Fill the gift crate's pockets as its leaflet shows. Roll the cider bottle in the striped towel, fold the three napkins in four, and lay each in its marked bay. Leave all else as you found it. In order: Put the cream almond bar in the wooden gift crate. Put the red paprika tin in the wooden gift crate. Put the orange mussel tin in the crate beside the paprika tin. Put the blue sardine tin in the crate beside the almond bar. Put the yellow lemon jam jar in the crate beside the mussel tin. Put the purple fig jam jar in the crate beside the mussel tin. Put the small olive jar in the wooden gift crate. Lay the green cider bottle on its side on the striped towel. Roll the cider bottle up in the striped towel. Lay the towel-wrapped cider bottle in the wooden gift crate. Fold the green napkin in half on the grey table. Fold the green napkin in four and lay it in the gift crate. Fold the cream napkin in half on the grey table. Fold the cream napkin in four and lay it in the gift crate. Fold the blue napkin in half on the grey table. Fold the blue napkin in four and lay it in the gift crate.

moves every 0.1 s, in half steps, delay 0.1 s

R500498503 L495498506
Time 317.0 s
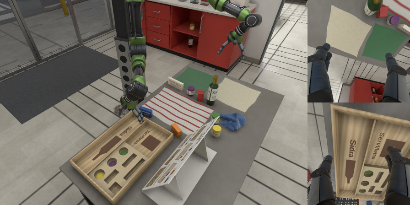C542 R460708447500600500592500460126t500425646i512574647m488574647e471645527 L619659538500600500408500540126t500575645i512426647m488426647e578575589

B501497498
B502490494
B504479487
L494498499 B506468481
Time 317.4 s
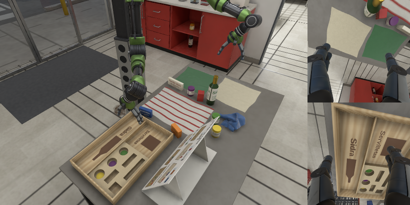C542 R457707445500600500591500459126t500425646i512574647m488574647e468645522 L618659533499600500409500541126t500575645i512426647m488426647e576576584

B509459475
B510452471
B510446468
B510443466
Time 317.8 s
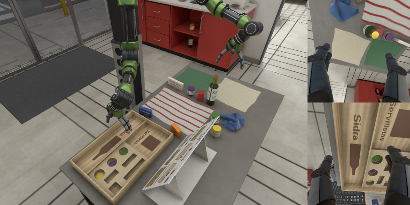C542 R441708429500600500588500452126t500425646i512574647m488574647e460645509 L608659506500600500412499548126t500575645i512426647m488426647e572576565

B511443466
B511445467
B510449469
B508455472
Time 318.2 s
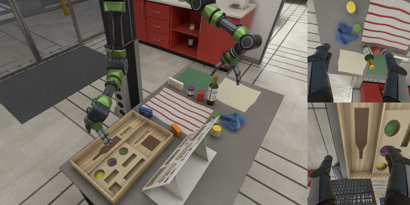C542 R415708408500600500582500443126t500425646i512574647m488574647e441645484 L589659466500600501418499557126t500575645i512426647m488426647e558576525

L498496511 B507463477
B506472483
B504482489
hold
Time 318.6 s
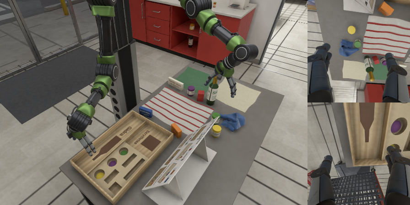C542 R402708399500600500579500439126t500425646i512574647m488574647e433645475 L579659448500600501421499561126t500575645i512426647m488426647e552576510

hold
hold
hold
hold
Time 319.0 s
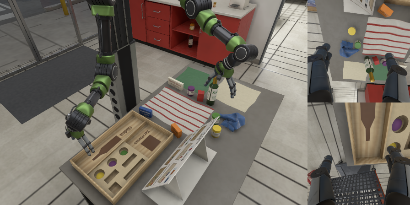C542 R402707400500600500579500439126t500425646i512574647m488574647e431645474 L579659448500600500421500561126t500575645i512426647m488426647e551576508

hold
hold
hold
hold
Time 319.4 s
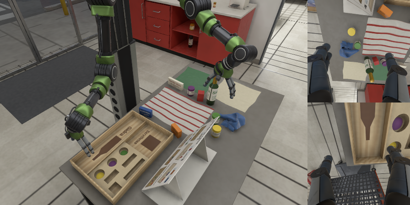C542 R401708398500600500579500439126t500425646i512574647m488574647e431645473 L578659447500600501421499561126t500575645i512426647m488426647e550576508

hold
hold
hold
R500500500t500501500i500499500m500499500 L499498506
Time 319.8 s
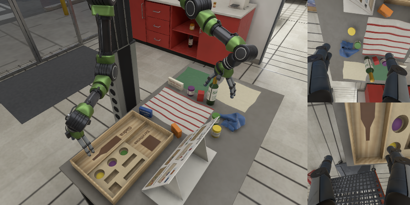C542 R402708399500600500579500439126t500425646i512574647m488574647e431645473 L579659448500600500421500561126t500575645i512426647m488426647e551576508

R512500496496502501500t500509500i500491500m500491500 L509500506497502500500
R528500491492502503500t500512500i500488500m500488500 L526502509492502499500
R552500483486504505500t500511500i500489500m500489500 L546506514488504496500
R571498480479506505500t500510499i500490499m500490499 L566510517482506495500e526528526
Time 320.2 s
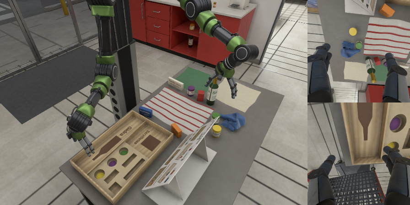C542 R404708397499600498579499438112t500435646i512564647m488564647e432645473 L581659447500600498421501562126t500575645i512426647m488426647e551578509

R595498475473510504500t500511500i500489500m500489500 L586510523477508492500e531554537
R613498473469512505500t500511500i500489500m500489500 L603512528473512489500e533564548
R625498476466514504500t500512500i500488500m500488500 L611510537474512487500
R629496483465514502500t500511500i500489500m500489500 L611508544472514485500
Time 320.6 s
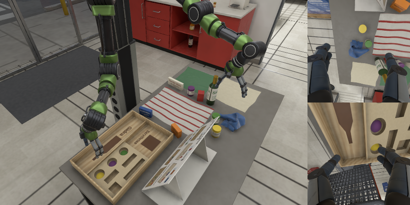C542 R423708392494598480575491434083t500449646i512549647m488549647e437646478 L599662451505598483426515565126t500575645i512426647m488426647e558587517

R631492492463514499500t500511500i500489500m500489500 L609504551474514484500
R632490500463516496500t500511500i500488500m500488500 L607504559476514483500
R632488508464516494500t500512500i500488500m500488500 L603502564479514483500
R631486516465518492500t500504499i500497499m500497499 L601500571482516481500
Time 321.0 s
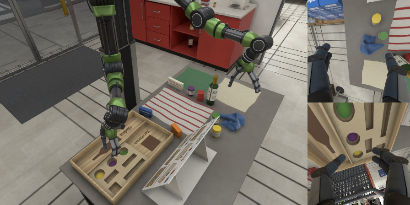C542 R442707390492593463569479431060t500461646i512538647m488538647e440647482 L616663457511595470432529568126t500575645i512426647m488426647e561595524

R629484524468520488500t500512497i500491498m500491498 L595498577483516480500
R628482533468520486500t500503500i500498500m500498500 L590496583485516479500
R625480539469520483500t500510498i500492499m500492499 L585496590486516480500
R623480546470522482500t500498501i500501501m500501501 L579494596489516481500
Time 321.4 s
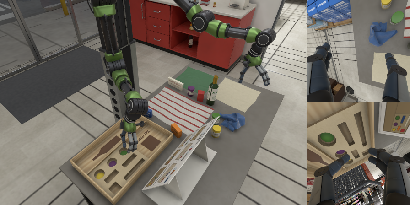C542 R465705393491584447559461429044t500470645i512531646m488531646e442648488 L632663470517590459443543570126t500575645i512426647m488426647e565603534

R619480556472522481500i500501501m500501501 L573494601491516480500
R617478562475524478500 L568494604495516479500
R611478569476524476500i500501500m500501500 L562494606496516481500
R608480574479524473500 L557494609499516481500
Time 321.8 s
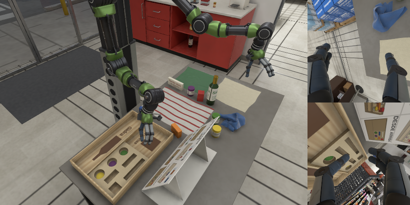C542 R485701402491575435545444430045t500469645i512531647m488531647e442648492 L645662486523585453455552573126t500575645i512426647m488426647e567611545

R603482582482524471500 L547494613501516480500
R600482587485524469500 L542492617502516482500
R594482593488524469500 L536494618505516482500
R588484597493524469500 L532494619506514484500
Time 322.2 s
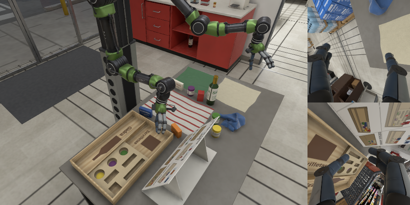C542 R505697417493568427522430432046t500468645i512531646m488531646e442649496 L655661508528582450470557577126t500575645i512426647m488426647e567618558

R583486601495526469500 L526496618509514484500
R578488604500526468500 L520496620510514486500
R573490608503524469500 L516496621511514488500
R568490611505524469500 L510496622511514488500
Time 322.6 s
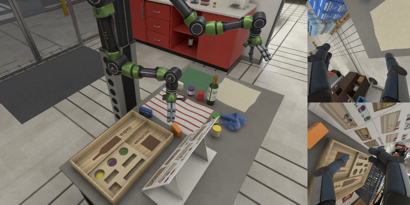C542 R518695433494568427501426432046t500468645i512531646m488531646e442649497 L659660525530582451480555581126t500575645i512426647m488426647e566622565

R561492616508522470500 L504496621512514489500
R558494618511522470500 L500496622515514490500
R552496620514522471500 L494498621516512491500
R548496620516522474500 L492498621517512493500
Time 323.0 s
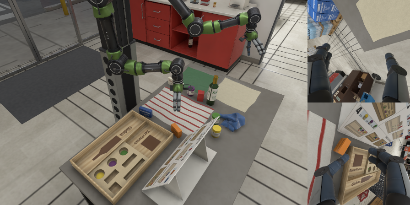C542 R529694452496571430480431431046t500468645i512531646m488531646e443649498 L661660546531584455491550586126t500575645i512426647m488426647e563626573

R541494622519520475500 L486500620518512495500
R537494623520520476500 L483500619519512496500
R531494625524520478500 L478502618519510499500
R528496627525518480500 L475500618519510499500
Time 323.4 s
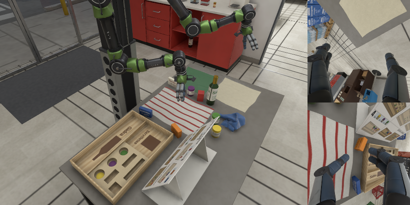C542 R537694476499580439460444428046t500468645i512531646m488531646e445649499 L659661569530587462499540592126t500575645i512426647m488426647e559631582

R523494628526518482500 L469500617520510501500
R519494628526516484500 L466498616520510501500
R513494627528516488500 L461498615519510503500
R507494629529514489500 L458500615521510505500
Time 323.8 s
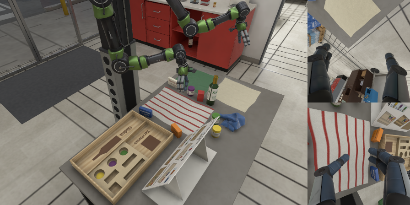C542 R541693496501587450449458425046t500468645i512531646m488531646e446648500 L655661587528591469504531595126t500575645i512426647m488426647e557633586

R502492628530514491500 L454500613522508507500
R497490629530514491500 L453500611522508507500
R494488628531514493500 L449498609520508508500
R489486627533512494500 L444498608520508511500
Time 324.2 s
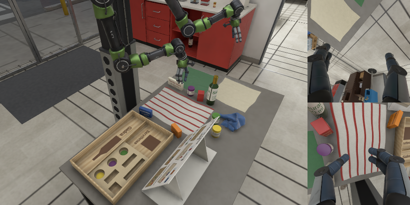C542 R542692518502594465440473424046t500468645i512531646m488531646e447648502 L647661607524595479508520598126t500575645i512426647m488426647e553635592

R484486628532512497500 L440498606520508511500
R479484624533510499500 L438496604521506512500
R478484615530510501500 L440496593518506512500
R475484603528508502500 L444496583516504513500
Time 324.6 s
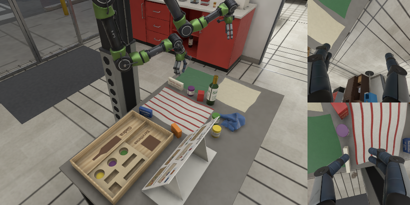C542 R540690540502598483435488425046t500468645i512531646m488531646e448648504 L638661625516598489512509599126t500575645i512426647m488426647e548637596

R477486586523506501500 L450494569514504510500
R479486571520506501500 L457494557513502508500
R482488554516504501500 L465496541509502506500
R486492539511502502500 L475496530506502505500
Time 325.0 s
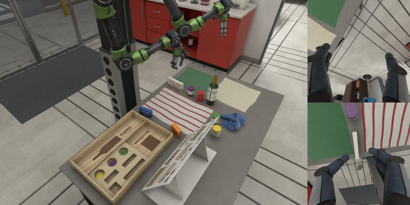C542 R537688555501600496432497427046t500468645i512531646m488531646e448648505 L630661637511599496514502599126t500575645i512426647m488426647e545638599

R492496523 L483498517
R495498511503500500500
hold
hold
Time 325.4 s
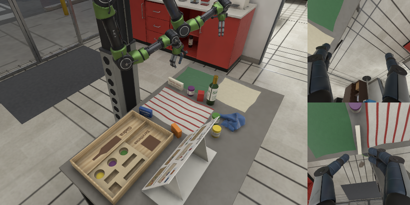C542 R536687559500600499432499427046t500468645i512531646m488531646e449648506 L627661640509600498515501599126t500575645i512426647m488426647e544639599

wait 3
R494498499 L494496499
L494494499
R494498499
hold
hold
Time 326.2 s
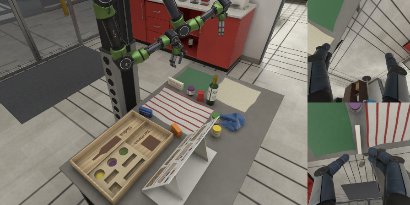C542 R535687559500600500432500427046t500468645i512531646m488531646e448648506 L627660640509600498514501599126t500575645i512426647m488426647e544639599

L497498500
R497506500e500508500 L497506500e503508500
R497522500e500524500 L497522500e503524500
R497542500e500542500 L497540500e500540500
R497558500e500550500 L497556500e499552498
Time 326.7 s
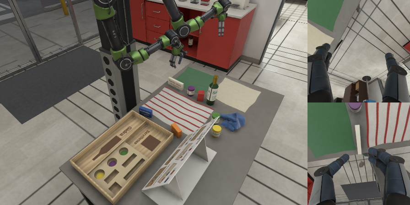C542 R535688559500600500432500427046t500468645i512531646m488531646e448649506 L627662640509600498514501599126t500575645i512426647m488426647e544640599

R497562500e500554500 L497560500e497554500
R497560500e500554500 L497560500e497554500
R497554500e500554500 L496554501e500554500
R497550500e500554500 L496550501e500554500
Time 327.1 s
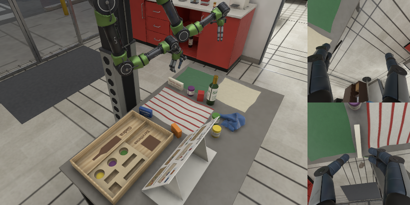C542 R535698559500600499432499427046t500468645i512531646m488531646e448658506 L627672640509600498514501599126t500575645i512426647m488426647e543649599

R497540500e503554500 L496540501e506552501
R497524500e504538502 L497524500e506536501
hold
hold
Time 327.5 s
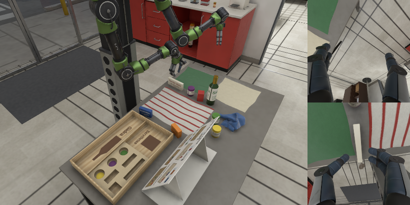C542 R535706559500600500432500427046t500468645i512531646m488531646e448667506 L627680640509600498515501599126t500575645i512426647m488426647e544658599

hold
R497508500t500503500i500497500m500497500
R497516500t500504500i500495500m500495500
R497526500t500504500
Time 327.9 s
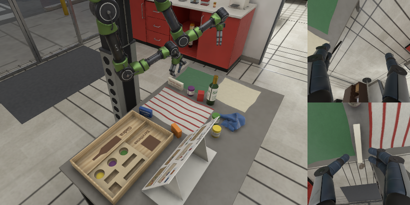C542 R535707559500600499432499427042t500470645i512529646m488529646e448667506 L627680640509600498514501599126t500575645i512426647m488426647e544658600

R497534500t500502500i500499500m500499500 L497498500
R497544500t500508498i500494499m500494499
R496552498502500499500t500502500i500498500m500498500
R498554497t500507499i500494499m500494499
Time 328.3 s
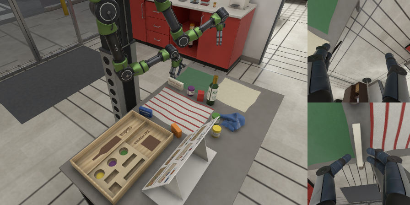C542 R535714559500600500432499427031t500476644i512524646m488524646e447667505 L627680640509600498514501599126t500575645i512426647m488426647e544658600

R499550498t500498501i500501500m500501500
R499542498
R497534500i500502501m500502501
R497526500
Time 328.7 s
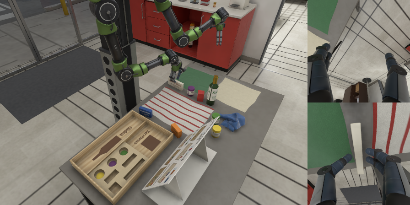C542 R535721559500600500432500427032t500475645i512524646m488524646e447667505 L627680640509600498514501599126t500575645i512426647m488426647e544658600

R497520500
hold
hold
hold
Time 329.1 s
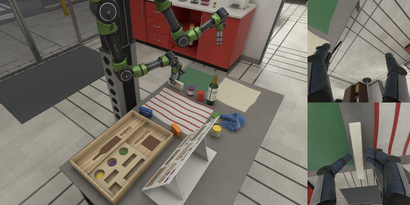C542 R535724559500600500432500427033t500474645i512525647m488525647e447667505 L627680640509600498514501599126t500575645i512426647m488426647e544658600

hold
Rt500504500i500495500m500495500
hold
Rt500504500i500495500m500495500
Rt500504500i500495500m500495500
Rt500504500i500495500m500495500
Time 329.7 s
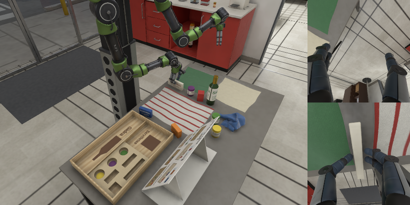C542 R535724559500600500432500427025t500478645i512520647m488520647e447667505 L627680640509600498514501599126t500575645i512426647m488426647e544658600

Rt500504501i500495500m500495500
Rt500504501i500494500m500494500
Rt500501500i500499500m500499500
Rt500505497i500495498m500495498
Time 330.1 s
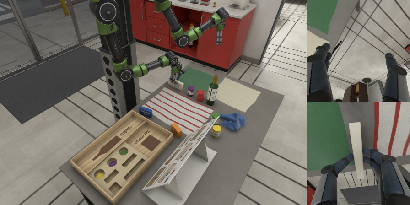C542 R535724559500600500432500427017t500481646i512516647m488516647e447667505 L627680640509600498514501599126t500575645i512426647m488426647e544658600

Rt500511495i500492496m500492496
Rt500515493i500488495m500488495
Rt500514494
hold
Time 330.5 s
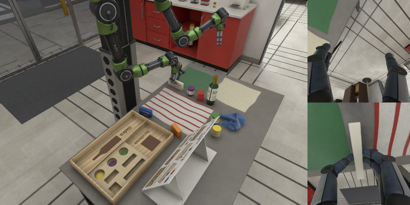C542 R535725559500600500432500427015t500483645i512515646m488515646e447667505 L627680640509600498514501599126t500575645i512426647m488426647e544658600

hold
hold
R497484500
R497470500
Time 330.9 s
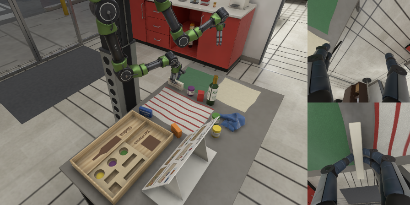C542 R535725559500600500432500427015t500483644i512515646m488515646e447667505 L627680640509600498514501599126t500575645i512426647m488426647e544658600

R499448498500502500500
R497430492
R495412479500504500500
R490406458500508500500
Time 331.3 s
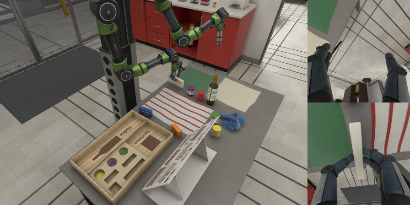C542 R535714558500600500431500428015t500483644i512515646m488515646e447667505 L627680640509600498514501599126t500575645i512426647m488426647e544658600

R485420430500514500500
R482440408500518500500
R478464391500522500500
R478478384498522501500
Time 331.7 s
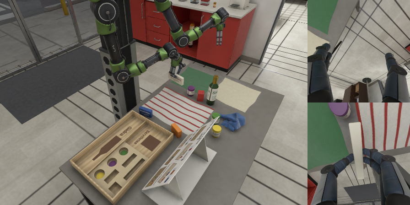C542 R533703547501600501425501433015t500483644i512515646m488515646e443668502 L627680640509600498514501599126t500575645i512426647m488426647e544658600

R476488382498524501500
R478490381498524501500
R478490381498524501500
R478490381500522500500
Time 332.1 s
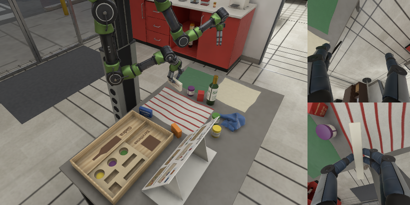C542 R530701527500600501417500444015t500483644i512515646m488515646e434668499 L627680640509600498514501599126t500575645i512426647m488426647e544658600

R475492381498522501500
R472492380498524501500
R472492380497524500500
R471492381497524500500
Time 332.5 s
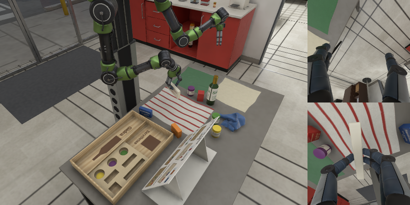C542 R526699507500600501410500456015t500483644i512515646m488515646e428668499 L627680640509600498514501599126t500575645i512426647m488426647e544658600

R469492382497524500500
R468494384498526501500
R465494383500526500500
R463496384498526501500
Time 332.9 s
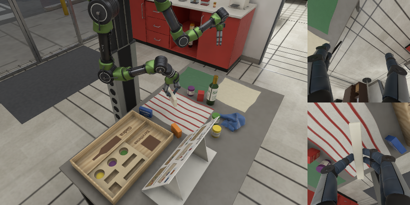C542 R521698487500600501405500470015t500483644i512515646m488515646e424667502 L627680640509600498514501599126t500575645i512426647m488426647e544658600

R460496384497526500500
R459496385497528500500
R456496384497528500500
R454496386498528501500
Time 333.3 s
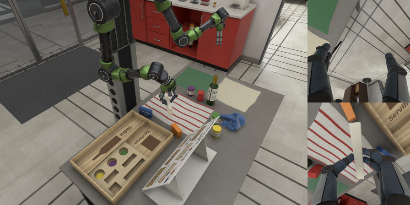C542 R515698467500600501401500485015t500483644i512515646m488515646e425667505 L627680640509600498514501599126t500575645i512426647m488426647e544658600

R451498385498528501500
R450498386498528501500
R447500389498528501500
R447500389498528501500
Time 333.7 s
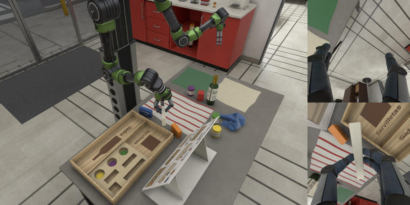C542 R506698446500600501400500503015t500483644i512515646m488515646e431668505 L627680640509600498514501599126t500575645i512426647m488426647e544658600

R443500391498528501500
R443500391498530501500
R442502392498530501500
R440502390498530501500
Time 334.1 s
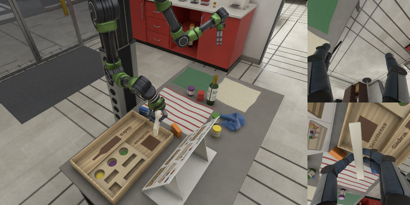C542 R497698430500600501402500518015t500483644i512515646m488515646e434668502 L627680640509600498514501599126t500575645i512426647m488426647e544658600

R439502391498530501500
R439500391499530498500
R440500393499530498500
R438500394498528501500
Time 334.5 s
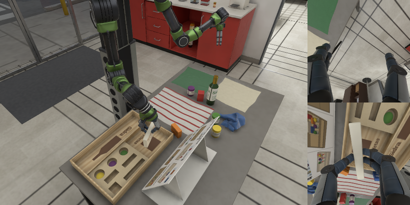C542 R488698412501600501406500535015t500483644i512515646m488515646e438668495 L627680640509600498514501599126t500575645i512426647m488426647e544658600

R438500394498528501500
R439502396498528501500
R439510396498530501500
R443520401498528501500
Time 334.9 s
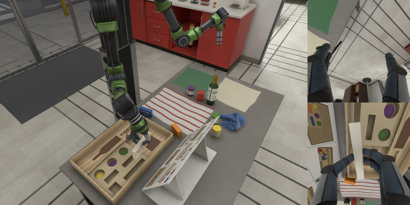C542 R476699391501600501415500552015t500483644i512515646m488515646e441666481 L627680640509600498514501599126t500575645i512426647m488426647e544658600

R453538418498522501500
R466556441497516500500
R480564468497510500500
R490562485
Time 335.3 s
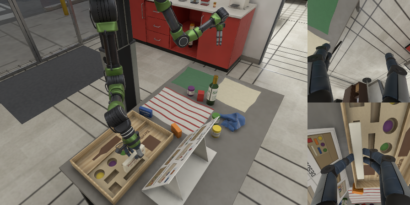C542 R470706380500600501421500561015t500483644i512515646m488515646e441665475 L627680640509600498514501599126t500575645i512426647m488426647e544658600

R495550496
R498538501500500500500
hold
R498508501
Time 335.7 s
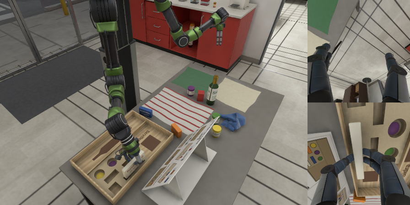C542 R469715379500600500422500562015t500483644i512515646m488515646e440665475 L627680640509600498514501599126t500575645i512426647m488426647e544658600

hold
hold
R498498501
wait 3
R500498503
hold
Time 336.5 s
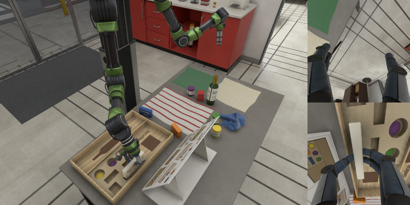C542 R469715379500600500422500562015t500483644i512515646m488515646e440665475 L627680640509600498514501599126t500575645i512426647m488426647e544658600

Rt500512495i500488495m500488495
hold
hold
R499504498501500502500
R498508497501500504500
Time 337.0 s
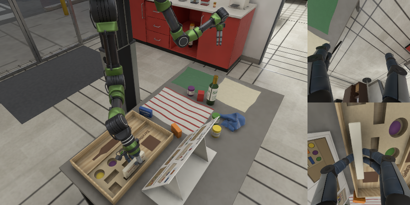C542 R469715379500600500422500562015t500483644i512515646m488515646e440665475 L627680640509600498514501599126t500575645i512426647m488426647e544658600

R498508497502500506500
R496506498
hold
hold
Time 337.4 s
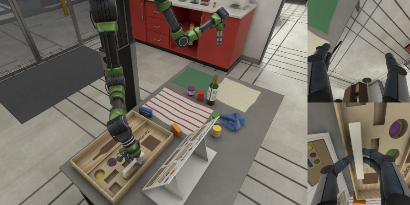C542 R469717379497600501422497562015t500483644i512515646m488515646e441665474 L627680640509600498514500599126t500575645i512426647m488426647e544658600

hold
R498500501500498500500
R498502501502498499500
R498506501
R497508500
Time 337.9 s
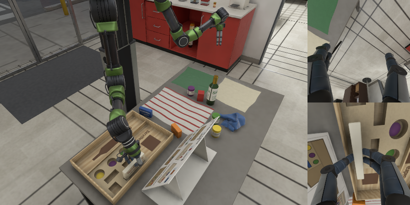C542 R469718379498600502421497561015t500483644i512515646m488515646e441665474 L627680640509600498514501599126t500575645i512426647m488426647e544658600

R498512501
R498512501
R497512502
R498512501
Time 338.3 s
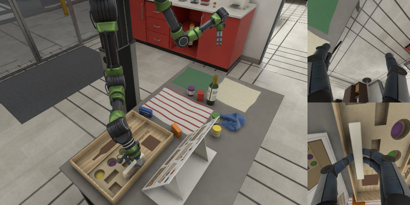C542 R469720379498600502421497561015t500483644i512515646m488515646e441664473 L627680640509600498514500599126t500575645i512426647m488426647e544658600

R498512501
R498512501
R498508501
R498506501
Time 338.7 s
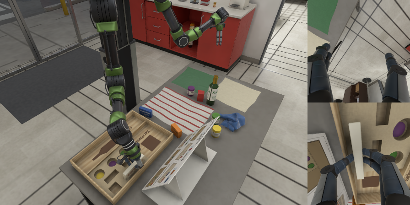C542 R469722379498600502421497561015t500483644i512515646m488515646e441664473 L627680640509600498514501599126t500575645i512426647m488426647e544658600

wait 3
R498500501t500506498i500494498m500494498
Rt500500501i500499500m500499500
Rt500499500i500502500m500502500
Rt500498500i500503500m500503500
Rt500497500i500503500m500503500
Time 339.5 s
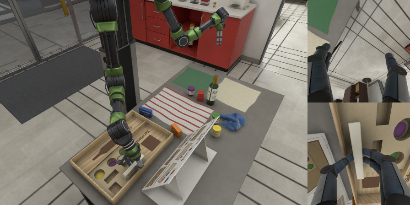C542 R469723379498600502421497561018t500481645i512516647m488516647e441664473 L627680640509600498514501599126t500575645i512426647m488426647e544658600

Rt500498500
Ri500503500m500503500
Ri500503500m500503500
Rt500499500
hold
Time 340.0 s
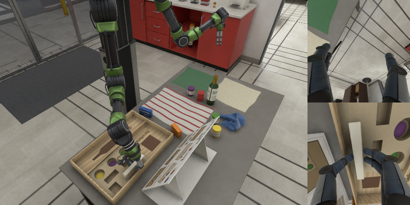C542 R469723379498600502421497561024t500479645i512521647m488520647e441665474 L627680640509600498514501599126t500575645i512426647m488426647e544658600

Ri500501500m500501500
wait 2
R497494500
R497490500t500499501
R497482500
R498476501
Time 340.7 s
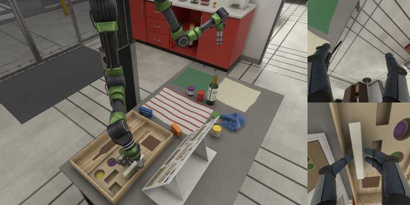C542 R469722379498600502421497561026t500478645i512521647m488521647e441664473 L627680640509600498514501599126t500575645i512426647m488426647e544658600

R498472501
R498472501
R498480501
hold
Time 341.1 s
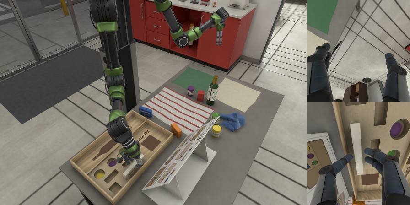C542 R469718379498600502421497561027t500477646i512521647m488521647e441664473 L627680640509600498514501599126t500575645i512426647m488426647e544658600

hold
hold
R498484501t500497500i500504500m500504500
R501468504500498500500t500488500i500512500m500512500
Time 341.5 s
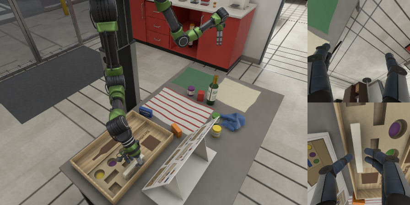C542 R469716379498600502421497561028t500477646i512522647m488522647e441664473 L627680640509600498514501599126t500575645i512426647m488426647e544658600

R506446515497494500500t500483500i500517500m500517500
R513436530497488500500
R530440560494478499500
R545452586494468499500
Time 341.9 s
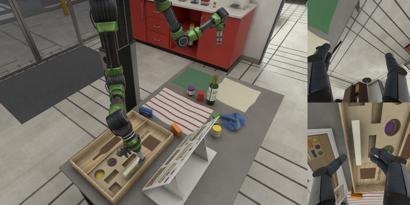C542 R471707383498600500417498556060t500461646i512538647m488538647e441665476 L627680640509600498514500599126t500575645i512426647m488426647e544658600

R557470609493460500500
R561482616492456499500
R564490619490456500500
R564494619492456499500
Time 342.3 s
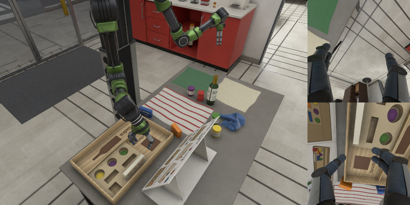C542 R480703399498600495408500538061t500460646i512539647m488539647e440667487 L627680640509600498514500599126t500575645i512426647m488426647e544658600

R564494619492456499500
R561494619492454499500
R561494619492454499500
R561496619491454497500
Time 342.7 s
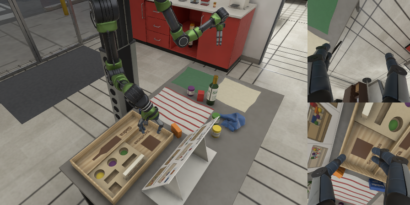C542 R492702419500599488401502512062t500460646i512539647m488539647e436668500 L627680640509600498514501599126t500575645i512426647m488426647e544658600

R562496617491456497500
R564496616491456497500
R566496615492456499500
R566496615492454496500
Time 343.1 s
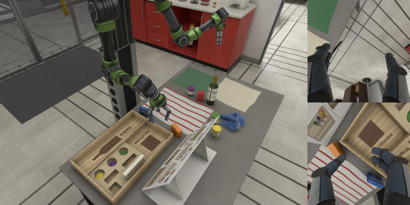C542 R504701441505598482401502483062t500460646i512539647m488539647e427667510 L627680640509600498514501599126t500575645i512426647m488426647e544658600

R567496614492454496500
R569498613492454496500
R573498612492456496500
R575500611494456495500
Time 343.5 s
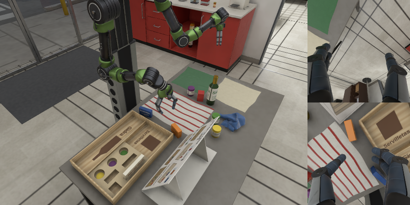C542 R515700458511597479408502460062t500460646i512539647m488539647e423667509 L627680640509600498514501599126t500575645i512426647m488426647e544658600

R578500609494454495500
R580500608494454495500
R582502604493454493500
R584502602494456492500
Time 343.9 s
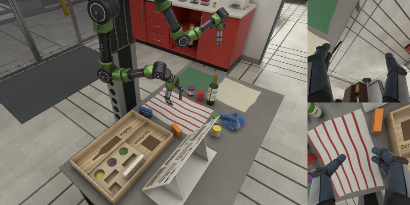C542 R530701479520596478424501435062t500460646i512539647m488539647e425667503 L627680640509600498514501599126t500575645i512426647m488426647e544658600

R585504601496456491500
R589502599497456492500
R590504598497456492500
R594504596496456491500
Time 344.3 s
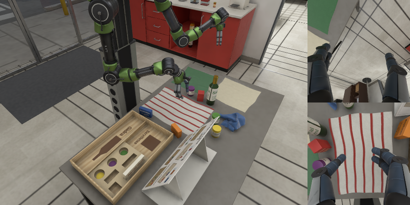C542 R544701494528594481440501420062t500460646i512539647m488539647e432668500 L627680640509600498514501599126t500575645i512426647m488426647e544658600

R594506596496456491500
R592506594496456491500
R587506586497460492500
R577508575497464492500
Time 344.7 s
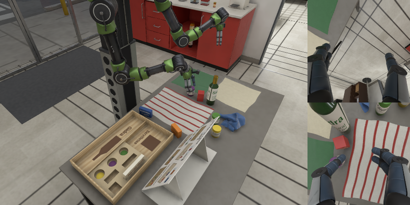C542 R560702510536592486463501407062t500460646i512539647m488539647e446668499 L627680640509600498514501599126t500575645i512426647m488426647e544658600

R563518556498474494500
R551526538499482496500
R538532520
R526528509
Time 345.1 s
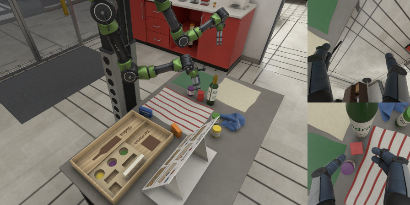C542 R571706520541591490477500403062t500460646i512539647m488539647e458666501 L627680640509600498514501599126t500575645i512426647m488426647e544658600

R513518501
hold
hold
hold
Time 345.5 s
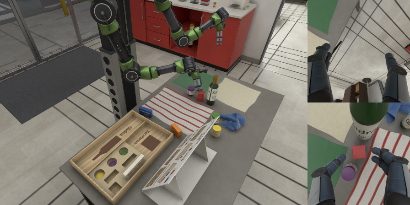C542 R574709520541591491478500402062t500460646i512539647m488539647e461665501 L627680640509600498514501599126t500575645i512426647m488426647e544658600

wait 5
R497504500t500502499i500499500m500499500
R499510498t500507499i500495500m500495500
R500518497500498500500t500502500i500498500m500498500
R502526499t500507499i500493499m500493499
R504534499t500499500i500499500m500499500
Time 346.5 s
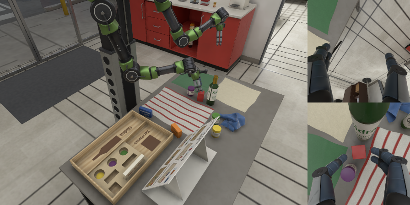C542 R574711520541591491478500402055t500464645i512536647m488536647e461665501 L627680640509600498514501599126t500575645i512426647m488426647e544658600

R504540499i500501500m500501500
R506540498499500498500
R503536498
R503530498
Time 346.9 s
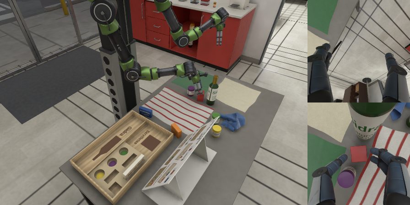C542 R575717520541591491479500402054t500464645i512535646m488535646e462665501 L627680640509600498514501599126t500575645i512426647m488426647e544658600

R502526499
R502520499
R499516498500498500500
hold
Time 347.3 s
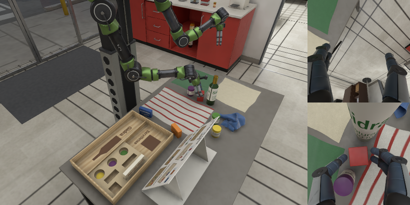C542 R576722519541591491479500402055t500463645i512536646m488536646e463664501 L627680640509600498514501599126t500575645i512426647m488426647e544658600

R497502500
hold
hold
Rt500505500i500495500m500495500
hold
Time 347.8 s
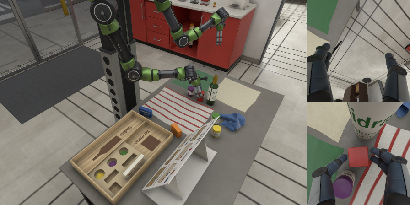C542 R576723519541591491480500402054t500464645i512535646m488535646e463664501 L627680640509600498514501599126t500575645i512426647m488426647e544658600

hold
Rt500505500i500495500m500495500
Ri500495500m500495500
Rt500505500i500495500m500495500
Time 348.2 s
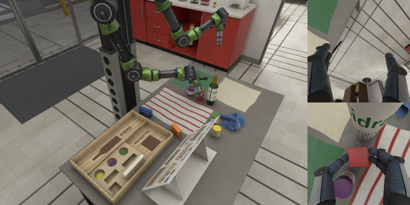C542 R576723519541591491480500402044t500469645i512530646m488530646e463664501 L627680640509600498514501599126t500575645i512426647m488426647e544658600

Rt500499500i500499500m500495500
Rt500505499i500497499m500497499
Rt500511497i500492498m500493498
Rt500517495i500489497m500490497
Rt500515496
Rt500515496i500488497m500488497
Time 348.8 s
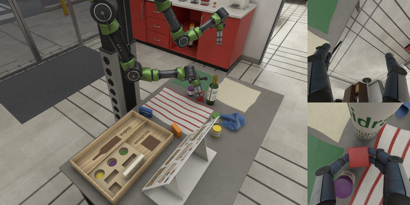C542 R576723519541591491480500402039t500472645i512528646m488528646e463664501 L627680640509600498514501599126t500575645i512426647m488426647e544658600

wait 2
R496484501
R494470502
R491446501
R486430498500502500500
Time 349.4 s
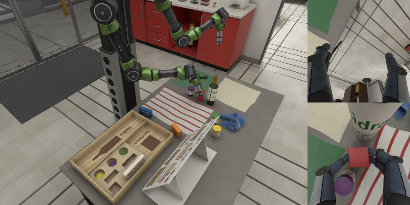C542 R576720520541591491479500402039t500472645i512528646m488528646e463664501 L627680640509600498514501599126t500575645i512426647m488426647e544658600

R472414485500508500500
R458412468500514500500
R439430445500522500500
R427456427500530500500
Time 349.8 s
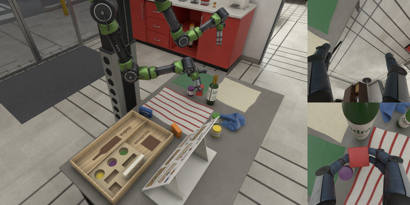C542 R571707517541591489475500403039t500472645i512528646m488528646e459665501 L627680640509600498514501599126t500575645i512426647m488426647e544658600

R418476414500534500500
R415486410498536501500
R415488410498536501500
R415490410497538500500
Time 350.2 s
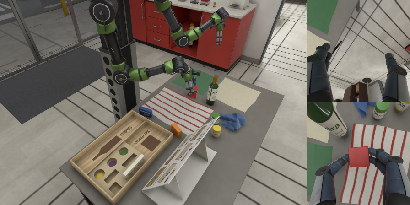C542 R556702500537591481454500411039t500472645i512528646m488528646e442668499 L627680640509600498514501599126t500575645i512426647m488426647e544658600

R415490410499538498500
R415490410499538498500
R414490409500536500500
R416490408498536501500
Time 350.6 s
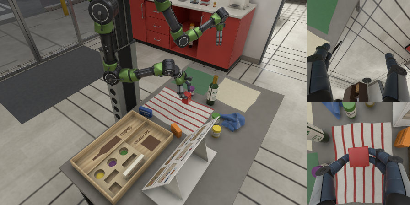C542 R542701485533591473436500423039t500472645i512528646m488528646e429668501 L627680640509600498514501599126t500575645i512426647m488426647e544658600

R416490408498536501500
R419490408498538501500
R419492408498538501500
R420492407498536501500
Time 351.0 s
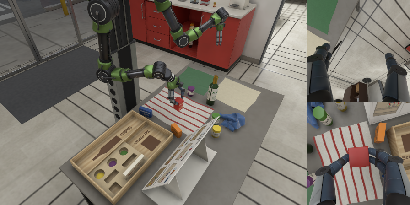C542 R530699471527591468423500436039t500472645i512528646m488528646e422667504 L627680640509600498514501599126t500575645i512426647m488426647e544658600

R421492404500536500500
R422492403500536500500
R421494401497536500500
R421494401497536500500
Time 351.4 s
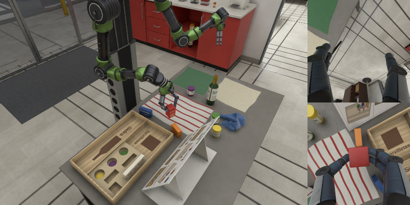C542 R515698453519591463410500456039t500472645i512528646m488528646e417666511 L627680640509600498514501599126t500575645i512426647m488426647e544658600

R423494400498536501500
R426494401498536501500
R427496399498534501500
R426498398498534501500
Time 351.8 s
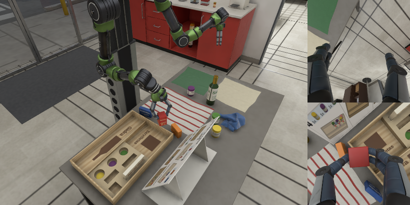C542 R504697438512591459404500473039t500472645i512528646m488528646e420665515 L627680640509600498514501599126t500575645i512426647m488426647e544658600

R426498398498534501500
R428496397498534501500
R429496396498534501500
R429498396498534501500
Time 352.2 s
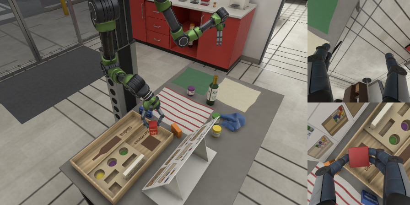C542 R492697421503591458400500493039t500472645i512528646m488528646e426666515 L627680640509600498514501599126t500575645i512426647m488426647e544658600

R431498394498534501500
R431498394500534500500
R431498394500534500500
R431498394500534500500
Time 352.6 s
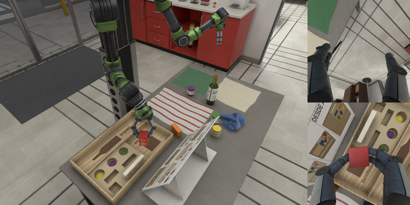C542 R480697403495591458401500512039t500472645i512528646m488528646e433668508 L627680640509600498514501599126t500575645i512426647m488426647e544658600

R431498394498534501500
R431498394498534501500
R431498394498534501500
R431498394498532501500
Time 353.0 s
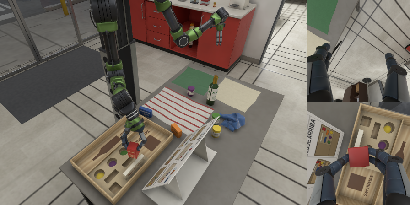C542 R467697383486591461406500534039t500472645i512528646m488528646e438668493 L627680640509600498514501599126t500575645i512426647m488426647e544658600

R432496396498532501500
R432498396500532500500
R433506398500534500500
R437518403500532500500
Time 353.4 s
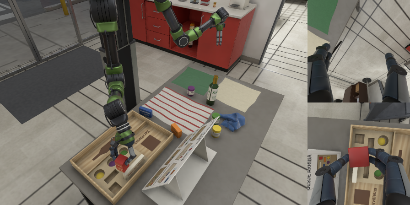C542 R457697368479591464413500549039t500472645i512528646m488528646e439667482 L627680640509600498514501599126t500575645i512426647m488426647e544658600

R450542425498524501500
R466560451498516501500
R482570478
R493566493
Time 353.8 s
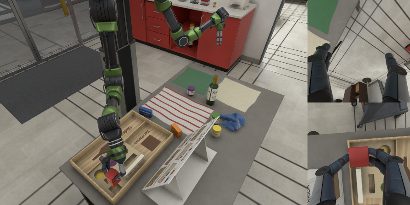C542 R449704355474591467421499561039t500472645i512528646m488528646e440664470 L627680640509600498514500599126t500575645i512426647m488426647e544658600

R498554501
R500540503
R500522503
R498510501
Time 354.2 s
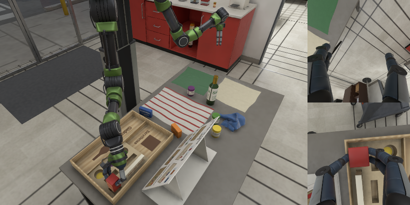C542 R448714355474591467421500562039t500472645i512528646m488528646e439664470 L627680640509600498514501599126t500575645i512426647m488426647e544658600

hold
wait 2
R498502501
R499506498501502502500
hold
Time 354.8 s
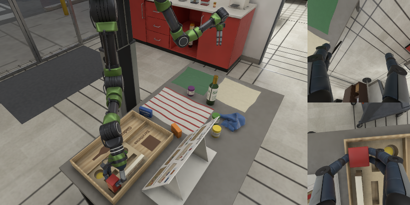C542 R448715355474591467421500561039t500472645i512528646m488528646e440664470 L627680640509600498514500599126t500575645i512426647m488426647e544658600

R499504496
R499502498
hold
hold
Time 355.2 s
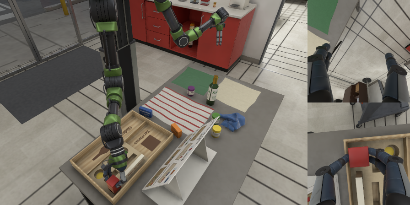C542 R448716354473591468422499562039t500472645i512528646m488528646e440663469 L627680640509600498514500599126t500575645i512426647m488426647e544658600

Rt500513497m500487497
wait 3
R498500501
R498502501498500501500
R498506501
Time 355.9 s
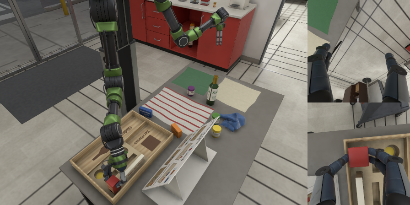C542 R448716354473590467422499562039t500472645i512528646m488528646e440663469 L627680640509600498514500599126t500575645i512426647m488426647e544658600

R498508501
R498510501
R500512500
R500512500
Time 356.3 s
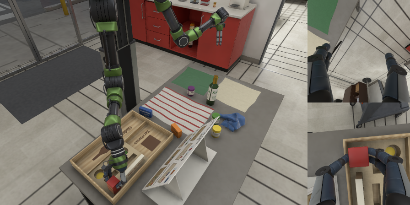C542 R448717354472590467422498562039t500472645i512528646m488528646e440663470 L627680640509600498514501599126t500575645i512426647m488426647e544658600

R500512500
R498512501
R498512501
R498508501
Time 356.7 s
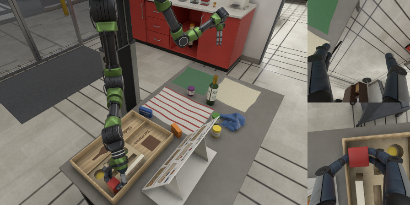C542 R449720354472590467422498562039t500472645i512528646m488528646e440663469 L627680640509600498514500599126t500575645i512426647m488426647e544658600

R498506501
hold
hold
hold
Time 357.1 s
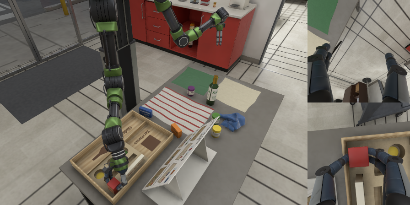C542 R449721354472590467422499562039t500472645i512528646m488528646e440663469 L627680640509600498514500599126t500575645i512426647m488426647e544658600

hold
hold
hold
R500500503
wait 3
Rt500511498i500491498m500491498
Rt500504499i500497499m500497499
Rt500499500i500501500m500501500
Rt500498500i500502500m500502500
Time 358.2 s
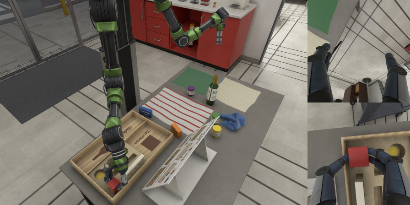C542 R449721354472590467422499562040t500471645i512528646m488528646e440663469 L627680640509600498514501599126t500575645i512426647m488426647e544658600

Rt500497500i500503500m500503500
Rt500497500i500503500m500503500
Rt500497500i500503500m500503500
hold
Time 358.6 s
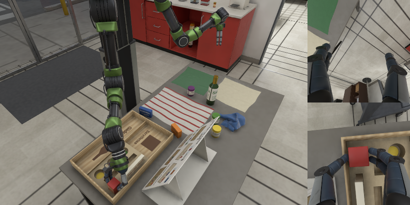C542 R449721355472590467422499562047t500468645i512532646m488532646e440663469 L627680640509600498514501599126t500575645i512426647m488426647e544658600

Rt500497500
hold
Rt500497500
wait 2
R498494501
R498488501t500496501
R498478501
R498472501t500499500
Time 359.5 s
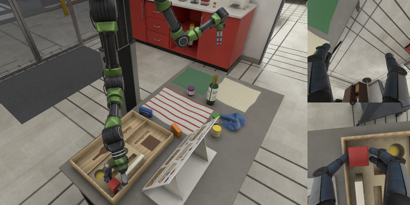C542 R449721355472590467422499562050t500466645i512533646m488533646e440663470 L627680640509600498514501599126t500575645i512426647m488426647e544658600

R498468501t500501500m500501500
R498468501
R497476500
hold
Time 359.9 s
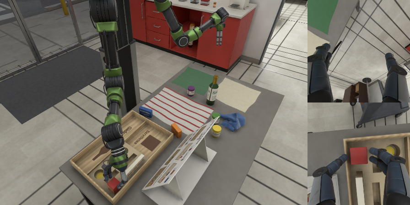C542 R449716355472590467422499562051t500465645i512533646m488533646e440663470 L627680640509600498514501599126t500575645i512426647m488426647e544658600

hold
hold
R500486503500498500500t500504500i500496500m500496500
R502470506t500503500i500498500m500498500
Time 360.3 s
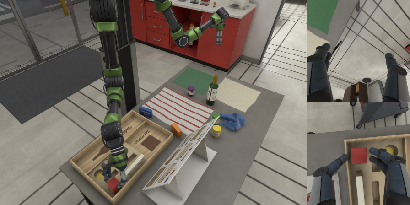C542 R449714355472590467422499562049t500466645i512532646m488533646e440663470 L627680640509600498514500599126t500575645i512426647m488426647e544658600

R513454518502492499500t500511498i500492499m500492499
R526450533503488498500t500502500i500499500m500498500
R546460558506478498500t500509498i500493499m500493499
R564474577507470500500t500497501i500501501m500501501
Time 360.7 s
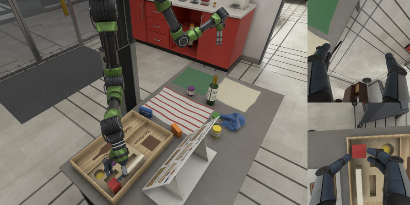C542 R452707358474591466419499558038t500472645i512528646m488528646e440664472 L627680640509600498514500599126t500575645i512426647m488426647e544658600

R574488592509464499500
R579494596509462499500
R580498598510460498500
R580500598510460498500
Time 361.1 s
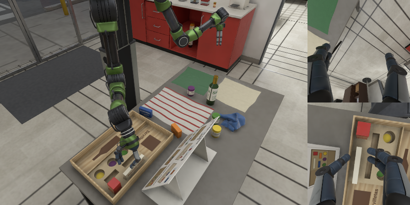C542 R464705373481592466409496540041t500470645i512528647m488528647e440666481 L627680640509600498514500599126t500575645i512426647m488426647e544658600

R580500598510460498500
R580502598512462499500
R580500598512462499500
R579500596510462498500
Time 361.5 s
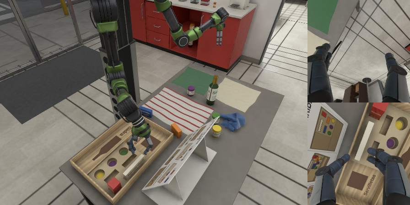C542 R479705389489594468402495518041t500470645i512528647m488529647e439668490 L627680640509600498514500599126t500575645i512426647m488426647e544658600

R579500596510460498500
R581500595510460498500
R581500595510460498500
R581500595510462498500
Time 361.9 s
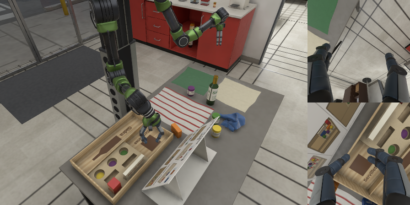C542 R495705408498596472400495492041t500470645i512528647m488529647e438668496 L627680640509600498514501599126t500575645i512426647m488426647e544658600

R579500596512462496500
R579500596513462498500
R581500595512460499500
R580500593510462498500
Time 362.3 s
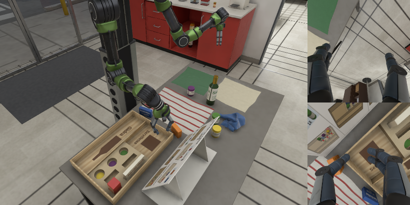C542 R507705422503597478404497472041t500470645i512528647m488529647e438668497 L627680640509600498514501599126t500575645i512426647m488426647e544658600

R575504587510466498500
R565510576508472497500
R554520560506478498500
R542526546
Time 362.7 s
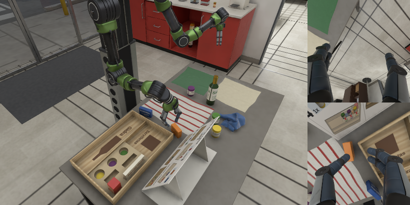C542 R520706437507598483411499454041t500470645i512528647m488529647e439668497 L627680640509600498514501599126t500575645i512426647m488426647e544658600

R532528531503492498500
R521526520
R512516511
R503508505
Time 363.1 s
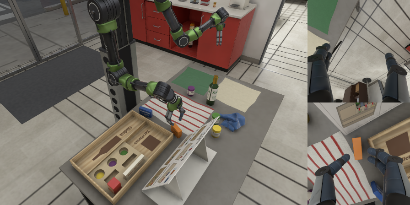C542 R526711442509598485413500450041t500470645i512528647m488529647e440668496 L627680640509600498514501599126t500575645i512426647m488426647e544658600

hold
hold
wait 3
R496498498
hold
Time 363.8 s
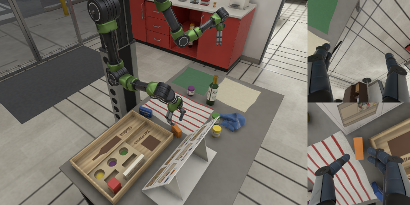C542 R526712443509598485413501450041t500470645i512528647m488529647e440668496 L627680640509600498514501599126t500575645i512426647m488426647e544658600

hold
hold
R497506500i500499500m500499500
R497516500t500504499i500497499m500497499
R497528500t500502500i500498500m500498500
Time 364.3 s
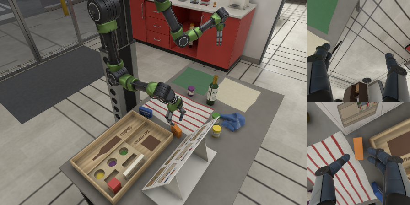C542 R526712442509598485413501450041t500470645i512528647m488528647e440668496 L627680640509600498514501599126t500575645i512426647m488426647e544658600

R497534500t500504499i500497499m500497499
R497540500t500499500i500501500m500500501
R497544500t500500501i500500501m500500501
R497542500i500501500m500501500
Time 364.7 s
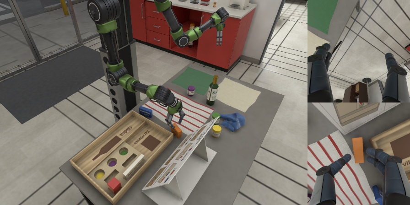C542 R526718442509598485413500450036t500473645i512526646m488526647e439668497 L627680640509600498514501599126t500575645i512426647m488426647e544658600

R497536500
R497528500500500500500
R497520500
R497512500
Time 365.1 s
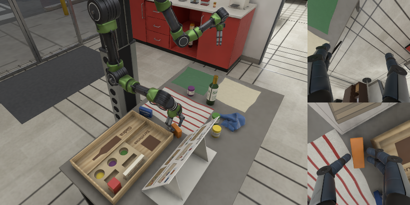C542 R526724442509599485413500450037t500472646i512527646m488527646e439668497 L627680640509600498514501599126t500575645i512426647m488426647e544658600

hold
hold
hold
Rt500505499i500497500m500496500
Rt500506499i500496500m500495500
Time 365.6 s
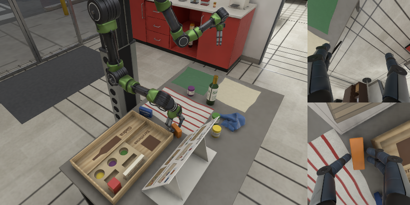C542 R526725442509599485413500450036t500473646i512526646m488526646e439668497 L627680640509600498514501599126t500575645i512426647m488426647e544658600

hold
Rt500505500i500496500m500495500
Rt500504500i500496500m500495500
Rt500499500i500496500
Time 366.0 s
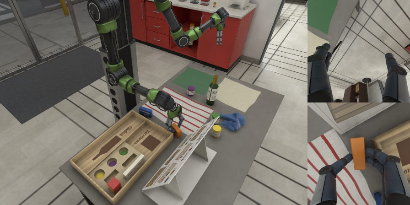C542 R526725442509599485413500450026t500479646i512522646m488521647e439668497 L627680640509600498514501599126t500575645i512426647m488426647e544658600

Ri500499500m500501500
Rt500506498i500498499m500496499
Rt500514496i500494498m500493498
Rt500517494i500490497m500488496
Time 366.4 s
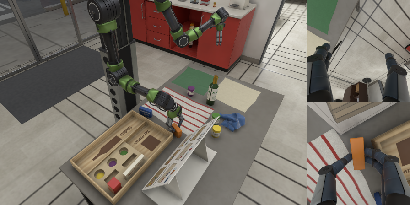C542 R526725442509599485413500450025t500479645i512521646m488520647e439668497 L627680640509600498514501599126t500575645i512426647m488426647e544658600

Ri500489497
Ri500488496m500487495
Rt500513495
Rm500487496
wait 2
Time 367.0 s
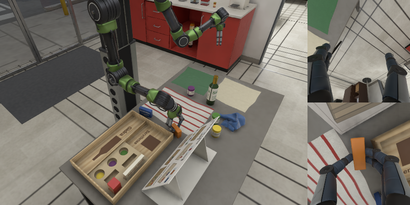C542 R526725442509599485413500450023t500481645i512521646m488520646e439668497 L627680640509600498514501599126t500575645i512426647m488426647e544658600

R498486501
R498470501
R497448500
R496432498
R492412496500502500500
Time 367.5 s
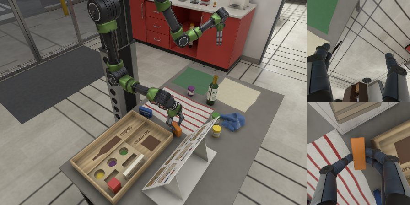C542 R526721442509599485413500450023t500481645i512521646m488520646e439668497 L627680640509600498514501599126t500575645i512426647m488426647e544658600

R485400489500506500500
R466404472500514500500
R445422456501522502500
R426452439501530502500
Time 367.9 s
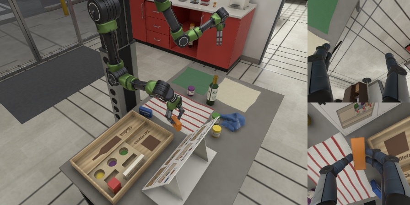C542 R523704440508598485411501454023t500481645i512521646m488520646e440668496 L627680640509600498514501599126t500575645i512426647m488426647e544658600

R415474430500534500500
R408490425500536500500
R406496424498536501500
R406498424498536501500
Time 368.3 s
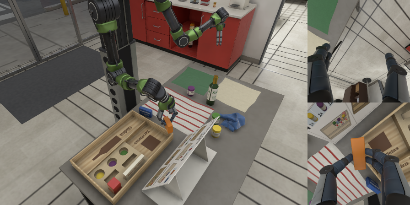C542 R511700430506599484405501470023t500481645i512521646m488520646e438668497 L627680640509600498514501599126t500575645i512426647m488426647e544658600

R407498423498536501500
R408498425498536501500
R407498423498536501500
R407498423498538501500
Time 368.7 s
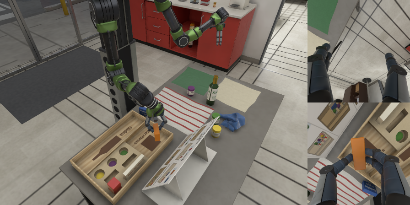C542 R496700417502599483400501490023t500481645i512521646m488520646e437668498 L627680640509600498514501599126t500575645i512426647m488426647e544658600

R407496423500538500500
R408498425501536502500
R407498426500536503500
R408498425498536501500
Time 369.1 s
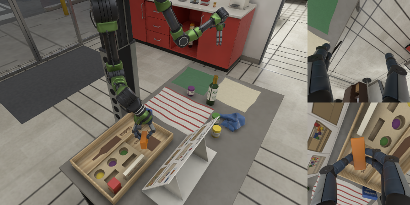C542 R480699404499599484401501512023t500481645i512521646m488520646e438668494 L627680640509600498514501599126t500575645i512426647m488426647e544658600

R408496425498536501500
R407496423498536501500
R406496424498538501500
R407498423498538501500
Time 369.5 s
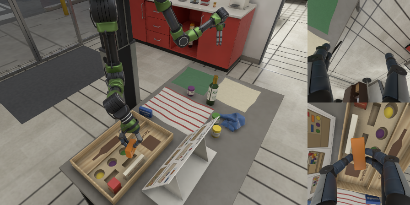C542 R463699389494599484406500535023t500481645i512521646m488520646e438667486 L627680640509600498514501599126t500575645i512426647m488426647e544658600

R408498425500536500500
R412510427500534500500
R419524432498532501500
R442548448498526501500
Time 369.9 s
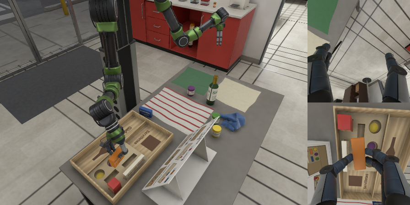C542 R449699378492599486415500552023t500481645i512521646m488520646e437666479 L627680640509600498514501599126t500575645i512426647m488426647e544658600

R464564466498516501500
R486570483
R497564492
R502550499t500512496m500487495
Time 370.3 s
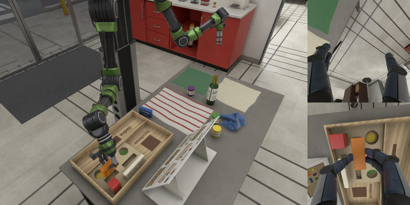C542 R441709371490599487421500562023t500481645i512521646m488520646e436665475 L627680640509600498514500599126t500575645i512426647m488426647e544658600

R501536502
R501520502
hold
R498502501
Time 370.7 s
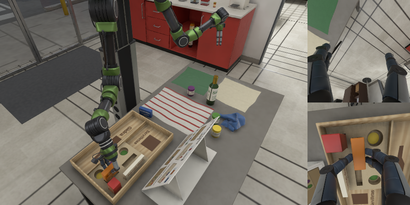C542 R442716370490599487421500562023t500480645i512520646m488520646e436665475 L627680640509600498514501599126t500575645i512426647m488426647e544658600

hold
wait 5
R501498502
hold
hold
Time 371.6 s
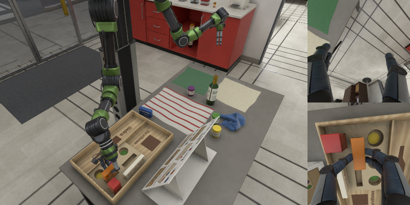C542 R442717370490599487421500562023t500480645i512520646m488520646e436665475 L627680640509600498514500599126t500575645i512426647m488426647e544658600

hold
R498500501501500502500
R499502498501500504500
R499504498
R499504498501500504500
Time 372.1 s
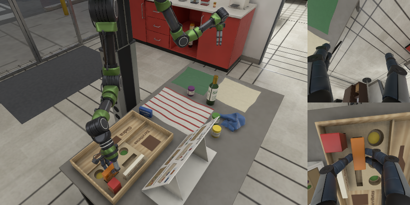C542 R442717370489598487421499562023t500480645i512520646m488520646e436665475 L627680640509600498514501599126t500575645i512426647m488426647e544658600

R500502500501500504500
R500500500
R500500500
R500500500501500502500
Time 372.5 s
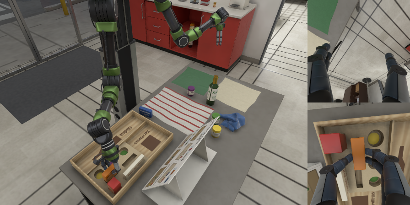C542 R442718370486598487421497562023t500480645i512520646m488520646e436665474 L627680640509600498514500599126t500575645i512426647m488426647e544658600

hold
hold
R498498501
hold
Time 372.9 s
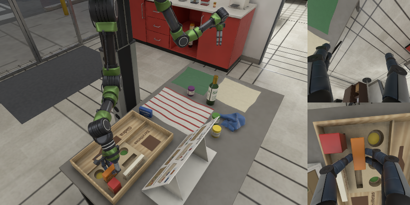C542 R442718370485598488421496562023t500480645i512520646m488520646e436665474 L627680640509600498514500599126t500575645i512426647m488426647e544658600

hold
R498500501499500498500
R498502501
R498506501
R498510501
R498512501
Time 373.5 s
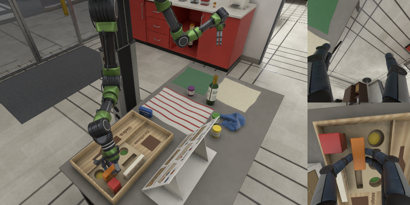C542 R442719370486598487421497562023t500480645i512520646m488520646e436665474 L627680640509600498514500599126t500575645i512426647m488426647e544658600

R498512501
R498512501
R498510501
R498510501
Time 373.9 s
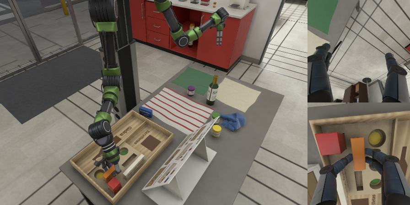C542 R442721370486598488421497562023t500480645i512520646m488520646e436665474 L627680640509600498514500599126t500575645i512426647m488426647e544658600

R498510501
R498508501
R498506501
hold
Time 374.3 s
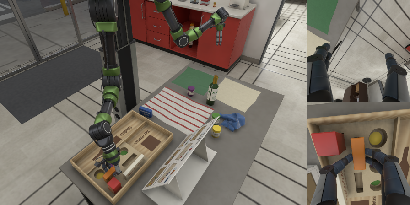C542 R442723370486598488421496562023t500480645i512520646m488520646e436665474 L627680640509600498514500599126t500575645i512426647m488426647e544658600

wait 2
Rt500510497i500491497m500491497
Rt500503499i500497499m500497499
Rt500499500i500501500m500501500
Rt500498500i500502500m500502500
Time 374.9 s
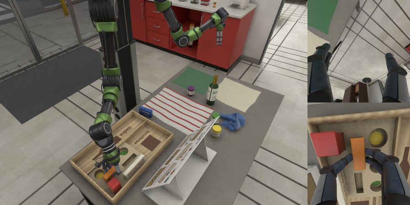C542 R442723370486598487421497562023t500480645i512520646m488520646e436665474 L627680640509600498514500599126t500575645i512426647m488426647e544658600

Rt500497500i500503500m500503500
hold
Ri500502500
Rt500498500i500501500m500501500
Rm500501500
Rt500498500m500501500
hold
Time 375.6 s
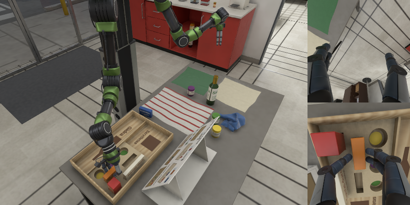C542 R442723370486598487421497562032t500475645i512524646m488524646e436665474 L627680640509600498514501599126t500575645i512426647m488426647e544658600

Ri500501500m500501500
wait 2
R498494501
R498486501
R498478501
R498470501
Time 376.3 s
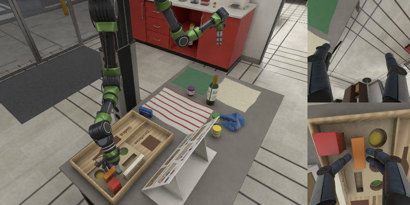C542 R442721370486598487421497562034t500474645i512525646m488525646e436665474 L627680640509600498514500599126t500575645i512426647m488426647e544658600

R498466501
R498466501
R497476500
hold
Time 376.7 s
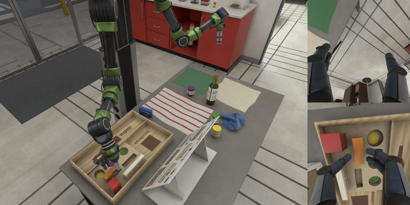C542 R442717370486598487421497562034t500474645i512525646m488525646e436665474 L627680640509600498514501599126t500575645i512426647m488426647e544658600

hold
hold
R500484500500498500500t500497500i500502500m500502500
R502470503
R509452516499492498500t500498500m500502500
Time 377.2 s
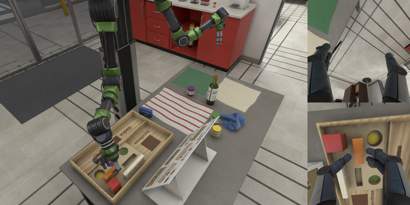C542 R442715370486598487421496562035t500473645i512525646m488525646e436665474 L627680640509600498514500599126t500575645i512426647m488426647e544658600

R517446532499486498500
R530454557497474500500
R541472576496464501500
R547488589494458499500
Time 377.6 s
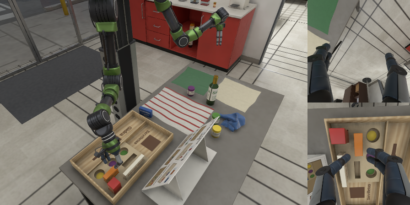C542 R445707374487598485417497556038t500471645i512527646m488527646e437666478 L627680640509600498514500599126t500575645i512426647m488426647e544658600

R550494592494456499500
R553496593494456499500
R553498593494456499500
R551498594494456499500
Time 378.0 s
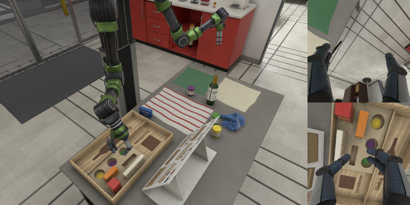C542 R455705391492597478405499530038t500471645i512527646m488527646e437668495 L627680640509600498514501599126t500575645i512426647m488426647e544658600

R550498592494456499500
R550498592496456498500
R547498592496456498500
R545498593496456498500
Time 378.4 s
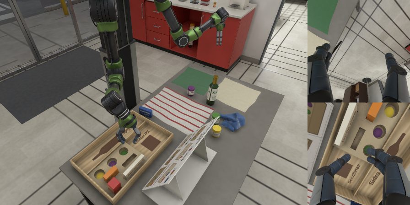C542 R463705405498596474400500508038t500471645i512527646m488527646e436668505 L627680640509600498514501599126t500575645i512426647m488426647e544658600

R540500592496456498500
R535500592496456498500
R531502593496456498500
R528502593496456498500
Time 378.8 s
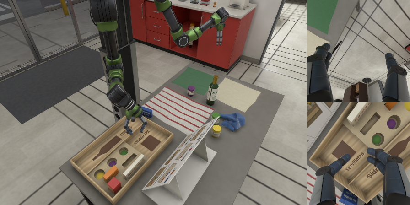C542 R472705422506596471402500479038t500471645i512527646m488527646e432666519 L627680640509600498514501599126t500575645i512426647m488426647e544658600

R523502592499456498500
R517502573499464498500
R507500544
hold
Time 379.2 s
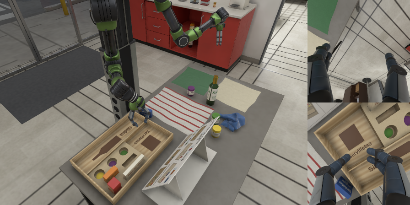C542 R476705437514595472410500457038t500471645i512527646m488527646e428664527 L627680640509600498514501599126t500575645i512426647m488426647e544658600

R498500504
hold
hold
R497500500
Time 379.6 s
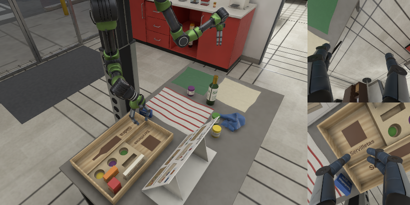C542 R477705438514595472411500455038t500471645i512527646m488527646e428664527 L627680640509600498514501599126t500575645i512426647m488426647e544658600

hold
hold
hold
R496500498
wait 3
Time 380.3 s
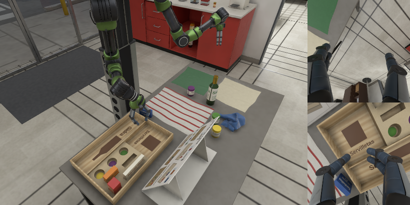C542 R476705438514595472411500455038t500471645i512527646m488527646e428664527 L627680640509600498514501599126t500575645i512426647m488426647e544658600

R506502508503496500500
R517502517504492502500
R532504529509486506500
R544506538510482508500
R555508552514476510500
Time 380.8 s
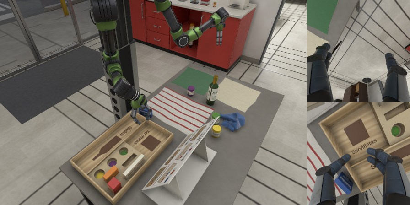C542 R479706440514596475412500452038t500471645i512527646m488527646e427664526 L627680640509600498514501599126t500575645i512426647m488426647e544658600

R561510562517472510500
R555510571518468512500
R541510576515466511500
R522512580513464508500
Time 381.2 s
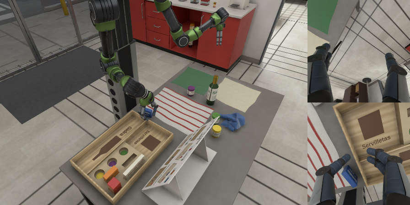C542 R489707450510598485421499439038t500471645i512527646m488527646e423665520 L627680640509600498514501599126t500575645i512426647m488426647e544658600

R501514582509462506500
R480516583508462504500
R465514583504462502500
R458514576504464502500
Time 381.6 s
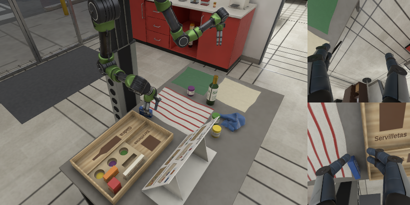C542 R491710466508599493438499422038t500471645i512527646m488527646e417664521 L627680640509600498514501599126t500575645i512426647m488426647e544658600

R456514570503468500500
R458514556503476500500
R460516547503484500500
R465514534
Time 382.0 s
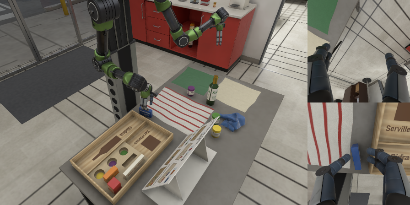C542 R485712477508600495452500412038t500471645i512527646m488527646e411661525 L627680640509600498514501599126t500575645i512426647m488426647e544658600

R471512525500496500500
R480506514
hold
hold
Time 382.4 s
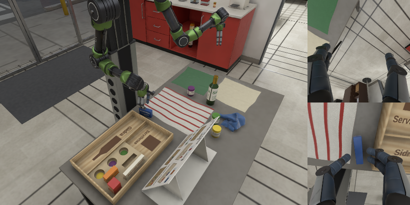C542 R480714482508600496455500411038t500471645i512527646m488527646e407658529 L627680640509600498514501599126t500575645i512426647m488426647e544658600

hold
R499506498t500503500i500498500m500497500
R499512498t500504499
R497520500t500503500
R497526500t500505499i500497499m500496499
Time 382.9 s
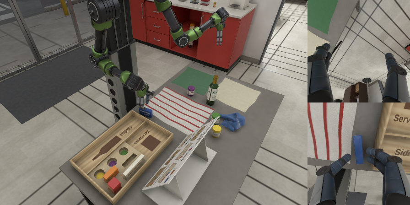C542 R480715482508600496455500411035t500473645i512526646m488525646e407658530 L627680640509600498514501599126t500575645i512426647m488426647e544658600

R497532500t500499500i500501500m500500501
R499534498t500499501i500500501m500500501
R499532498500502500500t500498501i500500501
R497528500
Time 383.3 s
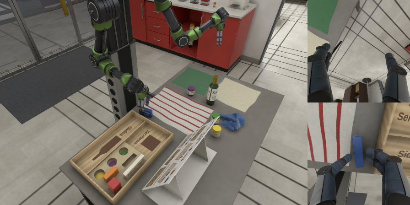C542 R480721482508600496455500411033t500475645i512525646m488524647e407658529 L627680640509600498514501599126t500575645i512426647m488426647e544658600

R497522500m500500499
R497516500
hold
hold
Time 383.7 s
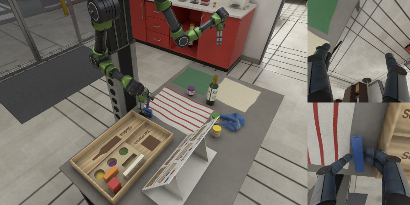C542 R480725482508600496454500411033t500474646i512524647m488524646e407659529 L627680640509600498514501599126t500575645i512426647m488426647e544658600

hold
hold
Rt500505500i500495500m500496500
hold
Rt500505500i500495500m500496500
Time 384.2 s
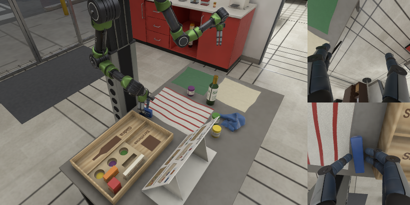C542 R480725482508600496454500411029t500476646i512522647m488523646e407659529 L627680640509600498514501599126t500575645i512426647m488426647e544658600

Rt500505500i500495500m500496500
Rt500505500i500495500m500496500
Rt500501500i500498500m500496500
Rt500502499m500499500
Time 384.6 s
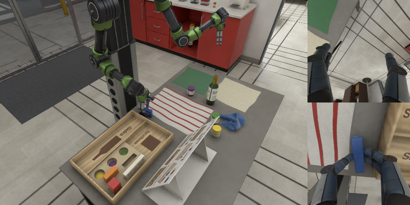C542 R480725482508600496454500411021t500480646i512518647m488519646e407658529 L627680640509600498514501599126t500575645i512426647m488426647e544658600

Rt500508497i500494498m500496499
Rt500514494i500490496m500493497
Rt500516493i500487495m500489496
Rt500515494
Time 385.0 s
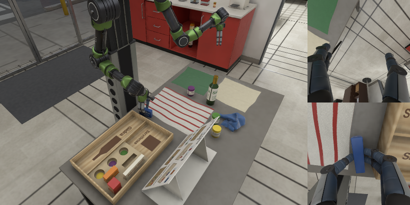C542 R480725482508600496454500411019t500482645i512518647m488518646e407658529 L627680640509600498514501599126t500575645i512426647m488426647e544658600

Rt500514495
hold
hold
R500486497
R501472494
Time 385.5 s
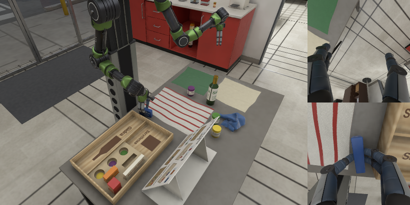C542 R480725482508600496454500411019t500482645i512518647m488518646e407659529 L627680640509600498514501599126t500575645i512426647m488426647e544658600

R506450491
R510436486500504500500
R528432466500514500500
R545436446500524500500
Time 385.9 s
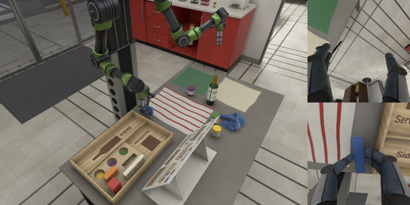C542 R481717480508600496453500412019t500482645i512518647m488518646e408659528 L627680640509600498514501599126t500575645i512426647m488426647e544658600

R561450426500534500500
R568460416500540500500
R565468411502544499500
R556472412502544499500
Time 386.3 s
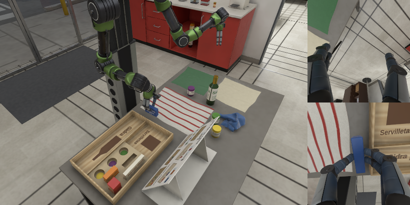C542 R491708468507600494437500422019t500482645i512518647m488518646e416664520 L627680640509600498514501599126t500575645i512426647m488426647e544658600

R540474414500544500500
R524478415500544500500
R506482415497546500500
R493486417499546498500
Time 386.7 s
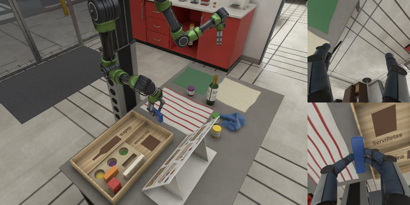C542 R499704451505600494417500444019t500482645i512518647m488518646e428667510 L627680640509600498514501599126t500575645i512426647m488426647e544658600

R478490420497544500500
R468492420499544498500
R459496421498544501500
R455496422500546500500
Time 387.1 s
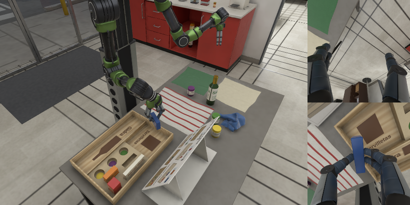C542 R494703438503600492405501468019t500482645i512518647m488518646e431668507 L627680640509600498514501599126t500575645i512426647m488426647e544658600

R453496423498544501500t500513496i500487495m500488496
R452496424498544501500
R452496424498544501500
R450498425500546500500
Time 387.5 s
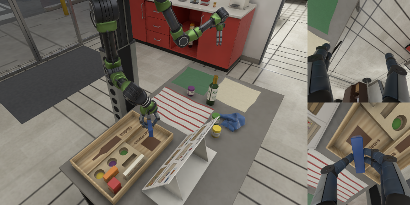C542 R488702426501600492400500490019t500482645i512518647m488518646e434668505 L627680640509600498514501599126t500575645i512426647m488426647e544658600

R448498426500546500500
R447498427498544501500
R445498429498544501500
R444500430498544501500
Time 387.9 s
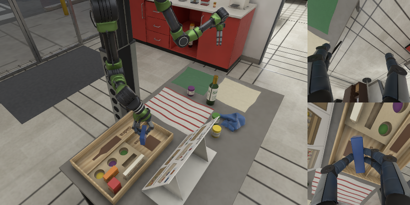C542 R479702414499600492401500517019t500482645i512518647m488518646e436668501 L627680640509600498514501599126t500575645i512426647m488426647e544658600

R442500431497546500500
R439500433498544501500
R440502435498544501500
R441508436500544500500
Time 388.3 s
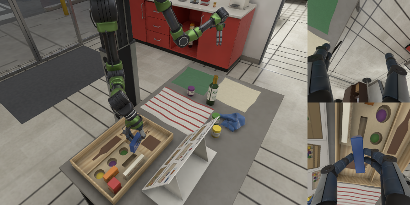C542 R468703400496600493410500545019t500482645i512518647m488518646e437668494 L627680640509600498514501599126t500575645i512426647m488426647e544658600

R451526444500538500500
R461544454498530501500
R478556472498518501500
R490558485
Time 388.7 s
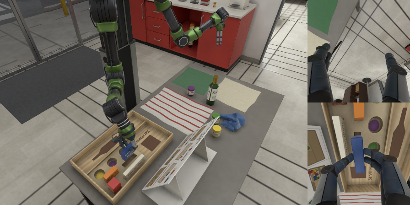C542 R462708392495600494420500560019t500482645i512518647m488518646e438668491 L627680640509600498514501599126t500575645i512426647m488426647e544658600

R498548497
R498538501
R498522501
hold
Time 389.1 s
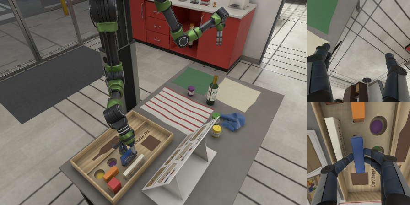C542 R461716391495600493421500562019t500482645i512518647m488518646e438668491 L627680640509600498514501599126t500575645i512426647m488426647e544658600

hold
hold
R500500500500502500500
R502502499
R502502499503502500500
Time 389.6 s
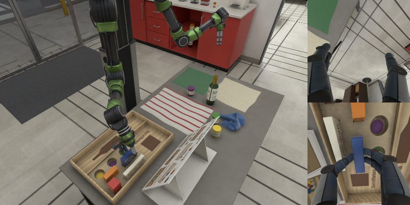C542 R461717391495600493422500562019t500482645i512518647m488518646e438668491 L627680640509600498514501599126t500575645i512426647m488426647e544658600

R500502500503502500500
hold
R498500501
hold
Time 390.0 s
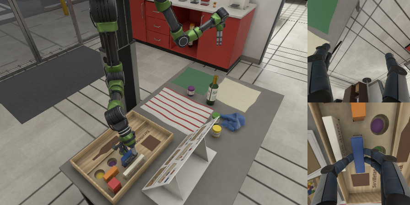C542 R462717391494600495422499563019t500482645i512518647m488518646e438668490 L627680640509600498514501599126t500575645i512426647m488426647e544658600

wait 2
R498500501
R497502500
R497506502
R496510501
R497512502
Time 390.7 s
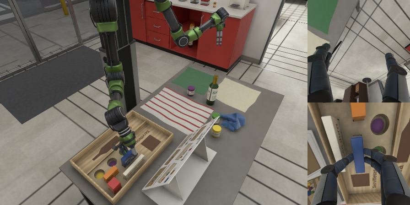C542 R462718391494600495422499563019t500482645i512518647m488518646e438668490 L627680640509600498514501599126t500575645i512426647m488426647e544658600

R498512501
R498510501
R498510501498500501500
R497510500
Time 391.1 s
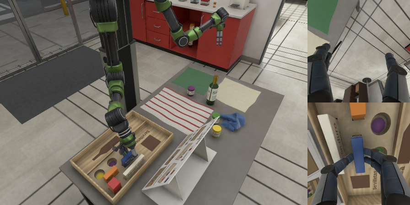C542 R462720391494600494422499563019t500482645i512518647m488518646e438668491 L627680640509600498514501599126t500575645i512426647m488426647e544658600

R498512501
R497510500500500500500
R498508501
hold
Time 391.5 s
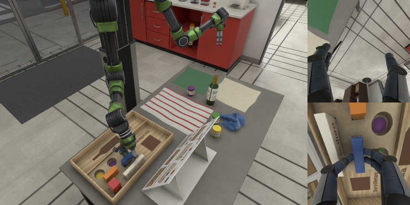C542 R461722391493600494422499563019t500482645i512518647m488518646e438668491 L627680640509600498514501599126t500575645i512426647m488426647e544658600

hold
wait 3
Rt500507498i500494498m500494498
Rt500500501i500499500m500499500
Rt500499500i500502500m500502500
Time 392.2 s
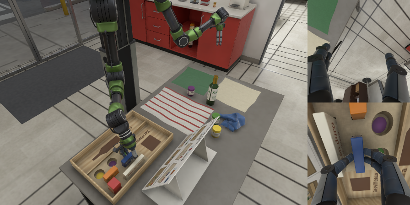C542 R461723391493600494422499563019t500481645i512518647m488518646e438668491 L627680640509600498514501599126t500575645i512426647m488426647e544658600

Rt500498500i500503500m500503500
Rt500497499i500504500m500504500
hold
Rm500501500
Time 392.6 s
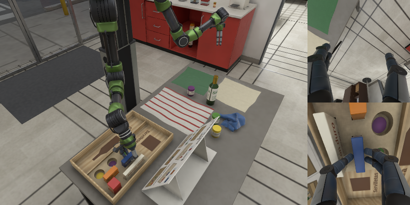C542 R461723391493600494422499563026t500478646i512521647m488521647e438668491 L627680640509600498514501599126t500575645i512426647m488426647e544658600

hold
Rt500499500
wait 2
R497494500
R497488500
R497478500
R498470501
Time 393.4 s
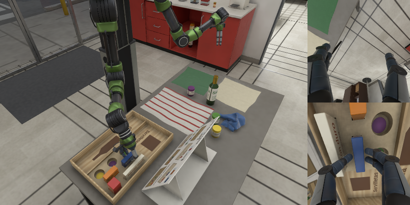C542 R461722391494600494422499563029t500476645i512522647m488522647e438668491 L627680640509600498514501599126t500575645i512426647m488426647e544658600

R498466501
R498466501
R498476501
hold
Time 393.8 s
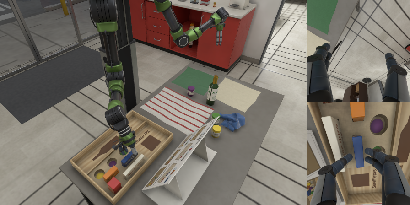C542 R461717391493600494422499563029t500476645i512522647m488522647e438668491 L627680640509600498514501599126t500575645i512426647m488426647e544658600

hold
hold
R500486500t500496500i500504500m500504500
R502472503500498500500t500487500i500512500m500513500
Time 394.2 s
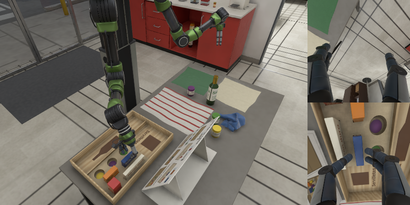C542 R461715391493600494422499563029t500476645i512523647m488522647e438668490 L627680640509600498514501599126t500575645i512426647m488426647e544658600

R516456516500496500500t500483500i500517500m500517500
R530454533502492499500m500514500
R553464555502486499500
R570478573503482498500
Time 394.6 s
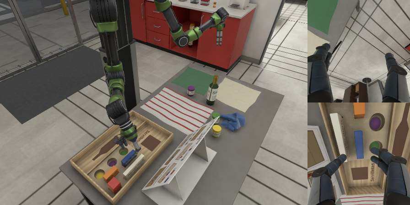C542 R465708394494600494421499561060t500460645i512538647m488538647e438668491 L627680640509600498514500599126t500575645i512426647m488426647e544658600

R582490586503478498500
R586494591503476498500
R589496592503476498500
R587496590503476498500
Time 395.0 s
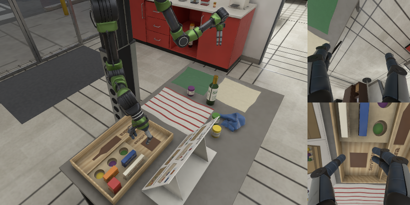C542 R481706410495600495413498549063t500459645i512540647m488540647e436668500 L627680640509600498514501599126t500575645i512426647m488426647e544658600

R587498590505476497500
R587496590505476497500
R587498590505476497500
R590496591505476497500
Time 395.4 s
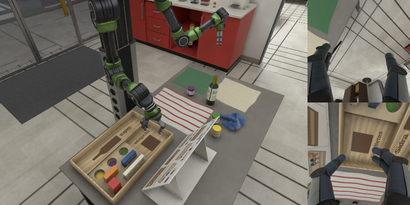C542 R495706424496600496407498538063t500459645i512540647m488540647e434668503 L627680640509600498514501599126t500575645i512426647m488426647e544658600

R590496591505478497500
R591496588505478497500
R593496584503478498500
R597498579503476498500
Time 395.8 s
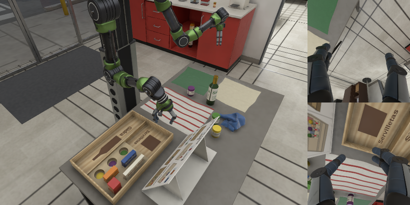C542 R510705439498600498403498525063t500459645i512540647m488540647e433668503 L627680640509600498514501599126t500575645i512426647m488426647e544658600

R604498569503478498500
R612498559505478497500
R617498542505480497500
R620500528503482498500
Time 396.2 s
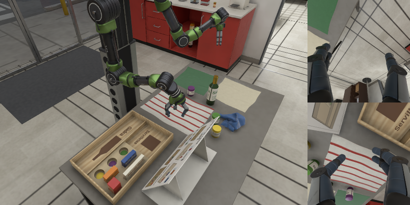C542 R528705451498600499401498512063t500459645i512540647m488540647e438668498 L627680640509600498514501599126t500575645i512426647m488426647e544658600

R623500512502486496500
R623502495502488496500
R623502477500490497500
R620502465502492499500
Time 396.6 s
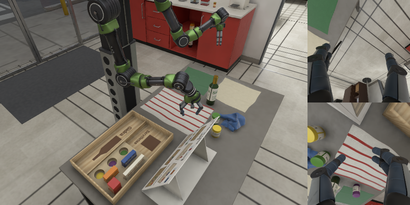C542 R550706452499600500400499503063t500459645i512540647m488540647e453666491 L627680640509600498514501599126t500575645i512426647m488426647e544658600

R619502458500492497500
R616502456500494497500
R606506456499494498500
R592510457499496498500
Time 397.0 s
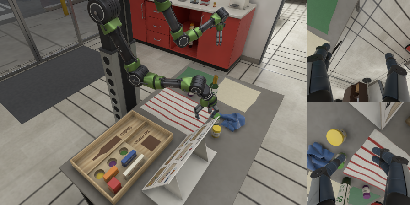C542 R573707445499600500400499498063t500459645i512540647m488540647e477657480 L627680640509600498514501599126t500575645i512426647m488426647e544658600

R573518461
R555522467
R537524472
R524520478
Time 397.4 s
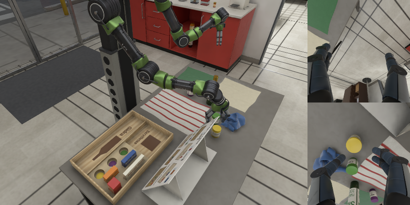C542 R584711439499600500400499497063t500459645i512540647m488540647e488649475 L627680640509600498514501599126t500575645i512426647m488426647e544658600

R512512486
hold
hold
hold
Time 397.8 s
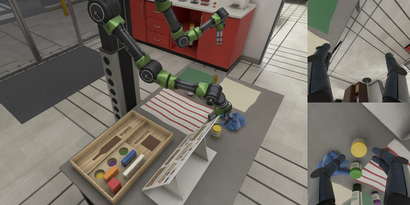C542 R586712437500600500400500497063t500459645i512540647m488540647e490647473 L627680640509600498514501599126t500575645i512426647m488426647e544658600

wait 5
R496504501t500502500i500499500m500499500
R496510501t500507499i500495499m500495499
R496520501t500502500i500498500m500498500
R497526500t500507499i500494499m500494499
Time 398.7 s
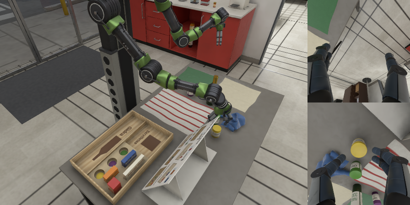C542 R586713437500600500400500497060t500461645i512539647m488539647e490647474 L627680640509600498514501599126t500575645i512426647m488426647e544658600

R498532501t500499500i500500501m500500501
R498534501i500501500
R497532502i500502500
R496528501499498498500t500498501m500501500
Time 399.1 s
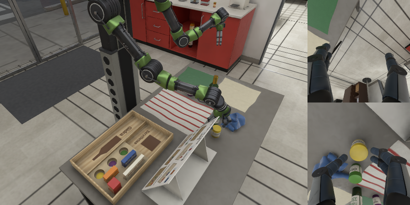C542 R586719437499600500400499497056t500463645i512537647m488537647e492646473 L627680640509600498514501599126t500575645i512426647m488426647e544658600

R496520501
R497514500
R497508500
hold
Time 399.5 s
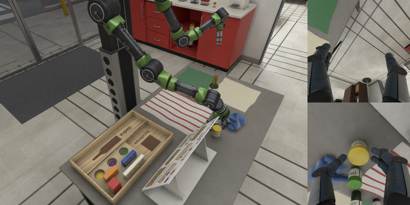C542 R586723437500600500400500497058t500462646i512537646m488537647e492645473 L627680640509600498514501599126t500575645i512426647m488426647e544658600

hold
hold
Rt500504500i500496500m500496500
Rt500505500i500495500m500495500
Rt500505500i500495500m500495500
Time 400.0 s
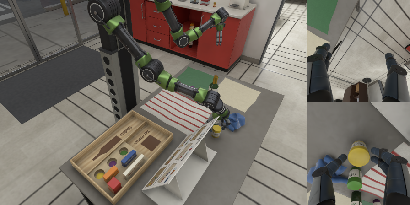C542 R586723437500600500400500497055t500463646i512536646m488536647e492645473 L627680640509600498514501599126t500575645i512426647m488426647e544658600

Rt500505500i500495500m500495500
Rt500505500i500495500m500495500
Rt500506500i500495500m500494500
Rt500500499i500495500m500494500
Rt500504499i500497500m500497499
Rt500511497i500493498m500493498
Rt500517495i500490497m500490497
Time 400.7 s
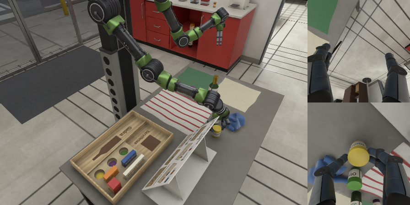C542 R586723437500600500400500497044t500468646i512529647m488529647e492645473 L627680640509600498514501599126t500575645i512426647m488426647e544658600

Rt500517495i500489497m500489497
Ri500488497m500488497
Rm500487497
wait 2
R496484501
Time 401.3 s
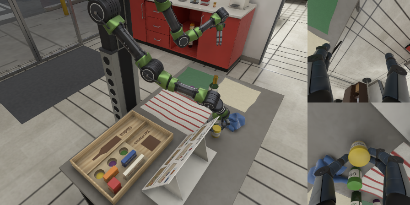C542 R586723437500600500400500497042t500470645i512529646m488529647e492645473 L627680640509600498514501599126t500575645i512426647m488426647e544658600

R494470502
R491446504
R486432508
R468418517
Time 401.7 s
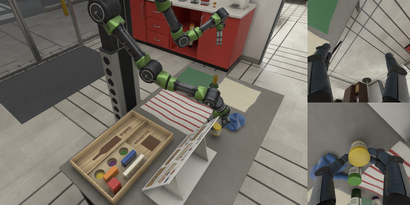C542 R585718438500600500400500497042t500470645i512529646m488529647e490647474 L627680640509600498514501599126t500575645i512426647m488426647e544658600

R452414529
R427432542
R409454551
R395474556
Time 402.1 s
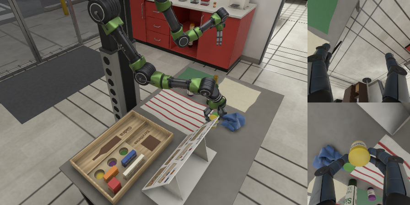C542 R575705444501600499400501497042t500470645i512529646m488529647e478656480 L627680640509600498514501599126t500575645i512426647m488426647e544658600

R392482558
R391484554
R389486551
R385486539
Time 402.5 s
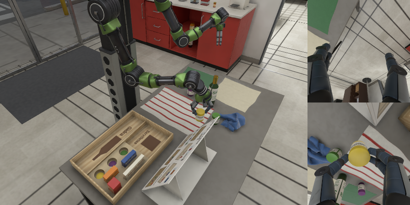C542 R557702453501600499400501497042t500470645i512529646m488529647e462664488 L627680640509600498514501599126t500575645i512426647m488426647e544658600

R380488528
R379488512
R378490497
R382490478
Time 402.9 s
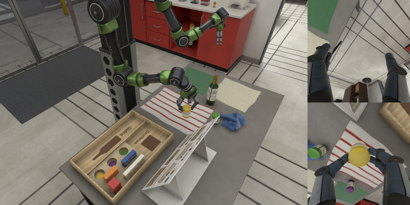C542 R540700457501600499400501497042t500470645i512529646m488529647e449667493 L627680640509600498514501599126t500575645i512426647m488426647e544658600

R386492463501500502500
R391494449
R396496438
R400496431
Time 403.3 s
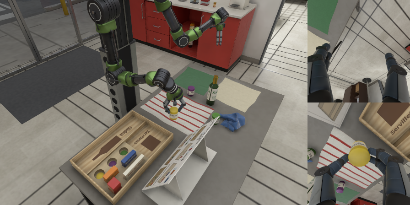C542 R519699449501600500400501497042t500470645i512529646m488529647e436668500 L627680640509600498514501599126t500575645i512426647m488426647e544658600

R402496427
R401496425
R401496425
R403496424
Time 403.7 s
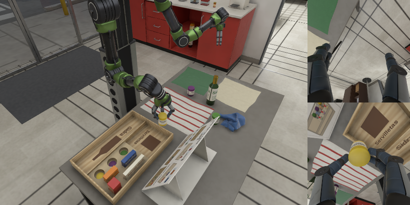C542 R505698438501600500400501497042t500470645i512529646m488529647e434668502 L627680640509600498514501599126t500575645i512426647m488426647e544658600

R403496424
R403496424t500514497i500487497
R403494424
R404494426
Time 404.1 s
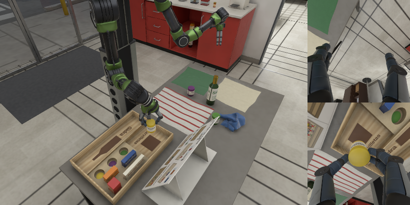C542 R488698426501600500400501497042t500470645i512529646m488529647e436668500 L627680640509600498514501599126t500575645i512426647m488426647e544658600

R404496426
R404496426
R404496426
R403494424
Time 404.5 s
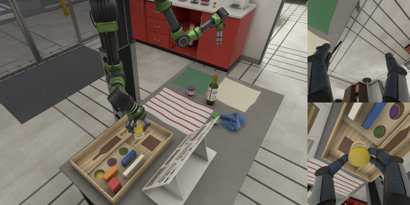C542 R473697413501600500400501497042t500470645i512529646m488529647e438668494 L627680640509600498514501599126t500575645i512426647m488426647e544658600

R403494424501500502500
R403496424
R404496426
R404496426
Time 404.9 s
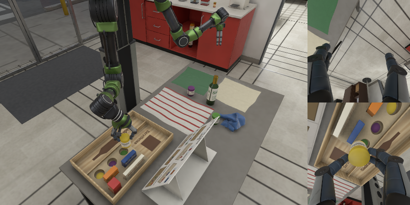C542 R456697400500600501400500496042t500470645i512529646m488529647e437667483 L627680640509600498514501599126t500575645i512426647m488426647e544658600

R405494427
R404494426
R405498427
R410512427
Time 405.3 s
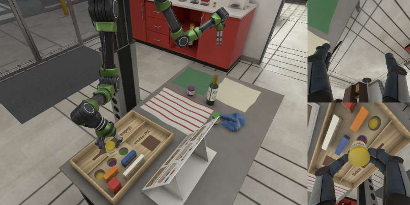C542 R440697387500600501400500496042t500470645i512529646m488529647e433664471 L627680640509600498514501599126t500575645i512426647m488426647e544658600

R417530431
R438552443
R460564457
R478568472
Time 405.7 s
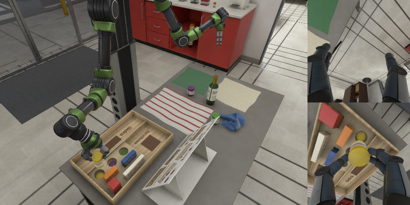C542 R427703376500600501400500496042t500470645i512529646m488529647e428659459 L627680640509600498514501599126t500575645i512426647m488426647e544658600

R489560481
R494548487
R496534491
R497518495
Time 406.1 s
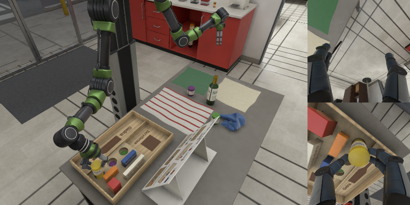C542 R425713372500600501400500497042t500470645i512529646m488529647e426657455 L627680640509600498514500599126t500575645i512426647m488426647e544658600

R499508498
hold
hold
hold
hold
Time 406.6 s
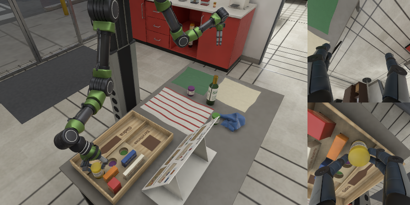C542 R425715372500600501400500497042t500470645i512529646m488529647e426656455 L627680640509600498514500599126t500575645i512426647m488426647e544658600

hold
R502498503
hold
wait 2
R498496501
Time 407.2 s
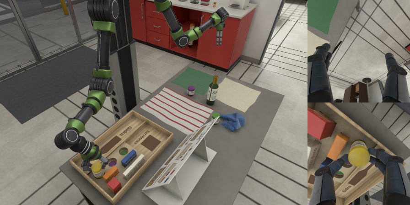C542 R426715372500600501400500497042t500470645i512529646m488529647e427657455 L627680640509600498514500599126t500575645i512426647m488426647e544658600

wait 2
R498500501
R500504503498502501500
hold
R500504503497500502500
hold
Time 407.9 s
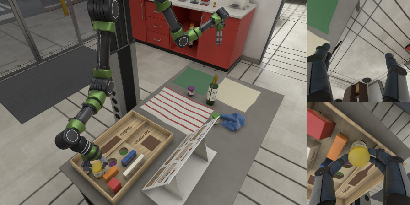C542 R426716372499600500400499497042t500470645i512529646m488529647e427657456 L627680640509600498514500599126t500575645i512426647m488426647e544658600

hold
hold
R497500502
R498502504
R498506504
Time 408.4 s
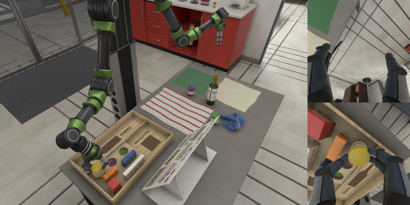C542 R426716372499600499400499497042t500470645i512529646m488529647e427657456 L627680640509600498514500599126t500575645i512426647m488426647e544658600

R500508503
R498510501
R498510501
R498510501
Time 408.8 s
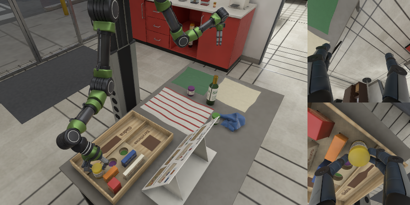C542 R426718372499600499400499497042t500470645i512529646m488529647e427657456 L627680640509600498514500599126t500575645i512426647m488426647e544658600

R498510501
R498510501
R498510501
R498508501
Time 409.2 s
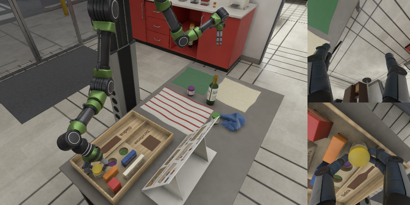C542 R426720372499600499400499497042t500470645i512529646m488529647e427657456 L627680640509600498514500599126t500575645i512426647m488426647e544658600

R498506501
hold
hold
hold
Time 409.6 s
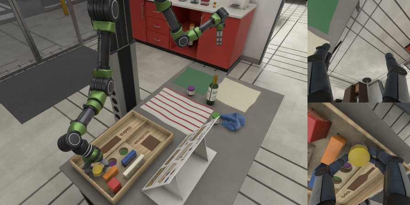C542 R425721372499600499400499497042t500470645i512529646m488529647e427657456 L627680640509600498514500599126t500575645i512426647m488426647e544658600

R500500503t500511498i500490497m500490497
Rt500504499i500497499m500497499
Rt500499500i500501500m500501500
Rt500498500i500502500m500502500
Rt500497500i500503500m500503500
Rt500496500i500504500m500504500
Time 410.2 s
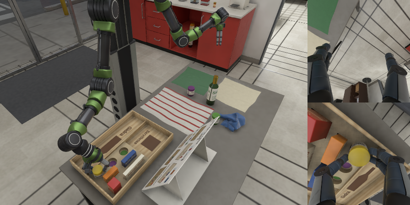C542 R426721372499600499400499497048t500467645i512532646m488532647e427657456 L627680640509600498514500599126t500575645i512426647m488426647e544658600

R500498500
Rt500498500m500503500
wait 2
R498494501
R498488501
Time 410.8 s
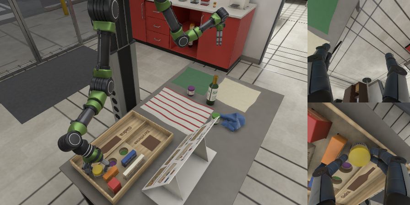C542 R426721372499600499400499497053t500465645i512534646m488535647e427657456 L627680640509600498514500599126t500575645i512426647m488426647e544658600

R498478501t500499500
R498472504
R498468504
R498468501
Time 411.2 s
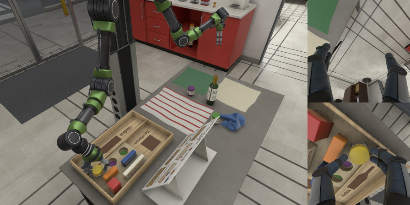C542 R426719372499600499400499497053t500464645i512534646m488535647e427657456 L627680640509600498514500599126t500575645i512426647m488426647e544658600

R498476501
hold
hold
hold
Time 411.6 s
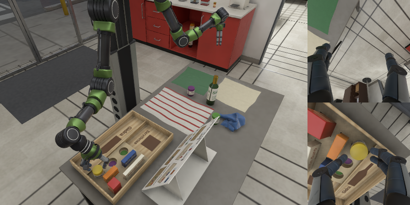C542 R426714372499600499400499497053t500464645i512534646m488535647e427657456 L627680640509600498514500599126t500575645i512426647m488426647e544658600

R501484502t500496500i500505500m500504500
R505470504t500495500i500506500m500505500
R520456515
R539456531
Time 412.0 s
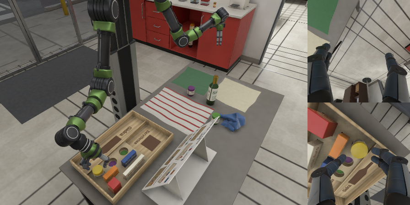C542 R426711372499600499400499497061t500461645i512538646m488538647e427657457 L627680640509600498514500599126t500575645i512426647m488426647e544658600

R565466552
R587480569
R601494578503500500500
R606498582
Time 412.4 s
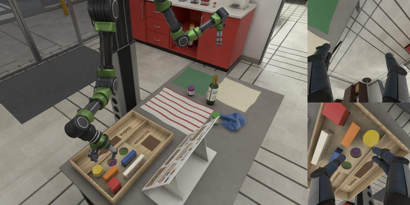C542 R438706381498600499400498497063t500459645i512540646m488540647e431661464 L627680640509600498514500599126t500575645i512426647m488426647e544658600

R606498582502500499500
R606498582
R606498582
R604500583
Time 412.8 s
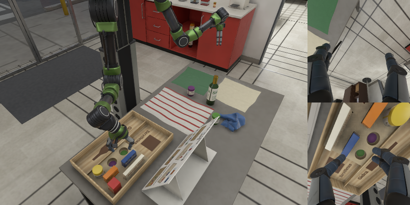C542 R456706394498600500400498497063t500459645i512540646m488540647e436666477 L627680640509600498514500599126t500575645i512426647m488426647e544658600

R604500583500500497500
R603500584500498497500
R601498585500496497500
R598498588500494497500
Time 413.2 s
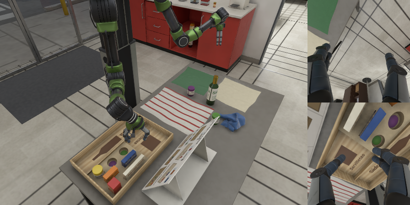C542 R474706408498600500400498496063t500459645i512540646m488540647e438668489 L627680640509600498514500599126t500575645i512426647m488426647e544658600

R595498590500492497500
R594500593500490497500
R592500594502488499500
R590500598502486499500
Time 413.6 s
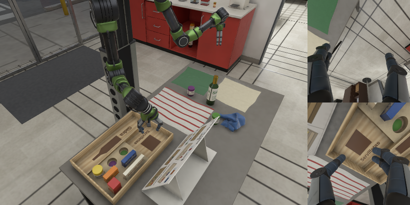C542 R493706426499600499400499491063t500459645i512540646m488540647e437668499 L627680640509600498514500599126t500575645i512426647m488426647e544658600

R587500600502484499500
R584500602500482497500
R582498604502480496500
R581500605502480496500
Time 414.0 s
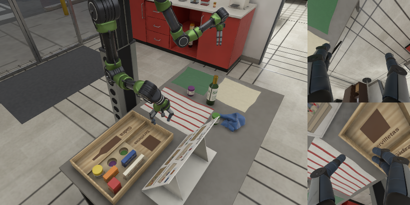C542 R508706443499600499402499481063t500459645i512540646m488540647e434668502 L627680640509600498514501599126t500575645i512426647m488426647e544658600

R581500605502478499500
R581500605502478499500
R579498606502478499500
R577500607502478499500
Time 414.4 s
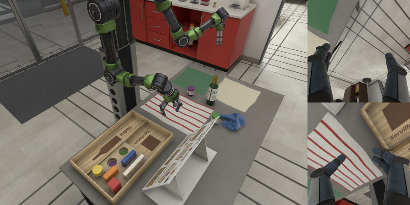C542 R522706461499600500405499469063t500459645i512540646m488540647e435668500 L627680640509600498514501599126t500575645i512426647m488426647e544658600

R576500608502478499500
R574500609502476499500
R569500613502476499500
R566500615502476499500
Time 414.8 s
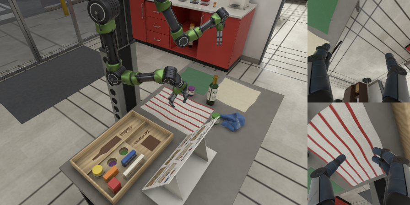C542 R535706480498600499410498456063t500459645i512540646m488540647e440668498 L627680640509600498514501599126t500575645i512426647m488426647e544658600

R562500617502476499500
R559500620500476497500
R556500622502476499500
R553500621503474498500
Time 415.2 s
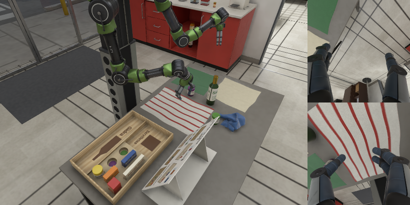C542 R546706500499600499417499444063t500459645i512540646m488540647e447668498 L627680640509600498514501599126t500575645i512426647m488426647e544658600

R551500623502474499500
R548500620502474499500
R545502613502478499500
R541506601502480499500
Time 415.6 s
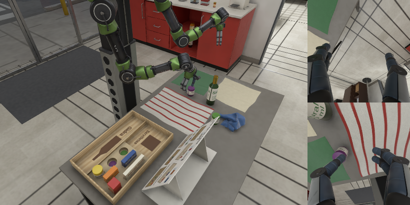C542 R554707518499600499425499433063t500459645i512540646m488540647e455666500 L627680640509600498514501599126t500575645i512426647m488426647e544658600

R534514581502486499500
R529522563502490499500
R523526543
R515524529
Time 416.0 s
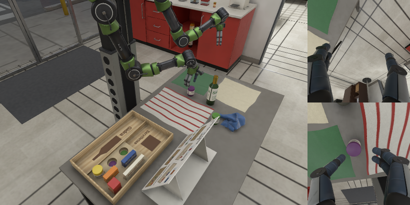C542 R560709532499600499431499428063t500459645i512540646m488540647e463664504 L627680640509600498514501599126t500575645i512426647m488426647e544658600

R508514514
R502506506
hold
hold
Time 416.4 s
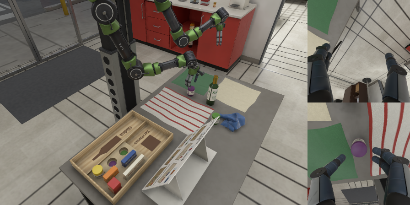C542 R562712534499600500431499427063t500459645i512540646m488540647e465663505 L627680640509600498514501599126t500575645i512426647m488426647e544658599

hold
hold
hold
R496498498
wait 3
R497506500t500503500i500497500m500497500
R497512500t500504500
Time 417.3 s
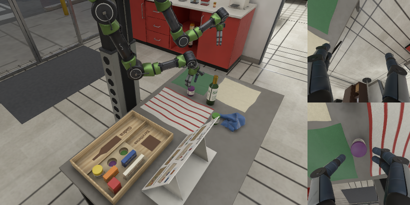C542 R562712534499600500431499427063t500459645i512540646m488540647e465663505 L627680640509600498514501599126t500575645i512426647m488426647e544658600

R497522500t500502500
R497528500t500504500i500497500m500496500
R497534500t500500501i500499500m500499500
R497536500500500497500
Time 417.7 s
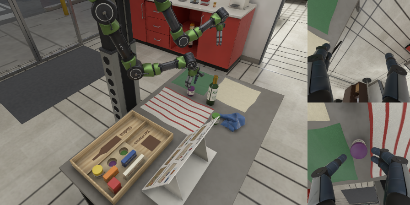C542 R562715534499600500431499427057t500462645i512537646m488537647e465664505 L627680640509600498514501599126t500575645i512426647m488426647e544658600

R497532500m500501500
R496528501t500499500
R496520501m500501500
R497516500
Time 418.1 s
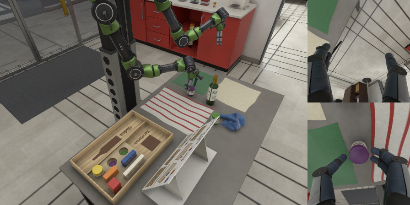C542 R562721534500600500431500427057t500462646i512537646m488536647e464664505 L627680640509600498514501599126t500575645i512426647m488426647e544658600

hold
hold
hold
hold
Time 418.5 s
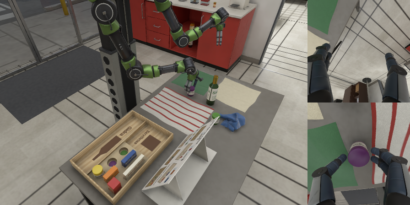C542 R562723534500600500431500427058t500462646i512537646m488537647e464664505 L627680640509600498514501599126t500575645i512426647m488426647e544658600

Rt500505500i500495500m500495500
hold
Rt500505500i500495500m500495500
Rt500506500i500495500m500495500
Rt500506500i500495500m500495500
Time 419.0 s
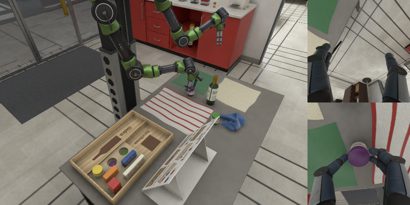C542 R562723534500600500431500427048t500466646i512532646m488532647e464664505 L627680640509600498514501599126t500575645i512426647m488426647e544658600

Rt500501500i500495500m500495500
Rt500502499i500499500m500499500
Rt500508498i500496499m500495499
Rt500515496i500492498m500491498
Rt500517495i500489497m500488497
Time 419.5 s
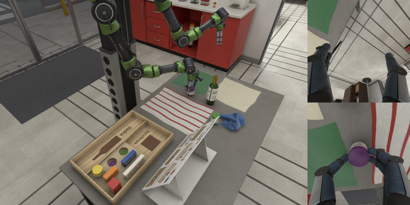C542 R562723534500600500431500427043t500469645i512530647m488530647e464664505 L627680640509600498514501599126t500575645i512426647m488426647e544658600

Ri500488497
Rm500487497
Rt500515496
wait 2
R497486500
R497470500
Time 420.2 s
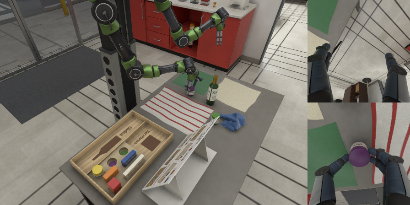C542 R562723534500600500431500427042t500471645i512529646m488530647e464664505 L627680640509600498514501599126t500575645i512426647m488426647e544658600

R496448498
R494432495
R484418477500504500500
R473416458500510500500
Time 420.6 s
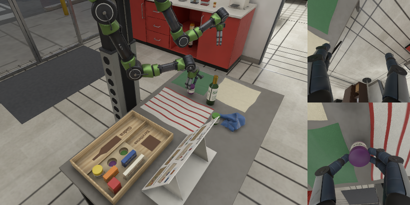C542 R561717534500600500431500427042t500471645i512529646m488530647e464664505 L627680640509600498514501599126t500575645i512426647m488426647e544658600

R457434432500516500500
R444460412498520501500
R438480401498522501500
R438488397498522501500
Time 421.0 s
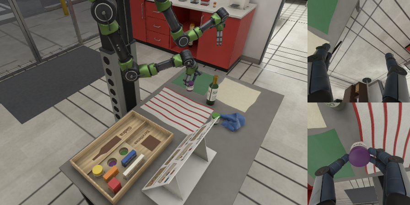C542 R556705524501600500426501433042t500471645i512529646m488530647e458666502 L627680640509600498514501599126t500575645i512426647m488426647e544658600

R438490397500524500500
R438490397500524500500
R436490398500524500500
R436490398498524501500
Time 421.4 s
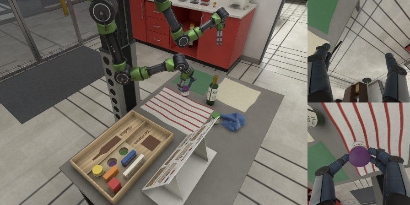C542 R544703505501600500417501445042t500471645i512529646m488530647e444668499 L627680640509600498514501599126t500575645i512426647m488426647e544658600

R436490398498522501500
R436490398498522501500
R435490397498524501500
R433490398498524501500
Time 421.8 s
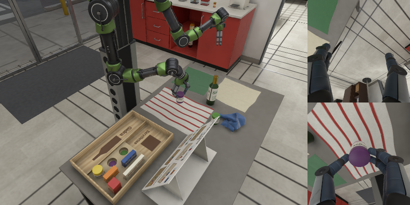C542 R535702490501600500411501455042t500471645i512529646m488530647e437668499 L627680640509600498514501599126t500575645i512426647m488426647e544658600

R433492400498524501500
R430492403498524501500
R428492404498526501500
R426492405498526501500
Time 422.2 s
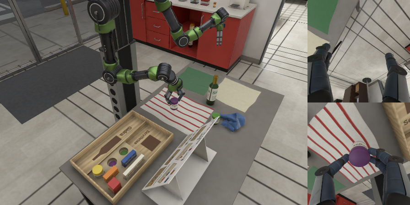C542 R523701471500600500405500470042t500471645i512529646m488530647e430668502 L627680640509600498514501599126t500575645i512426647m488426647e544658600

R425494406498528501500
R422494406498528501500
R419494408498528501500
R418494411500528500500
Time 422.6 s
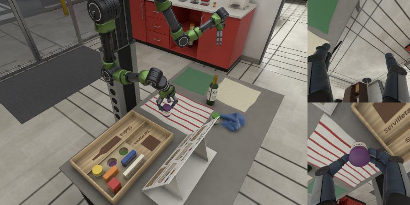C542 R510700455500600500401500486042t500471645i512529646m488530647e429668506 L627680640509600498514501599126t500575645i512426647m488426647e544658600

R415494413498528501500
R413496414498528501500
R410496417498528501500
R410498417498528501500t500514497i500487497m500486496
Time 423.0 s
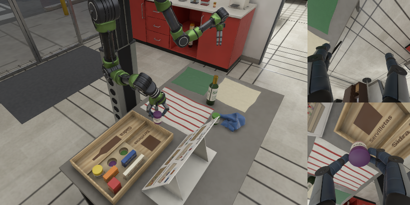C542 R496699440500600500400500502042t500471645i512529646m488530647e431668508 L627680640509600498514501599126t500575645i512426647m488426647e544658600

R408498418498530501500
R408498420498530501500
R408496420498530501500
R408496420500530503500
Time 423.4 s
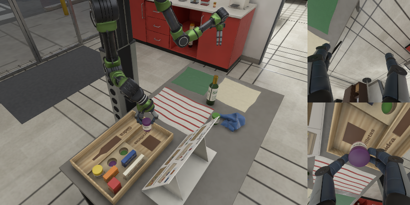C542 R481699427501600500402501519042t500470645i512529646m488529646e434668507 L627680640509600498514501599126t500575645i512426647m488426647e544658600

R408496420501530502500
R407498419498530501500
R407498419498530501500
R408498420498530501500
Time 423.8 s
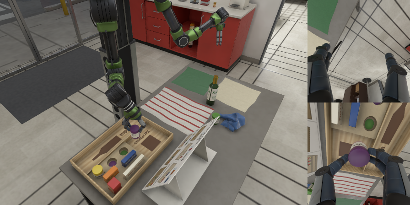C542 R467698415500600501406500534042t500470645i512529646m488529646e436668502 L627680640509600498514501599126t500575645i512426647m488426647e544658600

R408496420500530500500
R409498422500530500500
R409506422498528501500
R414520426500526503500
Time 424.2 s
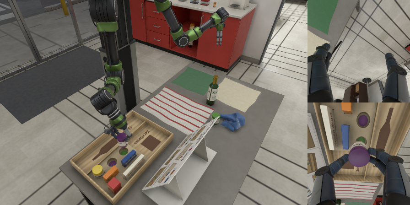C542 R452698402501600500414500550042t500470645i512529646m488529646e436668493 L627680640509600498514501599126t500575645i512426647m488426647e544658600

R433540439500520503500
R455558456498514501500
R474566474
R485562486
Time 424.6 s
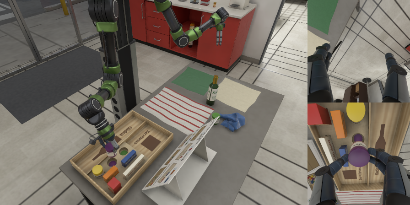C542 R440704391500600501421500561042t500470645i512529646m488529646e435667485 L627680640509600498514501599126t500575645i512426647m488426647e544658600

R494548495
R498536497
R499520498500500500500
hold
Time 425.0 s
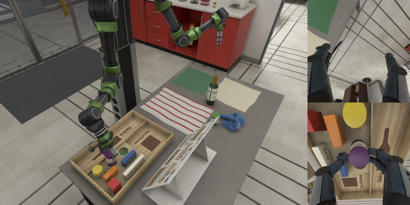C542 R438714389500600500421500562042t500470645i512529646m488529646e435667485 L627680640509600498514501599126t500575645i512426647m488426647e544658600

hold
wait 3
R500500503
hold
hold
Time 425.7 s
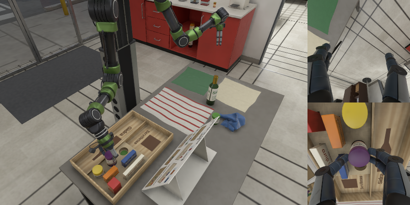C542 R439715389500600500421500562042t500470645i512529646m488529646e435667485 L627680640509600498514500599126t500575645i512426647m488426647e544658600

hold
R498500501498500501500
R500502500
R500504500500500503500
R500502500500500503500
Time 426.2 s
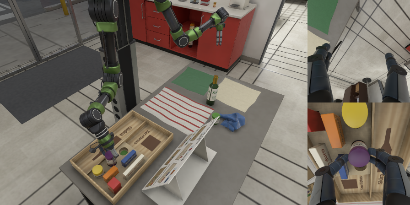C542 R439715389499600500421500562042t500470645i512529646m488529646e435667485 L627680640509600498514500599126t500575645i512426647m488426647e544658600

hold
hold
hold
R497500500
R497504500
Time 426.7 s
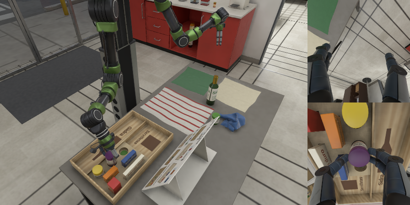C542 R439716388498600499421499562042t500470645i512529646m488529646e435667485 L627680640509600498514500599126t500575645i512426647m488426647e544658600

R497508500
R498510501
R498510501
R498510501
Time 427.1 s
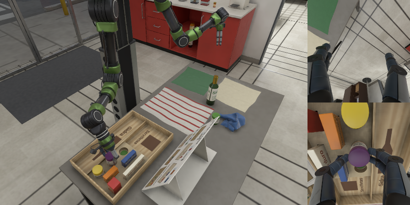C542 R439718388498600500421499562042t500470645i512529646m488529646e435667485 L627680640509600498514500599126t500575645i512426647m488426647e544658600

R498510501
R498512501
R498512501
R498512501
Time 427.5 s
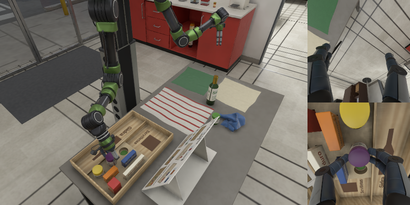C542 R439720388498600500421499562042t500470645i512529646m488529646e435667485 L627680640509600498514501599126t500575645i512426647m488426647e544658600

R498508501
R498506501
hold
hold
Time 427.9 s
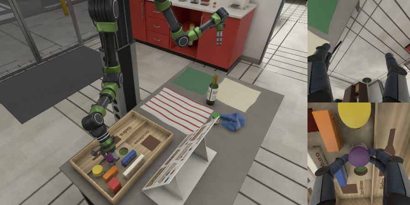C542 R439721388498600500421499562042t500470645i512529646m488529646e435667485 L627680640509600498514500599126t500575645i512426647m488426647e544658600

hold
R497500500t500507499i500494499m500494499
Rt500501500i500499500m500499500
Rt500499500i500502500m500502500
Rt500497500i500503500m500503500
Rt500496500i500504500m500504500
hold
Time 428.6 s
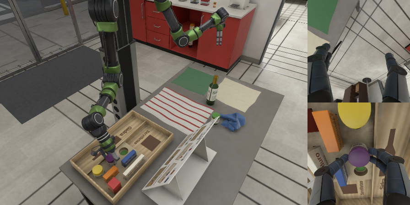C542 R439721388498600499421499562047t500467645i512531647m488532647e435667485 L627680640509600498514501599126t500575645i512426647m488426647e544658600

R498500501i500503500
Rm500502500
Rt500499500
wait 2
R498494501
R498488501
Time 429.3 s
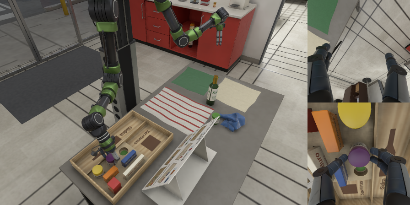C542 R439721388498600499421499562053t500464645i512534647m488535647e435667485 L627680640509600498514501599126t500575645i512426647m488426647e544658600

R498478501
R498472501
R498468501
R497468500
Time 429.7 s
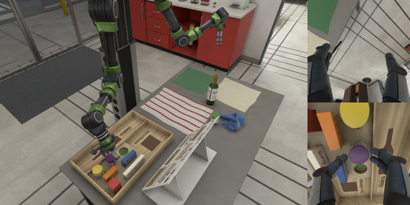C542 R439718388498600499421499562053t500464645i512534647m488535647e435667485 L627680640509600498514501599126t500575645i512426647m488426647e544658600

R497478500
hold
R498496501
hold
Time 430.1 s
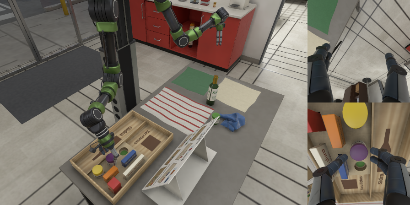C542 R439715388498600499421499562053t500464645i512534647m488535647e435667485 L627680640509600498514501599126t500575645i512426647m488426647e544658600

hold
hold
R500486500t500495500i500506500m500505500
R503472505
R516458513500496500500t500495500
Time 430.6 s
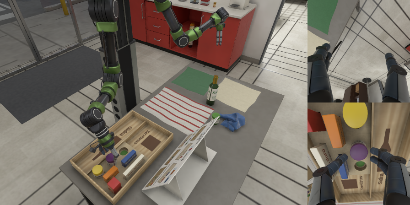C542 R439714388498600500421499562055t500464645i512535647m488535647e435667485 L627680640509600498514501599126t500575645i512426647m488426647e544658600

R535456529500492500500i500502500
R562466547500486500500t500499500
R582480562500482500500
R595492573502480499500
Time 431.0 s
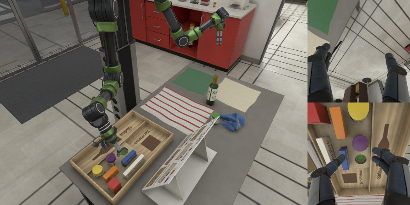C542 R446707393498600499418499558063t500459645i512540647m488539647e436668490 L627680640509600498514500599126t500575645i512426647m488426647e544658600

R600498577500478497500
R600498577500478497500
R600500577500478497500
R600498577502480499500
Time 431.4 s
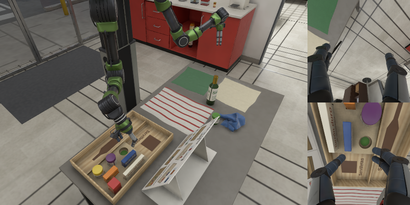C542 R461706405498600499413499548063t500459645i512540647m488539647e437668497 L627680640509600498514500599126t500575645i512426647m488426647e544658600

R600500577502480499500
R602498575502478499500
R602500575500478497500
R602498575500478497500
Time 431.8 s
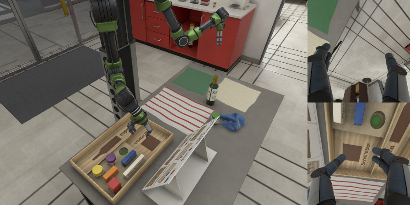C542 R481706419498600499407499536063t500459645i512540647m488539647e434668505 L627680640509600498514500599126t500575645i512426647m488426647e544658600

R600500577502478496500
R602498575502478496500
R600500574502480496500
R604498572500480497500
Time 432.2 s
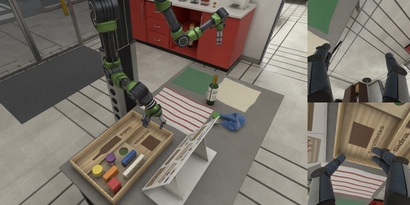C542 R498706432499600499403499523063t500459645i512540647m488539647e432668505 L627680640509600498514501599126t500575645i512426647m488426647e544658600

R606500568502480499500
R608498564502480499500
R610500560502480499500
R612500556500480497500
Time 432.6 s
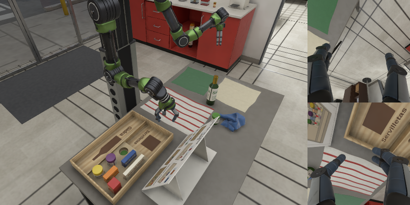C542 R514706442499600499401499513063t500459645i512540647m488539647e434668501 L627680640509600498514501599126t500575645i512426647m488426647e544658600

R616500551500480497500
R617498545500482497500
R618498540502482499500
R620500536502484499500
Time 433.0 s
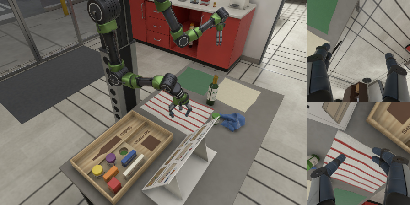C542 R534706451499600499400499502063t500459645i512540647m488539647e444668495 L627680640509600498514501599126t500575645i512426647m488426647e544658600

R622500532502484499500
R623500529500484497500
R622498527500484497500
R620498526500484497500
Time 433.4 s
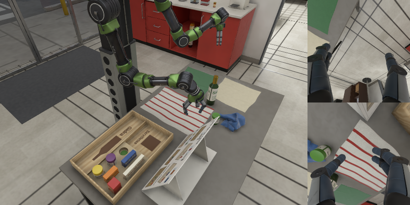C542 R555707457499600500400499492063t500459645i512540647m488539647e459665489 L627680640509600498514501599126t500575645i512426647m488426647e544658600

R619500524500484497500
R611504523500486497500
R599508519500488497500
R581516514
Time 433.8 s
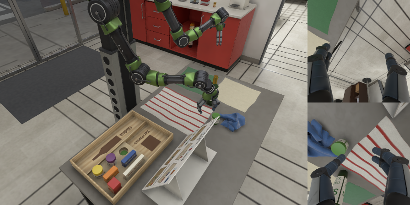C542 R576707461499600500401499483063t500459645i512540647m488539647e477658486 L627680640509600498514501599126t500575645i512426647m488426647e544658600

R563522510
R543524506499498498500
R529520504
R517512503
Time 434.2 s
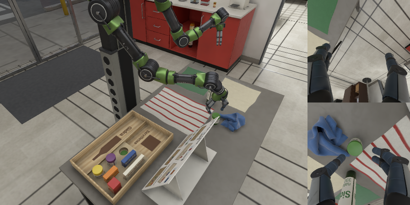C542 R588711463500600500402500480063t500459645i512540647m488539647e488651484 L627680640509600498514501599126t500575645i512426647m488426647e544658600

hold
hold
hold
hold
hold
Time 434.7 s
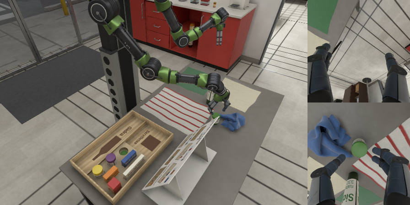C542 R591712463500600499402500479063t500459645i512540647m488539647e490650484 L627680640509600498514501599126t500575645i512426647m488426647e544658600

R496498498
hold
R496498498
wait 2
R497504500t500502500i500499500m500499500
R497510500t500507500i500495500m500495500
R497520500t500502500i500498500m500498500
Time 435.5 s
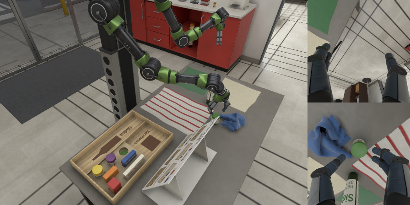C542 R591713463500600499402500479062t500460645i512540647m488539647e490650484 L627680640509600498514501599126t500575645i512426647m488426647e544658600

R496526501502500499500t500507499i500494499m500494499
R496532501t500499500i500499500m500501500
R496534501m500501500
R497532500i500502500
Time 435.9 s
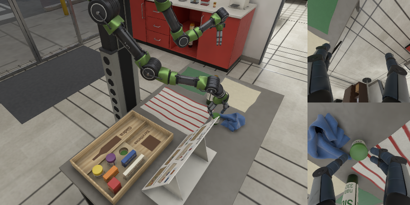C542 R591718463500600500402500479054t500464645i512535646m488536646e490649483 L627680640509600498514501599126t500575645i512426647m488426647e544658600

R497526500i500501500
R497520500
R497514500
hold
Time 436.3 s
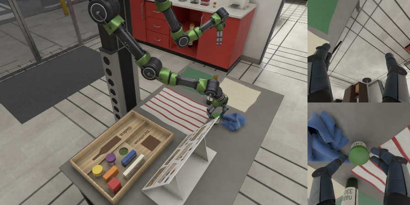C542 R591723463500600500402500479057t500462645i512537646m488537646e492649483 L627680640509600498514501599126t500575645i512426647m488426647e544658600

R497502500
R496500501501500502500
hold
hold
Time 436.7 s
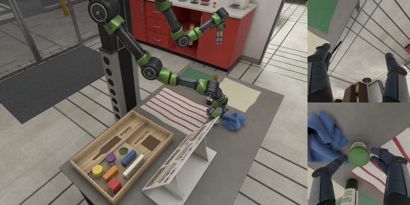C542 R591723463500600500402500479057t500462645i512537646m488537646e492648483 L627680640509600498514501599126t500575645i512426647m488426647e544658600

hold
R497498500t500505500i500495500m500495500
hold
Rt500505500i500495500
Rt500505500i500495500m500495500
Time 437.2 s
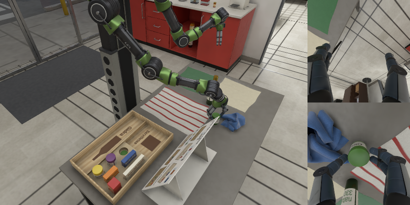C542 R591723463500600500402500479050t500466646i512533646m488533646e492648483 L627680640509600498514501599126t500575645i512426647m488426647e544658600

Rt500505500i500495500m500495500
Rt500499500i500495500m500495500
Rt500501500i500499500m500499500
Rt500507498i500496499m500496499
Rt500514496i500492498m500493498
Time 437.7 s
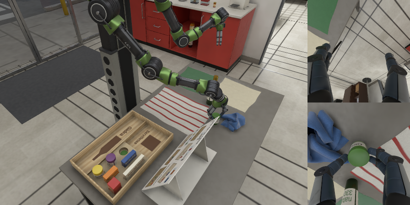C542 R591723463500600500402500479045t500467646i512529647m488530647e492648483 L627680640509600498514501599126t500575645i512426647m488426647e544658600

Rt500518495i500489497m500489497
Rt500516496
Ri500488497m500488497
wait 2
R494484499
R493468500
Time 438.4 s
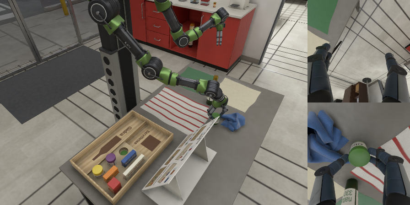C542 R591723463500600500402500479042t500470645i512529646m488529646e492648483 L627680640509600498514501599126t500575645i512426647m488426647e544658600

R492446499
R484430499
R461420493499504498500
R433424488500508500500
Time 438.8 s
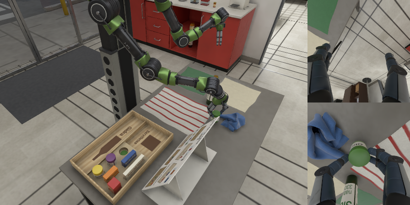C542 R590716463500600500402500479042t500470645i512529646m488529646e490650484 L627680640509600498514501599126t500575645i512426647m488426647e544658600

R407442482500512500500
R389464477500512500500
R379482477500514500500
R375488475500514500500
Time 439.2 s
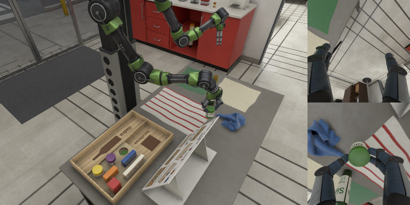C542 R574706460501600500401501485042t500470645i512529646m488529646e472660486 L627680640509600498514501599126t500575645i512426647m488426647e544658600

R375490475501514502500
R375490475501514502500
R377490474501514502500
R377492471498516501500
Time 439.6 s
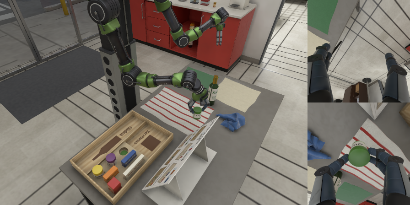C542 R556704457501600500400501493042t500470645i512529646m488529646e460665489 L627680640509600498514501599126t500575645i512426647m488426647e544658600

R378492468498516501500
R378492465498518501500
R379492463501518502500
R381494459501520502500
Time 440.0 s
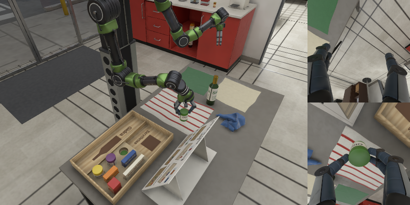C542 R533703451501600500400501504042t500470645i512529646m488529646e442668496 L627680640509600498514501599126t500575645i512426647m488426647e544658600

R383494455501522502500
R385494451498522501500
R386494448498524501500
R386496445498524501500
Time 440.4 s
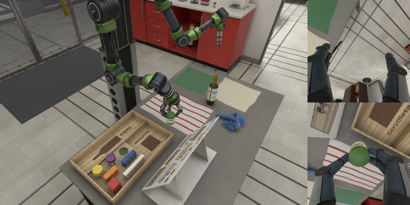C542 R516702444501600500401501514042t500470645i512529646m488529646e434668501 L627680640509600498514501599126t500575645i512426647m488426647e544658600

R388498441500524500500
R390498437498526501500
R392498436498526501500
R393498434500526503500
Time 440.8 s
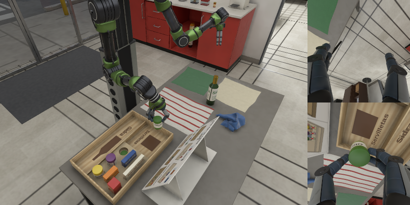C542 R497702435501600500404501528042t500470645i512529646m488529646e431668507 L627680640509600498514501599126t500575645i512426647m488426647e544658600

R391498435501526502500
R391498435501526502500
R391498435498528501500
R391500435498528501500
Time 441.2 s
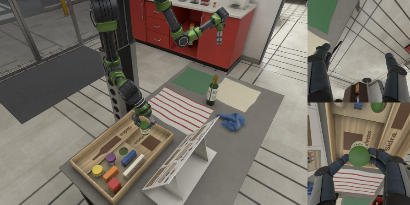C542 R479701424501600500410501543042t500470645i512529646m488529646e433668509 L627680640509600498514501599126t500575645i512426647m488426647e544658600

R393502434498528501500
R395506434500526503500
R411524443500520503500
R431542450500514503500
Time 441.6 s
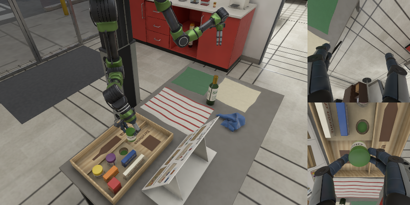C542 R462702414501600500418501557042t500470645i512529646m488529646e435668506 L627680640509600498514501599126t500575645i512426647m488426647e544658600

R455556463498508501500
R474558474
R486548483
R493536490
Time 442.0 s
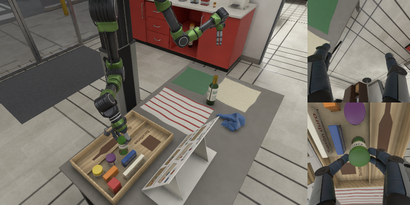C542 R452710406500600500421500562042t500470645i512529646m488529646e436668502 L627680640509600498514501599126t500575645i512426647m488426647e544658600

R494520495
R496510498
hold
hold
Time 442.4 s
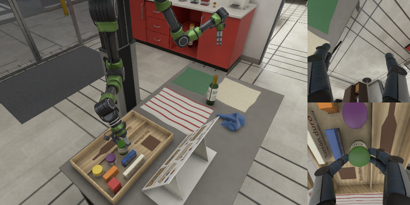C542 R452715405500600499422501562042t500470645i512529646m488529646e436668502 L627680640509600498514501599126t500575645i512426647m488426647e544658600

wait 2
R500502500501500502500
R501504502502500503500
R503506500
R501504502504500502500
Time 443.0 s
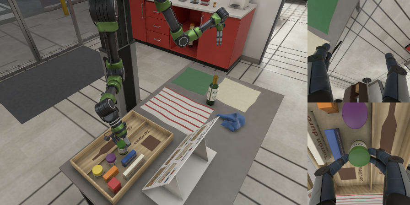C542 R452715405499600500422499562042t500470645i512529646m488529646e436668502 L627680640509600498514501599126t500575645i512426647m488426647e544658600

R500502500
hold
hold
hold
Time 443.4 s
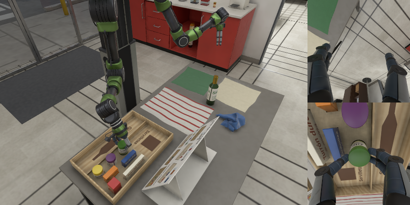C542 R452716405498600502422498562042t500470645i512529646m488529646e436668501 L627680640509600498514501599126t500575645i512426647m488426647e544658600

R497500500498500501500
R497502500t500514497i500487496
R497506500
R498510501
R498510501
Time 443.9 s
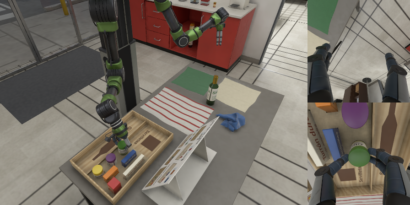C542 R452717405498600501422497562042t500470645i512529646m488529646e436668501 L627680640509600498514501599126t500575645i512426647m488426647e544658600

R498512501
R498510501
R497512502
R498512501
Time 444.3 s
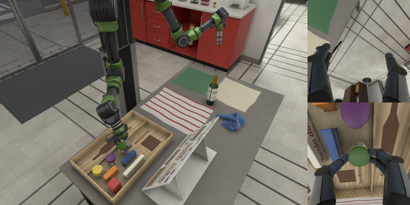C542 R452719405498600501422498562042t500470645i512529646m488529646e436668501 L627680640509600498514501599126t500575645i512426647m488426647e544658600

R497512500
R497508500
R497506500
hold
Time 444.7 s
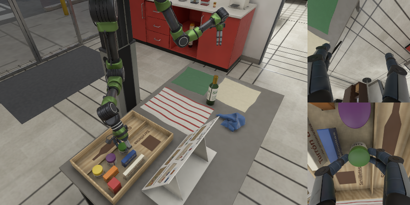C542 R452721405498600501422498562042t500470645i512529646m488529646e436668501 L627680640509600498514501599126t500575645i512426647m488426647e544658600

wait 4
R498500501
R498502501
hold
hold
hold
R498502501t500507499i500494499m500494499
Rt500501500i500499500m500500501
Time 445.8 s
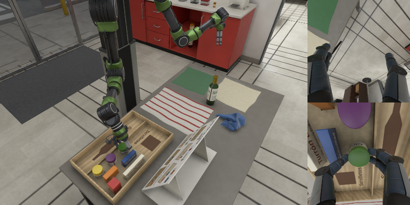C542 R452721405498600501422498562042t500470645i512529646m488529646e436668502 L627680640509600498514501599126t500575645i512426647m488426647e544658600

Rt500498500i500501500m500502500
Rt500497500i500502500m500503500
Rt500496500i500503500m500503500
Ri500503500m500503500
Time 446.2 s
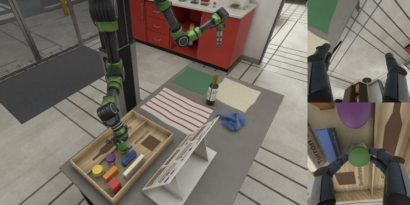C542 R452722405498600501422498562048t500467645i512532646m488532646e436668502 L627680640509600498514501599126t500575645i512426647m488426647e544658600

hold
hold
Rt500499500i500501500m500501500
Ri500501500
Rm500501500
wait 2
R498494501
R498488501
R498478501
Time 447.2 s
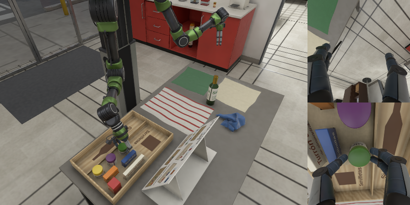C542 R452722405498600501422498562053t500464645i512534646m488535646e436668502 L627680640509600498514501599126t500575645i512426647m488426647e544658600

R498472501
R497468500
R497470500
R497478500
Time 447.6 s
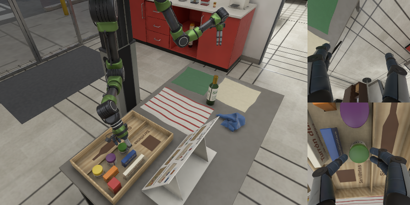C542 R452717405498600501422498562053t500464645i512534646m488535646e436668502 L627680640509600498514501599126t500575645i512426647m488426647e544658600

hold
hold
hold
R498496501 L493500490499504498500t500496500i500504500m500504500
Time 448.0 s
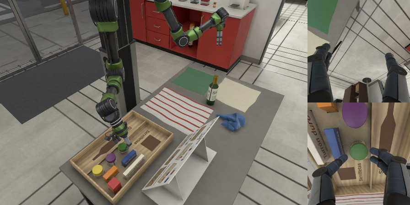C542 R452715405498600501422498562053t500464645i512534646m488535646e436668501 L627680640509600498514501599126t500575645i512426647m488426647e544658600

R498492501 L487500478497508495500t500488500i500512500m500512500
R497488500 L480502460493514493500t500488500i500512500m500512500
R497486500 L475504447489520488500t500489500i500511500m500511500
R497480500 L469508431485526486500t500489500i500511500m500511500
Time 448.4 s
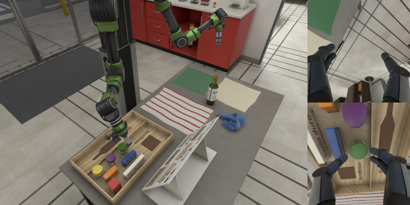C542 R452713405498600501422498562053t500464645i512534646m488535646e436668501 L625680634512599494521503598107t500563646i512439647m488439647e539661598

R497478500 L463510419483532483500t500498500i500502500m500502500
R496474498 L460510411480534482500t500489501i500508501m500508501
R498474497 L459510407480536482500t500496500i500504500m500504500
R495474493 L459510407479534480500t500497499i500503499m500503499
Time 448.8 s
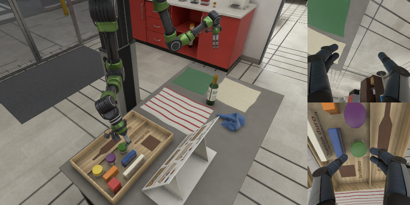C542 R452709405498600501422498562053t500464645i512534646m488535646e436668500 L619682620519596481540510591089t500553646i512447647m488447647e527665593

R494474495500498500500 L459510407479534480500t500499499i500501499m500501499
R493474493 L459510407479534480500t500488500i500508500m500508500
R491476491499496498500 L460510408479536480500t500499500i500501500m500501500
R490478490 L460512408479536480500t500502500i500499500m500499500
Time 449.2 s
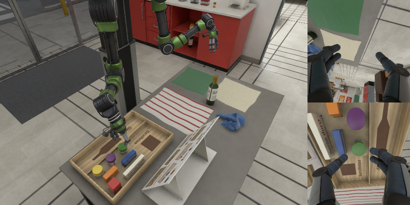C542 R451705404498600501421498561053t500464645i512534646m488535646e436668498 L612684603524591466559514580078t500547646i512452647m488452647e513668589

R489480488502494499500 L460512408479536480500
R486480488500494500500 L460512408479536480500
R487480485500494500500 L460512408479536480500
R487482485499494498500 L461512410479534480500t500501500
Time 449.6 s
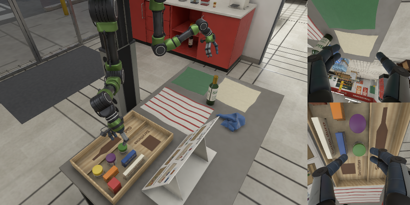C542 R449702401498600501419498559053t500464645i512534646m488535646e436668495 L606686587525583451576515564087t500552646i512448647m488448647e500668586

R486484483499494498500 L461512410479534480500
R484486484500494500500 L461512410479534480500
R484486484500494500500 L460512408481536479500
R486484483500494500500 L461512410481536479500
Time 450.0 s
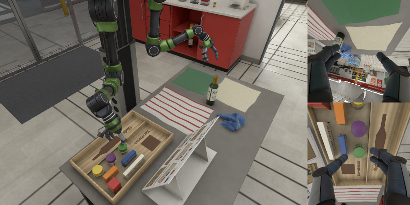C542 R447699398498600500417499556053t500464645i512534646m488535646e436668491 L600688571523574437588512545088t500553646i512448647m488448647e489667584

R486484483500494497500 L461512410479536480500
R487484485500494497500 L464516403480534482500
R485484486499494498500 L465522398480534482500
R487484485500494500500 L470532391481530484500
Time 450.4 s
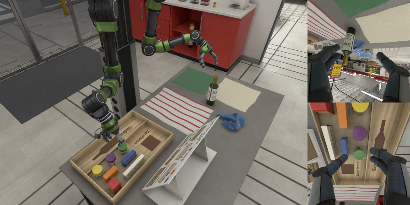C542 R445697395500600500415500553053t500464645i512534646m488535646e435667486 L593690554516565425597505525088t500553646i512448647m488448647e482666585

R486486483500494500500 L478542391484526487500
R487486485500494500500 L489548398489518491500
R488488486499494498500 L497550409494510495500
R490488490 L502546426
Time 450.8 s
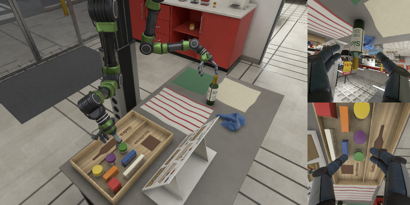C542 R443695392500600500413500550053t500464645i512534646m488535646e435667482 L591698536510558419599500512088t500553646i512448647m488448647e482666589

R491490491499496498500 L504540439
R494492495 L505532455499500498500
R493494497500498500500 L504524468
L502514482
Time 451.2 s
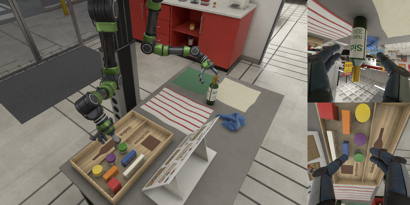C542 R442694391500600500412500548053t500464645i512534646m488535646e434666481 L591703527510558419599500512088t500553646i512448647m488448647e484666591

hold
hold
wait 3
L501500504
R501496504 L502502506
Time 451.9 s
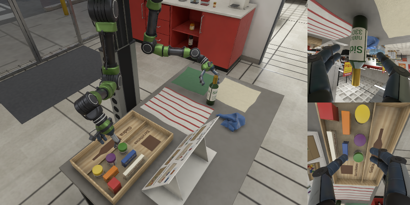C542 R442693391500600500412500548053t500464645i512534646m488535646e434666480 L591705525510557419599500512088t500553646i512448647m488448647e485666592

hold
L501500504
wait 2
L500502497t500496500i500505500m500505500
L500506490
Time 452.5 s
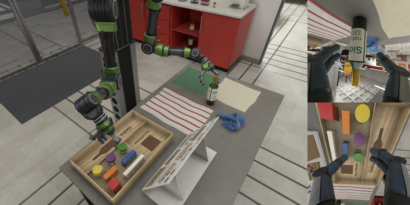C542 R442693391500600500412500548053t500464645i512534646m488535646e434666480 L592705526510558419599500512088t500553646i512448647m488448647e486666592

L501514480t500496500
L503518473t500495500i500504500m500504500
L505526465t500499500i500501500m500501500
L505530458
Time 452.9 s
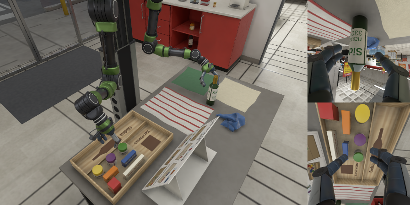C542 R442693391500600500412500548053t500464645i512534646m488535646e434666480 L592707523510558419599500512079t500548646i512453647m488453647e487667592

L505530458
L504528461
L503524466
L501520473
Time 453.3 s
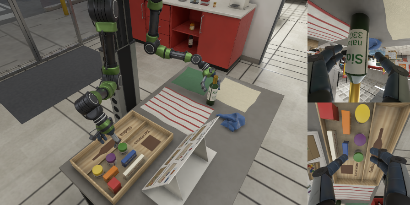C542 R442693391500600500412500548053t500464645i512534646m488535646e434666480 L593712516510557419599500512078t500548646i512454647m488454647e491667592

L502514479
L501510484
hold
hold
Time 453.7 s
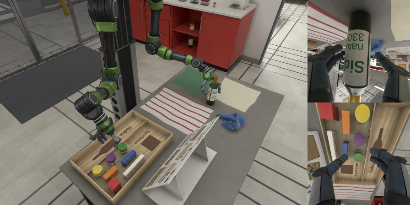C542 R442693391500600500412500548053t500464645i512534646m488535646e434666480 L594715511510557419599500512078t500548646i512454647m488454647e494668591

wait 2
Lt500496500i500505500m500505500
hold
Lt500496500i500505500m500505500
Lt500495500i500505500m500505500
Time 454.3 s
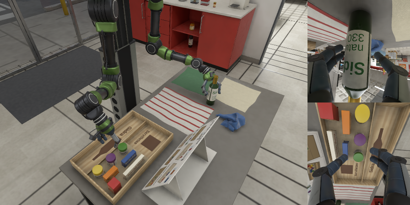C542 R442693391500600500412500548053t500464645i512534646m488535646e434666480 L594715511510558419599500512072t500546646i512457647m488457647e494668591

Lt500495500i500505500m500505500
Lt500495500i500505500m500505500
Lt500495500i500505500m500505500
Lt500495500i500499500m500505500
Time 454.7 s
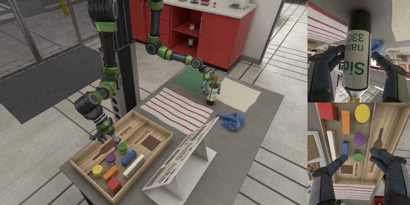C542 R442693391500600500412500548053t500464645i512534646m488535646e434666480 L594715511510558419599500512061t500540646i512461647m488462647e494668591

Lt500495500i500499500m500499500
Lt500495500i500499500m500499500
Lt500499500i500501500m500501500
Lt500491498i500509499m500510499
Lt500482495i500517498m500518497
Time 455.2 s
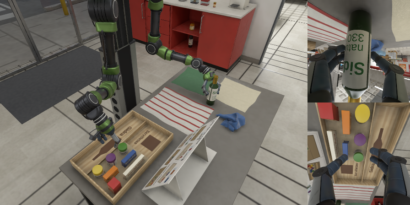C542 R442693391500600500412500548053t500464645i512534646m488535646e434666480 L594715511510558419599500512055t500534645i512462647m488463647e494668591

Lt500475492i500521496m500523495
hold
Lt500475493i500521496m500523495
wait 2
L500488503
L498476504500502500500
L494458502503502500500
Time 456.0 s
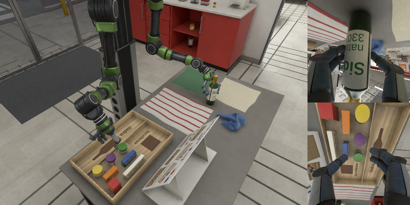C542 R442693391500600500412500548053t500464645i512534646m488535646e434666480 L594715511510558419599500512053t500533645i512463647m488464647e494668591

L488446501508504497500
L474450498517508496500
L462462498524510493500
L456476497530512491500
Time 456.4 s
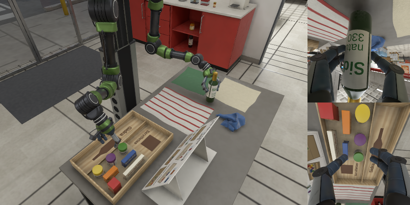C542 R442693391500600500412500548053t500464645i512534646m488535646e434666480 L591708510508563422600498509053t500533645i512463647m488464647e493667592

L453486496532514490500
L452490494532514490500
L452492494530514491500
L452492494530514491500
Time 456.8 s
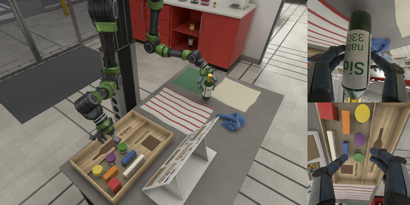C542 R442693391500600500412500548053t500464645i512534646m488535646e434666480 L583706510507576435600491500053t500533645i512463647m488464647e491667595

L453492496531514493500
L451494496533514492500
L451494496533514492500
L451496496532514490500
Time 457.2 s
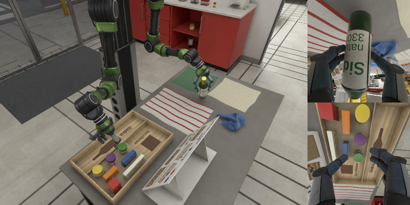C542 R442693391500600500412500548053t500464645i512534646m488535646e434666480 L575706509507586450599487490053t500533645i512463647m488464647e492667598

L452496497530512491500
L453496499530512491500
L451498500530512491500
L450500498533514492500
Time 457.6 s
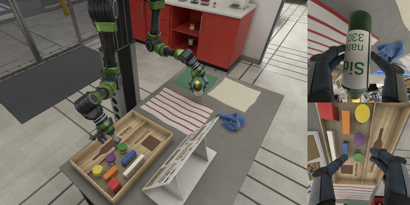C542 R442693391500600500412500548053t500464645i512534646m488535646e434666480 L567706508509594466597484480053t500533645i512463647m488464647e494667600

L448502499533514492500
L448502499533514492500
L448504499531514493500
L450506501531514493500
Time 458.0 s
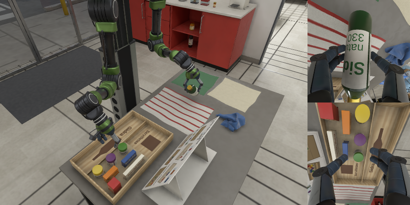C542 R442693391500600500412500548053t500464645i512534646m488535646e434666480 L559707508512598484594483470053t500533645i512463647m488464647e497667600

L448508502533514492500
L448508502532514490500
L448508502532514490500
L449512504533512492500
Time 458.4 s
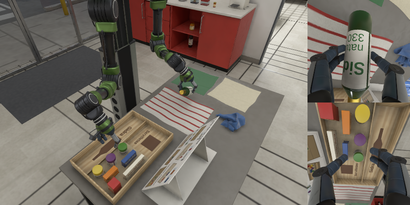C542 R442693391500600500412500548053t500464645i512534646m488535646e434666480 L550709509517598502590485459053t500533645i512463647m488464647e500668598

L447512505531512493500
L447514505531512493500
L447514505531514493500
L447514505533514492500
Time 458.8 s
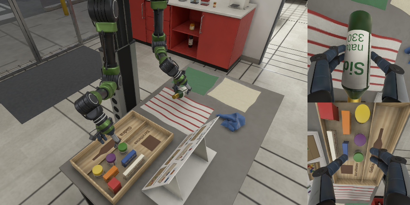C542 R442693391500600500412500548053t500464645i512534646m488535646e434666480 L541713510524595521585490449053t500533645i512463647m488464647e503668593

L447514505533514492500
L445516505533514492500
L446520506531512493500
L450530506527510493500
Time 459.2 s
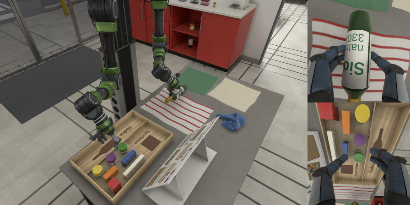C542 R442693391500600500412500548053t500464645i512534646m488535646e434666480 L532716511532588537580496440053t500533645i512463647m488464647e504668587

L456540507523508494500
L467548506515506497500
L476546504
L486538505
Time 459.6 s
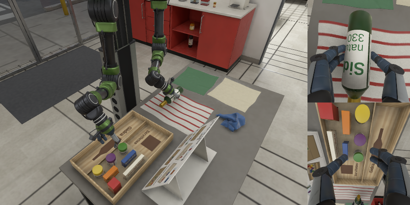C542 R442693391500600500412500548053t500464645i512534646m488535646e434666480 L526723511536582544578500437053t500533645i512463647m488464647e503668583

L491528504500500500500
L495516503
hold
hold
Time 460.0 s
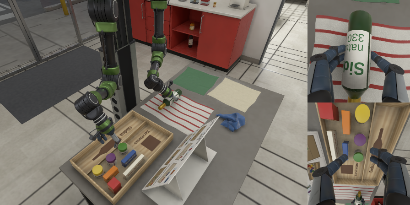C542 R442693391500600500412500548053t500464645i512534646m488535646e434666480 L525728512536582545578500437053t500533645i512463647m488464647e503668582

hold
L498500501
L500504500
L500508500
L501508502
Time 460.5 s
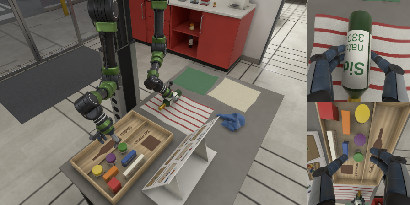C542 R442693391500600500412500548053t500464645i512534646m488535646e434666480 L525729511536582545578500437053t500533645i512463647m488464647e503668582

L500506503
L498504501
L498500501
hold
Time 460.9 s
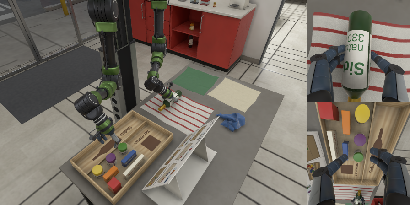C542 R442693391500600500412500548053t500464645i512534646m488535646e434666480 L525730512536582545578500437053t500533645i512463647m488464647e503668582

hold
L500500503t500482496i500516497m500518497
Lt500494499i500506499m500506499
Lt500501500i500499500m500499500
L500498503t500502500i500498500m500498500
Lt500503500i500497500m500497500
Lt500503500i500496500m500496500
Lt500512500i500489500m500489500
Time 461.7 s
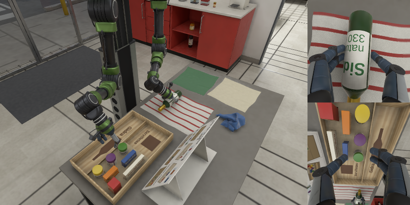C542 R442693391500600500412500548053t500464645i512534646m488535646e434666480 L525730511536582545578500437058t500536645i512461647m488462647e503668582

Li500492500m500491500
Li500496500m500495500
hold
hold
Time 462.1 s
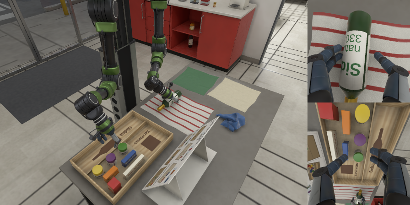C542 R442693391500600500412500548053t500464645i512534646m488535646e434666480 L525730511536582545578500437078t500548645i512453647m488453647e503668582

hold
L498490501
L498480501
L497466500
L496456498
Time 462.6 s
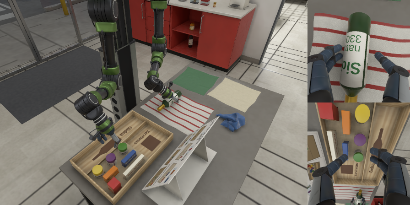C542 R442693391500600500412500548053t500464645i512534646m488535646e434666480 L525728511536582544578500437078t500548645i512453647m488453647e503668582

L496450498
L495450496
L497464500
hold
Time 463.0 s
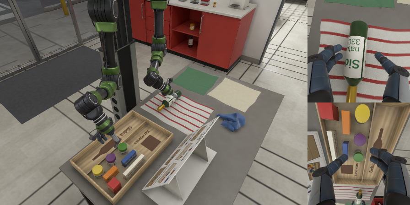C542 R442693391500600500412500548053t500464645i512534646m488535646e434666480 L524720510536582544578500437078t500548645i512453647m488453647e503668582

L500494503
hold
hold
R508500501495492503500t500505500i500496500m500495500 L500496503t500491501i500508500m500508500
R518504502493482507500 L500492503t500487501i500512500m500511500
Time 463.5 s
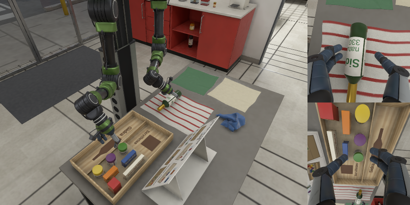C542 R442693391500600500412500547052t500465645i512534646m488534646e434666480 L524719510536582545578500437076t500547645i512454647m488454647e503668582

R532508504488468514500i500496500 L500488503t500488500i500512500m500511500
R545512505484458519500t500501500i500500501m500499500 L501484502t500488500i500512500m500512500
R558516506477444523500t500505499i500496499m500496499 L501480502t500497499i500502499m500502499
R568518506473434528500t500502500i500497500m500498500 L500478503t500489498i500508499m500509499
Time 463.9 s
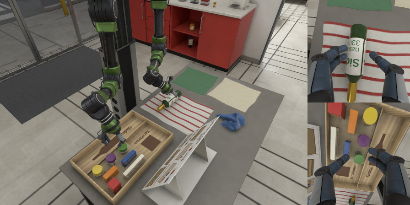C542 R448695391491599490404494527044t500469645i512531647m488530646e436667483 L524717510536582545578500437048t500532646i512467647m488467647e503668582

R576518511469426529500t500504500i500496500m500496500 L498476504t500497500i500505500m500505500
R581516514469424529500t500499501i500499501m500499501 L499474506498500501500t500491498i500507499m500507499
R583512518468422527500 L499474508t500501501i500502501m500502501
R586510518469422526500m500501500 L498476511497500502500
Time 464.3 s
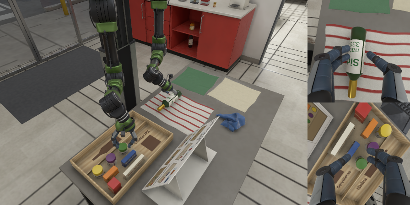C542 R460698391484594470402480491039t500472645i512528647m488527647e438667487 L524713510536582544578500437037t500526644i512473646m488472646e503668582

R586508523469422526500 L498478514495500503500m500499500
R588506529471422525500 L495480518493500507500
R590502535470422523500 L495482521491500509500
R590502542472420522500 L494486523491500509500
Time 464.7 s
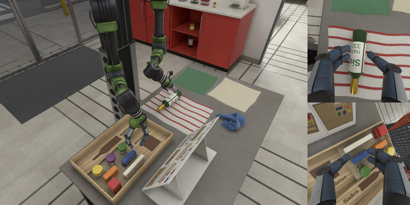C542 R475700394489584447420461454040t500471646i512528647m488528646e438668493 L523710512533585542578500437040t500529646i512472647m488472646e504668585

R591500546472420522500 L494490526490500507500
R589500555473420521500 L494494526490500507500
R588500560472418519500 L492496527490500510500
R587500569474418518500 L494498526490500510500
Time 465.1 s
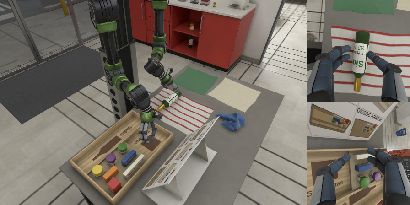C542 R491700402507574433454442432040t500471646i512528647m488528646e437668499 L522708516529588537578500437040t500529646i512472647m488472646e504668591

R585500573474418518500 L494500526490500510500
R583500576474418518500 L492500527489500508500
R577500583474418518500 L492500527489500508500
R571502592474418518500 L493500529490500510500
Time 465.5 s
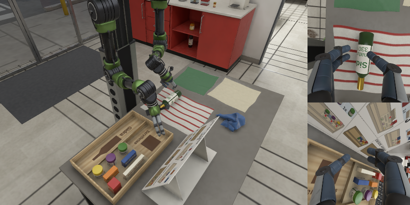C542 R506700413532565431495428430040t500471646i512528647m488528646e433668504 L521708520524592531578501437040t500529646i512472647m488472646e505668598

R566502598474418518500 L494500526490500510500
R561504601475418517500 L494500526490500510500
R553504604475418517500 L492500527489500508500
R547506609475418517500 L492500527489498508500
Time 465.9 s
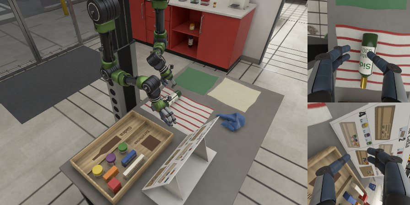C542 R519700432559560445538420453040t500471646i512528647m488528646e426667507 L520708525519595524577501437040t500529646i512472647m488472646e506666608

R536508611475418517500 L492500527490500510500
R530510613475418517500 L494500526488500511500
R521510614475418517500 L494500526488500511500
R517510615475416517500 L492500527490500510500
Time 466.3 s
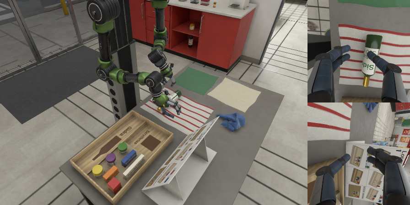C542 R525702449572560466559421484040t500471646i512528647m488528646e422667508 L519709529514597519577501437040t500529646i512472647m488472646e507664613

R506510613475416517500 L492500527489500508500
R496512610475418517500 L492502527489500508500
R485514608473418517500 L493502525489500508500
R481514606473418517500 L493502525490500510500
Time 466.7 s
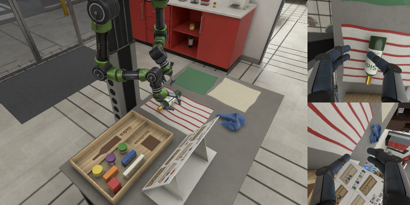C542 R526704469576565493564428526040t500471646i512528647m488528646e416666507 L518709533509599512577501437040t500529646i512472647m488472646e507661622

R472516600473418517500 L493504525490500510500
R468514593474418518500 L492508523491500509500
R459514587473418517500 L492510523490500507500
R454514581471418518500 L492512520492500506500
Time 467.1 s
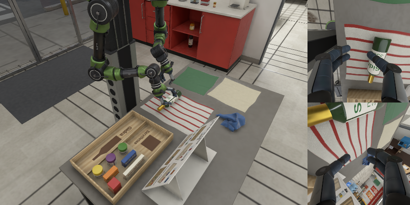C542 R522707486566573516549442565040t500471646i512528647m488528646e410664505 L517710537503600507577502437040t500529646i512472647m488472646e507658629

R447514574471420518500 L491514519493500507500
R444514566469420519500 L491518516495500506500
R441512556468420517500 L492520513
R438510548468420517500 L492522510497500502500
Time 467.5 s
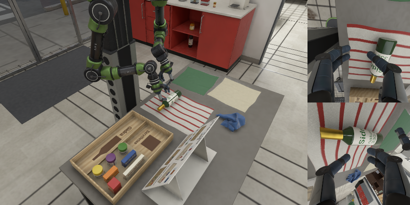C542 R513709499546584529517459590040t500471646i512528647m488528646e404663500 L515712540500600503577502437040t500529646i512472647m488472646e507655635

R440508540468422517500 L492522506
R440506532465422517500 L493524505
R441504524464422518500 L494524502
R440502515463422516500 L495524503
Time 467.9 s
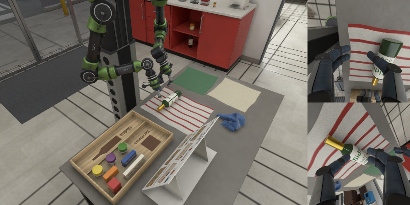C542 R500711506521594526471480594040t500471646i512528647m488528646e399660492 L514717541499600501577502437040t500529646i512472647m488472646e508654637

R442500508463424516500 L494524502
R443502503463424516500 L492524503
R448518502466432514500 L494522502
R454536500469442512500 L494520502
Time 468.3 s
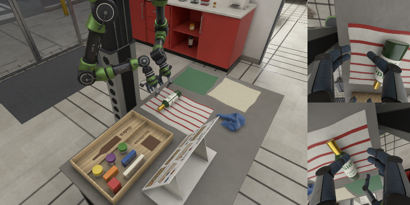C542 R492711507504599512438493578040t500471646i512528647m488528646e397659486 L513721541499600501577502437040t500529646i512472647m488472646e509654637

R466554504480462507500 L496516501
R477560506 L496512501
R487554506 L497510502
R491542504 L498508501
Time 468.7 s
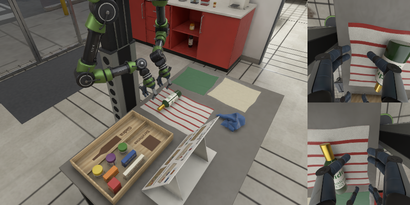C542 R486720507499600501422499563040t500471646i512528647m488528646e397657479 L512723541499600501577502437040t500529646i512472647m488472646e510654636

R495524503
R497512502500500500500
hold
R500500500
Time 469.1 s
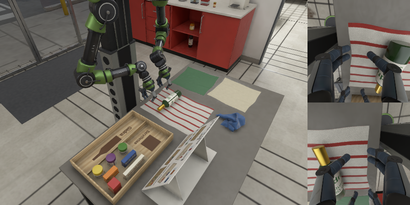C542 R485724508499600501422499563040t500471646i512528647m488528646e397657478 L512724542499600501577502437040t500529646i512472647m488472646e511654636

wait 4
R499500498 L499500498
hold
hold
R500500500
hold
hold
R502506499 L502504499
R502512499 L502510499
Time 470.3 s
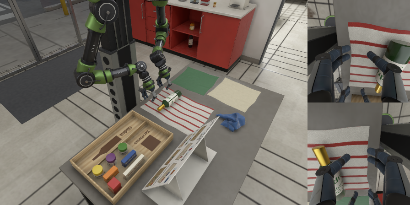C542 R485724508499600501422498563040t500471646i512528647m488528646e397657478 L512724541499600501577502437040t500529646i512472647m488472646e511654636

R503520498 L505520497
R503524498 L505526497
R504530495 L507530495
R504530495 L507530495498500501500
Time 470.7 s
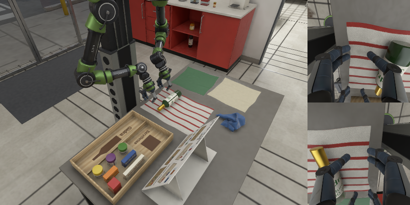C542 R486728507499600501422498563040t500471646i512528647m488528646e397657479 L513728541499600502577502437040t500529646i512472647m488472646e509655635

R503530498 L505530497
R502526499 L503526498
R500522500 L502522499
R500518500 L500518500
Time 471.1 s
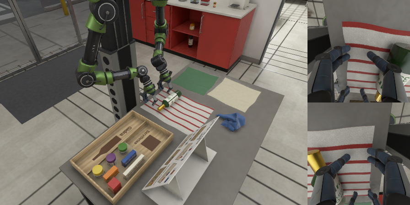C542 R486733507499600501422498563040t500471646i512528647m488528646e398658480 L514732540498600501577502437040t500529646i512472647m488472646e508655634

R500514500 L500514500
R500510500 L498510501
hold
hold
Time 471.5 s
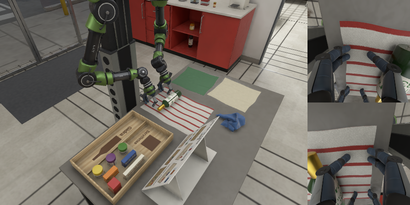C542 R486735507499600501422499563040t500471645i512528647m488528646e398658481 L514734540498600501577502437040t500528646i512472647m488472646e507656633

Lt500501500
Li500499499
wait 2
R502506499t500505500i500495500m500495500 L502504499t500496500i500504500m500504500
R503506498 L503504498
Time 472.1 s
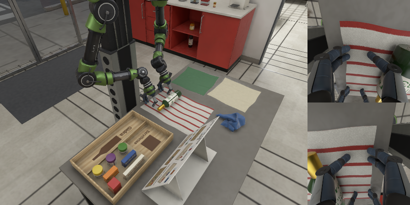C542 R486735507499600501422499563039t500472645i512527647m488528646e398658481 L514735540499600501577501437040t500529645i512472646m488472646e508656634

R505506497i500495500 L507504495t500496500m500504500
R504506495t500505500i500495500m500495500 Lt500496500i500504500m500504500
R504506495501500502500i500495500m500495500 L505502497t500496500i500504500m500504500
R504506495t500504500i500495500 L505502497t500496500i500504500m500504500
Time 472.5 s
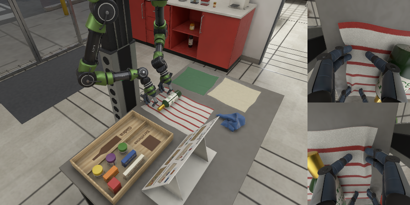C542 R488735506499600501422499563027t500477645i512522647m488522646e398658482 L515735539499600500577501437030t500524645i512477646m488477646e506656633

R504506495t500504500i500495500m500495500 L507502495i500504500m500504500
R504506495t500504500i500495500m500496500 L507502495t500496500i500504500m500504500
R504506495t500504500i500495500m500496500 L507502495i500504500m500504500
R504504495i500495500m500496500 L507502495t500497500i500504500m500504500
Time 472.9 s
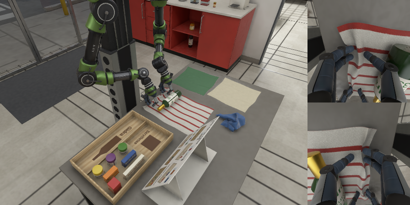C542 R488735505499600501423498563019t500481645i512517646m488517646e398659483 L516735538498600501577502437022t500520645i512481646m488481646e505656633

R504504495t500503500i500496500m500496500 L507502495t500497501i500504501m500504501
R505504494t500503500i500496500m500496500 L507502495t500497501i500504501m500504501
R505504494t500503501i500496500m500496500 L507502495t500497501i500504500m500504500
R505504494t500503501i500496500m500496500 Lt500496501i500506500m500506500
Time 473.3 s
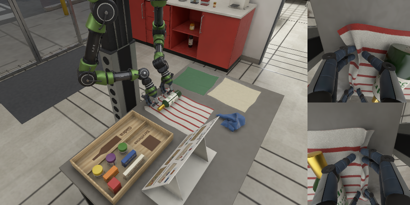C542 R489735504499600501422498563010t500485645i512512646m488513646e398659484 L516735538498600501577502437013t500515645i512485647m488485647e504657632

Rt500503501i500496501m500496501 L505504497t500496500i500506500m500506500
Rt500503500i500496500m500496500 Lt500495500i500505500m500505500
Rt500504500i500495500m500495500 Lt500495500i500506500m500506500
Rt500504500i500495500m500495500 Lt500495500i500505500m500506500
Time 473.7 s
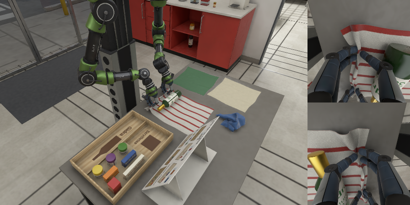C542 R490735504499600501422498563002t500489645i512508647m488509647e398659485 L517735537498600501577502437003t500510645i512491647m488491647e503657631

Ri500495500m500495500 L500504503t500495500i500506500m500506500
Rt500500501i500495500m500495500 Lt500500499i500506499m500507499
Ri500494500m500494500 Lt500498499i500505499m500504499
Rt500505498i500495498m500496498 Lt500488495i500508496m500509496
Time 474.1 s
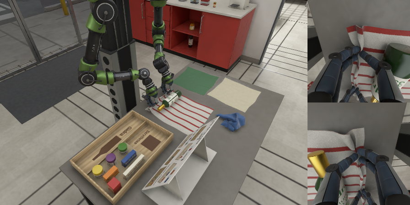C542 R490734504499600501422498563000t500490646i512505647m488505647e398659485 L517734537498600500577501437000t500510646i512495647m488495648e503657631

Rt500515493i500488494m500489494 Lt500479490i500514493m500515492
Rt500524487i500482490m500482490 Lt500473485i500519489m500520489
Rt500526486i500481490m500481490 Li500518490
Ri500481490
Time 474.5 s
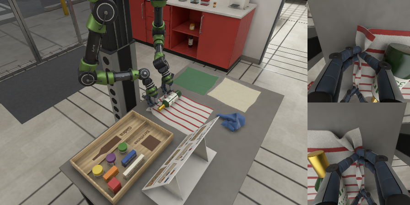C542 R490735504499600501422498563000t500492645i512503646m488503646e398659485 L517735537498600500577502437000t500508645i512497646m488496647e503657631

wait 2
R499500498 L501498502
R500494497 L503492500
R504484495 L504484499
R505476494 L508476497
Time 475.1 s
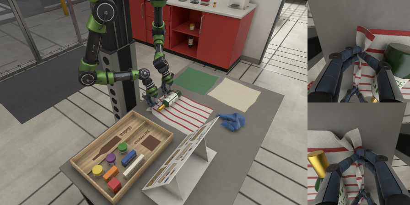C542 R490734504499600501422498563000t500492645i512503646m488503646e398659486 L517734537498600501577502437000t500508645i512497646m488496647e503657631

R507470493 L508470494
R509470491 L510468493
R510470490 L510470493
R512470489 L511470492
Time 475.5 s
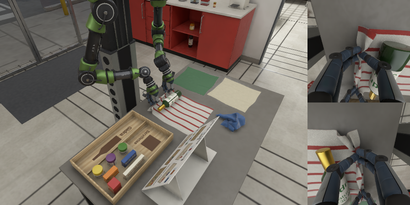C542 R491730503499600501422498563000t500492645i512503646m488503646e398659487 L519730536498600501577502437000t500508645i512497646m488496647e501657631

R514472488 L515472490
R514472488 L516472489
R515474487 L516474489
R517476486 L518476487
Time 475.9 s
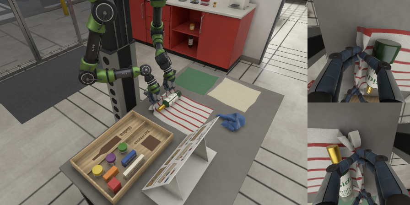C542 R494724501498600501422498563000t500492645i512503646m488503646e398660490 L521724534498600501577502437000t500508645i512497646m488496647e499658629

R519478485 L520476486
R519480482 L521478485
R522482482 L523482484
R522484480 L523486481
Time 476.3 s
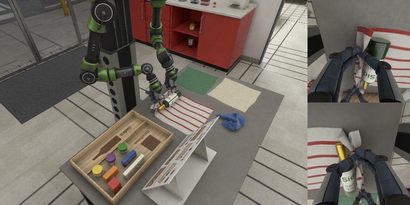C542 R497721498499600501422498563000t500492645i512503646m488503646e400660492 L524721532498600501577502437000t500508645i512497646m488496647e497659627

R523488481 L523488481
R524490478 L526490482
R525492480 L526492482
R525496480 L528494481
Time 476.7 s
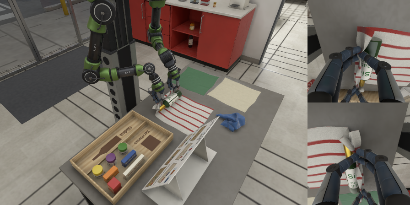C542 R501719495499600501422498563000t500492645i512503646m488503646e403662495 L528719529498600501577502437000t500508645i512497646m488496647e495660623

R525498480 L526498482
R525500480 L525500480
R524502478 L525502480
R527502479 L528500481
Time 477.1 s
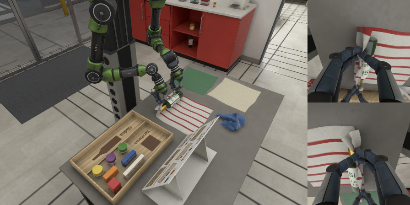C542 R506718491498600501422498563000t500492645i512503646m488503646e407664498 L533718525498600501577502437000t500508645i512497646m488496647e494663617

R526502477 L528500481
R527500479 L528500481
R525500480 L527500479
R525502480 L525500480
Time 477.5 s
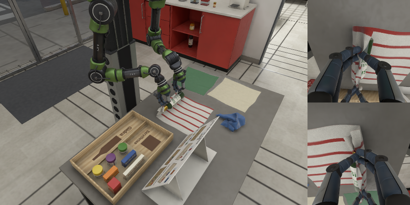C542 R510719488499600501422498563000t500492645i512503646m488503646e411665500 L537718522498600501577502437000t500508645i512497646m488496647e494664613

R524502478 L525500480
R524502478 L526500482
R525500480 L528500481
R527500479 L526500482
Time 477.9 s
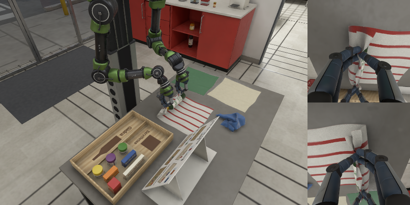C542 R514719485498600501422498563000t500492645i512503646m488503646e415666501 L541718518498600501577502437000t500508645i512497646m488496647e495665608

R523502481 L525502483
R522502482 L520500483
R517500486 L518500487
R514500488 L515500490
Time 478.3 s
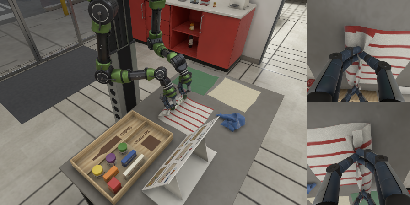C542 R519719481498600501422498563000t500492645i512503646m488503646e420667501 L546718515498600501577502437000t500508645i512497646m488496647e496666603

R509500491 L511500492
R507500495 L507500495
L503500498
hold
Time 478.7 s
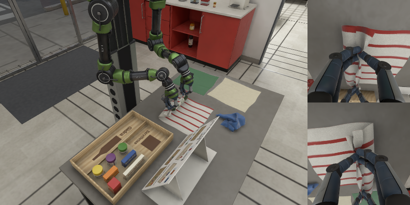C542 R521719480498600501422498563000t500492645i512503646m488503646e422667501 L548718513498600501577502437000t500508645i512497646m488496647e497667601

hold
hold
R500500497 L502498499
R504500495 L505498497
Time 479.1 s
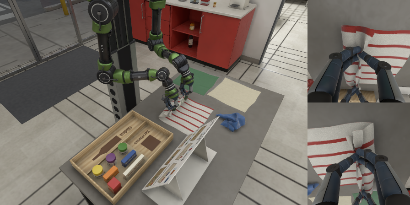C542 R521719479498600501422498563000t500492645i512503646m488503646e423667501 L548719513498600501577502437000t500508645i512497646m488496647e497667601

R509500491 L510500493
R512500489 L513502491
R514502488 L515504490
R515504487 L515504490
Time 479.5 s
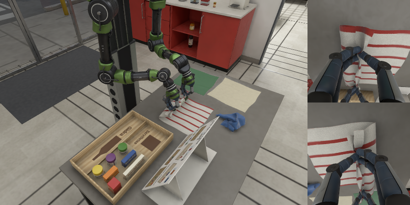C542 R523719478498600501422498563000t500492645i512503646m488503646e424667501 L550719511498600501577502437000t500508645i512497646m488496647e497667599

R514506488 L513504491
R514508488 L513506491
R514508488 L513506491
R515508490 L513508491
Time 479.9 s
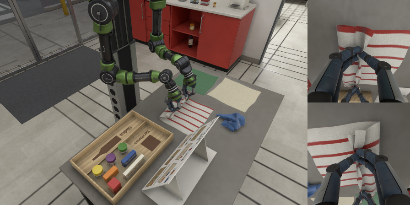C542 R525721476498600501422498563000t500492645i512503646m488503646e427668501 L552720509498600501577502437000t500508645i512497646m488496647e499668596

R511508492 L511508492
R508508494 L508506494
hold
hold
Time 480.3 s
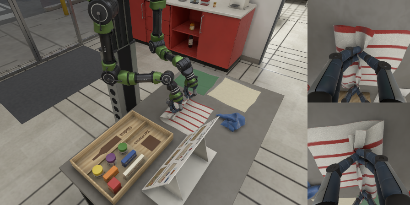C542 R528722474498600501422498563000t500492645i512503646m488503646e430668500 L554721508498600501577502437000t500508645i512497646m488496647e500668594

hold
L500500503
hold
R499500498t500518490i500487493m500487493 L501500502t500481489i500512493m500514492
R500500497t500502497i500503498m500503498 L502500499t500498496i500497498m500498497
R502498496t500486500i500512499m500516500 L505498497t500514500i500484500m500483499
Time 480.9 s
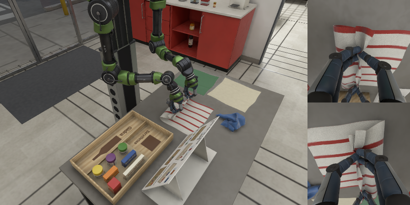C542 R528722474498600501422498563000t500492645i512503647m488503646e430668500 L554721508498600501577502437000t500508645i512496646m488495647e500668594

R505498497t500481500i500522500m500519500 L505498497t500519501i500480501m500481500
R505498497t500481501i500521501m500521501 L505498497t500519502i500480501m500480501
R505498497t500491501i500513501m500512501 L505498497t500509501i500489501m500490501
R505498497m500505501 L505498497
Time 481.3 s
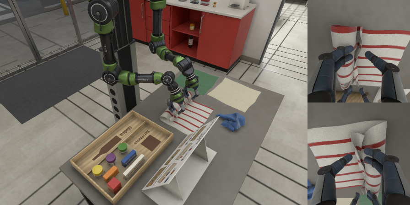C542 R529722473498600501422498563031t500474645i512523646m488523646e431668500 L556721507498600501577502437032t500525645i512477646m488476646e500668593

R507498495 L505498494
R507498495 L504498495
R507498495 L505498494
R507494495 L505494497
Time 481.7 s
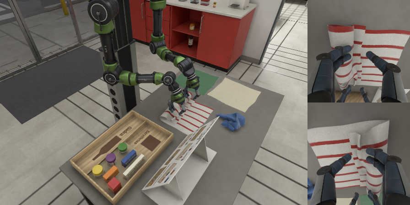C542 R530722472498600501422498563035t500473646i512525646m488525647e432668500 L557721506498600501577502437035t500526646i512475647m488474647e501668592

R507490495 L507490495
R508482494 L508482494
R508474494 L510474493
R510464493 L510464493
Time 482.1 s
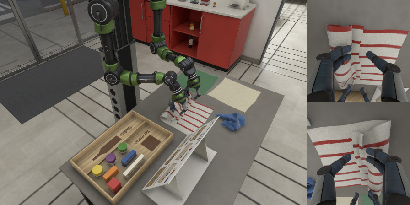C542 R532720471498600501422498563035t500473646i512525646m488525647e434668500 L558719505498600501577502437035t500526646i512475647m488474647e502668590

R508456494 L510458493
R507456495 L508456494
R505462497 L505462497
R503474498 L500472497
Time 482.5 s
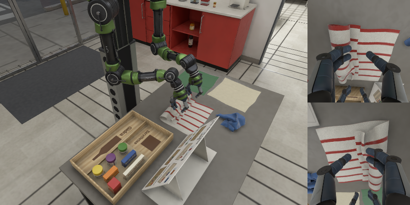C542 R533713470499600501422498563035t500473646i512525646m488525647e437668499 L560712504498600501577502437035t500526646i512475647m488474647e503668588

hold
hold
hold
R494496487500504500500 L497498502
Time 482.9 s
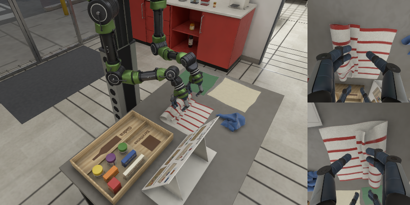C542 R533711470498600501422498563035t500473646i512525646m488525647e437668499 L560710504498600501577502437035t500526646i512475647m488474647e503668587

R489494471500510500500 L495500503
R481490448500516500500 L489500505
R472488432500522500500 L486500508
R460484411500528500500 L480500509
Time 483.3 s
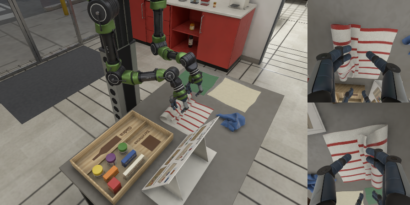C542 R531710462499600502428498569035t500473646i512525646m488525647e438668499 L559710504498600501577502437035t500526646i512475647m488474647e503668588

R449480396500534500500 L478500510
R439478389500538500500 L476500512
R432478389498538501500 L476498512
R426480393498538501500 L475498513
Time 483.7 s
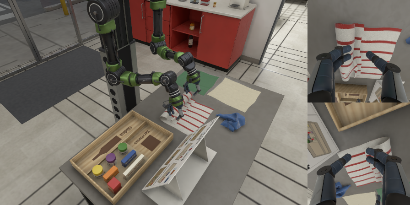C542 R523707447499600503441497581035t500473646i512525646m488525647e438668499 L556710505498600501577502437035t500526646i512475647m488474647e502668590

R421480397498538501500 L475500513
R416480400498538501500 L475500513
R409480405498538501500 L476500512
R404480411498538501500 L475500513
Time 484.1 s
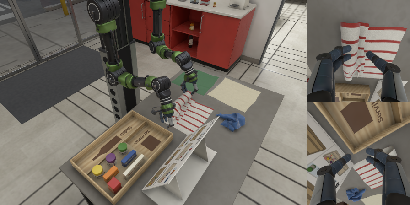C542 R510704429500600503460497592035t500473646i512525646m488525647e438668498 L552710507498600501577502437035t500526646i512475647m488474647e500668594

R397482416498540501500 L475500513
R395484422498540501500 L475500510
R389484429498538501500 L476500512
R385484434498538501500 L476500512
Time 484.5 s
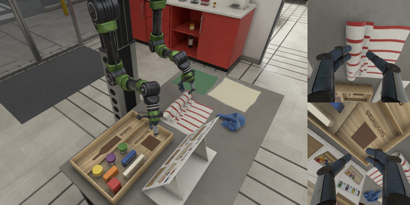C542 R490701413500600503485497599035t500473646i512525646m488525647e439668496 L547710509498600501577502437035t500526646i512475647m488474647e499667598

R382486439498538501500 L475500513
R379488445500538500500 L475500513
R377488454500538500500 L475500513
R373488462498538501500 L476500512
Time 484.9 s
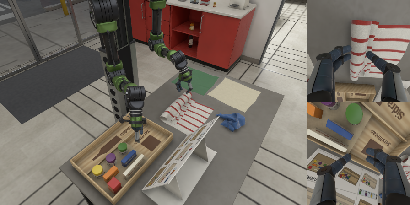C542 R470699403502600503507497600035t500473646i512525646m488525647e438668495 L543711511498600501577502437035t500526646i512475647m488474647e498667601

R372490467500538503500 L476498512
R370492474500538503500 L476500512
R370492481501538502500 L476500512
R368492490498538501500 L475502510
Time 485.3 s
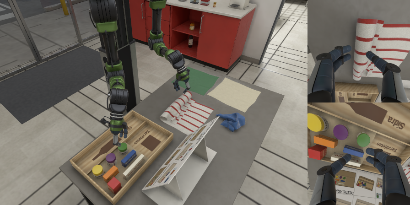C542 R451698398502600503527497596035t500473646i512525646m488525647e438668494 L540711513498600501577502437035t500526646i512475647m488474647e498667603

R366494496498538501500 L475502510
R366496503498538501500 L474504508502500499500
R366496511501538502500 L474504508
R369496518501538502500 L475506506
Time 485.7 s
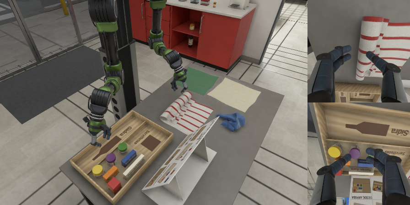C542 R429697397503600502547497588035t500473646i512525646m488525647e436668494 L536711514499600501577502437035t500526646i512475647m488474647e498666606

R369498526501538502500 L475506506
R370500534500538503500 L475506503
R372500541498538501500 L475508503
R375500548500538500500 L477508502
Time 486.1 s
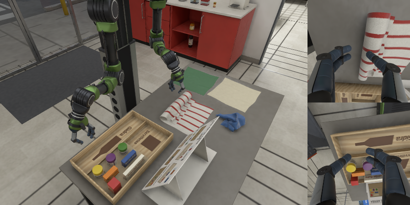C542 R404697402503600501568497573035t500473646i512525646m488525647e435668494 L531712514499600502577502437035t500526646i512475647m488474647e499666608

R379500553500538500500 L477510502
R381502561501538502500 L478512500
R387502565501538502500 L480516499
R397502565501536502500 L486518500
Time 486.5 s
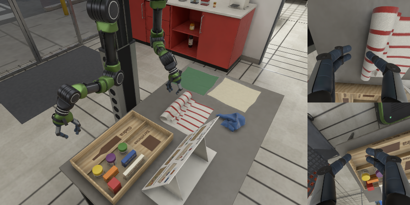C542 R386697410504600501581496559035t500473646i512525646m488525647e434668494 L528714514499600502577502437035t500526646i512475647m488474647e500665609

R410502563501532502500 L488518501
R425502557501528502500 L494516502
R441502551501522502500 L497514502
R455500541501516502500 L498510501
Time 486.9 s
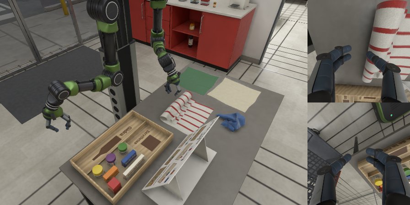C542 R371698421504600500590496542035t500473646i512525646m488525647e433668494 L526717514499600502577502437035t500526646i512475647m488474647e500665610

R467500530501512502500 L500508500
R481500518
hold
hold
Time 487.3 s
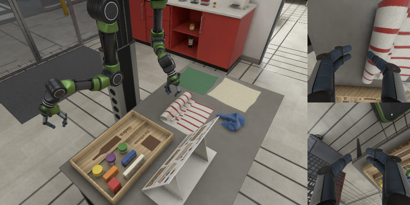C542 R365698425504600500593496536035t500473646i512525646m488525647e432668494 L526718514499600502577502437035t500526646i512475647m488474647e500665609

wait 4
L501500504
hold
hold
hold
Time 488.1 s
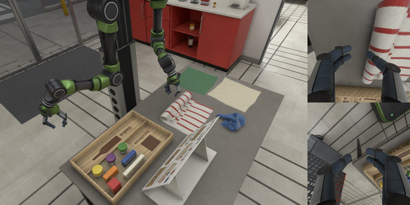C542 R365698425503600501593497536035t500473646i512525646m488525647e432668494 L526719514499600502577502437035t500526646i512475647m488474647e500665610

L502502499
L505506497
L510512493497502500500
L513514494
L515512490
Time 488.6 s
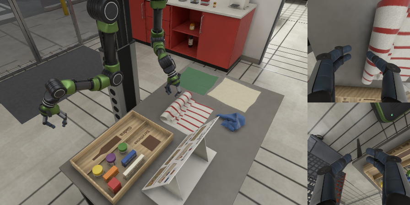C542 R365698425503600501593497536035t500473646i512525646m488525647e432668494 L527720513499600501577502436035t500526646i512475647m488474647e500665609

L516508489
L518502487
L520496486
L520492486
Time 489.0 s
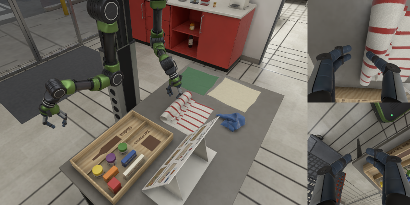C542 R365698425503600501593497536035t500473646i512525646m488525647e432668494 L529721511499600501577501436035t500526646i512475647m488474647e500666607

L520492486
L521494485
L521494485
L521494485
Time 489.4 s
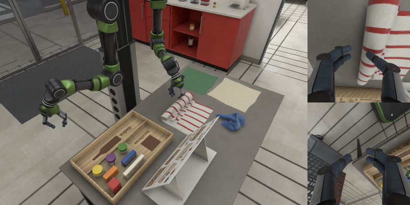C542 R365698425503600501593497536035t500473646i512525646m488525647e432668494 L532720509499600501577501436035t500526646i512475647m488474647e500667604

L521494485
L521496485
L520496483
L521498485
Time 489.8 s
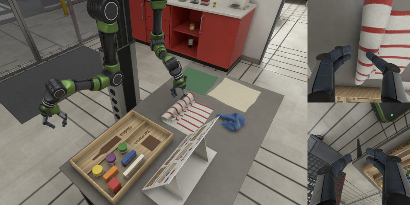C542 R365698425503600501593497536035t500473646i512525646m488525647e432668494 L537719505499600501577501436035t500526646i512475647m488474647e500667599

L521498485
L521498485
L521500485
L521500485
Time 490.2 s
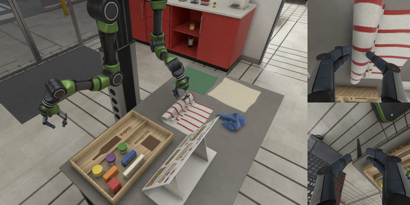C542 R365698425503600501593497536035t500473646i512525646m488525647e432668494 L540719503499600501577501436035t500526646i512475647m488474647e501668596

L521502485
L521502485
L521504485
L521504485
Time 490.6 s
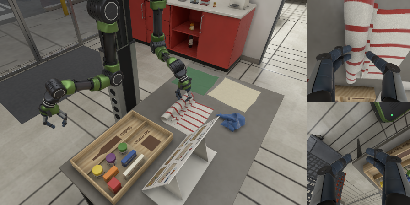C542 R365698425503600501593497536035t500473646i512525646m488525647e432668494 L544720499499600501577501436035t500526646i512475647m488474647e502668591

L520504486
L520506486
L520508486
L520510486
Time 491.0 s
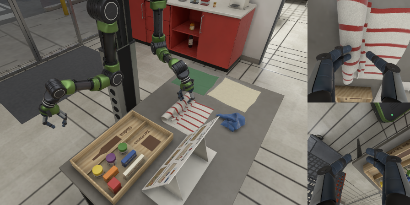C542 R365698425503600501593497536035t500473646i512525646m488525647e432668494 L547720497499600501577501436034t500526646i512475646m488475646e503668588

L520512486
L520508486
L517502486m500499501
L517498486
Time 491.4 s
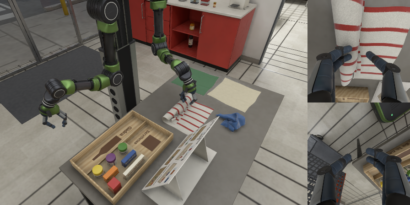C542 R365698425503600501593497536035t500473646i512525646m488525647e432668494 L550720494499600501577501436033t500526646i512476646m488476646e505668585

L517494486i500498501
L520492486
L520492486
L521492485i500501500
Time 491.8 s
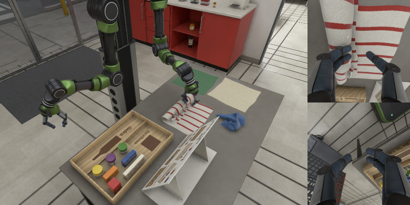C542 R365698425503600501593497536035t500473646i512525646m488525647e432668494 L553720491499600501577501436035t500526646i512475647m488475647e506668581

L521494485
L521496485
L521496485
L520496486
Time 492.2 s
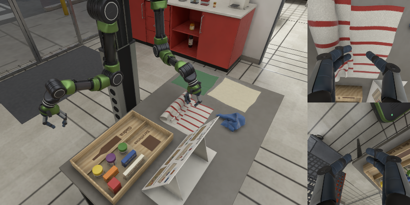C542 R365698425503600501593497536035t500473646i512525646m488525647e432668494 L557719488499600501577501436034t500526646i512475647m488475647e508668577

L520496486
L521498485
L521500485
L521500485
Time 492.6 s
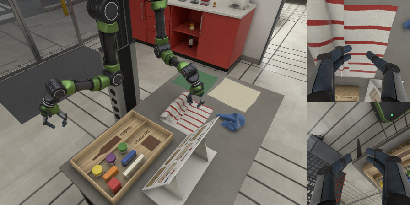C542 R365698425503600501593497536035t500473646i512525646m488525647e432668494 L561719485499600501577501436034t500526646i512475647m488475647e510667573

L521500485
L520500486
L521500485
L520502486
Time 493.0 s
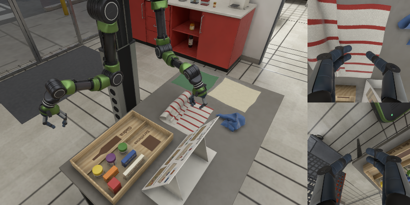C542 R365698425503600501593497536035t500473646i512525646m488525647e432668494 L564719482499600501577501436034t500526646i512475647m488475647e512666570

L520504486
L520504486
L520506486
L518504487
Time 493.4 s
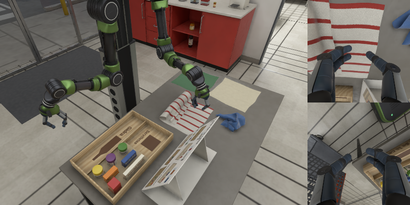C542 R365698425503600501593497536035t500473646i512525646m488525647e432668494 L568720479499600501577501436034t500526646i512475647m488475647e515665566

L515504490
L511504495
L508502497
L506500498
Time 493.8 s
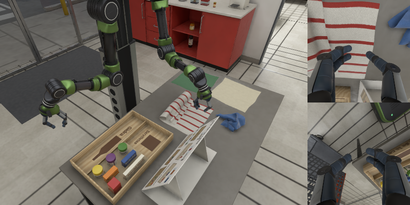C542 R365698425503600501593497536035t500473646i512525646m488525647e432668494 L570721477499600501577501436034t500526646i512475647m488475647e516665564

hold
hold
hold
L490496510
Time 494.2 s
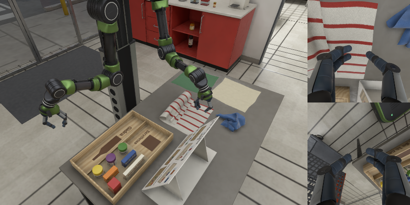C542 R365698425503600501593497536035t500473646i512525646m488525647e432668495 L571721477499600501577501436034t500526646i512475647m488475647e516664564

L478492520
L462486534
L449480545
L432476557501500502500
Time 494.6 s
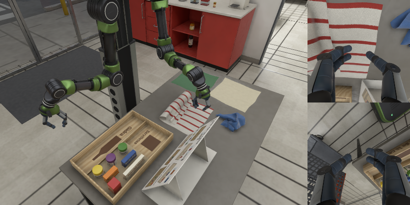C542 R365698425503600501593497536035t500473646i512525646m488525647e432668494 L567720480499600501577501436034t500526646i512475647m488475647e515665567

L422472567
L414474572
L411478575
L410484577
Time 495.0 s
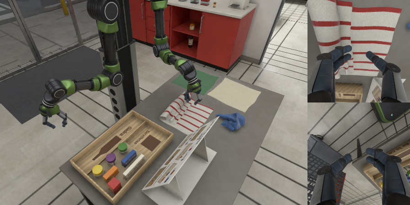C542 R365698425503600501593497536035t500473646i512525646m488525647e432668494 L554715491499600501577501436034t500526646i512475647m488475647e508668578

L408488579
L408494579
L409498576
L416502571
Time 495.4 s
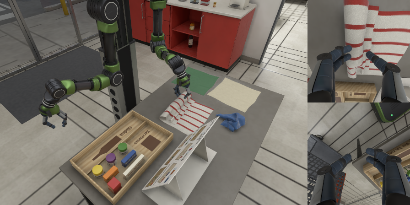C542 R365698425503600501593497536035t500473646i512525646m488525647e432668494 L537714505499600501577501436034t500526646i512475647m488475647e500667599

L427506563
L446518548
L464532532
L481538518
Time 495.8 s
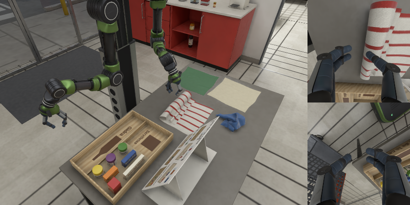C542 R365698425503600501593497536035t500473646i512525646m488525647e432668494 L526716514499600501577501436034t500526646i512475647m488475647e500665610

L491534509
L497520502
hold
hold
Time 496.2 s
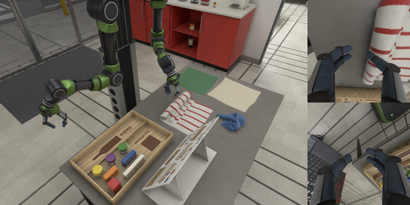C542 R365698425503600501593497536035t500473646i512525646m488525647e432668494 L525720515499600501577502436034t500526646i512475647m488475647e500665611

hold
L503504500
L506508498
L510512493
L513514491
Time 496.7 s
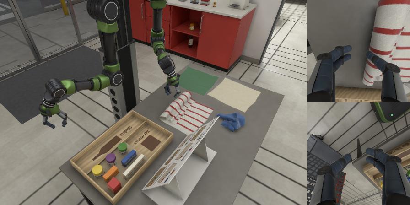C542 R365698425503600501593497536035t500473646i512525646m488525647e432668494 L526722514498600501577502436034t500526646i512475647m488475647e500665610

L516508489
L518502487
L520494486
L521494485
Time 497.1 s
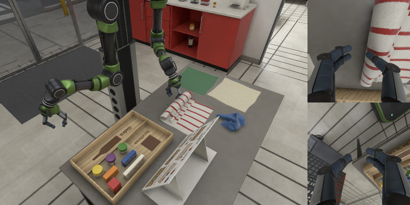C542 R365698425503600501593497536035t500473646i512525646m488525647e432668494 L528723512498600501577502436034t500526646i512475647m488475647e500666608

L521492485
L521494485
L521494485
L523496484
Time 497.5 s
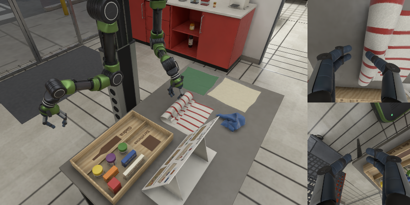C542 R365698425503600501593497536035t500473646i512525646m488525647e432668494 L531721509498600501577502436033t500525645i512475647m488475647e500666605

L523496484
L521498485t500502501
L521498485t500503501
L521500485
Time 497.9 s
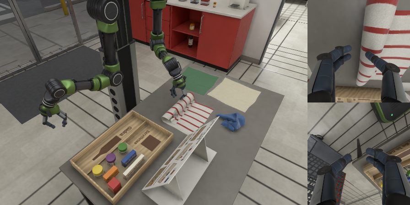C542 R365698425503600501593497536035t500473646i512525646m488525647e432668494 L535720506499600501577502436033t500524645i512475647m488475647e500667601

L521502485t500504501
L521504485
L521504485
L522506487t500504501
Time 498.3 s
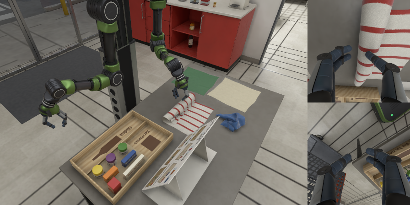C542 R365698425503600501593497536035t500473646i512525646m488525647e432668494 L539720503499600501577501436033t500525645i512475647m488475647e501668596

L522508487t500505501
L522510487
L521510485
L520512486
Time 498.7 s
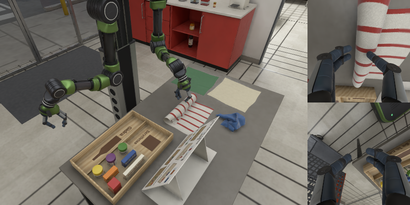C542 R365698425503600501593497536035t500473646i512525646m488525647e432668494 L543720500499600500577501436036t500528645i512475647m488475647e501668593

L521512488t500501501
L521514488
L519514489t500500501
L518516487t500499501
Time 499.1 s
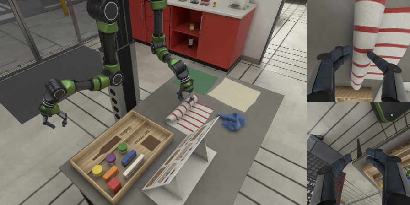C542 R365698425503600501593497536035t500473646i512525646m488525647e432668494 L546720497499600500577501436037t500529646i512475647m488475647e503668590

L516514489t500498500
L518508487t500497500
L517502486
L517498486t500497500
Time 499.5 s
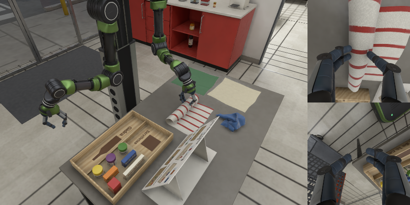C542 R365698425503600501593497536035t500473646i512525646m488525647e432668494 L550722495499600501577501436036t500528646i512475647m488475647e504668586

L519494485
L520494483t500499499
L521492485
L521494485
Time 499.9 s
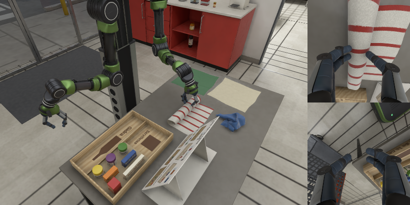C542 R365698425503600501593497536035t500473646i512525646m488525647e432668494 L553721492498600501577502436034t500525646i512475647m488475647e506668582

L521494485
L520496486
L520494486
L521496485
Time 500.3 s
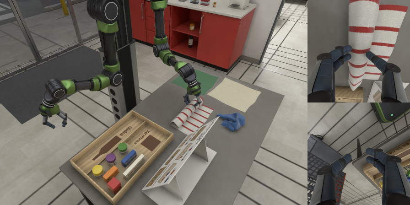C542 R365698425503600501593497536035t500473646i512525646m488525647e432668494 L557720488498600501577502436034t500526645i512475647m488475647e508668578

L521498485
L521498485
L521500485
L521502485
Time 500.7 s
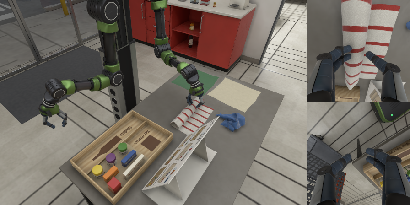C542 R365698425503600501593497536035t500473646i512525646m488525647e432668494 L560720486498600501577502436034t500526645i512475647m488475647e510667575

L521504485
L521506485i500499500
L521508485i500499500
L521510485
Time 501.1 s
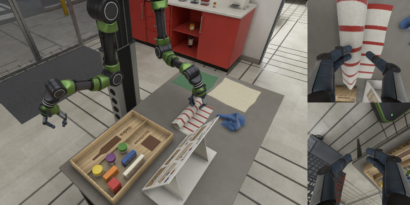C542 R365698425503600501593497536035t500473646i512525646m488525647e432668494 L563720483498600501577502436033t500526645i512476646m488475647e512666571

L520510486
L518512487m500499500
L516512491i500497501
L514514492m500498501
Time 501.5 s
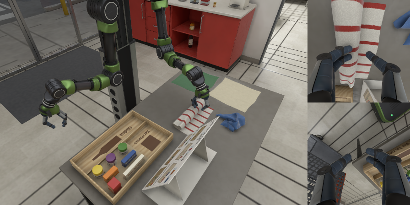C542 R365698425503600501593497536035t500473646i512525646m488525647e432668494 L567720480498600501577502436032t500526645i512477646m488477646e514666567

L511512495
L508512497i500495502m500497502
Lm500496502
Li500494502m500495502
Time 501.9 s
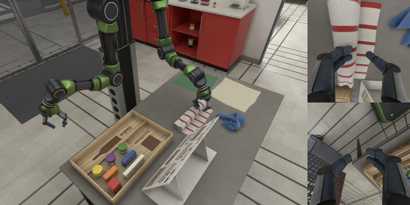C542 R365698425503600501593497536035t500473646i512525646m488525647e432668494 L569721478498600501577502436031t500526645i512477646m488477646e516665565

hold
Li500494502m500494502
Li500493502
Lm500494502
Li500493502m500493502
L497506507i500493502
L496498508i500493502m500493502
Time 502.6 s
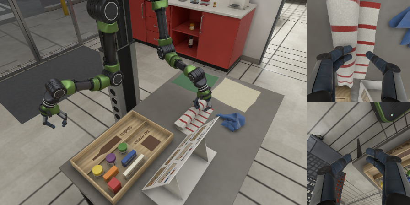C542 R365698425503600501593497536035t500473646i512525646m488525647e432668494 L570721478498600501577502436033t500526645i512476646m488476646e516665564

L494486509i500493502
L489474512
L479468519
L464472532i500503499m500503499
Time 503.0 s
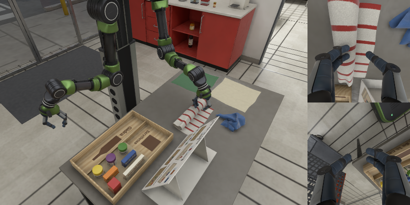C542 R365698425503600501593497536035t500473646i512525646m488525647e432668494 L568717479498600501577502436039t500526645i512469648m488470648e515665566

L450484544i500505499m500505499
L444492549
L442496550i500503499
L442498550500498500500
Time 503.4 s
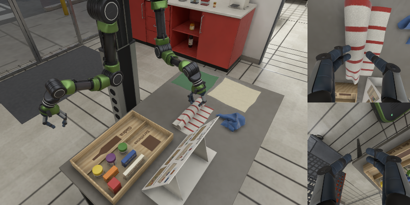C542 R365698425503600501593497536035t500473646i512525646m488525647e432668494 L561715485499600501577501436035t500526645i512474647m488474647e511667572

L446500548
L452506543
L461514535
L476524524
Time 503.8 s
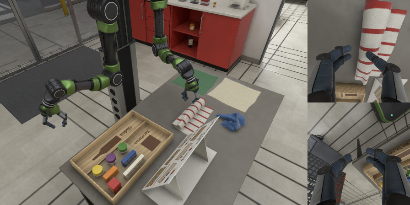C542 R365698425503600501593497536035t500473646i512525646m488525647e432668494 L551716493499600501577501437034t500526645i512475646m488475647e505668584

L486528515
L495526506
L498518504
L500510503
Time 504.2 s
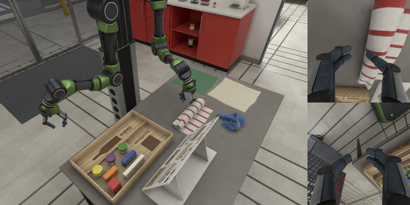C542 R365698425503600501593497536035t500473646i512525646m488525647e432668494 L549720495499600501577502437034t500526645i512475646m488475647e504668586

hold
hold
hold
L503500500
L507502495500502500500
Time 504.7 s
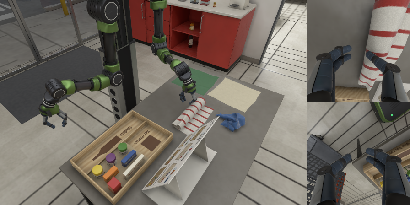C542 R365698425503600501593497536035t500473646i512525646m488525647e432668494 L549721495499600501577502437034t500526645i512475646m488475647e504668586

L513506491
L516506489
L518502487
L520496486t500502501
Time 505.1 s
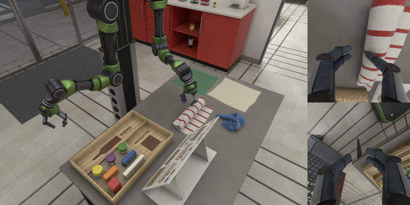C542 R365698425503600501593497536035t500473646i512525646m488525647e432668494 L551722493499600501577502436032t500524645i512475646m488475647e505668584

L520494486
L521494485t500505501
L521496485t500505501
L521496485
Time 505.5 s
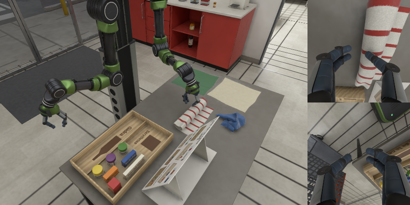C542 R365698425503600501593497536035t500473646i512525646m488525647e432668494 L555720491499600501577501436033t500524645i512475646m488475647e506668581

L521498485t500504501
L521498485
L522498487t500504501
L521498488t500504501
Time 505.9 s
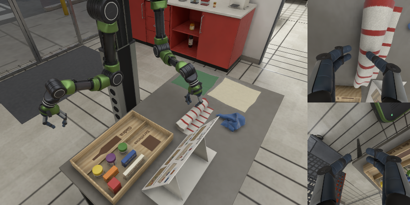C542 R365698425503600501593497536035t500473646i512525646m488525647e432668494 L559719487499600501577501436035t500527645i512475646m488475647e509667576

L521500485t500503501
L520500486t500501501
L521500485
L521500485t500500501
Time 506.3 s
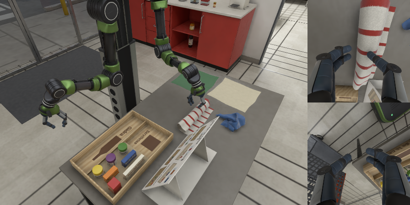C542 R365698425503600501593497536035t500473646i512525646m488525647e432668494 L562719485499600501577502436037t500529646i512475646m488475647e510667573

L521500485t500499500
L521500485
L521502488t500498500
L520502486
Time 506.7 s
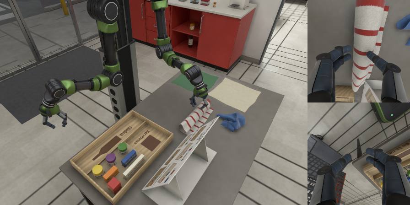C542 R365698425503600501593497536035t500473646i512525646m488525647e432668494 L565720482499600501577502436036t500528646i512475646m488475647e513666570

L520500486t500498499
L520502486t500499499
L520502486
L521504485
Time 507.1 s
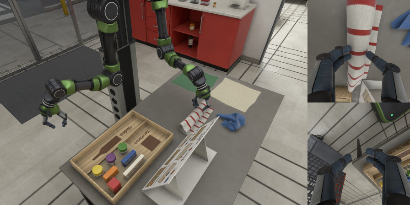C542 R365698425503600501593497536035t500473646i512525646m488525647e432668494 L569720479499600501577502436034t500526645i512475646m488475647e515665566

L521504485
L520506486
L520510486
L518512487m500501500
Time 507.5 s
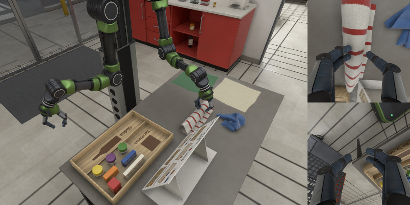C542 R365698425504600501593497536035t500473646i512525646m488525647e432668494 L573720476498600501577502436034t500526645i512475646m488475646e518664562

L515512487m500501500
L512512489
L509512491i500499501m500500501
L507510495i500498502
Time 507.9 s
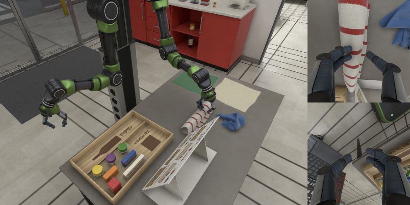C542 R365698425503600501593497536035t500473646i512525646m488525647e432668494 L575720474498600502577502436033t500526645i512477645m488476645e520663559

L503510498
Li500496502m500497502
hold
Li500495502
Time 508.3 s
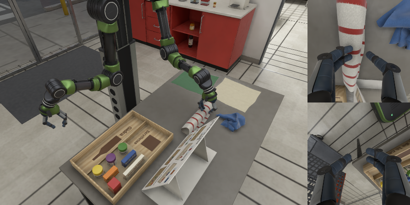C542 R365698425503600501593497536035t500473646i512525646m488525647e432668494 L576720472499600501577502436032t500526645i512478646m488477646e521662558

Li500494502m500496502
Li500494502m500495503
L498510504i500493502
L503510500m500495502
L507510495i500494502m500495502
L511510492
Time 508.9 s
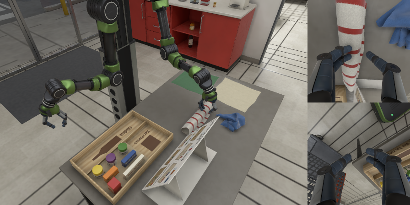C542 R365698425503600501593497536035t500473646i512525646m488525647e432668494 L577719472499600501577502436034t500526645i512475647m488475647e521662557

L515510490
L516510489
L516510489m500498501
L516510489i500497500
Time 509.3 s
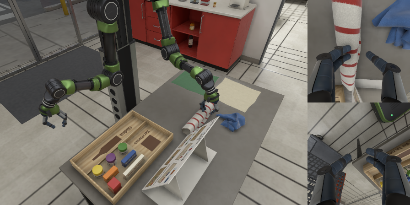C542 R365698425503600501593497536035t500473646i512525646m488525647e432668494 L579720470498600501577502436036t500526645i512473648m488473647e523661555

L516510491m500499501
L514510492i500498500
L511508495
L506508498i500499500m500499500
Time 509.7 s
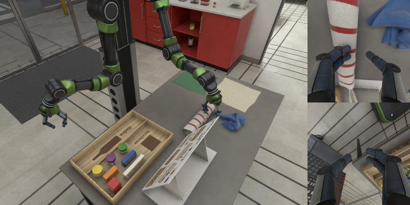C542 R365698425503600501593497536035t500473646i512525646m488525647e432668494 L582720467498600501577502436036t500526645i512473647m488474647e525659552

L503506500
Li500499500
Li500499500
hold
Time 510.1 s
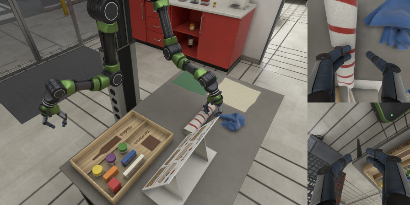C542 R365698425503600501593497536035t500473646i512525646m488525647e432668494 L584721466499600501577502436035t500526645i512474647m488475647e526658551

Li500499500
Lm500499500
L498502504
L498494504i500500501
L498482504
L496472505
L496468505i500501500
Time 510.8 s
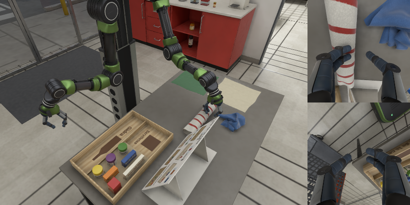C542 R365698425503600501593497536035t500473646i512525646m488525647e432668495 L583720467499600501577502436035t500526645i512474647m488474647e526658551

L496476505i500501499m500501500
hold
hold
hold
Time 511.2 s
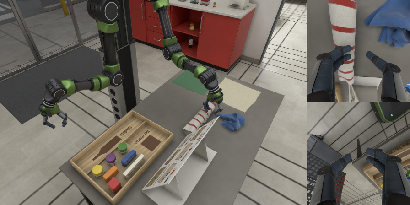C542 R365698425503600501593497536035t500473646i512525646m488525647e432668494 L583716467499600501577502436034t500526645i512475647m488475647e525659552

L500498503
hold
L498498504t500509500i500491500m500492500
L496498505496500501500t500517500i500483500m500483500
L496498508493500500500t500524500i500476500m500476500
L494498512488498501500t500520500i500480500m500479500
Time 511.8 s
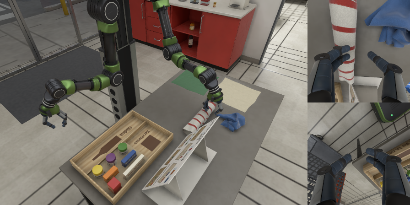C542 R365698425503600501593497536035t500473646i512525646m488525647e432668494 L583716467499600501577502436048t500533646i512468647m488469647e525659552

L490498514486498500500
L489498515481498501500
L487498516480498502500
L487498519478498503500
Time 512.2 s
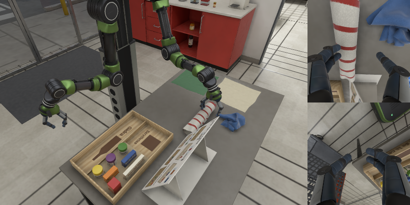C542 R365698425503600501593497536035t500473646i512525646m488525647e432668494 L581716468498600493577497437087t500553646i512449647m488449647e523661557

L487498519478498503500i500499500
L485498520477498502500
L485498520477496502500
L484498519477496502500
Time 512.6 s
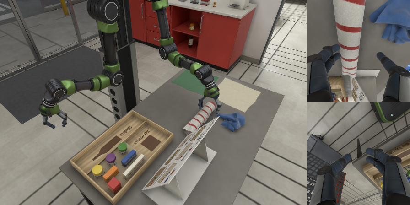C542 R365698425503600501593497536035t500473646i512525646m488525647e432668494 L579716471497598480578490438088t500553646i512448647m488448647e519664565

L485498518480498502500
L487498516481498501500
L489498515484498501500
L490498514486498500500
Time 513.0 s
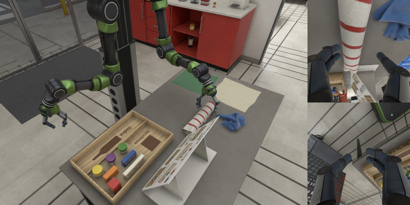C542 R365698425503600501593497536035t500473646i512525646m488525647e432668494 L577715473496595468579483441088t500553646i512448647m488448647e515666572

L492498510488498501500
L494498509491500501500
L497500507494500502500
L498498504
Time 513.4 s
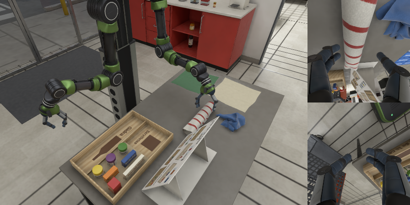C542 R365698425503600501593497536035t500473646i512525646m488525647e432668494 L575715475496592462580480444088t500553646i512448647m488448647e512667576

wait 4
L498498504
hold
hold
hold
L497502502499500498500t500496500i500504500m500503500
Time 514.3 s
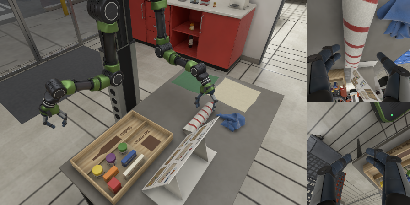C542 R365698425503600501593497536035t500473646i512525646m488525647e432668494 L575715475496592460580479444088t500553646i512448647m488448647e511667576

L495508503497502495500i500503500m500502500
L491514504495504493500t500489500i500508500m500508500
L487518506494506492500t500499500i500501500m500501500
L486524505493508490500t500492500i500507500m500506500
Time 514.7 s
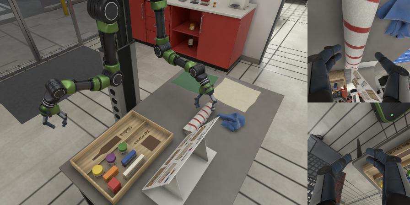C542 R365698425503600501593497536035t500473646i512525646m488525647e432668494 L574717475497591459579477443077t500546646i512453647m488452647e511668578

L485532503493508490500t500504500i500498500m500499500
L490538502494508492500t500503500
L494540499495506493500
L502536499
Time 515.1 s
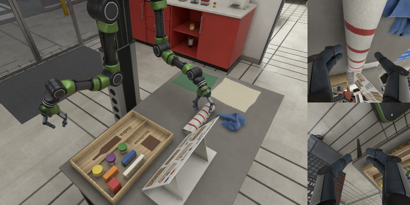C542 R365698425503600501593497536035t500473646i512525646m488525647e432668494 L572723475500590456574470440079t500548646i512452647m488453647e509668580

L503530498
L506524498
L506520498
L504516499
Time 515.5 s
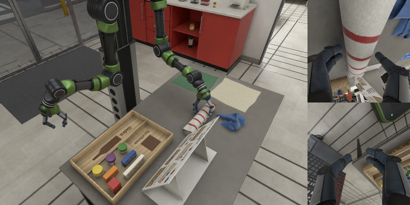C542 R365698425503600501593497536035t500473646i512525646m488525647e432668494 L573727474501589455574469440080t500549646i512452647m488452647e509668579

L502512499
L500506500
hold
L500500503
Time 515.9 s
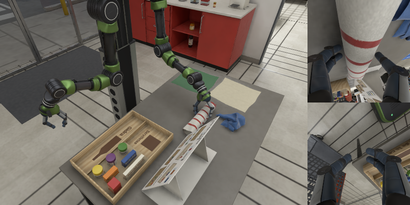C542 R365698425503600501593497536035t500473646i512525646m488525647e432668494 L573730474501589455574469440080t500549646i512452647m488452647e510668578

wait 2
Lt500495500i500505500m500504500
hold
Li500505500
Lt500495500i500505500m500504500
Lt500495500i500505500m500504500
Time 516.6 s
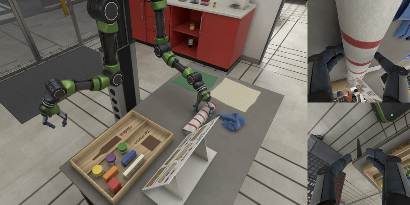C542 R365698425503600501593497536035t500473646i512525646m488525647e432668494 L573730474501589455574469440072t500545646i512456647m488456647e510668578

Lt500495500i500505500m500504500
Lt500495500i500505500m500505500
Lt500495500i500505500m500505500
Lt500495500i500505500m500505500
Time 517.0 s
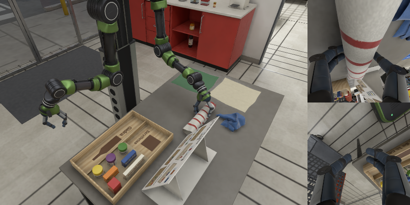C542 R365698425503600501593497536035t500473646i512525646m488525647e432668494 L573730474501589455574469440063t500540646i512461647m488460647e510668578

Lt500499500m500505500
Li500505500
Lt500500499m500505500
Li500505500m500505500
Lt500500499i500505500m500505500
Lm500506499
Lt500499500i500506499
Lt500499500m500506499
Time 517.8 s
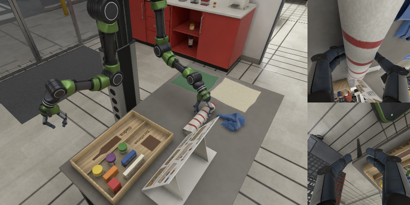C542 R365698425503600501593497536035t500473646i512525646m488525647e432668494 L573730474501589455574469440062t500542645i512464647m488464647e510668578

hold
Lt500499501i500505500
Lt500499500m500505500
Li500505500m500505500
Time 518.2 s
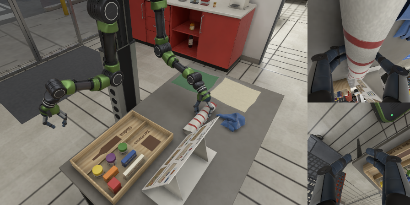C542 R365698425503600501593497536035t500473646i512525646m488525647e432668494 L573730474501589455574469440062t500544646i512466647m488466647e510668578

Lt500500499i500506500m500501500
hold
Lt500499500m500500499
Li500506499
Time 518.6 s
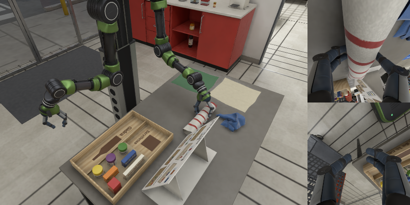C542 R365698425503600501593497536035t500473646i512525646m488525647e432668494 L573730474501589455574469440062t500545645i512467647m488466647e510668578

Li500502499m500501499
Lt500489500i500509498m500508499
Lt500479497i500516496m500515497
Lt500472494i500522494m500520495
hold
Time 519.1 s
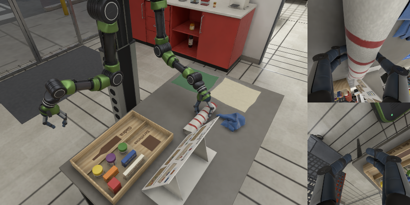C542 R365698425503600501593497536035t500473646i512525646m488525647e432668494 L573730474501589455574469440060t500544645i512467647m488467646e510668578

Lt500472495m500521495
Lt500473495
hold
hold
hold
Li500523494
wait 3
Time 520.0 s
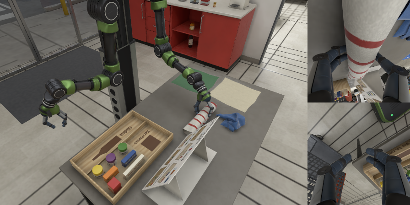C542 R365698425503600501593497536035t500473646i512525646m488525647e432668494 L573730474501589455574469440059t500543645i512467647m488467646e510668578

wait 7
R497496502 L496488505
R494494502497502500500 L494476509
R490490500 L489458512
R486488500497504500500 L484442516
R483484500500504500500 L474428518
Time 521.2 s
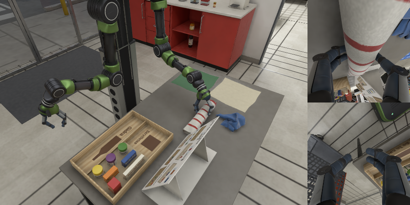C542 R364697425503600500593497536035t500473646i512525646m488525647e432668494 L572726475501589455574469440059t500543645i512467647m488467646e509668580

R480482499500504500500 L463422521501500502500t500473495
R479480498498504501500 L444424522503500505500
R479480498498504501500 L429436520505500507500
R479480498498504501500 L416450520507498510500
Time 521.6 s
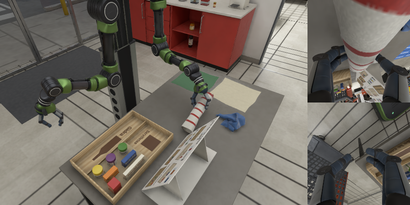C542 R361694424503600499594497533035t500473646i512525646m488525647e430668492 L565714478500590457574471439059t500543645i512467647m488468646e505668584

R479480498500504500500 L411460516507498510500
R479480498499504498500 L409466513508498511500
R480480499497506500500 L406470509508500511500
R478478500 L406470502508500511500
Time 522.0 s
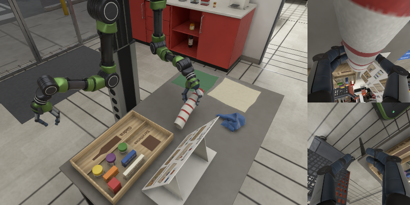C542 R358691423503600499595497531035t500473646i512525646m488525647e427667489 L550708480495592461576478439059t500543645i512467647m488468646e502668590

R478478500498506501500 L406474498507500510500
R480478499 L407478489507500510500
R480480499498504501500 L407482482506500508500
R480480499498504501500 L408484474506500508500
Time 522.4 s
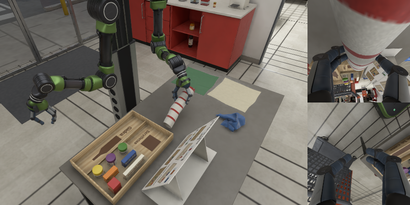C542 R354687423503600497596498528035t500473646i512525646m488525647e424666486 L532704479490593465578486439058t500543645i512467647m488468646e502668592

R480480502 L409488468505500507500
R480478502499504498500 L410490463503500508500
R480478502499504498500 L413492459502500506500
R481478501497506500500 L414494457502500506500
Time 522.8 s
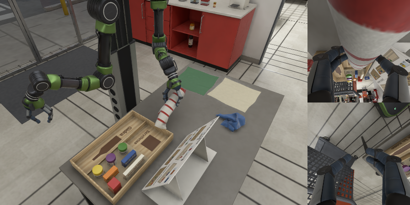C542 R351685422503600497597498526035t500473646i512525646m488525647e422666484 L519703473487594468578489439058t500543645i512467647m488468646e504668588

R480478499 L413494456502500506500
R480478502498504501500 L414494457503502505500m500520495
R480478502498504501500 L413494456503502505500
R481478504498504501500 L414494457503500505500
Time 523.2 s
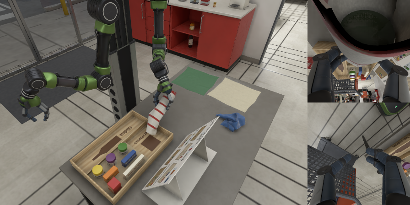C542 R348681422503600496597498524035t500473646i512525646m488525647e419665482 L504703466485594469578493438058t500543645i512467647m488469647e504668580

R480476502498506501500 L414494457502500506500
R481476504 L416492456502500506500
R482478503500504500500 L416494456502500506500
R482478503499504498500 L415492455503500505500
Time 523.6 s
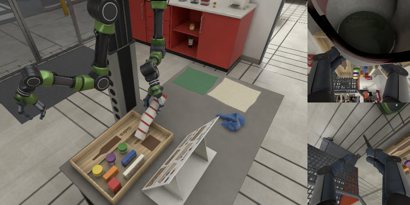C542 R344678422502600495598499521035t500473646i512525646m488525647e416664480 L489703458482594471579496438058t500543645i512467647m488469647e501667570

R481476504497504500500 L414494457503500505500
R481476504497504500500 L413492456503500505500
R481476504498504501500 L416494456502500506500
R482476505498504501500 L416494454502500506500
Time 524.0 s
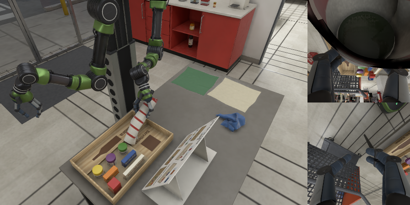C542 R341674422502600494598499518035t500473646i512525646m488525647e412662478 L473703449479594474579500438058t500543645i512467647m488469647e495663557

R482478505498504501500 L418494452
R482476505498504501500 L420496448502502503500t500472495
R482476505500504500500 L424496443
R482476505500504500500 L426498439
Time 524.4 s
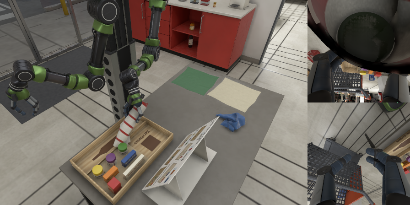C542 R338670422501600493599500516035t500473646i512525646m488525647e410662477 L461703441477594475578503438058t500543645i512467647m488469647e490659549

R483476507499504498500 L432502440i500524494
R485478506497504500500 L444518451498500501500
R486480505497504500500 L460534464
R489482505498504501500 L476544483
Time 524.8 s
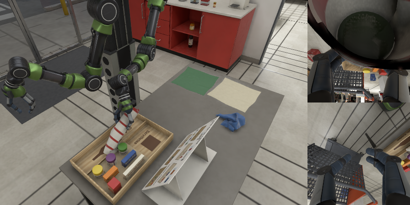C542 R335667423502600492599499514035t500473646i512525646m488525647e406660475 L449707430477594476578503438058t500543645i512467647m488470647e482650535

R492484506 L488544494
R493488505 L497536502
R496490505 L500526503
R498494504 L501514504
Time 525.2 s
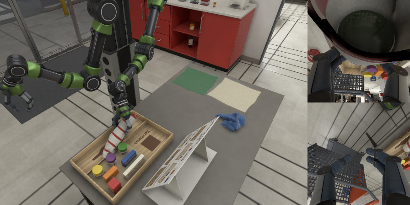C542 R333664423501600492599500512035t500473646i512525646m488525647e405659474 L447714429477594475578503438058t500543645i512467647m488469647e481648533

hold
hold
hold
hold
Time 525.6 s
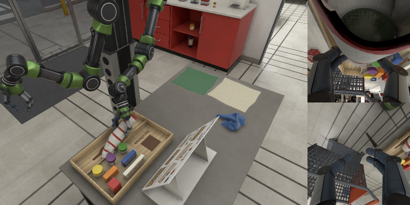C542 R333664423501600492599500512035t500473646i512525646m488525647e405659474 L447715429476594475578503438058t500542645i512467647m488469647e481648533

hold
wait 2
R501498504
hold
hold
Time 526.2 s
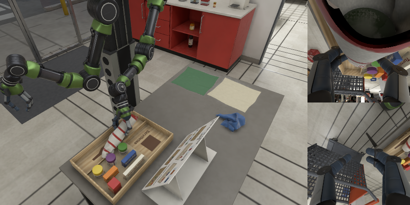C542 R333664423501600492599500512035t500473646i512525646m488525647e405659474 L447715429477594475578503438058t500542645i512467647m488469647e481648533

hold
hold
hold
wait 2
Lt500473494
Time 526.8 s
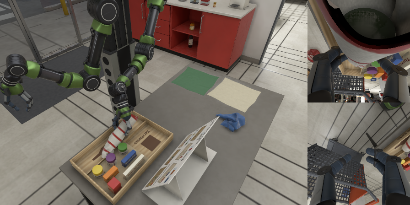C542 R333664423501600492599500512035t500473646i512525646m488525647e405659474 L447715429477594475578503438058t500542645i512467647m488469647e481648533

hold
hold
hold
hold
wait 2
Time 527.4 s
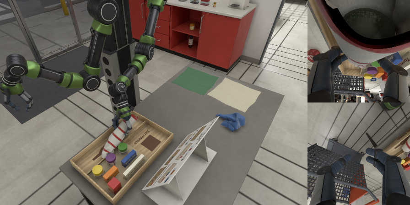C542 R333664423501600492599500512035t500473646i512525646m488525647e405659474 L447715429477594475578503438058t500542645i512467647m488469647e481648533

hold
hold
hold
hold
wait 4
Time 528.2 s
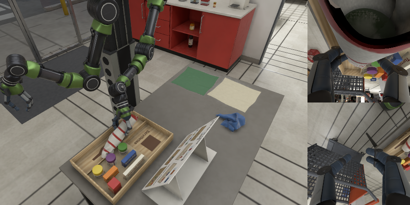C542 R333664423501600492599500512035t500473646i512525646m488525647e405659474 L447715429477594475578503438058t500542645i512467647m488469647e481648533

hold
hold
hold
hold
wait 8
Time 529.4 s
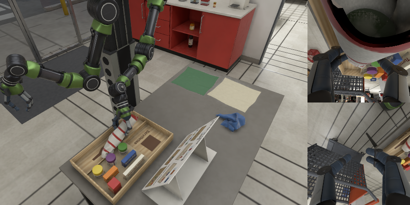C542 R333664423501600492599500512035t500473646i512525646m488525647e405659474 L447715429477594475578503438057t500542645i512467647m488469647e481648533

hold
L498496504
L496496508
L492498510500498500500
L490500514
L488502514
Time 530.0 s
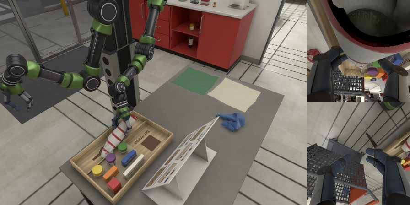C542 R333664423501600492599500512035t500473646i512525646m488525647e405659474 L446715430477594475579503438057t500542645i512467647m488469647e480648533

L487502516
L489504515
L489504515
L490506514
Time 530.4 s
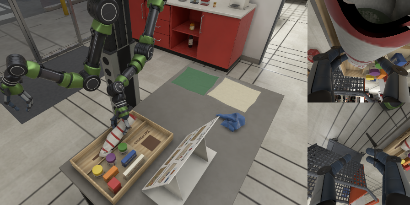C542 R333664423501600492599500512035t500473646i512525646m488525647e405659474 L444717432477594475579503438057t500542645i512467647m488469647e480648534

L492508513
L496512512
L498512511
L501514512
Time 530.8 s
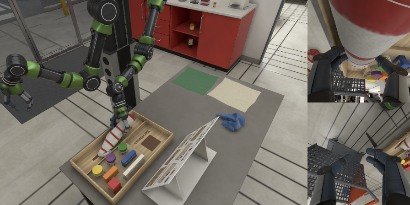C542 R333664423501600492599500512035t500473646i512525646m488525647e405659474 L443719434477594475579503439057t500542645i512467648m488469647e479649535

L500514510501500502500
L502514510
L502514510
L504514509
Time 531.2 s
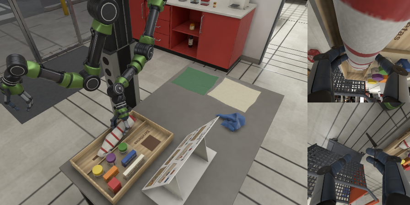C542 R333664423501600492599500512035t500473646i512525646m488525647e405659474 L443722435476594475579504439058t500542645i512467648m488469646e479650536

L504514509
L503514508
L503512508
L502510506
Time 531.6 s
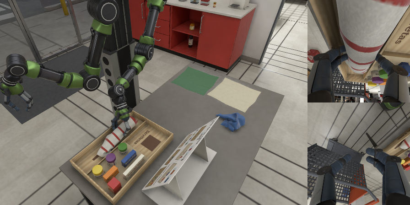C542 R333664423501600492599500512035t500473646i512525646m488525647e405659474 L443724436476594475579504439058t500543645i512467648m488469646e480650537

hold
L502502503
hold
hold
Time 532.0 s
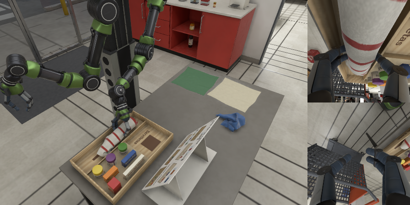C542 R333664423501600492599500512035t500473646i512525646m488525647e405659474 L444725436476594475579504439058t500543645i512467648m488468646e480650537

hold
hold
hold
hold
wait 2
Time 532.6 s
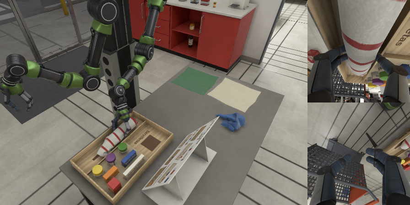C542 R333664423501600492599500512035t500473646i512525646m488525647e405659474 L444726437476594475579504439058t500543645i512467648m488468646e480650537

hold
hold
hold
hold
hold
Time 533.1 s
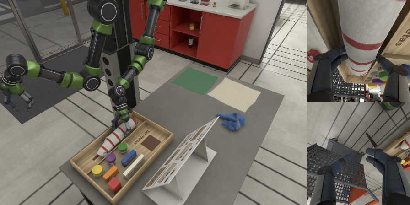C542 R333664423501600492599500512035t500473646i512525646m488525647e405659474 L444726437476594475579504439058t500543645i512467648m488468646e480650537

hold
hold
hold
hold
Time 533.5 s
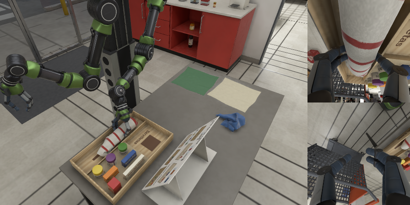C542 R333664423501600492599500512035t500473646i512525646m488525647e405659474 L444726437476594475579504439058t500543645i512467648m488468646e480650537

hold
hold
hold
Lm500521495
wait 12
L500500503t500473495i500523494m500520495
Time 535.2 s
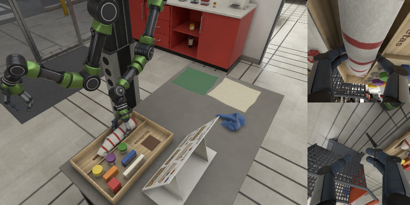C542 R333664423501600492599500512035t500473646i512525646m488525647e405659474 L444726437476594475579504439058t500543645i512467648m488468646e480650537

Lt500480498i500515496m500512498
Lt500493500i500500498m500498500
Lt500500501i500491499m500490501
Lt500501501i500490499m500489500
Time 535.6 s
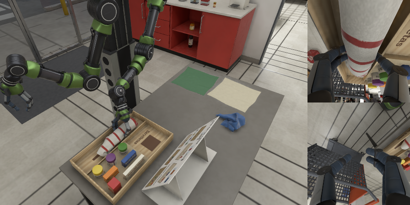C542 R333664423501600492599500512035t500473646i512525646m488525647e405659474 L444726436476594475579504439059t500543645i512466648m488467646e479650536

Lt500502500i500491499m500489499
Li500492499m500495499
Li500492499m500499500
hold
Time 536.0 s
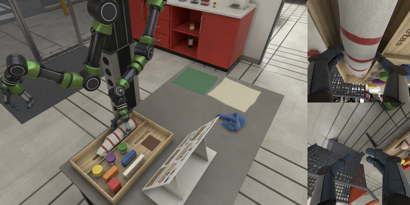C542 R333664423501600492599500512035t500473646i512525646m488525647e405659474 L444726436476594475579504439070t500544645i512459647m488456646e479650536

hold
L502492506i500494500
L502480506
L503464508
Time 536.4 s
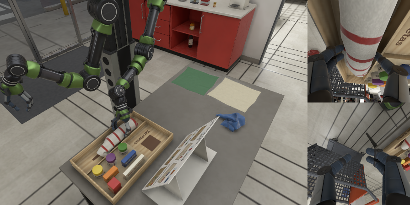C542 R333664423501600492599500512035t500473646i512525646m488525647e405659474 L444725436476594476579504439071t500544645i512456646m488457647e480650537

L506452508499500498500i500498500
L518442515500500497500i500503500
L534440525502500496500i500504500
L556444539505500494500
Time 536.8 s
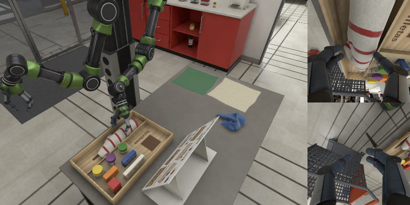C542 R333664423501600492599500512035t500473646i512525646m488525647e405659474 L445717438477594475579503439072t500544645i512454646m488457647e482653541

L574450551508500490500
L584456558509502489500
L590460559509502489500
L593464560508502490500
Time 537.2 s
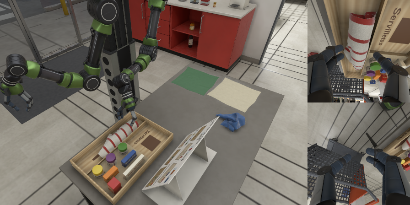C542 R333664423501600492599500512035t500473646i512525646m488525647e405659474 L458709446482596479579502438071t500544645i512456646m488457647e488659549

L596468560508500490500
L596474560508500490500i500501500
L597478559509500491500
L597484559507500493500
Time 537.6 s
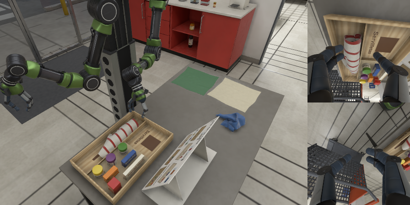C542 R333664423501600492599500512035t500473646i512525646m488525647e405659474 L474704456487598483578500438071t500544645i512456646m488457647e495663558

L600486559505500494500
L600488559505500494500
L600488559507500495500
L599488558507500495500
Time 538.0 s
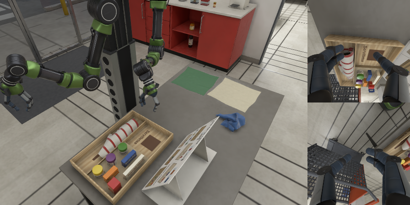C542 R333664423501600492599500512035t500473646i512525646m488525647e405659474 L491701465490599487578499438071t500544645i512457646m488457647e500666567

L599488558507500495500
L593490552505500494500
L583490549
L570492541504500495500
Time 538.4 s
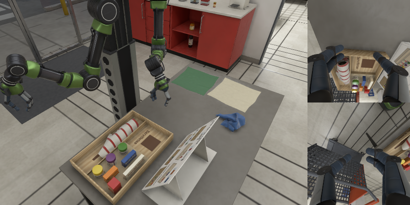C542 R333664423501600492599500512035t500473646i512525646m488525647e405659474 L505700474492599490578500438071t500544645i512457646m488457647e503667573

L558494535
L546494527503500498500
L534496520503498498500
hold
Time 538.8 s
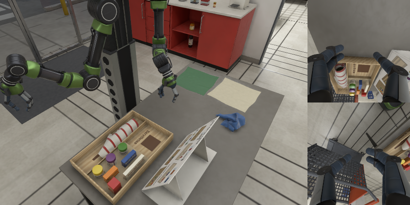C542 R333664423501600492599500512035t500473646i512525646m488525647e405659474 L517699480494600492578500438071t500544645i512457646m488457647e504668578

L507498507
hold
hold
hold
B499502500
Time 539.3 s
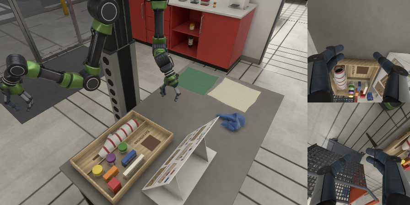C542 R333664423501600492599500512035t500473646i512525646m488525647e405659474 L519698481495600493579500438071t500544645i512457646m488457647e504668579

B498509500
B496520500
B493531499
B490541499
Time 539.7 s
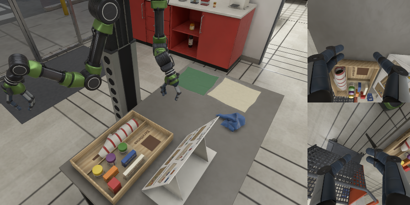C542 R335665427501600493599499512035t500473646i512525646m488525647e406659477 L520699485495600493579500438071t500544645i512457646m488457647e506668582

B488549499
B487557499
B486562498
B485566498
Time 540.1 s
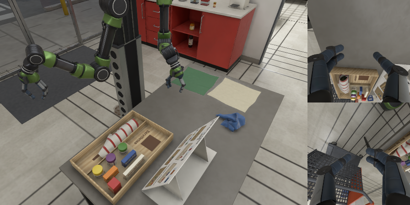C542 R344664449501600492599500512035t500473646i512525646m488525647e414659496 L530698506495600493579499438071t500544645i512457646m488457647e514668601

B484568498
B484569499
B485568499
B485564499
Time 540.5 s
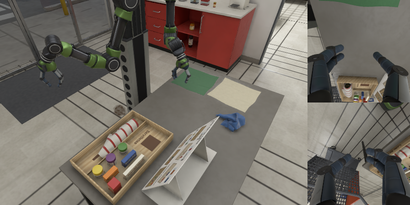C542 R357664479501600492599500511035t500473646i512525646m488525647e429659528 L543698535495600493578499438071t500544645i512457646m488457647e529668632

B486560498
B487553499
L499500498 B490546499
R499500498 B491537499
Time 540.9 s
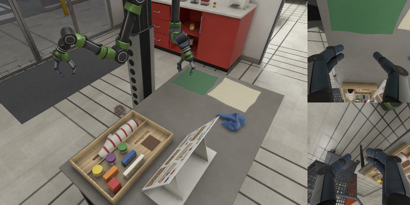C542 R367664501501600492599500511035t500473646i512525646m488525647e438659550 L553698556495600493578499437071t500544645i512457646m488457647e539668653

B494527499
B496516500
hold
hold
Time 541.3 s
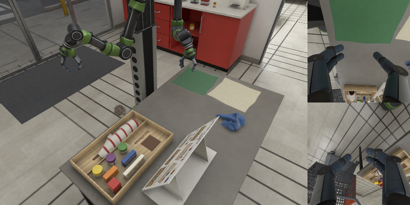C542 R370663508501600492599500511035t500473646i512525646m488525647e442659557 L556698564495600493578499437071t500544645i512457646m488457647e543668660

hold
hold
hold
hold
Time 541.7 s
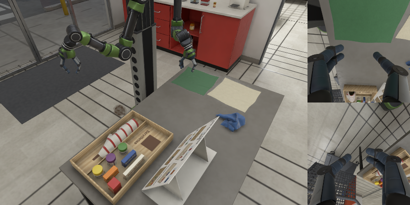C542 R369664507501600492599500511035t500473646i512525646m488525647e442659557 L555699562495600493578500437071t500544645i512457646m488457647e543668660

hold
hold
hold
hold
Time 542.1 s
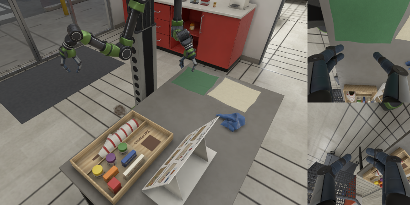C542 R370664508501600492599500511035t500473646i512525646m488525647e442659557 L556698563495600493578499437071t500544645i512457646m488457647e543668660

hold
hold
hold
R500504503 L500506503
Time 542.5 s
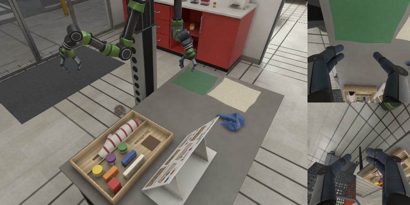C542 R370664507501600492599500511035t500473646i512525646m488525647e442659557 L556698563495600493578500437071t500544645i512457646m488457647e543668660

R500518503e500518500 L500518503e499518498
R501538502e500536500 L500538503e500536500
R501554502e501552502 L501554502e500552500
R501562502e504556502 L501562502e500554500
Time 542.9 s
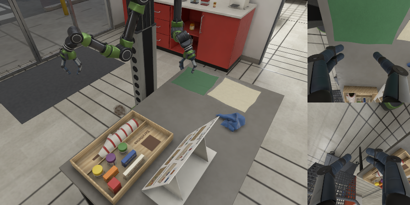C542 R370668507501600492599500511035t500473646i512525646m488525647e442661557 L556703563495600493578500437071t500544645i512457646m488457647e543670661

R500560503e504554502 L501560502e500554500
R500554503e500554500 L501554502e500552500
R500548503e499552498 L500550503e499552498
R500544503e498550497 L500546503e500552497
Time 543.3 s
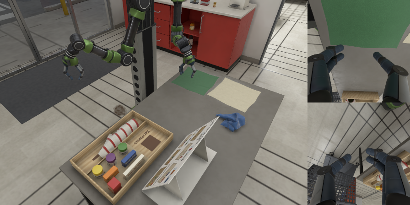C542 R370680507501600492599500511035t500473646i512525646m488525647e442673557 L556714563495600493578500437071t500544645i512457646m488457647e543681661

R501534502e494548495 L500536503e499550496
L501520502
hold
hold
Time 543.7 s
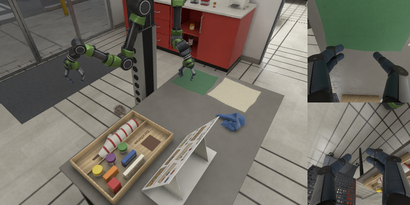C542 R370684507501600492599500511035t500473646i512525646m488525647e442679557 L556718563495600493578499437071t500544645i512457646m488457647e543688661

hold
hold
R511502495500496500500t500502500i500499500m500498500 L501500504t500494500i500506500m500506500
R523504481500492500500t500505499i500497500m500496499 L505500507t500488500i500512500m500512500
R542506466500486500500t500502499i500499500m500498499 L508500511t500488500i500512500m500512500
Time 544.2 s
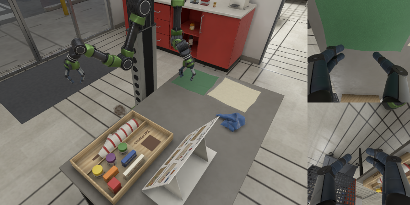C542 R371684506501600492599500513032t500475645i512524646m488524647e442679557 L556718563495600493578499437061t500539645i512461646m488461647e543688661

R557508453500482500500t500499500m500500499 L513500515t500488500i500512500m500512500
R574510438500476500500t500498500m500501500 L517500520502498499500t500499500i500501500m500501500
R588512427500472500500 L520500522t500493499i500505499m500506499
R599512421500468500500 L522498524t500497500i500503500m500504500
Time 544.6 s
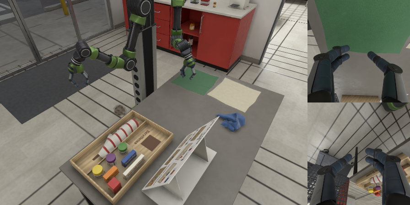C542 R380686498502600493597500523031t500475645i512524646m488523646e446680556 L558718565495600493578500438044t500531645i512470646m488470647e543688662

R605514424502468499500 L523498526t500496500i500504500m500505500
R610514430502466499500 L521498527502500499500t500497501i500504501m500504501
R613514435500466500500 L521500527t500495499i500503499m500504499
R615514441500466500500 L520498525t500487496i500510498m500510497
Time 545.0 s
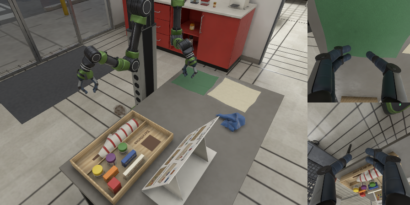C542 R398688485503600495591500541032t500475645i512524646m488524646e453681553 L562718569496600494578500438035t500526645i512474647m488475647e543688665

R618514445500466500500 L522498524502498499500t500500501i500501500m500501500
R620512452500466500500 L523498526t500503501m500498501
R625514459500466500500 L521500527
R627514465500466500500 L521500527503500500500
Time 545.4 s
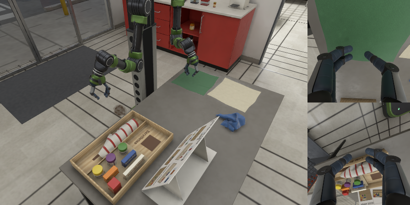C542 R421691474503600496580500560032t500475645i512524646m488524646e462683553 L566718573496600495579500439030t500524645i512476646m488477647e542688669

R628514469500466500500 L520498525
R627514475502466499500 L520498525
R628514484502466499500 L520498525502498499500
R630514490502466499500 L520498525
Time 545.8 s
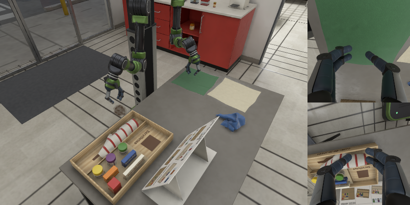C542 R440694469503600497568500573032t500475645i512524646m488524646e467684555 L569718577496600496579501439032t500525645i512476646m488476647e542688670

R630514497499464498500 L520498525
R630516502499464498500 L521498527502500499500
R631516509500464500500 L521500527
R631516516500464500500 L523498526502498499500
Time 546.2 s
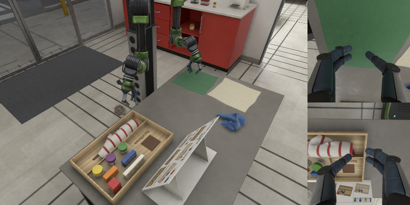C542 R462696468504600498551500586032t500475645i512524646m488524646e472685558 L573718581496600497579501439032t500525645i512476646m488476647e541688673

R628516523500464500500 L523500526
R627516528502464499500 L520498525502498499500
R624516535502464499500 L520498525
R625516542502464499500 L520498525502500499500
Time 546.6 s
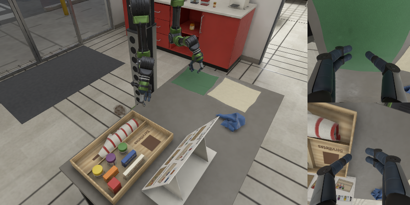C542 R484700472503600500532499595032t500475645i512524646m488524646e476686562 L576718585497600498580501440032t500525645i512476646m488476647e540688675

R622516549500464500500 L521498527
R619518556500462500500 L521500527502500499500
R616518561500462500500 L520498525502498499500
R611518569502462499500 L520498525
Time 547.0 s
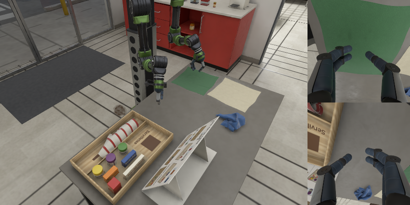C542 R505703479502600501511499599032t500475645i512524646m488524646e479687567 L580718589497600499580501440032t500525645i512476646m488476647e539688677

R608518574502462499500 L520498525502498499500
R604520579502462499500 L520500525
R600520584500462500500 L520500525
R596520589500462500500 L520500525502500499500
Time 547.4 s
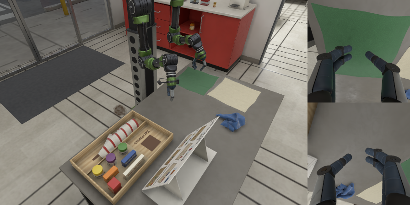C542 R524706492501600502488499599032t500475645i512524646m488524646e479688573 L584718593498600500581502441032t500525645i512476646m488476647e538688679

R591520595500460500500 L520500525
R584520600502460499500 L520502525
R579520606502460499500 L520506525502498499500
R571520609502460499500 L519508523
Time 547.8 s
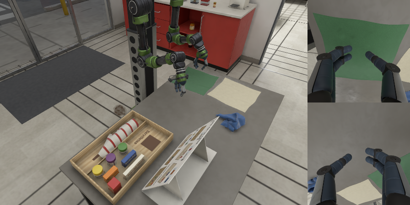C542 R539710507500600502466499594032t500475645i512524646m488524646e477688578 L587718597498600500581502441032t500525645i512476646m488476647e537687680

R566522612502458499500 L519512523
R560522617500458500500 L518514522
R554522619500458500500 L516516523
R544522623500458500500 L514518520
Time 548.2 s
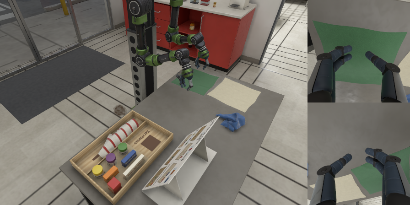C542 R552714529499600501442498581032t500475645i512524646m488524646e472688583 L591721601498600501581502441032t500525645i512476646m488476647e534687682

R537522623502458499500 L513520518
R528524617502462499500 L511520516
R522526602502466499500 L510518515
R513534578502474499500 L508516514
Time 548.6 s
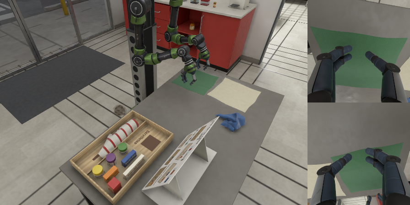C542 R558718549498600501425498566032t500475645i512524646m488524646e467688584 L593724604498600501581502441032t500525645i512476646m488476647e533687683

R509540555502480499500 L505512511
R504542534 L503510508
R501536516 L502506506
R500524507
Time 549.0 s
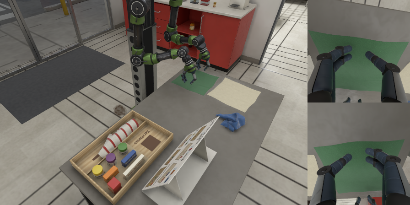C542 R559724556498600501419498559032t500475645i512524646m488524646e464688584 L594726605498600501581502441032t500525645i512476646m488476647e532686684

hold
R498502501500500500500
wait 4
R497500500
L499500498
R497500500
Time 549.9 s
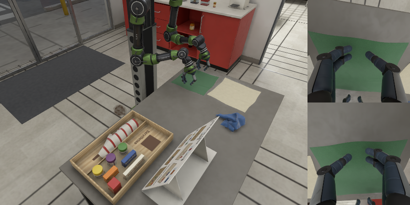C542 R559726556498600501419498559032t500475645i512524646m488524646e463688584 L594726605498600501581502441032t500525645i512476646m488476647e531686684

hold
L498498501
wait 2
R498502501 L498504501
R498508501 L501508502
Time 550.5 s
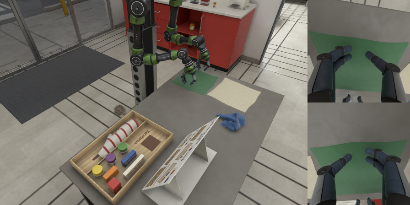C542 R559726556498600501419498559032t500475645i512524646m488524646e463688584 L594726605498600501581502441032t500525645i512476646m488476647e532686684

R498516501 L501516502502500499500
R498522501 L502520503
R500524500500498500500 L500524503
R501524502 L500524503
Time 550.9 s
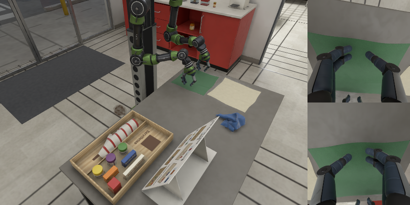C542 R559729556498600501419498559032t500475645i512524646m488524646e463687584 L595729605498600501581502441032t500525645i512476646m488476647e531686684

R501524502 L500522503
R500522503 L500520503
R498518501 L500518500
R498514501 L498514501
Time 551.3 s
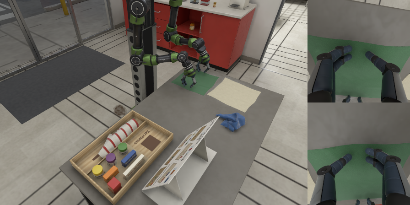C542 R559733556498600501419498558032t500475645i512524646m488524646e462687585 L595733605499600502581502441032t500525645i512476646m488476647e531686684

R498510501 L498512501
R498506501 L498508501
Rt500500501
Rt500499501
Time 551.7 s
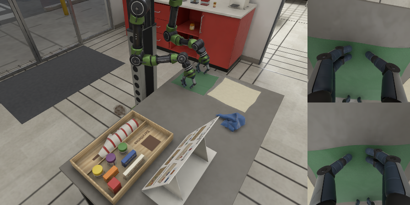C542 R559735556499600501419498558031t500475645i512524646m488524646e462687585 L595735605499600501581502441031t500524645i512476646m488476647e531686684

Rt500503500i500497500m500497500 Lt500501501
R498506501t500504499i500496499m500496499
hold
Rt500502500i500498500m500498500 Lt500502501
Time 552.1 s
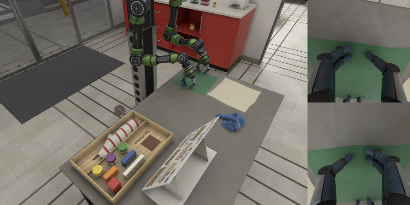C542 R559735556499600501419499558027t500478644i512522646m488521646e462687585 L595735605499600501581501441031t500524645i512476646m488476647e531686684

Rt500500501m500500501
Rt500499501i500500501m500501501
Rt500503500i500497500m500497500 Lt500496500i500504500m500505500
Rt500512496i500491497m500491497
Rt500520492i500484494m500484494 Lt500495500i500505500m500505500
Rt500520491i500483494m500484494 Lt500496500i500505500m500505500
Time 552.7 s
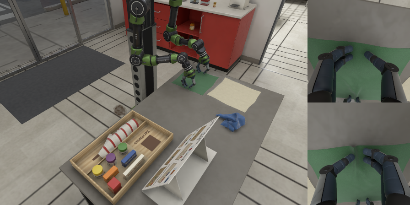C542 R559735556499600501419498558007t500489641i512513644m488513644e462687585 L595735605499600501581501441024t500521645i512479646m488480647e531686684

Rt500514494i500487496m500487496 Lt500496500m500505500
Rt500508498i500492498m500492498 Lt500496500i500505500m500505500
Ri500492498m500493498 Lt500496500i500505500m500505500
Rt500508497i500492497m500492497 Lt500496500m500505500
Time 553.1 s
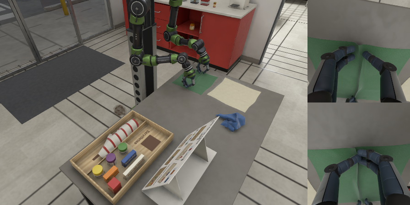C542 R559735556498600501419498558000t500497638i512505642m488505642e462687585 L595735605499600501581501441016t500517645i512484646m488485647e531686684

Rt500509496i500490497m500491497 Lt500496501i500505500m500505500
Rm500490497 Lt500496501i500505500m500505500
Ri500490496 Lt500496500m500505500
Rt500510496m500490496 Lt500495500i500505500m500505500
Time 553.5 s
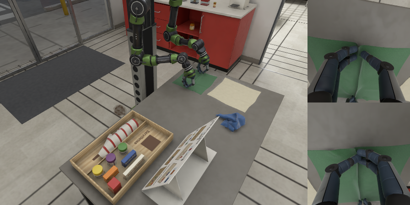C542 R559735556499600501419498558000t500497639i512504643m488504643e462687585 L595735605499600501581501441006t500512645i512489647m488490647e531686684

Rt500511495i500490495m500490495 Lt500495500i500505500m500505500
Li500505500m500505500
Rt500512494i500489495m500489495 Lt500495500i500505500m500506500
Lt500500499i500506500m500506500
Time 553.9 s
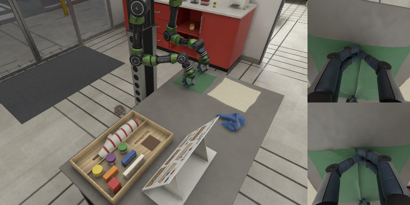C542 R559735556499600501419498558000t500497640i512504643m488504643e462687585 L595734605499600501581501441000t500509646i512492647m488494647e531686684

Lt500500499i500507499m500505499
Rm500488495 Lt500491496i500508496m500508496
Lt500481491i500513493m500513493
Ri500488495 Lt500473485i500518489m500519489
Li500519490
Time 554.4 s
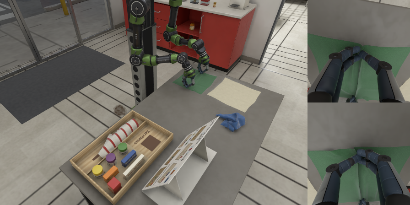C542 R559735556499600501419498558000t500497640i512504643m488504644e462687585 L595735605499600501581502441000t500509646i512495647m488499646e531686684

Li500519490
Rt500513493m500488494 Lt500477487
Ri500488494
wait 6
L500502503
R499502498
hold
hold
R498498501 L500498503
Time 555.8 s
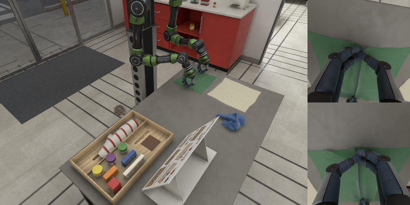C542 R559735556499600501419498558000t500497640i512504644m488504644e462687585 L595735605499600501581502441000t500506644i512495647m488500646e531686684

R498494501 L500494503
R497488500 L500486503
R497482500m500488494 L498480501
R497476500 L498476501
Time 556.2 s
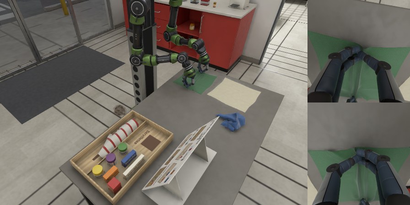C542 R559734556498600501419498558000t500499640i512503644m488503644e462687585 L595733605499600501581502441000t500506644i512495647m488501645e531686684

R498476501 L498476501
R498478501 L498478501
R500482500 L500482500
R498488501
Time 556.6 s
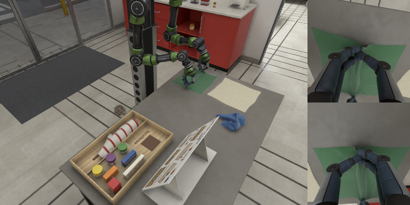C542 R559730556499600501419498558000t500499640i512503644m488503643e463687585 L595730605499600501581502441000t500505644i512495647m488501645e531686684

hold
hold
L498498501
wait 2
R500492500 L498492501
R500484500 L498484501
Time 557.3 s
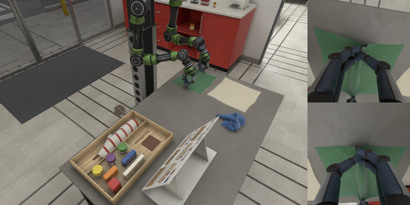C542 R559729556498600501419498558000t500499640i512503644m488503643e463687584 L595729605499600501581502441000t500505644i512495647m488501645e531686684

R500472500 L498472501
R498464501 L498464501
R498458501 L498458501
R498456501 L498456501
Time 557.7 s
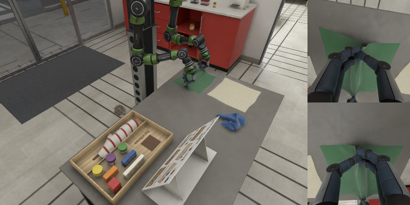C542 R559725556498600501419498558000t500499640i512503644m488503643e464688584 L595725605499600501581502441000t500505644i512495647m488501645e532686683

R498456501 L498456501
R498456501 L498456501
R498456501 L498456501
R498456501 L498456501
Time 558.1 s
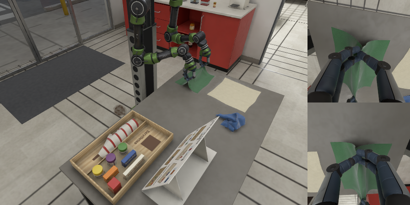C542 R559718556499600501419498558000t500499640i512503644m488503643e465688584 L595718605499600501581502441000t500505644i512495647m488501645e533687682

R498456501 L498456501
R498454501 L498456501
R498456501 L498456501
R498456501 L498456501
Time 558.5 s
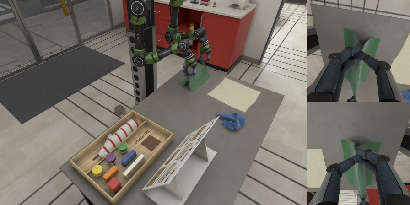C542 R559711556499600501419498558000t500499640i512503644m488503643e468688583 L595710605499600501581502441000t500505644i512495647m488501645e535687679

R498456501 L498454501
R498454501 L498454501
R498456501 L500456503
R498458501 L498458501
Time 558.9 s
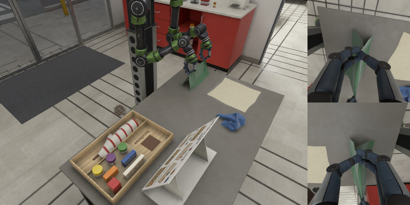C542 R559703556499600501419498558000t500499640i512503644m488503643e472688582 L595703605499600501581502441000t500505644i512495647m488501645e537688676

R498462501 L498460501
R498466501 L498466501
R498472501 L498474501
R498480501 L498480501
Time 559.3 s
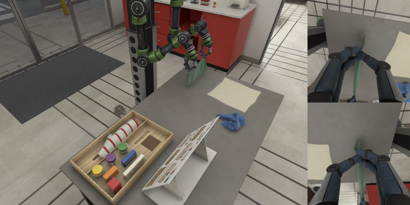C542 R559696556499600501419498558000t500499640i512503644m488503643e476688581 L595696605499600501581502441000t500505644i512495647m488501645e540688672

R498486501 L498488501
hold
hold
hold
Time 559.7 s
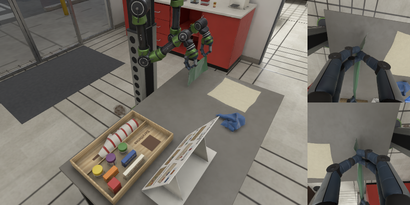C542 R559694556498600501419498558000t500499640i512503644m488503643e477688581 L595694605499600501581502441000t500505644i512495647m488501645e540688671

hold
hold
hold
hold
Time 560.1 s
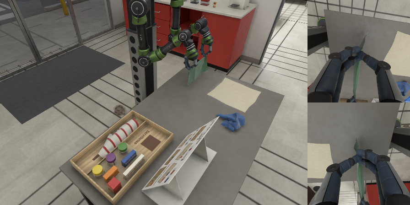C542 R559694556498600501419498558000t500499640i512503644m488503643e477688581 L595694605499600501581502441000t500505644i512495647m488501645e540688671

hold
hold
hold
hold
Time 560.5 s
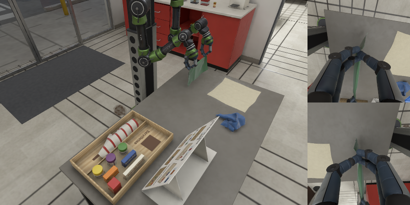C542 R559694556498600501419498558000t500499640i512503644m488503643e477688581 L595694605499600501581502441000t500505644i512495647m488501645e540688671

hold
hold
hold
hold
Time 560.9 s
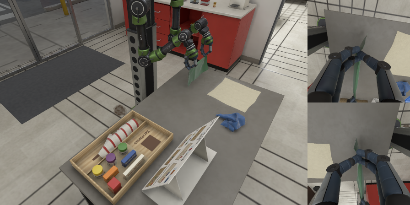C542 R559694556498600501419498558000t500499640i512503644m488503643e477688581 L595694605499600501581502441000t500505644i512495647m488501645e540688671

hold
hold
hold
hold
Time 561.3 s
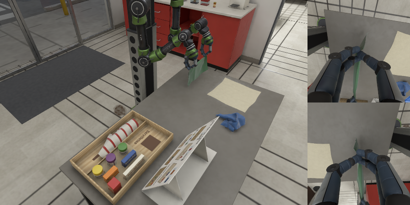C542 R559694556498600501419498558000t500499640i512503644m488503643e477688581 L595694605499600501581502441000t500505644i512495647m488501645e540688671

hold
hold
hold
hold
hold
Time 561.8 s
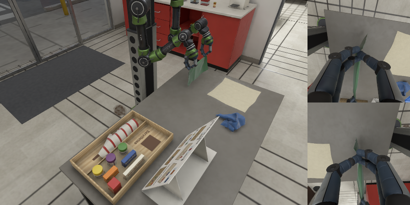C542 R559694556498600501419498558000t500499640i512503644m488503643e477688581 L595694605499600501581502441000t500505644i512495647m488501645e540688671

hold
hold
hold
hold
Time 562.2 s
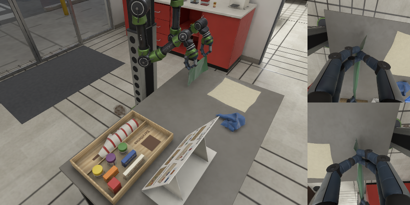C542 R559694556498600501419498558000t500499640i512503644m488503643e477688581 L595694605499600501581502441000t500505644i512495647m488501645e540688671

hold
hold
hold
hold
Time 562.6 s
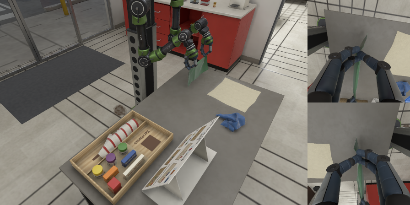C542 R559694556498600501419498558000t500499640i512503644m488503643e477688581 L595694605499600501581502441000t500505644i512495647m488501645e540688671

hold
hold
hold
hold
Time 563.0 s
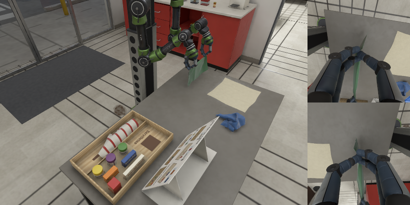C542 R559694556498600501419498558000t500499640i512503644m488503643e477688581 L595694605499600501581502441000t500505644i512495647m488501645e540688671

hold
hold
hold
hold
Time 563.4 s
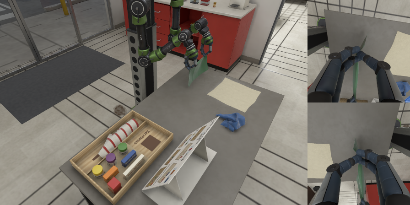C542 R559694556498600501419498558000t500499640i512503644m488503643e477688581 L595694605499600501581502441000t500504644i512495647m488501645e540688671

hold
hold
hold
hold
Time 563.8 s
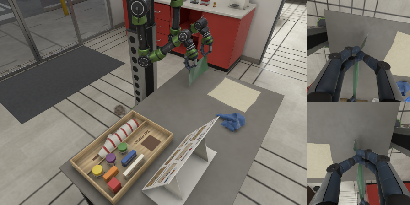C542 R559694556498600501419498558000t500499640i512503644m488503643e477688581 L595694605499600501581502441000t500504644i512495647m488501645e540688671

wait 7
R495500496500502500500 L498498497500502500500
R493500493 L498498490
R488500486500504500500 L496500481500504500500
R485500481500504500500 L493500473500506500500
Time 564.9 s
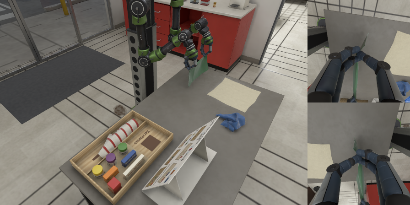C542 R559694556498600501419498559000t500499640i512503644m488503643e477688581 L595694605499600501581502441000t500504644i512495647m488501645e541688671

R480500475500506500500 L492500467500508500500
R475500471499508498500 L491498460499510498500
R472498466499512498500 L490498451499512498500
R468498461499512498500 L490500444499512498500
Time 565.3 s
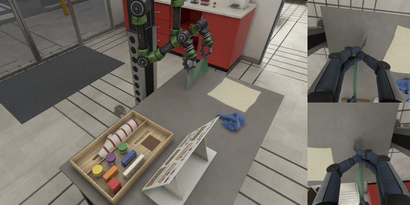C542 R556694551499600501421498562000t500499640i512503644m488503643e475688582 L594694598499600502578502437000t500504644i512495647m488501645e543688667

R466498458497514500500 L488500440497514500500
R467500457497514500500 L488500438497514500500
R467500457497514500500 L488498438497514500500
R469500459497514500500 L488498438499512498500
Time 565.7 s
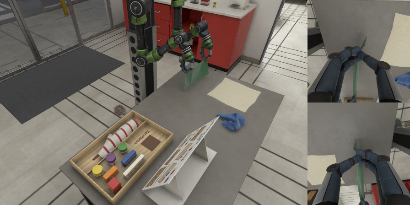C542 R551694545499600501426499567000t500499640i512503644m488503643e473688582 L593694589499600501573501432000t500504644i512495647m488501645e546688662

R467500460497514500500 L488498438498512497500
R468500461496514498500 L486500439496512498500
R468500461498516497500 L488500440496510498500
R468498461498516497500 L488500440496510498500
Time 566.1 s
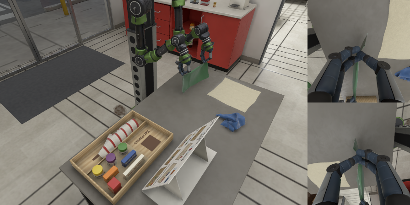C542 R546695537500600500432500573000t500499640i512503644m488503643e471688583 L591694578501600500568500427000t500504644i512495647m488501645e548687656

R470498460496516498500 L488500440496510498500
R470500460497514500500 L486498439497512500500
R470500460497514500500 L486498439497510500500
R469500463497514500500 L486498439496510498500
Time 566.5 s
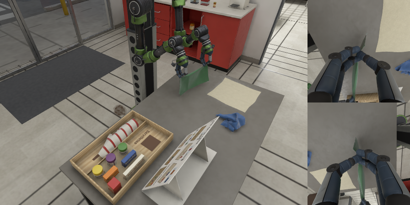C542 R541694530502600498439502579000t500499640i512503644m488503643e470688585 L589694568502600499563498423000t500504644i512495647m488501645e550686650

R469500463496514498500 L486500441496510498500
R469500463496514498500 L486500441496510498500
R471498462496514498500 L485498440496510498500
R472498463496514498500 L486498439496508498500
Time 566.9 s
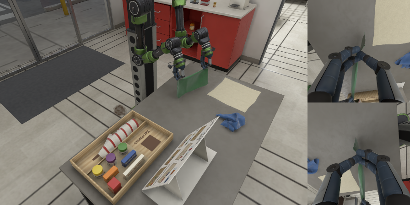C542 R536695524503600497445504584000t500499640i512503644m488503643e469688586 L587694557502600497558496419000t500504644i512495647m488501645e551684643

R472500463494514499500 L486498439494508499500
R473500465494514499500 L488500440494508499500
R473500465494514499500 L486500441494510499500
R473498465496514498500 L486500441496510498500
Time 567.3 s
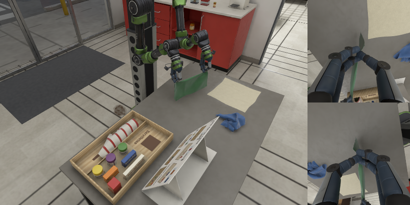C542 R531695516503600494453507588000t500499640i512503644m488503643e470688586 L584694545503600494554494416000t500504644i512495647m488501645e552681635

R473498465496514498500 L485498440496508498500
R475498464496514498500 L485498440496508498500
R475500464494514499500 L485498440494508499500
R473500465494512499500 L483498441494508499500
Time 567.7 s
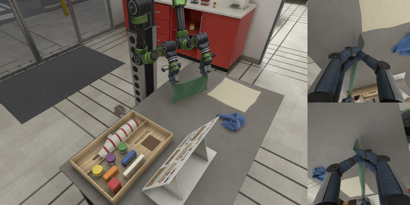C542 R527695510504600492460509591000t500499640i512503644m488503643e470688586 L582695536504600493550492414000t500504644i512495647m488501645e552679630

R474500467494512499500 L484500443494508499500
R474498467494512499500 L484498443494508499500
R476498466494512499500 L486500441494508499500
R476498466494512499500 L485498440493508500500
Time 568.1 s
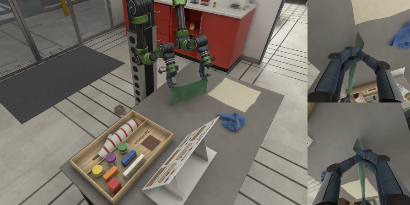C542 R522695503504599489468512594000t500499640i512503644m488503643e472688585 L579695524504599490545489411000t500504644i512495647m488501645e552675622

R477498467494512499500 L485498440494508499500
R477498467494512499500 L484498443494508499500
R477498467496512501500 L484498443494508499500
R477500467496512501500 L483500444493506500500
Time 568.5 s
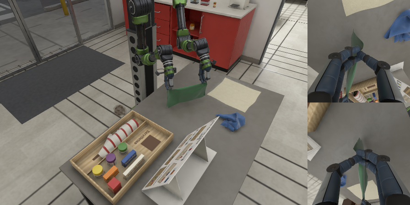C542 R518695497504599486475515596000t500499640i512503644m488503643e473688584 L576695513504599487541487410000t500504644i512495647m488501645e552671616

R477498467494512499500 L483498441493506500500
R477498467494512499500 L483498441493506500500
R478498469494512499500 L484498443494508499500
R478500469494512499500 L483498444493508500500
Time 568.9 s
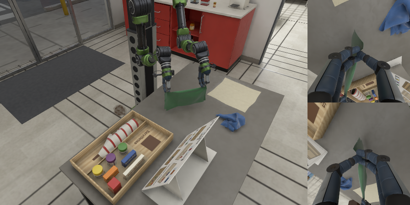C542 R515695492503599484480517597000t500499640i512503644m488503643e474688582 L574695504503599484538484409000t500504643i512494647m488501645e552668611

R478500469494512499500 L483498444493508500500
R478498469494512499500 L482498442493506500500
R478498469494514499500 L482498442493506500500
R480498468493514500500 L482498442494506502500
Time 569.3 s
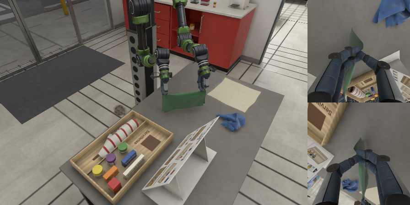C542 R510695485502598480488520597000t500499640i512503644m488503643e475688580 L571695492502598480533481408000t500504643i512494647m488501645e551661603

R481498469493512500500 L485498447494506502500
R484498474496510501500 L487498453496506501500
R486498480496508501500 L488498462496504501500
R489498484497508500500 L488496469496504501500
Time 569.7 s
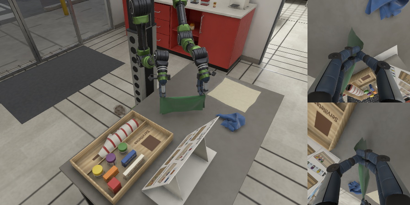C542 R508696480501597477495523597000t500499640i512503644m488503643e475688578 L568695484501598478531479407000t500504643i512494647m488501645e551656598

R491498487497506500500 L491498477
R494498492 L494498485497502500500
R498498497498502501500 L496498491
R498498501
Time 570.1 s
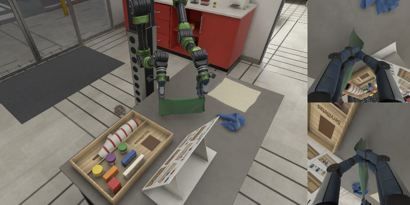C542 R506696477501597476498524597000t500499640i512503644m488503643e476688577 L567695478500597477529477407000t500503643i512494647m488501645e551651594

hold
hold
hold
hold
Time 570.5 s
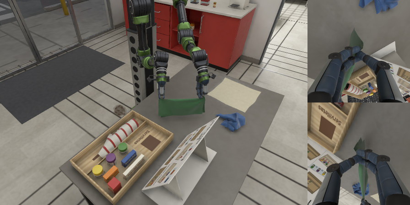C542 R506696477500597476499524597000t500499640i512503644m488503643e476688577 L566695478501597476529477407000t500503643i512494647m488501645e551651594

L501498504
L502496506t500481489
R501498504
hold
hold
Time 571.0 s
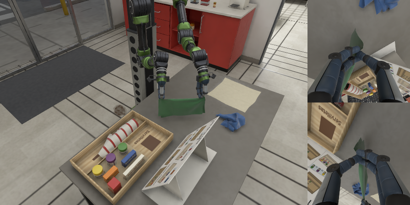C542 R506696477500597476499524597000t500499640i512503644m488503643e476688577 L567695478501597476529477407000t500503643i512494647m488501645e551651594

hold
hold
hold
hold
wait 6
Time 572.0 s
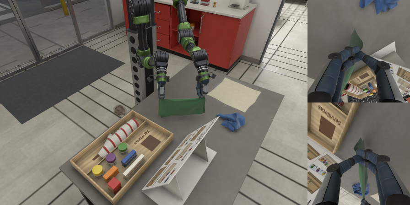C542 R506696477500597476499524597000t500499640i512503644m488503643e476688577 L567695478501597476529477407000t500503643i512495647m488501645e551651594

hold
hold
hold
hold
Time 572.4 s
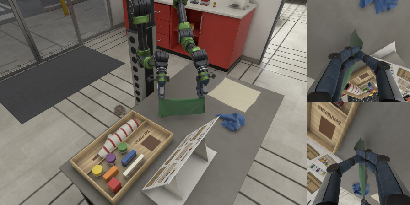C542 R506696477500597476499524597000t500499640i512503644m488503643e476688577 L567695478501597476529477407000t500503643i512495647m488501645e551651594

hold
hold
hold
hold
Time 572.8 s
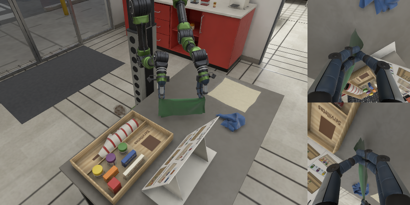C542 R506696477500597476499524597000t500499640i512503644m488503643e476688577 L567695478501597476529477407000t500503643i512495647m488501645e551651594

hold
hold
hold
hold
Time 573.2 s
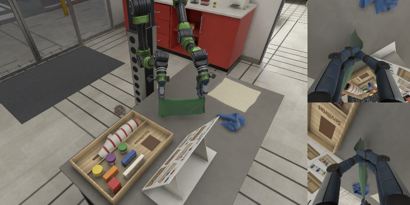C542 R506696477500597476499524597000t500499640i512503644m488503643e476688577 L567695478501597476529477407000t500503643i512495647m488501645e551651594

hold
hold
hold
hold
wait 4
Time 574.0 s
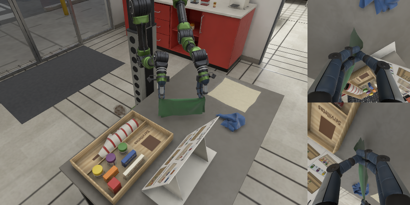C542 R506696477500597476499524597000t500499640i512503644m488503643e476688577 L567695478501597476529477407000t500503643i512495647m488501645e551651594

hold
hold
hold
hold
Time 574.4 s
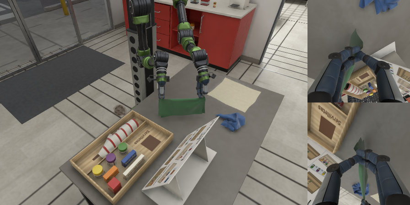C542 R506696477500597476499524597000t500499640i512503644m488503643e476688577 L567695478501597476529477407000t500503643i512495647m488501645e551651594

hold
hold
hold
hold
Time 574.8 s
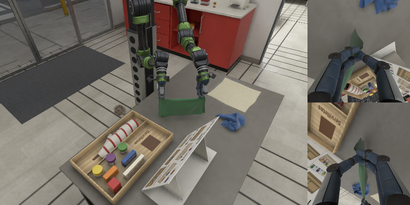C542 R506696477500597476499524597000t500499640i512503644m488503643e476688577 L567695478501597476529477407000t500503643i512495647m488501645e551651594

hold
hold
hold
hold
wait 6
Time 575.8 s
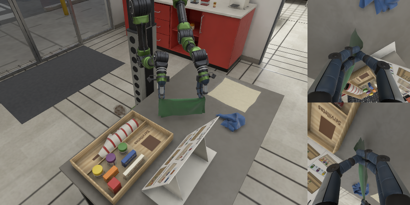C542 R506696477500597476499524597000t500499640i512503644m488503643e476688577 L567695478501597476529477407000t500503643i512495647m488501645e551651594

hold
hold
hold
hold
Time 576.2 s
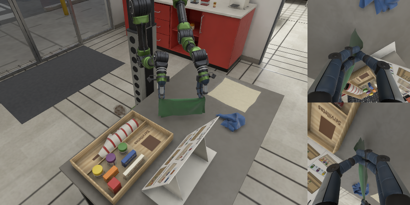C542 R506696477500597476499524597000t500499640i512503644m488503643e476688577 L567695478501597476529477407000t500503643i512495647m488501645e551651594

hold
hold
hold
hold
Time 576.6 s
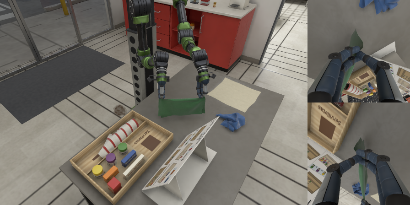C542 R506696477500597476499524597000t500499640i512503644m488503643e476688577 L567695478501597476529477407000t500503643i512495647m488501645e551651594

hold
hold
hold
hold
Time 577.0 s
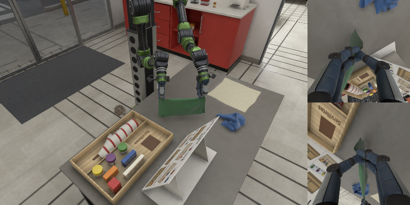C542 R506696477500597476499524597000t500499640i512503644m488503643e476688577 L567695478501597476529477407000t500503643i512495647m488501645e551651594

hold
hold
hold
hold
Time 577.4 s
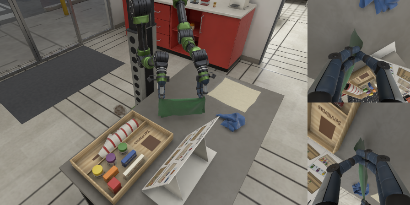C542 R506696477500597476499524597000t500499640i512503644m488503643e476688577 L567695478501597476529477407000t500503643i512494647m488501645e551651594

hold
hold
hold
hold
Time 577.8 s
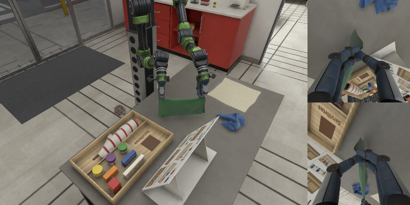C542 R506696477500597476499524597000t500499640i512503644m488503643e476688577 L567695478501597476529477407000t500503643i512494647m488501645e551651594

hold
hold
hold
hold
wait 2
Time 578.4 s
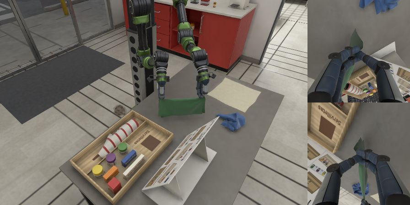C542 R506696477500597476499524597000t500499640i512503644m488503643e476688577 L567695478501597476529477407000t500503643i512494647m488501645e551651594

hold
hold
hold
R500504510502502499500 L500504510
R498510518 L499512520
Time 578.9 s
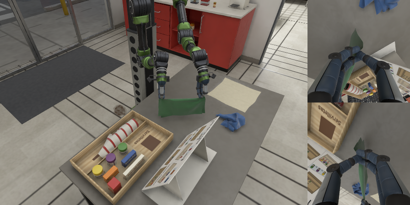C542 R506696477500597476499524597000t500499640i512503644m488503643e476688577 L567695478501597476529477407000t500503643i512494647m488501645e551651594

R499520530502504499500 L500522532
R500526539502504499500 L501528540
R500532546504506499500 L500532546498498501500
R502534548 L502534548
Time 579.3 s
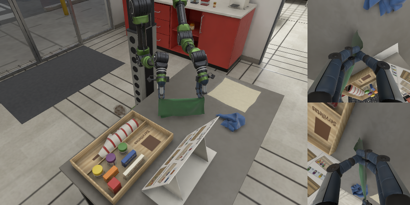C542 R506699482500597477501523597000t500499640i512503644m488503643e474688581 L567699483501597476529477407000t500503643i512494647m488501645e551656598

R502536548504506499500 L500534546
R500536546 L500536546
R500536546504506499500 L500536546500498500500
R500534546504506499500 L502536548
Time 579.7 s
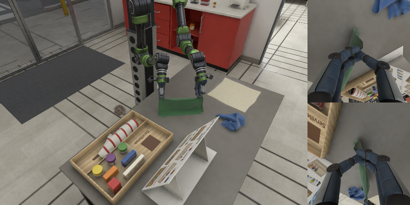C542 R506706489500598479504521598000t500499640i512503644m488503643e471688588 L567705491500597476530477407000t500503643i512494647m488501645e551663605

R500534546504506499500 L502536548
R500534546503504498500 L502536548
R500536546503504498500 L500536546500498500500
R502536548503504498500 L500534546
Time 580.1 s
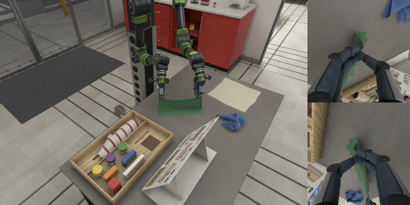C542 R506713498500598482507518598000t500499640i512503644m488503643e466687596 L567712499500597476531477408000t500503643i512495647m488501645e550671614

R502536548504506499500 L500534546
R500534546504506499500 L502536548
R500534546504506499500 L502536548500498500500
R500534546504506499500 L502536548
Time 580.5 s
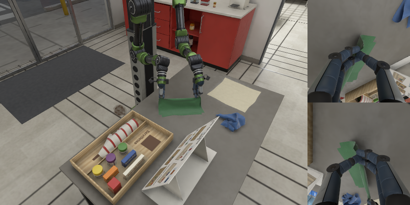C542 R507719505500599484511516598000t500499640i512503644m488503643e461685601 L568719507501597476532477408000t500503643i512495647m488501645e549676622

R500536546504506499500 L500536546
R500536546504506499500 L500536546501498502500
R500536546 L500536546
R500534546503504498500 L500534546
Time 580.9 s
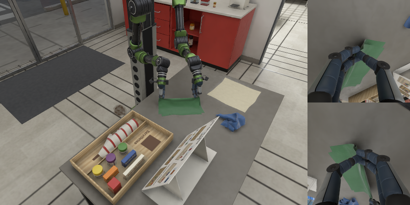C542 R507724512500599487514513598000t500499640i512503644m488503643e457684603 L568724513501597476533477408000t500503643i512495647m488501645e549679627

R501532543503504498500 L501532543
R500528539503504498500 L500530539
R501524533504504499500 L501524533498498501500
R501520526 L501522529
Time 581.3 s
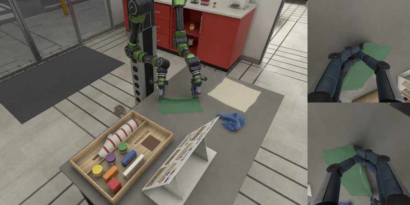C542 R507730519501599489517511598000t500499640i512503644m488503643e451682606 L568730521500597476533477408000t500503643i512495647m488501645e548682635

R502514520 L500514522
R499510516500502500500 L500510517
R498506511 L500504510
hold
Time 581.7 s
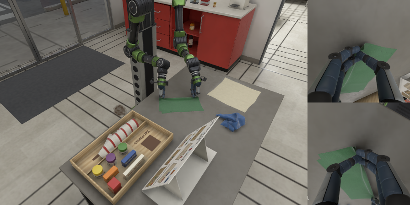C542 R507732522500599489518510598000t500499640i512503644m488503643e450682606 L568733523500597476534477409000t500503643i512495647m488501645e548683638

hold
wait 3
R501498504t500509496i500491496m500492496 L501500504t500484491i500516491m500511493
R500498507t500496501i500504500m500504500 L499500506t500499497i500502496m500497498
R500498510t500481505i500516503m500516503 L500498510t500517502i500488499m500481501
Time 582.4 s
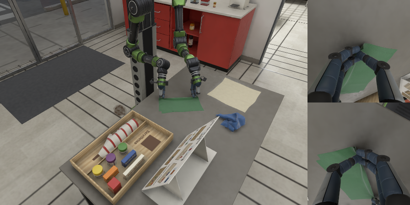C542 R507733522500599489518510598000t500499640i512503644m488503644e449682607 L568733524500597476534477409000t500503643i512494647m488500645e548683639

R498498511t500476505i500520503m500520503 L498498511t500518503i500481500m500476502
R499498513i500518502m500518502 L499496513t500520503m500479502
R501496512m500511501 L499496513t500512501m500487501
R501494512i500505500 L501494512
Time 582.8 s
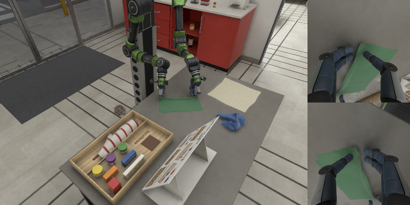C542 R507733524500599489518510598028t500476645i512522647m488522646e448681607 L568733525500597476534477409026t500521645i512478647m488478647e547684640

R500492510 L500494510m500498500
R500490510t500499500 L500490510
R499486508 L499486508
R497480507 L499480506
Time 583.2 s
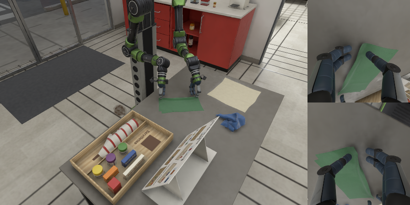C542 R507732525500599489518510598033t500474645i512525646m488525647e447681607 L568732527500597476534477409034t500526645i512475647m488475647e547684641

R499474506 L498474504
R500462503 L500462503
R500450503 L500450503
R500436503 L500434503
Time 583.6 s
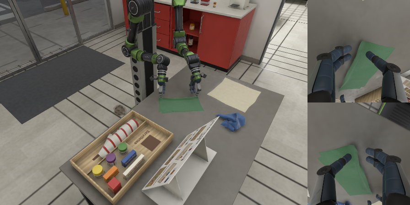C542 R507727526500599489518510598034t500474645i512525646m488525647e446681607 L568727527500597475534477409034t500526645i512475647m488475647e547684642

R500424503 L500422503
R500416503 L500416503
R500416503 L498414501
R498422501 L498422501
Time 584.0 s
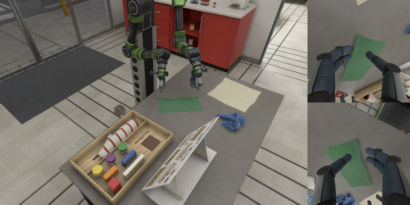C542 R507713526501599489518510598034t500474645i512525646m488525647e448682605 L568713527500597475534477409034t500526645i512475647m488475647e548684640

R498434501 L498432501
R498448501 L500448503
R500462503 L500460503
R500476503 L500476503
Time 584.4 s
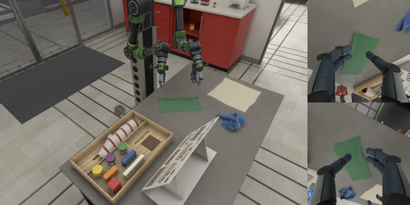C542 R507704526501599489518510598034t500474645i512525646m488525647e451683603 L568704527500597475534477409034t500526645i512475647m488475647e548683637

hold
hold
hold
hold
B500499500
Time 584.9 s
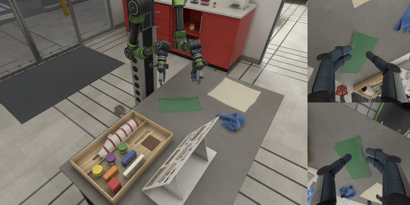C542 R507702526500599489518510598034t500474645i512525646m488525647e452683602 L568702527500597476534477409034t500526645i512475647m488475647e548682636

B500494500
B501488500
B502481500
B502475500
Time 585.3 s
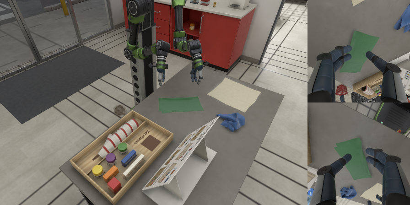C542 R506701524500599489518511598034t500474645i512525646m488525647e451683600 L567702525500597475534477409034t500526645i512475647m488475647e547682635

B502468500
B502462500
B503457500
B503452500
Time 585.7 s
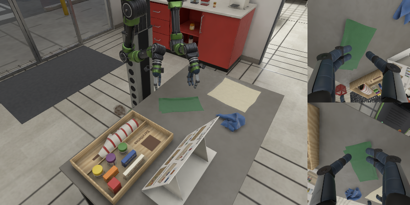C542 R498702512500599489518510598034t500474645i512525646m488525647e444683590 L559702513500597475534477409034t500526645i512475647m488475647e540682624

B504447500
B504443500
B504439500
B504436500
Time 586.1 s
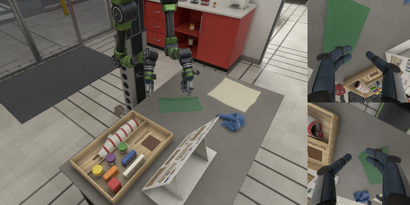C542 R483702491500599489518510598034t500474645i512525646m488525647e428683567 L544702492500597476534477409034t500526645i512475647m488475647e524682601

B505433500
B505431500
B505430500
B505429500
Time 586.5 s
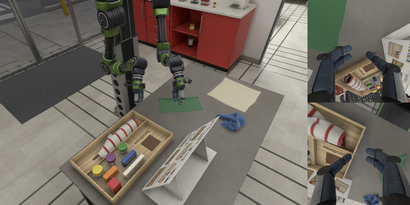C542 R467702467500599489518510598034t500474645i512525646m488525647e412683543 L528702468500597476534477409034t500526645i512475647m488475647e508682578

B505429500
B505429500
L500498503 B505431500
B504432500
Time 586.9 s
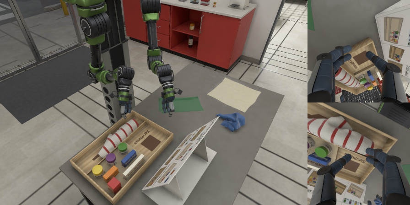C542 R450702442500599490518510598034t500474645i512525646m488525647e395683519 L511702444500597476534477409034t500526645i512475647m488475647e491682553

B504435500
B504437500
B504441500
B504445500
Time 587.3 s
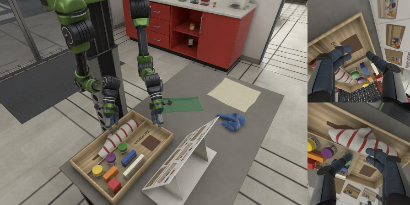C542 R435702421500599490518510598034t500474645i512525646m488525647e380683497 L496702422500597476534477409034t500526645i512475647m488475647e476682532

B504450500
B504454500
B503459500
B502465500
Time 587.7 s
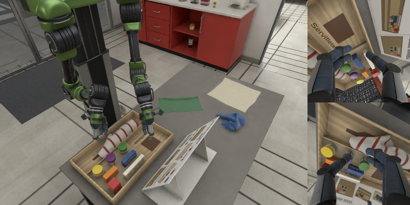C542 R425702406500599490518510598034t500474645i512525646m488525647e371683484 L486702408500597476534477409034t500526645i512475647m488475647e468682519

B502472500
B501478500
B501484500
B500491500
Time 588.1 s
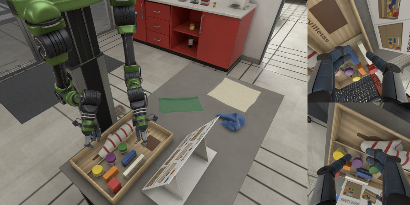C542 R418702397500599490518510598034t500474645i512525646m488525647e363683473 L479702398500597476534477409034t500526645i512475647m488475647e460682508

hold
hold
hold
hold
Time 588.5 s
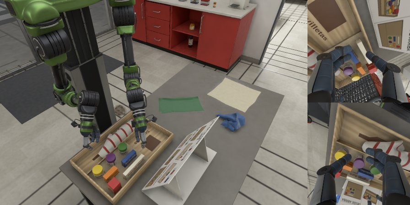C542 R418702396500599489518510598034t500474645i512525646m488525647e363683472 L479702398500597476534477409034t500526645i512475647m488475647e459682507

hold
R510500498500496500500t500497500i500503500m500503500 L510498508500498500500t500503500i500497500m500497500
R525498497501490502500t500495500i500505500m500505500 L526498516500494500500t500505500i500495500m500495500
R547498497501482502500i500505500 L548498530501488502500
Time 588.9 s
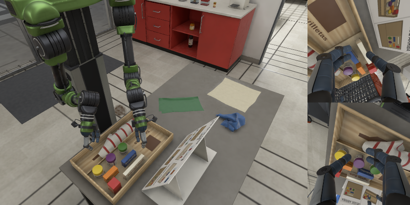C542 R419702396500599490517510598036t500473645i512526647m488526647e363684472 L480702398500597476534477409036t500527645i512474647m488474647e459682507

R564498497504476502500 L563500541503484500500
R587498498504468502500 L581500556504480502500
R602498499504462502500 L593500567504476502500
R614498506504458502500 L600498577505474504500
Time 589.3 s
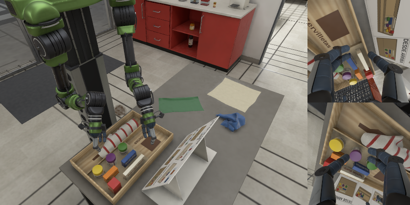C542 R430702395500600492502508600044t500469645i512530647m488530647e368686466 L491702405501597477543479412043t500531645i512470647m488470647e461683510

R620500511504458502500 L600500584505472504500
R623500519504456502500 L596498589507472503500
R625500525504456502500 L591500592506472501500
R624498531506456501500 L586500596506472501500
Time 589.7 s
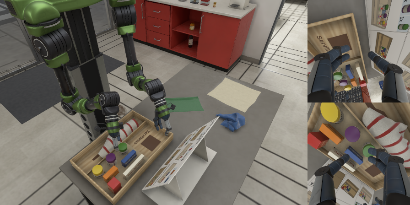C542 R451702396500600494477506597044t500469645i512530647m488530647e379688456 L508702419502598480557483420044t500531645i512470647m488470647e464685515

R622498539506458501500 L580500598504472502500
R620500546504458499500 L574502599505472504500
R617500552504458499500 L569502598505472504500
R616502558504460499500 L563502600505472504500
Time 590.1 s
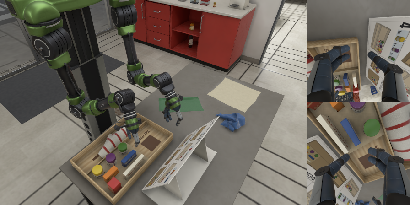C542 R474702404500600497451503587044t500469645i512530647m488530647e395688449 L524702437503599484571486431044t500531645i512470647m488470647e464686523

R612500563504460499500 L558500601505472504500
R609502568504460499500 L551500601505474504500
R603502574504462499500 L547500602505474504500
R599502579504462499500 L541502601504474502500
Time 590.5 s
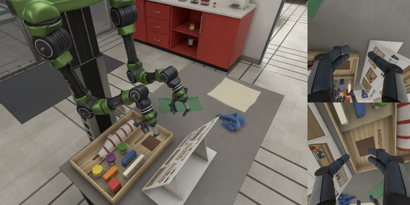C542 R494703415499600499432500573044t500469645i512530647m488530647e407685447 L533703454503599486582490443044t500531645i512470647m488470647e464687528

R597502586504464499500 L535504600504474502500
R592504590504464499500 L530506599504474502500
R587508593504464499500 L526508597503474505500
R582512596504464499500 L523512596503474505500
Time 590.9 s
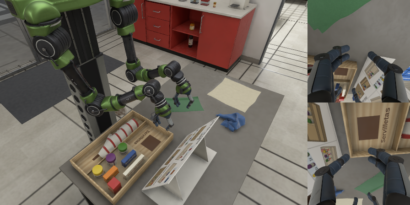C542 R510704430498600501418498557044t500469645i512530647m488530647e418682449 L539704471503599488589492456044t500531645i512470647m488470647e461688533

R578516601503464498500 L518516595503474505500
R573518605505466497500 L512518594503476505500
R567520607505468497500 L508520592503476505500
R561522609506468498500 L504522590502476503500
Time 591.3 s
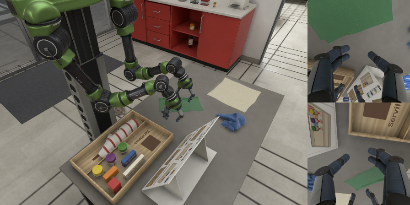C542 R522706445498600502409498541044t500469645i512530647m488530647e424680451 L542706485501599490595495468044t500531645i512470647m488470647e458688536

R556524612504468499500 L500524588502476503500
R552528613504468499500 L496530586502476503500
R546534614503470498500 L494536582503476505500
R540542613505470497500 L492542579502476503500
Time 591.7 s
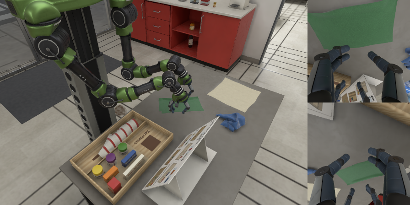C542 R532711464497600504403496523044t500469645i512530647m488530647e432676457 L543711500500600491598498482044t500531645i512470647m488470647e452688540

R533548611505472497500 L489546576502478503500
R528548603505474497500 L486546568502480503500
R520546591503478498500 L485544559502482503500
R515538577503482498500 L487538548501486502500
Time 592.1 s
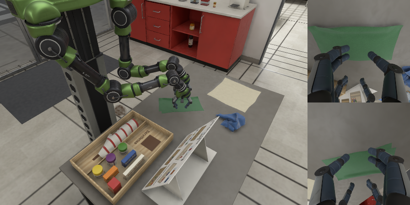C542 R539720484497600506400497505044t500469645i512530647m488530647e438671464 L541720514499600492600501496044t500531645i512470647m488470647e444688542

R509534565504486499500 L489532540501488502500
R506526550503490498500 L489526530501492502500
R502520535502492499500 L490518521501494502500
R501508519 L494510512
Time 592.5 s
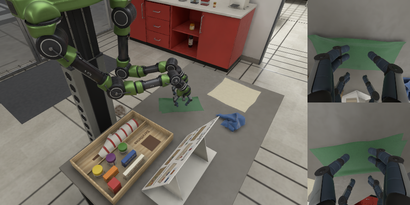C542 R540725493497600507400497499044t500469645i512530647m488530647e440669467 L540725519498600492600502501044t500531645i512470647m488470647e441687542

R499502508
hold
hold
hold
hold
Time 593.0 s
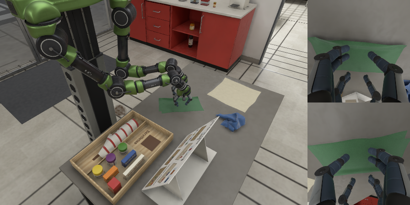C542 R541726495497600507400498497044t500469645i512530647m488530647e441668468 L539726520498600492600502502044t500531645i512470647m488470647e440687542

hold
L496498498
R498498497
L495498496
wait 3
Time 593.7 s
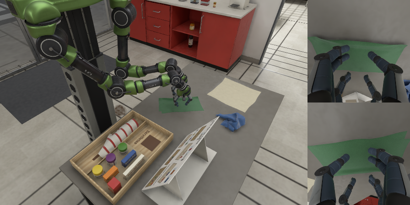C542 R541726495497600507400498497044t500469645i512530647m488530647e441668468 L539726520498600492600502502044t500531645i512470647m488470647e440687542

R496504498 L499502498500498500500
R496508498 L498508497
R497516495502500499500 L497516495
R498520494 L495520493
R499524491 L495524493
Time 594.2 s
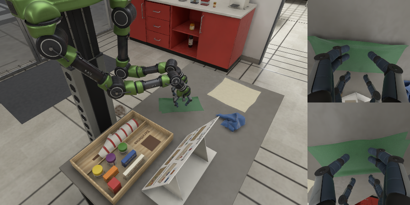C542 R540727495497600507400498497044t500469645i512530647m488530647e441668467 L539727519498600492600502503044t500531645i512470647m488470647e440687542

R499526491 L498524494
R498524494 L497524495
R498522497 L498522497
R498518497 L496518498
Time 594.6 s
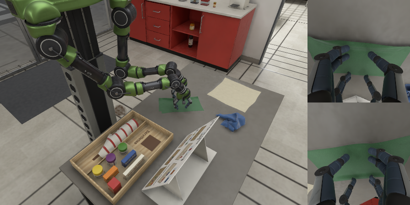C542 R541732493498600508400498497044t500469645i512530647m488530647e441669467 L539732518498600492600503503044t500531645i512470647m488470647e439687543

R499514498 L497514500
R497510500 L497510500
R497506500 L499506498
hold
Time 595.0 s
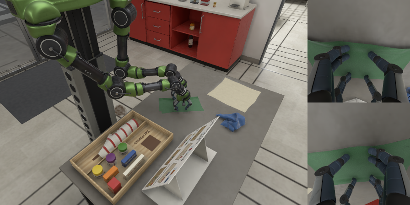C542 R541734493498600508400498497043t500469645i512530647m488530647e441668467 L539734518498600492600503503044t500531645i512470647m488470647e439687543

hold
Rt500504500i500496500m500496500 Lt500496500i500505500m500504500
R497506500i500495500m500495500 L498502501m500505500
Rt500504500m500495500 Lt500496500i500505500m500505500
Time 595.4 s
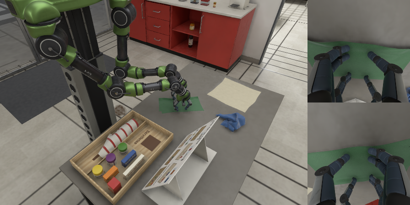C542 R541734493498600508400499497041t500471645i512529646m488528647e441668467 L539734518498600492600502503041t500529645i512472647m488472647e439687543

Rt500504500i500495500m500495500 Lt500496500i500505500m500505500
Rt500504500i500495500m500495500 L497502500t500496500i500505500m500505500
Rt500504500m500495500 Lt500496500i500505500m500505500
Rt500504500i500496500m500495500 Lt500496500i500505500m500505500
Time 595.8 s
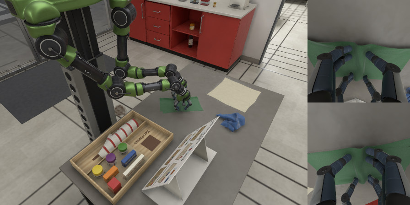C542 R541734493498600508400499497031t500475645i512524646m488522647e441668467 L539734518498600492600502503031t500525645i512477647m488478647e439687543

Rt500504500i500496500m500495500 Lt500496500i500505500m500505500
Rt500504500i500496500m500495500 Lt500496500i500505500m500505500
Rt500504501i500496501m500495500 Lt500496500i500504500m500505500
Rt500504501i500496501m500495500 Lt500496500i500504500m500505500
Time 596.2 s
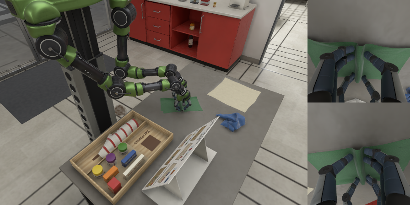C542 R541734493498600508400499497022t500479645i512520646m488517647e441668467 L539735518498600492600502503021t500520645i512482646m488483647e439687543

Rt500504500i500496500m500495500 Lt500496501i500504501m500505500
Rt500505500i500495500m500495500 L497502500t500496501i500504501m500505500
Rt500505500i500495500m500495500 Lt500496500i500504500m500505500
Rt500505500m500495500 Lt500495500i500505500m500505500
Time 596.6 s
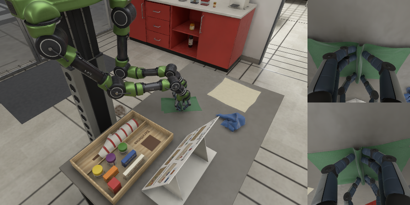C542 R541734493498600508400499497013t500484645i512516646m488511647e441668467 L539734518498600492600502503011t500516646i512486647m488489647e439687543

Rt500505500i500496500m500494500 Lt500495500i500505500m500506500
Rt500505500i500495500m500494499 Lt500495500i500505500m500506500
Rt500505500m500493499 Lt500495500i500505500m500506499
Rt500505500i500495500m500493499 Lt500495500i500505500m500507499
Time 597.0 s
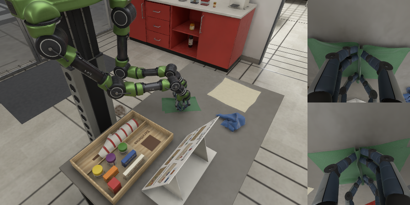C542 R541734493498600508400499497003t500489646i512511647m488506647e441668467 L539734518498600492600502503002t500511646i512491647m488494648e439687543

Rt500501500i500495500 Lt500499500i500505500
Ri500495500 Li500506500
Ri500494500m500497499 Lt500489495i500508496m500510495
Ri500494500 Lt500479490i500514493m500516492
Rt500501500i500494500 Lt500473485i500519489m500521488
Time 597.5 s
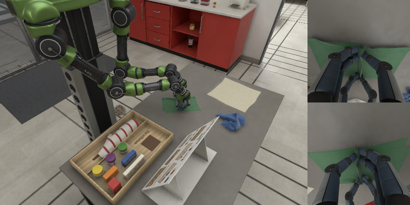C542 R541734493498600508400499497001t500488646i512507647m488505648e441668467 L539734518498600492600502503000t500511646i512494647m488496648e439687543

Rt500510496i500493497m500491496
Rt500519491i500487493m500483492
Rt500526485i500482489m500478488 Li500518491m500520489
Rt500525486
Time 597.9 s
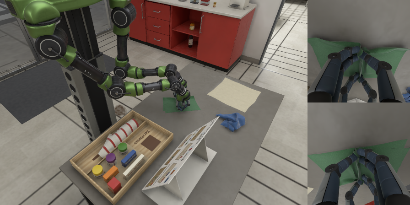C542 R541734493498600508400498497000t500490645i512504646m488504647e441668467 L539734518498600492600502503000t500508645i512495646m488497647e439687543

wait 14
L497502502
hold
hold
R495504496
R495502496 L497500502
R496498498 L497496502
R496494498 L497492502502498499500
R496490498 L497488502
R495484496 L497482502
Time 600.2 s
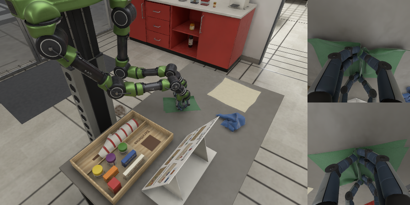C542 R541734493498600508400498497000t500490645i512504646m488503647e441668467 L539734518498600492600502503000t500508645i512495646m488496647e439687543

R495478496 L497478502
R495474496 L498474501
R498470497 L498470501
R498470497 L498468501
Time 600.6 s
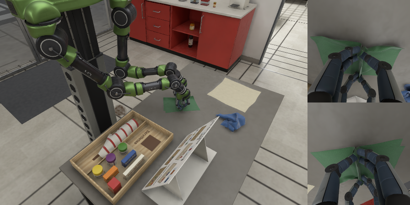C542 R540731493498600508400498497000t500490645i512504646m488503647e440669467 L539730518498600492600502504000t500508645i512496646m488496647e439687543

R499468498 L497468502
R498470497 L497470502
R498472497 L497474502
L497482502
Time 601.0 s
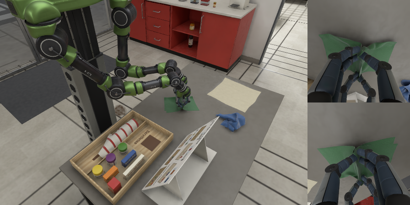C542 R541726493498600508400498497000t500490645i512504646m488503647e440669467 L539725518499600492600502504000t500508645i512496646m488496647e440687542

R498490497
hold
hold
hold
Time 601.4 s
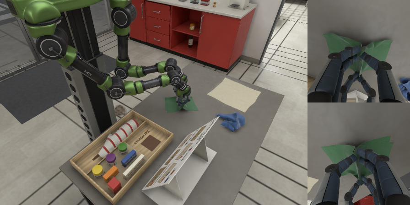C542 R540724493498600508400498497000t500490645i512504646m488503647e440669467 L539724518498600492600502504000t500508645i512496646m488496647e440687542

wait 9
R498490497 L497490502
R498480497 L497480502
R498466497 L498466501
R498456497 L497456502
R498442497 L498444501
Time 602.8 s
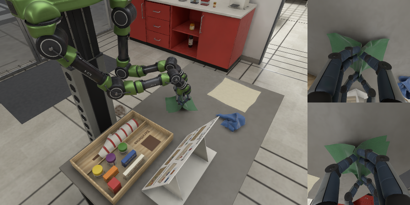C542 R540721493498600508400498497000t500490645i512504646m488503647e440669467 L539721518499600492600502504000t500508645i512496646m488496647e441687542

R498432497 L497434502
R499426496 L498426501
R499424496 L497424502
R498424497 L497422502
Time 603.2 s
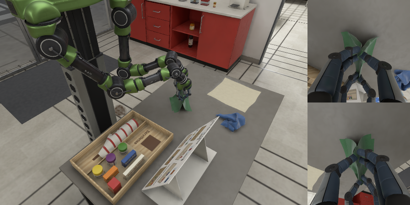C542 R541709493498600508400498497000t500490645i512504646m488503647e441668467 L539709518499600492600502504000t500508645i512496646m488496647e445688541

R498422497 L497422502
R497422492 L496424498500502500500
R495424486500502500500 L497426492
R493430473500504500500 L497430478500506500500
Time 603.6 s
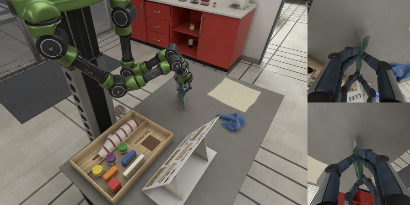C542 R541696493498600508400498497000t500490645i512504646m488503647e444666467 L539696517499600492600501503000t500508645i512496646m488496647e452688539

R491438460500508500500 L496438466501508502500
R489452446498510501500 L497450451501510502500
R487464436498514501500 L498464441501512502500
R484478428498516501500 L497476433500514500500
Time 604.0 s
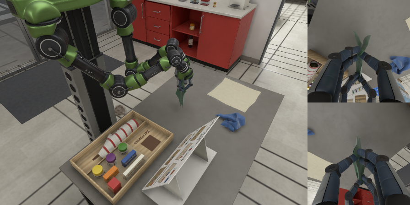C542 R540688487498600509400498501000t500490645i512504646m488503647e445666466 L539688512498600492600502499000t500508645i512496646m488496647e459688537

R483486427500516500500 L495486430500514500500
R482492425500516500500 L494490429500516500500
R479492424500516500500 L492494430500516500500
R478494423498516501500t500523487 L491494428500516500500
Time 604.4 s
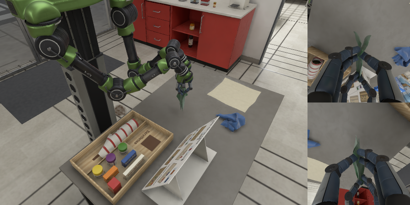C542 R537686475499600509401498510000t500490645i512504646m488503647e443667462 L539686500497600493599502490000t500508645i512496646m488496647e464687534

R475496425498516501500 L490496429500514500500
R475498425498516501500 L487496429500514500500
R473498426500516500500 L487498429500516500500
R471498427500516500500 L485498430500516500500
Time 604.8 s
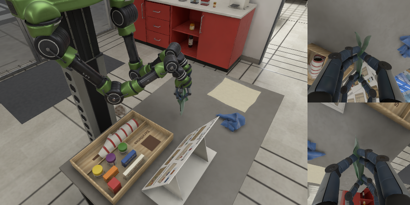C542 R534686463500600509402498519000t500490645i512504646m488503647e441670457 L537685487497600493598502481000t500508645i512496646m488496647e467687530

R468498427500516500500 L485498430498516501500
R467498428498516501500 L481498431498514501500
R467500428498516501500 L479498432499514498500
R465498429498516501500 L476498431499516498500
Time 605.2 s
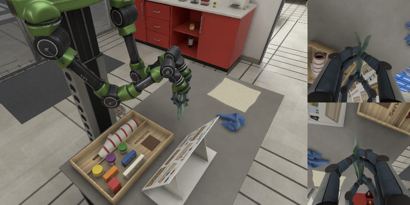C542 R529686452500600509404498528000t500491645i512504646m488503647e437672453 L535686475496600493596502472000t500508645i512496646m488496647e470686526

R464498430500516500500 L476498431500516500500
R461498430500516500500 L476498431500516500500
R460498433499516498500 L475498432500514500500
R459498434498516501500 L473498433500516500500
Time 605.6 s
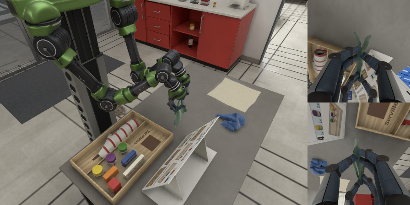C542 R524686440501600509407498536000t500491645i512504646m488503647e434675449 L531685464495600494593502464000t500508645i512496646m488496647e471685522

R456498433498516501500 L471498435500516500500
R455498436498516501500 L470498436500516500500
R453500436498516501500 L467498435500514500500
R454498437498516501500 L467498435500514500500
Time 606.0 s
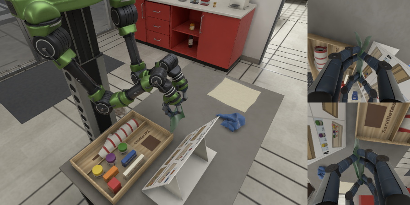C542 R517686430502600509410498544000t500491645i512504646m488503647e429677445 L527686452495600494589502455000t500508645i512496646m488496647e472684517

R452498438500516500500 L465498436499516498500
R450498439500516500500 L465498436497516500500
R449498441500516500500 L464498438497516500500
R447498442498516501500 L460498440500514500500
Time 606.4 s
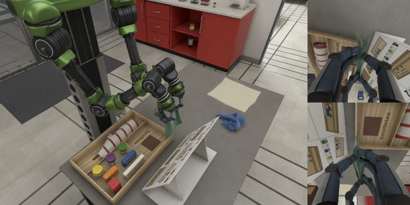C542 R510686420503600509414498552000t500491645i512504646m488503647e425679443 L521685441495600494585502448000t500508645i512496646m488496647e472682512

R447500445498516501500 L460498443500514500500
R449500448498516501500 L461498447500514500500
R452500453498514501500 L464498452500514500500
R457498459500512500500 L467498457500512500500
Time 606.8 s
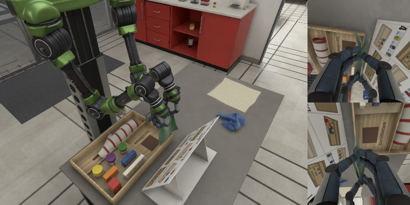C542 R501686410504600508420498560000t500491645i512504646m488503647e419681440 L514685430494600495580502440000t500508645i512496646m488496647e471680505

R460498464500512500500 L472498463500510500500
R468498471500510500500 L475498468500508500500
R473498475498508501500 L480498475500508500500
R479498480498506501500 L485498481
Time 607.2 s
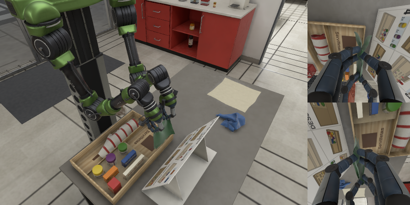C542 R496686405504600508423498564000t500491645i512504646m488503647e417682439 L510685424494600496577502436000t500508645i512496646m488496647e470679503

R482498485 L489498488500504500500
L494498495
hold
hold
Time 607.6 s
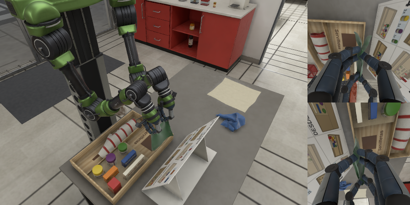C542 R493686402504600508424498565000t500491645i512504646m488503647e415682439 L508685422493600496575502434000t500508645i512496646m488496647e470679501

hold
hold
hold
R497498500500502500500
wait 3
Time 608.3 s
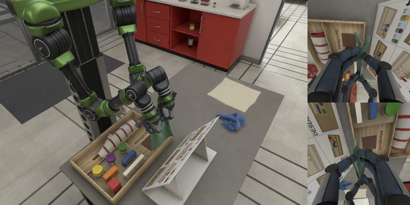C542 R493686402504600508425498566000t500491645i512504646m488503647e415682439 L508685422493600496575502434000t500508645i512496646m488496647e470679501

R502500496 L504500499
R509500491 L511502495
R519502485 L521502488
R525504480 L529504482
R532506473 L537506476
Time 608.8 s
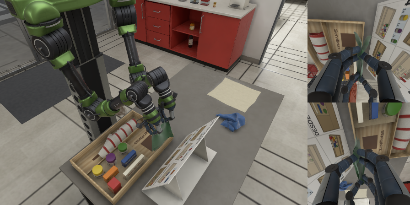C542 R495686401504600508425498566000t500491645i512504646m488503647e416682438 L509686421493600496575502434000t500508645i512496646m488496647e471678500

R539510468 L542510473
R540516467 L543516470
R535528470 L539526475
R522538482 L524540486
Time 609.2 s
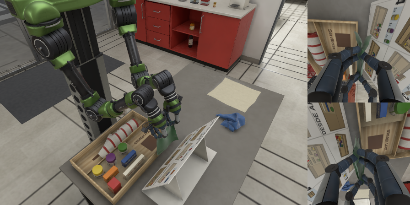C542 R501688396504600508425498566000t500491645i512504646m488503647e421679435 L516688416493600496575503434000t500508645i512496646m488496647e474675496

R505548494 L509548499
R487550509 L489550512
R474548518 L477546523
R465540527 L467540530
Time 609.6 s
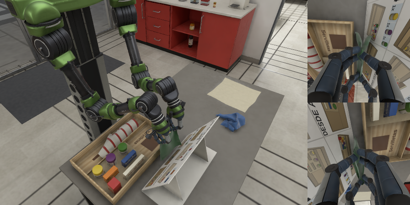C542 R504695394504600508425497566000t500491645i512504646m488503647e420680435 L518695414493600496575503434000t500508645i512496646m488496647e474676498

R460536530 L462536534
R457532533 L461532535
R455530534 L459532536
R455530534 L459530536
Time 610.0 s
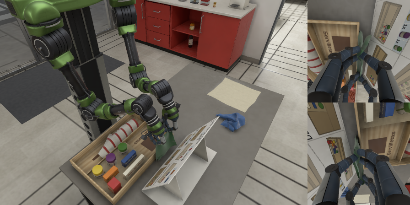C542 R498702399504600508425498566000t500491645i512504646m488503647e412683440 L512702418493600496575502434000t500508645i512496646m488496647e469680504

R455530534 L459530539
R455530534 L459530539
R455530534 L459530539500500500500
R457530533 L459532536
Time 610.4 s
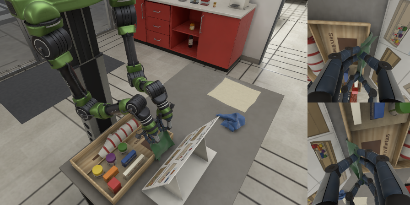C542 R491707404504600508425498566000t500491645i512504646m488503647e403686444 L506707424493600496575502434000t500508645i512496646m488496647e465683512

R457532533 L459532536
R459534531 L461534535
R459536531 L461536535
R460536530 L462538536
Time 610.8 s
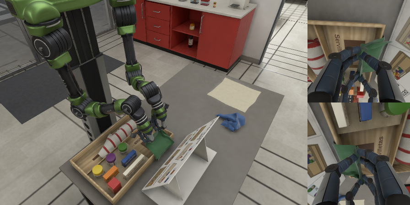C542 R484713410504600508425498566000t500491645i512504646m488503647e394688449 L499712429493600495575502434000t500508645i512496646m488496647e461686520

R459538531 L462538534
R460538530 L462538534
R460538530 L462538534
R460538530 L462538534
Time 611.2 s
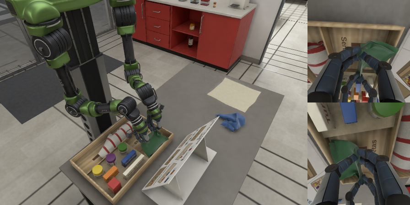C542 R478719415504600508425498566000t500491645i512504646m488503647e385688452 L492719434493600495575502434000t500508645i512496646m488496647e457687527

R460538530 L462538534
R463536528 L466536531
R467532526 L469532529
R470526521 L476526524
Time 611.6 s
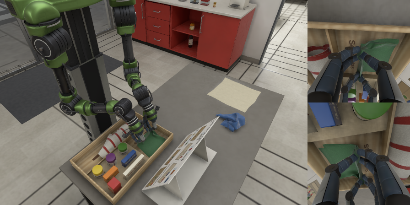C542 R472725420504600508425498566000t500491645i512504646m488503647e376688456 L486725439493600496575502434000t500508645i512496646m488496647e455688535

R475522517 L479522522
R480516514 L483516517
R485512510 L488512514
R490508507
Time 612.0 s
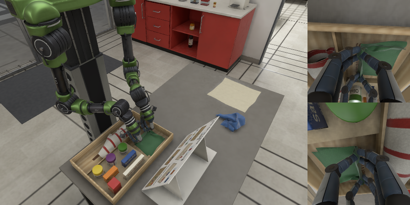C542 R467730423504600508425498566000t500491645i512504646m488503647e370687457 L482729443493600495575502434000t500508645i512496646m488496647e453688540

L497504507
hold
hold
hold
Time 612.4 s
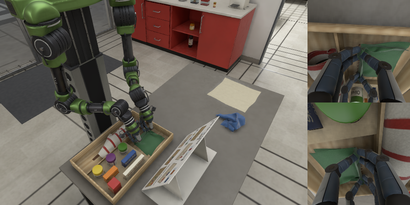C542 R467730424504600508425498566000t500491645i512504646m488503647e370687457 L481730443493600495575502434000t500508645i512496646m488496647e453688540

R496500501i500483491m500480489 L498500504t500477487i500516491m500520489
R494500502t500515492i500491495m500489493 L496498505t500485492i500508495m500511493
Rt500499498i500506499m500506498 Lt500502498i500494499m500495498
R492498503t500488501i500516501m500517500 L496496508t500514500i500484500m500483499
R493496505t500485501i500518501m500519500 L496496508t500517502i500482501m500482500
R493494505m500516501 L495494506t500515502m500484500
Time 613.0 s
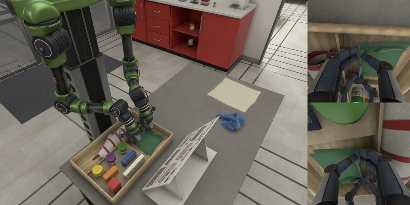C542 R466730424504600508425498566009t500485644i512512646m488512646e369687458 L481730444493600496575502434010t500514644i512488645m488488646e453688541

R493492507t500494501i500511501m500507500 L492492506t500506501m500490501
R491488509i500510501m500505500 L490490507t500501500i500492501m500493501
R490484510i500510501 L491486509i500493501m500495501
R490480507t500501500i500511502 L493480507i500494501
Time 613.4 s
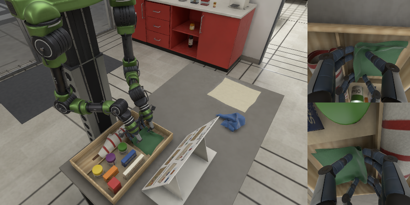C542 R466729424504600508425498566026t500476646i512518645m488521646e369687458 L481729444493600496575502434028t500524646i512479646m488479646e453688541

R495472503m500500501 L496472505
R500462503 L498462501i500496501m500497501
R501444502m500499500 L500442500i500500501m500501500
R503428500i500497500 L502428499i500503500m500503500
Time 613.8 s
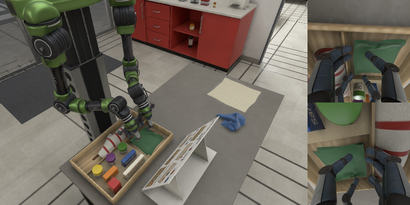C542 R465725425504600508425498566031t500477646i512527647m488523647e369687458 L480725445493600496575502434032t500524645i512474647m488475647e453688541

R503416498i500495500 L503416498
R505414497i500495499 L505414497i500503499
R505422497 L505422497
R505432497 L505432497m500501500
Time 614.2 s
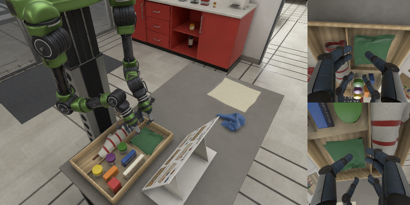C542 R465712424504600508425498566029t500477646i512524647m488522646e373687456 L481712444494600495575502434030t500524645i512477647m488477647e454688537

R503448498i500499500 L503448498
R502460499 L502460499
R500478500 L500478500
L498488501
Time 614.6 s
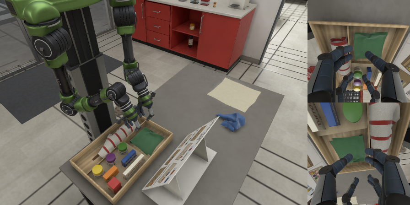C542 R466702424504600508425498566028t500477646i512522647m488522646e379688455 L481702444493600496575502434029t500524645i512477646m488478647e455688531

hold
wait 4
R500498503 L501500502
R501498504
hold
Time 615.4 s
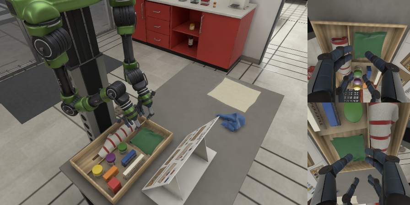C542 R466701424504600508425498566028t500477646i512522647m488522646e380688454 L481701443493600496575502434029t500524645i512477646m488478647e455688530

L500500503
hold
R498500501
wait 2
B500503500
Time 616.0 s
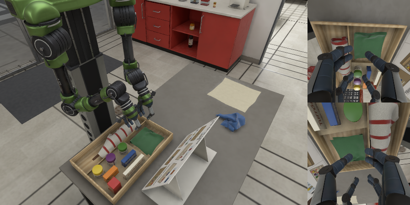C542 R467701424504600508425498566028t500477646i512522647m488522646e380688454 L482701444493600496575502434029t500524645i512477646m488478647e455688531

B499510500
B499517500
B499524500
B498531500
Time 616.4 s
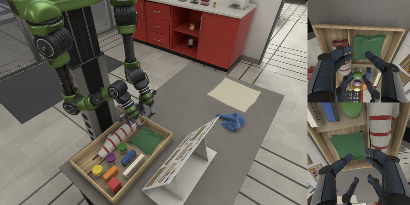C542 R470701428504600508425498566028t500477646i512522647m488522646e383688459 L485701448494600496575502434029t500524645i512477646m488478647e459688536

B497538499
B497543499
B497549500
B497554500
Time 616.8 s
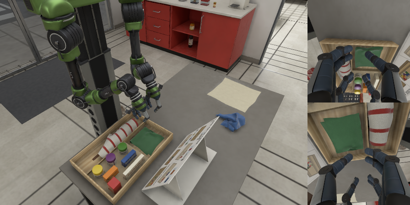C542 R480701443504600508425498566028t500477646i512522647m488522646e393688474 L495701463494600496575502434029t500524645i512477646m488478647e469688550

B497559499
B497563499
B496568500
B495571500
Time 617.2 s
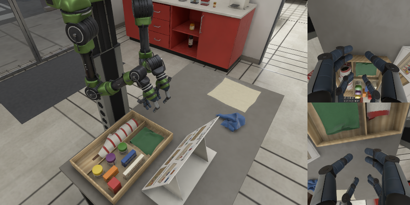C542 R493701461504600508425498566028t500477646i512522647m488522646e404688489 L508701481493600496575502434029t500524645i512477646m488478647e480688565

B495573499
B496574499
B496576499
B495576499
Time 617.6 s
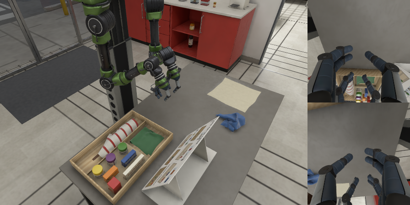C542 R512701489504600508425498566028t500477646i512522647m488522646e426688520 L527701509493600496575502434029t500524645i512477646m488478647e502688596

B495576499
B496575500
B496574500
B496571499
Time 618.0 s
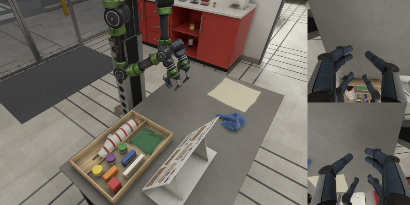C542 R530701515504600508425498567028t500477646i512522647m488522646e444688546 L546701535493600496575502434029t500524645i512477646m488478647e520688622

B496568499
B496565499
B496561500
B496556500
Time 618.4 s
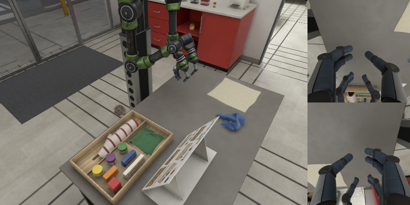C542 R544701535504600508426498567028t500477646i512522647m488522646e456688563 L560701554493600496575502433029t500524645i512477646m488478647e532688639

B497551500
B497545499
B498539499
B498532500
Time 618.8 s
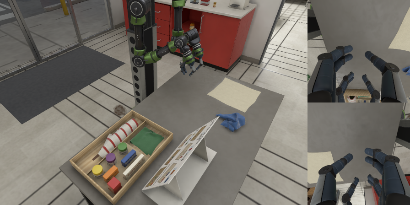C542 R556701552504600507426498567028t500477646i512522647m488522646e468688581 L572701571493600496575502433029t500524645i512477646m488478647e545688656

B499526500
B499519500
B499512499
hold
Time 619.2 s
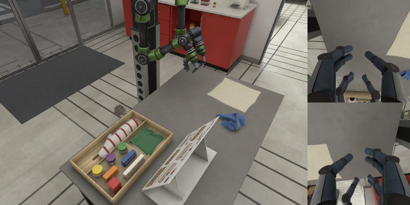C542 R562701560504600507426498567028t500477646i512522647m488522646e475688591 L578701580493600496575502433029t500524645i512477646m488478647e552688666

hold
hold
hold
hold
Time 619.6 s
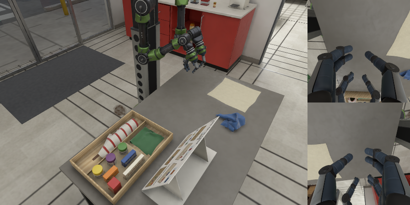C542 R562701559504600508426498567028t500477646i512522647m488522646e475688591 L577701579493600496574502433029t500524645i512477646m488478647e552688667

hold
R509500496t500496500i500504500m500504500 L513500501t500504500i500496500m500495500
R520500486t500494500i500506500m500506500 L528500495t500505500i500495500m500494500
R535504473498500501500 L551504489502498499500t500505500i500495500
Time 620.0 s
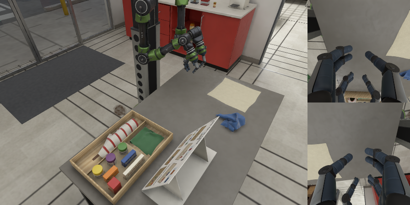C542 R563701559504600508426498567034t500474646i512525647m488525646e477688591 L579701579493600496574502433035t500526646i512475646m488475647e552688666

R550506463 L571506482
R566510451497500502500 L593512479502496499500
R578514443 L609514475500496497500
R583518437497500502500 L618518474502494496500
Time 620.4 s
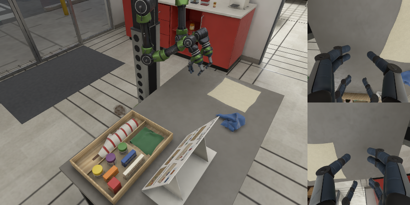C542 R573703551503600507426498567040t500471646i512528647m488528646e488688586 L593703575494600497576503435040t500529646i512472646m488472647e556687660

R585522436 L621520474
R585524436496500501500 L620524472502496496500
R583526434496500501500 L621526474500496497500
R583528437496500501500 L620528472500494497500
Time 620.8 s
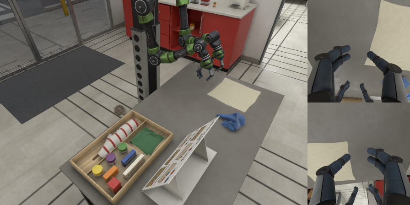C542 R588707540501600505426497567040t500471646i512528647m488528646e501685580 L614707570495600498577503437040t500529646i512472646m488472647e564684652

R583530437496500501500 L620530472502494496500
R583534437496500501500 L618536474
R583538437 L618540474502496496500
R581544438496500501500 L617544475500496497500
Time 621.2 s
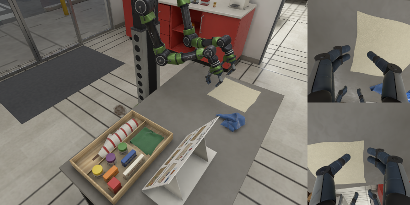C542 R600712530500600504426497567040t500471646i512528647m488528646e511682575 L632712566496600500579503439040t500529646i512472646m488472647e571681645

R578546441 L611546474500496497500
R571546445496500501500 L602546475500496497500
R563542451 L590542479499496496500
R553536461497500500500 L576536483499496496500
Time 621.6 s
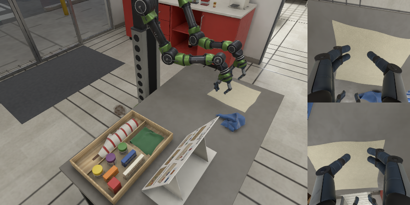C542 R614720520499600502426497567040t500471646i512528647m488528646e523676569 L651720561496600501580503440040t500529646i512472646m488472647e581675638

R543530467 L561532486
R532524475 L546524490500498497500
R522518482497500500500 L533516492
R513510491 L519508496
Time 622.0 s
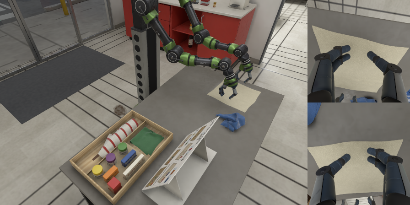C542 R621726514498600502426498567040t500471646i512528647m488528646e531670564 L662726559497600501581503442040t500529646i512472646m488472647e589669633

hold
hold
R497498502500500500500
hold
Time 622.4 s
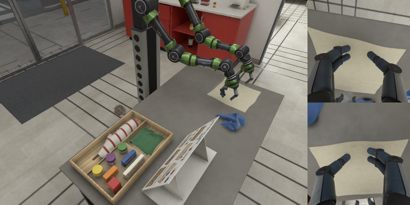C542 R623727513498600501426498567040t500471646i512528647m488528646e533668563 L664727558498600501581502442040t500529646i512472646m488472647e591667631

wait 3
R497498500 L497498500
hold
hold
R497502500 L497502500
R497508500 L497506500
R497514500 L497514500
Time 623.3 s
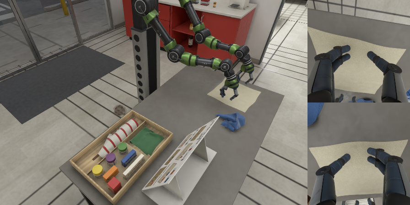C542 R622727513498600501426498567040t500471646i512528647m488528646e533668563 L664727558498600501581502442040t500529646i512472646m488472647e591667631

R497518500 L496518498
R497520500 L496522498
R497522500 L496522498
R497522502502500499500 L496520498
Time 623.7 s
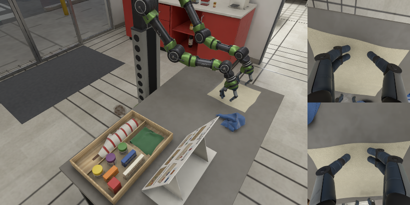C542 R622731512498600501426498567040t500471646i512528647m488528646e533668563 L663730558498600501581502442040t500529646i512472646m488472647e591666631

R498518501 L497518500
R498516501 L498516501
R498512501 L498512501
R498510501 L497510502
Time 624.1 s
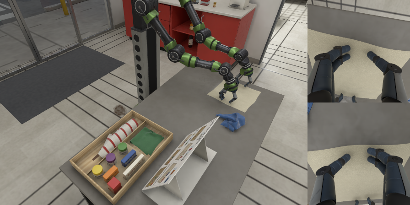C542 R622734512498600502426498567040t500471646i512528647m488528646e533668563 L663733557498600501581502442040t500529646i512472646m488472647e591666630

R498506501 L498506501
hold
Rt500499500
hold
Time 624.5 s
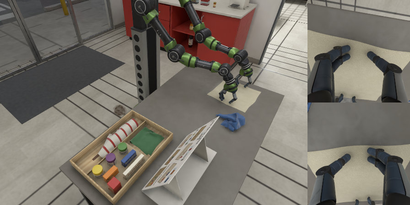C542 R622735512499600501426498567039t500472645i512528647m488528646e533667562 L663735557498600501581502442040t500529645i512472646m488472647e592666630

hold
Rt500504500i500495500m500495500 Lt500496500i500505500m500505500
hold
Lt500496500m500505500
Rt500504501i500495500m500495500 Lt500496500i500505500m500505500
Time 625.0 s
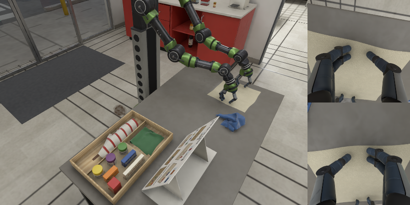C542 R623735512499600501426498567033t500474645i512525646m488524646e533667562 L663735557499600501581501442033t500526645i512476646m488476647e592666630

Ri500495500m500495500 Lt500496500i500505500m500505500
Rt500504500i500495500 Lt500496500i500505500m500505500
Rt500505500i500495500m500495500 Lt500496500i500505500m500505500
Rt500505500i500495500m500495500 Lt500496501i500505500m500505500
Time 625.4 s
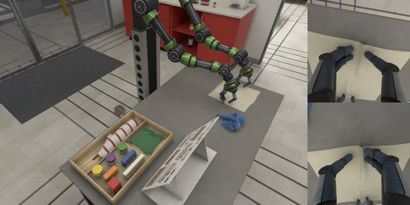C542 R623735512499600501426499567025t500478645i512520647m488520646e533667562 L663735557499600501581502442024t500522645i512481646m488481647e592666630

Ri500495500 Li500505500m500505500
Rt500504500i500495500m500495500 Lt500496500i500505500m500505500
Rt500504500i500495500m500495500 Lt500495500i500505500m500505500
Rt500504500i500495500m500495500 Lt500495500i500505500m500505500
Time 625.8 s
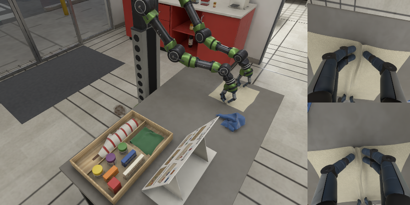C542 R623735512499600501426498567015t500482645i512515647m488515646e533667562 L663735557499600501581501442015t500518646i512486647m488486647e592666630

Rt500504500i500495500m500495500 Lt500496500i500505500m500505500
Rt500504501i500495500m500495500 Lt500496500i500505500m500506500
Ri500496500m500495500 Lt500496500i500505500m500506500
Rt500504500i500496500m500495500 Lt500496501i500505500m500506500
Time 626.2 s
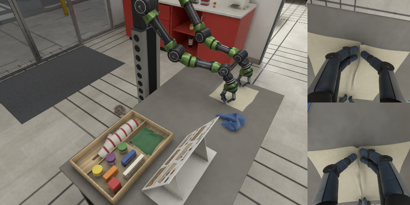C542 R622735512499600501426498567005t500487645i512509646m488509647e533667562 L663735557498600501581502442004t500513645i512491647m488492647e592666630

Rt500505500i500495500m500495500 Lt500496501i500505500m500506500
Ri500495500m500495500 Lt500495500i500506500
Rt500500501i500495500m500494500 Lt500494499m500504499
Rt500501499i500499499m500498499 Lt500490495i500508496m500509496
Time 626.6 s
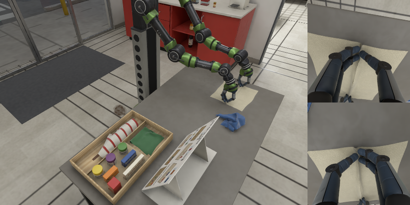C542 R623734512499600501426498567000t500491646i512506647m488505647e533667562 L663734557499600501581502442000t500509646i512495648m488496648e592666630

Rt500511495i500492496m500491496 Lt500481490i500515492m500517492
Rt500520490i500485492m500485492 Lt500474485i500521488m500522488
Rt500525486i500480490m500480489 Li500520489
hold
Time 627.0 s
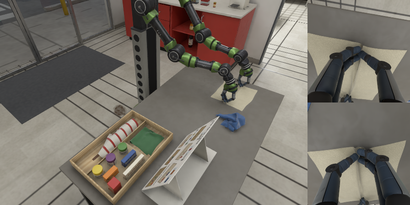C542 R623735512499600502426498567000t500492645i512504646m488504647e533667562 L663735557498600501581502442000t500508645i512497647m488498647e592666630

Ri500481490
L498502504502500499500
hold
hold
hold
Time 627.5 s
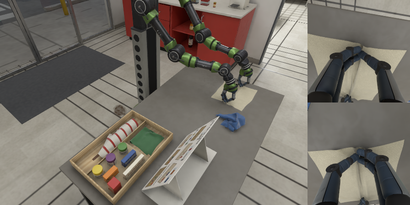C542 R623735512499600502426498567000t500492645i512504646m488503646e533667562 L663735557499600501581502442000t500507645i512497647m488498647e592666630

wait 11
R496500501 L498500504
R496498501 L498498504
R496496501 L498494504
R496492501 L500490503
R496486501 L498484501
R496482501 L498480501
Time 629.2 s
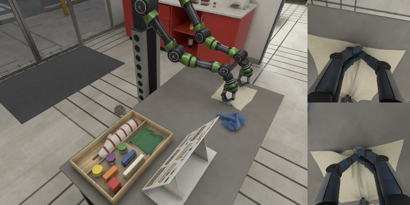C542 R622734512499600502426498567000t500492645i512504646m488503646e533668563 L663734557499600501581502442000t500507645i512497647m488498647e591666630

R498478501 L497478502
R498476501 L500478503
R498474501 L500474503
R498474501 L500474503
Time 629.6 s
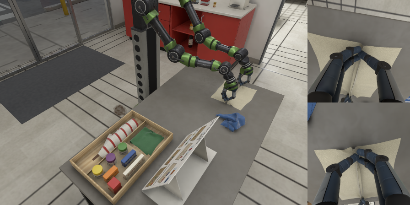C542 R622731512499600502426498567000t500492645i512504646m488503646e533668563 L663731557499600501581502442000t500507645i512497647m488498647e591666631

R496474501 L498472501
R496476501 L498474501
R497482500
R498490501 L498490501
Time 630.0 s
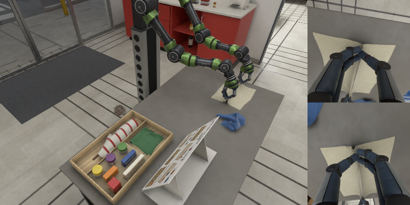C542 R622727512499600502426498567000t500492645i512504646m488503646e532668563 L663727557499600501581502442000t500507645i512497647m488498647e591667631

hold
hold
hold
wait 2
R498490501 L498490501
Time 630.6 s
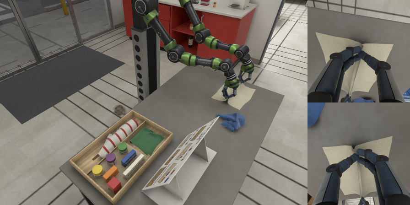C542 R622726512499600502426498567000t500492645i512504646m488503646e532668563 L663726557499600501581502442000t500507645i512497647m488498647e591667631

R498482501 L498482501
R498470501 L498468501
R496460501 L500458503
R496446501 L500446503
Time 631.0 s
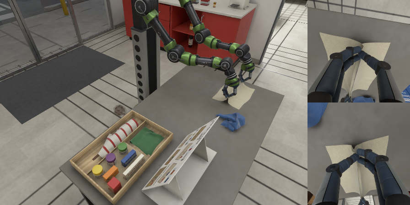C542 R622722512499600502426498567000t500492645i512504646m488503646e532668563 L663722557499600501581502442000t500507645i512497647m488498647e591667631

R497436500 L500436503
R498430501 L498430501
R498428501 L498430501
R498428501 L498430501
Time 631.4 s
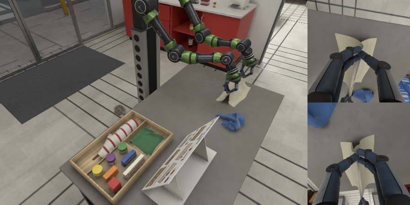C542 R622713512499600502426498567000t500492645i512504646m488503646e533668563 L663712557499600501581502442000t500507645i512497647m488498647e591666631

R497428500 L497430502
R492430499500502500500 L493430497
R482434495500504500500 L487434492
R466448490500506500500 L477446482500502500500
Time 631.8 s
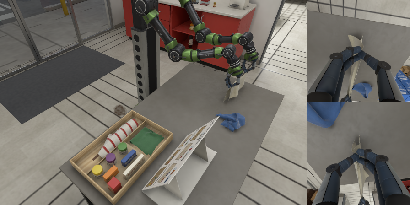C542 R622701512499600502426498567000t500492645i512504646m488503646e534666562 L663701557499600501581502442000t500507645i512497647m488498647e592665629

R450462484500510500500 L466462472500504500500
R439480479498512501500 L457478467500506500500
R434490478498514501500 L454490462499506498500
R432498479498514501500 L450496459499508498500
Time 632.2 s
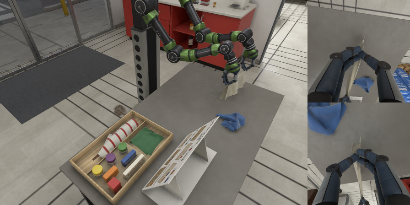C542 R614695510499600501430499571000t500492645i512504646m488503646e532668561 L657695552499600501580502440000t500507645i512497647m488498647e591664626

R432498479499514498500 L451500458499508498500
R432500479499514498500 L450500459497510500500
R432498479499514498500 L451500458497510500500
R432500479498514501500 L450500459497510500500
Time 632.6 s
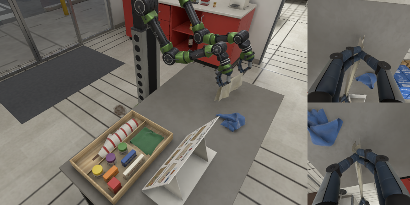C542 R603695506500600501436500577000t500492645i512504646m488503646e525673562 L649695545500600500577500436000t500507645i512497647m488498647e588664624

R430500480498514501500 L450500459499510498500
R432498479498514501500 L450500459498510497500
R433498481499514498500 L449498458496510498500
R433498481499514498500 L450498457496512498500
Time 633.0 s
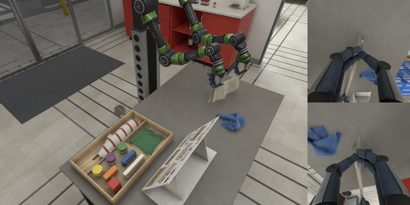C542 R590695502501600500443501582000t500492645i512504646m488503646e517677563 L640695536501600499572498431000t500507645i512497647m488498647e583664621

R431500482497514500500 L447498456496512498500
R430500480497514500500m500482490 L447500456496512498500
R432498479497514500500 L447500456496512498500
R433498481497514500500 L447498456496514498500
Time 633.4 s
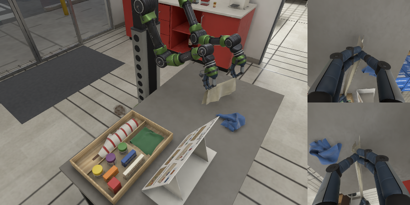C542 R579695498502600498450502587000t500493645i512504646m488503646e510680564 L631695529502600497567496426000t500507645i512498647m488498647e580663618

R433498481497514500500 L449498458496514498500
R434500483497514500500 L447498456496514498500
R434498483497514500500 L449500458496514498500
R434500483497514500500 L447500456494514499500
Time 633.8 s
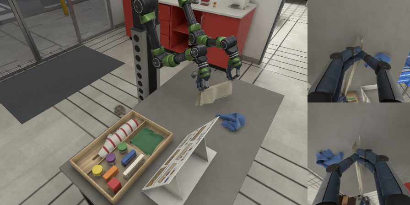C542 R569695495502600497457504590000t500493645i512504646m488503646e506681565 L623695522503600495562494422000t500507645i512498647m488498647e577662616

R434498483497514500500 L449500458494514499500
R434498483497514500500 L447498456494512499500
R437498483496514501500 L449498458496512498500
R437498483496514501500 L447498456494512499500
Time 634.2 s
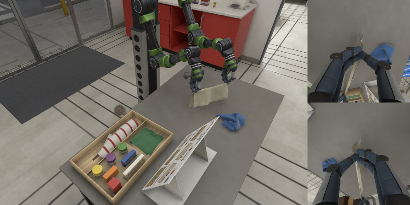C542 R558695492503600496464505593000t500493645i512504646m488503646e501683567 L614695514503600492555492417000t500507645i512498647m488498647e574661613

R438500485496512501500 L449498458494514499500
R438498485497512500500 L447498459494514499500
R438498485497512500500 L447498459494514499500
R438498485497514500500 L446500457494512499500
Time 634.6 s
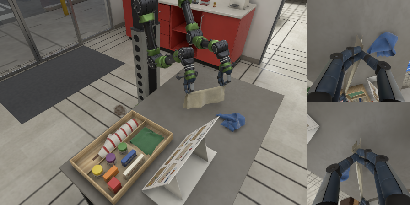C542 R546695488502600493472507596000t500493645i512504646m488503646e496685569 L604695505503599489548489413000t500507645i512498647m488498647e570658608

R440498484494514499500 L449500458494512499500
R440498484494514499500 L449498458494512499500
R441498485496514501500 L449498458494512499500
R441498485496514501500 L447498459494512499500
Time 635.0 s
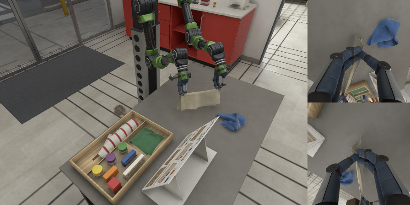C542 R537695485503600491479510597000t500493645i512504646m488503646e493685570 L596695499503599487542487410000t500507645i512498647m488498647e567655606

R441500485496514501500 L446498457493512500500
R441500485496512501500 L447498459493512500500
R441498485496512501500 L447500459493510500500
R443498484496514501500 L447498459493510500500
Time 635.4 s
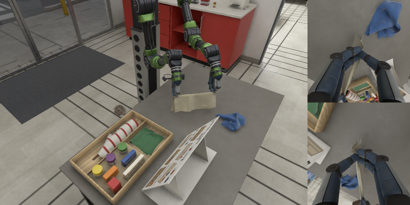C542 R526695482502599488487512598000t500493644i512504646m488503646e489686572 L586695490502599483535484408000t500507645i512498647m488498647e563651601

R444498486497514500500 L448498461493510500500
R449498487497512500500 L452498463493508500500
R453498489497510500500 L457498467494508499500
R462498490496510501500 L463498472494506499500
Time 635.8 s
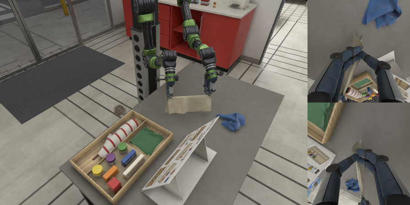C542 R517695479501599487494513599000t500493644i512504646m488503646e487687573 L577695483501598480531481407000t500507645i512498647m488498647e560646597

R467498494496508501500 L470498477
R475498496497506500500 L477498484496504501500
R482498498498504501500 L483498490
hold
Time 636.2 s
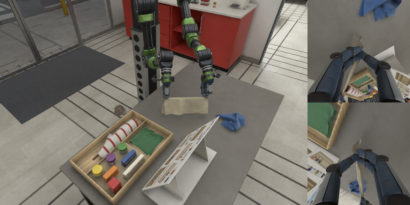C542 R512695477501599485498515599000t500493644i512504646m488503646e486687574 L573695479500598478528479406000t500507645i512498647m488498647e559642595

R496498501498502501500 L496496498
hold
hold
hold
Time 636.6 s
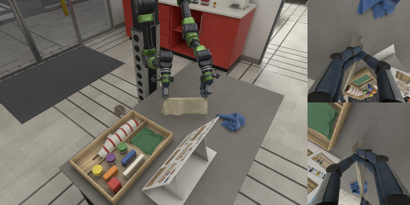C542 R512695477500599484499516599000t500493644i512504646m488503646e486687574 L572695478500597477528478406000t500507645i512498647m488498647e558642594

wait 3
R499504508 L500506510
R499514516500502500500 L500516517
R498528526 L501528526
R498536533502504499500 L501534533
R497538541502504499500 L500538542
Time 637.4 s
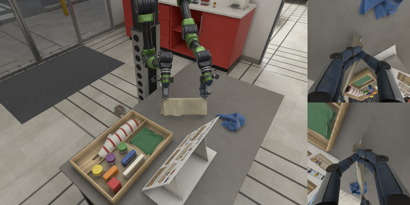C542 R512698479500599485500515599000t500493644i512504646m488503646e485687576 L572698480500597477528478406000t500507645i512498647m488498647e558644596

R498536546502506499500 L499536547
R498530550502506499500 L499530552
R498528553502506499500 L499528554500498500500
R499526554502506499500 L499526554
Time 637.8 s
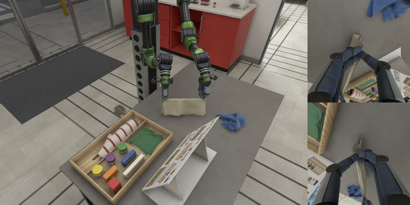C542 R512704486501599486502514599000t500493644i512504646m488503646e483688584 L572704487500597477528478406000t500507645i512498647m488498647e558654603

R498528553502506499500 L501528553
R498530553501506502500 L501530553
R498532550501506502500 L499532552498500501500
R498532550503506500500 L499532552
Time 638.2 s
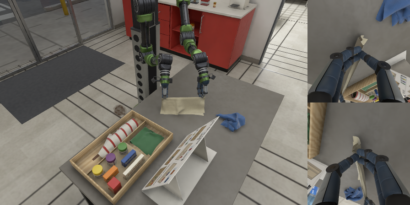C542 R512709494501599486506514599000t500493644i512504646m488503646e479688593 L572709496500597477529478407000t500507645i512498647m488498647e557663611

R498534550502506499500 L500534549
R497534548502506499500 L500534549500498500500
R497536548502506499500 L500536549
R497536548502506499500 L500536549
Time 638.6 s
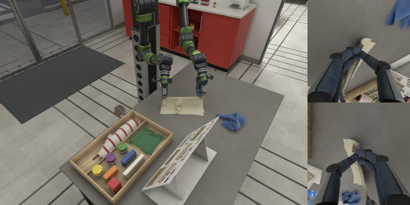C542 R512715502500599487509513599000t500493644i512504646m488503646e475687600 L572715504500597477529478407000t500507645i512498647m488498647e557670619

R497536548502506499500 L499536547
R499536547502506499500 L500536546
R499538547502506499500 L500536546
R498538546502506499500 L500538546497498500500
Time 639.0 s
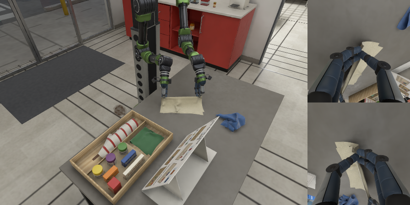C542 R511721510500599488513512599000t500493644i512504646m488503646e470686607 L572721512500597477530478407000t500507645i512498647m488498647e556675627

R498538546 L499538544
R497536541500506500500 L500536542
R498532538 L501532536
R499528530500504500500 L502528530
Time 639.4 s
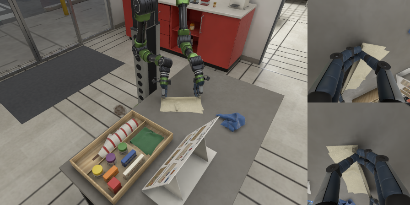C542 R511728518500599489516511598000t500493644i512504646m488503646e464684612 L571728520500597476530477408000t500507645i512498647m488498647e555680636

R499524527503504500500 L501524526
R499518520 L502518520
R499512516 L501512516
R498506511 L501506509
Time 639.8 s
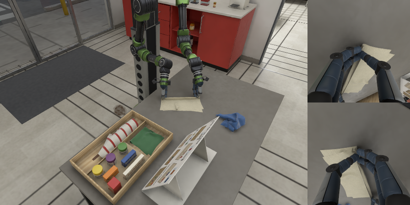C542 R511732522500599489518510598000t500493644i512504646m488503646e462683613 L571732523500597476530477408000t500507645i512498647m488498647e555681639

hold
hold
hold
R498500504 L501500504t500477487i500518490m500520489
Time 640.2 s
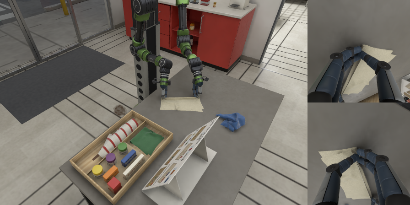C542 R511733523500599490518510598000t500493644i512504646m488503646e461683614 L571733524500597476530477408000t500507645i512498647m488498647e555681640

R499500506t500513492i500491494m500491494 L502500506t500486492i500509494m500510493
R499498508t500495499i500508499m500509499 L501498509t500505498i500491499m500492498
R498498511t500483501i500520500m500515500 L502498510t500516500i500485500m500483500
R499496513t500480502i500522501m500521501 L501496512t500519501i500478500m500484499
R499496513i500517501m500518501 L499496513t500517502i500482501m500481501
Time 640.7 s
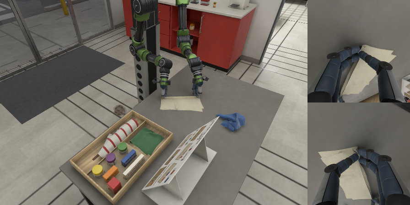C542 R511733524500599490518510598004t500488644i512510645m488509645e461683614 L572733525500597476530477408002t500511644i512492646m488492646e555682641

R500494510t500493501i500507501m500510501 L498494511t500508500i500489500m500489500
R500494510m500504500 L498494511t500503500i500496500
R500490510 L499490508
R500486510t500501500 L499486508
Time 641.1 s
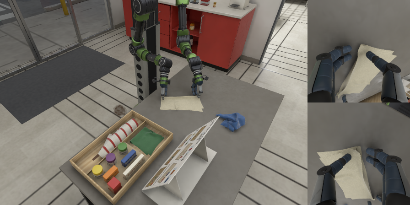C542 R511733525500599490518510598035t500473646i512526647m488525647e459682615 L572733527500597476530477408034t500526645i512475646m488475646e555682642

R500480507 L499480506
R501474504 L499474506
R500462503 L500462503
R500450503 L500450503
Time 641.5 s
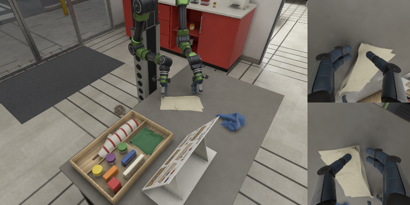C542 R511729526500599490518510598034t500474646i512525647m488525647e459682615 L572729528500597476530477408035t500526645i512475646m488475646e554683643

R498434501 L501434502
R498424501 L501422502
R501416502 L500416503
R501416502 L498416501
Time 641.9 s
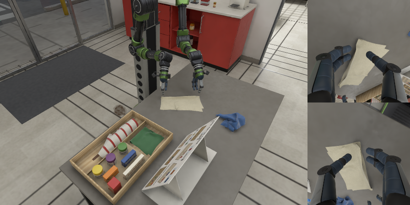C542 R511718526500599490518510598034t500474646i512525647m488525647e460683614 L572718528500597476530477408035t500526645i512475646m488475646e555682642

R501422502 L498424501
R500434503 L498432501
R500448503 L500448503
R498462504 L500460503
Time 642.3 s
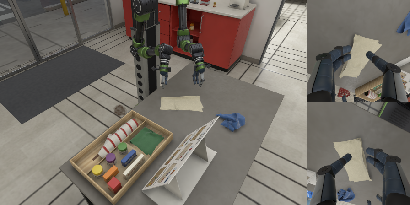C542 R511707526500599490518510598034t500474646i512525647m488525647e462684611 L572707528500597476530477408035t500526645i512475646m488475646e555681640

R500476503
hold
R500496503 L500496503
hold
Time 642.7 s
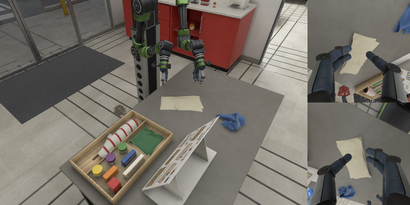C542 R511702526500599490518510598034t500474646i512525647m488525647e464685609 L571702528500597476530477408035t500526645i512475646m488475646e555681638

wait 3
L501498504
hold
hold
R501498504
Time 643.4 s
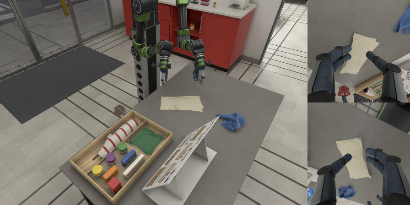C542 R511702526500599490518510598034t500474646i512525647m488525647e464684609 L572702528500597476530477408035t500526645i512475646m488475646e555681639

hold
hold
hold
B500498500
B500494500
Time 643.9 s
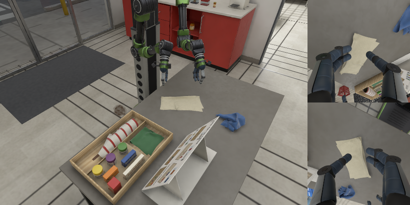C542 R511702527500599490518510598034t500474646i512525647m488525647e463684609 L572702528500597476530477408035t500526645i512475646m488475646e555681639

B501489500
B501483500
B502476500
B502469500
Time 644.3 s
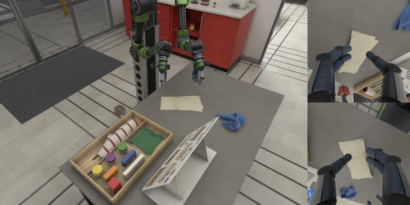C542 R508702523500599490518510598034t500474646i512525647m488525647e461684606 L569702524500597476530477408035t500526645i512475646m488475646e553681635

B502464500
B502459501
R497500500 B503454501
B504449501
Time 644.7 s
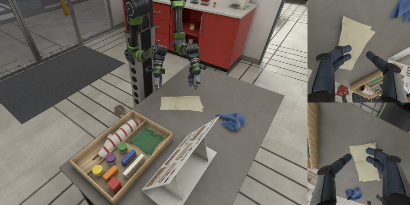C542 R499702510500599490518510598034t500474646i512525647m488525647e453684594 L560702511500597476531477408035t500526645i512475646m488475646e544681624

B504445500
B504441500
B503438500
B504435501
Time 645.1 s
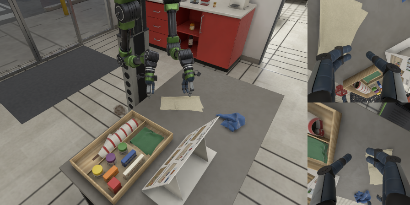C542 R486702490500599490518510598034t500474646i512525647m488525647e440685575 L547702492500597476531477408035t500526645i512475646m488475646e532681605

B504432501
B504430500
B504430500
B505429501
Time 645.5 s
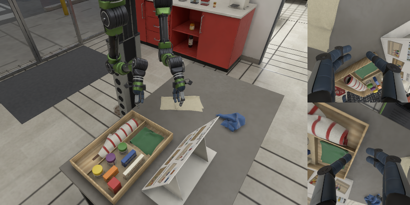C542 R470702467500599490518510598034t500474646i512525647m488525647e424684553 L530702469500597476531477408035t500526645i512475646m488475646e515681583

B505429501
B504429500
B504431500
B504432501
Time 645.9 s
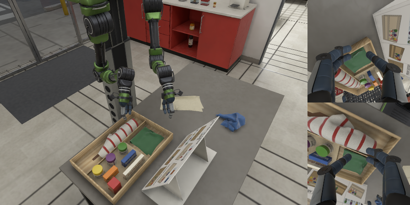C542 R453702443500599490518510598034t500474646i512525647m488525647e407684529 L513702445500597476531477408035t500526645i512475646m488475646e498681559

B505434501
B504436501
B504440500
B503444500
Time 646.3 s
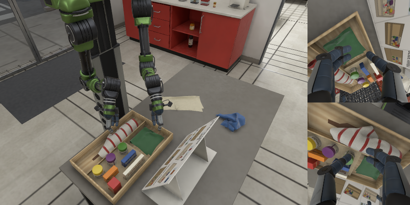C542 R437702421500599490517510598034t500474646i512525647m488525647e391684506 L498702423500597476531477408035t500526645i512475646m488475646e482681536

B503448500
B503452501
B503457500
B503463500
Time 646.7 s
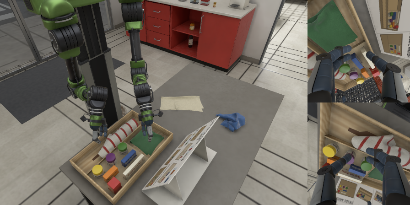C542 R425702404500599490517510598034t500474646i512525647m488525647e378684488 L486702406501597476531477408035t500526645i512475646m488475646e470681518

B502468500
B502474501
B501480500
B501487500
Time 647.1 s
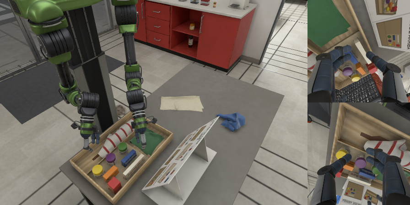C542 R418702393500599490517510598034t500474646i512525647m488525647e370684476 L479702395501597476531477408035t500526645i512475646m488475646e462681507

B500493500
hold
hold
hold
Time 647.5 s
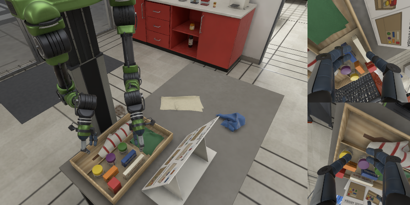C542 R417702391500599490517510598034t500474646i512525647m488525647e368684473 L477702393500597476531477408035t500526645i512475646m488475646e460681504

hold
hold
hold
hold
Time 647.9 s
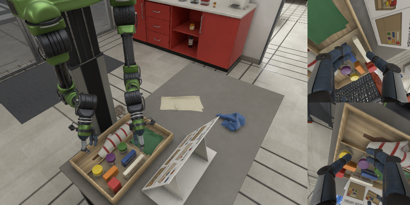C542 R417702391500599490517510598034t500474646i512525647m488525647e368684473 L477702393500597476531477408035t500526645i512475646m488475646e460681504

hold
R511498502500496500500t500496500i500503500m500504500 L512498511500498500500t500505500i500495500m500495500
R525498497500490500500t500495500i500505500m500505500 L527498518500494500500
R544498493501484502500 L547498528501490502500
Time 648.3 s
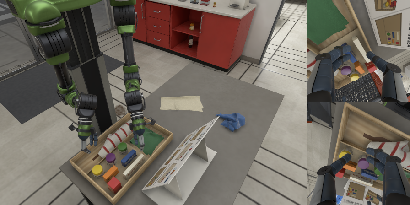C542 R418702391500599490515510598039t500471646i512528647m488528647e369685472 L479702394501597476532477408041t500530645i512472646m488472646e460681504

R562498491501478502500 L562498537503486500500
R583498493504472502500 L583500552504480502500
R600500496504466502500 L595500563504476502500
R610498501504462502500 L603500574504474502500
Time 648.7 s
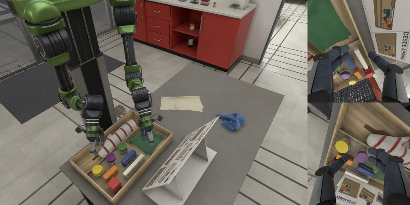C542 R431702389500600492500508600044t500469646i512530647m488530647e374687464 L491702402502597478542479412045t500531645i512470646m488470646e463682508

R616498505503460500500 L602498580504474502500
R620498511503460500500 L598500585507474503500
R620498518504460499500 L595498587505474504500
R623498526504460499500 L590500593505474504500
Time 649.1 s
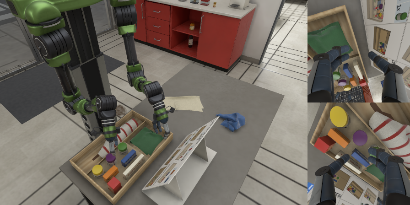C542 R451702390500600494477506597044t500469646i512530647m488530647e384688455 L509702415503598481555482418045t500531645i512470646m488470646e466684514

R623498533504460499500 L586500596504472502500
R622500542503460500500 L580500598506472501500
R619500548503460500500 L576500598507472503500
R617500555504462499500 L569498598505474504500
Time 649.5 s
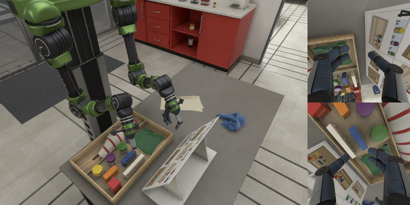C542 R469702395500600496457504590044t500469646i512530647m488530647e393688450 L521702429504598483566485427045t500531645i512470646m488470646e467685519

R614498559504462499500 L563500600505474504500
R611500564504462499500 L555500600504474502500
R607500569504464499500 L551500601504474502500
R603500577504464499500 L545500600502474503500
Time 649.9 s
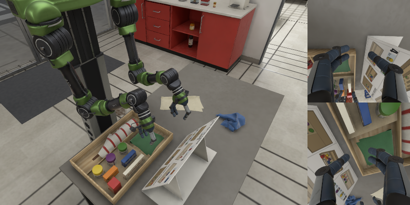C542 R489703405500600498438502579044t500469646i512530647m488530647e404686447 L532702446504599486577488437045t500531645i512470646m488470646e467686524

R599500582503466498500 L543500599503474505500
R595502587503464498500 L537504599503476505500
R590504591503466498500 L532506598505476504500
R586506596504466499500 L526508597504476502500
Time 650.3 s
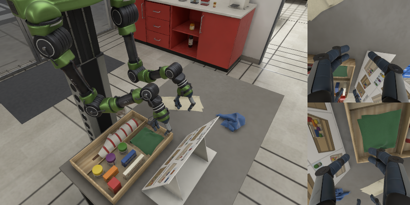C542 R506703419501600500423500564044t500469646i512530647m488530647e414683447 L540703463503599488586491449045t500531645i512470646m488470646e465687530

R580510598504468499500 L522510594502476503500
R577514603504468499500 L518514595502476503500
R571516604504468499500 L514516593503476505500
R566518608503468498500 L510518591503476505500
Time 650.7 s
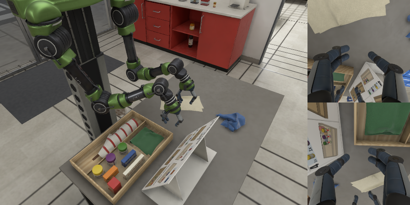C542 R520705436500600502413499548044t500469646i512530647m488530647e423680450 L544705479502599489592494462045t500531645i512470646m488470646e462688535

R561520611503470498500 L506520589503476505500
R555522613503470498500 L503522588502478503500
R550524617504470499500 L499524586502478503500
R542528617504470499500 L495530584502478503500
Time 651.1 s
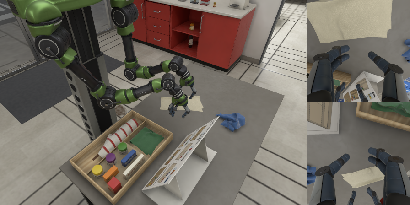C542 R531709455499600504405498532044t500469646i512530647m488530647e431677455 L545709494501600491597497475045t500531645i512470646m488470646e458688538

R537534616504472499500 L493534581502478503500
R531542615504472499500 L489542576502478503500
R527544613505474497500 L487544572502478503500
R522546604503476498500 L487546565502480503500
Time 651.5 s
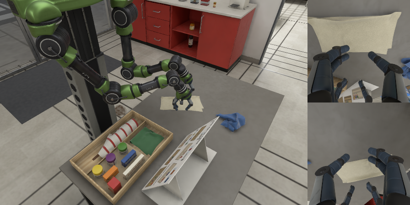C542 R538715474498600505401497515044t500469646i512530647m488530647e437673461 L545715508499600492599499488045t500531645i512470646m488470646e451688541

R516542593503480498500 L487542558502484503500
R512536580504482499500 L487536548501486502500
R507530566504486499500 L488532538501488502500
R503524549503490498500 L489524530
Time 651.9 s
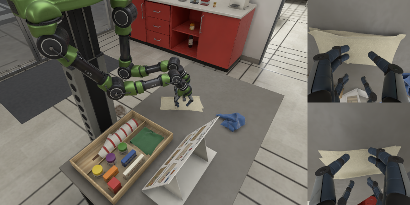C542 R541722490498600507400497503044t500469646i512530647m488530647e440669466 L543722517498600492600501497045t500531645i512470646m488470646e445688542

R500518539502492499500 L490518521501494502500
hold
L496504505500498500500
hold
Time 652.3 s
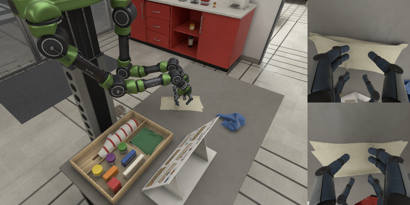C542 R542726496497600508400498499044t500469646i512530647m488530647e442668469 L542725521498600492600502501045t500531645i512470646m488470646e443687543

hold
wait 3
L496496498
R496498498
hold
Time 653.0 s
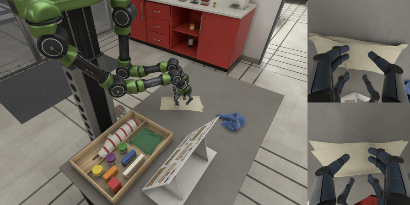C542 R542726496497600508400498499044t500469646i512530647m488530647e442668469 L542725521498600492600502501045t500531645i512470646m488470646e442687543

hold
hold
R497502500 L497504500
R498508501 L497510500
R497516502 L497516502
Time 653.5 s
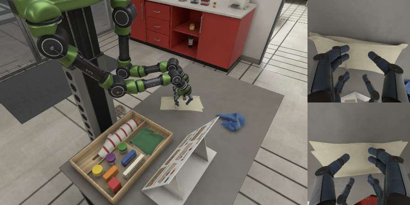C542 R542726496497600508400498499044t500469646i512530647m488530647e442668469 L542725521498600492600502501045t500531645i512470646m488470646e442687543

R497522502 L497522502
R497524502 L497524502
R496526501 L497526502
R496524501 L497524502
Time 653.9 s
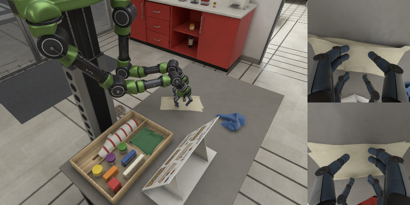C542 R542730496497600508400497499044t500469646i512530647m488530647e442668469 L542730521498600492600502501045t500531645i512470646m488470646e441687543

R497522500 L498522501
R498518501 L497518500
R498514501 L497516500
R497510500 L497510500
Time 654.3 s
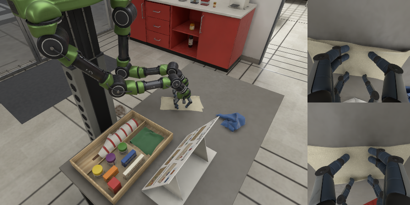C542 R542734497497600508400497499044t500469646i512530647m488530647e443667469 L542734521498600492600502501045t500531645i512470646m488470646e441687543

R497506500 L497508500
hold
Rt500499500i500499500
R497506500500500500500
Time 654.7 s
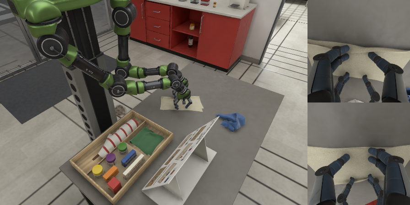C542 R542734497498600508400498499044t500469646i512531647m488530647e443667469 L542735521498600492600502501045t500531645i512470646m488470646e441687543

hold
Ri500499499 Lt500499501i500500501
hold
Rt500505500i500495500m500495500 Lt500495500i500504500m500505500
Lt500495500i500505500
Rm500495500 Lt500495500
Rt500505500i500496500m500495500 Lt500495500i500505500m500504500
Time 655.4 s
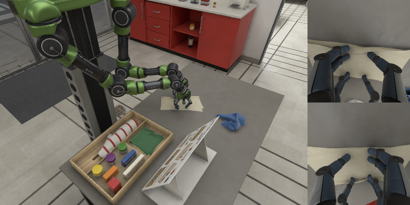C542 R542734497498600508400498499038t500472645i512528646m488527647e443667469 L542735521498600492600502501039t500528646i512472646m488473646e441687543

Rt500505500i500496500m500495500 Lt500495500i500505500m500504500
Ri500496500m500495500 Lt500495500m500504500
Rt500504500i500496500m500495500 Lt500495500i500504500m500504500
Rt500504500i500496500m500495500 Lt500495500i500504500m500504500
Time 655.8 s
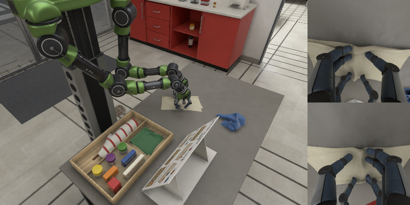C542 R542734497498600508400498499029t500477645i512525646m488522647e443667470 L542735521498600492600502501030t500523645i512476646m488477646e441687543

Rt500504500m500495500 Lt500495500i500504500m500504500
Rt500504500i500496501m500495500 Lt500495500i500504500m500504500
Rt500504500m500495500 Lt500495500i500504500m500504500
Rt500504501i500496501m500495500 Lt500495500i500504500m500504500
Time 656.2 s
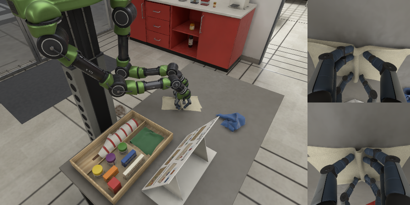C542 R542735497498600508400498499020t500482645i512522646m488516647e443667470 L542735521498600492600502501020t500518645i512480646m488481646e441687543

Rt500504500i500496500m500495500 Lt500495500i500504500m500505500
Rt500505500i500495500m500495500 Lt500495500i500504500
Rt500505500i500495500m500495500 Lt500495500i500504500m500505500
Rt500505500m500494500 Lt500495500i500504500m500505500
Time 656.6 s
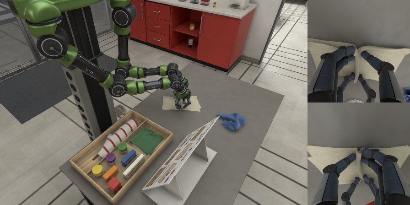C542 R542734497498600508400498499011t500486645i512518646m488511647e443667470 L542735521498600492600502501012t500513646i512484646m488486647e441687543

Rt500505500i500496501m500494500 Lt500495500i500504500m500505500
Rt500505500i500496501m500494500 Lt500494500i500504501m500506500
Rt500506500i500496500m500498499 Lt500499499i500505500m500506499
Rt500501499i500495500 Li500506500m500507499
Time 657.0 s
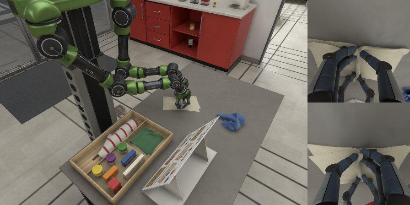C542 R542734497498600508400498499003t500490646i512513647m488508648e443667470 L542734521499600492600501501006t500511647i512486647m488489647e441687543

Ri500494500 Li500502499m500508499
hold
Ri500495500 Lm500508499
Rt500505498i500498499m500495498 Lt500494497i500505498m500506497
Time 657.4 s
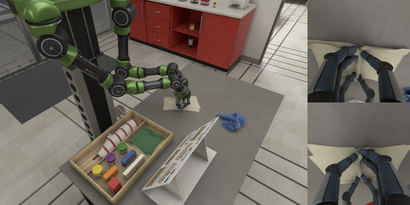C542 R542734497498600508400498499001t500490646i512508647m488508647e443667470 L542734521498600492600502501006t500513646i512487647m488493648e441687543

Rt500514494i500491496m500488495 Lt500485493i500512496m500512494
Rt500522488i500485492m500482491 Lt500477488i500518492m500518490
Rt500524486i500483491m500480489 Lt500477487i500517492m500518490
Ri500484492
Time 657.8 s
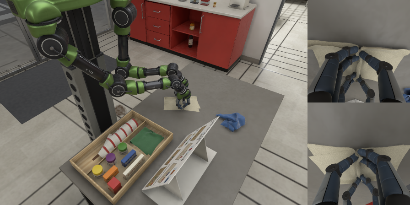C542 R542735497498600508400498499000t500492644i512506645m488508647e443667470 L542735521498600492600502501000t500509644i512491645m488495647e441687543

Rt500522488m500480490 Lt500478488
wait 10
R496502498
hold
hold
hold
hold
R496500498 L497498500
R496496498 L497494500
R496492498 L498490501
R496486498t500521488 L498486501
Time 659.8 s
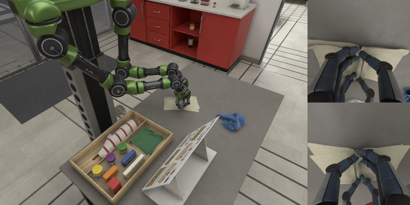C542 R542734497498600508400498499000t500493644i512505645m488508647e442667469 L542734521498600492600502501000t500509644i512491645m488496647e441687543

R497482500 L498482501
R497478500 L496478501
R497474500 L497474500
R497470500 L497470500
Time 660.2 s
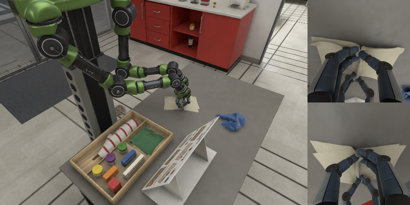C542 R542731497498600508400498499000t500493644i512505645m488508647e442668469 L542731521498600492600502501000t500508644i512492645m488495647e441687543

R497470500 L497470500
R497470500 L498468501
R497472500 L498472501
R497474500 L498474501
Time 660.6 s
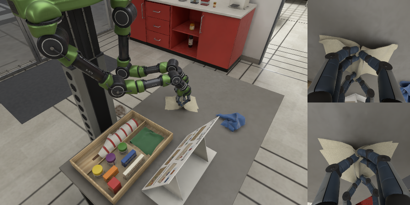C542 R542726497498600508400498499000t500493644i512505645m488508647e442668469 L542726521498600492600502501000t500508644i512492645m488495647e442687543

R499482498 L497482500
hold
hold
R497498500
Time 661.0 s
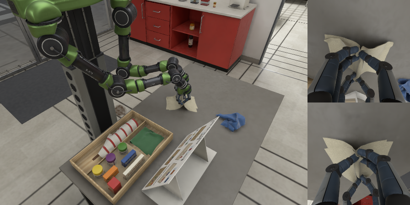C542 R542724497498600508400498499000t500493644i512505645m488508647e442668469 L542724521498600492600502501000t500508644i512492645m488495647e442687543

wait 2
R497490500 L498490501
R497480500 L498480501
R497468500 L497468500
R496458498 L497458500
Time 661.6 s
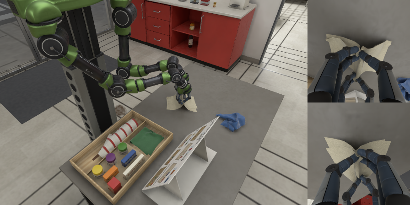C542 R542722497498600508400498499000t500493644i512505645m488508647e442668469 L542721521498600492600502501000t500508644i512492645m488495647e443687542

R497444500 L497444500
R497434500 L497434500
R497426500 L497428500
R497424500 L497426500
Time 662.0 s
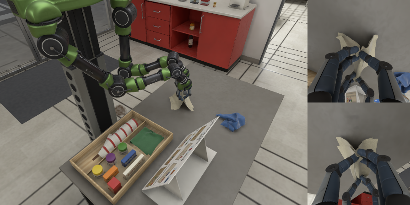C542 R542713497498600508400498499000t500493644i512505645m488508647e442668469 L542713521498600492600502501000t500508644i512492645m488495647e445688542

R499424498 L498424501
R499424498 L497424500
R498426494 L498426497
R496428488500502500500 L498428490
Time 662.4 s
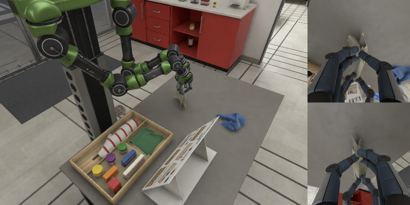C542 R542701497498600508400498499000t500493644i512505645m488508647e444666470 L542701521498600492600502501000t500508644i512492645m488495647e451688541

R494434475500506500500 L500434476500504500500
R494440460500508500500 L501440460500508500500
R494456446500510500500 L504456446500510500500
R494470436500512500500 L504468436501512502500
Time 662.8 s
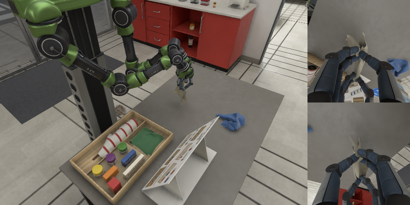C542 R541689491499600508400498502000t500493644i512505645m488508647e446665468 L542689516498600492600501497000t500508644i512492645m488495647e461688538

R494482431500512500500 L505482431501512502500
R493488427500514500500 L504488429500514500500
R491492428500514500500 L503492427500514500500
R490494426500514500500 L500494427499514498500
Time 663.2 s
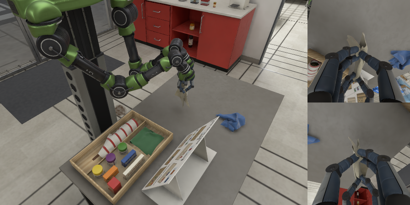C542 R541687479499600509401498510000t500493644i512505645m488508647e445666464 L543687504497600493599502490000t500508644i512492645m488495647e467687535

R487496429498512501500 L500494427499512498500
R486496427498512501500 L497496426498512501500
R484496428498514501500 L496498427498512501500
R483496427500514500500 L495498426500514500500
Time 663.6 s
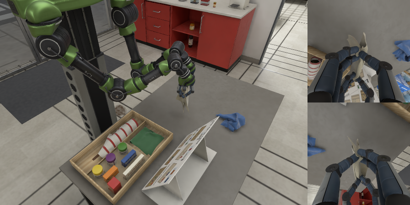C542 R539686468499600508401498517000t500493644i512505645m488508647e444667460 L543686493497600493599502483000t500508644i512492645m488495647e470686532

R481498428500514500500 L493498427499514498500
R480500429500514500500 L492498425499514498500
R478500430500514500500 L488500428499514498500
R477498428499514498500 L488500428500514500500
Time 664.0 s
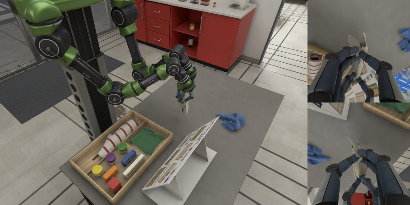C542 R536686456500600509403498525000t500493644i512505645m488508647e442669455 L543686480496600493597502475000t500508644i512492645m488495647e473685527

R475498430499512498500 L487498429500512500500
R472498429500512500500 L484498428498512501500
R472498432500512500500 L482498429498512501500
R472498432498514501500 L481500428500514500500
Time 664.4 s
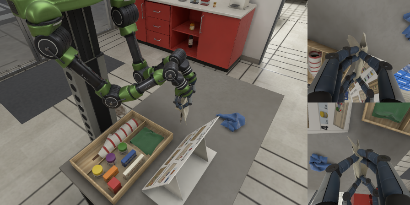C542 R533686444501600509405498532000t500493644i512505645m488508647e440671451 L541686468495600494595502468000t500508644i512492645m488495647e475684522

R470498433498514501500 L481500428499514498500
R467498432498514501500 L480500429499514498500
R466498434500512500500 L478498430497512500500
R464500435500512500500 L475498432500512500500
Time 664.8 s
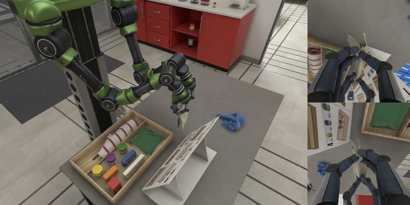C542 R528686433501600508408498539000t500493644i512505645m488508647e437673447 L538686456495600494592502460000t500508644i512492645m488495647e477682517

R463500436500512500500 L473498433500512500500
R463500436500514500500 L472498432500514500500
R461498437500514500500 L472500432498514501500
R461498437500514500500 L472498432497512500500
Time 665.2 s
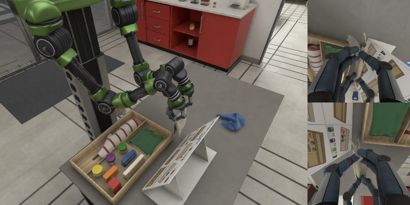C542 R522686422502600508411498546000t500493644i512505645m488508647e433674443 L533686444495600495589502454000t500508644i512492645m488495647e477681511

R459498438498512501500 L469500434499512498500
R458498439498512501500 L467498435499512498500
R456498440498512501500 L465498436500514500500
R454498442500512500500 L464498438498512501500
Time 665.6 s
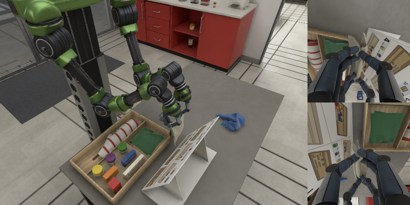C542 R516686411503600508415498553000t500493644i512505645m488508647e430676440 L528686432495600495585502447000t500508644i512492645m488495647e477679506

R455498446500512500500 L466498441498512501500
R458498451500512500500 L468500447500510500500
R464498459498510501500 L472500453500510500500
R469500463498508501500 L475498461500508500500
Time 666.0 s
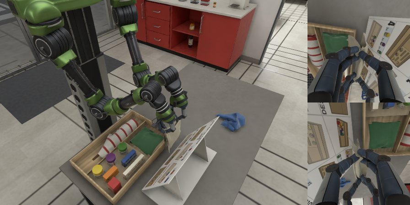C542 R508686401503600508419498559000t500493644i512505645m488508647e425678436 L522686421494600495581502441000t500508644i512492645m488495647e476676499

R474500469498508501500 L479498466498508501500
R477498474500506500500 L483498473
R482498481500506500500 L486500480499504498500
R485498486 L488500486499504498500
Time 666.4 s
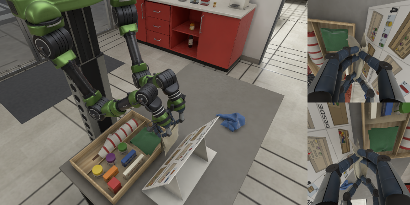C542 R504686397503600508421498562000t500493644i512505645m488508647e424678435 L519686416493600495579502438000t500508644i512492645m488495647e476675496

hold
hold
hold
L501498502
hold
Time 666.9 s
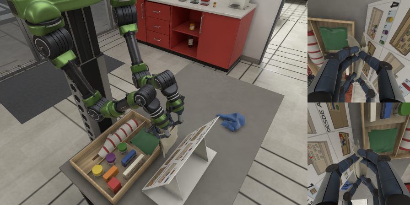C542 R503686395503600508422498563000t500493644i512505645m488508647e423678435 L518686415494600495578502437000t500508644i512492645m488495647e476674496

hold
R500498500497502495500 L501498502498500497500
R500498500494502492500 L503498500494502492500
R502500499488504486500 L504500499488504486500
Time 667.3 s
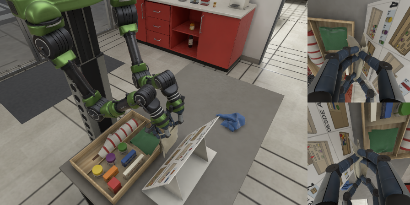C542 R503686395505600507422499563000t500493644i512505645m488508647e423678435 L519686414495600494578501437000t500508644i512492645m488495647e476674496

R503502498485504481500 L506502498485504481500
R508508497481504479500 L511506495483504480500
R513512494482504478500 L516512491482504478500
R513520494483506480500 L516520489482506478500
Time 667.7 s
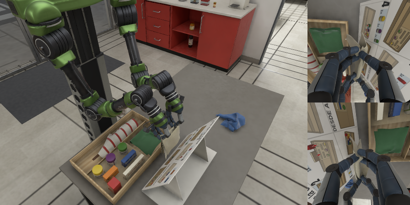C542 R505687394516599496425515564000t500493644i512505645m488508647e417682439 L521687413506599485575486436000t500508644i512492645m488495647e473678501

R510526493485506481500 L514528492485504481500
R505530497488504486500 L508530494488504486500
R502532499 L504532499
R500528500 L500528500
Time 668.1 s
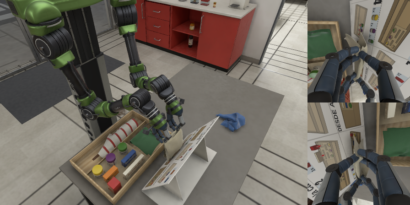C542 R507692393524596489428525565000t500493644i512505645m488508647e411684442 L523692411514596477572475435000t500508644i512492645m488496647e470680506

R500522500 L501522502
hold
hold
hold
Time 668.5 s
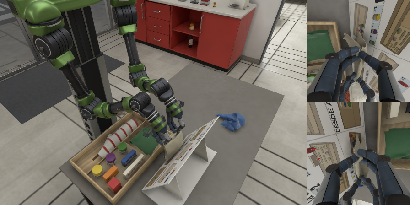C542 R507695393525596489428526565000t500493644i512505645m488508647e410684443 L523695411514596477572474435000t500508644i512492645m488496646e469681507

hold
hold
hold
hold
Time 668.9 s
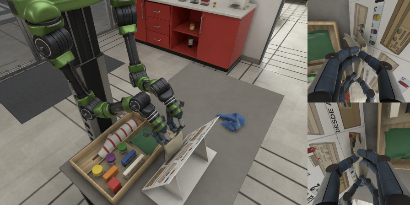C542 R507695393525596489428526565000t500493644i512505645m488508647e410684443 L523695411514596477572474435000t500508644i512492645m488496646e469681507

hold
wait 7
R495504506 L495504506
R490508510 L490508510
R481514515 L481514515
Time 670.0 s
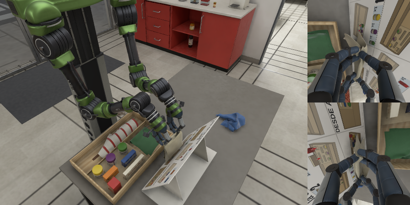C542 R507695393525596489428526565000t500493644i512505645m488508647e410684443 L523695411514596477572474435000t500508644i512492645m488496646e469681507

R475518520 L476518522
R468522527 L468524527
R461528532 L462528534
R458528534 L458530534
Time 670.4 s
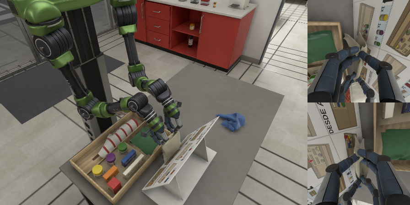C542 R503698396525596489428526565000t500493644i512505645m488508647e405686445 L520698414514596477572474435000t500508644i512492645m488496646e467683511

R456530535 L456528535
R456528535501500502500 L456528535501498502500
R455528536502500503500 L456528535502498503500
R456528535503498505500 L456528535506498505500
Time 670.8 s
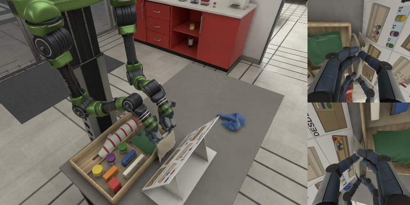C542 R496703401525596489428526565000t500493644i512505645m488508647e396687449 L513703420514596477572474435000t500508644i512492645m488496646e463685519

R457528533506498508500 L456528535507498507500
R459528531509496509500 L456528535509498509500
R459530531511496512500 L456530535511496512500
R460532530511496512500 L458530534511496512500
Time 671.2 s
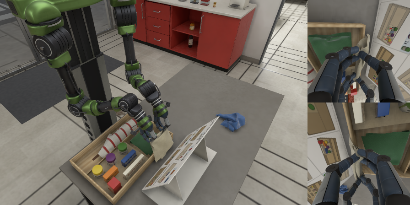C542 R489708407521597492426521564000t500493644i512505645m488508647e389688452 L505708426511598481574479436000t500508644i512493645m488496646e460687525

R461532532512496514500 L460532533512496514500
R463534531510496515500 L461534532509496513500
R463536531509496513500 L461536532509496513500
R463538528509498513500 L461538532509496513500
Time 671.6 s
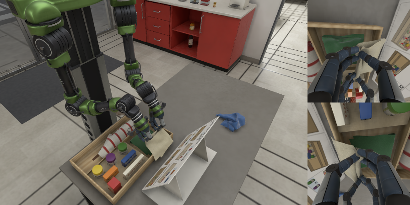C542 R482715413513599500423510563000t500493644i512505645m488508647e384688454 L497715432503599487577490437000t500508644i512493645m488496647e458688529

R462538529510498510500 L461538532510498510500
R462538529509498509500 L461538532509498509500
R462536529506498505500 L461538532507498507500
R466534528503498505500 L465534530
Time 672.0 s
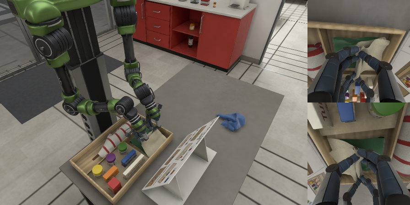C542 R475722418507600505422502563000t500493644i512505645m488508647e379688456 L491721437497600493578498437000t500508644i512493645m488495647e456688534

R468530525 L468532527502500503500
R472526522 L473526524
R477522519 L477522519
R481516515 L483516514
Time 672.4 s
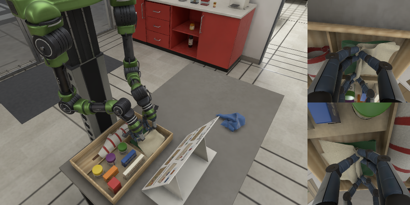C542 R471726422505600506422500562000t500493644i512505645m488508647e374687458 L486726441495600494578500438000t500508644i512493645m488495647e455688538

R487512509 L488512511
R492506506 L491508509
hold
R497500502
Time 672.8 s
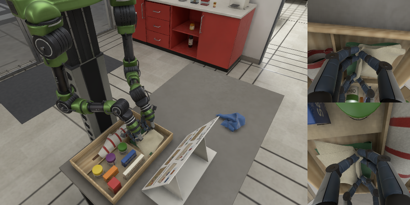C542 R468729423505600506422500562000t500493644i512505645m488508647e371687459 L484729443495600494578500438000t500508644i512493645m488495647e454688540

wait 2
Rt500518490i500488494m500483491 Lt500482490i500512494m500515491
R497498502t500505496i500499498m500495496 L497498502t500495496i500502498m500502496
Rt500490501i500512501m500509499 Lt500510500i500490501m500488499
R495496503t500484502i500516502m500514500 L496496505t500515502i500486502m500483501
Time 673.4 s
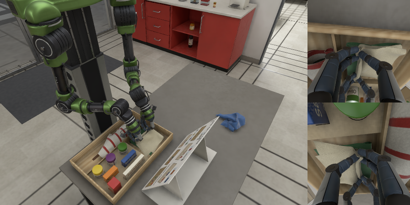C542 R468729424505600506422500562000t500492643i512508645m488509646e371687459 L483729443495600494578500438000t500509643i512491644m488493645e454688541

R496494505t500482503i500517502m500515501 L496494505t500517503i500485502m500482502
R496494505t500490501i500509501m500509501 L495494503t500509502i500491501m500490501
R496492505t500497500 L495492503i500497500
R495490503 L495490503
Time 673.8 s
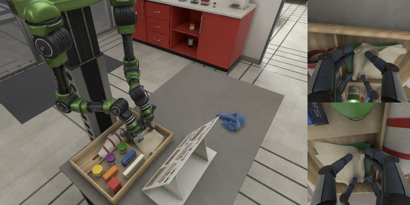C542 R468728424505600506422500562029t500476646i512522647m488522647e370687459 L483728444495600494578500438029t500524646i512478646m488478647e454688541

R495484503 L495484503
R497478502 L497478502m500501500
R497470502 L498470501
R500462503 L500462503
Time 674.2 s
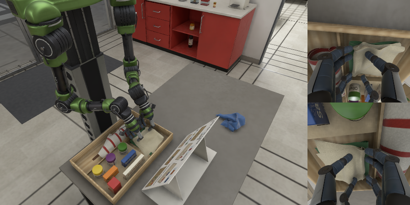C542 R467726424505600506422500562029t500477645i512522647m488522647e370687459 L482726444495600494578500438029t500524646i512478646m488478646e454688541

R501446502 L501446502
R501432502 L500432500
R502422499 L502422499
R502420499 L502420499
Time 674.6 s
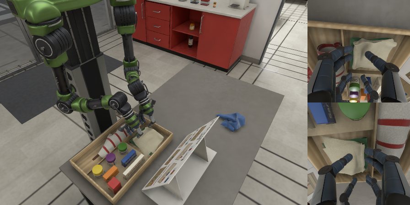C542 R467715424505600506422500562029t500477645i512522647m488522647e373687458 L483715444495600494578500438029t500524646i512478646m488478646e455688538

R503426498 L503426498
R503436498 L503436498
R502450499 L502450499
R500464500 L500464500
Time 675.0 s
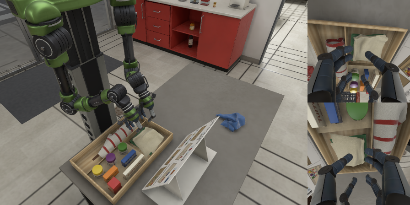C542 R468704424505600506422500562029t500477645i512522647m488522647e379688456 L483704443495600494578500438029t500524646i512478646m488478646e456688532

R500478500 L500478500
hold
hold
hold
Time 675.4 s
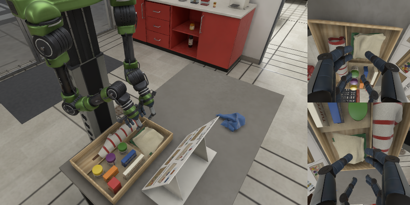C542 R468701423505600506422500562029t500477645i512522647m488522647e381688455 L484701443495600494578500438029t500524646i512478646m488478646e456688531

hold
hold
R501500504 L500500503
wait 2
L500500503
hold
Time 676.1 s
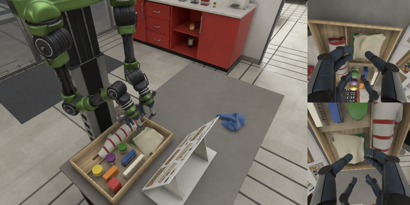C542 R468701424505600506422500562029t500477645i512522647m488522647e381688455 L484701443495600494578500438029t500524646i512478646m488478646e456688531

hold
B501502500
B502510500
L500498503 B505520500
B508532500
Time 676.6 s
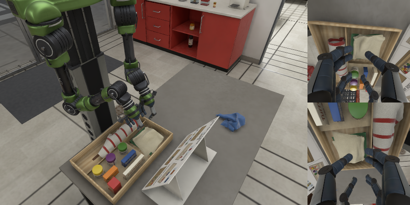C542 R470701425505600507422500562029t500477645i512522647m488522647e382688456 L485701444496600494578500438029t500524646i512478646m488478646e457688532

B511542501
B513551501
B515557501
B516562501
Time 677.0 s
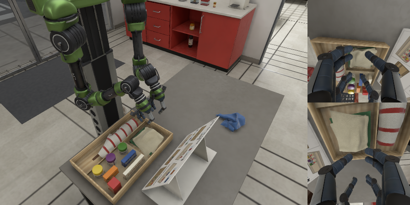C542 R488701439505600506422500562029t500477645i512522647m488522647e400688470 L503701458495600494578500438029t500524646i512478646m488478646e476688546

B516566501
B517568501
B517567501
B517565501
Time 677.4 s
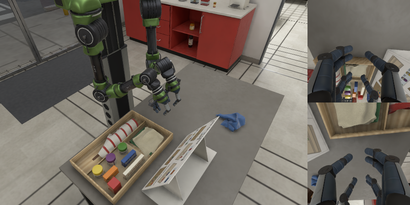C542 R508701454505600506421500562029t500477645i512522647m488522647e417688483 L523701474495600494578500438029t500524646i512478646m488478646e493688559

B515562501
B514556501
B512548501
B510539501
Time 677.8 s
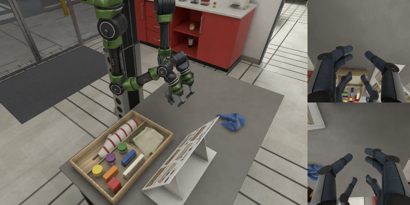C542 R529701470505600506421500562029t500477645i512522647m488522647e438688499 L544701490495600494579500438029t500524646i512478646m488478646e514688575

B508530501
B505519500
hold
hold
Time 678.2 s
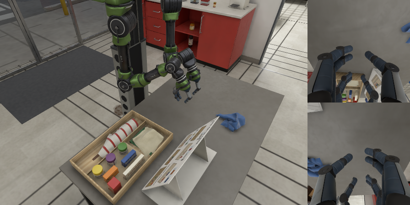C542 R538701477505600506421500562029t500477645i512522647m488522647e449688507 L554701497495600494579500438029t500524646i512478646m488478646e524688584

hold
L503500498500496500500t500508500i500492500m500491500 B500501500
L517502500500490500500t500510500i500489500m500489500
L533504499500482500500t500509500m500490500
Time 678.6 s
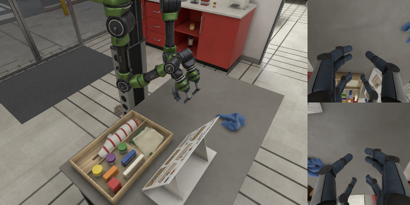C542 R537701476505600506421500562029t500477645i512522647m488522647e450688508 L553701496495600494579500439036t500527646i512475646m488475646e525688584

L541506496500474500500
L549508490500466500500
L555508488499462498500
L561510486499458498500
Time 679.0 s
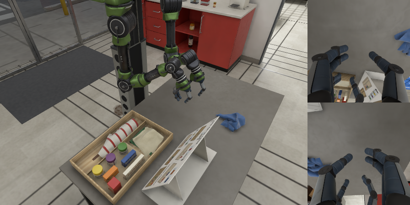C542 R538701477505600506421500562029t500477645i512522647m488522647e450688508 L560702495496600493588501452050t500534646i512467646m488467646e526687581

L562510488499456498500
L560512488499456498500
L555514488499456498500
L550514487499456498500
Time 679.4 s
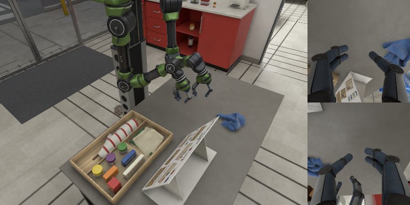C542 R538701477505600506421500562029t500477645i512522647m488522647e450688508 L572705492498600492598500479050t500534646i512467646m488467646e529686574

L546514485500456500500
L541516486500456500500
L540518484498456501500
L539520485499456498500
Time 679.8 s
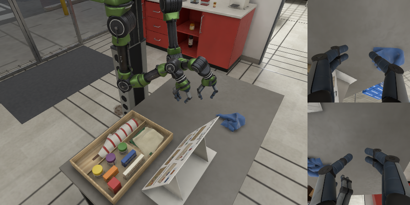C542 R538701477505600506421500562029t500477645i512522647m488522647e450688508 L580708490500600492600500505050t500534646i512467646m488467646e533684568

L536518485499456498500
L531518485499456498500
L531520485500456500500
L529522485498456501500
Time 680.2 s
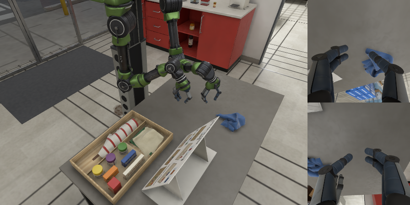C542 R538701477505600506421500562029t500477645i512522647m488522647e450688508 L586711487503600491595500530050t500534646i512467646m488467646e536682562

L529522485498456501500
L527522486497456500500
L526520484499456498500
L524522486500456500500
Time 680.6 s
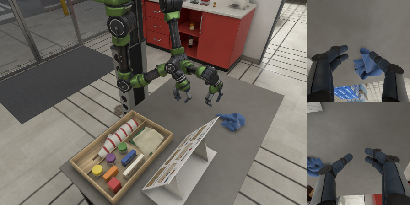C542 R538701477505600506421500562029t500477645i512522647m488522647e450688508 L590715484504600491586501551050t500534646i512467646m488467646e538680558

L526520484500456500500
L526522484498456501500
L526522484498458501500
L522520487498460501500
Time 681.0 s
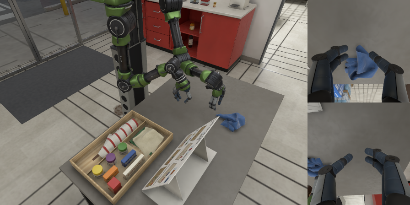C542 R538701477505600506421500562029t500477645i512522647m488522647e450688508 L595719481506600492570501572050t500534646i512467646m488467646e542676551

L521518488500464500500
L518514490499470498500
L514512492499474498500
L510508493500480500500
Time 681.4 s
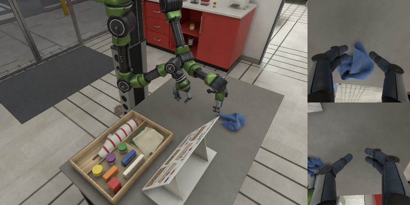C542 R538701477505600506421500562029t500477645i512522647m488522647e450688508 L598722479508599493554501584050t500534646i512467646m488467646e546672546

L508506497500486500500
hold
hold
hold
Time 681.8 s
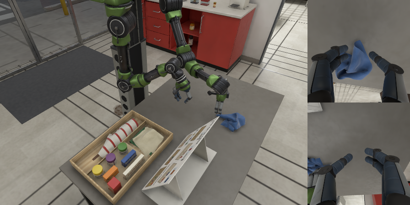C542 R538701477505600506421500562029t500477645i512522647m488522647e450688508 L600723478508599494547501588050t500534646i512467646m488467646e548670543

L500504500498498501500
L502510499
L504520499500500503500
L506526498501500504500
L506530498
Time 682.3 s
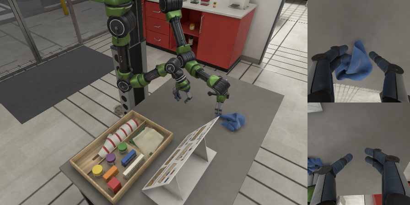C542 R538701477505600506421500562029t500477645i512522647m488522647e450688508 L600725478508600494546502589050t500534646i512467646m488467646e548669543

L506530498500500503500
L504530499500500503500
L503526500
L503522500
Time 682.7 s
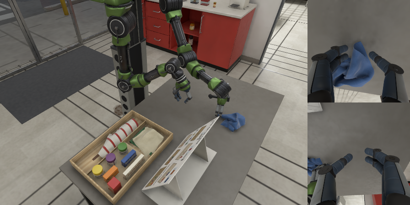C542 R538701477505600506421500562029t500477645i512522647m488522647e450688508 L601730477505600494546503589050t500534646i512467646m488467646e550668541

L501518502
L500514503
L500508503
L498504501
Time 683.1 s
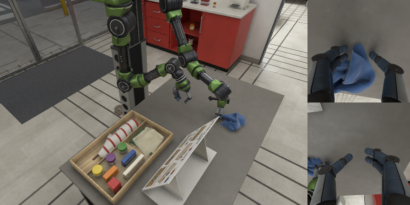C542 R538701477505600506421500562029t500477645i512522647m488522647e450688508 L602734477505600494546503589050t500534646i512467646m488467646e551667541

hold
Lt500501500
hold
L500502503
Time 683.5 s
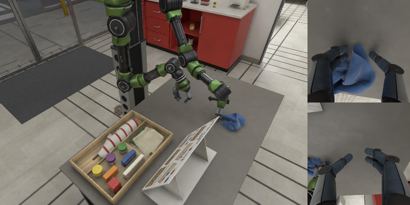C542 R538701477505600506421500562029t500477645i512522647m488522647e450688508 L602734477505600494546503589050t500534645i512467646m488467646e551667540

hold
Lt500495500i500505500m500505500
hold
Lm500505500
Lt500495500i500505500m500505500
Lt500495500i500505500m500505500
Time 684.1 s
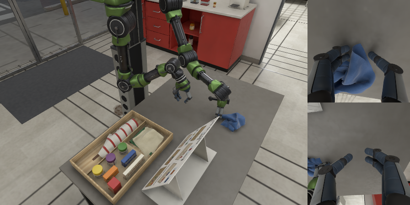C542 R538701477505600506421500562029t500477645i512522647m488522647e450688508 L602734477505600495546503589043t500531645i512471646m488472646e551667540

Lt500495500m500505500
Lt500495500i500504500m500505500
Lt500495500i500504500m500505500
Lt500495500i500504500m500505500
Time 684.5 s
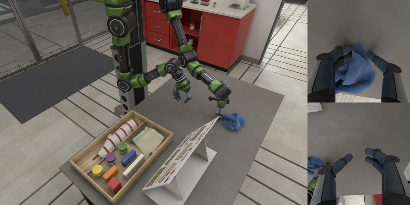C542 R538701477505600506421500562029t500477645i512522647m488522647e450688508 L602734477505600495546503589033t500527645i512476646m488478646e551667540

Lt500495500i500504500m500505500
Lt500495500i500504500m500505500
Lt500495500i500504500m500505500
Lt500495500i500504500m500505500
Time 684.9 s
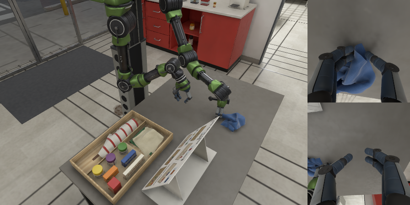C542 R538701477505600506421500562029t500477645i512522647m488522647e450688508 L602734477505600494546503589023t500522645i512481646m488483647e551667540

Lt500495500i500504500m500505500
Lt500495500i500504500m500505500
Lt500495500i500504500m500505500
Lt500495500i500504500m500505500
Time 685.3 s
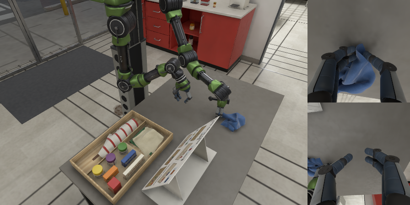C542 R538701477505600506421500562029t500477645i512522647m488522647e450688508 L602734477505600494546503589014t500517646i512485646m488489647e551667540

Lt500495500i500504500m500505500
Lt500495500i500504500m500505500
Lt500495500i500505500m500505500
Lt500495500i500505500m500505500
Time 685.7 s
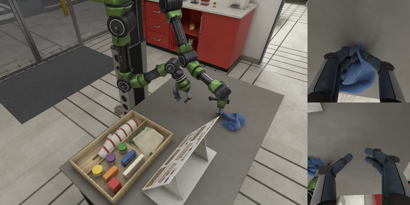C542 R538701477505600506421500562029t500477645i512522647m488522647e450688508 L602734477505600494546503589005t500513646i512489646m488493647e551667540

Lt500495500i500505500m500505500
Lt500495500i500505500
Lt500494500i500505500
Lt500493499i500505500
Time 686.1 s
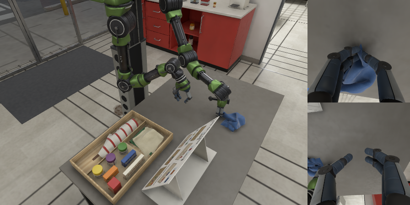C542 R538701477505600506421500562029t500477645i512522647m488522647e450688508 L602734477505600494546503589000t500509646i512494647m488497648e551667540

Lt500494497i500504498m500506497
Lt500484492i500512494m500514493
Lt500476486i500519490m500520489
Lt500473484i500520489m500522488
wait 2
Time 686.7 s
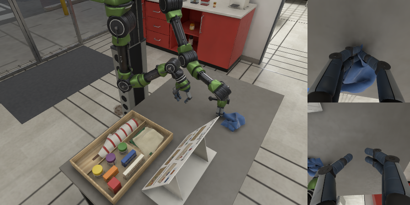C542 R538701477505600506421500562029t500477645i512522647m488522647e450688508 L602734477505600494546503589000t500508646i512496647m488498647e551667540

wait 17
L498496504
L498488504500502500500
L500478507502506499500
L504468509500510497500m500520489
L513462515500520497500
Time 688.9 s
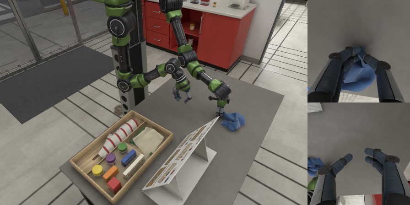C542 R538701477505600506421500562029t500477645i512522647m488522647e450688508 L602732477505600494547503588000t500507646i512496647m488499647e550668542

L520462522500528497500
L528468529500536497500
L530476533500538497500
L531482534502540499500
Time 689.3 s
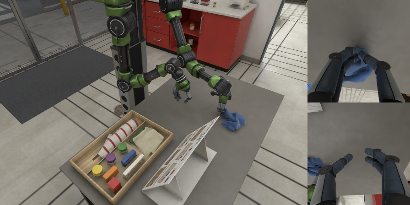C542 R538701477505600506421500562029t500477645i512522647m488522647e450688508 L606727481506600494561502579000t500507646i512496646m488499647e549672547

L531482534502540499500
L532482531502540499500
L533484530502540499500
L534484528502540499500
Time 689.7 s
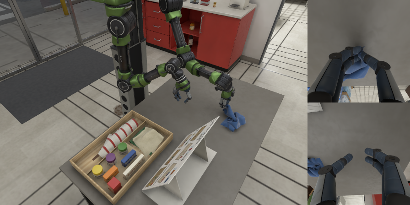C542 R538701477505600506421500562029t500477645i512522647m488522647e450688508 L611724486504600493578501562000t500507645i512496646m488499647e549675552

L534486528502540499500
L533486526502540499500
L534488525502540499500
L534488525502540499500
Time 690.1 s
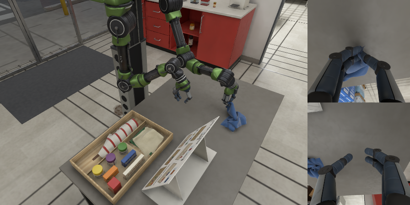C542 R538701477505600506421500562029t500477645i512522647m488522647e450688508 L616722490503600494589500545000t500507645i512496646m488499647e549676556

L535488522502540499500
L535488522502540499500
L534490520500540500500
L531490520500536500500
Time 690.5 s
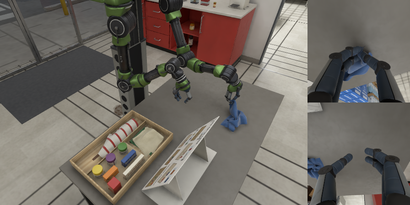C542 R538701477505600506421500562029t500477645i512522647m488522647e450688508 L622720493502600494597500523000t500506645i512496646m488499647e550677559

L526492516500530500500
L521494512502524499500
L514494510502518499500
L509496506
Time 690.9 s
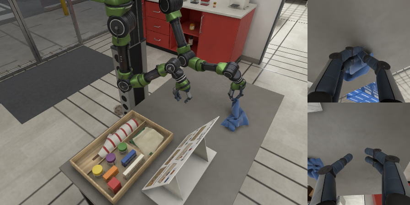C542 R538701477505600506421500562029t500477645i512522647m488522647e450688508 L628719496500600495600500502000t500506645i512497646m488499647e552678562

L503496505500504500500
hold
L498498501
hold
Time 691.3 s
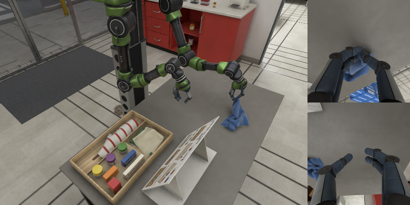C542 R538701477505600506421500562029t500477645i512522647m488522647e450688508 L629718497500600495600500499000t500506645i512497646m488499647e552678562

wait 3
L497498500
hold
L497498500
hold
hold
R513500498498500497500
R530502494494500495500
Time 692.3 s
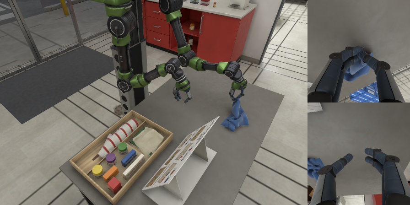C542 R538701477505600506421500562029t500477645i512522647m488522647e450688508 L628718497500600495600500499000t500506645i512497646m488499647e552678562

R551506489490502492500
R569510484488502489500
R592516477484504484500
R608522473482504481500
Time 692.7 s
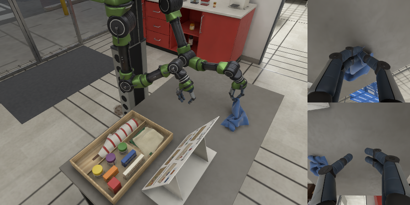C542 R545702475509600502422506562029t500477645i512522647m488522647e453688507 L628718497500600495600500499000t500506645i512497646m488499647e552678562

R618528469479504480500
R620530470478502479500
R620534470478502479500
R619538471478502479500
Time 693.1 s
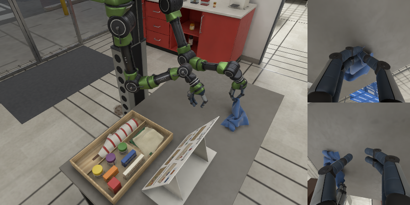C542 R565707470518598490424520562029t500477645i512522647m488522647e463688504 L628718497500600495600500499000t500506645i512497646m488499647e552678562

R619544471478504479500
R614550471478504479500
R605550476481502479500
R592548477483502483500
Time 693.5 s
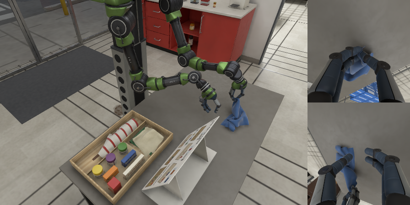C542 R588715463530592476429538560029t500477645i512522647m488522647e476686502 L628718497500600495600500499000t500506645i512497646m488499647e552678562

R577542481485502486500
R563536485488502486500
R548528488490500490500
R533520492493500493500
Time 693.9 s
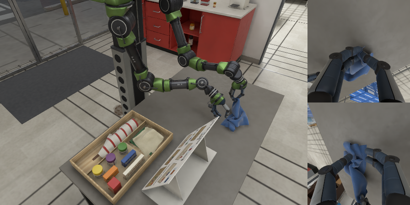C542 R600721460536588469433547557029t500477645i512522647m488522647e483684502 L629718497500600495600500499000t500506645i512497646m488499647e552678562

R518512495
R509504499498500497500
hold
R498498501
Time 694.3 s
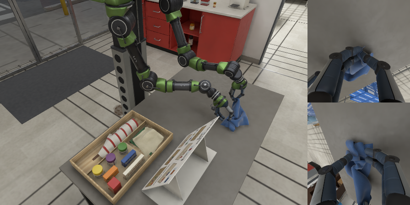C542 R605724459539586467434551556029t500477645i512522647m488522647e486683501 L629718497500600495600500499000t500506645i512497646m488499647e552678562

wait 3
R497498500
R496498498
R497498495
hold
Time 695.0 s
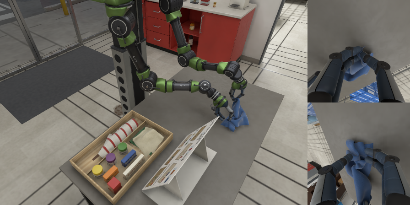C542 R605724459539586466435552555029t500477645i512522647m488522647e486683501 L629718497500600495600500499000t500506645i512497646m488499647e552678562

hold
R498498501
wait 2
R498502501
R501508502
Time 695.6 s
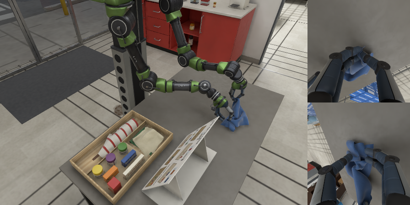C542 R605724458539586466435552556029t500477645i512522647m488522647e486683501 L629718497500600495600500499000t500506645i512497646m488499647e552678562

R506518501
R506524501
R506526501
R503524500
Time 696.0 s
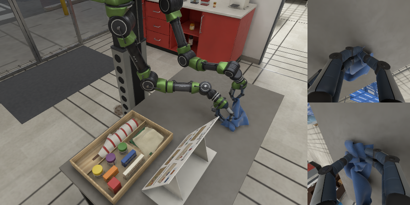C542 R606727458539586466435552555029t500477645i512522647m488522647e487682501 L628718497500600495600500499000t500506645i512497646m488499647e552678562

R503518500
R500516500
R498512501
R498510501
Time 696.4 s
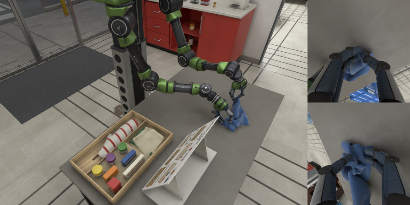C542 R606731458539586466435552555029t500477645i512522647m488522647e488682501 L628718497500600495600500499000t500506645i512497646m488499647e552678562

R498504501
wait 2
R497500500
R497502500
hold
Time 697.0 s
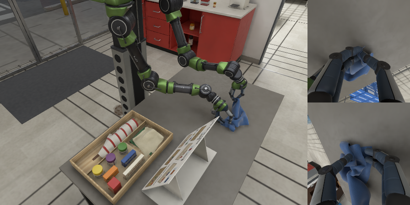C542 R606732458539586466435552555029t500477645i512522647m488522647e488682501 L628718497500600495600500499000t500506645i512497646m488499647e552678562

hold
R497500502
R493500505
R490500507
R486500508
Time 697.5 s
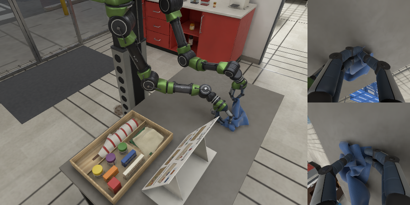C542 R606732459539586466435552556028t500477645i512521646m488521646e487682501 L629718497500600495600500499000t500506645i512497646m488499647e552678562

R481500511
R478500513
R476500514
R478500513
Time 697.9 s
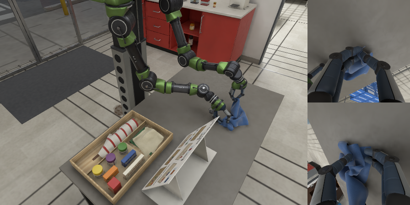C542 R603733460539586466435552556027t500477645i512521646m488521646e485683502 L628718497500600495600500499000t500506645i512497646m488499647e552678562

R478500513
R478500513i500502501m500502501
R477500516
R477500516
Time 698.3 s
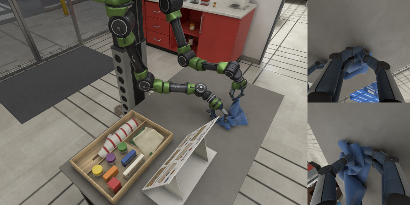C542 R599733463539586466435552555027t500477645i512521646m488521646e480685503 L628718497500600495600500499000t500506645i512497646m488499647e552678562

R479500515
R481500511m500503501
R486500508i500503501
R489500505m500503501
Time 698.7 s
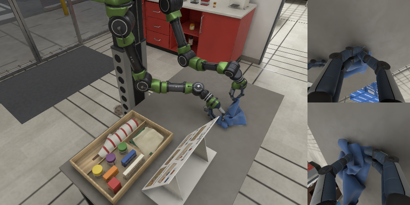C542 R596733465539586466435552555027t500477645i512521647m488521647e478685504 L628718497500600495600500499000t500506645i512497646m488499647e552678562

hold
hold
Rm500504501
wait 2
R497496502504502502500t500505500i500495500m500496500
R497490502507502507500m500495500
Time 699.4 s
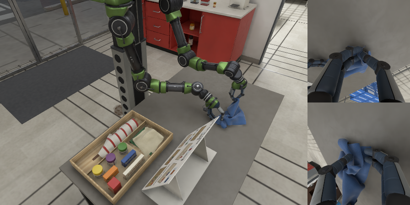C542 R595732465539586466435552555028t500477645i512521647m488521647e476686504 L628718497500600495600500499000t500506645i512497646m488499647e552678562

R497484502511502512500i500495500m500495500
R498480501514500517500t500505500i500494500m500494500
R497482502518500522500t500505500i500495500m500495500
R495488503520498525500t500505500i500494500m500494500
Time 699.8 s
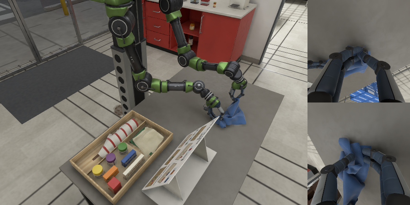C542 R595731466534589471433545559017t500482645i512516647m488516647e478685503 L628718497500600495600500499000t500506645i512497646m488499647e552678562

R495494506520498525500t500505500i500494500m500494500
R495498506522498524500t500505500i500494500m500494500
R493500505522498524500t500505500i500494500m500494500
R493504505523498526500t500505500i500494500m500494500
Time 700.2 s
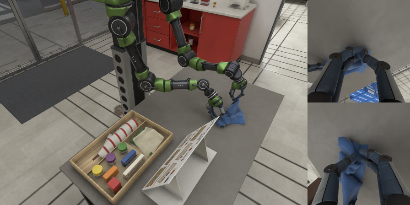C542 R594730467521596482427528562004t500488645i512509647m488510647e484683502 L629718497500600495600500499000t500506645i512497646m488499647e552678562

R495508503520498525500t500505500i500494500m500494500
R495512503519500523500t500505500i500494499m500494499
R497514502514500517500t500505500
R497516502510500510500t500506499i500497499
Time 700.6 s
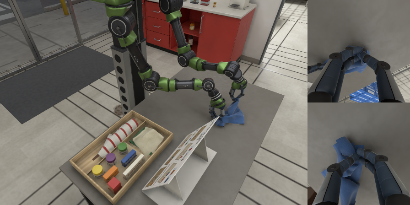C542 R593731467507600494424509564000t500493646i512503647m488503647e491681499 L628718497500600495600500499000t500506645i512497646m488499647e552678562

R496516501t500509495i500492496m500492496
R496512501t500518490i500484493m500485493
R498510501t500524485i500479489m500479489
R498508501t500522486i500480489
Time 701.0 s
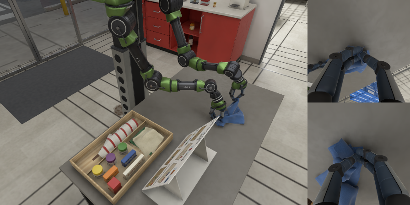C542 R593734468502600498423503564000t500496645i512502647m488502647e493680498 L628718497500600495600500499000t500506645i512497646m488499647e552678562

hold
hold
hold
hold
hold
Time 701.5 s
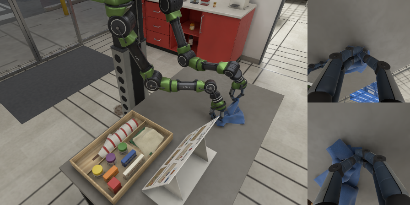C542 R593735468502600498423503564000t500498644i512499646m488499646e493680498 L628718497500600495600500499000t500506645i512497646m488499647e552678562

Rt500518489i500484491m500485491
Rt500505495i500497496m500498496
Rt500486501i500516501m500516501
Rt500481501i500523501m500522501
Rt500481503i500523502m500522502
Rt500486502i500522501m500522501
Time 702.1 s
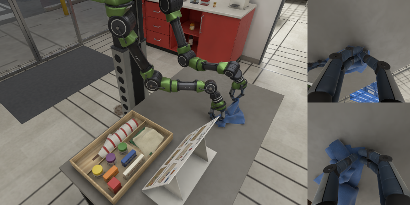C542 R593735468502600498423503564009t500485644i512511645m488512645e493680498 L629718497500600495600500499000t500506645i512497646m488499647e552678562

Ri500518501m500518501
Ri500515501m500515501
Rt500497500
Rt500502500i500503501m500503501 Lt500476486
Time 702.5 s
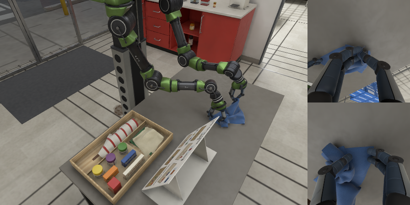C542 R593735468502600498423503564037t500475646i512530646m488530646e493679498 L628718497500600495600500499000t500506645i512497646m488499647e552678562

Rt500507498i500495500m500495500
Rt500514496i500488499m500488499
Rt500518493i500484497m500484497
Rt500511496i500489498m500489498
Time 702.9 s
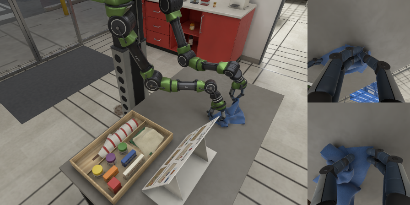C542 R593735468502600499423502564016t500487642i512521645m488521645e493679498 L628718497500600495600500499000t500506645i512497646m488499647e552678562

Rt500504500i500495500m500495500
Rt500497503i500500502m500500502
R498500501500500500500t500496503i500502502m500502502
hold
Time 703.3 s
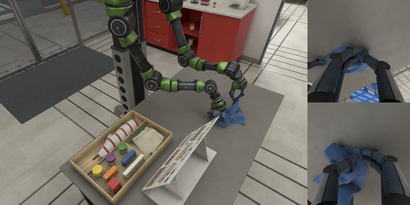C542 R593735468502600498423503564009t500490643i512516645m488516645e493680498 L628718497500600495600500499000t500506645i512497646m488499647e552678562

Rt500497502
Ri500503502m500503502
Rt500498502
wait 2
R496504501i500502501m500502501
Rt500501500i500501501m500501501
Rt500507497i500496499m500496499
Rt500515493i500489497m500489497
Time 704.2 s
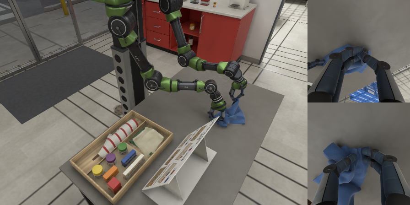C542 R593735468502600499423503564012t500487645i512516646m488516646e493679498 L628718497500600495600500499000t500506645i512497646m488499647e552678562

Rt500521489i500484494m500484494
Ri500486495m500486495
Rt500513493i500488495m500489495
R498500501
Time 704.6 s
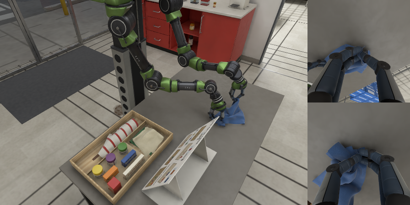C542 R593735468502600498423502564000t500498640i512509644m488509643e493680498 L628718497500600495600500499000t500506645i512497646m488499647e552678562

hold
Rm500489496
hold
hold
hold
Rm500489495
Ri500488495
hold
hold
hold
Rt500513493
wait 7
R498498501
R498496501
R498494501
R498490501m500488495
R497484500
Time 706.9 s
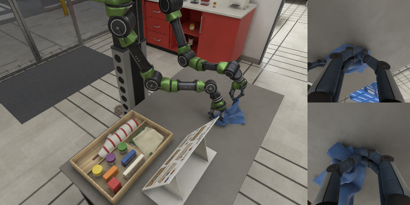C542 R593735468502600499423502564000t500498641i512509644m488509644e493680498 L629718497500600495600500499000t500506645i512497646m488499647e552678562

R497482500
R497480500
R498480501
R500478500
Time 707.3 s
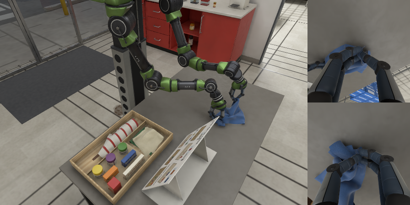C542 R592732468502600498423502564000t500498641i512509644m488508644e493680498 L628718497500600495600500499000t500506645i512497646m488499647e552678562

R498478501
R498484501
hold
hold
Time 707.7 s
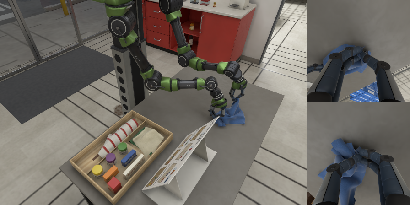C542 R593729468502600498423502564000t500498641i512509644m488508644e493680498 L629718497500600495600500499000t500506645i512497646m488499647e552678562

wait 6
Ri500488495
hold
Rt500514493
hold
Ri500487495
R497496500t500514492m500487494
R494490499500502500500i500486494 L497496500500502500500
R489482498500504500500 L497492500500504500500
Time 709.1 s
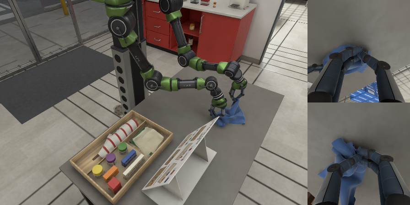C542 R593729468502600498423502564000t500499641i512509645m488509644e493679498 L628718497500600495600500499000t500506645i512497646m488499647e552678562

R483474497500506500500 L496490501500506500500
R479466495499508498500 L496488501500506500500
R475458493497510500500 L496486501502508499500
R471452493497510500500 L496484501502510499500
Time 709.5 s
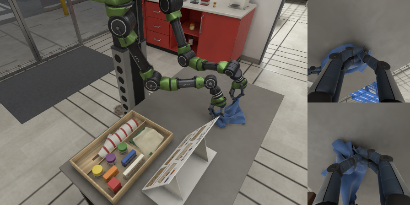C542 R591725467502600498425503566000t500499641i512509645m488509644e492680498 L628717496500600495600500497000t500506645i512497646m488499647e552678562

R470450492498512501500 L496482501500510497500
R470450492500512500500 L496482501499510498500
R470450492500512500500 L496482501499510498500
R468450493499512498500 L494476499499514498500
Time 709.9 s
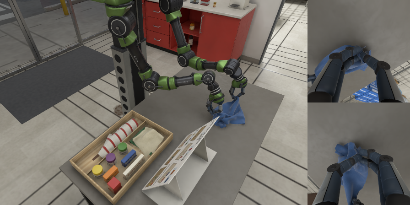C542 R586717466502600497430504571000t500499641i512509645m488509644e490681498 L628715497501600496600499491000t500506645i512497646m488499647e552678562

R467450494497512500500 L491466497500522497500
R465452495497512500500 L485456496500528497500
R463454496497514500500 L477452494499532496500
R459458497497514500500 L471454493498534494500
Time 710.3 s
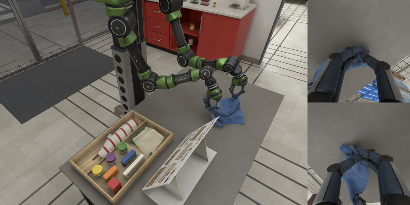C542 R581709464503600496435505576000t500499641i512509645m488509644e488682499 L627710496501600495598498480000t500506645i512497646m488499647e551678563

R454462500496514498500 L465458492497532495500
R448468502496516498500 L460464491497530495500
R446474506495516496500 L454468490494526495500
R444480507493516497500 L452476490494522495500
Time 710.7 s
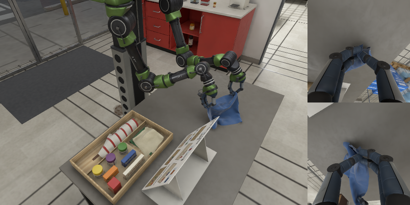C542 R574703464504600494442507581000t500499641i512509645m488509644e484683500 L622703495503600494592494462000t500506645i512497646m488499647e549680564

R442486508493516497500 L450482488492520496500
R442488508493516497500 L453486489493518497500
R442488508493516497500 L454488490493516497500
R444490510493516497500t500514492 L456490489493514497500
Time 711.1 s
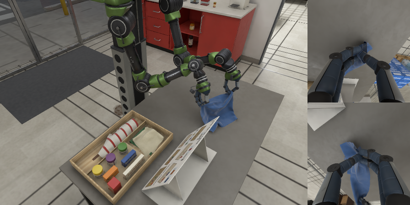C542 R564700465505599490450512586000t500499641i512509645m488508644e477685502 L614699493505599489587490451000t500506645i512497646m488499647e545682567

R442490511493516497500 L456490489493514497500
R441490510493516497500 L457490491493514497500
R441490510493516497500 L457490491493514497500
R441490510493516497500 L457490491493514497500
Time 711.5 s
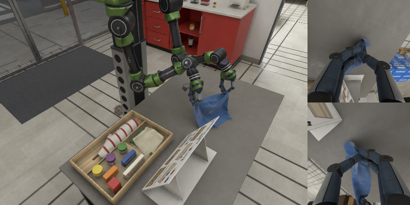C542 R553698467506599485460516590000t500499641i512509645m488508644e467687504 L606697490506599484581486444000t500506645i512497646m488499647e540684570

R444490510492516496500 L457490491493514497500
R445490509495514496500 L460490491493512497500
R450490508495512496500 L461492493495512496500
R455492509496512498500 L465492492495510496500
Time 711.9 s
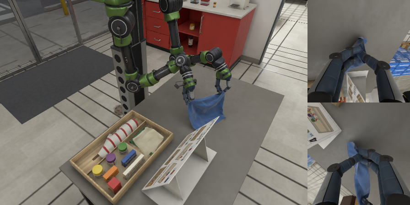C542 R545697468507598481467521592000t500499641i512509645m488508644e461688505 L600696489506598481577483439000t500506645i512497646m488499647e538685572

R461494507494510499500 L471494493496510498500
R470494506496508498500 L477494494496508498500
R478494503497506500500 L483494497
R485496503 L489496498
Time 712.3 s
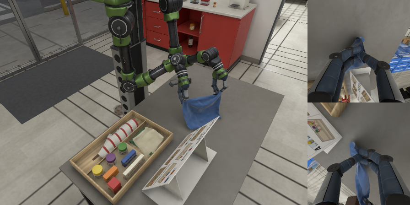C542 R538695469507597478473523593000t500499641i512509645m488508644e455688506 L594695487507597478573480435000t500506645i512497646m488499647e535685574

hold
R495500503500502500500
hold
hold
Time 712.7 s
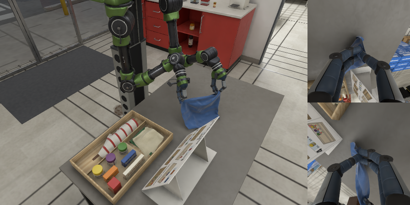C542 R537695469507597477475524594000t500499641i512509645m488508644e454688506 L593695487507597477573480434000t500506645i512497646m488499647e535686575

R498498501
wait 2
R498492501e500492500 L498490501e500492500
R498478501e500480500 L498478501e500480500
R498462501e500462500 L498460501e500464500
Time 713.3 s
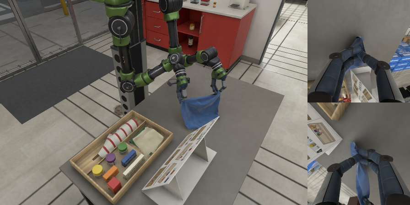C542 R537694469507597477475524594000t500499641i512509645m488508644e454688506 L593694487507597477573480434000t500506645i512497646m488499647e535685575

R498446501e503452500 L498446501e502452499
R498432501e509446499 L498432501e504446495
R498434501e507446500 L500434503e502444496
R498440501e503446500 L500440503e502446499
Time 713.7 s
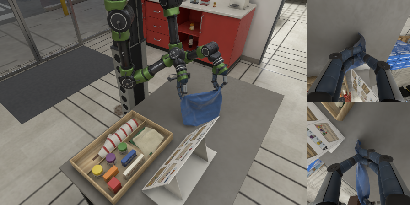C542 R537684469507597477475524594000t500499641i512509645m488508644e455679506 L593683487507597477573479434000t500506645i512497646m488499647e535676574

R498444501e500446500 L500444503500502500500e500446500
R498446501e500446500 L498446501e500446500
R498446501e500446500 L498446501e500446500
R498448501e500446500 L498448501e500446500
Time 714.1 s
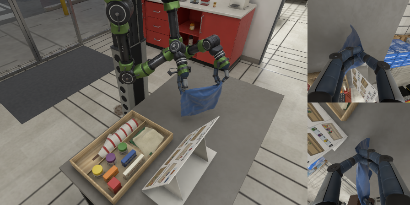C542 R537676469507597477475524594000t500499641i512509645m488508644e455672506 L593675487507597477572479434000t500506645i512497646m488499647e535669574

R498446501e500446500 L498446501e500446500
R498446501e500446500 L498446501e500446500
R498448501e497446500 L498448501e498446501
R498458501e493448500 L498458501e496448505
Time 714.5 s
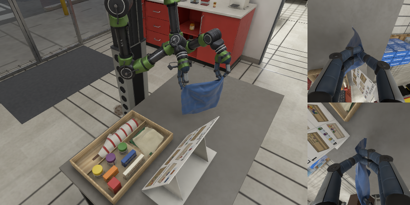C542 R537666469507597477475524594000t500499641i512509645m488508644e455660506 L593665487507597477572479434000t500506645i512497646m488499647e535657574

R498474501e493464500 L498474501e496464505
hold
hold
R500498503
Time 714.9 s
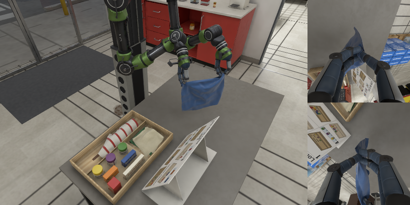C542 R537663469507597477475524594000t500499641i512509645m488508644e454656506 L593663487507597477572479434000t500506645i512497646m488499647e535653575

hold
hold
hold
hold
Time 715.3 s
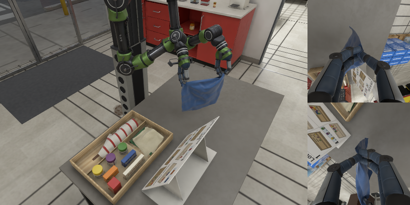C542 R537663469507597477475524594000t500499641i512509645m488508644e454656506 L593662487507597477572480434000t500506645i512497646m488499647e535653575

hold
hold
hold
hold
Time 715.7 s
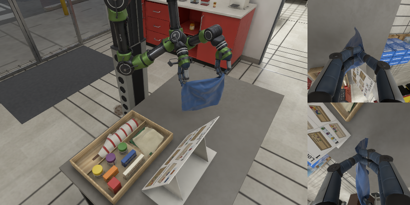C542 R537663469507597477475524594000t500499641i512509645m488508644e454656506 L593662487507597477572479434000t500506645i512497646m488499647e535653575

hold
hold
hold
hold
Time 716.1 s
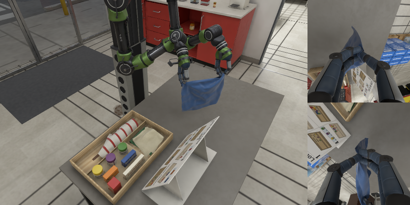C542 R537663469507597477475524594000t500499641i512509645m488508644e454656506 L593662487507597477572480434000t500506645i512497646m488499647e535653575

hold
hold
hold
hold
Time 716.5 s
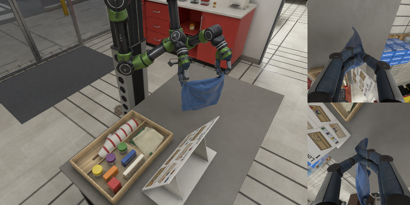C542 R537663469507597477475524594000t500499641i512509645m488508644e454656506 L593662487507597477572480434000t500506645i512497646m488499647e535653575

hold
hold
hold
B497504497
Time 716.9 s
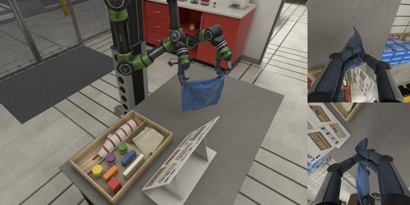C542 R537663469507597477475524594000t500499641i512509645m488508644e454656506 L593662487507597477572480434000t500506645i512497646m488499647e535653575

B491513492
B484523486
B478533480
B473542475
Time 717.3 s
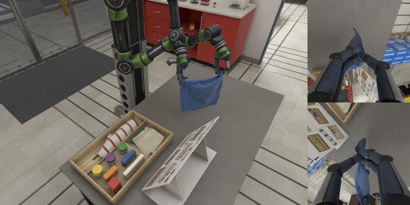C542 R534663474506597478478523595000t500499641i512509645m488508644e453656512 L591663490506597478570480432000t500506645i512497646m488499647e535653579

B468550470
B465554467
L501500502 B463557466
B463557466
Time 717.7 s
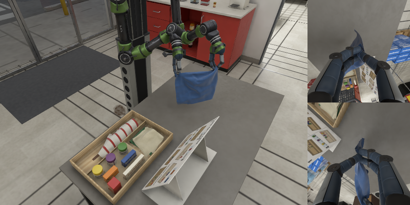C542 R529662495504597476486524596000t500499641i512509645m488508644e452656537 L587662506504597477564479426000t500506645i512497646m488499647e539653597

B464556466
B467553468
B470548471
B474540475
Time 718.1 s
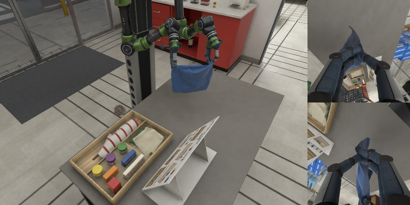C542 R526662517502597476495524597000t500499641i512509645m488508644e453656567 L585662522502597476557479420000t500506645i512497646m488499647e545653618

Rm500487494 B479532480
B485522487
Rt500514492 B492512493
hold
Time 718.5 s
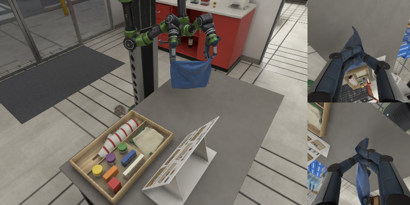C542 R525662530501597476501524597000t500499641i512509645m488508644e455656586 L584662532501597476552479417000t500506645i512497646m488499647e550653631

hold
hold
hold
hold
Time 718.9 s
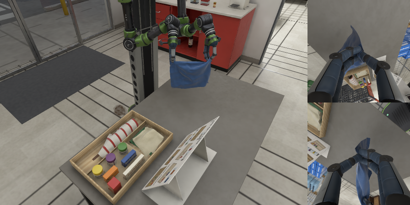C542 R525663528501597476501524597000t500499641i512509645m488508644e455656586 L584663530501597477552480417000t500506645i512497646m488499647e550653631

hold
hold
hold
hold
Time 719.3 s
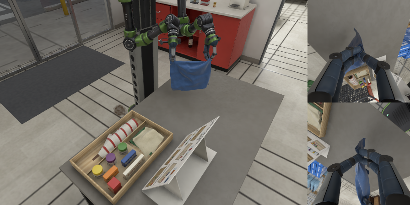C542 R525662529501597476501524597000t500499641i512509645m488508644e455656586 L584662531501597476552479417000t500506645i512497646m488499647e550653631

hold
hold
L500498503
hold
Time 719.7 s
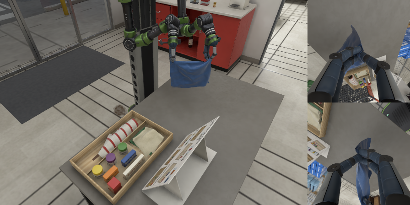C542 R525663528501597476501524597000t500499641i512509645m488508644e455656586 L584662531501597476552480417000t500506645i512497646m488499647e550653631

hold
hold
hold
hold
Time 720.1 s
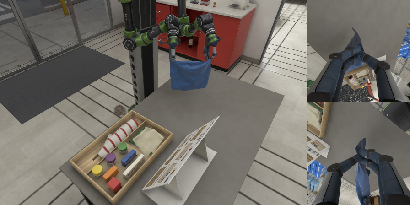C542 R525663529501597476501524597000t500499641i512509645m488508644e455656586 L584662531501597476552479417000t500506645i512497646m488499647e550653631

hold
hold
hold
hold
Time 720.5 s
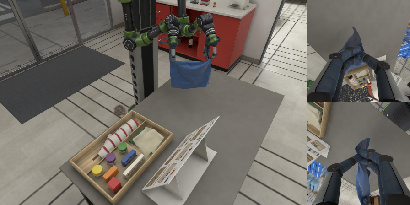C542 R525663529501597476501524597000t500499641i512509645m488508644e455656586 L584662531501597476552479417000t500506645i512497646m488499647e550653631

hold
hold
hold
hold
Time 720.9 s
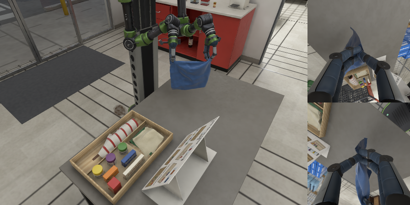C542 R525663529501597476501524597000t500499641i512509645m488508644e455656586 L584662531501597476552480417000t500506645i512497646m488499647e550653631

hold
hold
hold
hold
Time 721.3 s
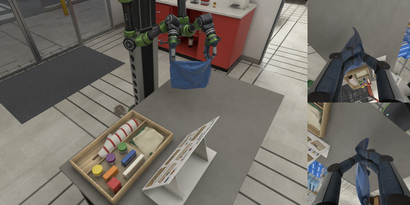C542 R525663529501597476501524597000t500499641i512509645m488508644e455656586 L584662531501597476552479417000t500506645i512497646m488499647e550653631

hold
R500506500 L498504501
R499512498 L499512498
R498522497 L499522496
R497530495503500500500 L499532496503500500500
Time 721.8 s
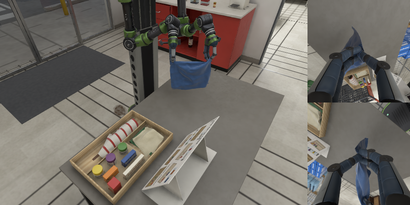C542 R525664528501597476501524597000t500499641i512509645m488508644e454656586 L584664531501597476552480417000t500506645i512497646m488499647e550653631

R497540492 L500542493
R499548491504500499500 L501548492503500500500
R499554488 L501552487503500500500
R497554485503500500500 L500552486
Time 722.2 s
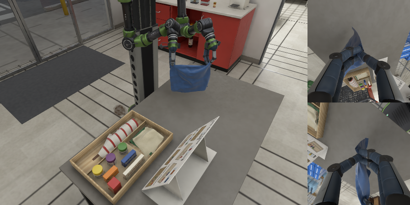C542 R525671527500598478501522598000t500499641i512509645m488508644e452656587 L584671529500598478552481417000t500506645i512497646m488499647e550653632

R498550480503500500500 L500550478503500498500
R498546472 L501546473
R499544467503500498500 L502544467504500499500
R499542464503500498500 L502542464
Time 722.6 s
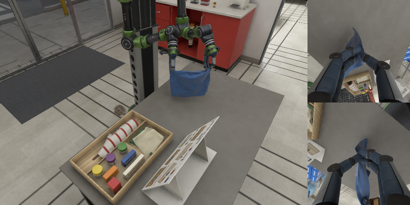C542 R525680523500598480500520598000t500499641i512509645m488508644e451655588 L584679525501598480552483417000t500506645i512497646m488499647e550653629

R500540461 L501538460503500500500
R500538458503500500500 L501538460
R500536458503500500500 L500536458502500499500
R500536458503500500500 L501536460503500500500
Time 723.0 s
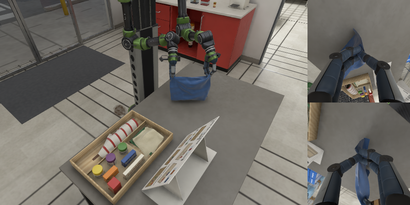C542 R525687516500598482501518598000t500499641i512509645m488508644e453656587 L585687518500598482552485416000t500506645i512497646m488499647e552651624

R499536460503500500500 L500534458
R500536458 L500534458503500500500
R500534458502500499500 L500536458
R500536458503500498500 L502536457503500498500
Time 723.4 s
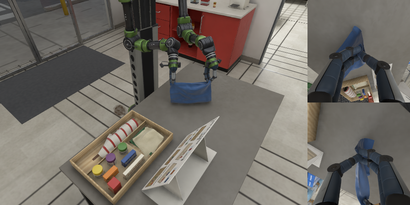C542 R525692509500599484501516599000t500499641i512509645m488508644e456656585 L585692512500599484553486416000t500506645i512497646m488499647e553649619

R500536458 L501536460
R500536458503500500500 L501534460503500500500
R500536458503500500500 L501534460503500500500
R500534458503500500500 L502536457
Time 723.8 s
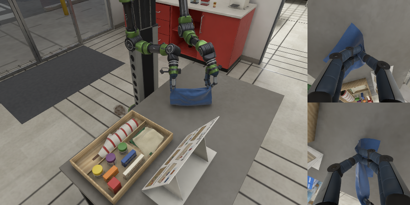C542 R525699502501599486501514599000t500499641i512509645m488508644e459655583 L585699504501599486552488416000t500506645i512497646m488499647e554646611

R500534458503500500500 L502536457503500500500
R501534460503500500500 L500534458
R501532463 L501530463502500499500
R500530466502500499500 L502528467502500499500
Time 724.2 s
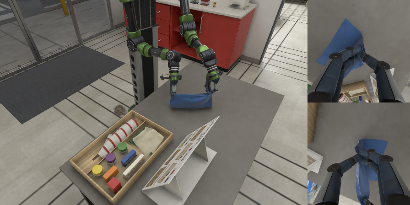C542 R525705495500599488501512599000t500499641i512509645m488508644e463655578 L586705497500599488553490416000t500506645i512497646m488499647e556640602

R499524471502500499500 L501524473
R500520478 L500520478502500499500
R500514483 L500514483
R499510488500500500500 L500508490
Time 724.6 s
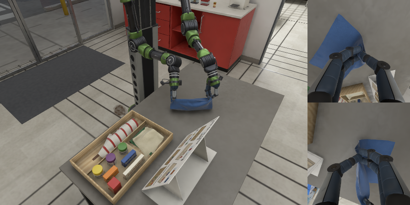C542 R526710489500599490501510599000t500499641i512509645m488508644e465654575 L586710491500599489553491415000t500506645i512497646m488499647e557635594

L501504494500500500500
hold
hold
hold
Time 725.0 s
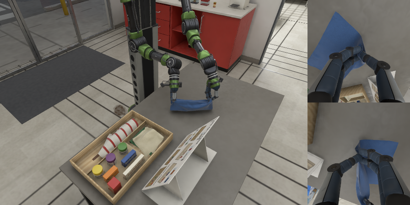C542 R526712487500599490501510599000t500499641i512509645m488508644e466654574 L586711489500599490553491415000t500506645i512497646m488499647e557632591

hold
hold
R502498503
L502496503
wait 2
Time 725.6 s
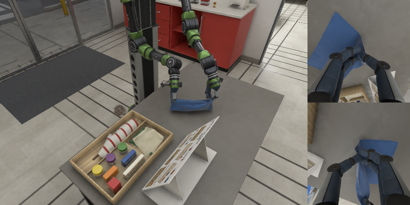C542 R526712487500599490501510599000t500499641i512509645m488508644e466654574 L586711489500599490553491415000t500506645i512497646m488499647e558632591

L501498504
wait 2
R500502507 L500500507
R501504512 L501504512
R501510519 L503508518
R502512523 L504512524
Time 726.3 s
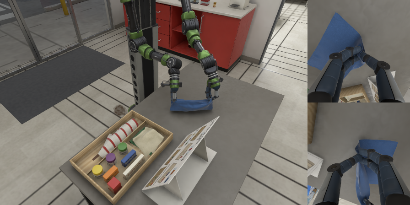C542 R526712488500599490501510599000t500499641i512509645m488508644e466654574 L586712490500599490553491415000t500506645i512497646m488499647e558633592

R503516529 L505516531
R503520532 L505520535
R505524535 L506522537
R505526535 L506526537
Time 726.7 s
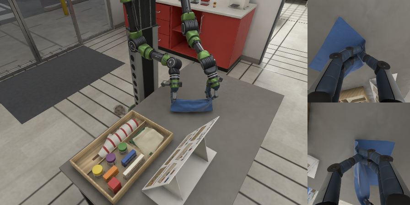C542 R527715492500599490501510599000t500499641i512509645m488508644e465655576 L587714494500599490553491415000t500506645i512497646m488499647e557636596

R505526535 L506526537
R504526534 L505528535
R504528534 L505526535
R504528534 L505528535
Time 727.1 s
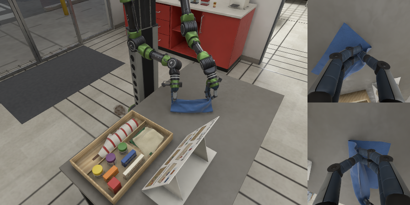C542 R528719498500599490500510599000t500499641i512509645m488508644e463655578 L588719500500599490553491415000t500506645i512497646m488499647e557640601

R504528534 L505528535
R503530532 L504530534
R505530531 L505528531
R503530529 L505530531
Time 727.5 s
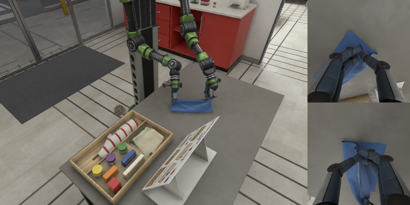C542 R529724503500599490501510599000t500499641i512509645m488508644e462655580 L589724506500599490553491415000t500506645i512497646m488499647e557642605

R503528529 L506528530
R503526525 L505526528
R503522522 L504522524
R503518518 L502518520
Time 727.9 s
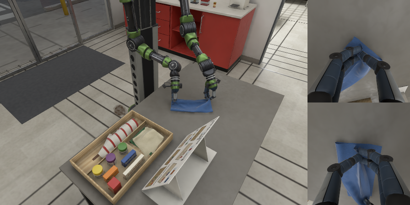C542 R529730507500599490501510599000t500499641i512509645m488508644e462655581 L590729510500599490553491415000t500506645i512497646m488499647e557644608

R500512514 L502512513
R500508510 L501508512
R500504507 L500504507
hold
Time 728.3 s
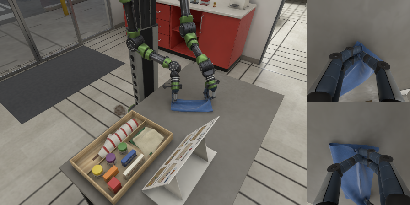C542 R530732510500599490500510599000t500499641i512509645m488508644e461655581 L590732513500599490553491415000t500506645i512497646m488499647e557645610

R500500503
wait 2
R498498504t500511494i500489495m500489495 Lt500480488i500515492m500516491
R497498507t500497500i500499499m500500499 L501498504t500494495i500502497m500501496
R498498511t500481504i500511502m500512502 L502498506t500512500i500488500m500488500
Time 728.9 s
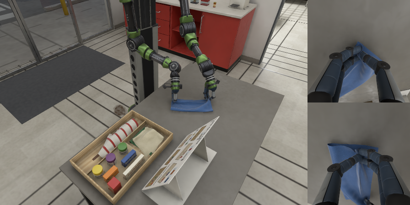C542 R530733510500599490501510599000t500499641i512509645m488508644e461655581 L590732513500599490553491415000t500506645i512497646m488499647e557645610

R499498516t500480504i500516502m500516502 L502498510t500516500i500481500m500482500
R500498517t500477504i500516502m500516502 L504496512t500521502i500479501m500483500
R500496517t500488502i500509501m500509501 L505496514t500512501i500487501m500485500
R499494516t500494500i500503500 L505494514t500505500i500495500m500492500
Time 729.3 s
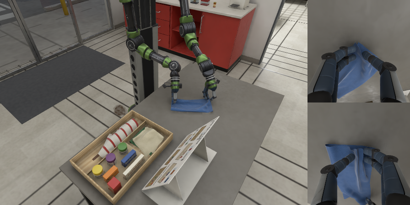C542 R530733512500599490501510599025t500480645i512522647m488522646e460655582 L591732514500599490553491415020t500520645i512482646m488484646e557645611

R500492514t500499500 L506494515m500496501
R499490513 L506490515t500499500
R500488510 L504486517
R500484507 L505482514
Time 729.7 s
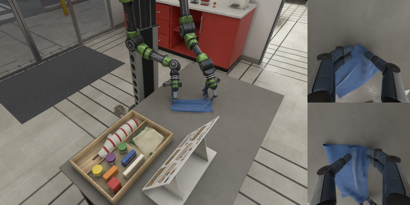C542 R530731515500599490501510599034t500474646i512525647m488525647e459655583 L592731517500599490553491415031t500524645i512477646m488477647e556647615

R501478504 L505478511
R500468503 L507470510
R498460501 L507460507
R498448501 L507448507
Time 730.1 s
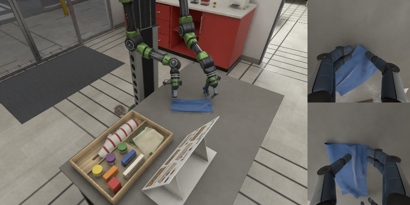C542 R530728515500599490501510599034t500474646i512525647m488525647e458656584 L593728518500599490553491415030t500524645i512477646m488477647e556648617

R500440503 L506438508
R500432503 L504432509
R500430503 L505430507
R498430501 L503430505
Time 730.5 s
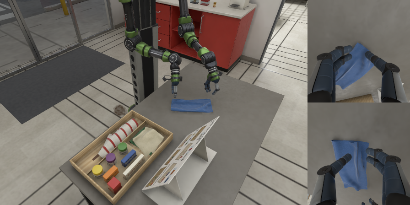C542 R530719515500599490501510599034t500474646i512525647m488525647e457656585 L594719519501599490553491415030t500524645i512477646m488477647e555649620

R498432501 L502432503
R500438500 L502438503
R500446503 L502446503
R500458503 L502458503
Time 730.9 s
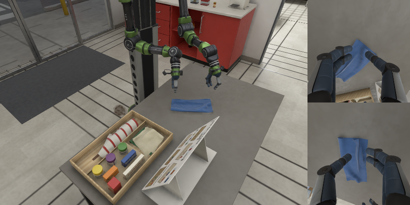C542 R530706515500599490501510599034t500474646i512525647m488525647e457656585 L595706520501599489553491415030t500524645i512477646m488477647e555650622

R500470503 L500468503
R498482501 L500480503
hold
R500496500
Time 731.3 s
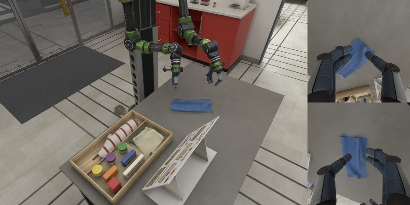C542 R530702515500599490500510599034t500474646i512525647m488525647e457656585 L595701520501599490553491415030t500524645i512477646m488477647e555650622

hold
hold
hold
hold
hold
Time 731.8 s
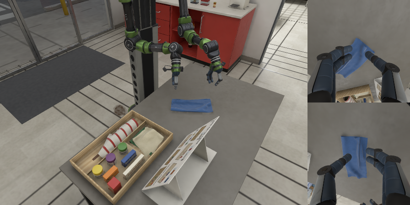C542 R530701515500599490501510599034t500474646i512525647m488525647e457656584 L595701520500599490553491415030t500524645i512477646m488477647e555650622

L496500501
hold
hold
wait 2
R512498506503496500500t500495500i500505500m500505500 L510498510500498500500t500507500i500493500m500493499
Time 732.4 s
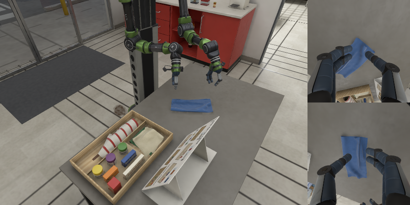C542 R530701515500599490501510599034t500474646i512525647m488525647e457656584 L595701520500599490553491415030t500524645i512477646m488477647e555650622

R528496509503490500500 L520496522501494502500m500493499
R552494515504482502500 L535494539501490502500m500494500
R568494521506474501500 L547492553501486502500
R591490529507466503500 L559490571501482502500
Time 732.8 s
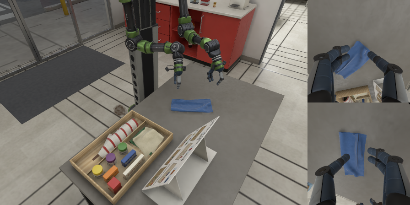C542 R535701517500600491494509599043t500469646i512529647m488530647e459655583 L598701524500600490556492417043t500531645i512470646m488470646e555650623

R607490538508460501500 L565490586502478503500
R618488547508458501500 L566490595502476503500
R620488553508456501500 L564490599502474503500
R619488558507456500500 L560488600502474503500
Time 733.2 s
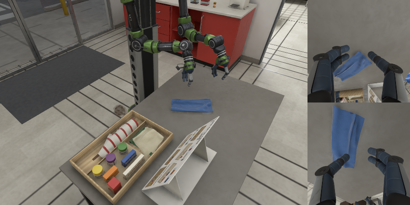C542 R553700523500600496472504596044t500469646i512530647m488530647e469654579 L609699538499600491566494425044t500531645i512470646m488470647e555652630

R617486562509456499500 L555488600502474503500
R613488567509458499500 L549488602502474503500
R609488573509458499500 L545490603502474503500
R605488578506460498500 L539490602502476503500
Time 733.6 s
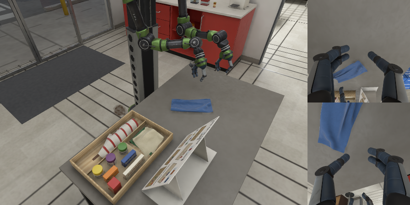C542 R576698535500600501446499584044t500469646i512530647m488530647e485650576 L620697557498600491578496437044t500531645i512470646m488470647e553654639

R603488582506460498500 L534490601502476503500
R598488585505460497500 L528488600502476503500
R595488587505460497500 L524490600502476503500
R591488592505460497500 L520488598501476502500
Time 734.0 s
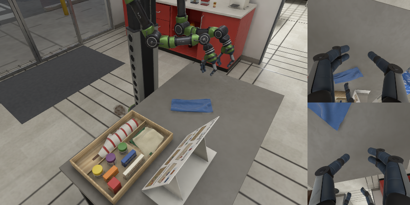C542 R591696547499600504429497571044t500469646i512530647m488530647e494647576 L625696572497600492585498448044t500531645i512470646m488470647e551655644

R589488596507462495500 L514490597501476502500
R584488600507462495500 L509488596502476503500
R578488601507464495500 L505490594502476503500
R569488598504466495500 L500490588502478503500
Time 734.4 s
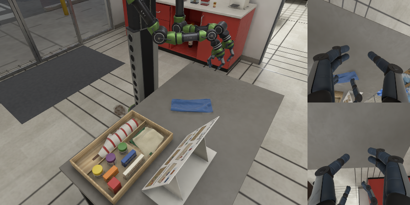C542 R609694565500600507414496551044t500469646i512530647m488530647e507640580 L629694590496600492592500462044t500531645i512470646m488470647e545656651

R559490591504470495500 L498490577501480502500
R547492577504474495500 L496492564501484502500
R537492564502478496500 L495492552501486502500
R526492550503484498500 L495494538501490502500
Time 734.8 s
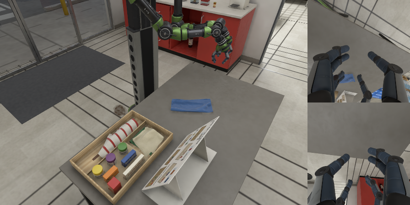C542 R618693578500600509407497537044t500469646i512530647m488530647e514635583 L629693601496600491596501471044t500531645i512470646m488470647e541656653

R518494536502488499500 L495496528501492502500
R509496523 L496496515
L497498509
R500498503500500497500
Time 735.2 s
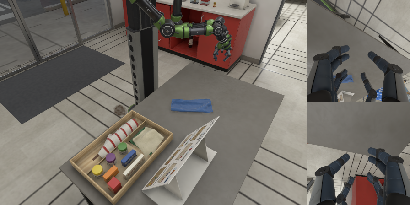C542 R621693584500600510405497531044t500469646i512530647m488530647e518632585 L628692606495600491597502475044t500531645i512470646m488470647e539655654

hold
hold
hold
hold
L497498500
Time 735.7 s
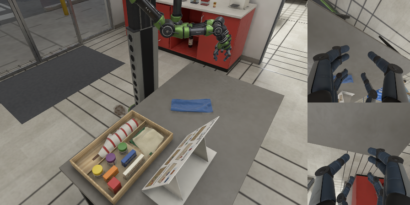C542 R621693584501600510405498531044t500469646i512530647m488530647e517632585 L628693606495600492597503475044t500531645i512470646m488470647e539655654

R494498499 L496498498
hold
hold
R496498498
hold
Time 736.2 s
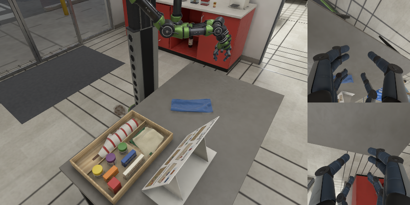C542 R621693584501600510405498531044t500469646i512530647m488530647e517633585 L628693606495600492597502475044t500531645i512470646m488470647e539655654

R497498500
hold
B501498500
B502493501
B504486504
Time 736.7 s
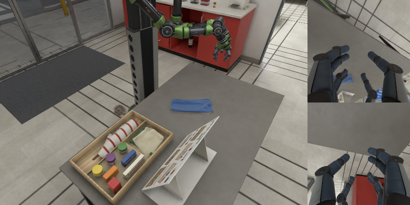C542 R621693584501600510405498531044t500469646i512530647m488530647e517633585 L628693605495600492597503475044t500531645i512470646m488470647e539655654

B507478506
B509471507
B511464508
B513457510
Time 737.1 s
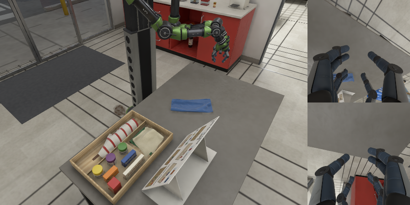C542 R616693578501600510404498529044t500469646i512530647m488530647e512633578 L623693599495600492597503477044t500531645i512470646m488470647e534655648

B515451512
B517446514
B519442515
B520438515
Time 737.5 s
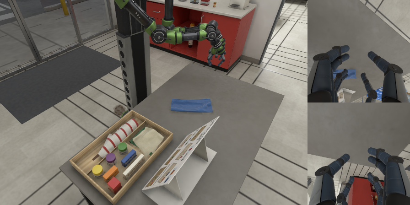C542 R605693565501600510403498526044t500469646i512530647m488530647e502633562 L611693587496600491598503480044t500531645i512470646m488470647e521655633

B521434516
B522431517
B522429517
B522428517
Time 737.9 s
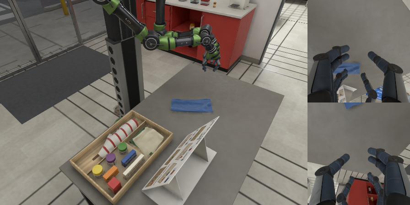C542 R590693544500600510402498521044t500469646i512530647m488530647e486633534 L595693566496600491599503485044t500531645i512470646m488470647e501655605

B523428518
B523429518
B522431517
B521433516
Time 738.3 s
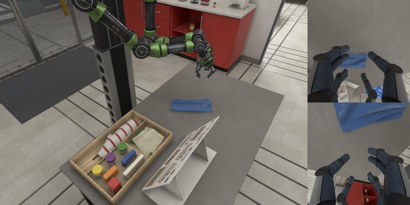C542 R576693524500600510401498516044t500469646i512530647m488530647e473633509 L580693546497600491600502490044t500531645i512470646m488470647e484655580

B520436516
B519439515
B518444514
B516449512
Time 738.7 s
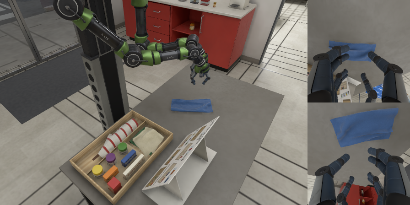C542 R567693508499600510401498512044t500469646i512530647m488530647e466633491 L570692530497600491600502494044t500531645i512470646m488470647e474655563

B514455511
B512461509
B510468508
B507475506
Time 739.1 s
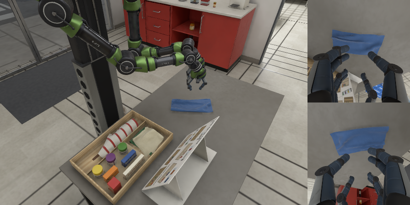C542 R559693494499599510400498509044t500469646i512530647m488530647e457633471 L561692516497600491600502498044t500531645i512470646m488470647e463655544

B505483504
B503491502
hold
hold
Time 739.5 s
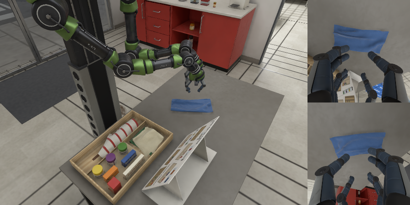C542 R557693490499599510400498508044t500469646i512530647m488530647e456633467 L559692513498600491600502498044t500531645i512470646m488470647e461655540

hold
hold
hold
hold
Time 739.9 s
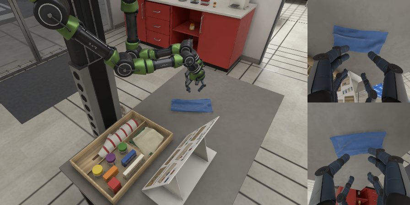C542 R557693491499600510400498508044t500469646i512530647m488530647e456633467 L560693514497600491600503498044t500531645i512470646m488470647e461655540

hold
hold
hold
hold
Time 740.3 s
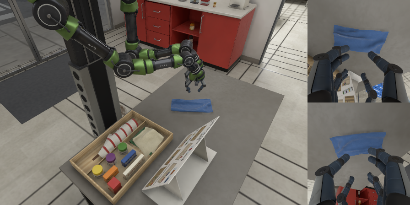C542 R557693491499600510400498508044t500469646i512530647m488530647e456633467 L559693513497600491600503498044t500531645i512470646m488470647e461655540

R497504500e502506499 L497504500e502506499
R496516498e502518499 L496516498e502520499
R496534498e502534499 L496534498e502536499
R497550500e503546500 L497550500e500548500
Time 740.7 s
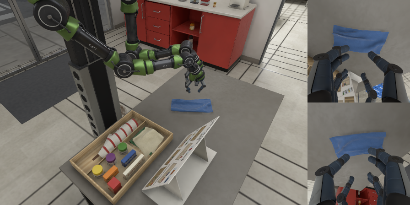C542 R557695491499600510400498508044t500469646i512530647m488530647e456634467 L559694513497600491600502498044t500531645i512470646m488470647e461656540

R497564500e503550500 L498564501e500554500
R497562500e503552500 L498562501e500554500
R497558500e503552500 L497558500e500554500
R497552500e502552499 L497552500e500554500
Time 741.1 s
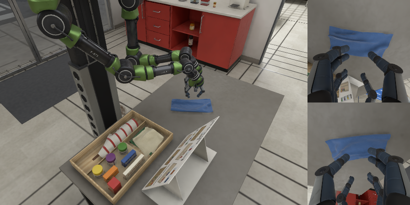C542 R557705491499600510400498508044t500469646i512530647m488530647e456642467 L559705513497600491600503498044t500531645i512470646m488470647e461665540

R497552500e503552500 L496550498e502554499
R497550500e503552500 L497548500e502554499
R497550500e503552500 L497550500e502554499
R497550500e503552500 L497552500e502554499
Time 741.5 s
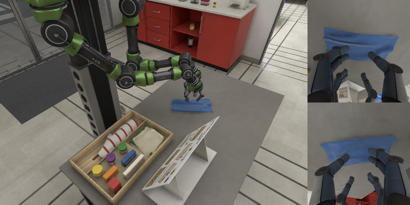C542 R557715490499600510400498508044t500469646i512530647m488530647e456653467 L559715513497600491600502498044t500531645i512470646m488470647e461676540

R497552500e503552500 L497552500e502554499
R497550500e503552500 L497550500e502554499
R497540500e500552500 L497540500e504554499
R497524500e500540500 L497524500e504540499
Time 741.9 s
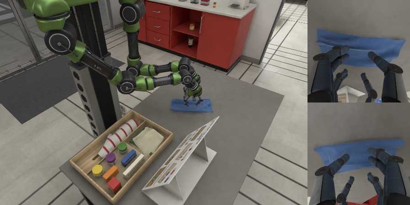C542 R557723490499600510400498508044t500469646i512530647m488530647e456660467 L559723513497600491600503498044t500531645i512470646m488470647e461683540

hold
hold
hold
hold
R498504501 L498506501
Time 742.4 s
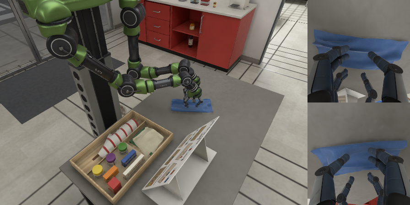C542 R557725490499600510400498508044t500469646i512530647m488530647e456665467 L559725513497600491600502498044t500531645i512470646m488470647e461688540

R498510501 L498510501
R498518501500498500500 L498518501
R500522500 L498524501
R500526500500498500500 L498528501
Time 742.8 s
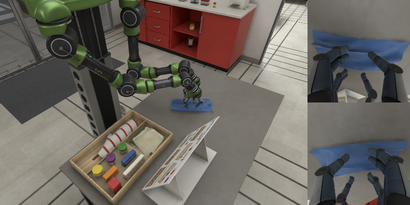C542 R557727491499600510400498508044t500469646i512530647m488530647e456665467 L559726513497600491600503498044t500531645i512470646m488470647e461688540

R499528498500498500500 L498528501499498498500
R497526500 L498526501
R497524500500498500500 L498524501
R498518501 L497520500
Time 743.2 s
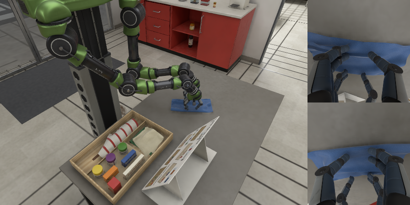C542 R558732491498600510400498506044t500469646i512530647m488530647e457664467 L560731513498600490600502499044t500531645i512470646m488470647e460688540

R497516500 L497516500
R497512500 L497512500
R497508500 L497508500
R497506500
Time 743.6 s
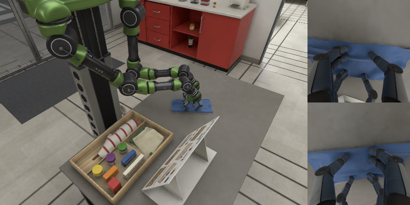C542 R558734491498600510400498506043t500469646i512530647m488530647e458663467 L560734513498600490600502499044t500531645i512470646m488470647e459688540

Li500500501
hold
Rt500499500
hold
Lt500500501
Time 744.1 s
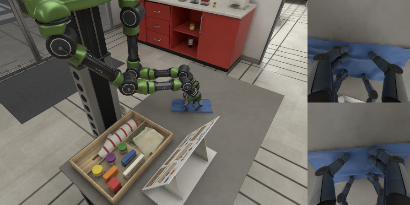C542 R558734491498600510400498506043t500470645i512530646m488530647e458663468 L559734513498600490600502499044t500531645i512470646m488470647e460688540

Rt500504500i500495500m500495500 Lt500496501i500504501m500505500
hold
Rm500495500 L497506500t500495500i500505500m500505500
Rt500505500i500495500m500495500 Lt500494500i500505500m500505500
Rm500495500 Lt500494500i500505500m500505500
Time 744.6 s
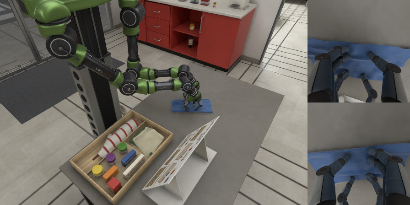C542 R558734491498600510400498506037t500472645i512527646m488526647e458663468 L560734513498600490600502499038t500528646i512472647m488474647e460688540

Rt500505500i500496500m500495500 Lt500494500i500505500m500505500
Rt500505500i500496500m500495500 Lt500494500i500505500m500505500
Ri500496500m500495500 Lt500494500i500505500m500505500
Rt500505500i500496500m500495500 Lt500494500i500505500m500505500
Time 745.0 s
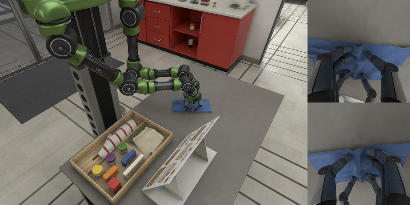C542 R558734491499600510400498506028t500477645i512524646m488520647e458663468 L560734513498600490600502499027t500521646i512476646m488480647e460688540

Ri500496500m500495500 Lt500495500i500504500m500505500
Rt500505500i500496501m500495500 Lt500495500i500504500m500505500
Rt500505500i500496501m500495500 Lt500495500i500504501m500505500
Ri500496501m500495500 Lt500495500m500505500
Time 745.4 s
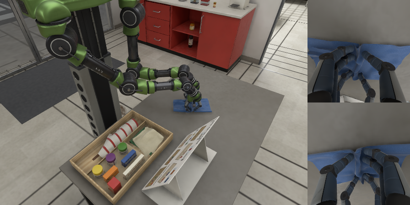C542 R558734491499600510400498506019t500481645i512520646m488515647e458663468 L560734513498600490600502499015t500515645i512481646m488485647e460688540

Rt500505500i500496500m500495500 Lt500495500i500504501m500505500
Rt500505500i500495500m500494500 Lt500495500i500505500m500505500
Rt500505500m500494500 Lt500495500m500505500
Rt500505500i500496500m500494499 Lt500495500i500504500m500506500
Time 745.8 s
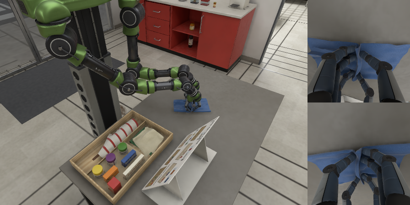C542 R558734491498600510400498506009t500486645i512515646m488509647e459663468 L559734513498600490600502499005t500509645i512485646m488490647e460688540

Rt500505500i500496500m500494499 Lt500497500i500504500m500506499
Rt500505500m500494500 Lt500501500i500504500m500507499
Rt500505500i500496501 Li500505500m500503499
Rt500504500i500496501 Li500505500
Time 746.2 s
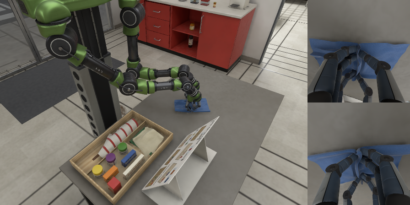C542 R558734491499600510400498506001t500490646i512511646m488505648e458663468 L560734513498600490600502499001t500508646i512488647m488493648e460688540

Rt500501499i500495500m500496498 Lt500499500i500505500
Ri500494500 Li500505500
Ri500493499 Lt500495498i500503499m500506498
Rt500508497i500496498m500492497 Lt500486493i500510496m500514494
Rt500518492i500491495m500485493 Lt500478487i500516492m500520490
Rt500525486i500485491m500479489 Lt500475486i500518491m500522489
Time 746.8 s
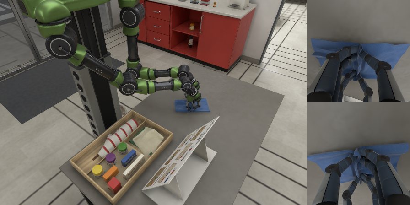C542 R558734491498600510400498506000t500489646i512507646m488504648e458663468 L559734513498600490600502499000t500508645i512491646m488493648e460688540

Rt500526485i500483491m500478488 Lt500476486
hold
hold
hold
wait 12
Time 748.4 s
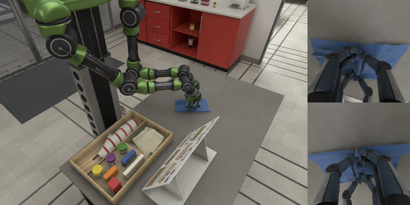C542 R558735491499600510400498506000t500491645i512506645m488504648e458663468 L560734513498599490600502499000t500507645i512492646m488493647e460688540

hold
L498504501
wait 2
R496500498 L497498502
R496494498 L497494502
R496484498 L497484502
R496474498 L498474501
R495464496 L496464501
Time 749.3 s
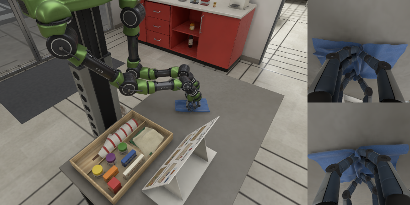C542 R558733491498599510400498506000t500491645i512506645m488504648e458664467 L560733513498599490600502499000t500507645i512492646m488493647e460688540

R495458496 L497456500
R495450496 L497450502
R496444498 L498442501
R499436498 L498434501
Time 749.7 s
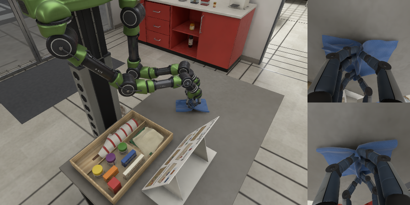C542 R558725491498600510400498506000t500491645i512506645m488504648e457665467 L559725513498599490600502499000t500507645i512492646m488493647e461688540

R499428498 L498428501
R496424498 L497424502
R496422498 L497422502
R496422498 L497422502
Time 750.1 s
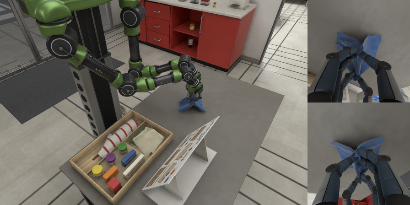C542 R558715491499600510400498506000t500491645i512506645m488504648e457664467 L560715513498599490600502499000t500507645i512492646m488493647e463688539

R498422497 L498422501
R497422495 L498422501
R495424493 L496422498
R491426484500502500500 L492424489501502502500
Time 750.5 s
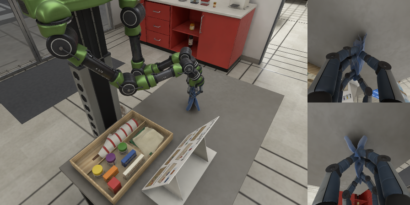C542 R558701491499599510400498506000t500491645i512506645m488504648e458663468 L560701513498599490600502499000t500507645i512492646m488493647e470688537

R486430473500504500500 L490430478501504502500
R479440459500508500500 L486442463501508502500
R472454446498510501500 L482454449500510500500
R470470436498512501500 L478468440500512500500
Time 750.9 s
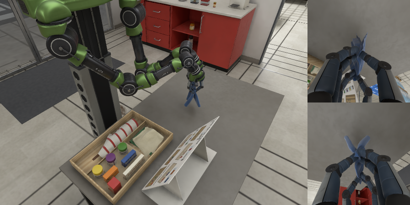C542 R556691487499599510400498508000t500491645i512506645m488504648e459663466 L558691509497599490600502496000t500507645i512492646m488493647e476688536

R468480430498512501500 L476478434500512500500
R465488429500512500500 L476486431500512500500
R465490429500512500500 L476490431500512500500
R465494429500512500500 L476494431500512500500
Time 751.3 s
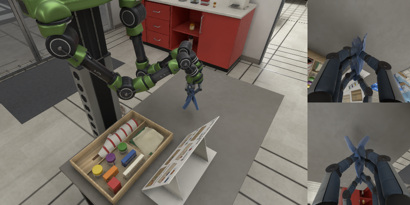C542 R551688476500599510401498515000t500491645i512506645m488504648e456666462 L555688498497600491599502490000t500507645i512492646m488493647e478687533

R465494429498514501500 L475494432500512500500
R464496430498514501500 L472496432500512500500
R461496430498514501500 L472496432500514500500
R459498431500512500500 L470498433500514500500
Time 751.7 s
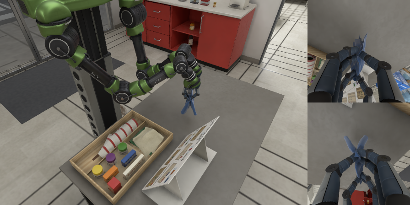C542 R546687464501600510403498522000t500491645i512506645m488504648e452670458 L551687486496600491598502482000t500507645i512492646m488493647e480687530

R459500431500512500500 L472498432500514500500
R461500430500514500500 L472498432500512500500
R462498431498514501500 L472498432500512500500
R461498430498514501500 L472498432500512500500
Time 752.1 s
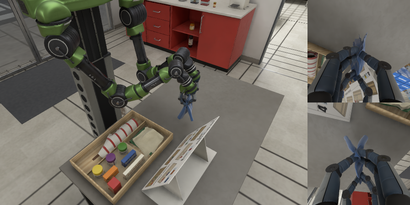C542 R539687452501599510405498531000t500491645i512506645m488504648e446674453 L546687473495600492597502474000t500507645i512492646m488493647e481686526

R460498433498514501500 L470498433500514500500
R459500431500514500500 L472498432500514500500
R459500431500514500500 L469498431500514500500
R459498431500514500500 L471498430499514498500
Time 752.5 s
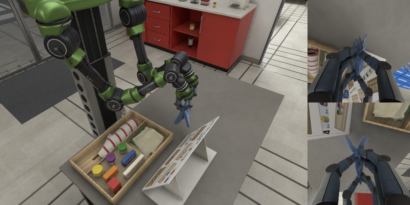C542 R534688442502599510407498537000t500491645i512506645m488504648e443676450 L542688463495600492594502467000t500507645i512492646m488493647e482685522

R459498431497514500500 L471498430498514497500
R460498433496514498500 L470498433497514495500
R459498434497514495500 L470498433497512495500
R459500434495514493500 L470498433495512493500
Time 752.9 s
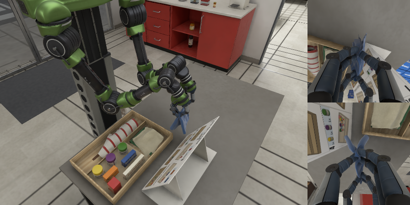C542 R527687429504600509411500545000t500491645i512505645m488504648e437678446 L537687449496600491591500459000t500507645i512492646m488493647e482684517

R459498434493514490500 L470498433493512490500
R459498434492512489500 L470498433492514489500
R459498434492512489500 L470498433491514487500
R457500435492514489500 L469498434491514487500
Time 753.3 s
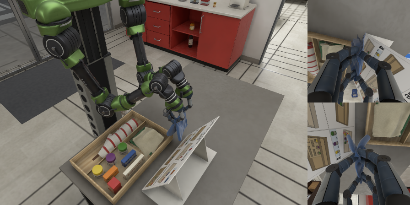C542 R521687420510599506414506551000t500491645i512505645m488504648e432681444 L533688439500599488588494453000t500507645i512492646m488493647e481684514

R458500437492514489500 L469498434492512489500
R456500438490514490500 L466498434492512489500
R456498438490512490500 L467498435492512489500
R459498441491512491500 L468498440493512490500
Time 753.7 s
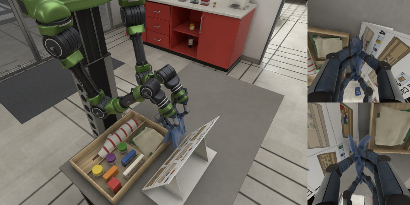C542 R514687408518598499420515557000t500492645i512505645m488504648e423684443 L527687426507598483583485446000t500507645i512492646m488493647e479683510

R461498447493512493500 L471498445494510492500
R465498454497510495500 L474498452495510493500
R470500460498508497500 L477498457497508495500
R476498466498508497500 L482500467498508497500
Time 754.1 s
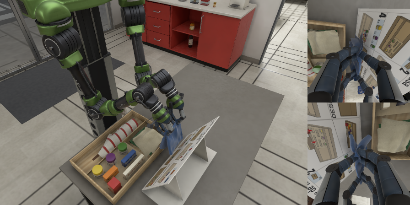C542 R508687399521598496423519561000t500492645i512505645m488504648e418685443 L522687417509598480579480442000t500507645i512492646m488493647e478682507

R479498470 L485498471
R482498478497506500500 L489498481499504498500
R487498485 L492498486
R491500491 L495498493500502500500
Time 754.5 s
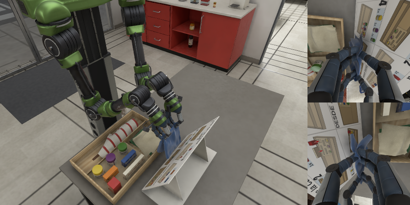C542 R506687395522597495426520564000t500492645i512505645m488504648e417685442 L520687412510597479577479440000t500507645i512492646m488493647e477681505

hold
hold
hold
R503502500 L505504504
R507508500 L511510502
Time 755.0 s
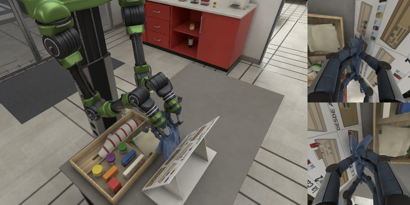C542 R505688394522597494426520564000t500492645i512505645m488504648e417685442 L520687411509597479577480440000t500507645i512492646m488493647e477681504

R510520498 L514520500
R510530498 L514530500
R503542500 L505540507
R491548509 L495548513
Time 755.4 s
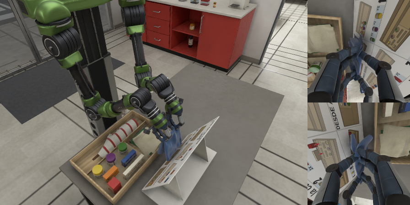C542 R507690394522597494426520564000t500492645i512505645m488504648e417685442 L522690411509597479577480440000t500507645i512492646m488493647e478681505

R478546520 L480546524
R466540528 L469540532
R460534533500498500500 L460534537500498500500
R455530534 L457530540
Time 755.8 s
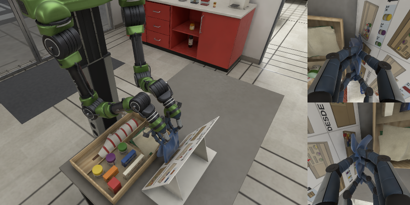C542 R505698396521597494426520564000t500492645i512505645m488504648e411687446 L519698413509597479577480440000t500507645i512492646m488493647e475683510

R454528535 L456528538
R454528535501498502500 L456528538501498502500
R455528536503498505500 L456528538505496504500
R455526536505498507500 L457528540507496507500
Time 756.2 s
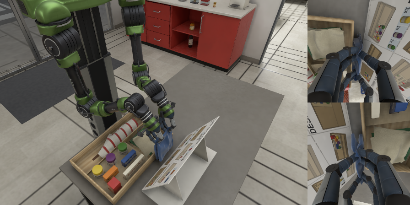C542 R497703402521598495425520563000t500492645i512505645m488504648e402688450 L512703419509597479578480440000t500507645i512492646m488493647e472686518

R456526535506498508500 L457528540507496507500
R455528534507498510500 L457528540507498507500
R455530534507498510500 L456528538507498507500
R455532534506498508500 L456530538506498508500
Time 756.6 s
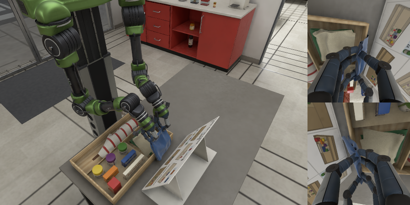C542 R489709408517599498423514563000t500492645i512505645m488504648e393688455 L503709426505598483580486441000t500507645i512492646m488493647e469687525

R455534534506498508500 L458532537507498510500
R457534533506498508500 L459536539507498510500
R459534531506498508500 L459536536507498507500
R459536531506500508500 L462536536507500507500
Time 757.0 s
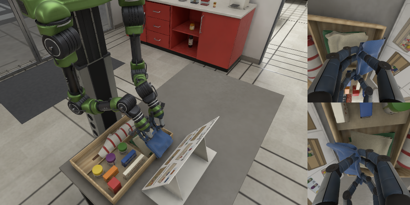C542 R483714413513599502422509562000t500492645i512505645m488504648e388688457 L497713431501599486581491442000t500507645i512492646m488493647e468688529

R459536531506500508500 L461536535507500507500
R457536533506500508500 L461536535506500508500
R460534530506500508500 L462534534505500507500
R463530528505500507500 L466530531505500507500
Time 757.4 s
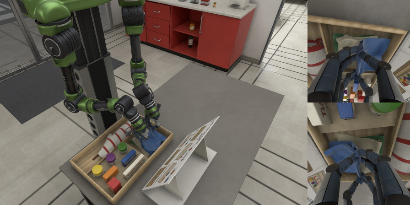C542 R476720418508600505422503562000t500492645i512505645m488504648e381687459 L490720436497599490581497442000t500507645i512492646m488493647e467688535

R470526523 L472526527
R475520520 L477522523
R480516517 L484516519
R484512511 L488510514
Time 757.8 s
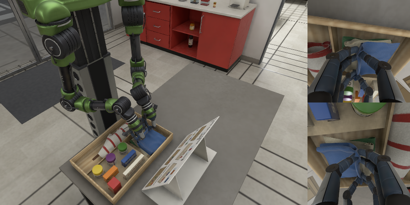C542 R471725423506600507422500562000t500492645i512505645m488504648e376686461 L485725440494599491581500442000t500507645i512492646m488493647e466688539

L492506510
hold
hold
hold
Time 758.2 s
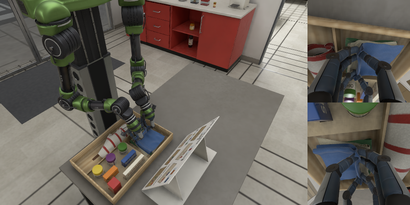C542 R469726424506600507422500562000t500492645i512505645m488504648e373685462 L483726442494599491581500442000t500507645i512492646m488493647e466688541

R497498502t500524487 Lt500477487m500521489
Rt500515492i500492496m500487493 L499498506t500486492i500510495m500513493
R495498503t500499498i500506500m500504497 L497498507t500502498i500496499m500497497
R495498503t500487500i500515501m500516498 Lt500514501i500487501m500486499
R495496503t500484501i500517502m500518499 L496496505t500516501i500485501m500484500
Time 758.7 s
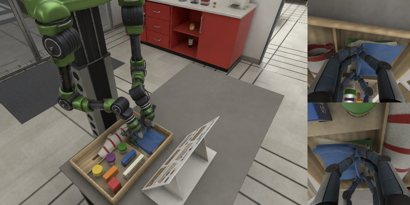C542 R469726424506600507422500562000t500492645i512507645m488505647e373685462 L483726442494599492581500442000t500508644i512492645m488493647e466688541

R496494505t500485502m500516501 L495492503t500515502
R496490505t500494501i500506501m500507501 L495490503t500506500i500495500m500494500
R496488505 L495488503i500499500
R497484502t500501500 L496484505
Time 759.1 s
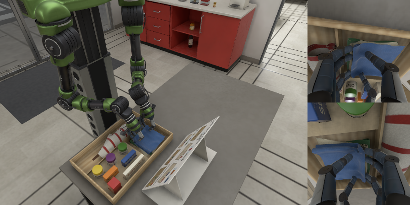C542 R468725425506600507422500562029t500476646i512522647m488522647e372685462 L483725442494599492581500442029t500524645i512478646m488478646e466688542

R497480502 L498480504
R498472501 L497472502
R498462501 L498462501
R501446502 L498446501
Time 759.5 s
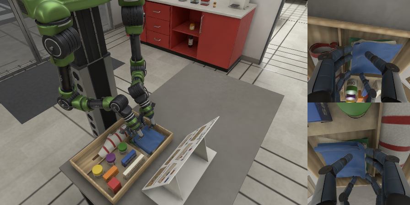C542 R468722425506600507422500562028t500477646i512522647m488522647e373685462 L482721443494599492581500442029t500523645i512478646m488478646e466688541

R500432500 L502432499
R503422500 L502422499
R503420498 L503420498
R503426498 L503426498
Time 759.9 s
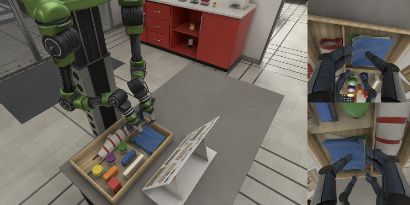C542 R468712425506600507422500562028t500477646i512522647m488522647e376686461 L483712443494599491581500442029t500523645i512478646m488478646e466688538

R503436498 L504436499
R503450500 L504450499
R503464500 L503464500
R501478502 L500478500
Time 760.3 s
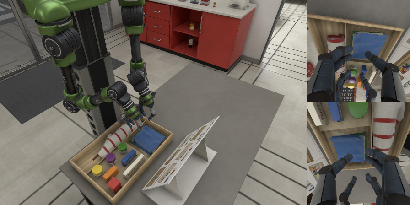C542 R469700424506600507422500562028t500477646i512522647m488522647e383687458 L483700442494599491581500442029t500523645i512478646m488478646e467688531

hold
hold
hold
hold
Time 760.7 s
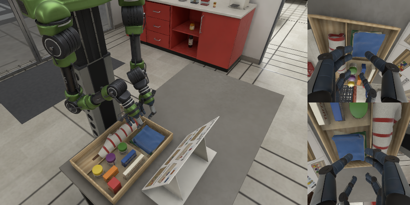C542 R469698424506600507422500562028t500477646i512522647m488522647e384687458 L483698442494599492581500442029t500523645i512478646m488478646e467688530

hold
hold
R501500504 L501500504
hold
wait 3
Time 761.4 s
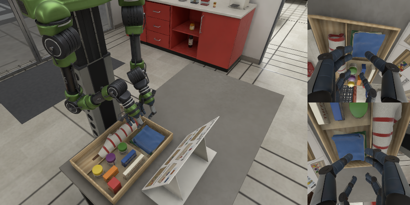C542 R470698424505600507422500562028t500477646i512522647m488522647e384687458 L484698442494599492581500442029t500523645i512478646m488478646e467688530

R503502500t500492500i500508500m500508500 L505498507502498499500t500509500i500491500m500491500
R507508500t500483500i500516500m500516500 L509496513t500516500i500484500m500484500
R513516498498500501500t500482500i500517500m500518500 L519494521500496500500
R519522496497500502500 L527494528500494500500m500491500
R527528496495500503500m500506500 L535494536500492500500
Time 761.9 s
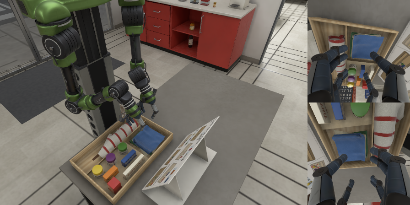C542 R471700424505600507422500562059t500461646i512537647m488537647e384687458 L486698444494600492582500443056t500537645i512464646m488464646e467688531

R530534494493500505500 L540492543500490500500
R533540494493500505500 L545492547500490500500
R531542493493500505500 L546490548500490500500
R530544494495500503500 L546490548500490500500
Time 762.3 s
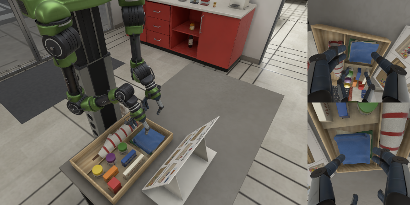C542 R476706422502600504422499562065t500458646i512540647m488540647e387688456 L493697451494599492585501447060t500539645i512462646m488462646e467688535

R524546496495500503500 L546490548500490500500
R519548496 L545490547502490499500
R515550497 L545492547502490499500
R509548499497500500500 L543492543500490497500
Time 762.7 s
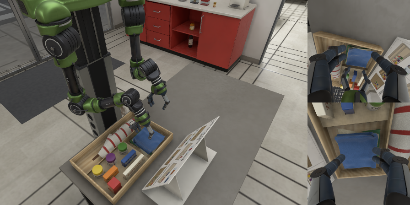C542 R481714421500600501422499562065t500458646i512540647m488540647e389688455 L501695459494599491588501452060t500539645i512462646m488462646e466688539

R504546499 L540492540499492498500
R500540500 L535492536500492500500
R498536501 L531492530500494500500
R498528501 L526494526502494499500
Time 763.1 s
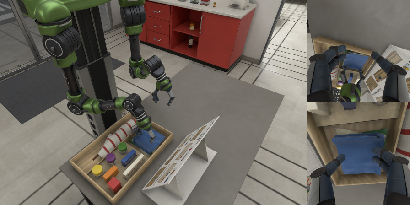C542 R482722421500600500422500562065t500458646i512540647m488540647e388688456 L508694465495599491590501457060t500539645i512462646m488462646e465688541

R498524501 L520496522
R498518501 L514496517500496500500
R498514501 L509496513
L506498508
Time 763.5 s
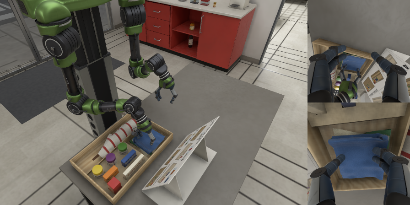C542 R482727421500600500422500562065t500458646i512540647m488540647e387688456 L512693469495599491591501459060t500539645i512462646m488462646e464688542

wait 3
L498498501
hold
R497500502
R498504501
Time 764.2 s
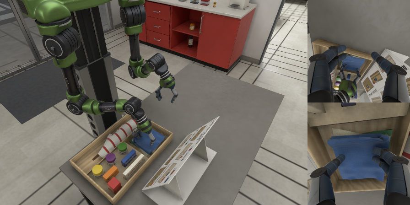C542 R482727421500600500422500562065t500458646i512540647m488540647e387688456 L512693469495599491591501460060t500539645i512462646m488462646e464688542

R498508501
R498512501
R498510501
R498508501
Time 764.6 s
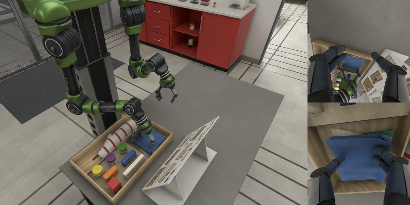C542 R482729421500600500422500562065t500458646i512540647m488540647e386688456 L512693469495599491591501460060t500539645i512462646m488462646e464688542

R498506501
hold
hold
hold
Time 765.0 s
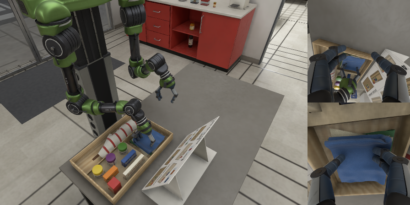C542 R482730421500600500422500562065t500458646i512540647m488540647e386688456 L512693469495599491591501460060t500539645i512462646m488462646e464688542

hold
R498502501
R498504501
R498506501
R498506501
hold
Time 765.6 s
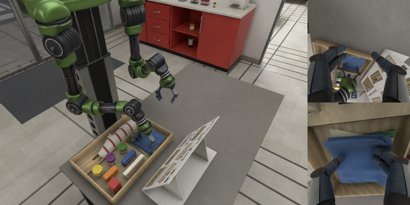C542 R482730421500600500422500562065t500458646i512540647m488540647e386688456 L512693469495599491591501460060t500539645i512462646m488462646e464688542

R498504501
Ri500501500
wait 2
R498502501501500502500m500501500
hold
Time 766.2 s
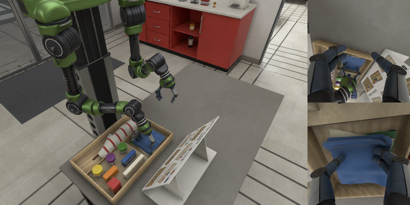C542 R482731421500600500422500562066t500458646i512541647m488540647e386688456 L512693469495599491591501460060t500539645i512462646m488462646e464688542

R498504501
R498504501501500502500
Ri500501499
R497504500
R495504496501500502500
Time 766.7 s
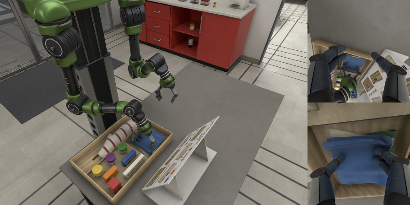C542 R482731421499600501422499562066t500458646i512541646m488541647e387688456 L512693469495599491591501460060t500539645i512462646m488462646e464688542

R492504496
R491504494
R490502492i500500501
R490502492
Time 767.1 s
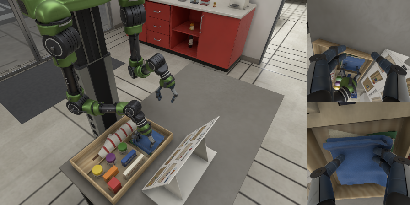C542 R481731420499600501422499562066t500458646i512541646m488541647e386688456 L512693469495599491591501460060t500539645i512462646m488462646e464688542

R490502492
Rm500500499
hold
hold
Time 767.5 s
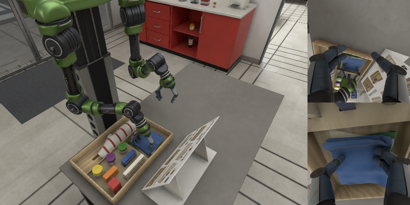C542 R480731419499600501422498562066t500458646i512541647m488541647e386688457 L512693469495599491591501460060t500539645i512462646m488462646e464688542

hold
Rm500500501
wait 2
R496504498
R495504496
R493502493
R490502492500502500500
R489502491
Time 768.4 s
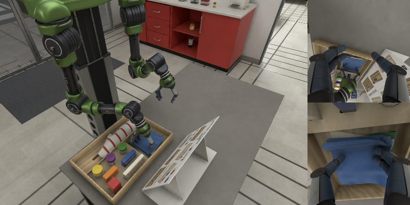C542 R480731418499600501422499562066t500458646i512541647m488541647e386687457 L512693469495599491591501460060t500539645i512462646m488462646e464688542

R489504491
R490502492501502502500
R490502492
R491502491
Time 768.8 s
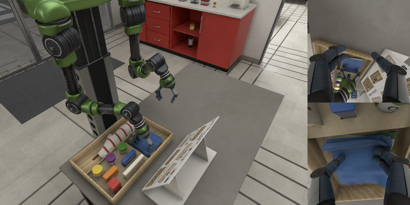C542 R478731417499600502422498563066t500458646i512541647m488541647e385687457 L512693469495599491591501460060t500539645i512462646m488462646e464688542

R493504493498502501500
R494504495
R493502497
hold
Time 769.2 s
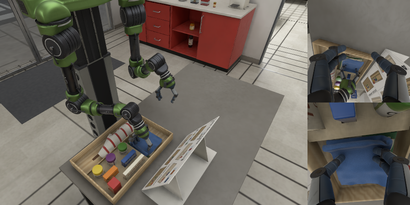C542 R478731416499600501423499564066t500458646i512541647m488541647e385687457 L512693469495599491591501460060t500539645i512462646m488462646e464688542

hold
hold
R497496500
R497490500
R497478500
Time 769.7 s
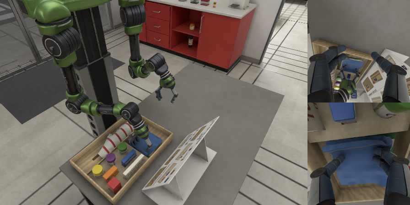C542 R477731415499600501423498564066t500458646i512541647m488541647e385687457 L512693469495599491591501460060t500539645i512462646m488462646e464688542

R498468501
R500456503
R501448504
R503438508
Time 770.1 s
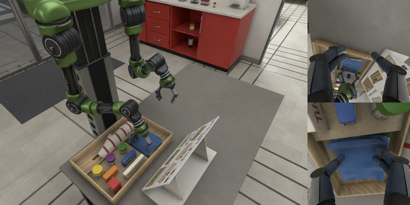C542 R477724416499600501423498564066t500458646i512541647m488541647e386688457 L512693469495599491591501460060t500539645i512462646m488462646e464688542

R507430510500502500500
R512420514
R515414519
R517410525
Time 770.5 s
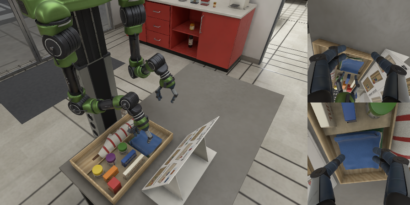C542 R479714417499600501424499564066t500458646i512541647m488541647e389688456 L512693469495599491591501460060t500539645i512462646m488462646e464688542

R517410525500500500500
R516416523
R514424520
R513436518500502500500
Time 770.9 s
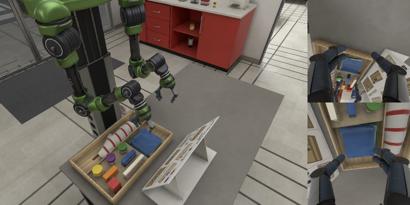C542 R482698421499600501424499564066t500458646i512541647m488541647e399688452 L512693469495599491591501460060t500539645i512462646m488462646e464688542

R510448515
R508460511
R504470509
R502482506
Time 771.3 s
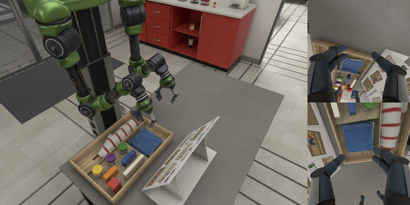C542 R484690423499600501424499565066t500458646i512541647m488541647e405688451 L512693469495599491591501460060t500539645i512462646m488462646e464688542

R500490503
hold
hold
hold
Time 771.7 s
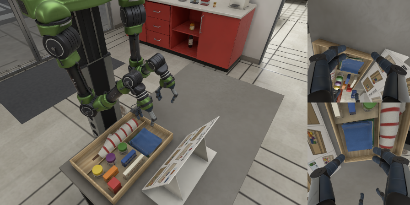C542 R484689423499600501424499565066t500458646i512541647m488541647e406687451 L512693469495599491591501460060t500539645i512462646m488462646e464688542

hold
hold
hold
hold
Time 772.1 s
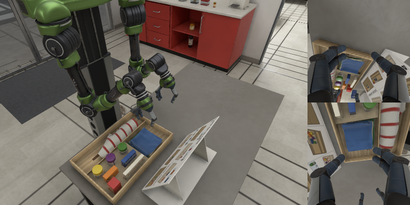C542 R484689423499600501424499565066t500458646i512541647m488541647e407687451 L512693469495599491591501460060t500539645i512462646m488462646e464688542

hold
hold
hold
hold
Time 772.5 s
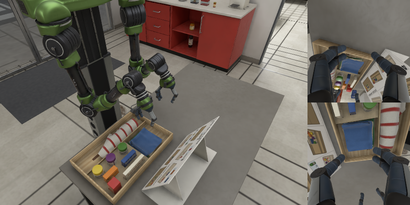C542 R484689423499600501424499565066t500458646i512541647m488541647e407687451 L512693469495599491591501460060t500539645i512462646m488462646e464688542

done
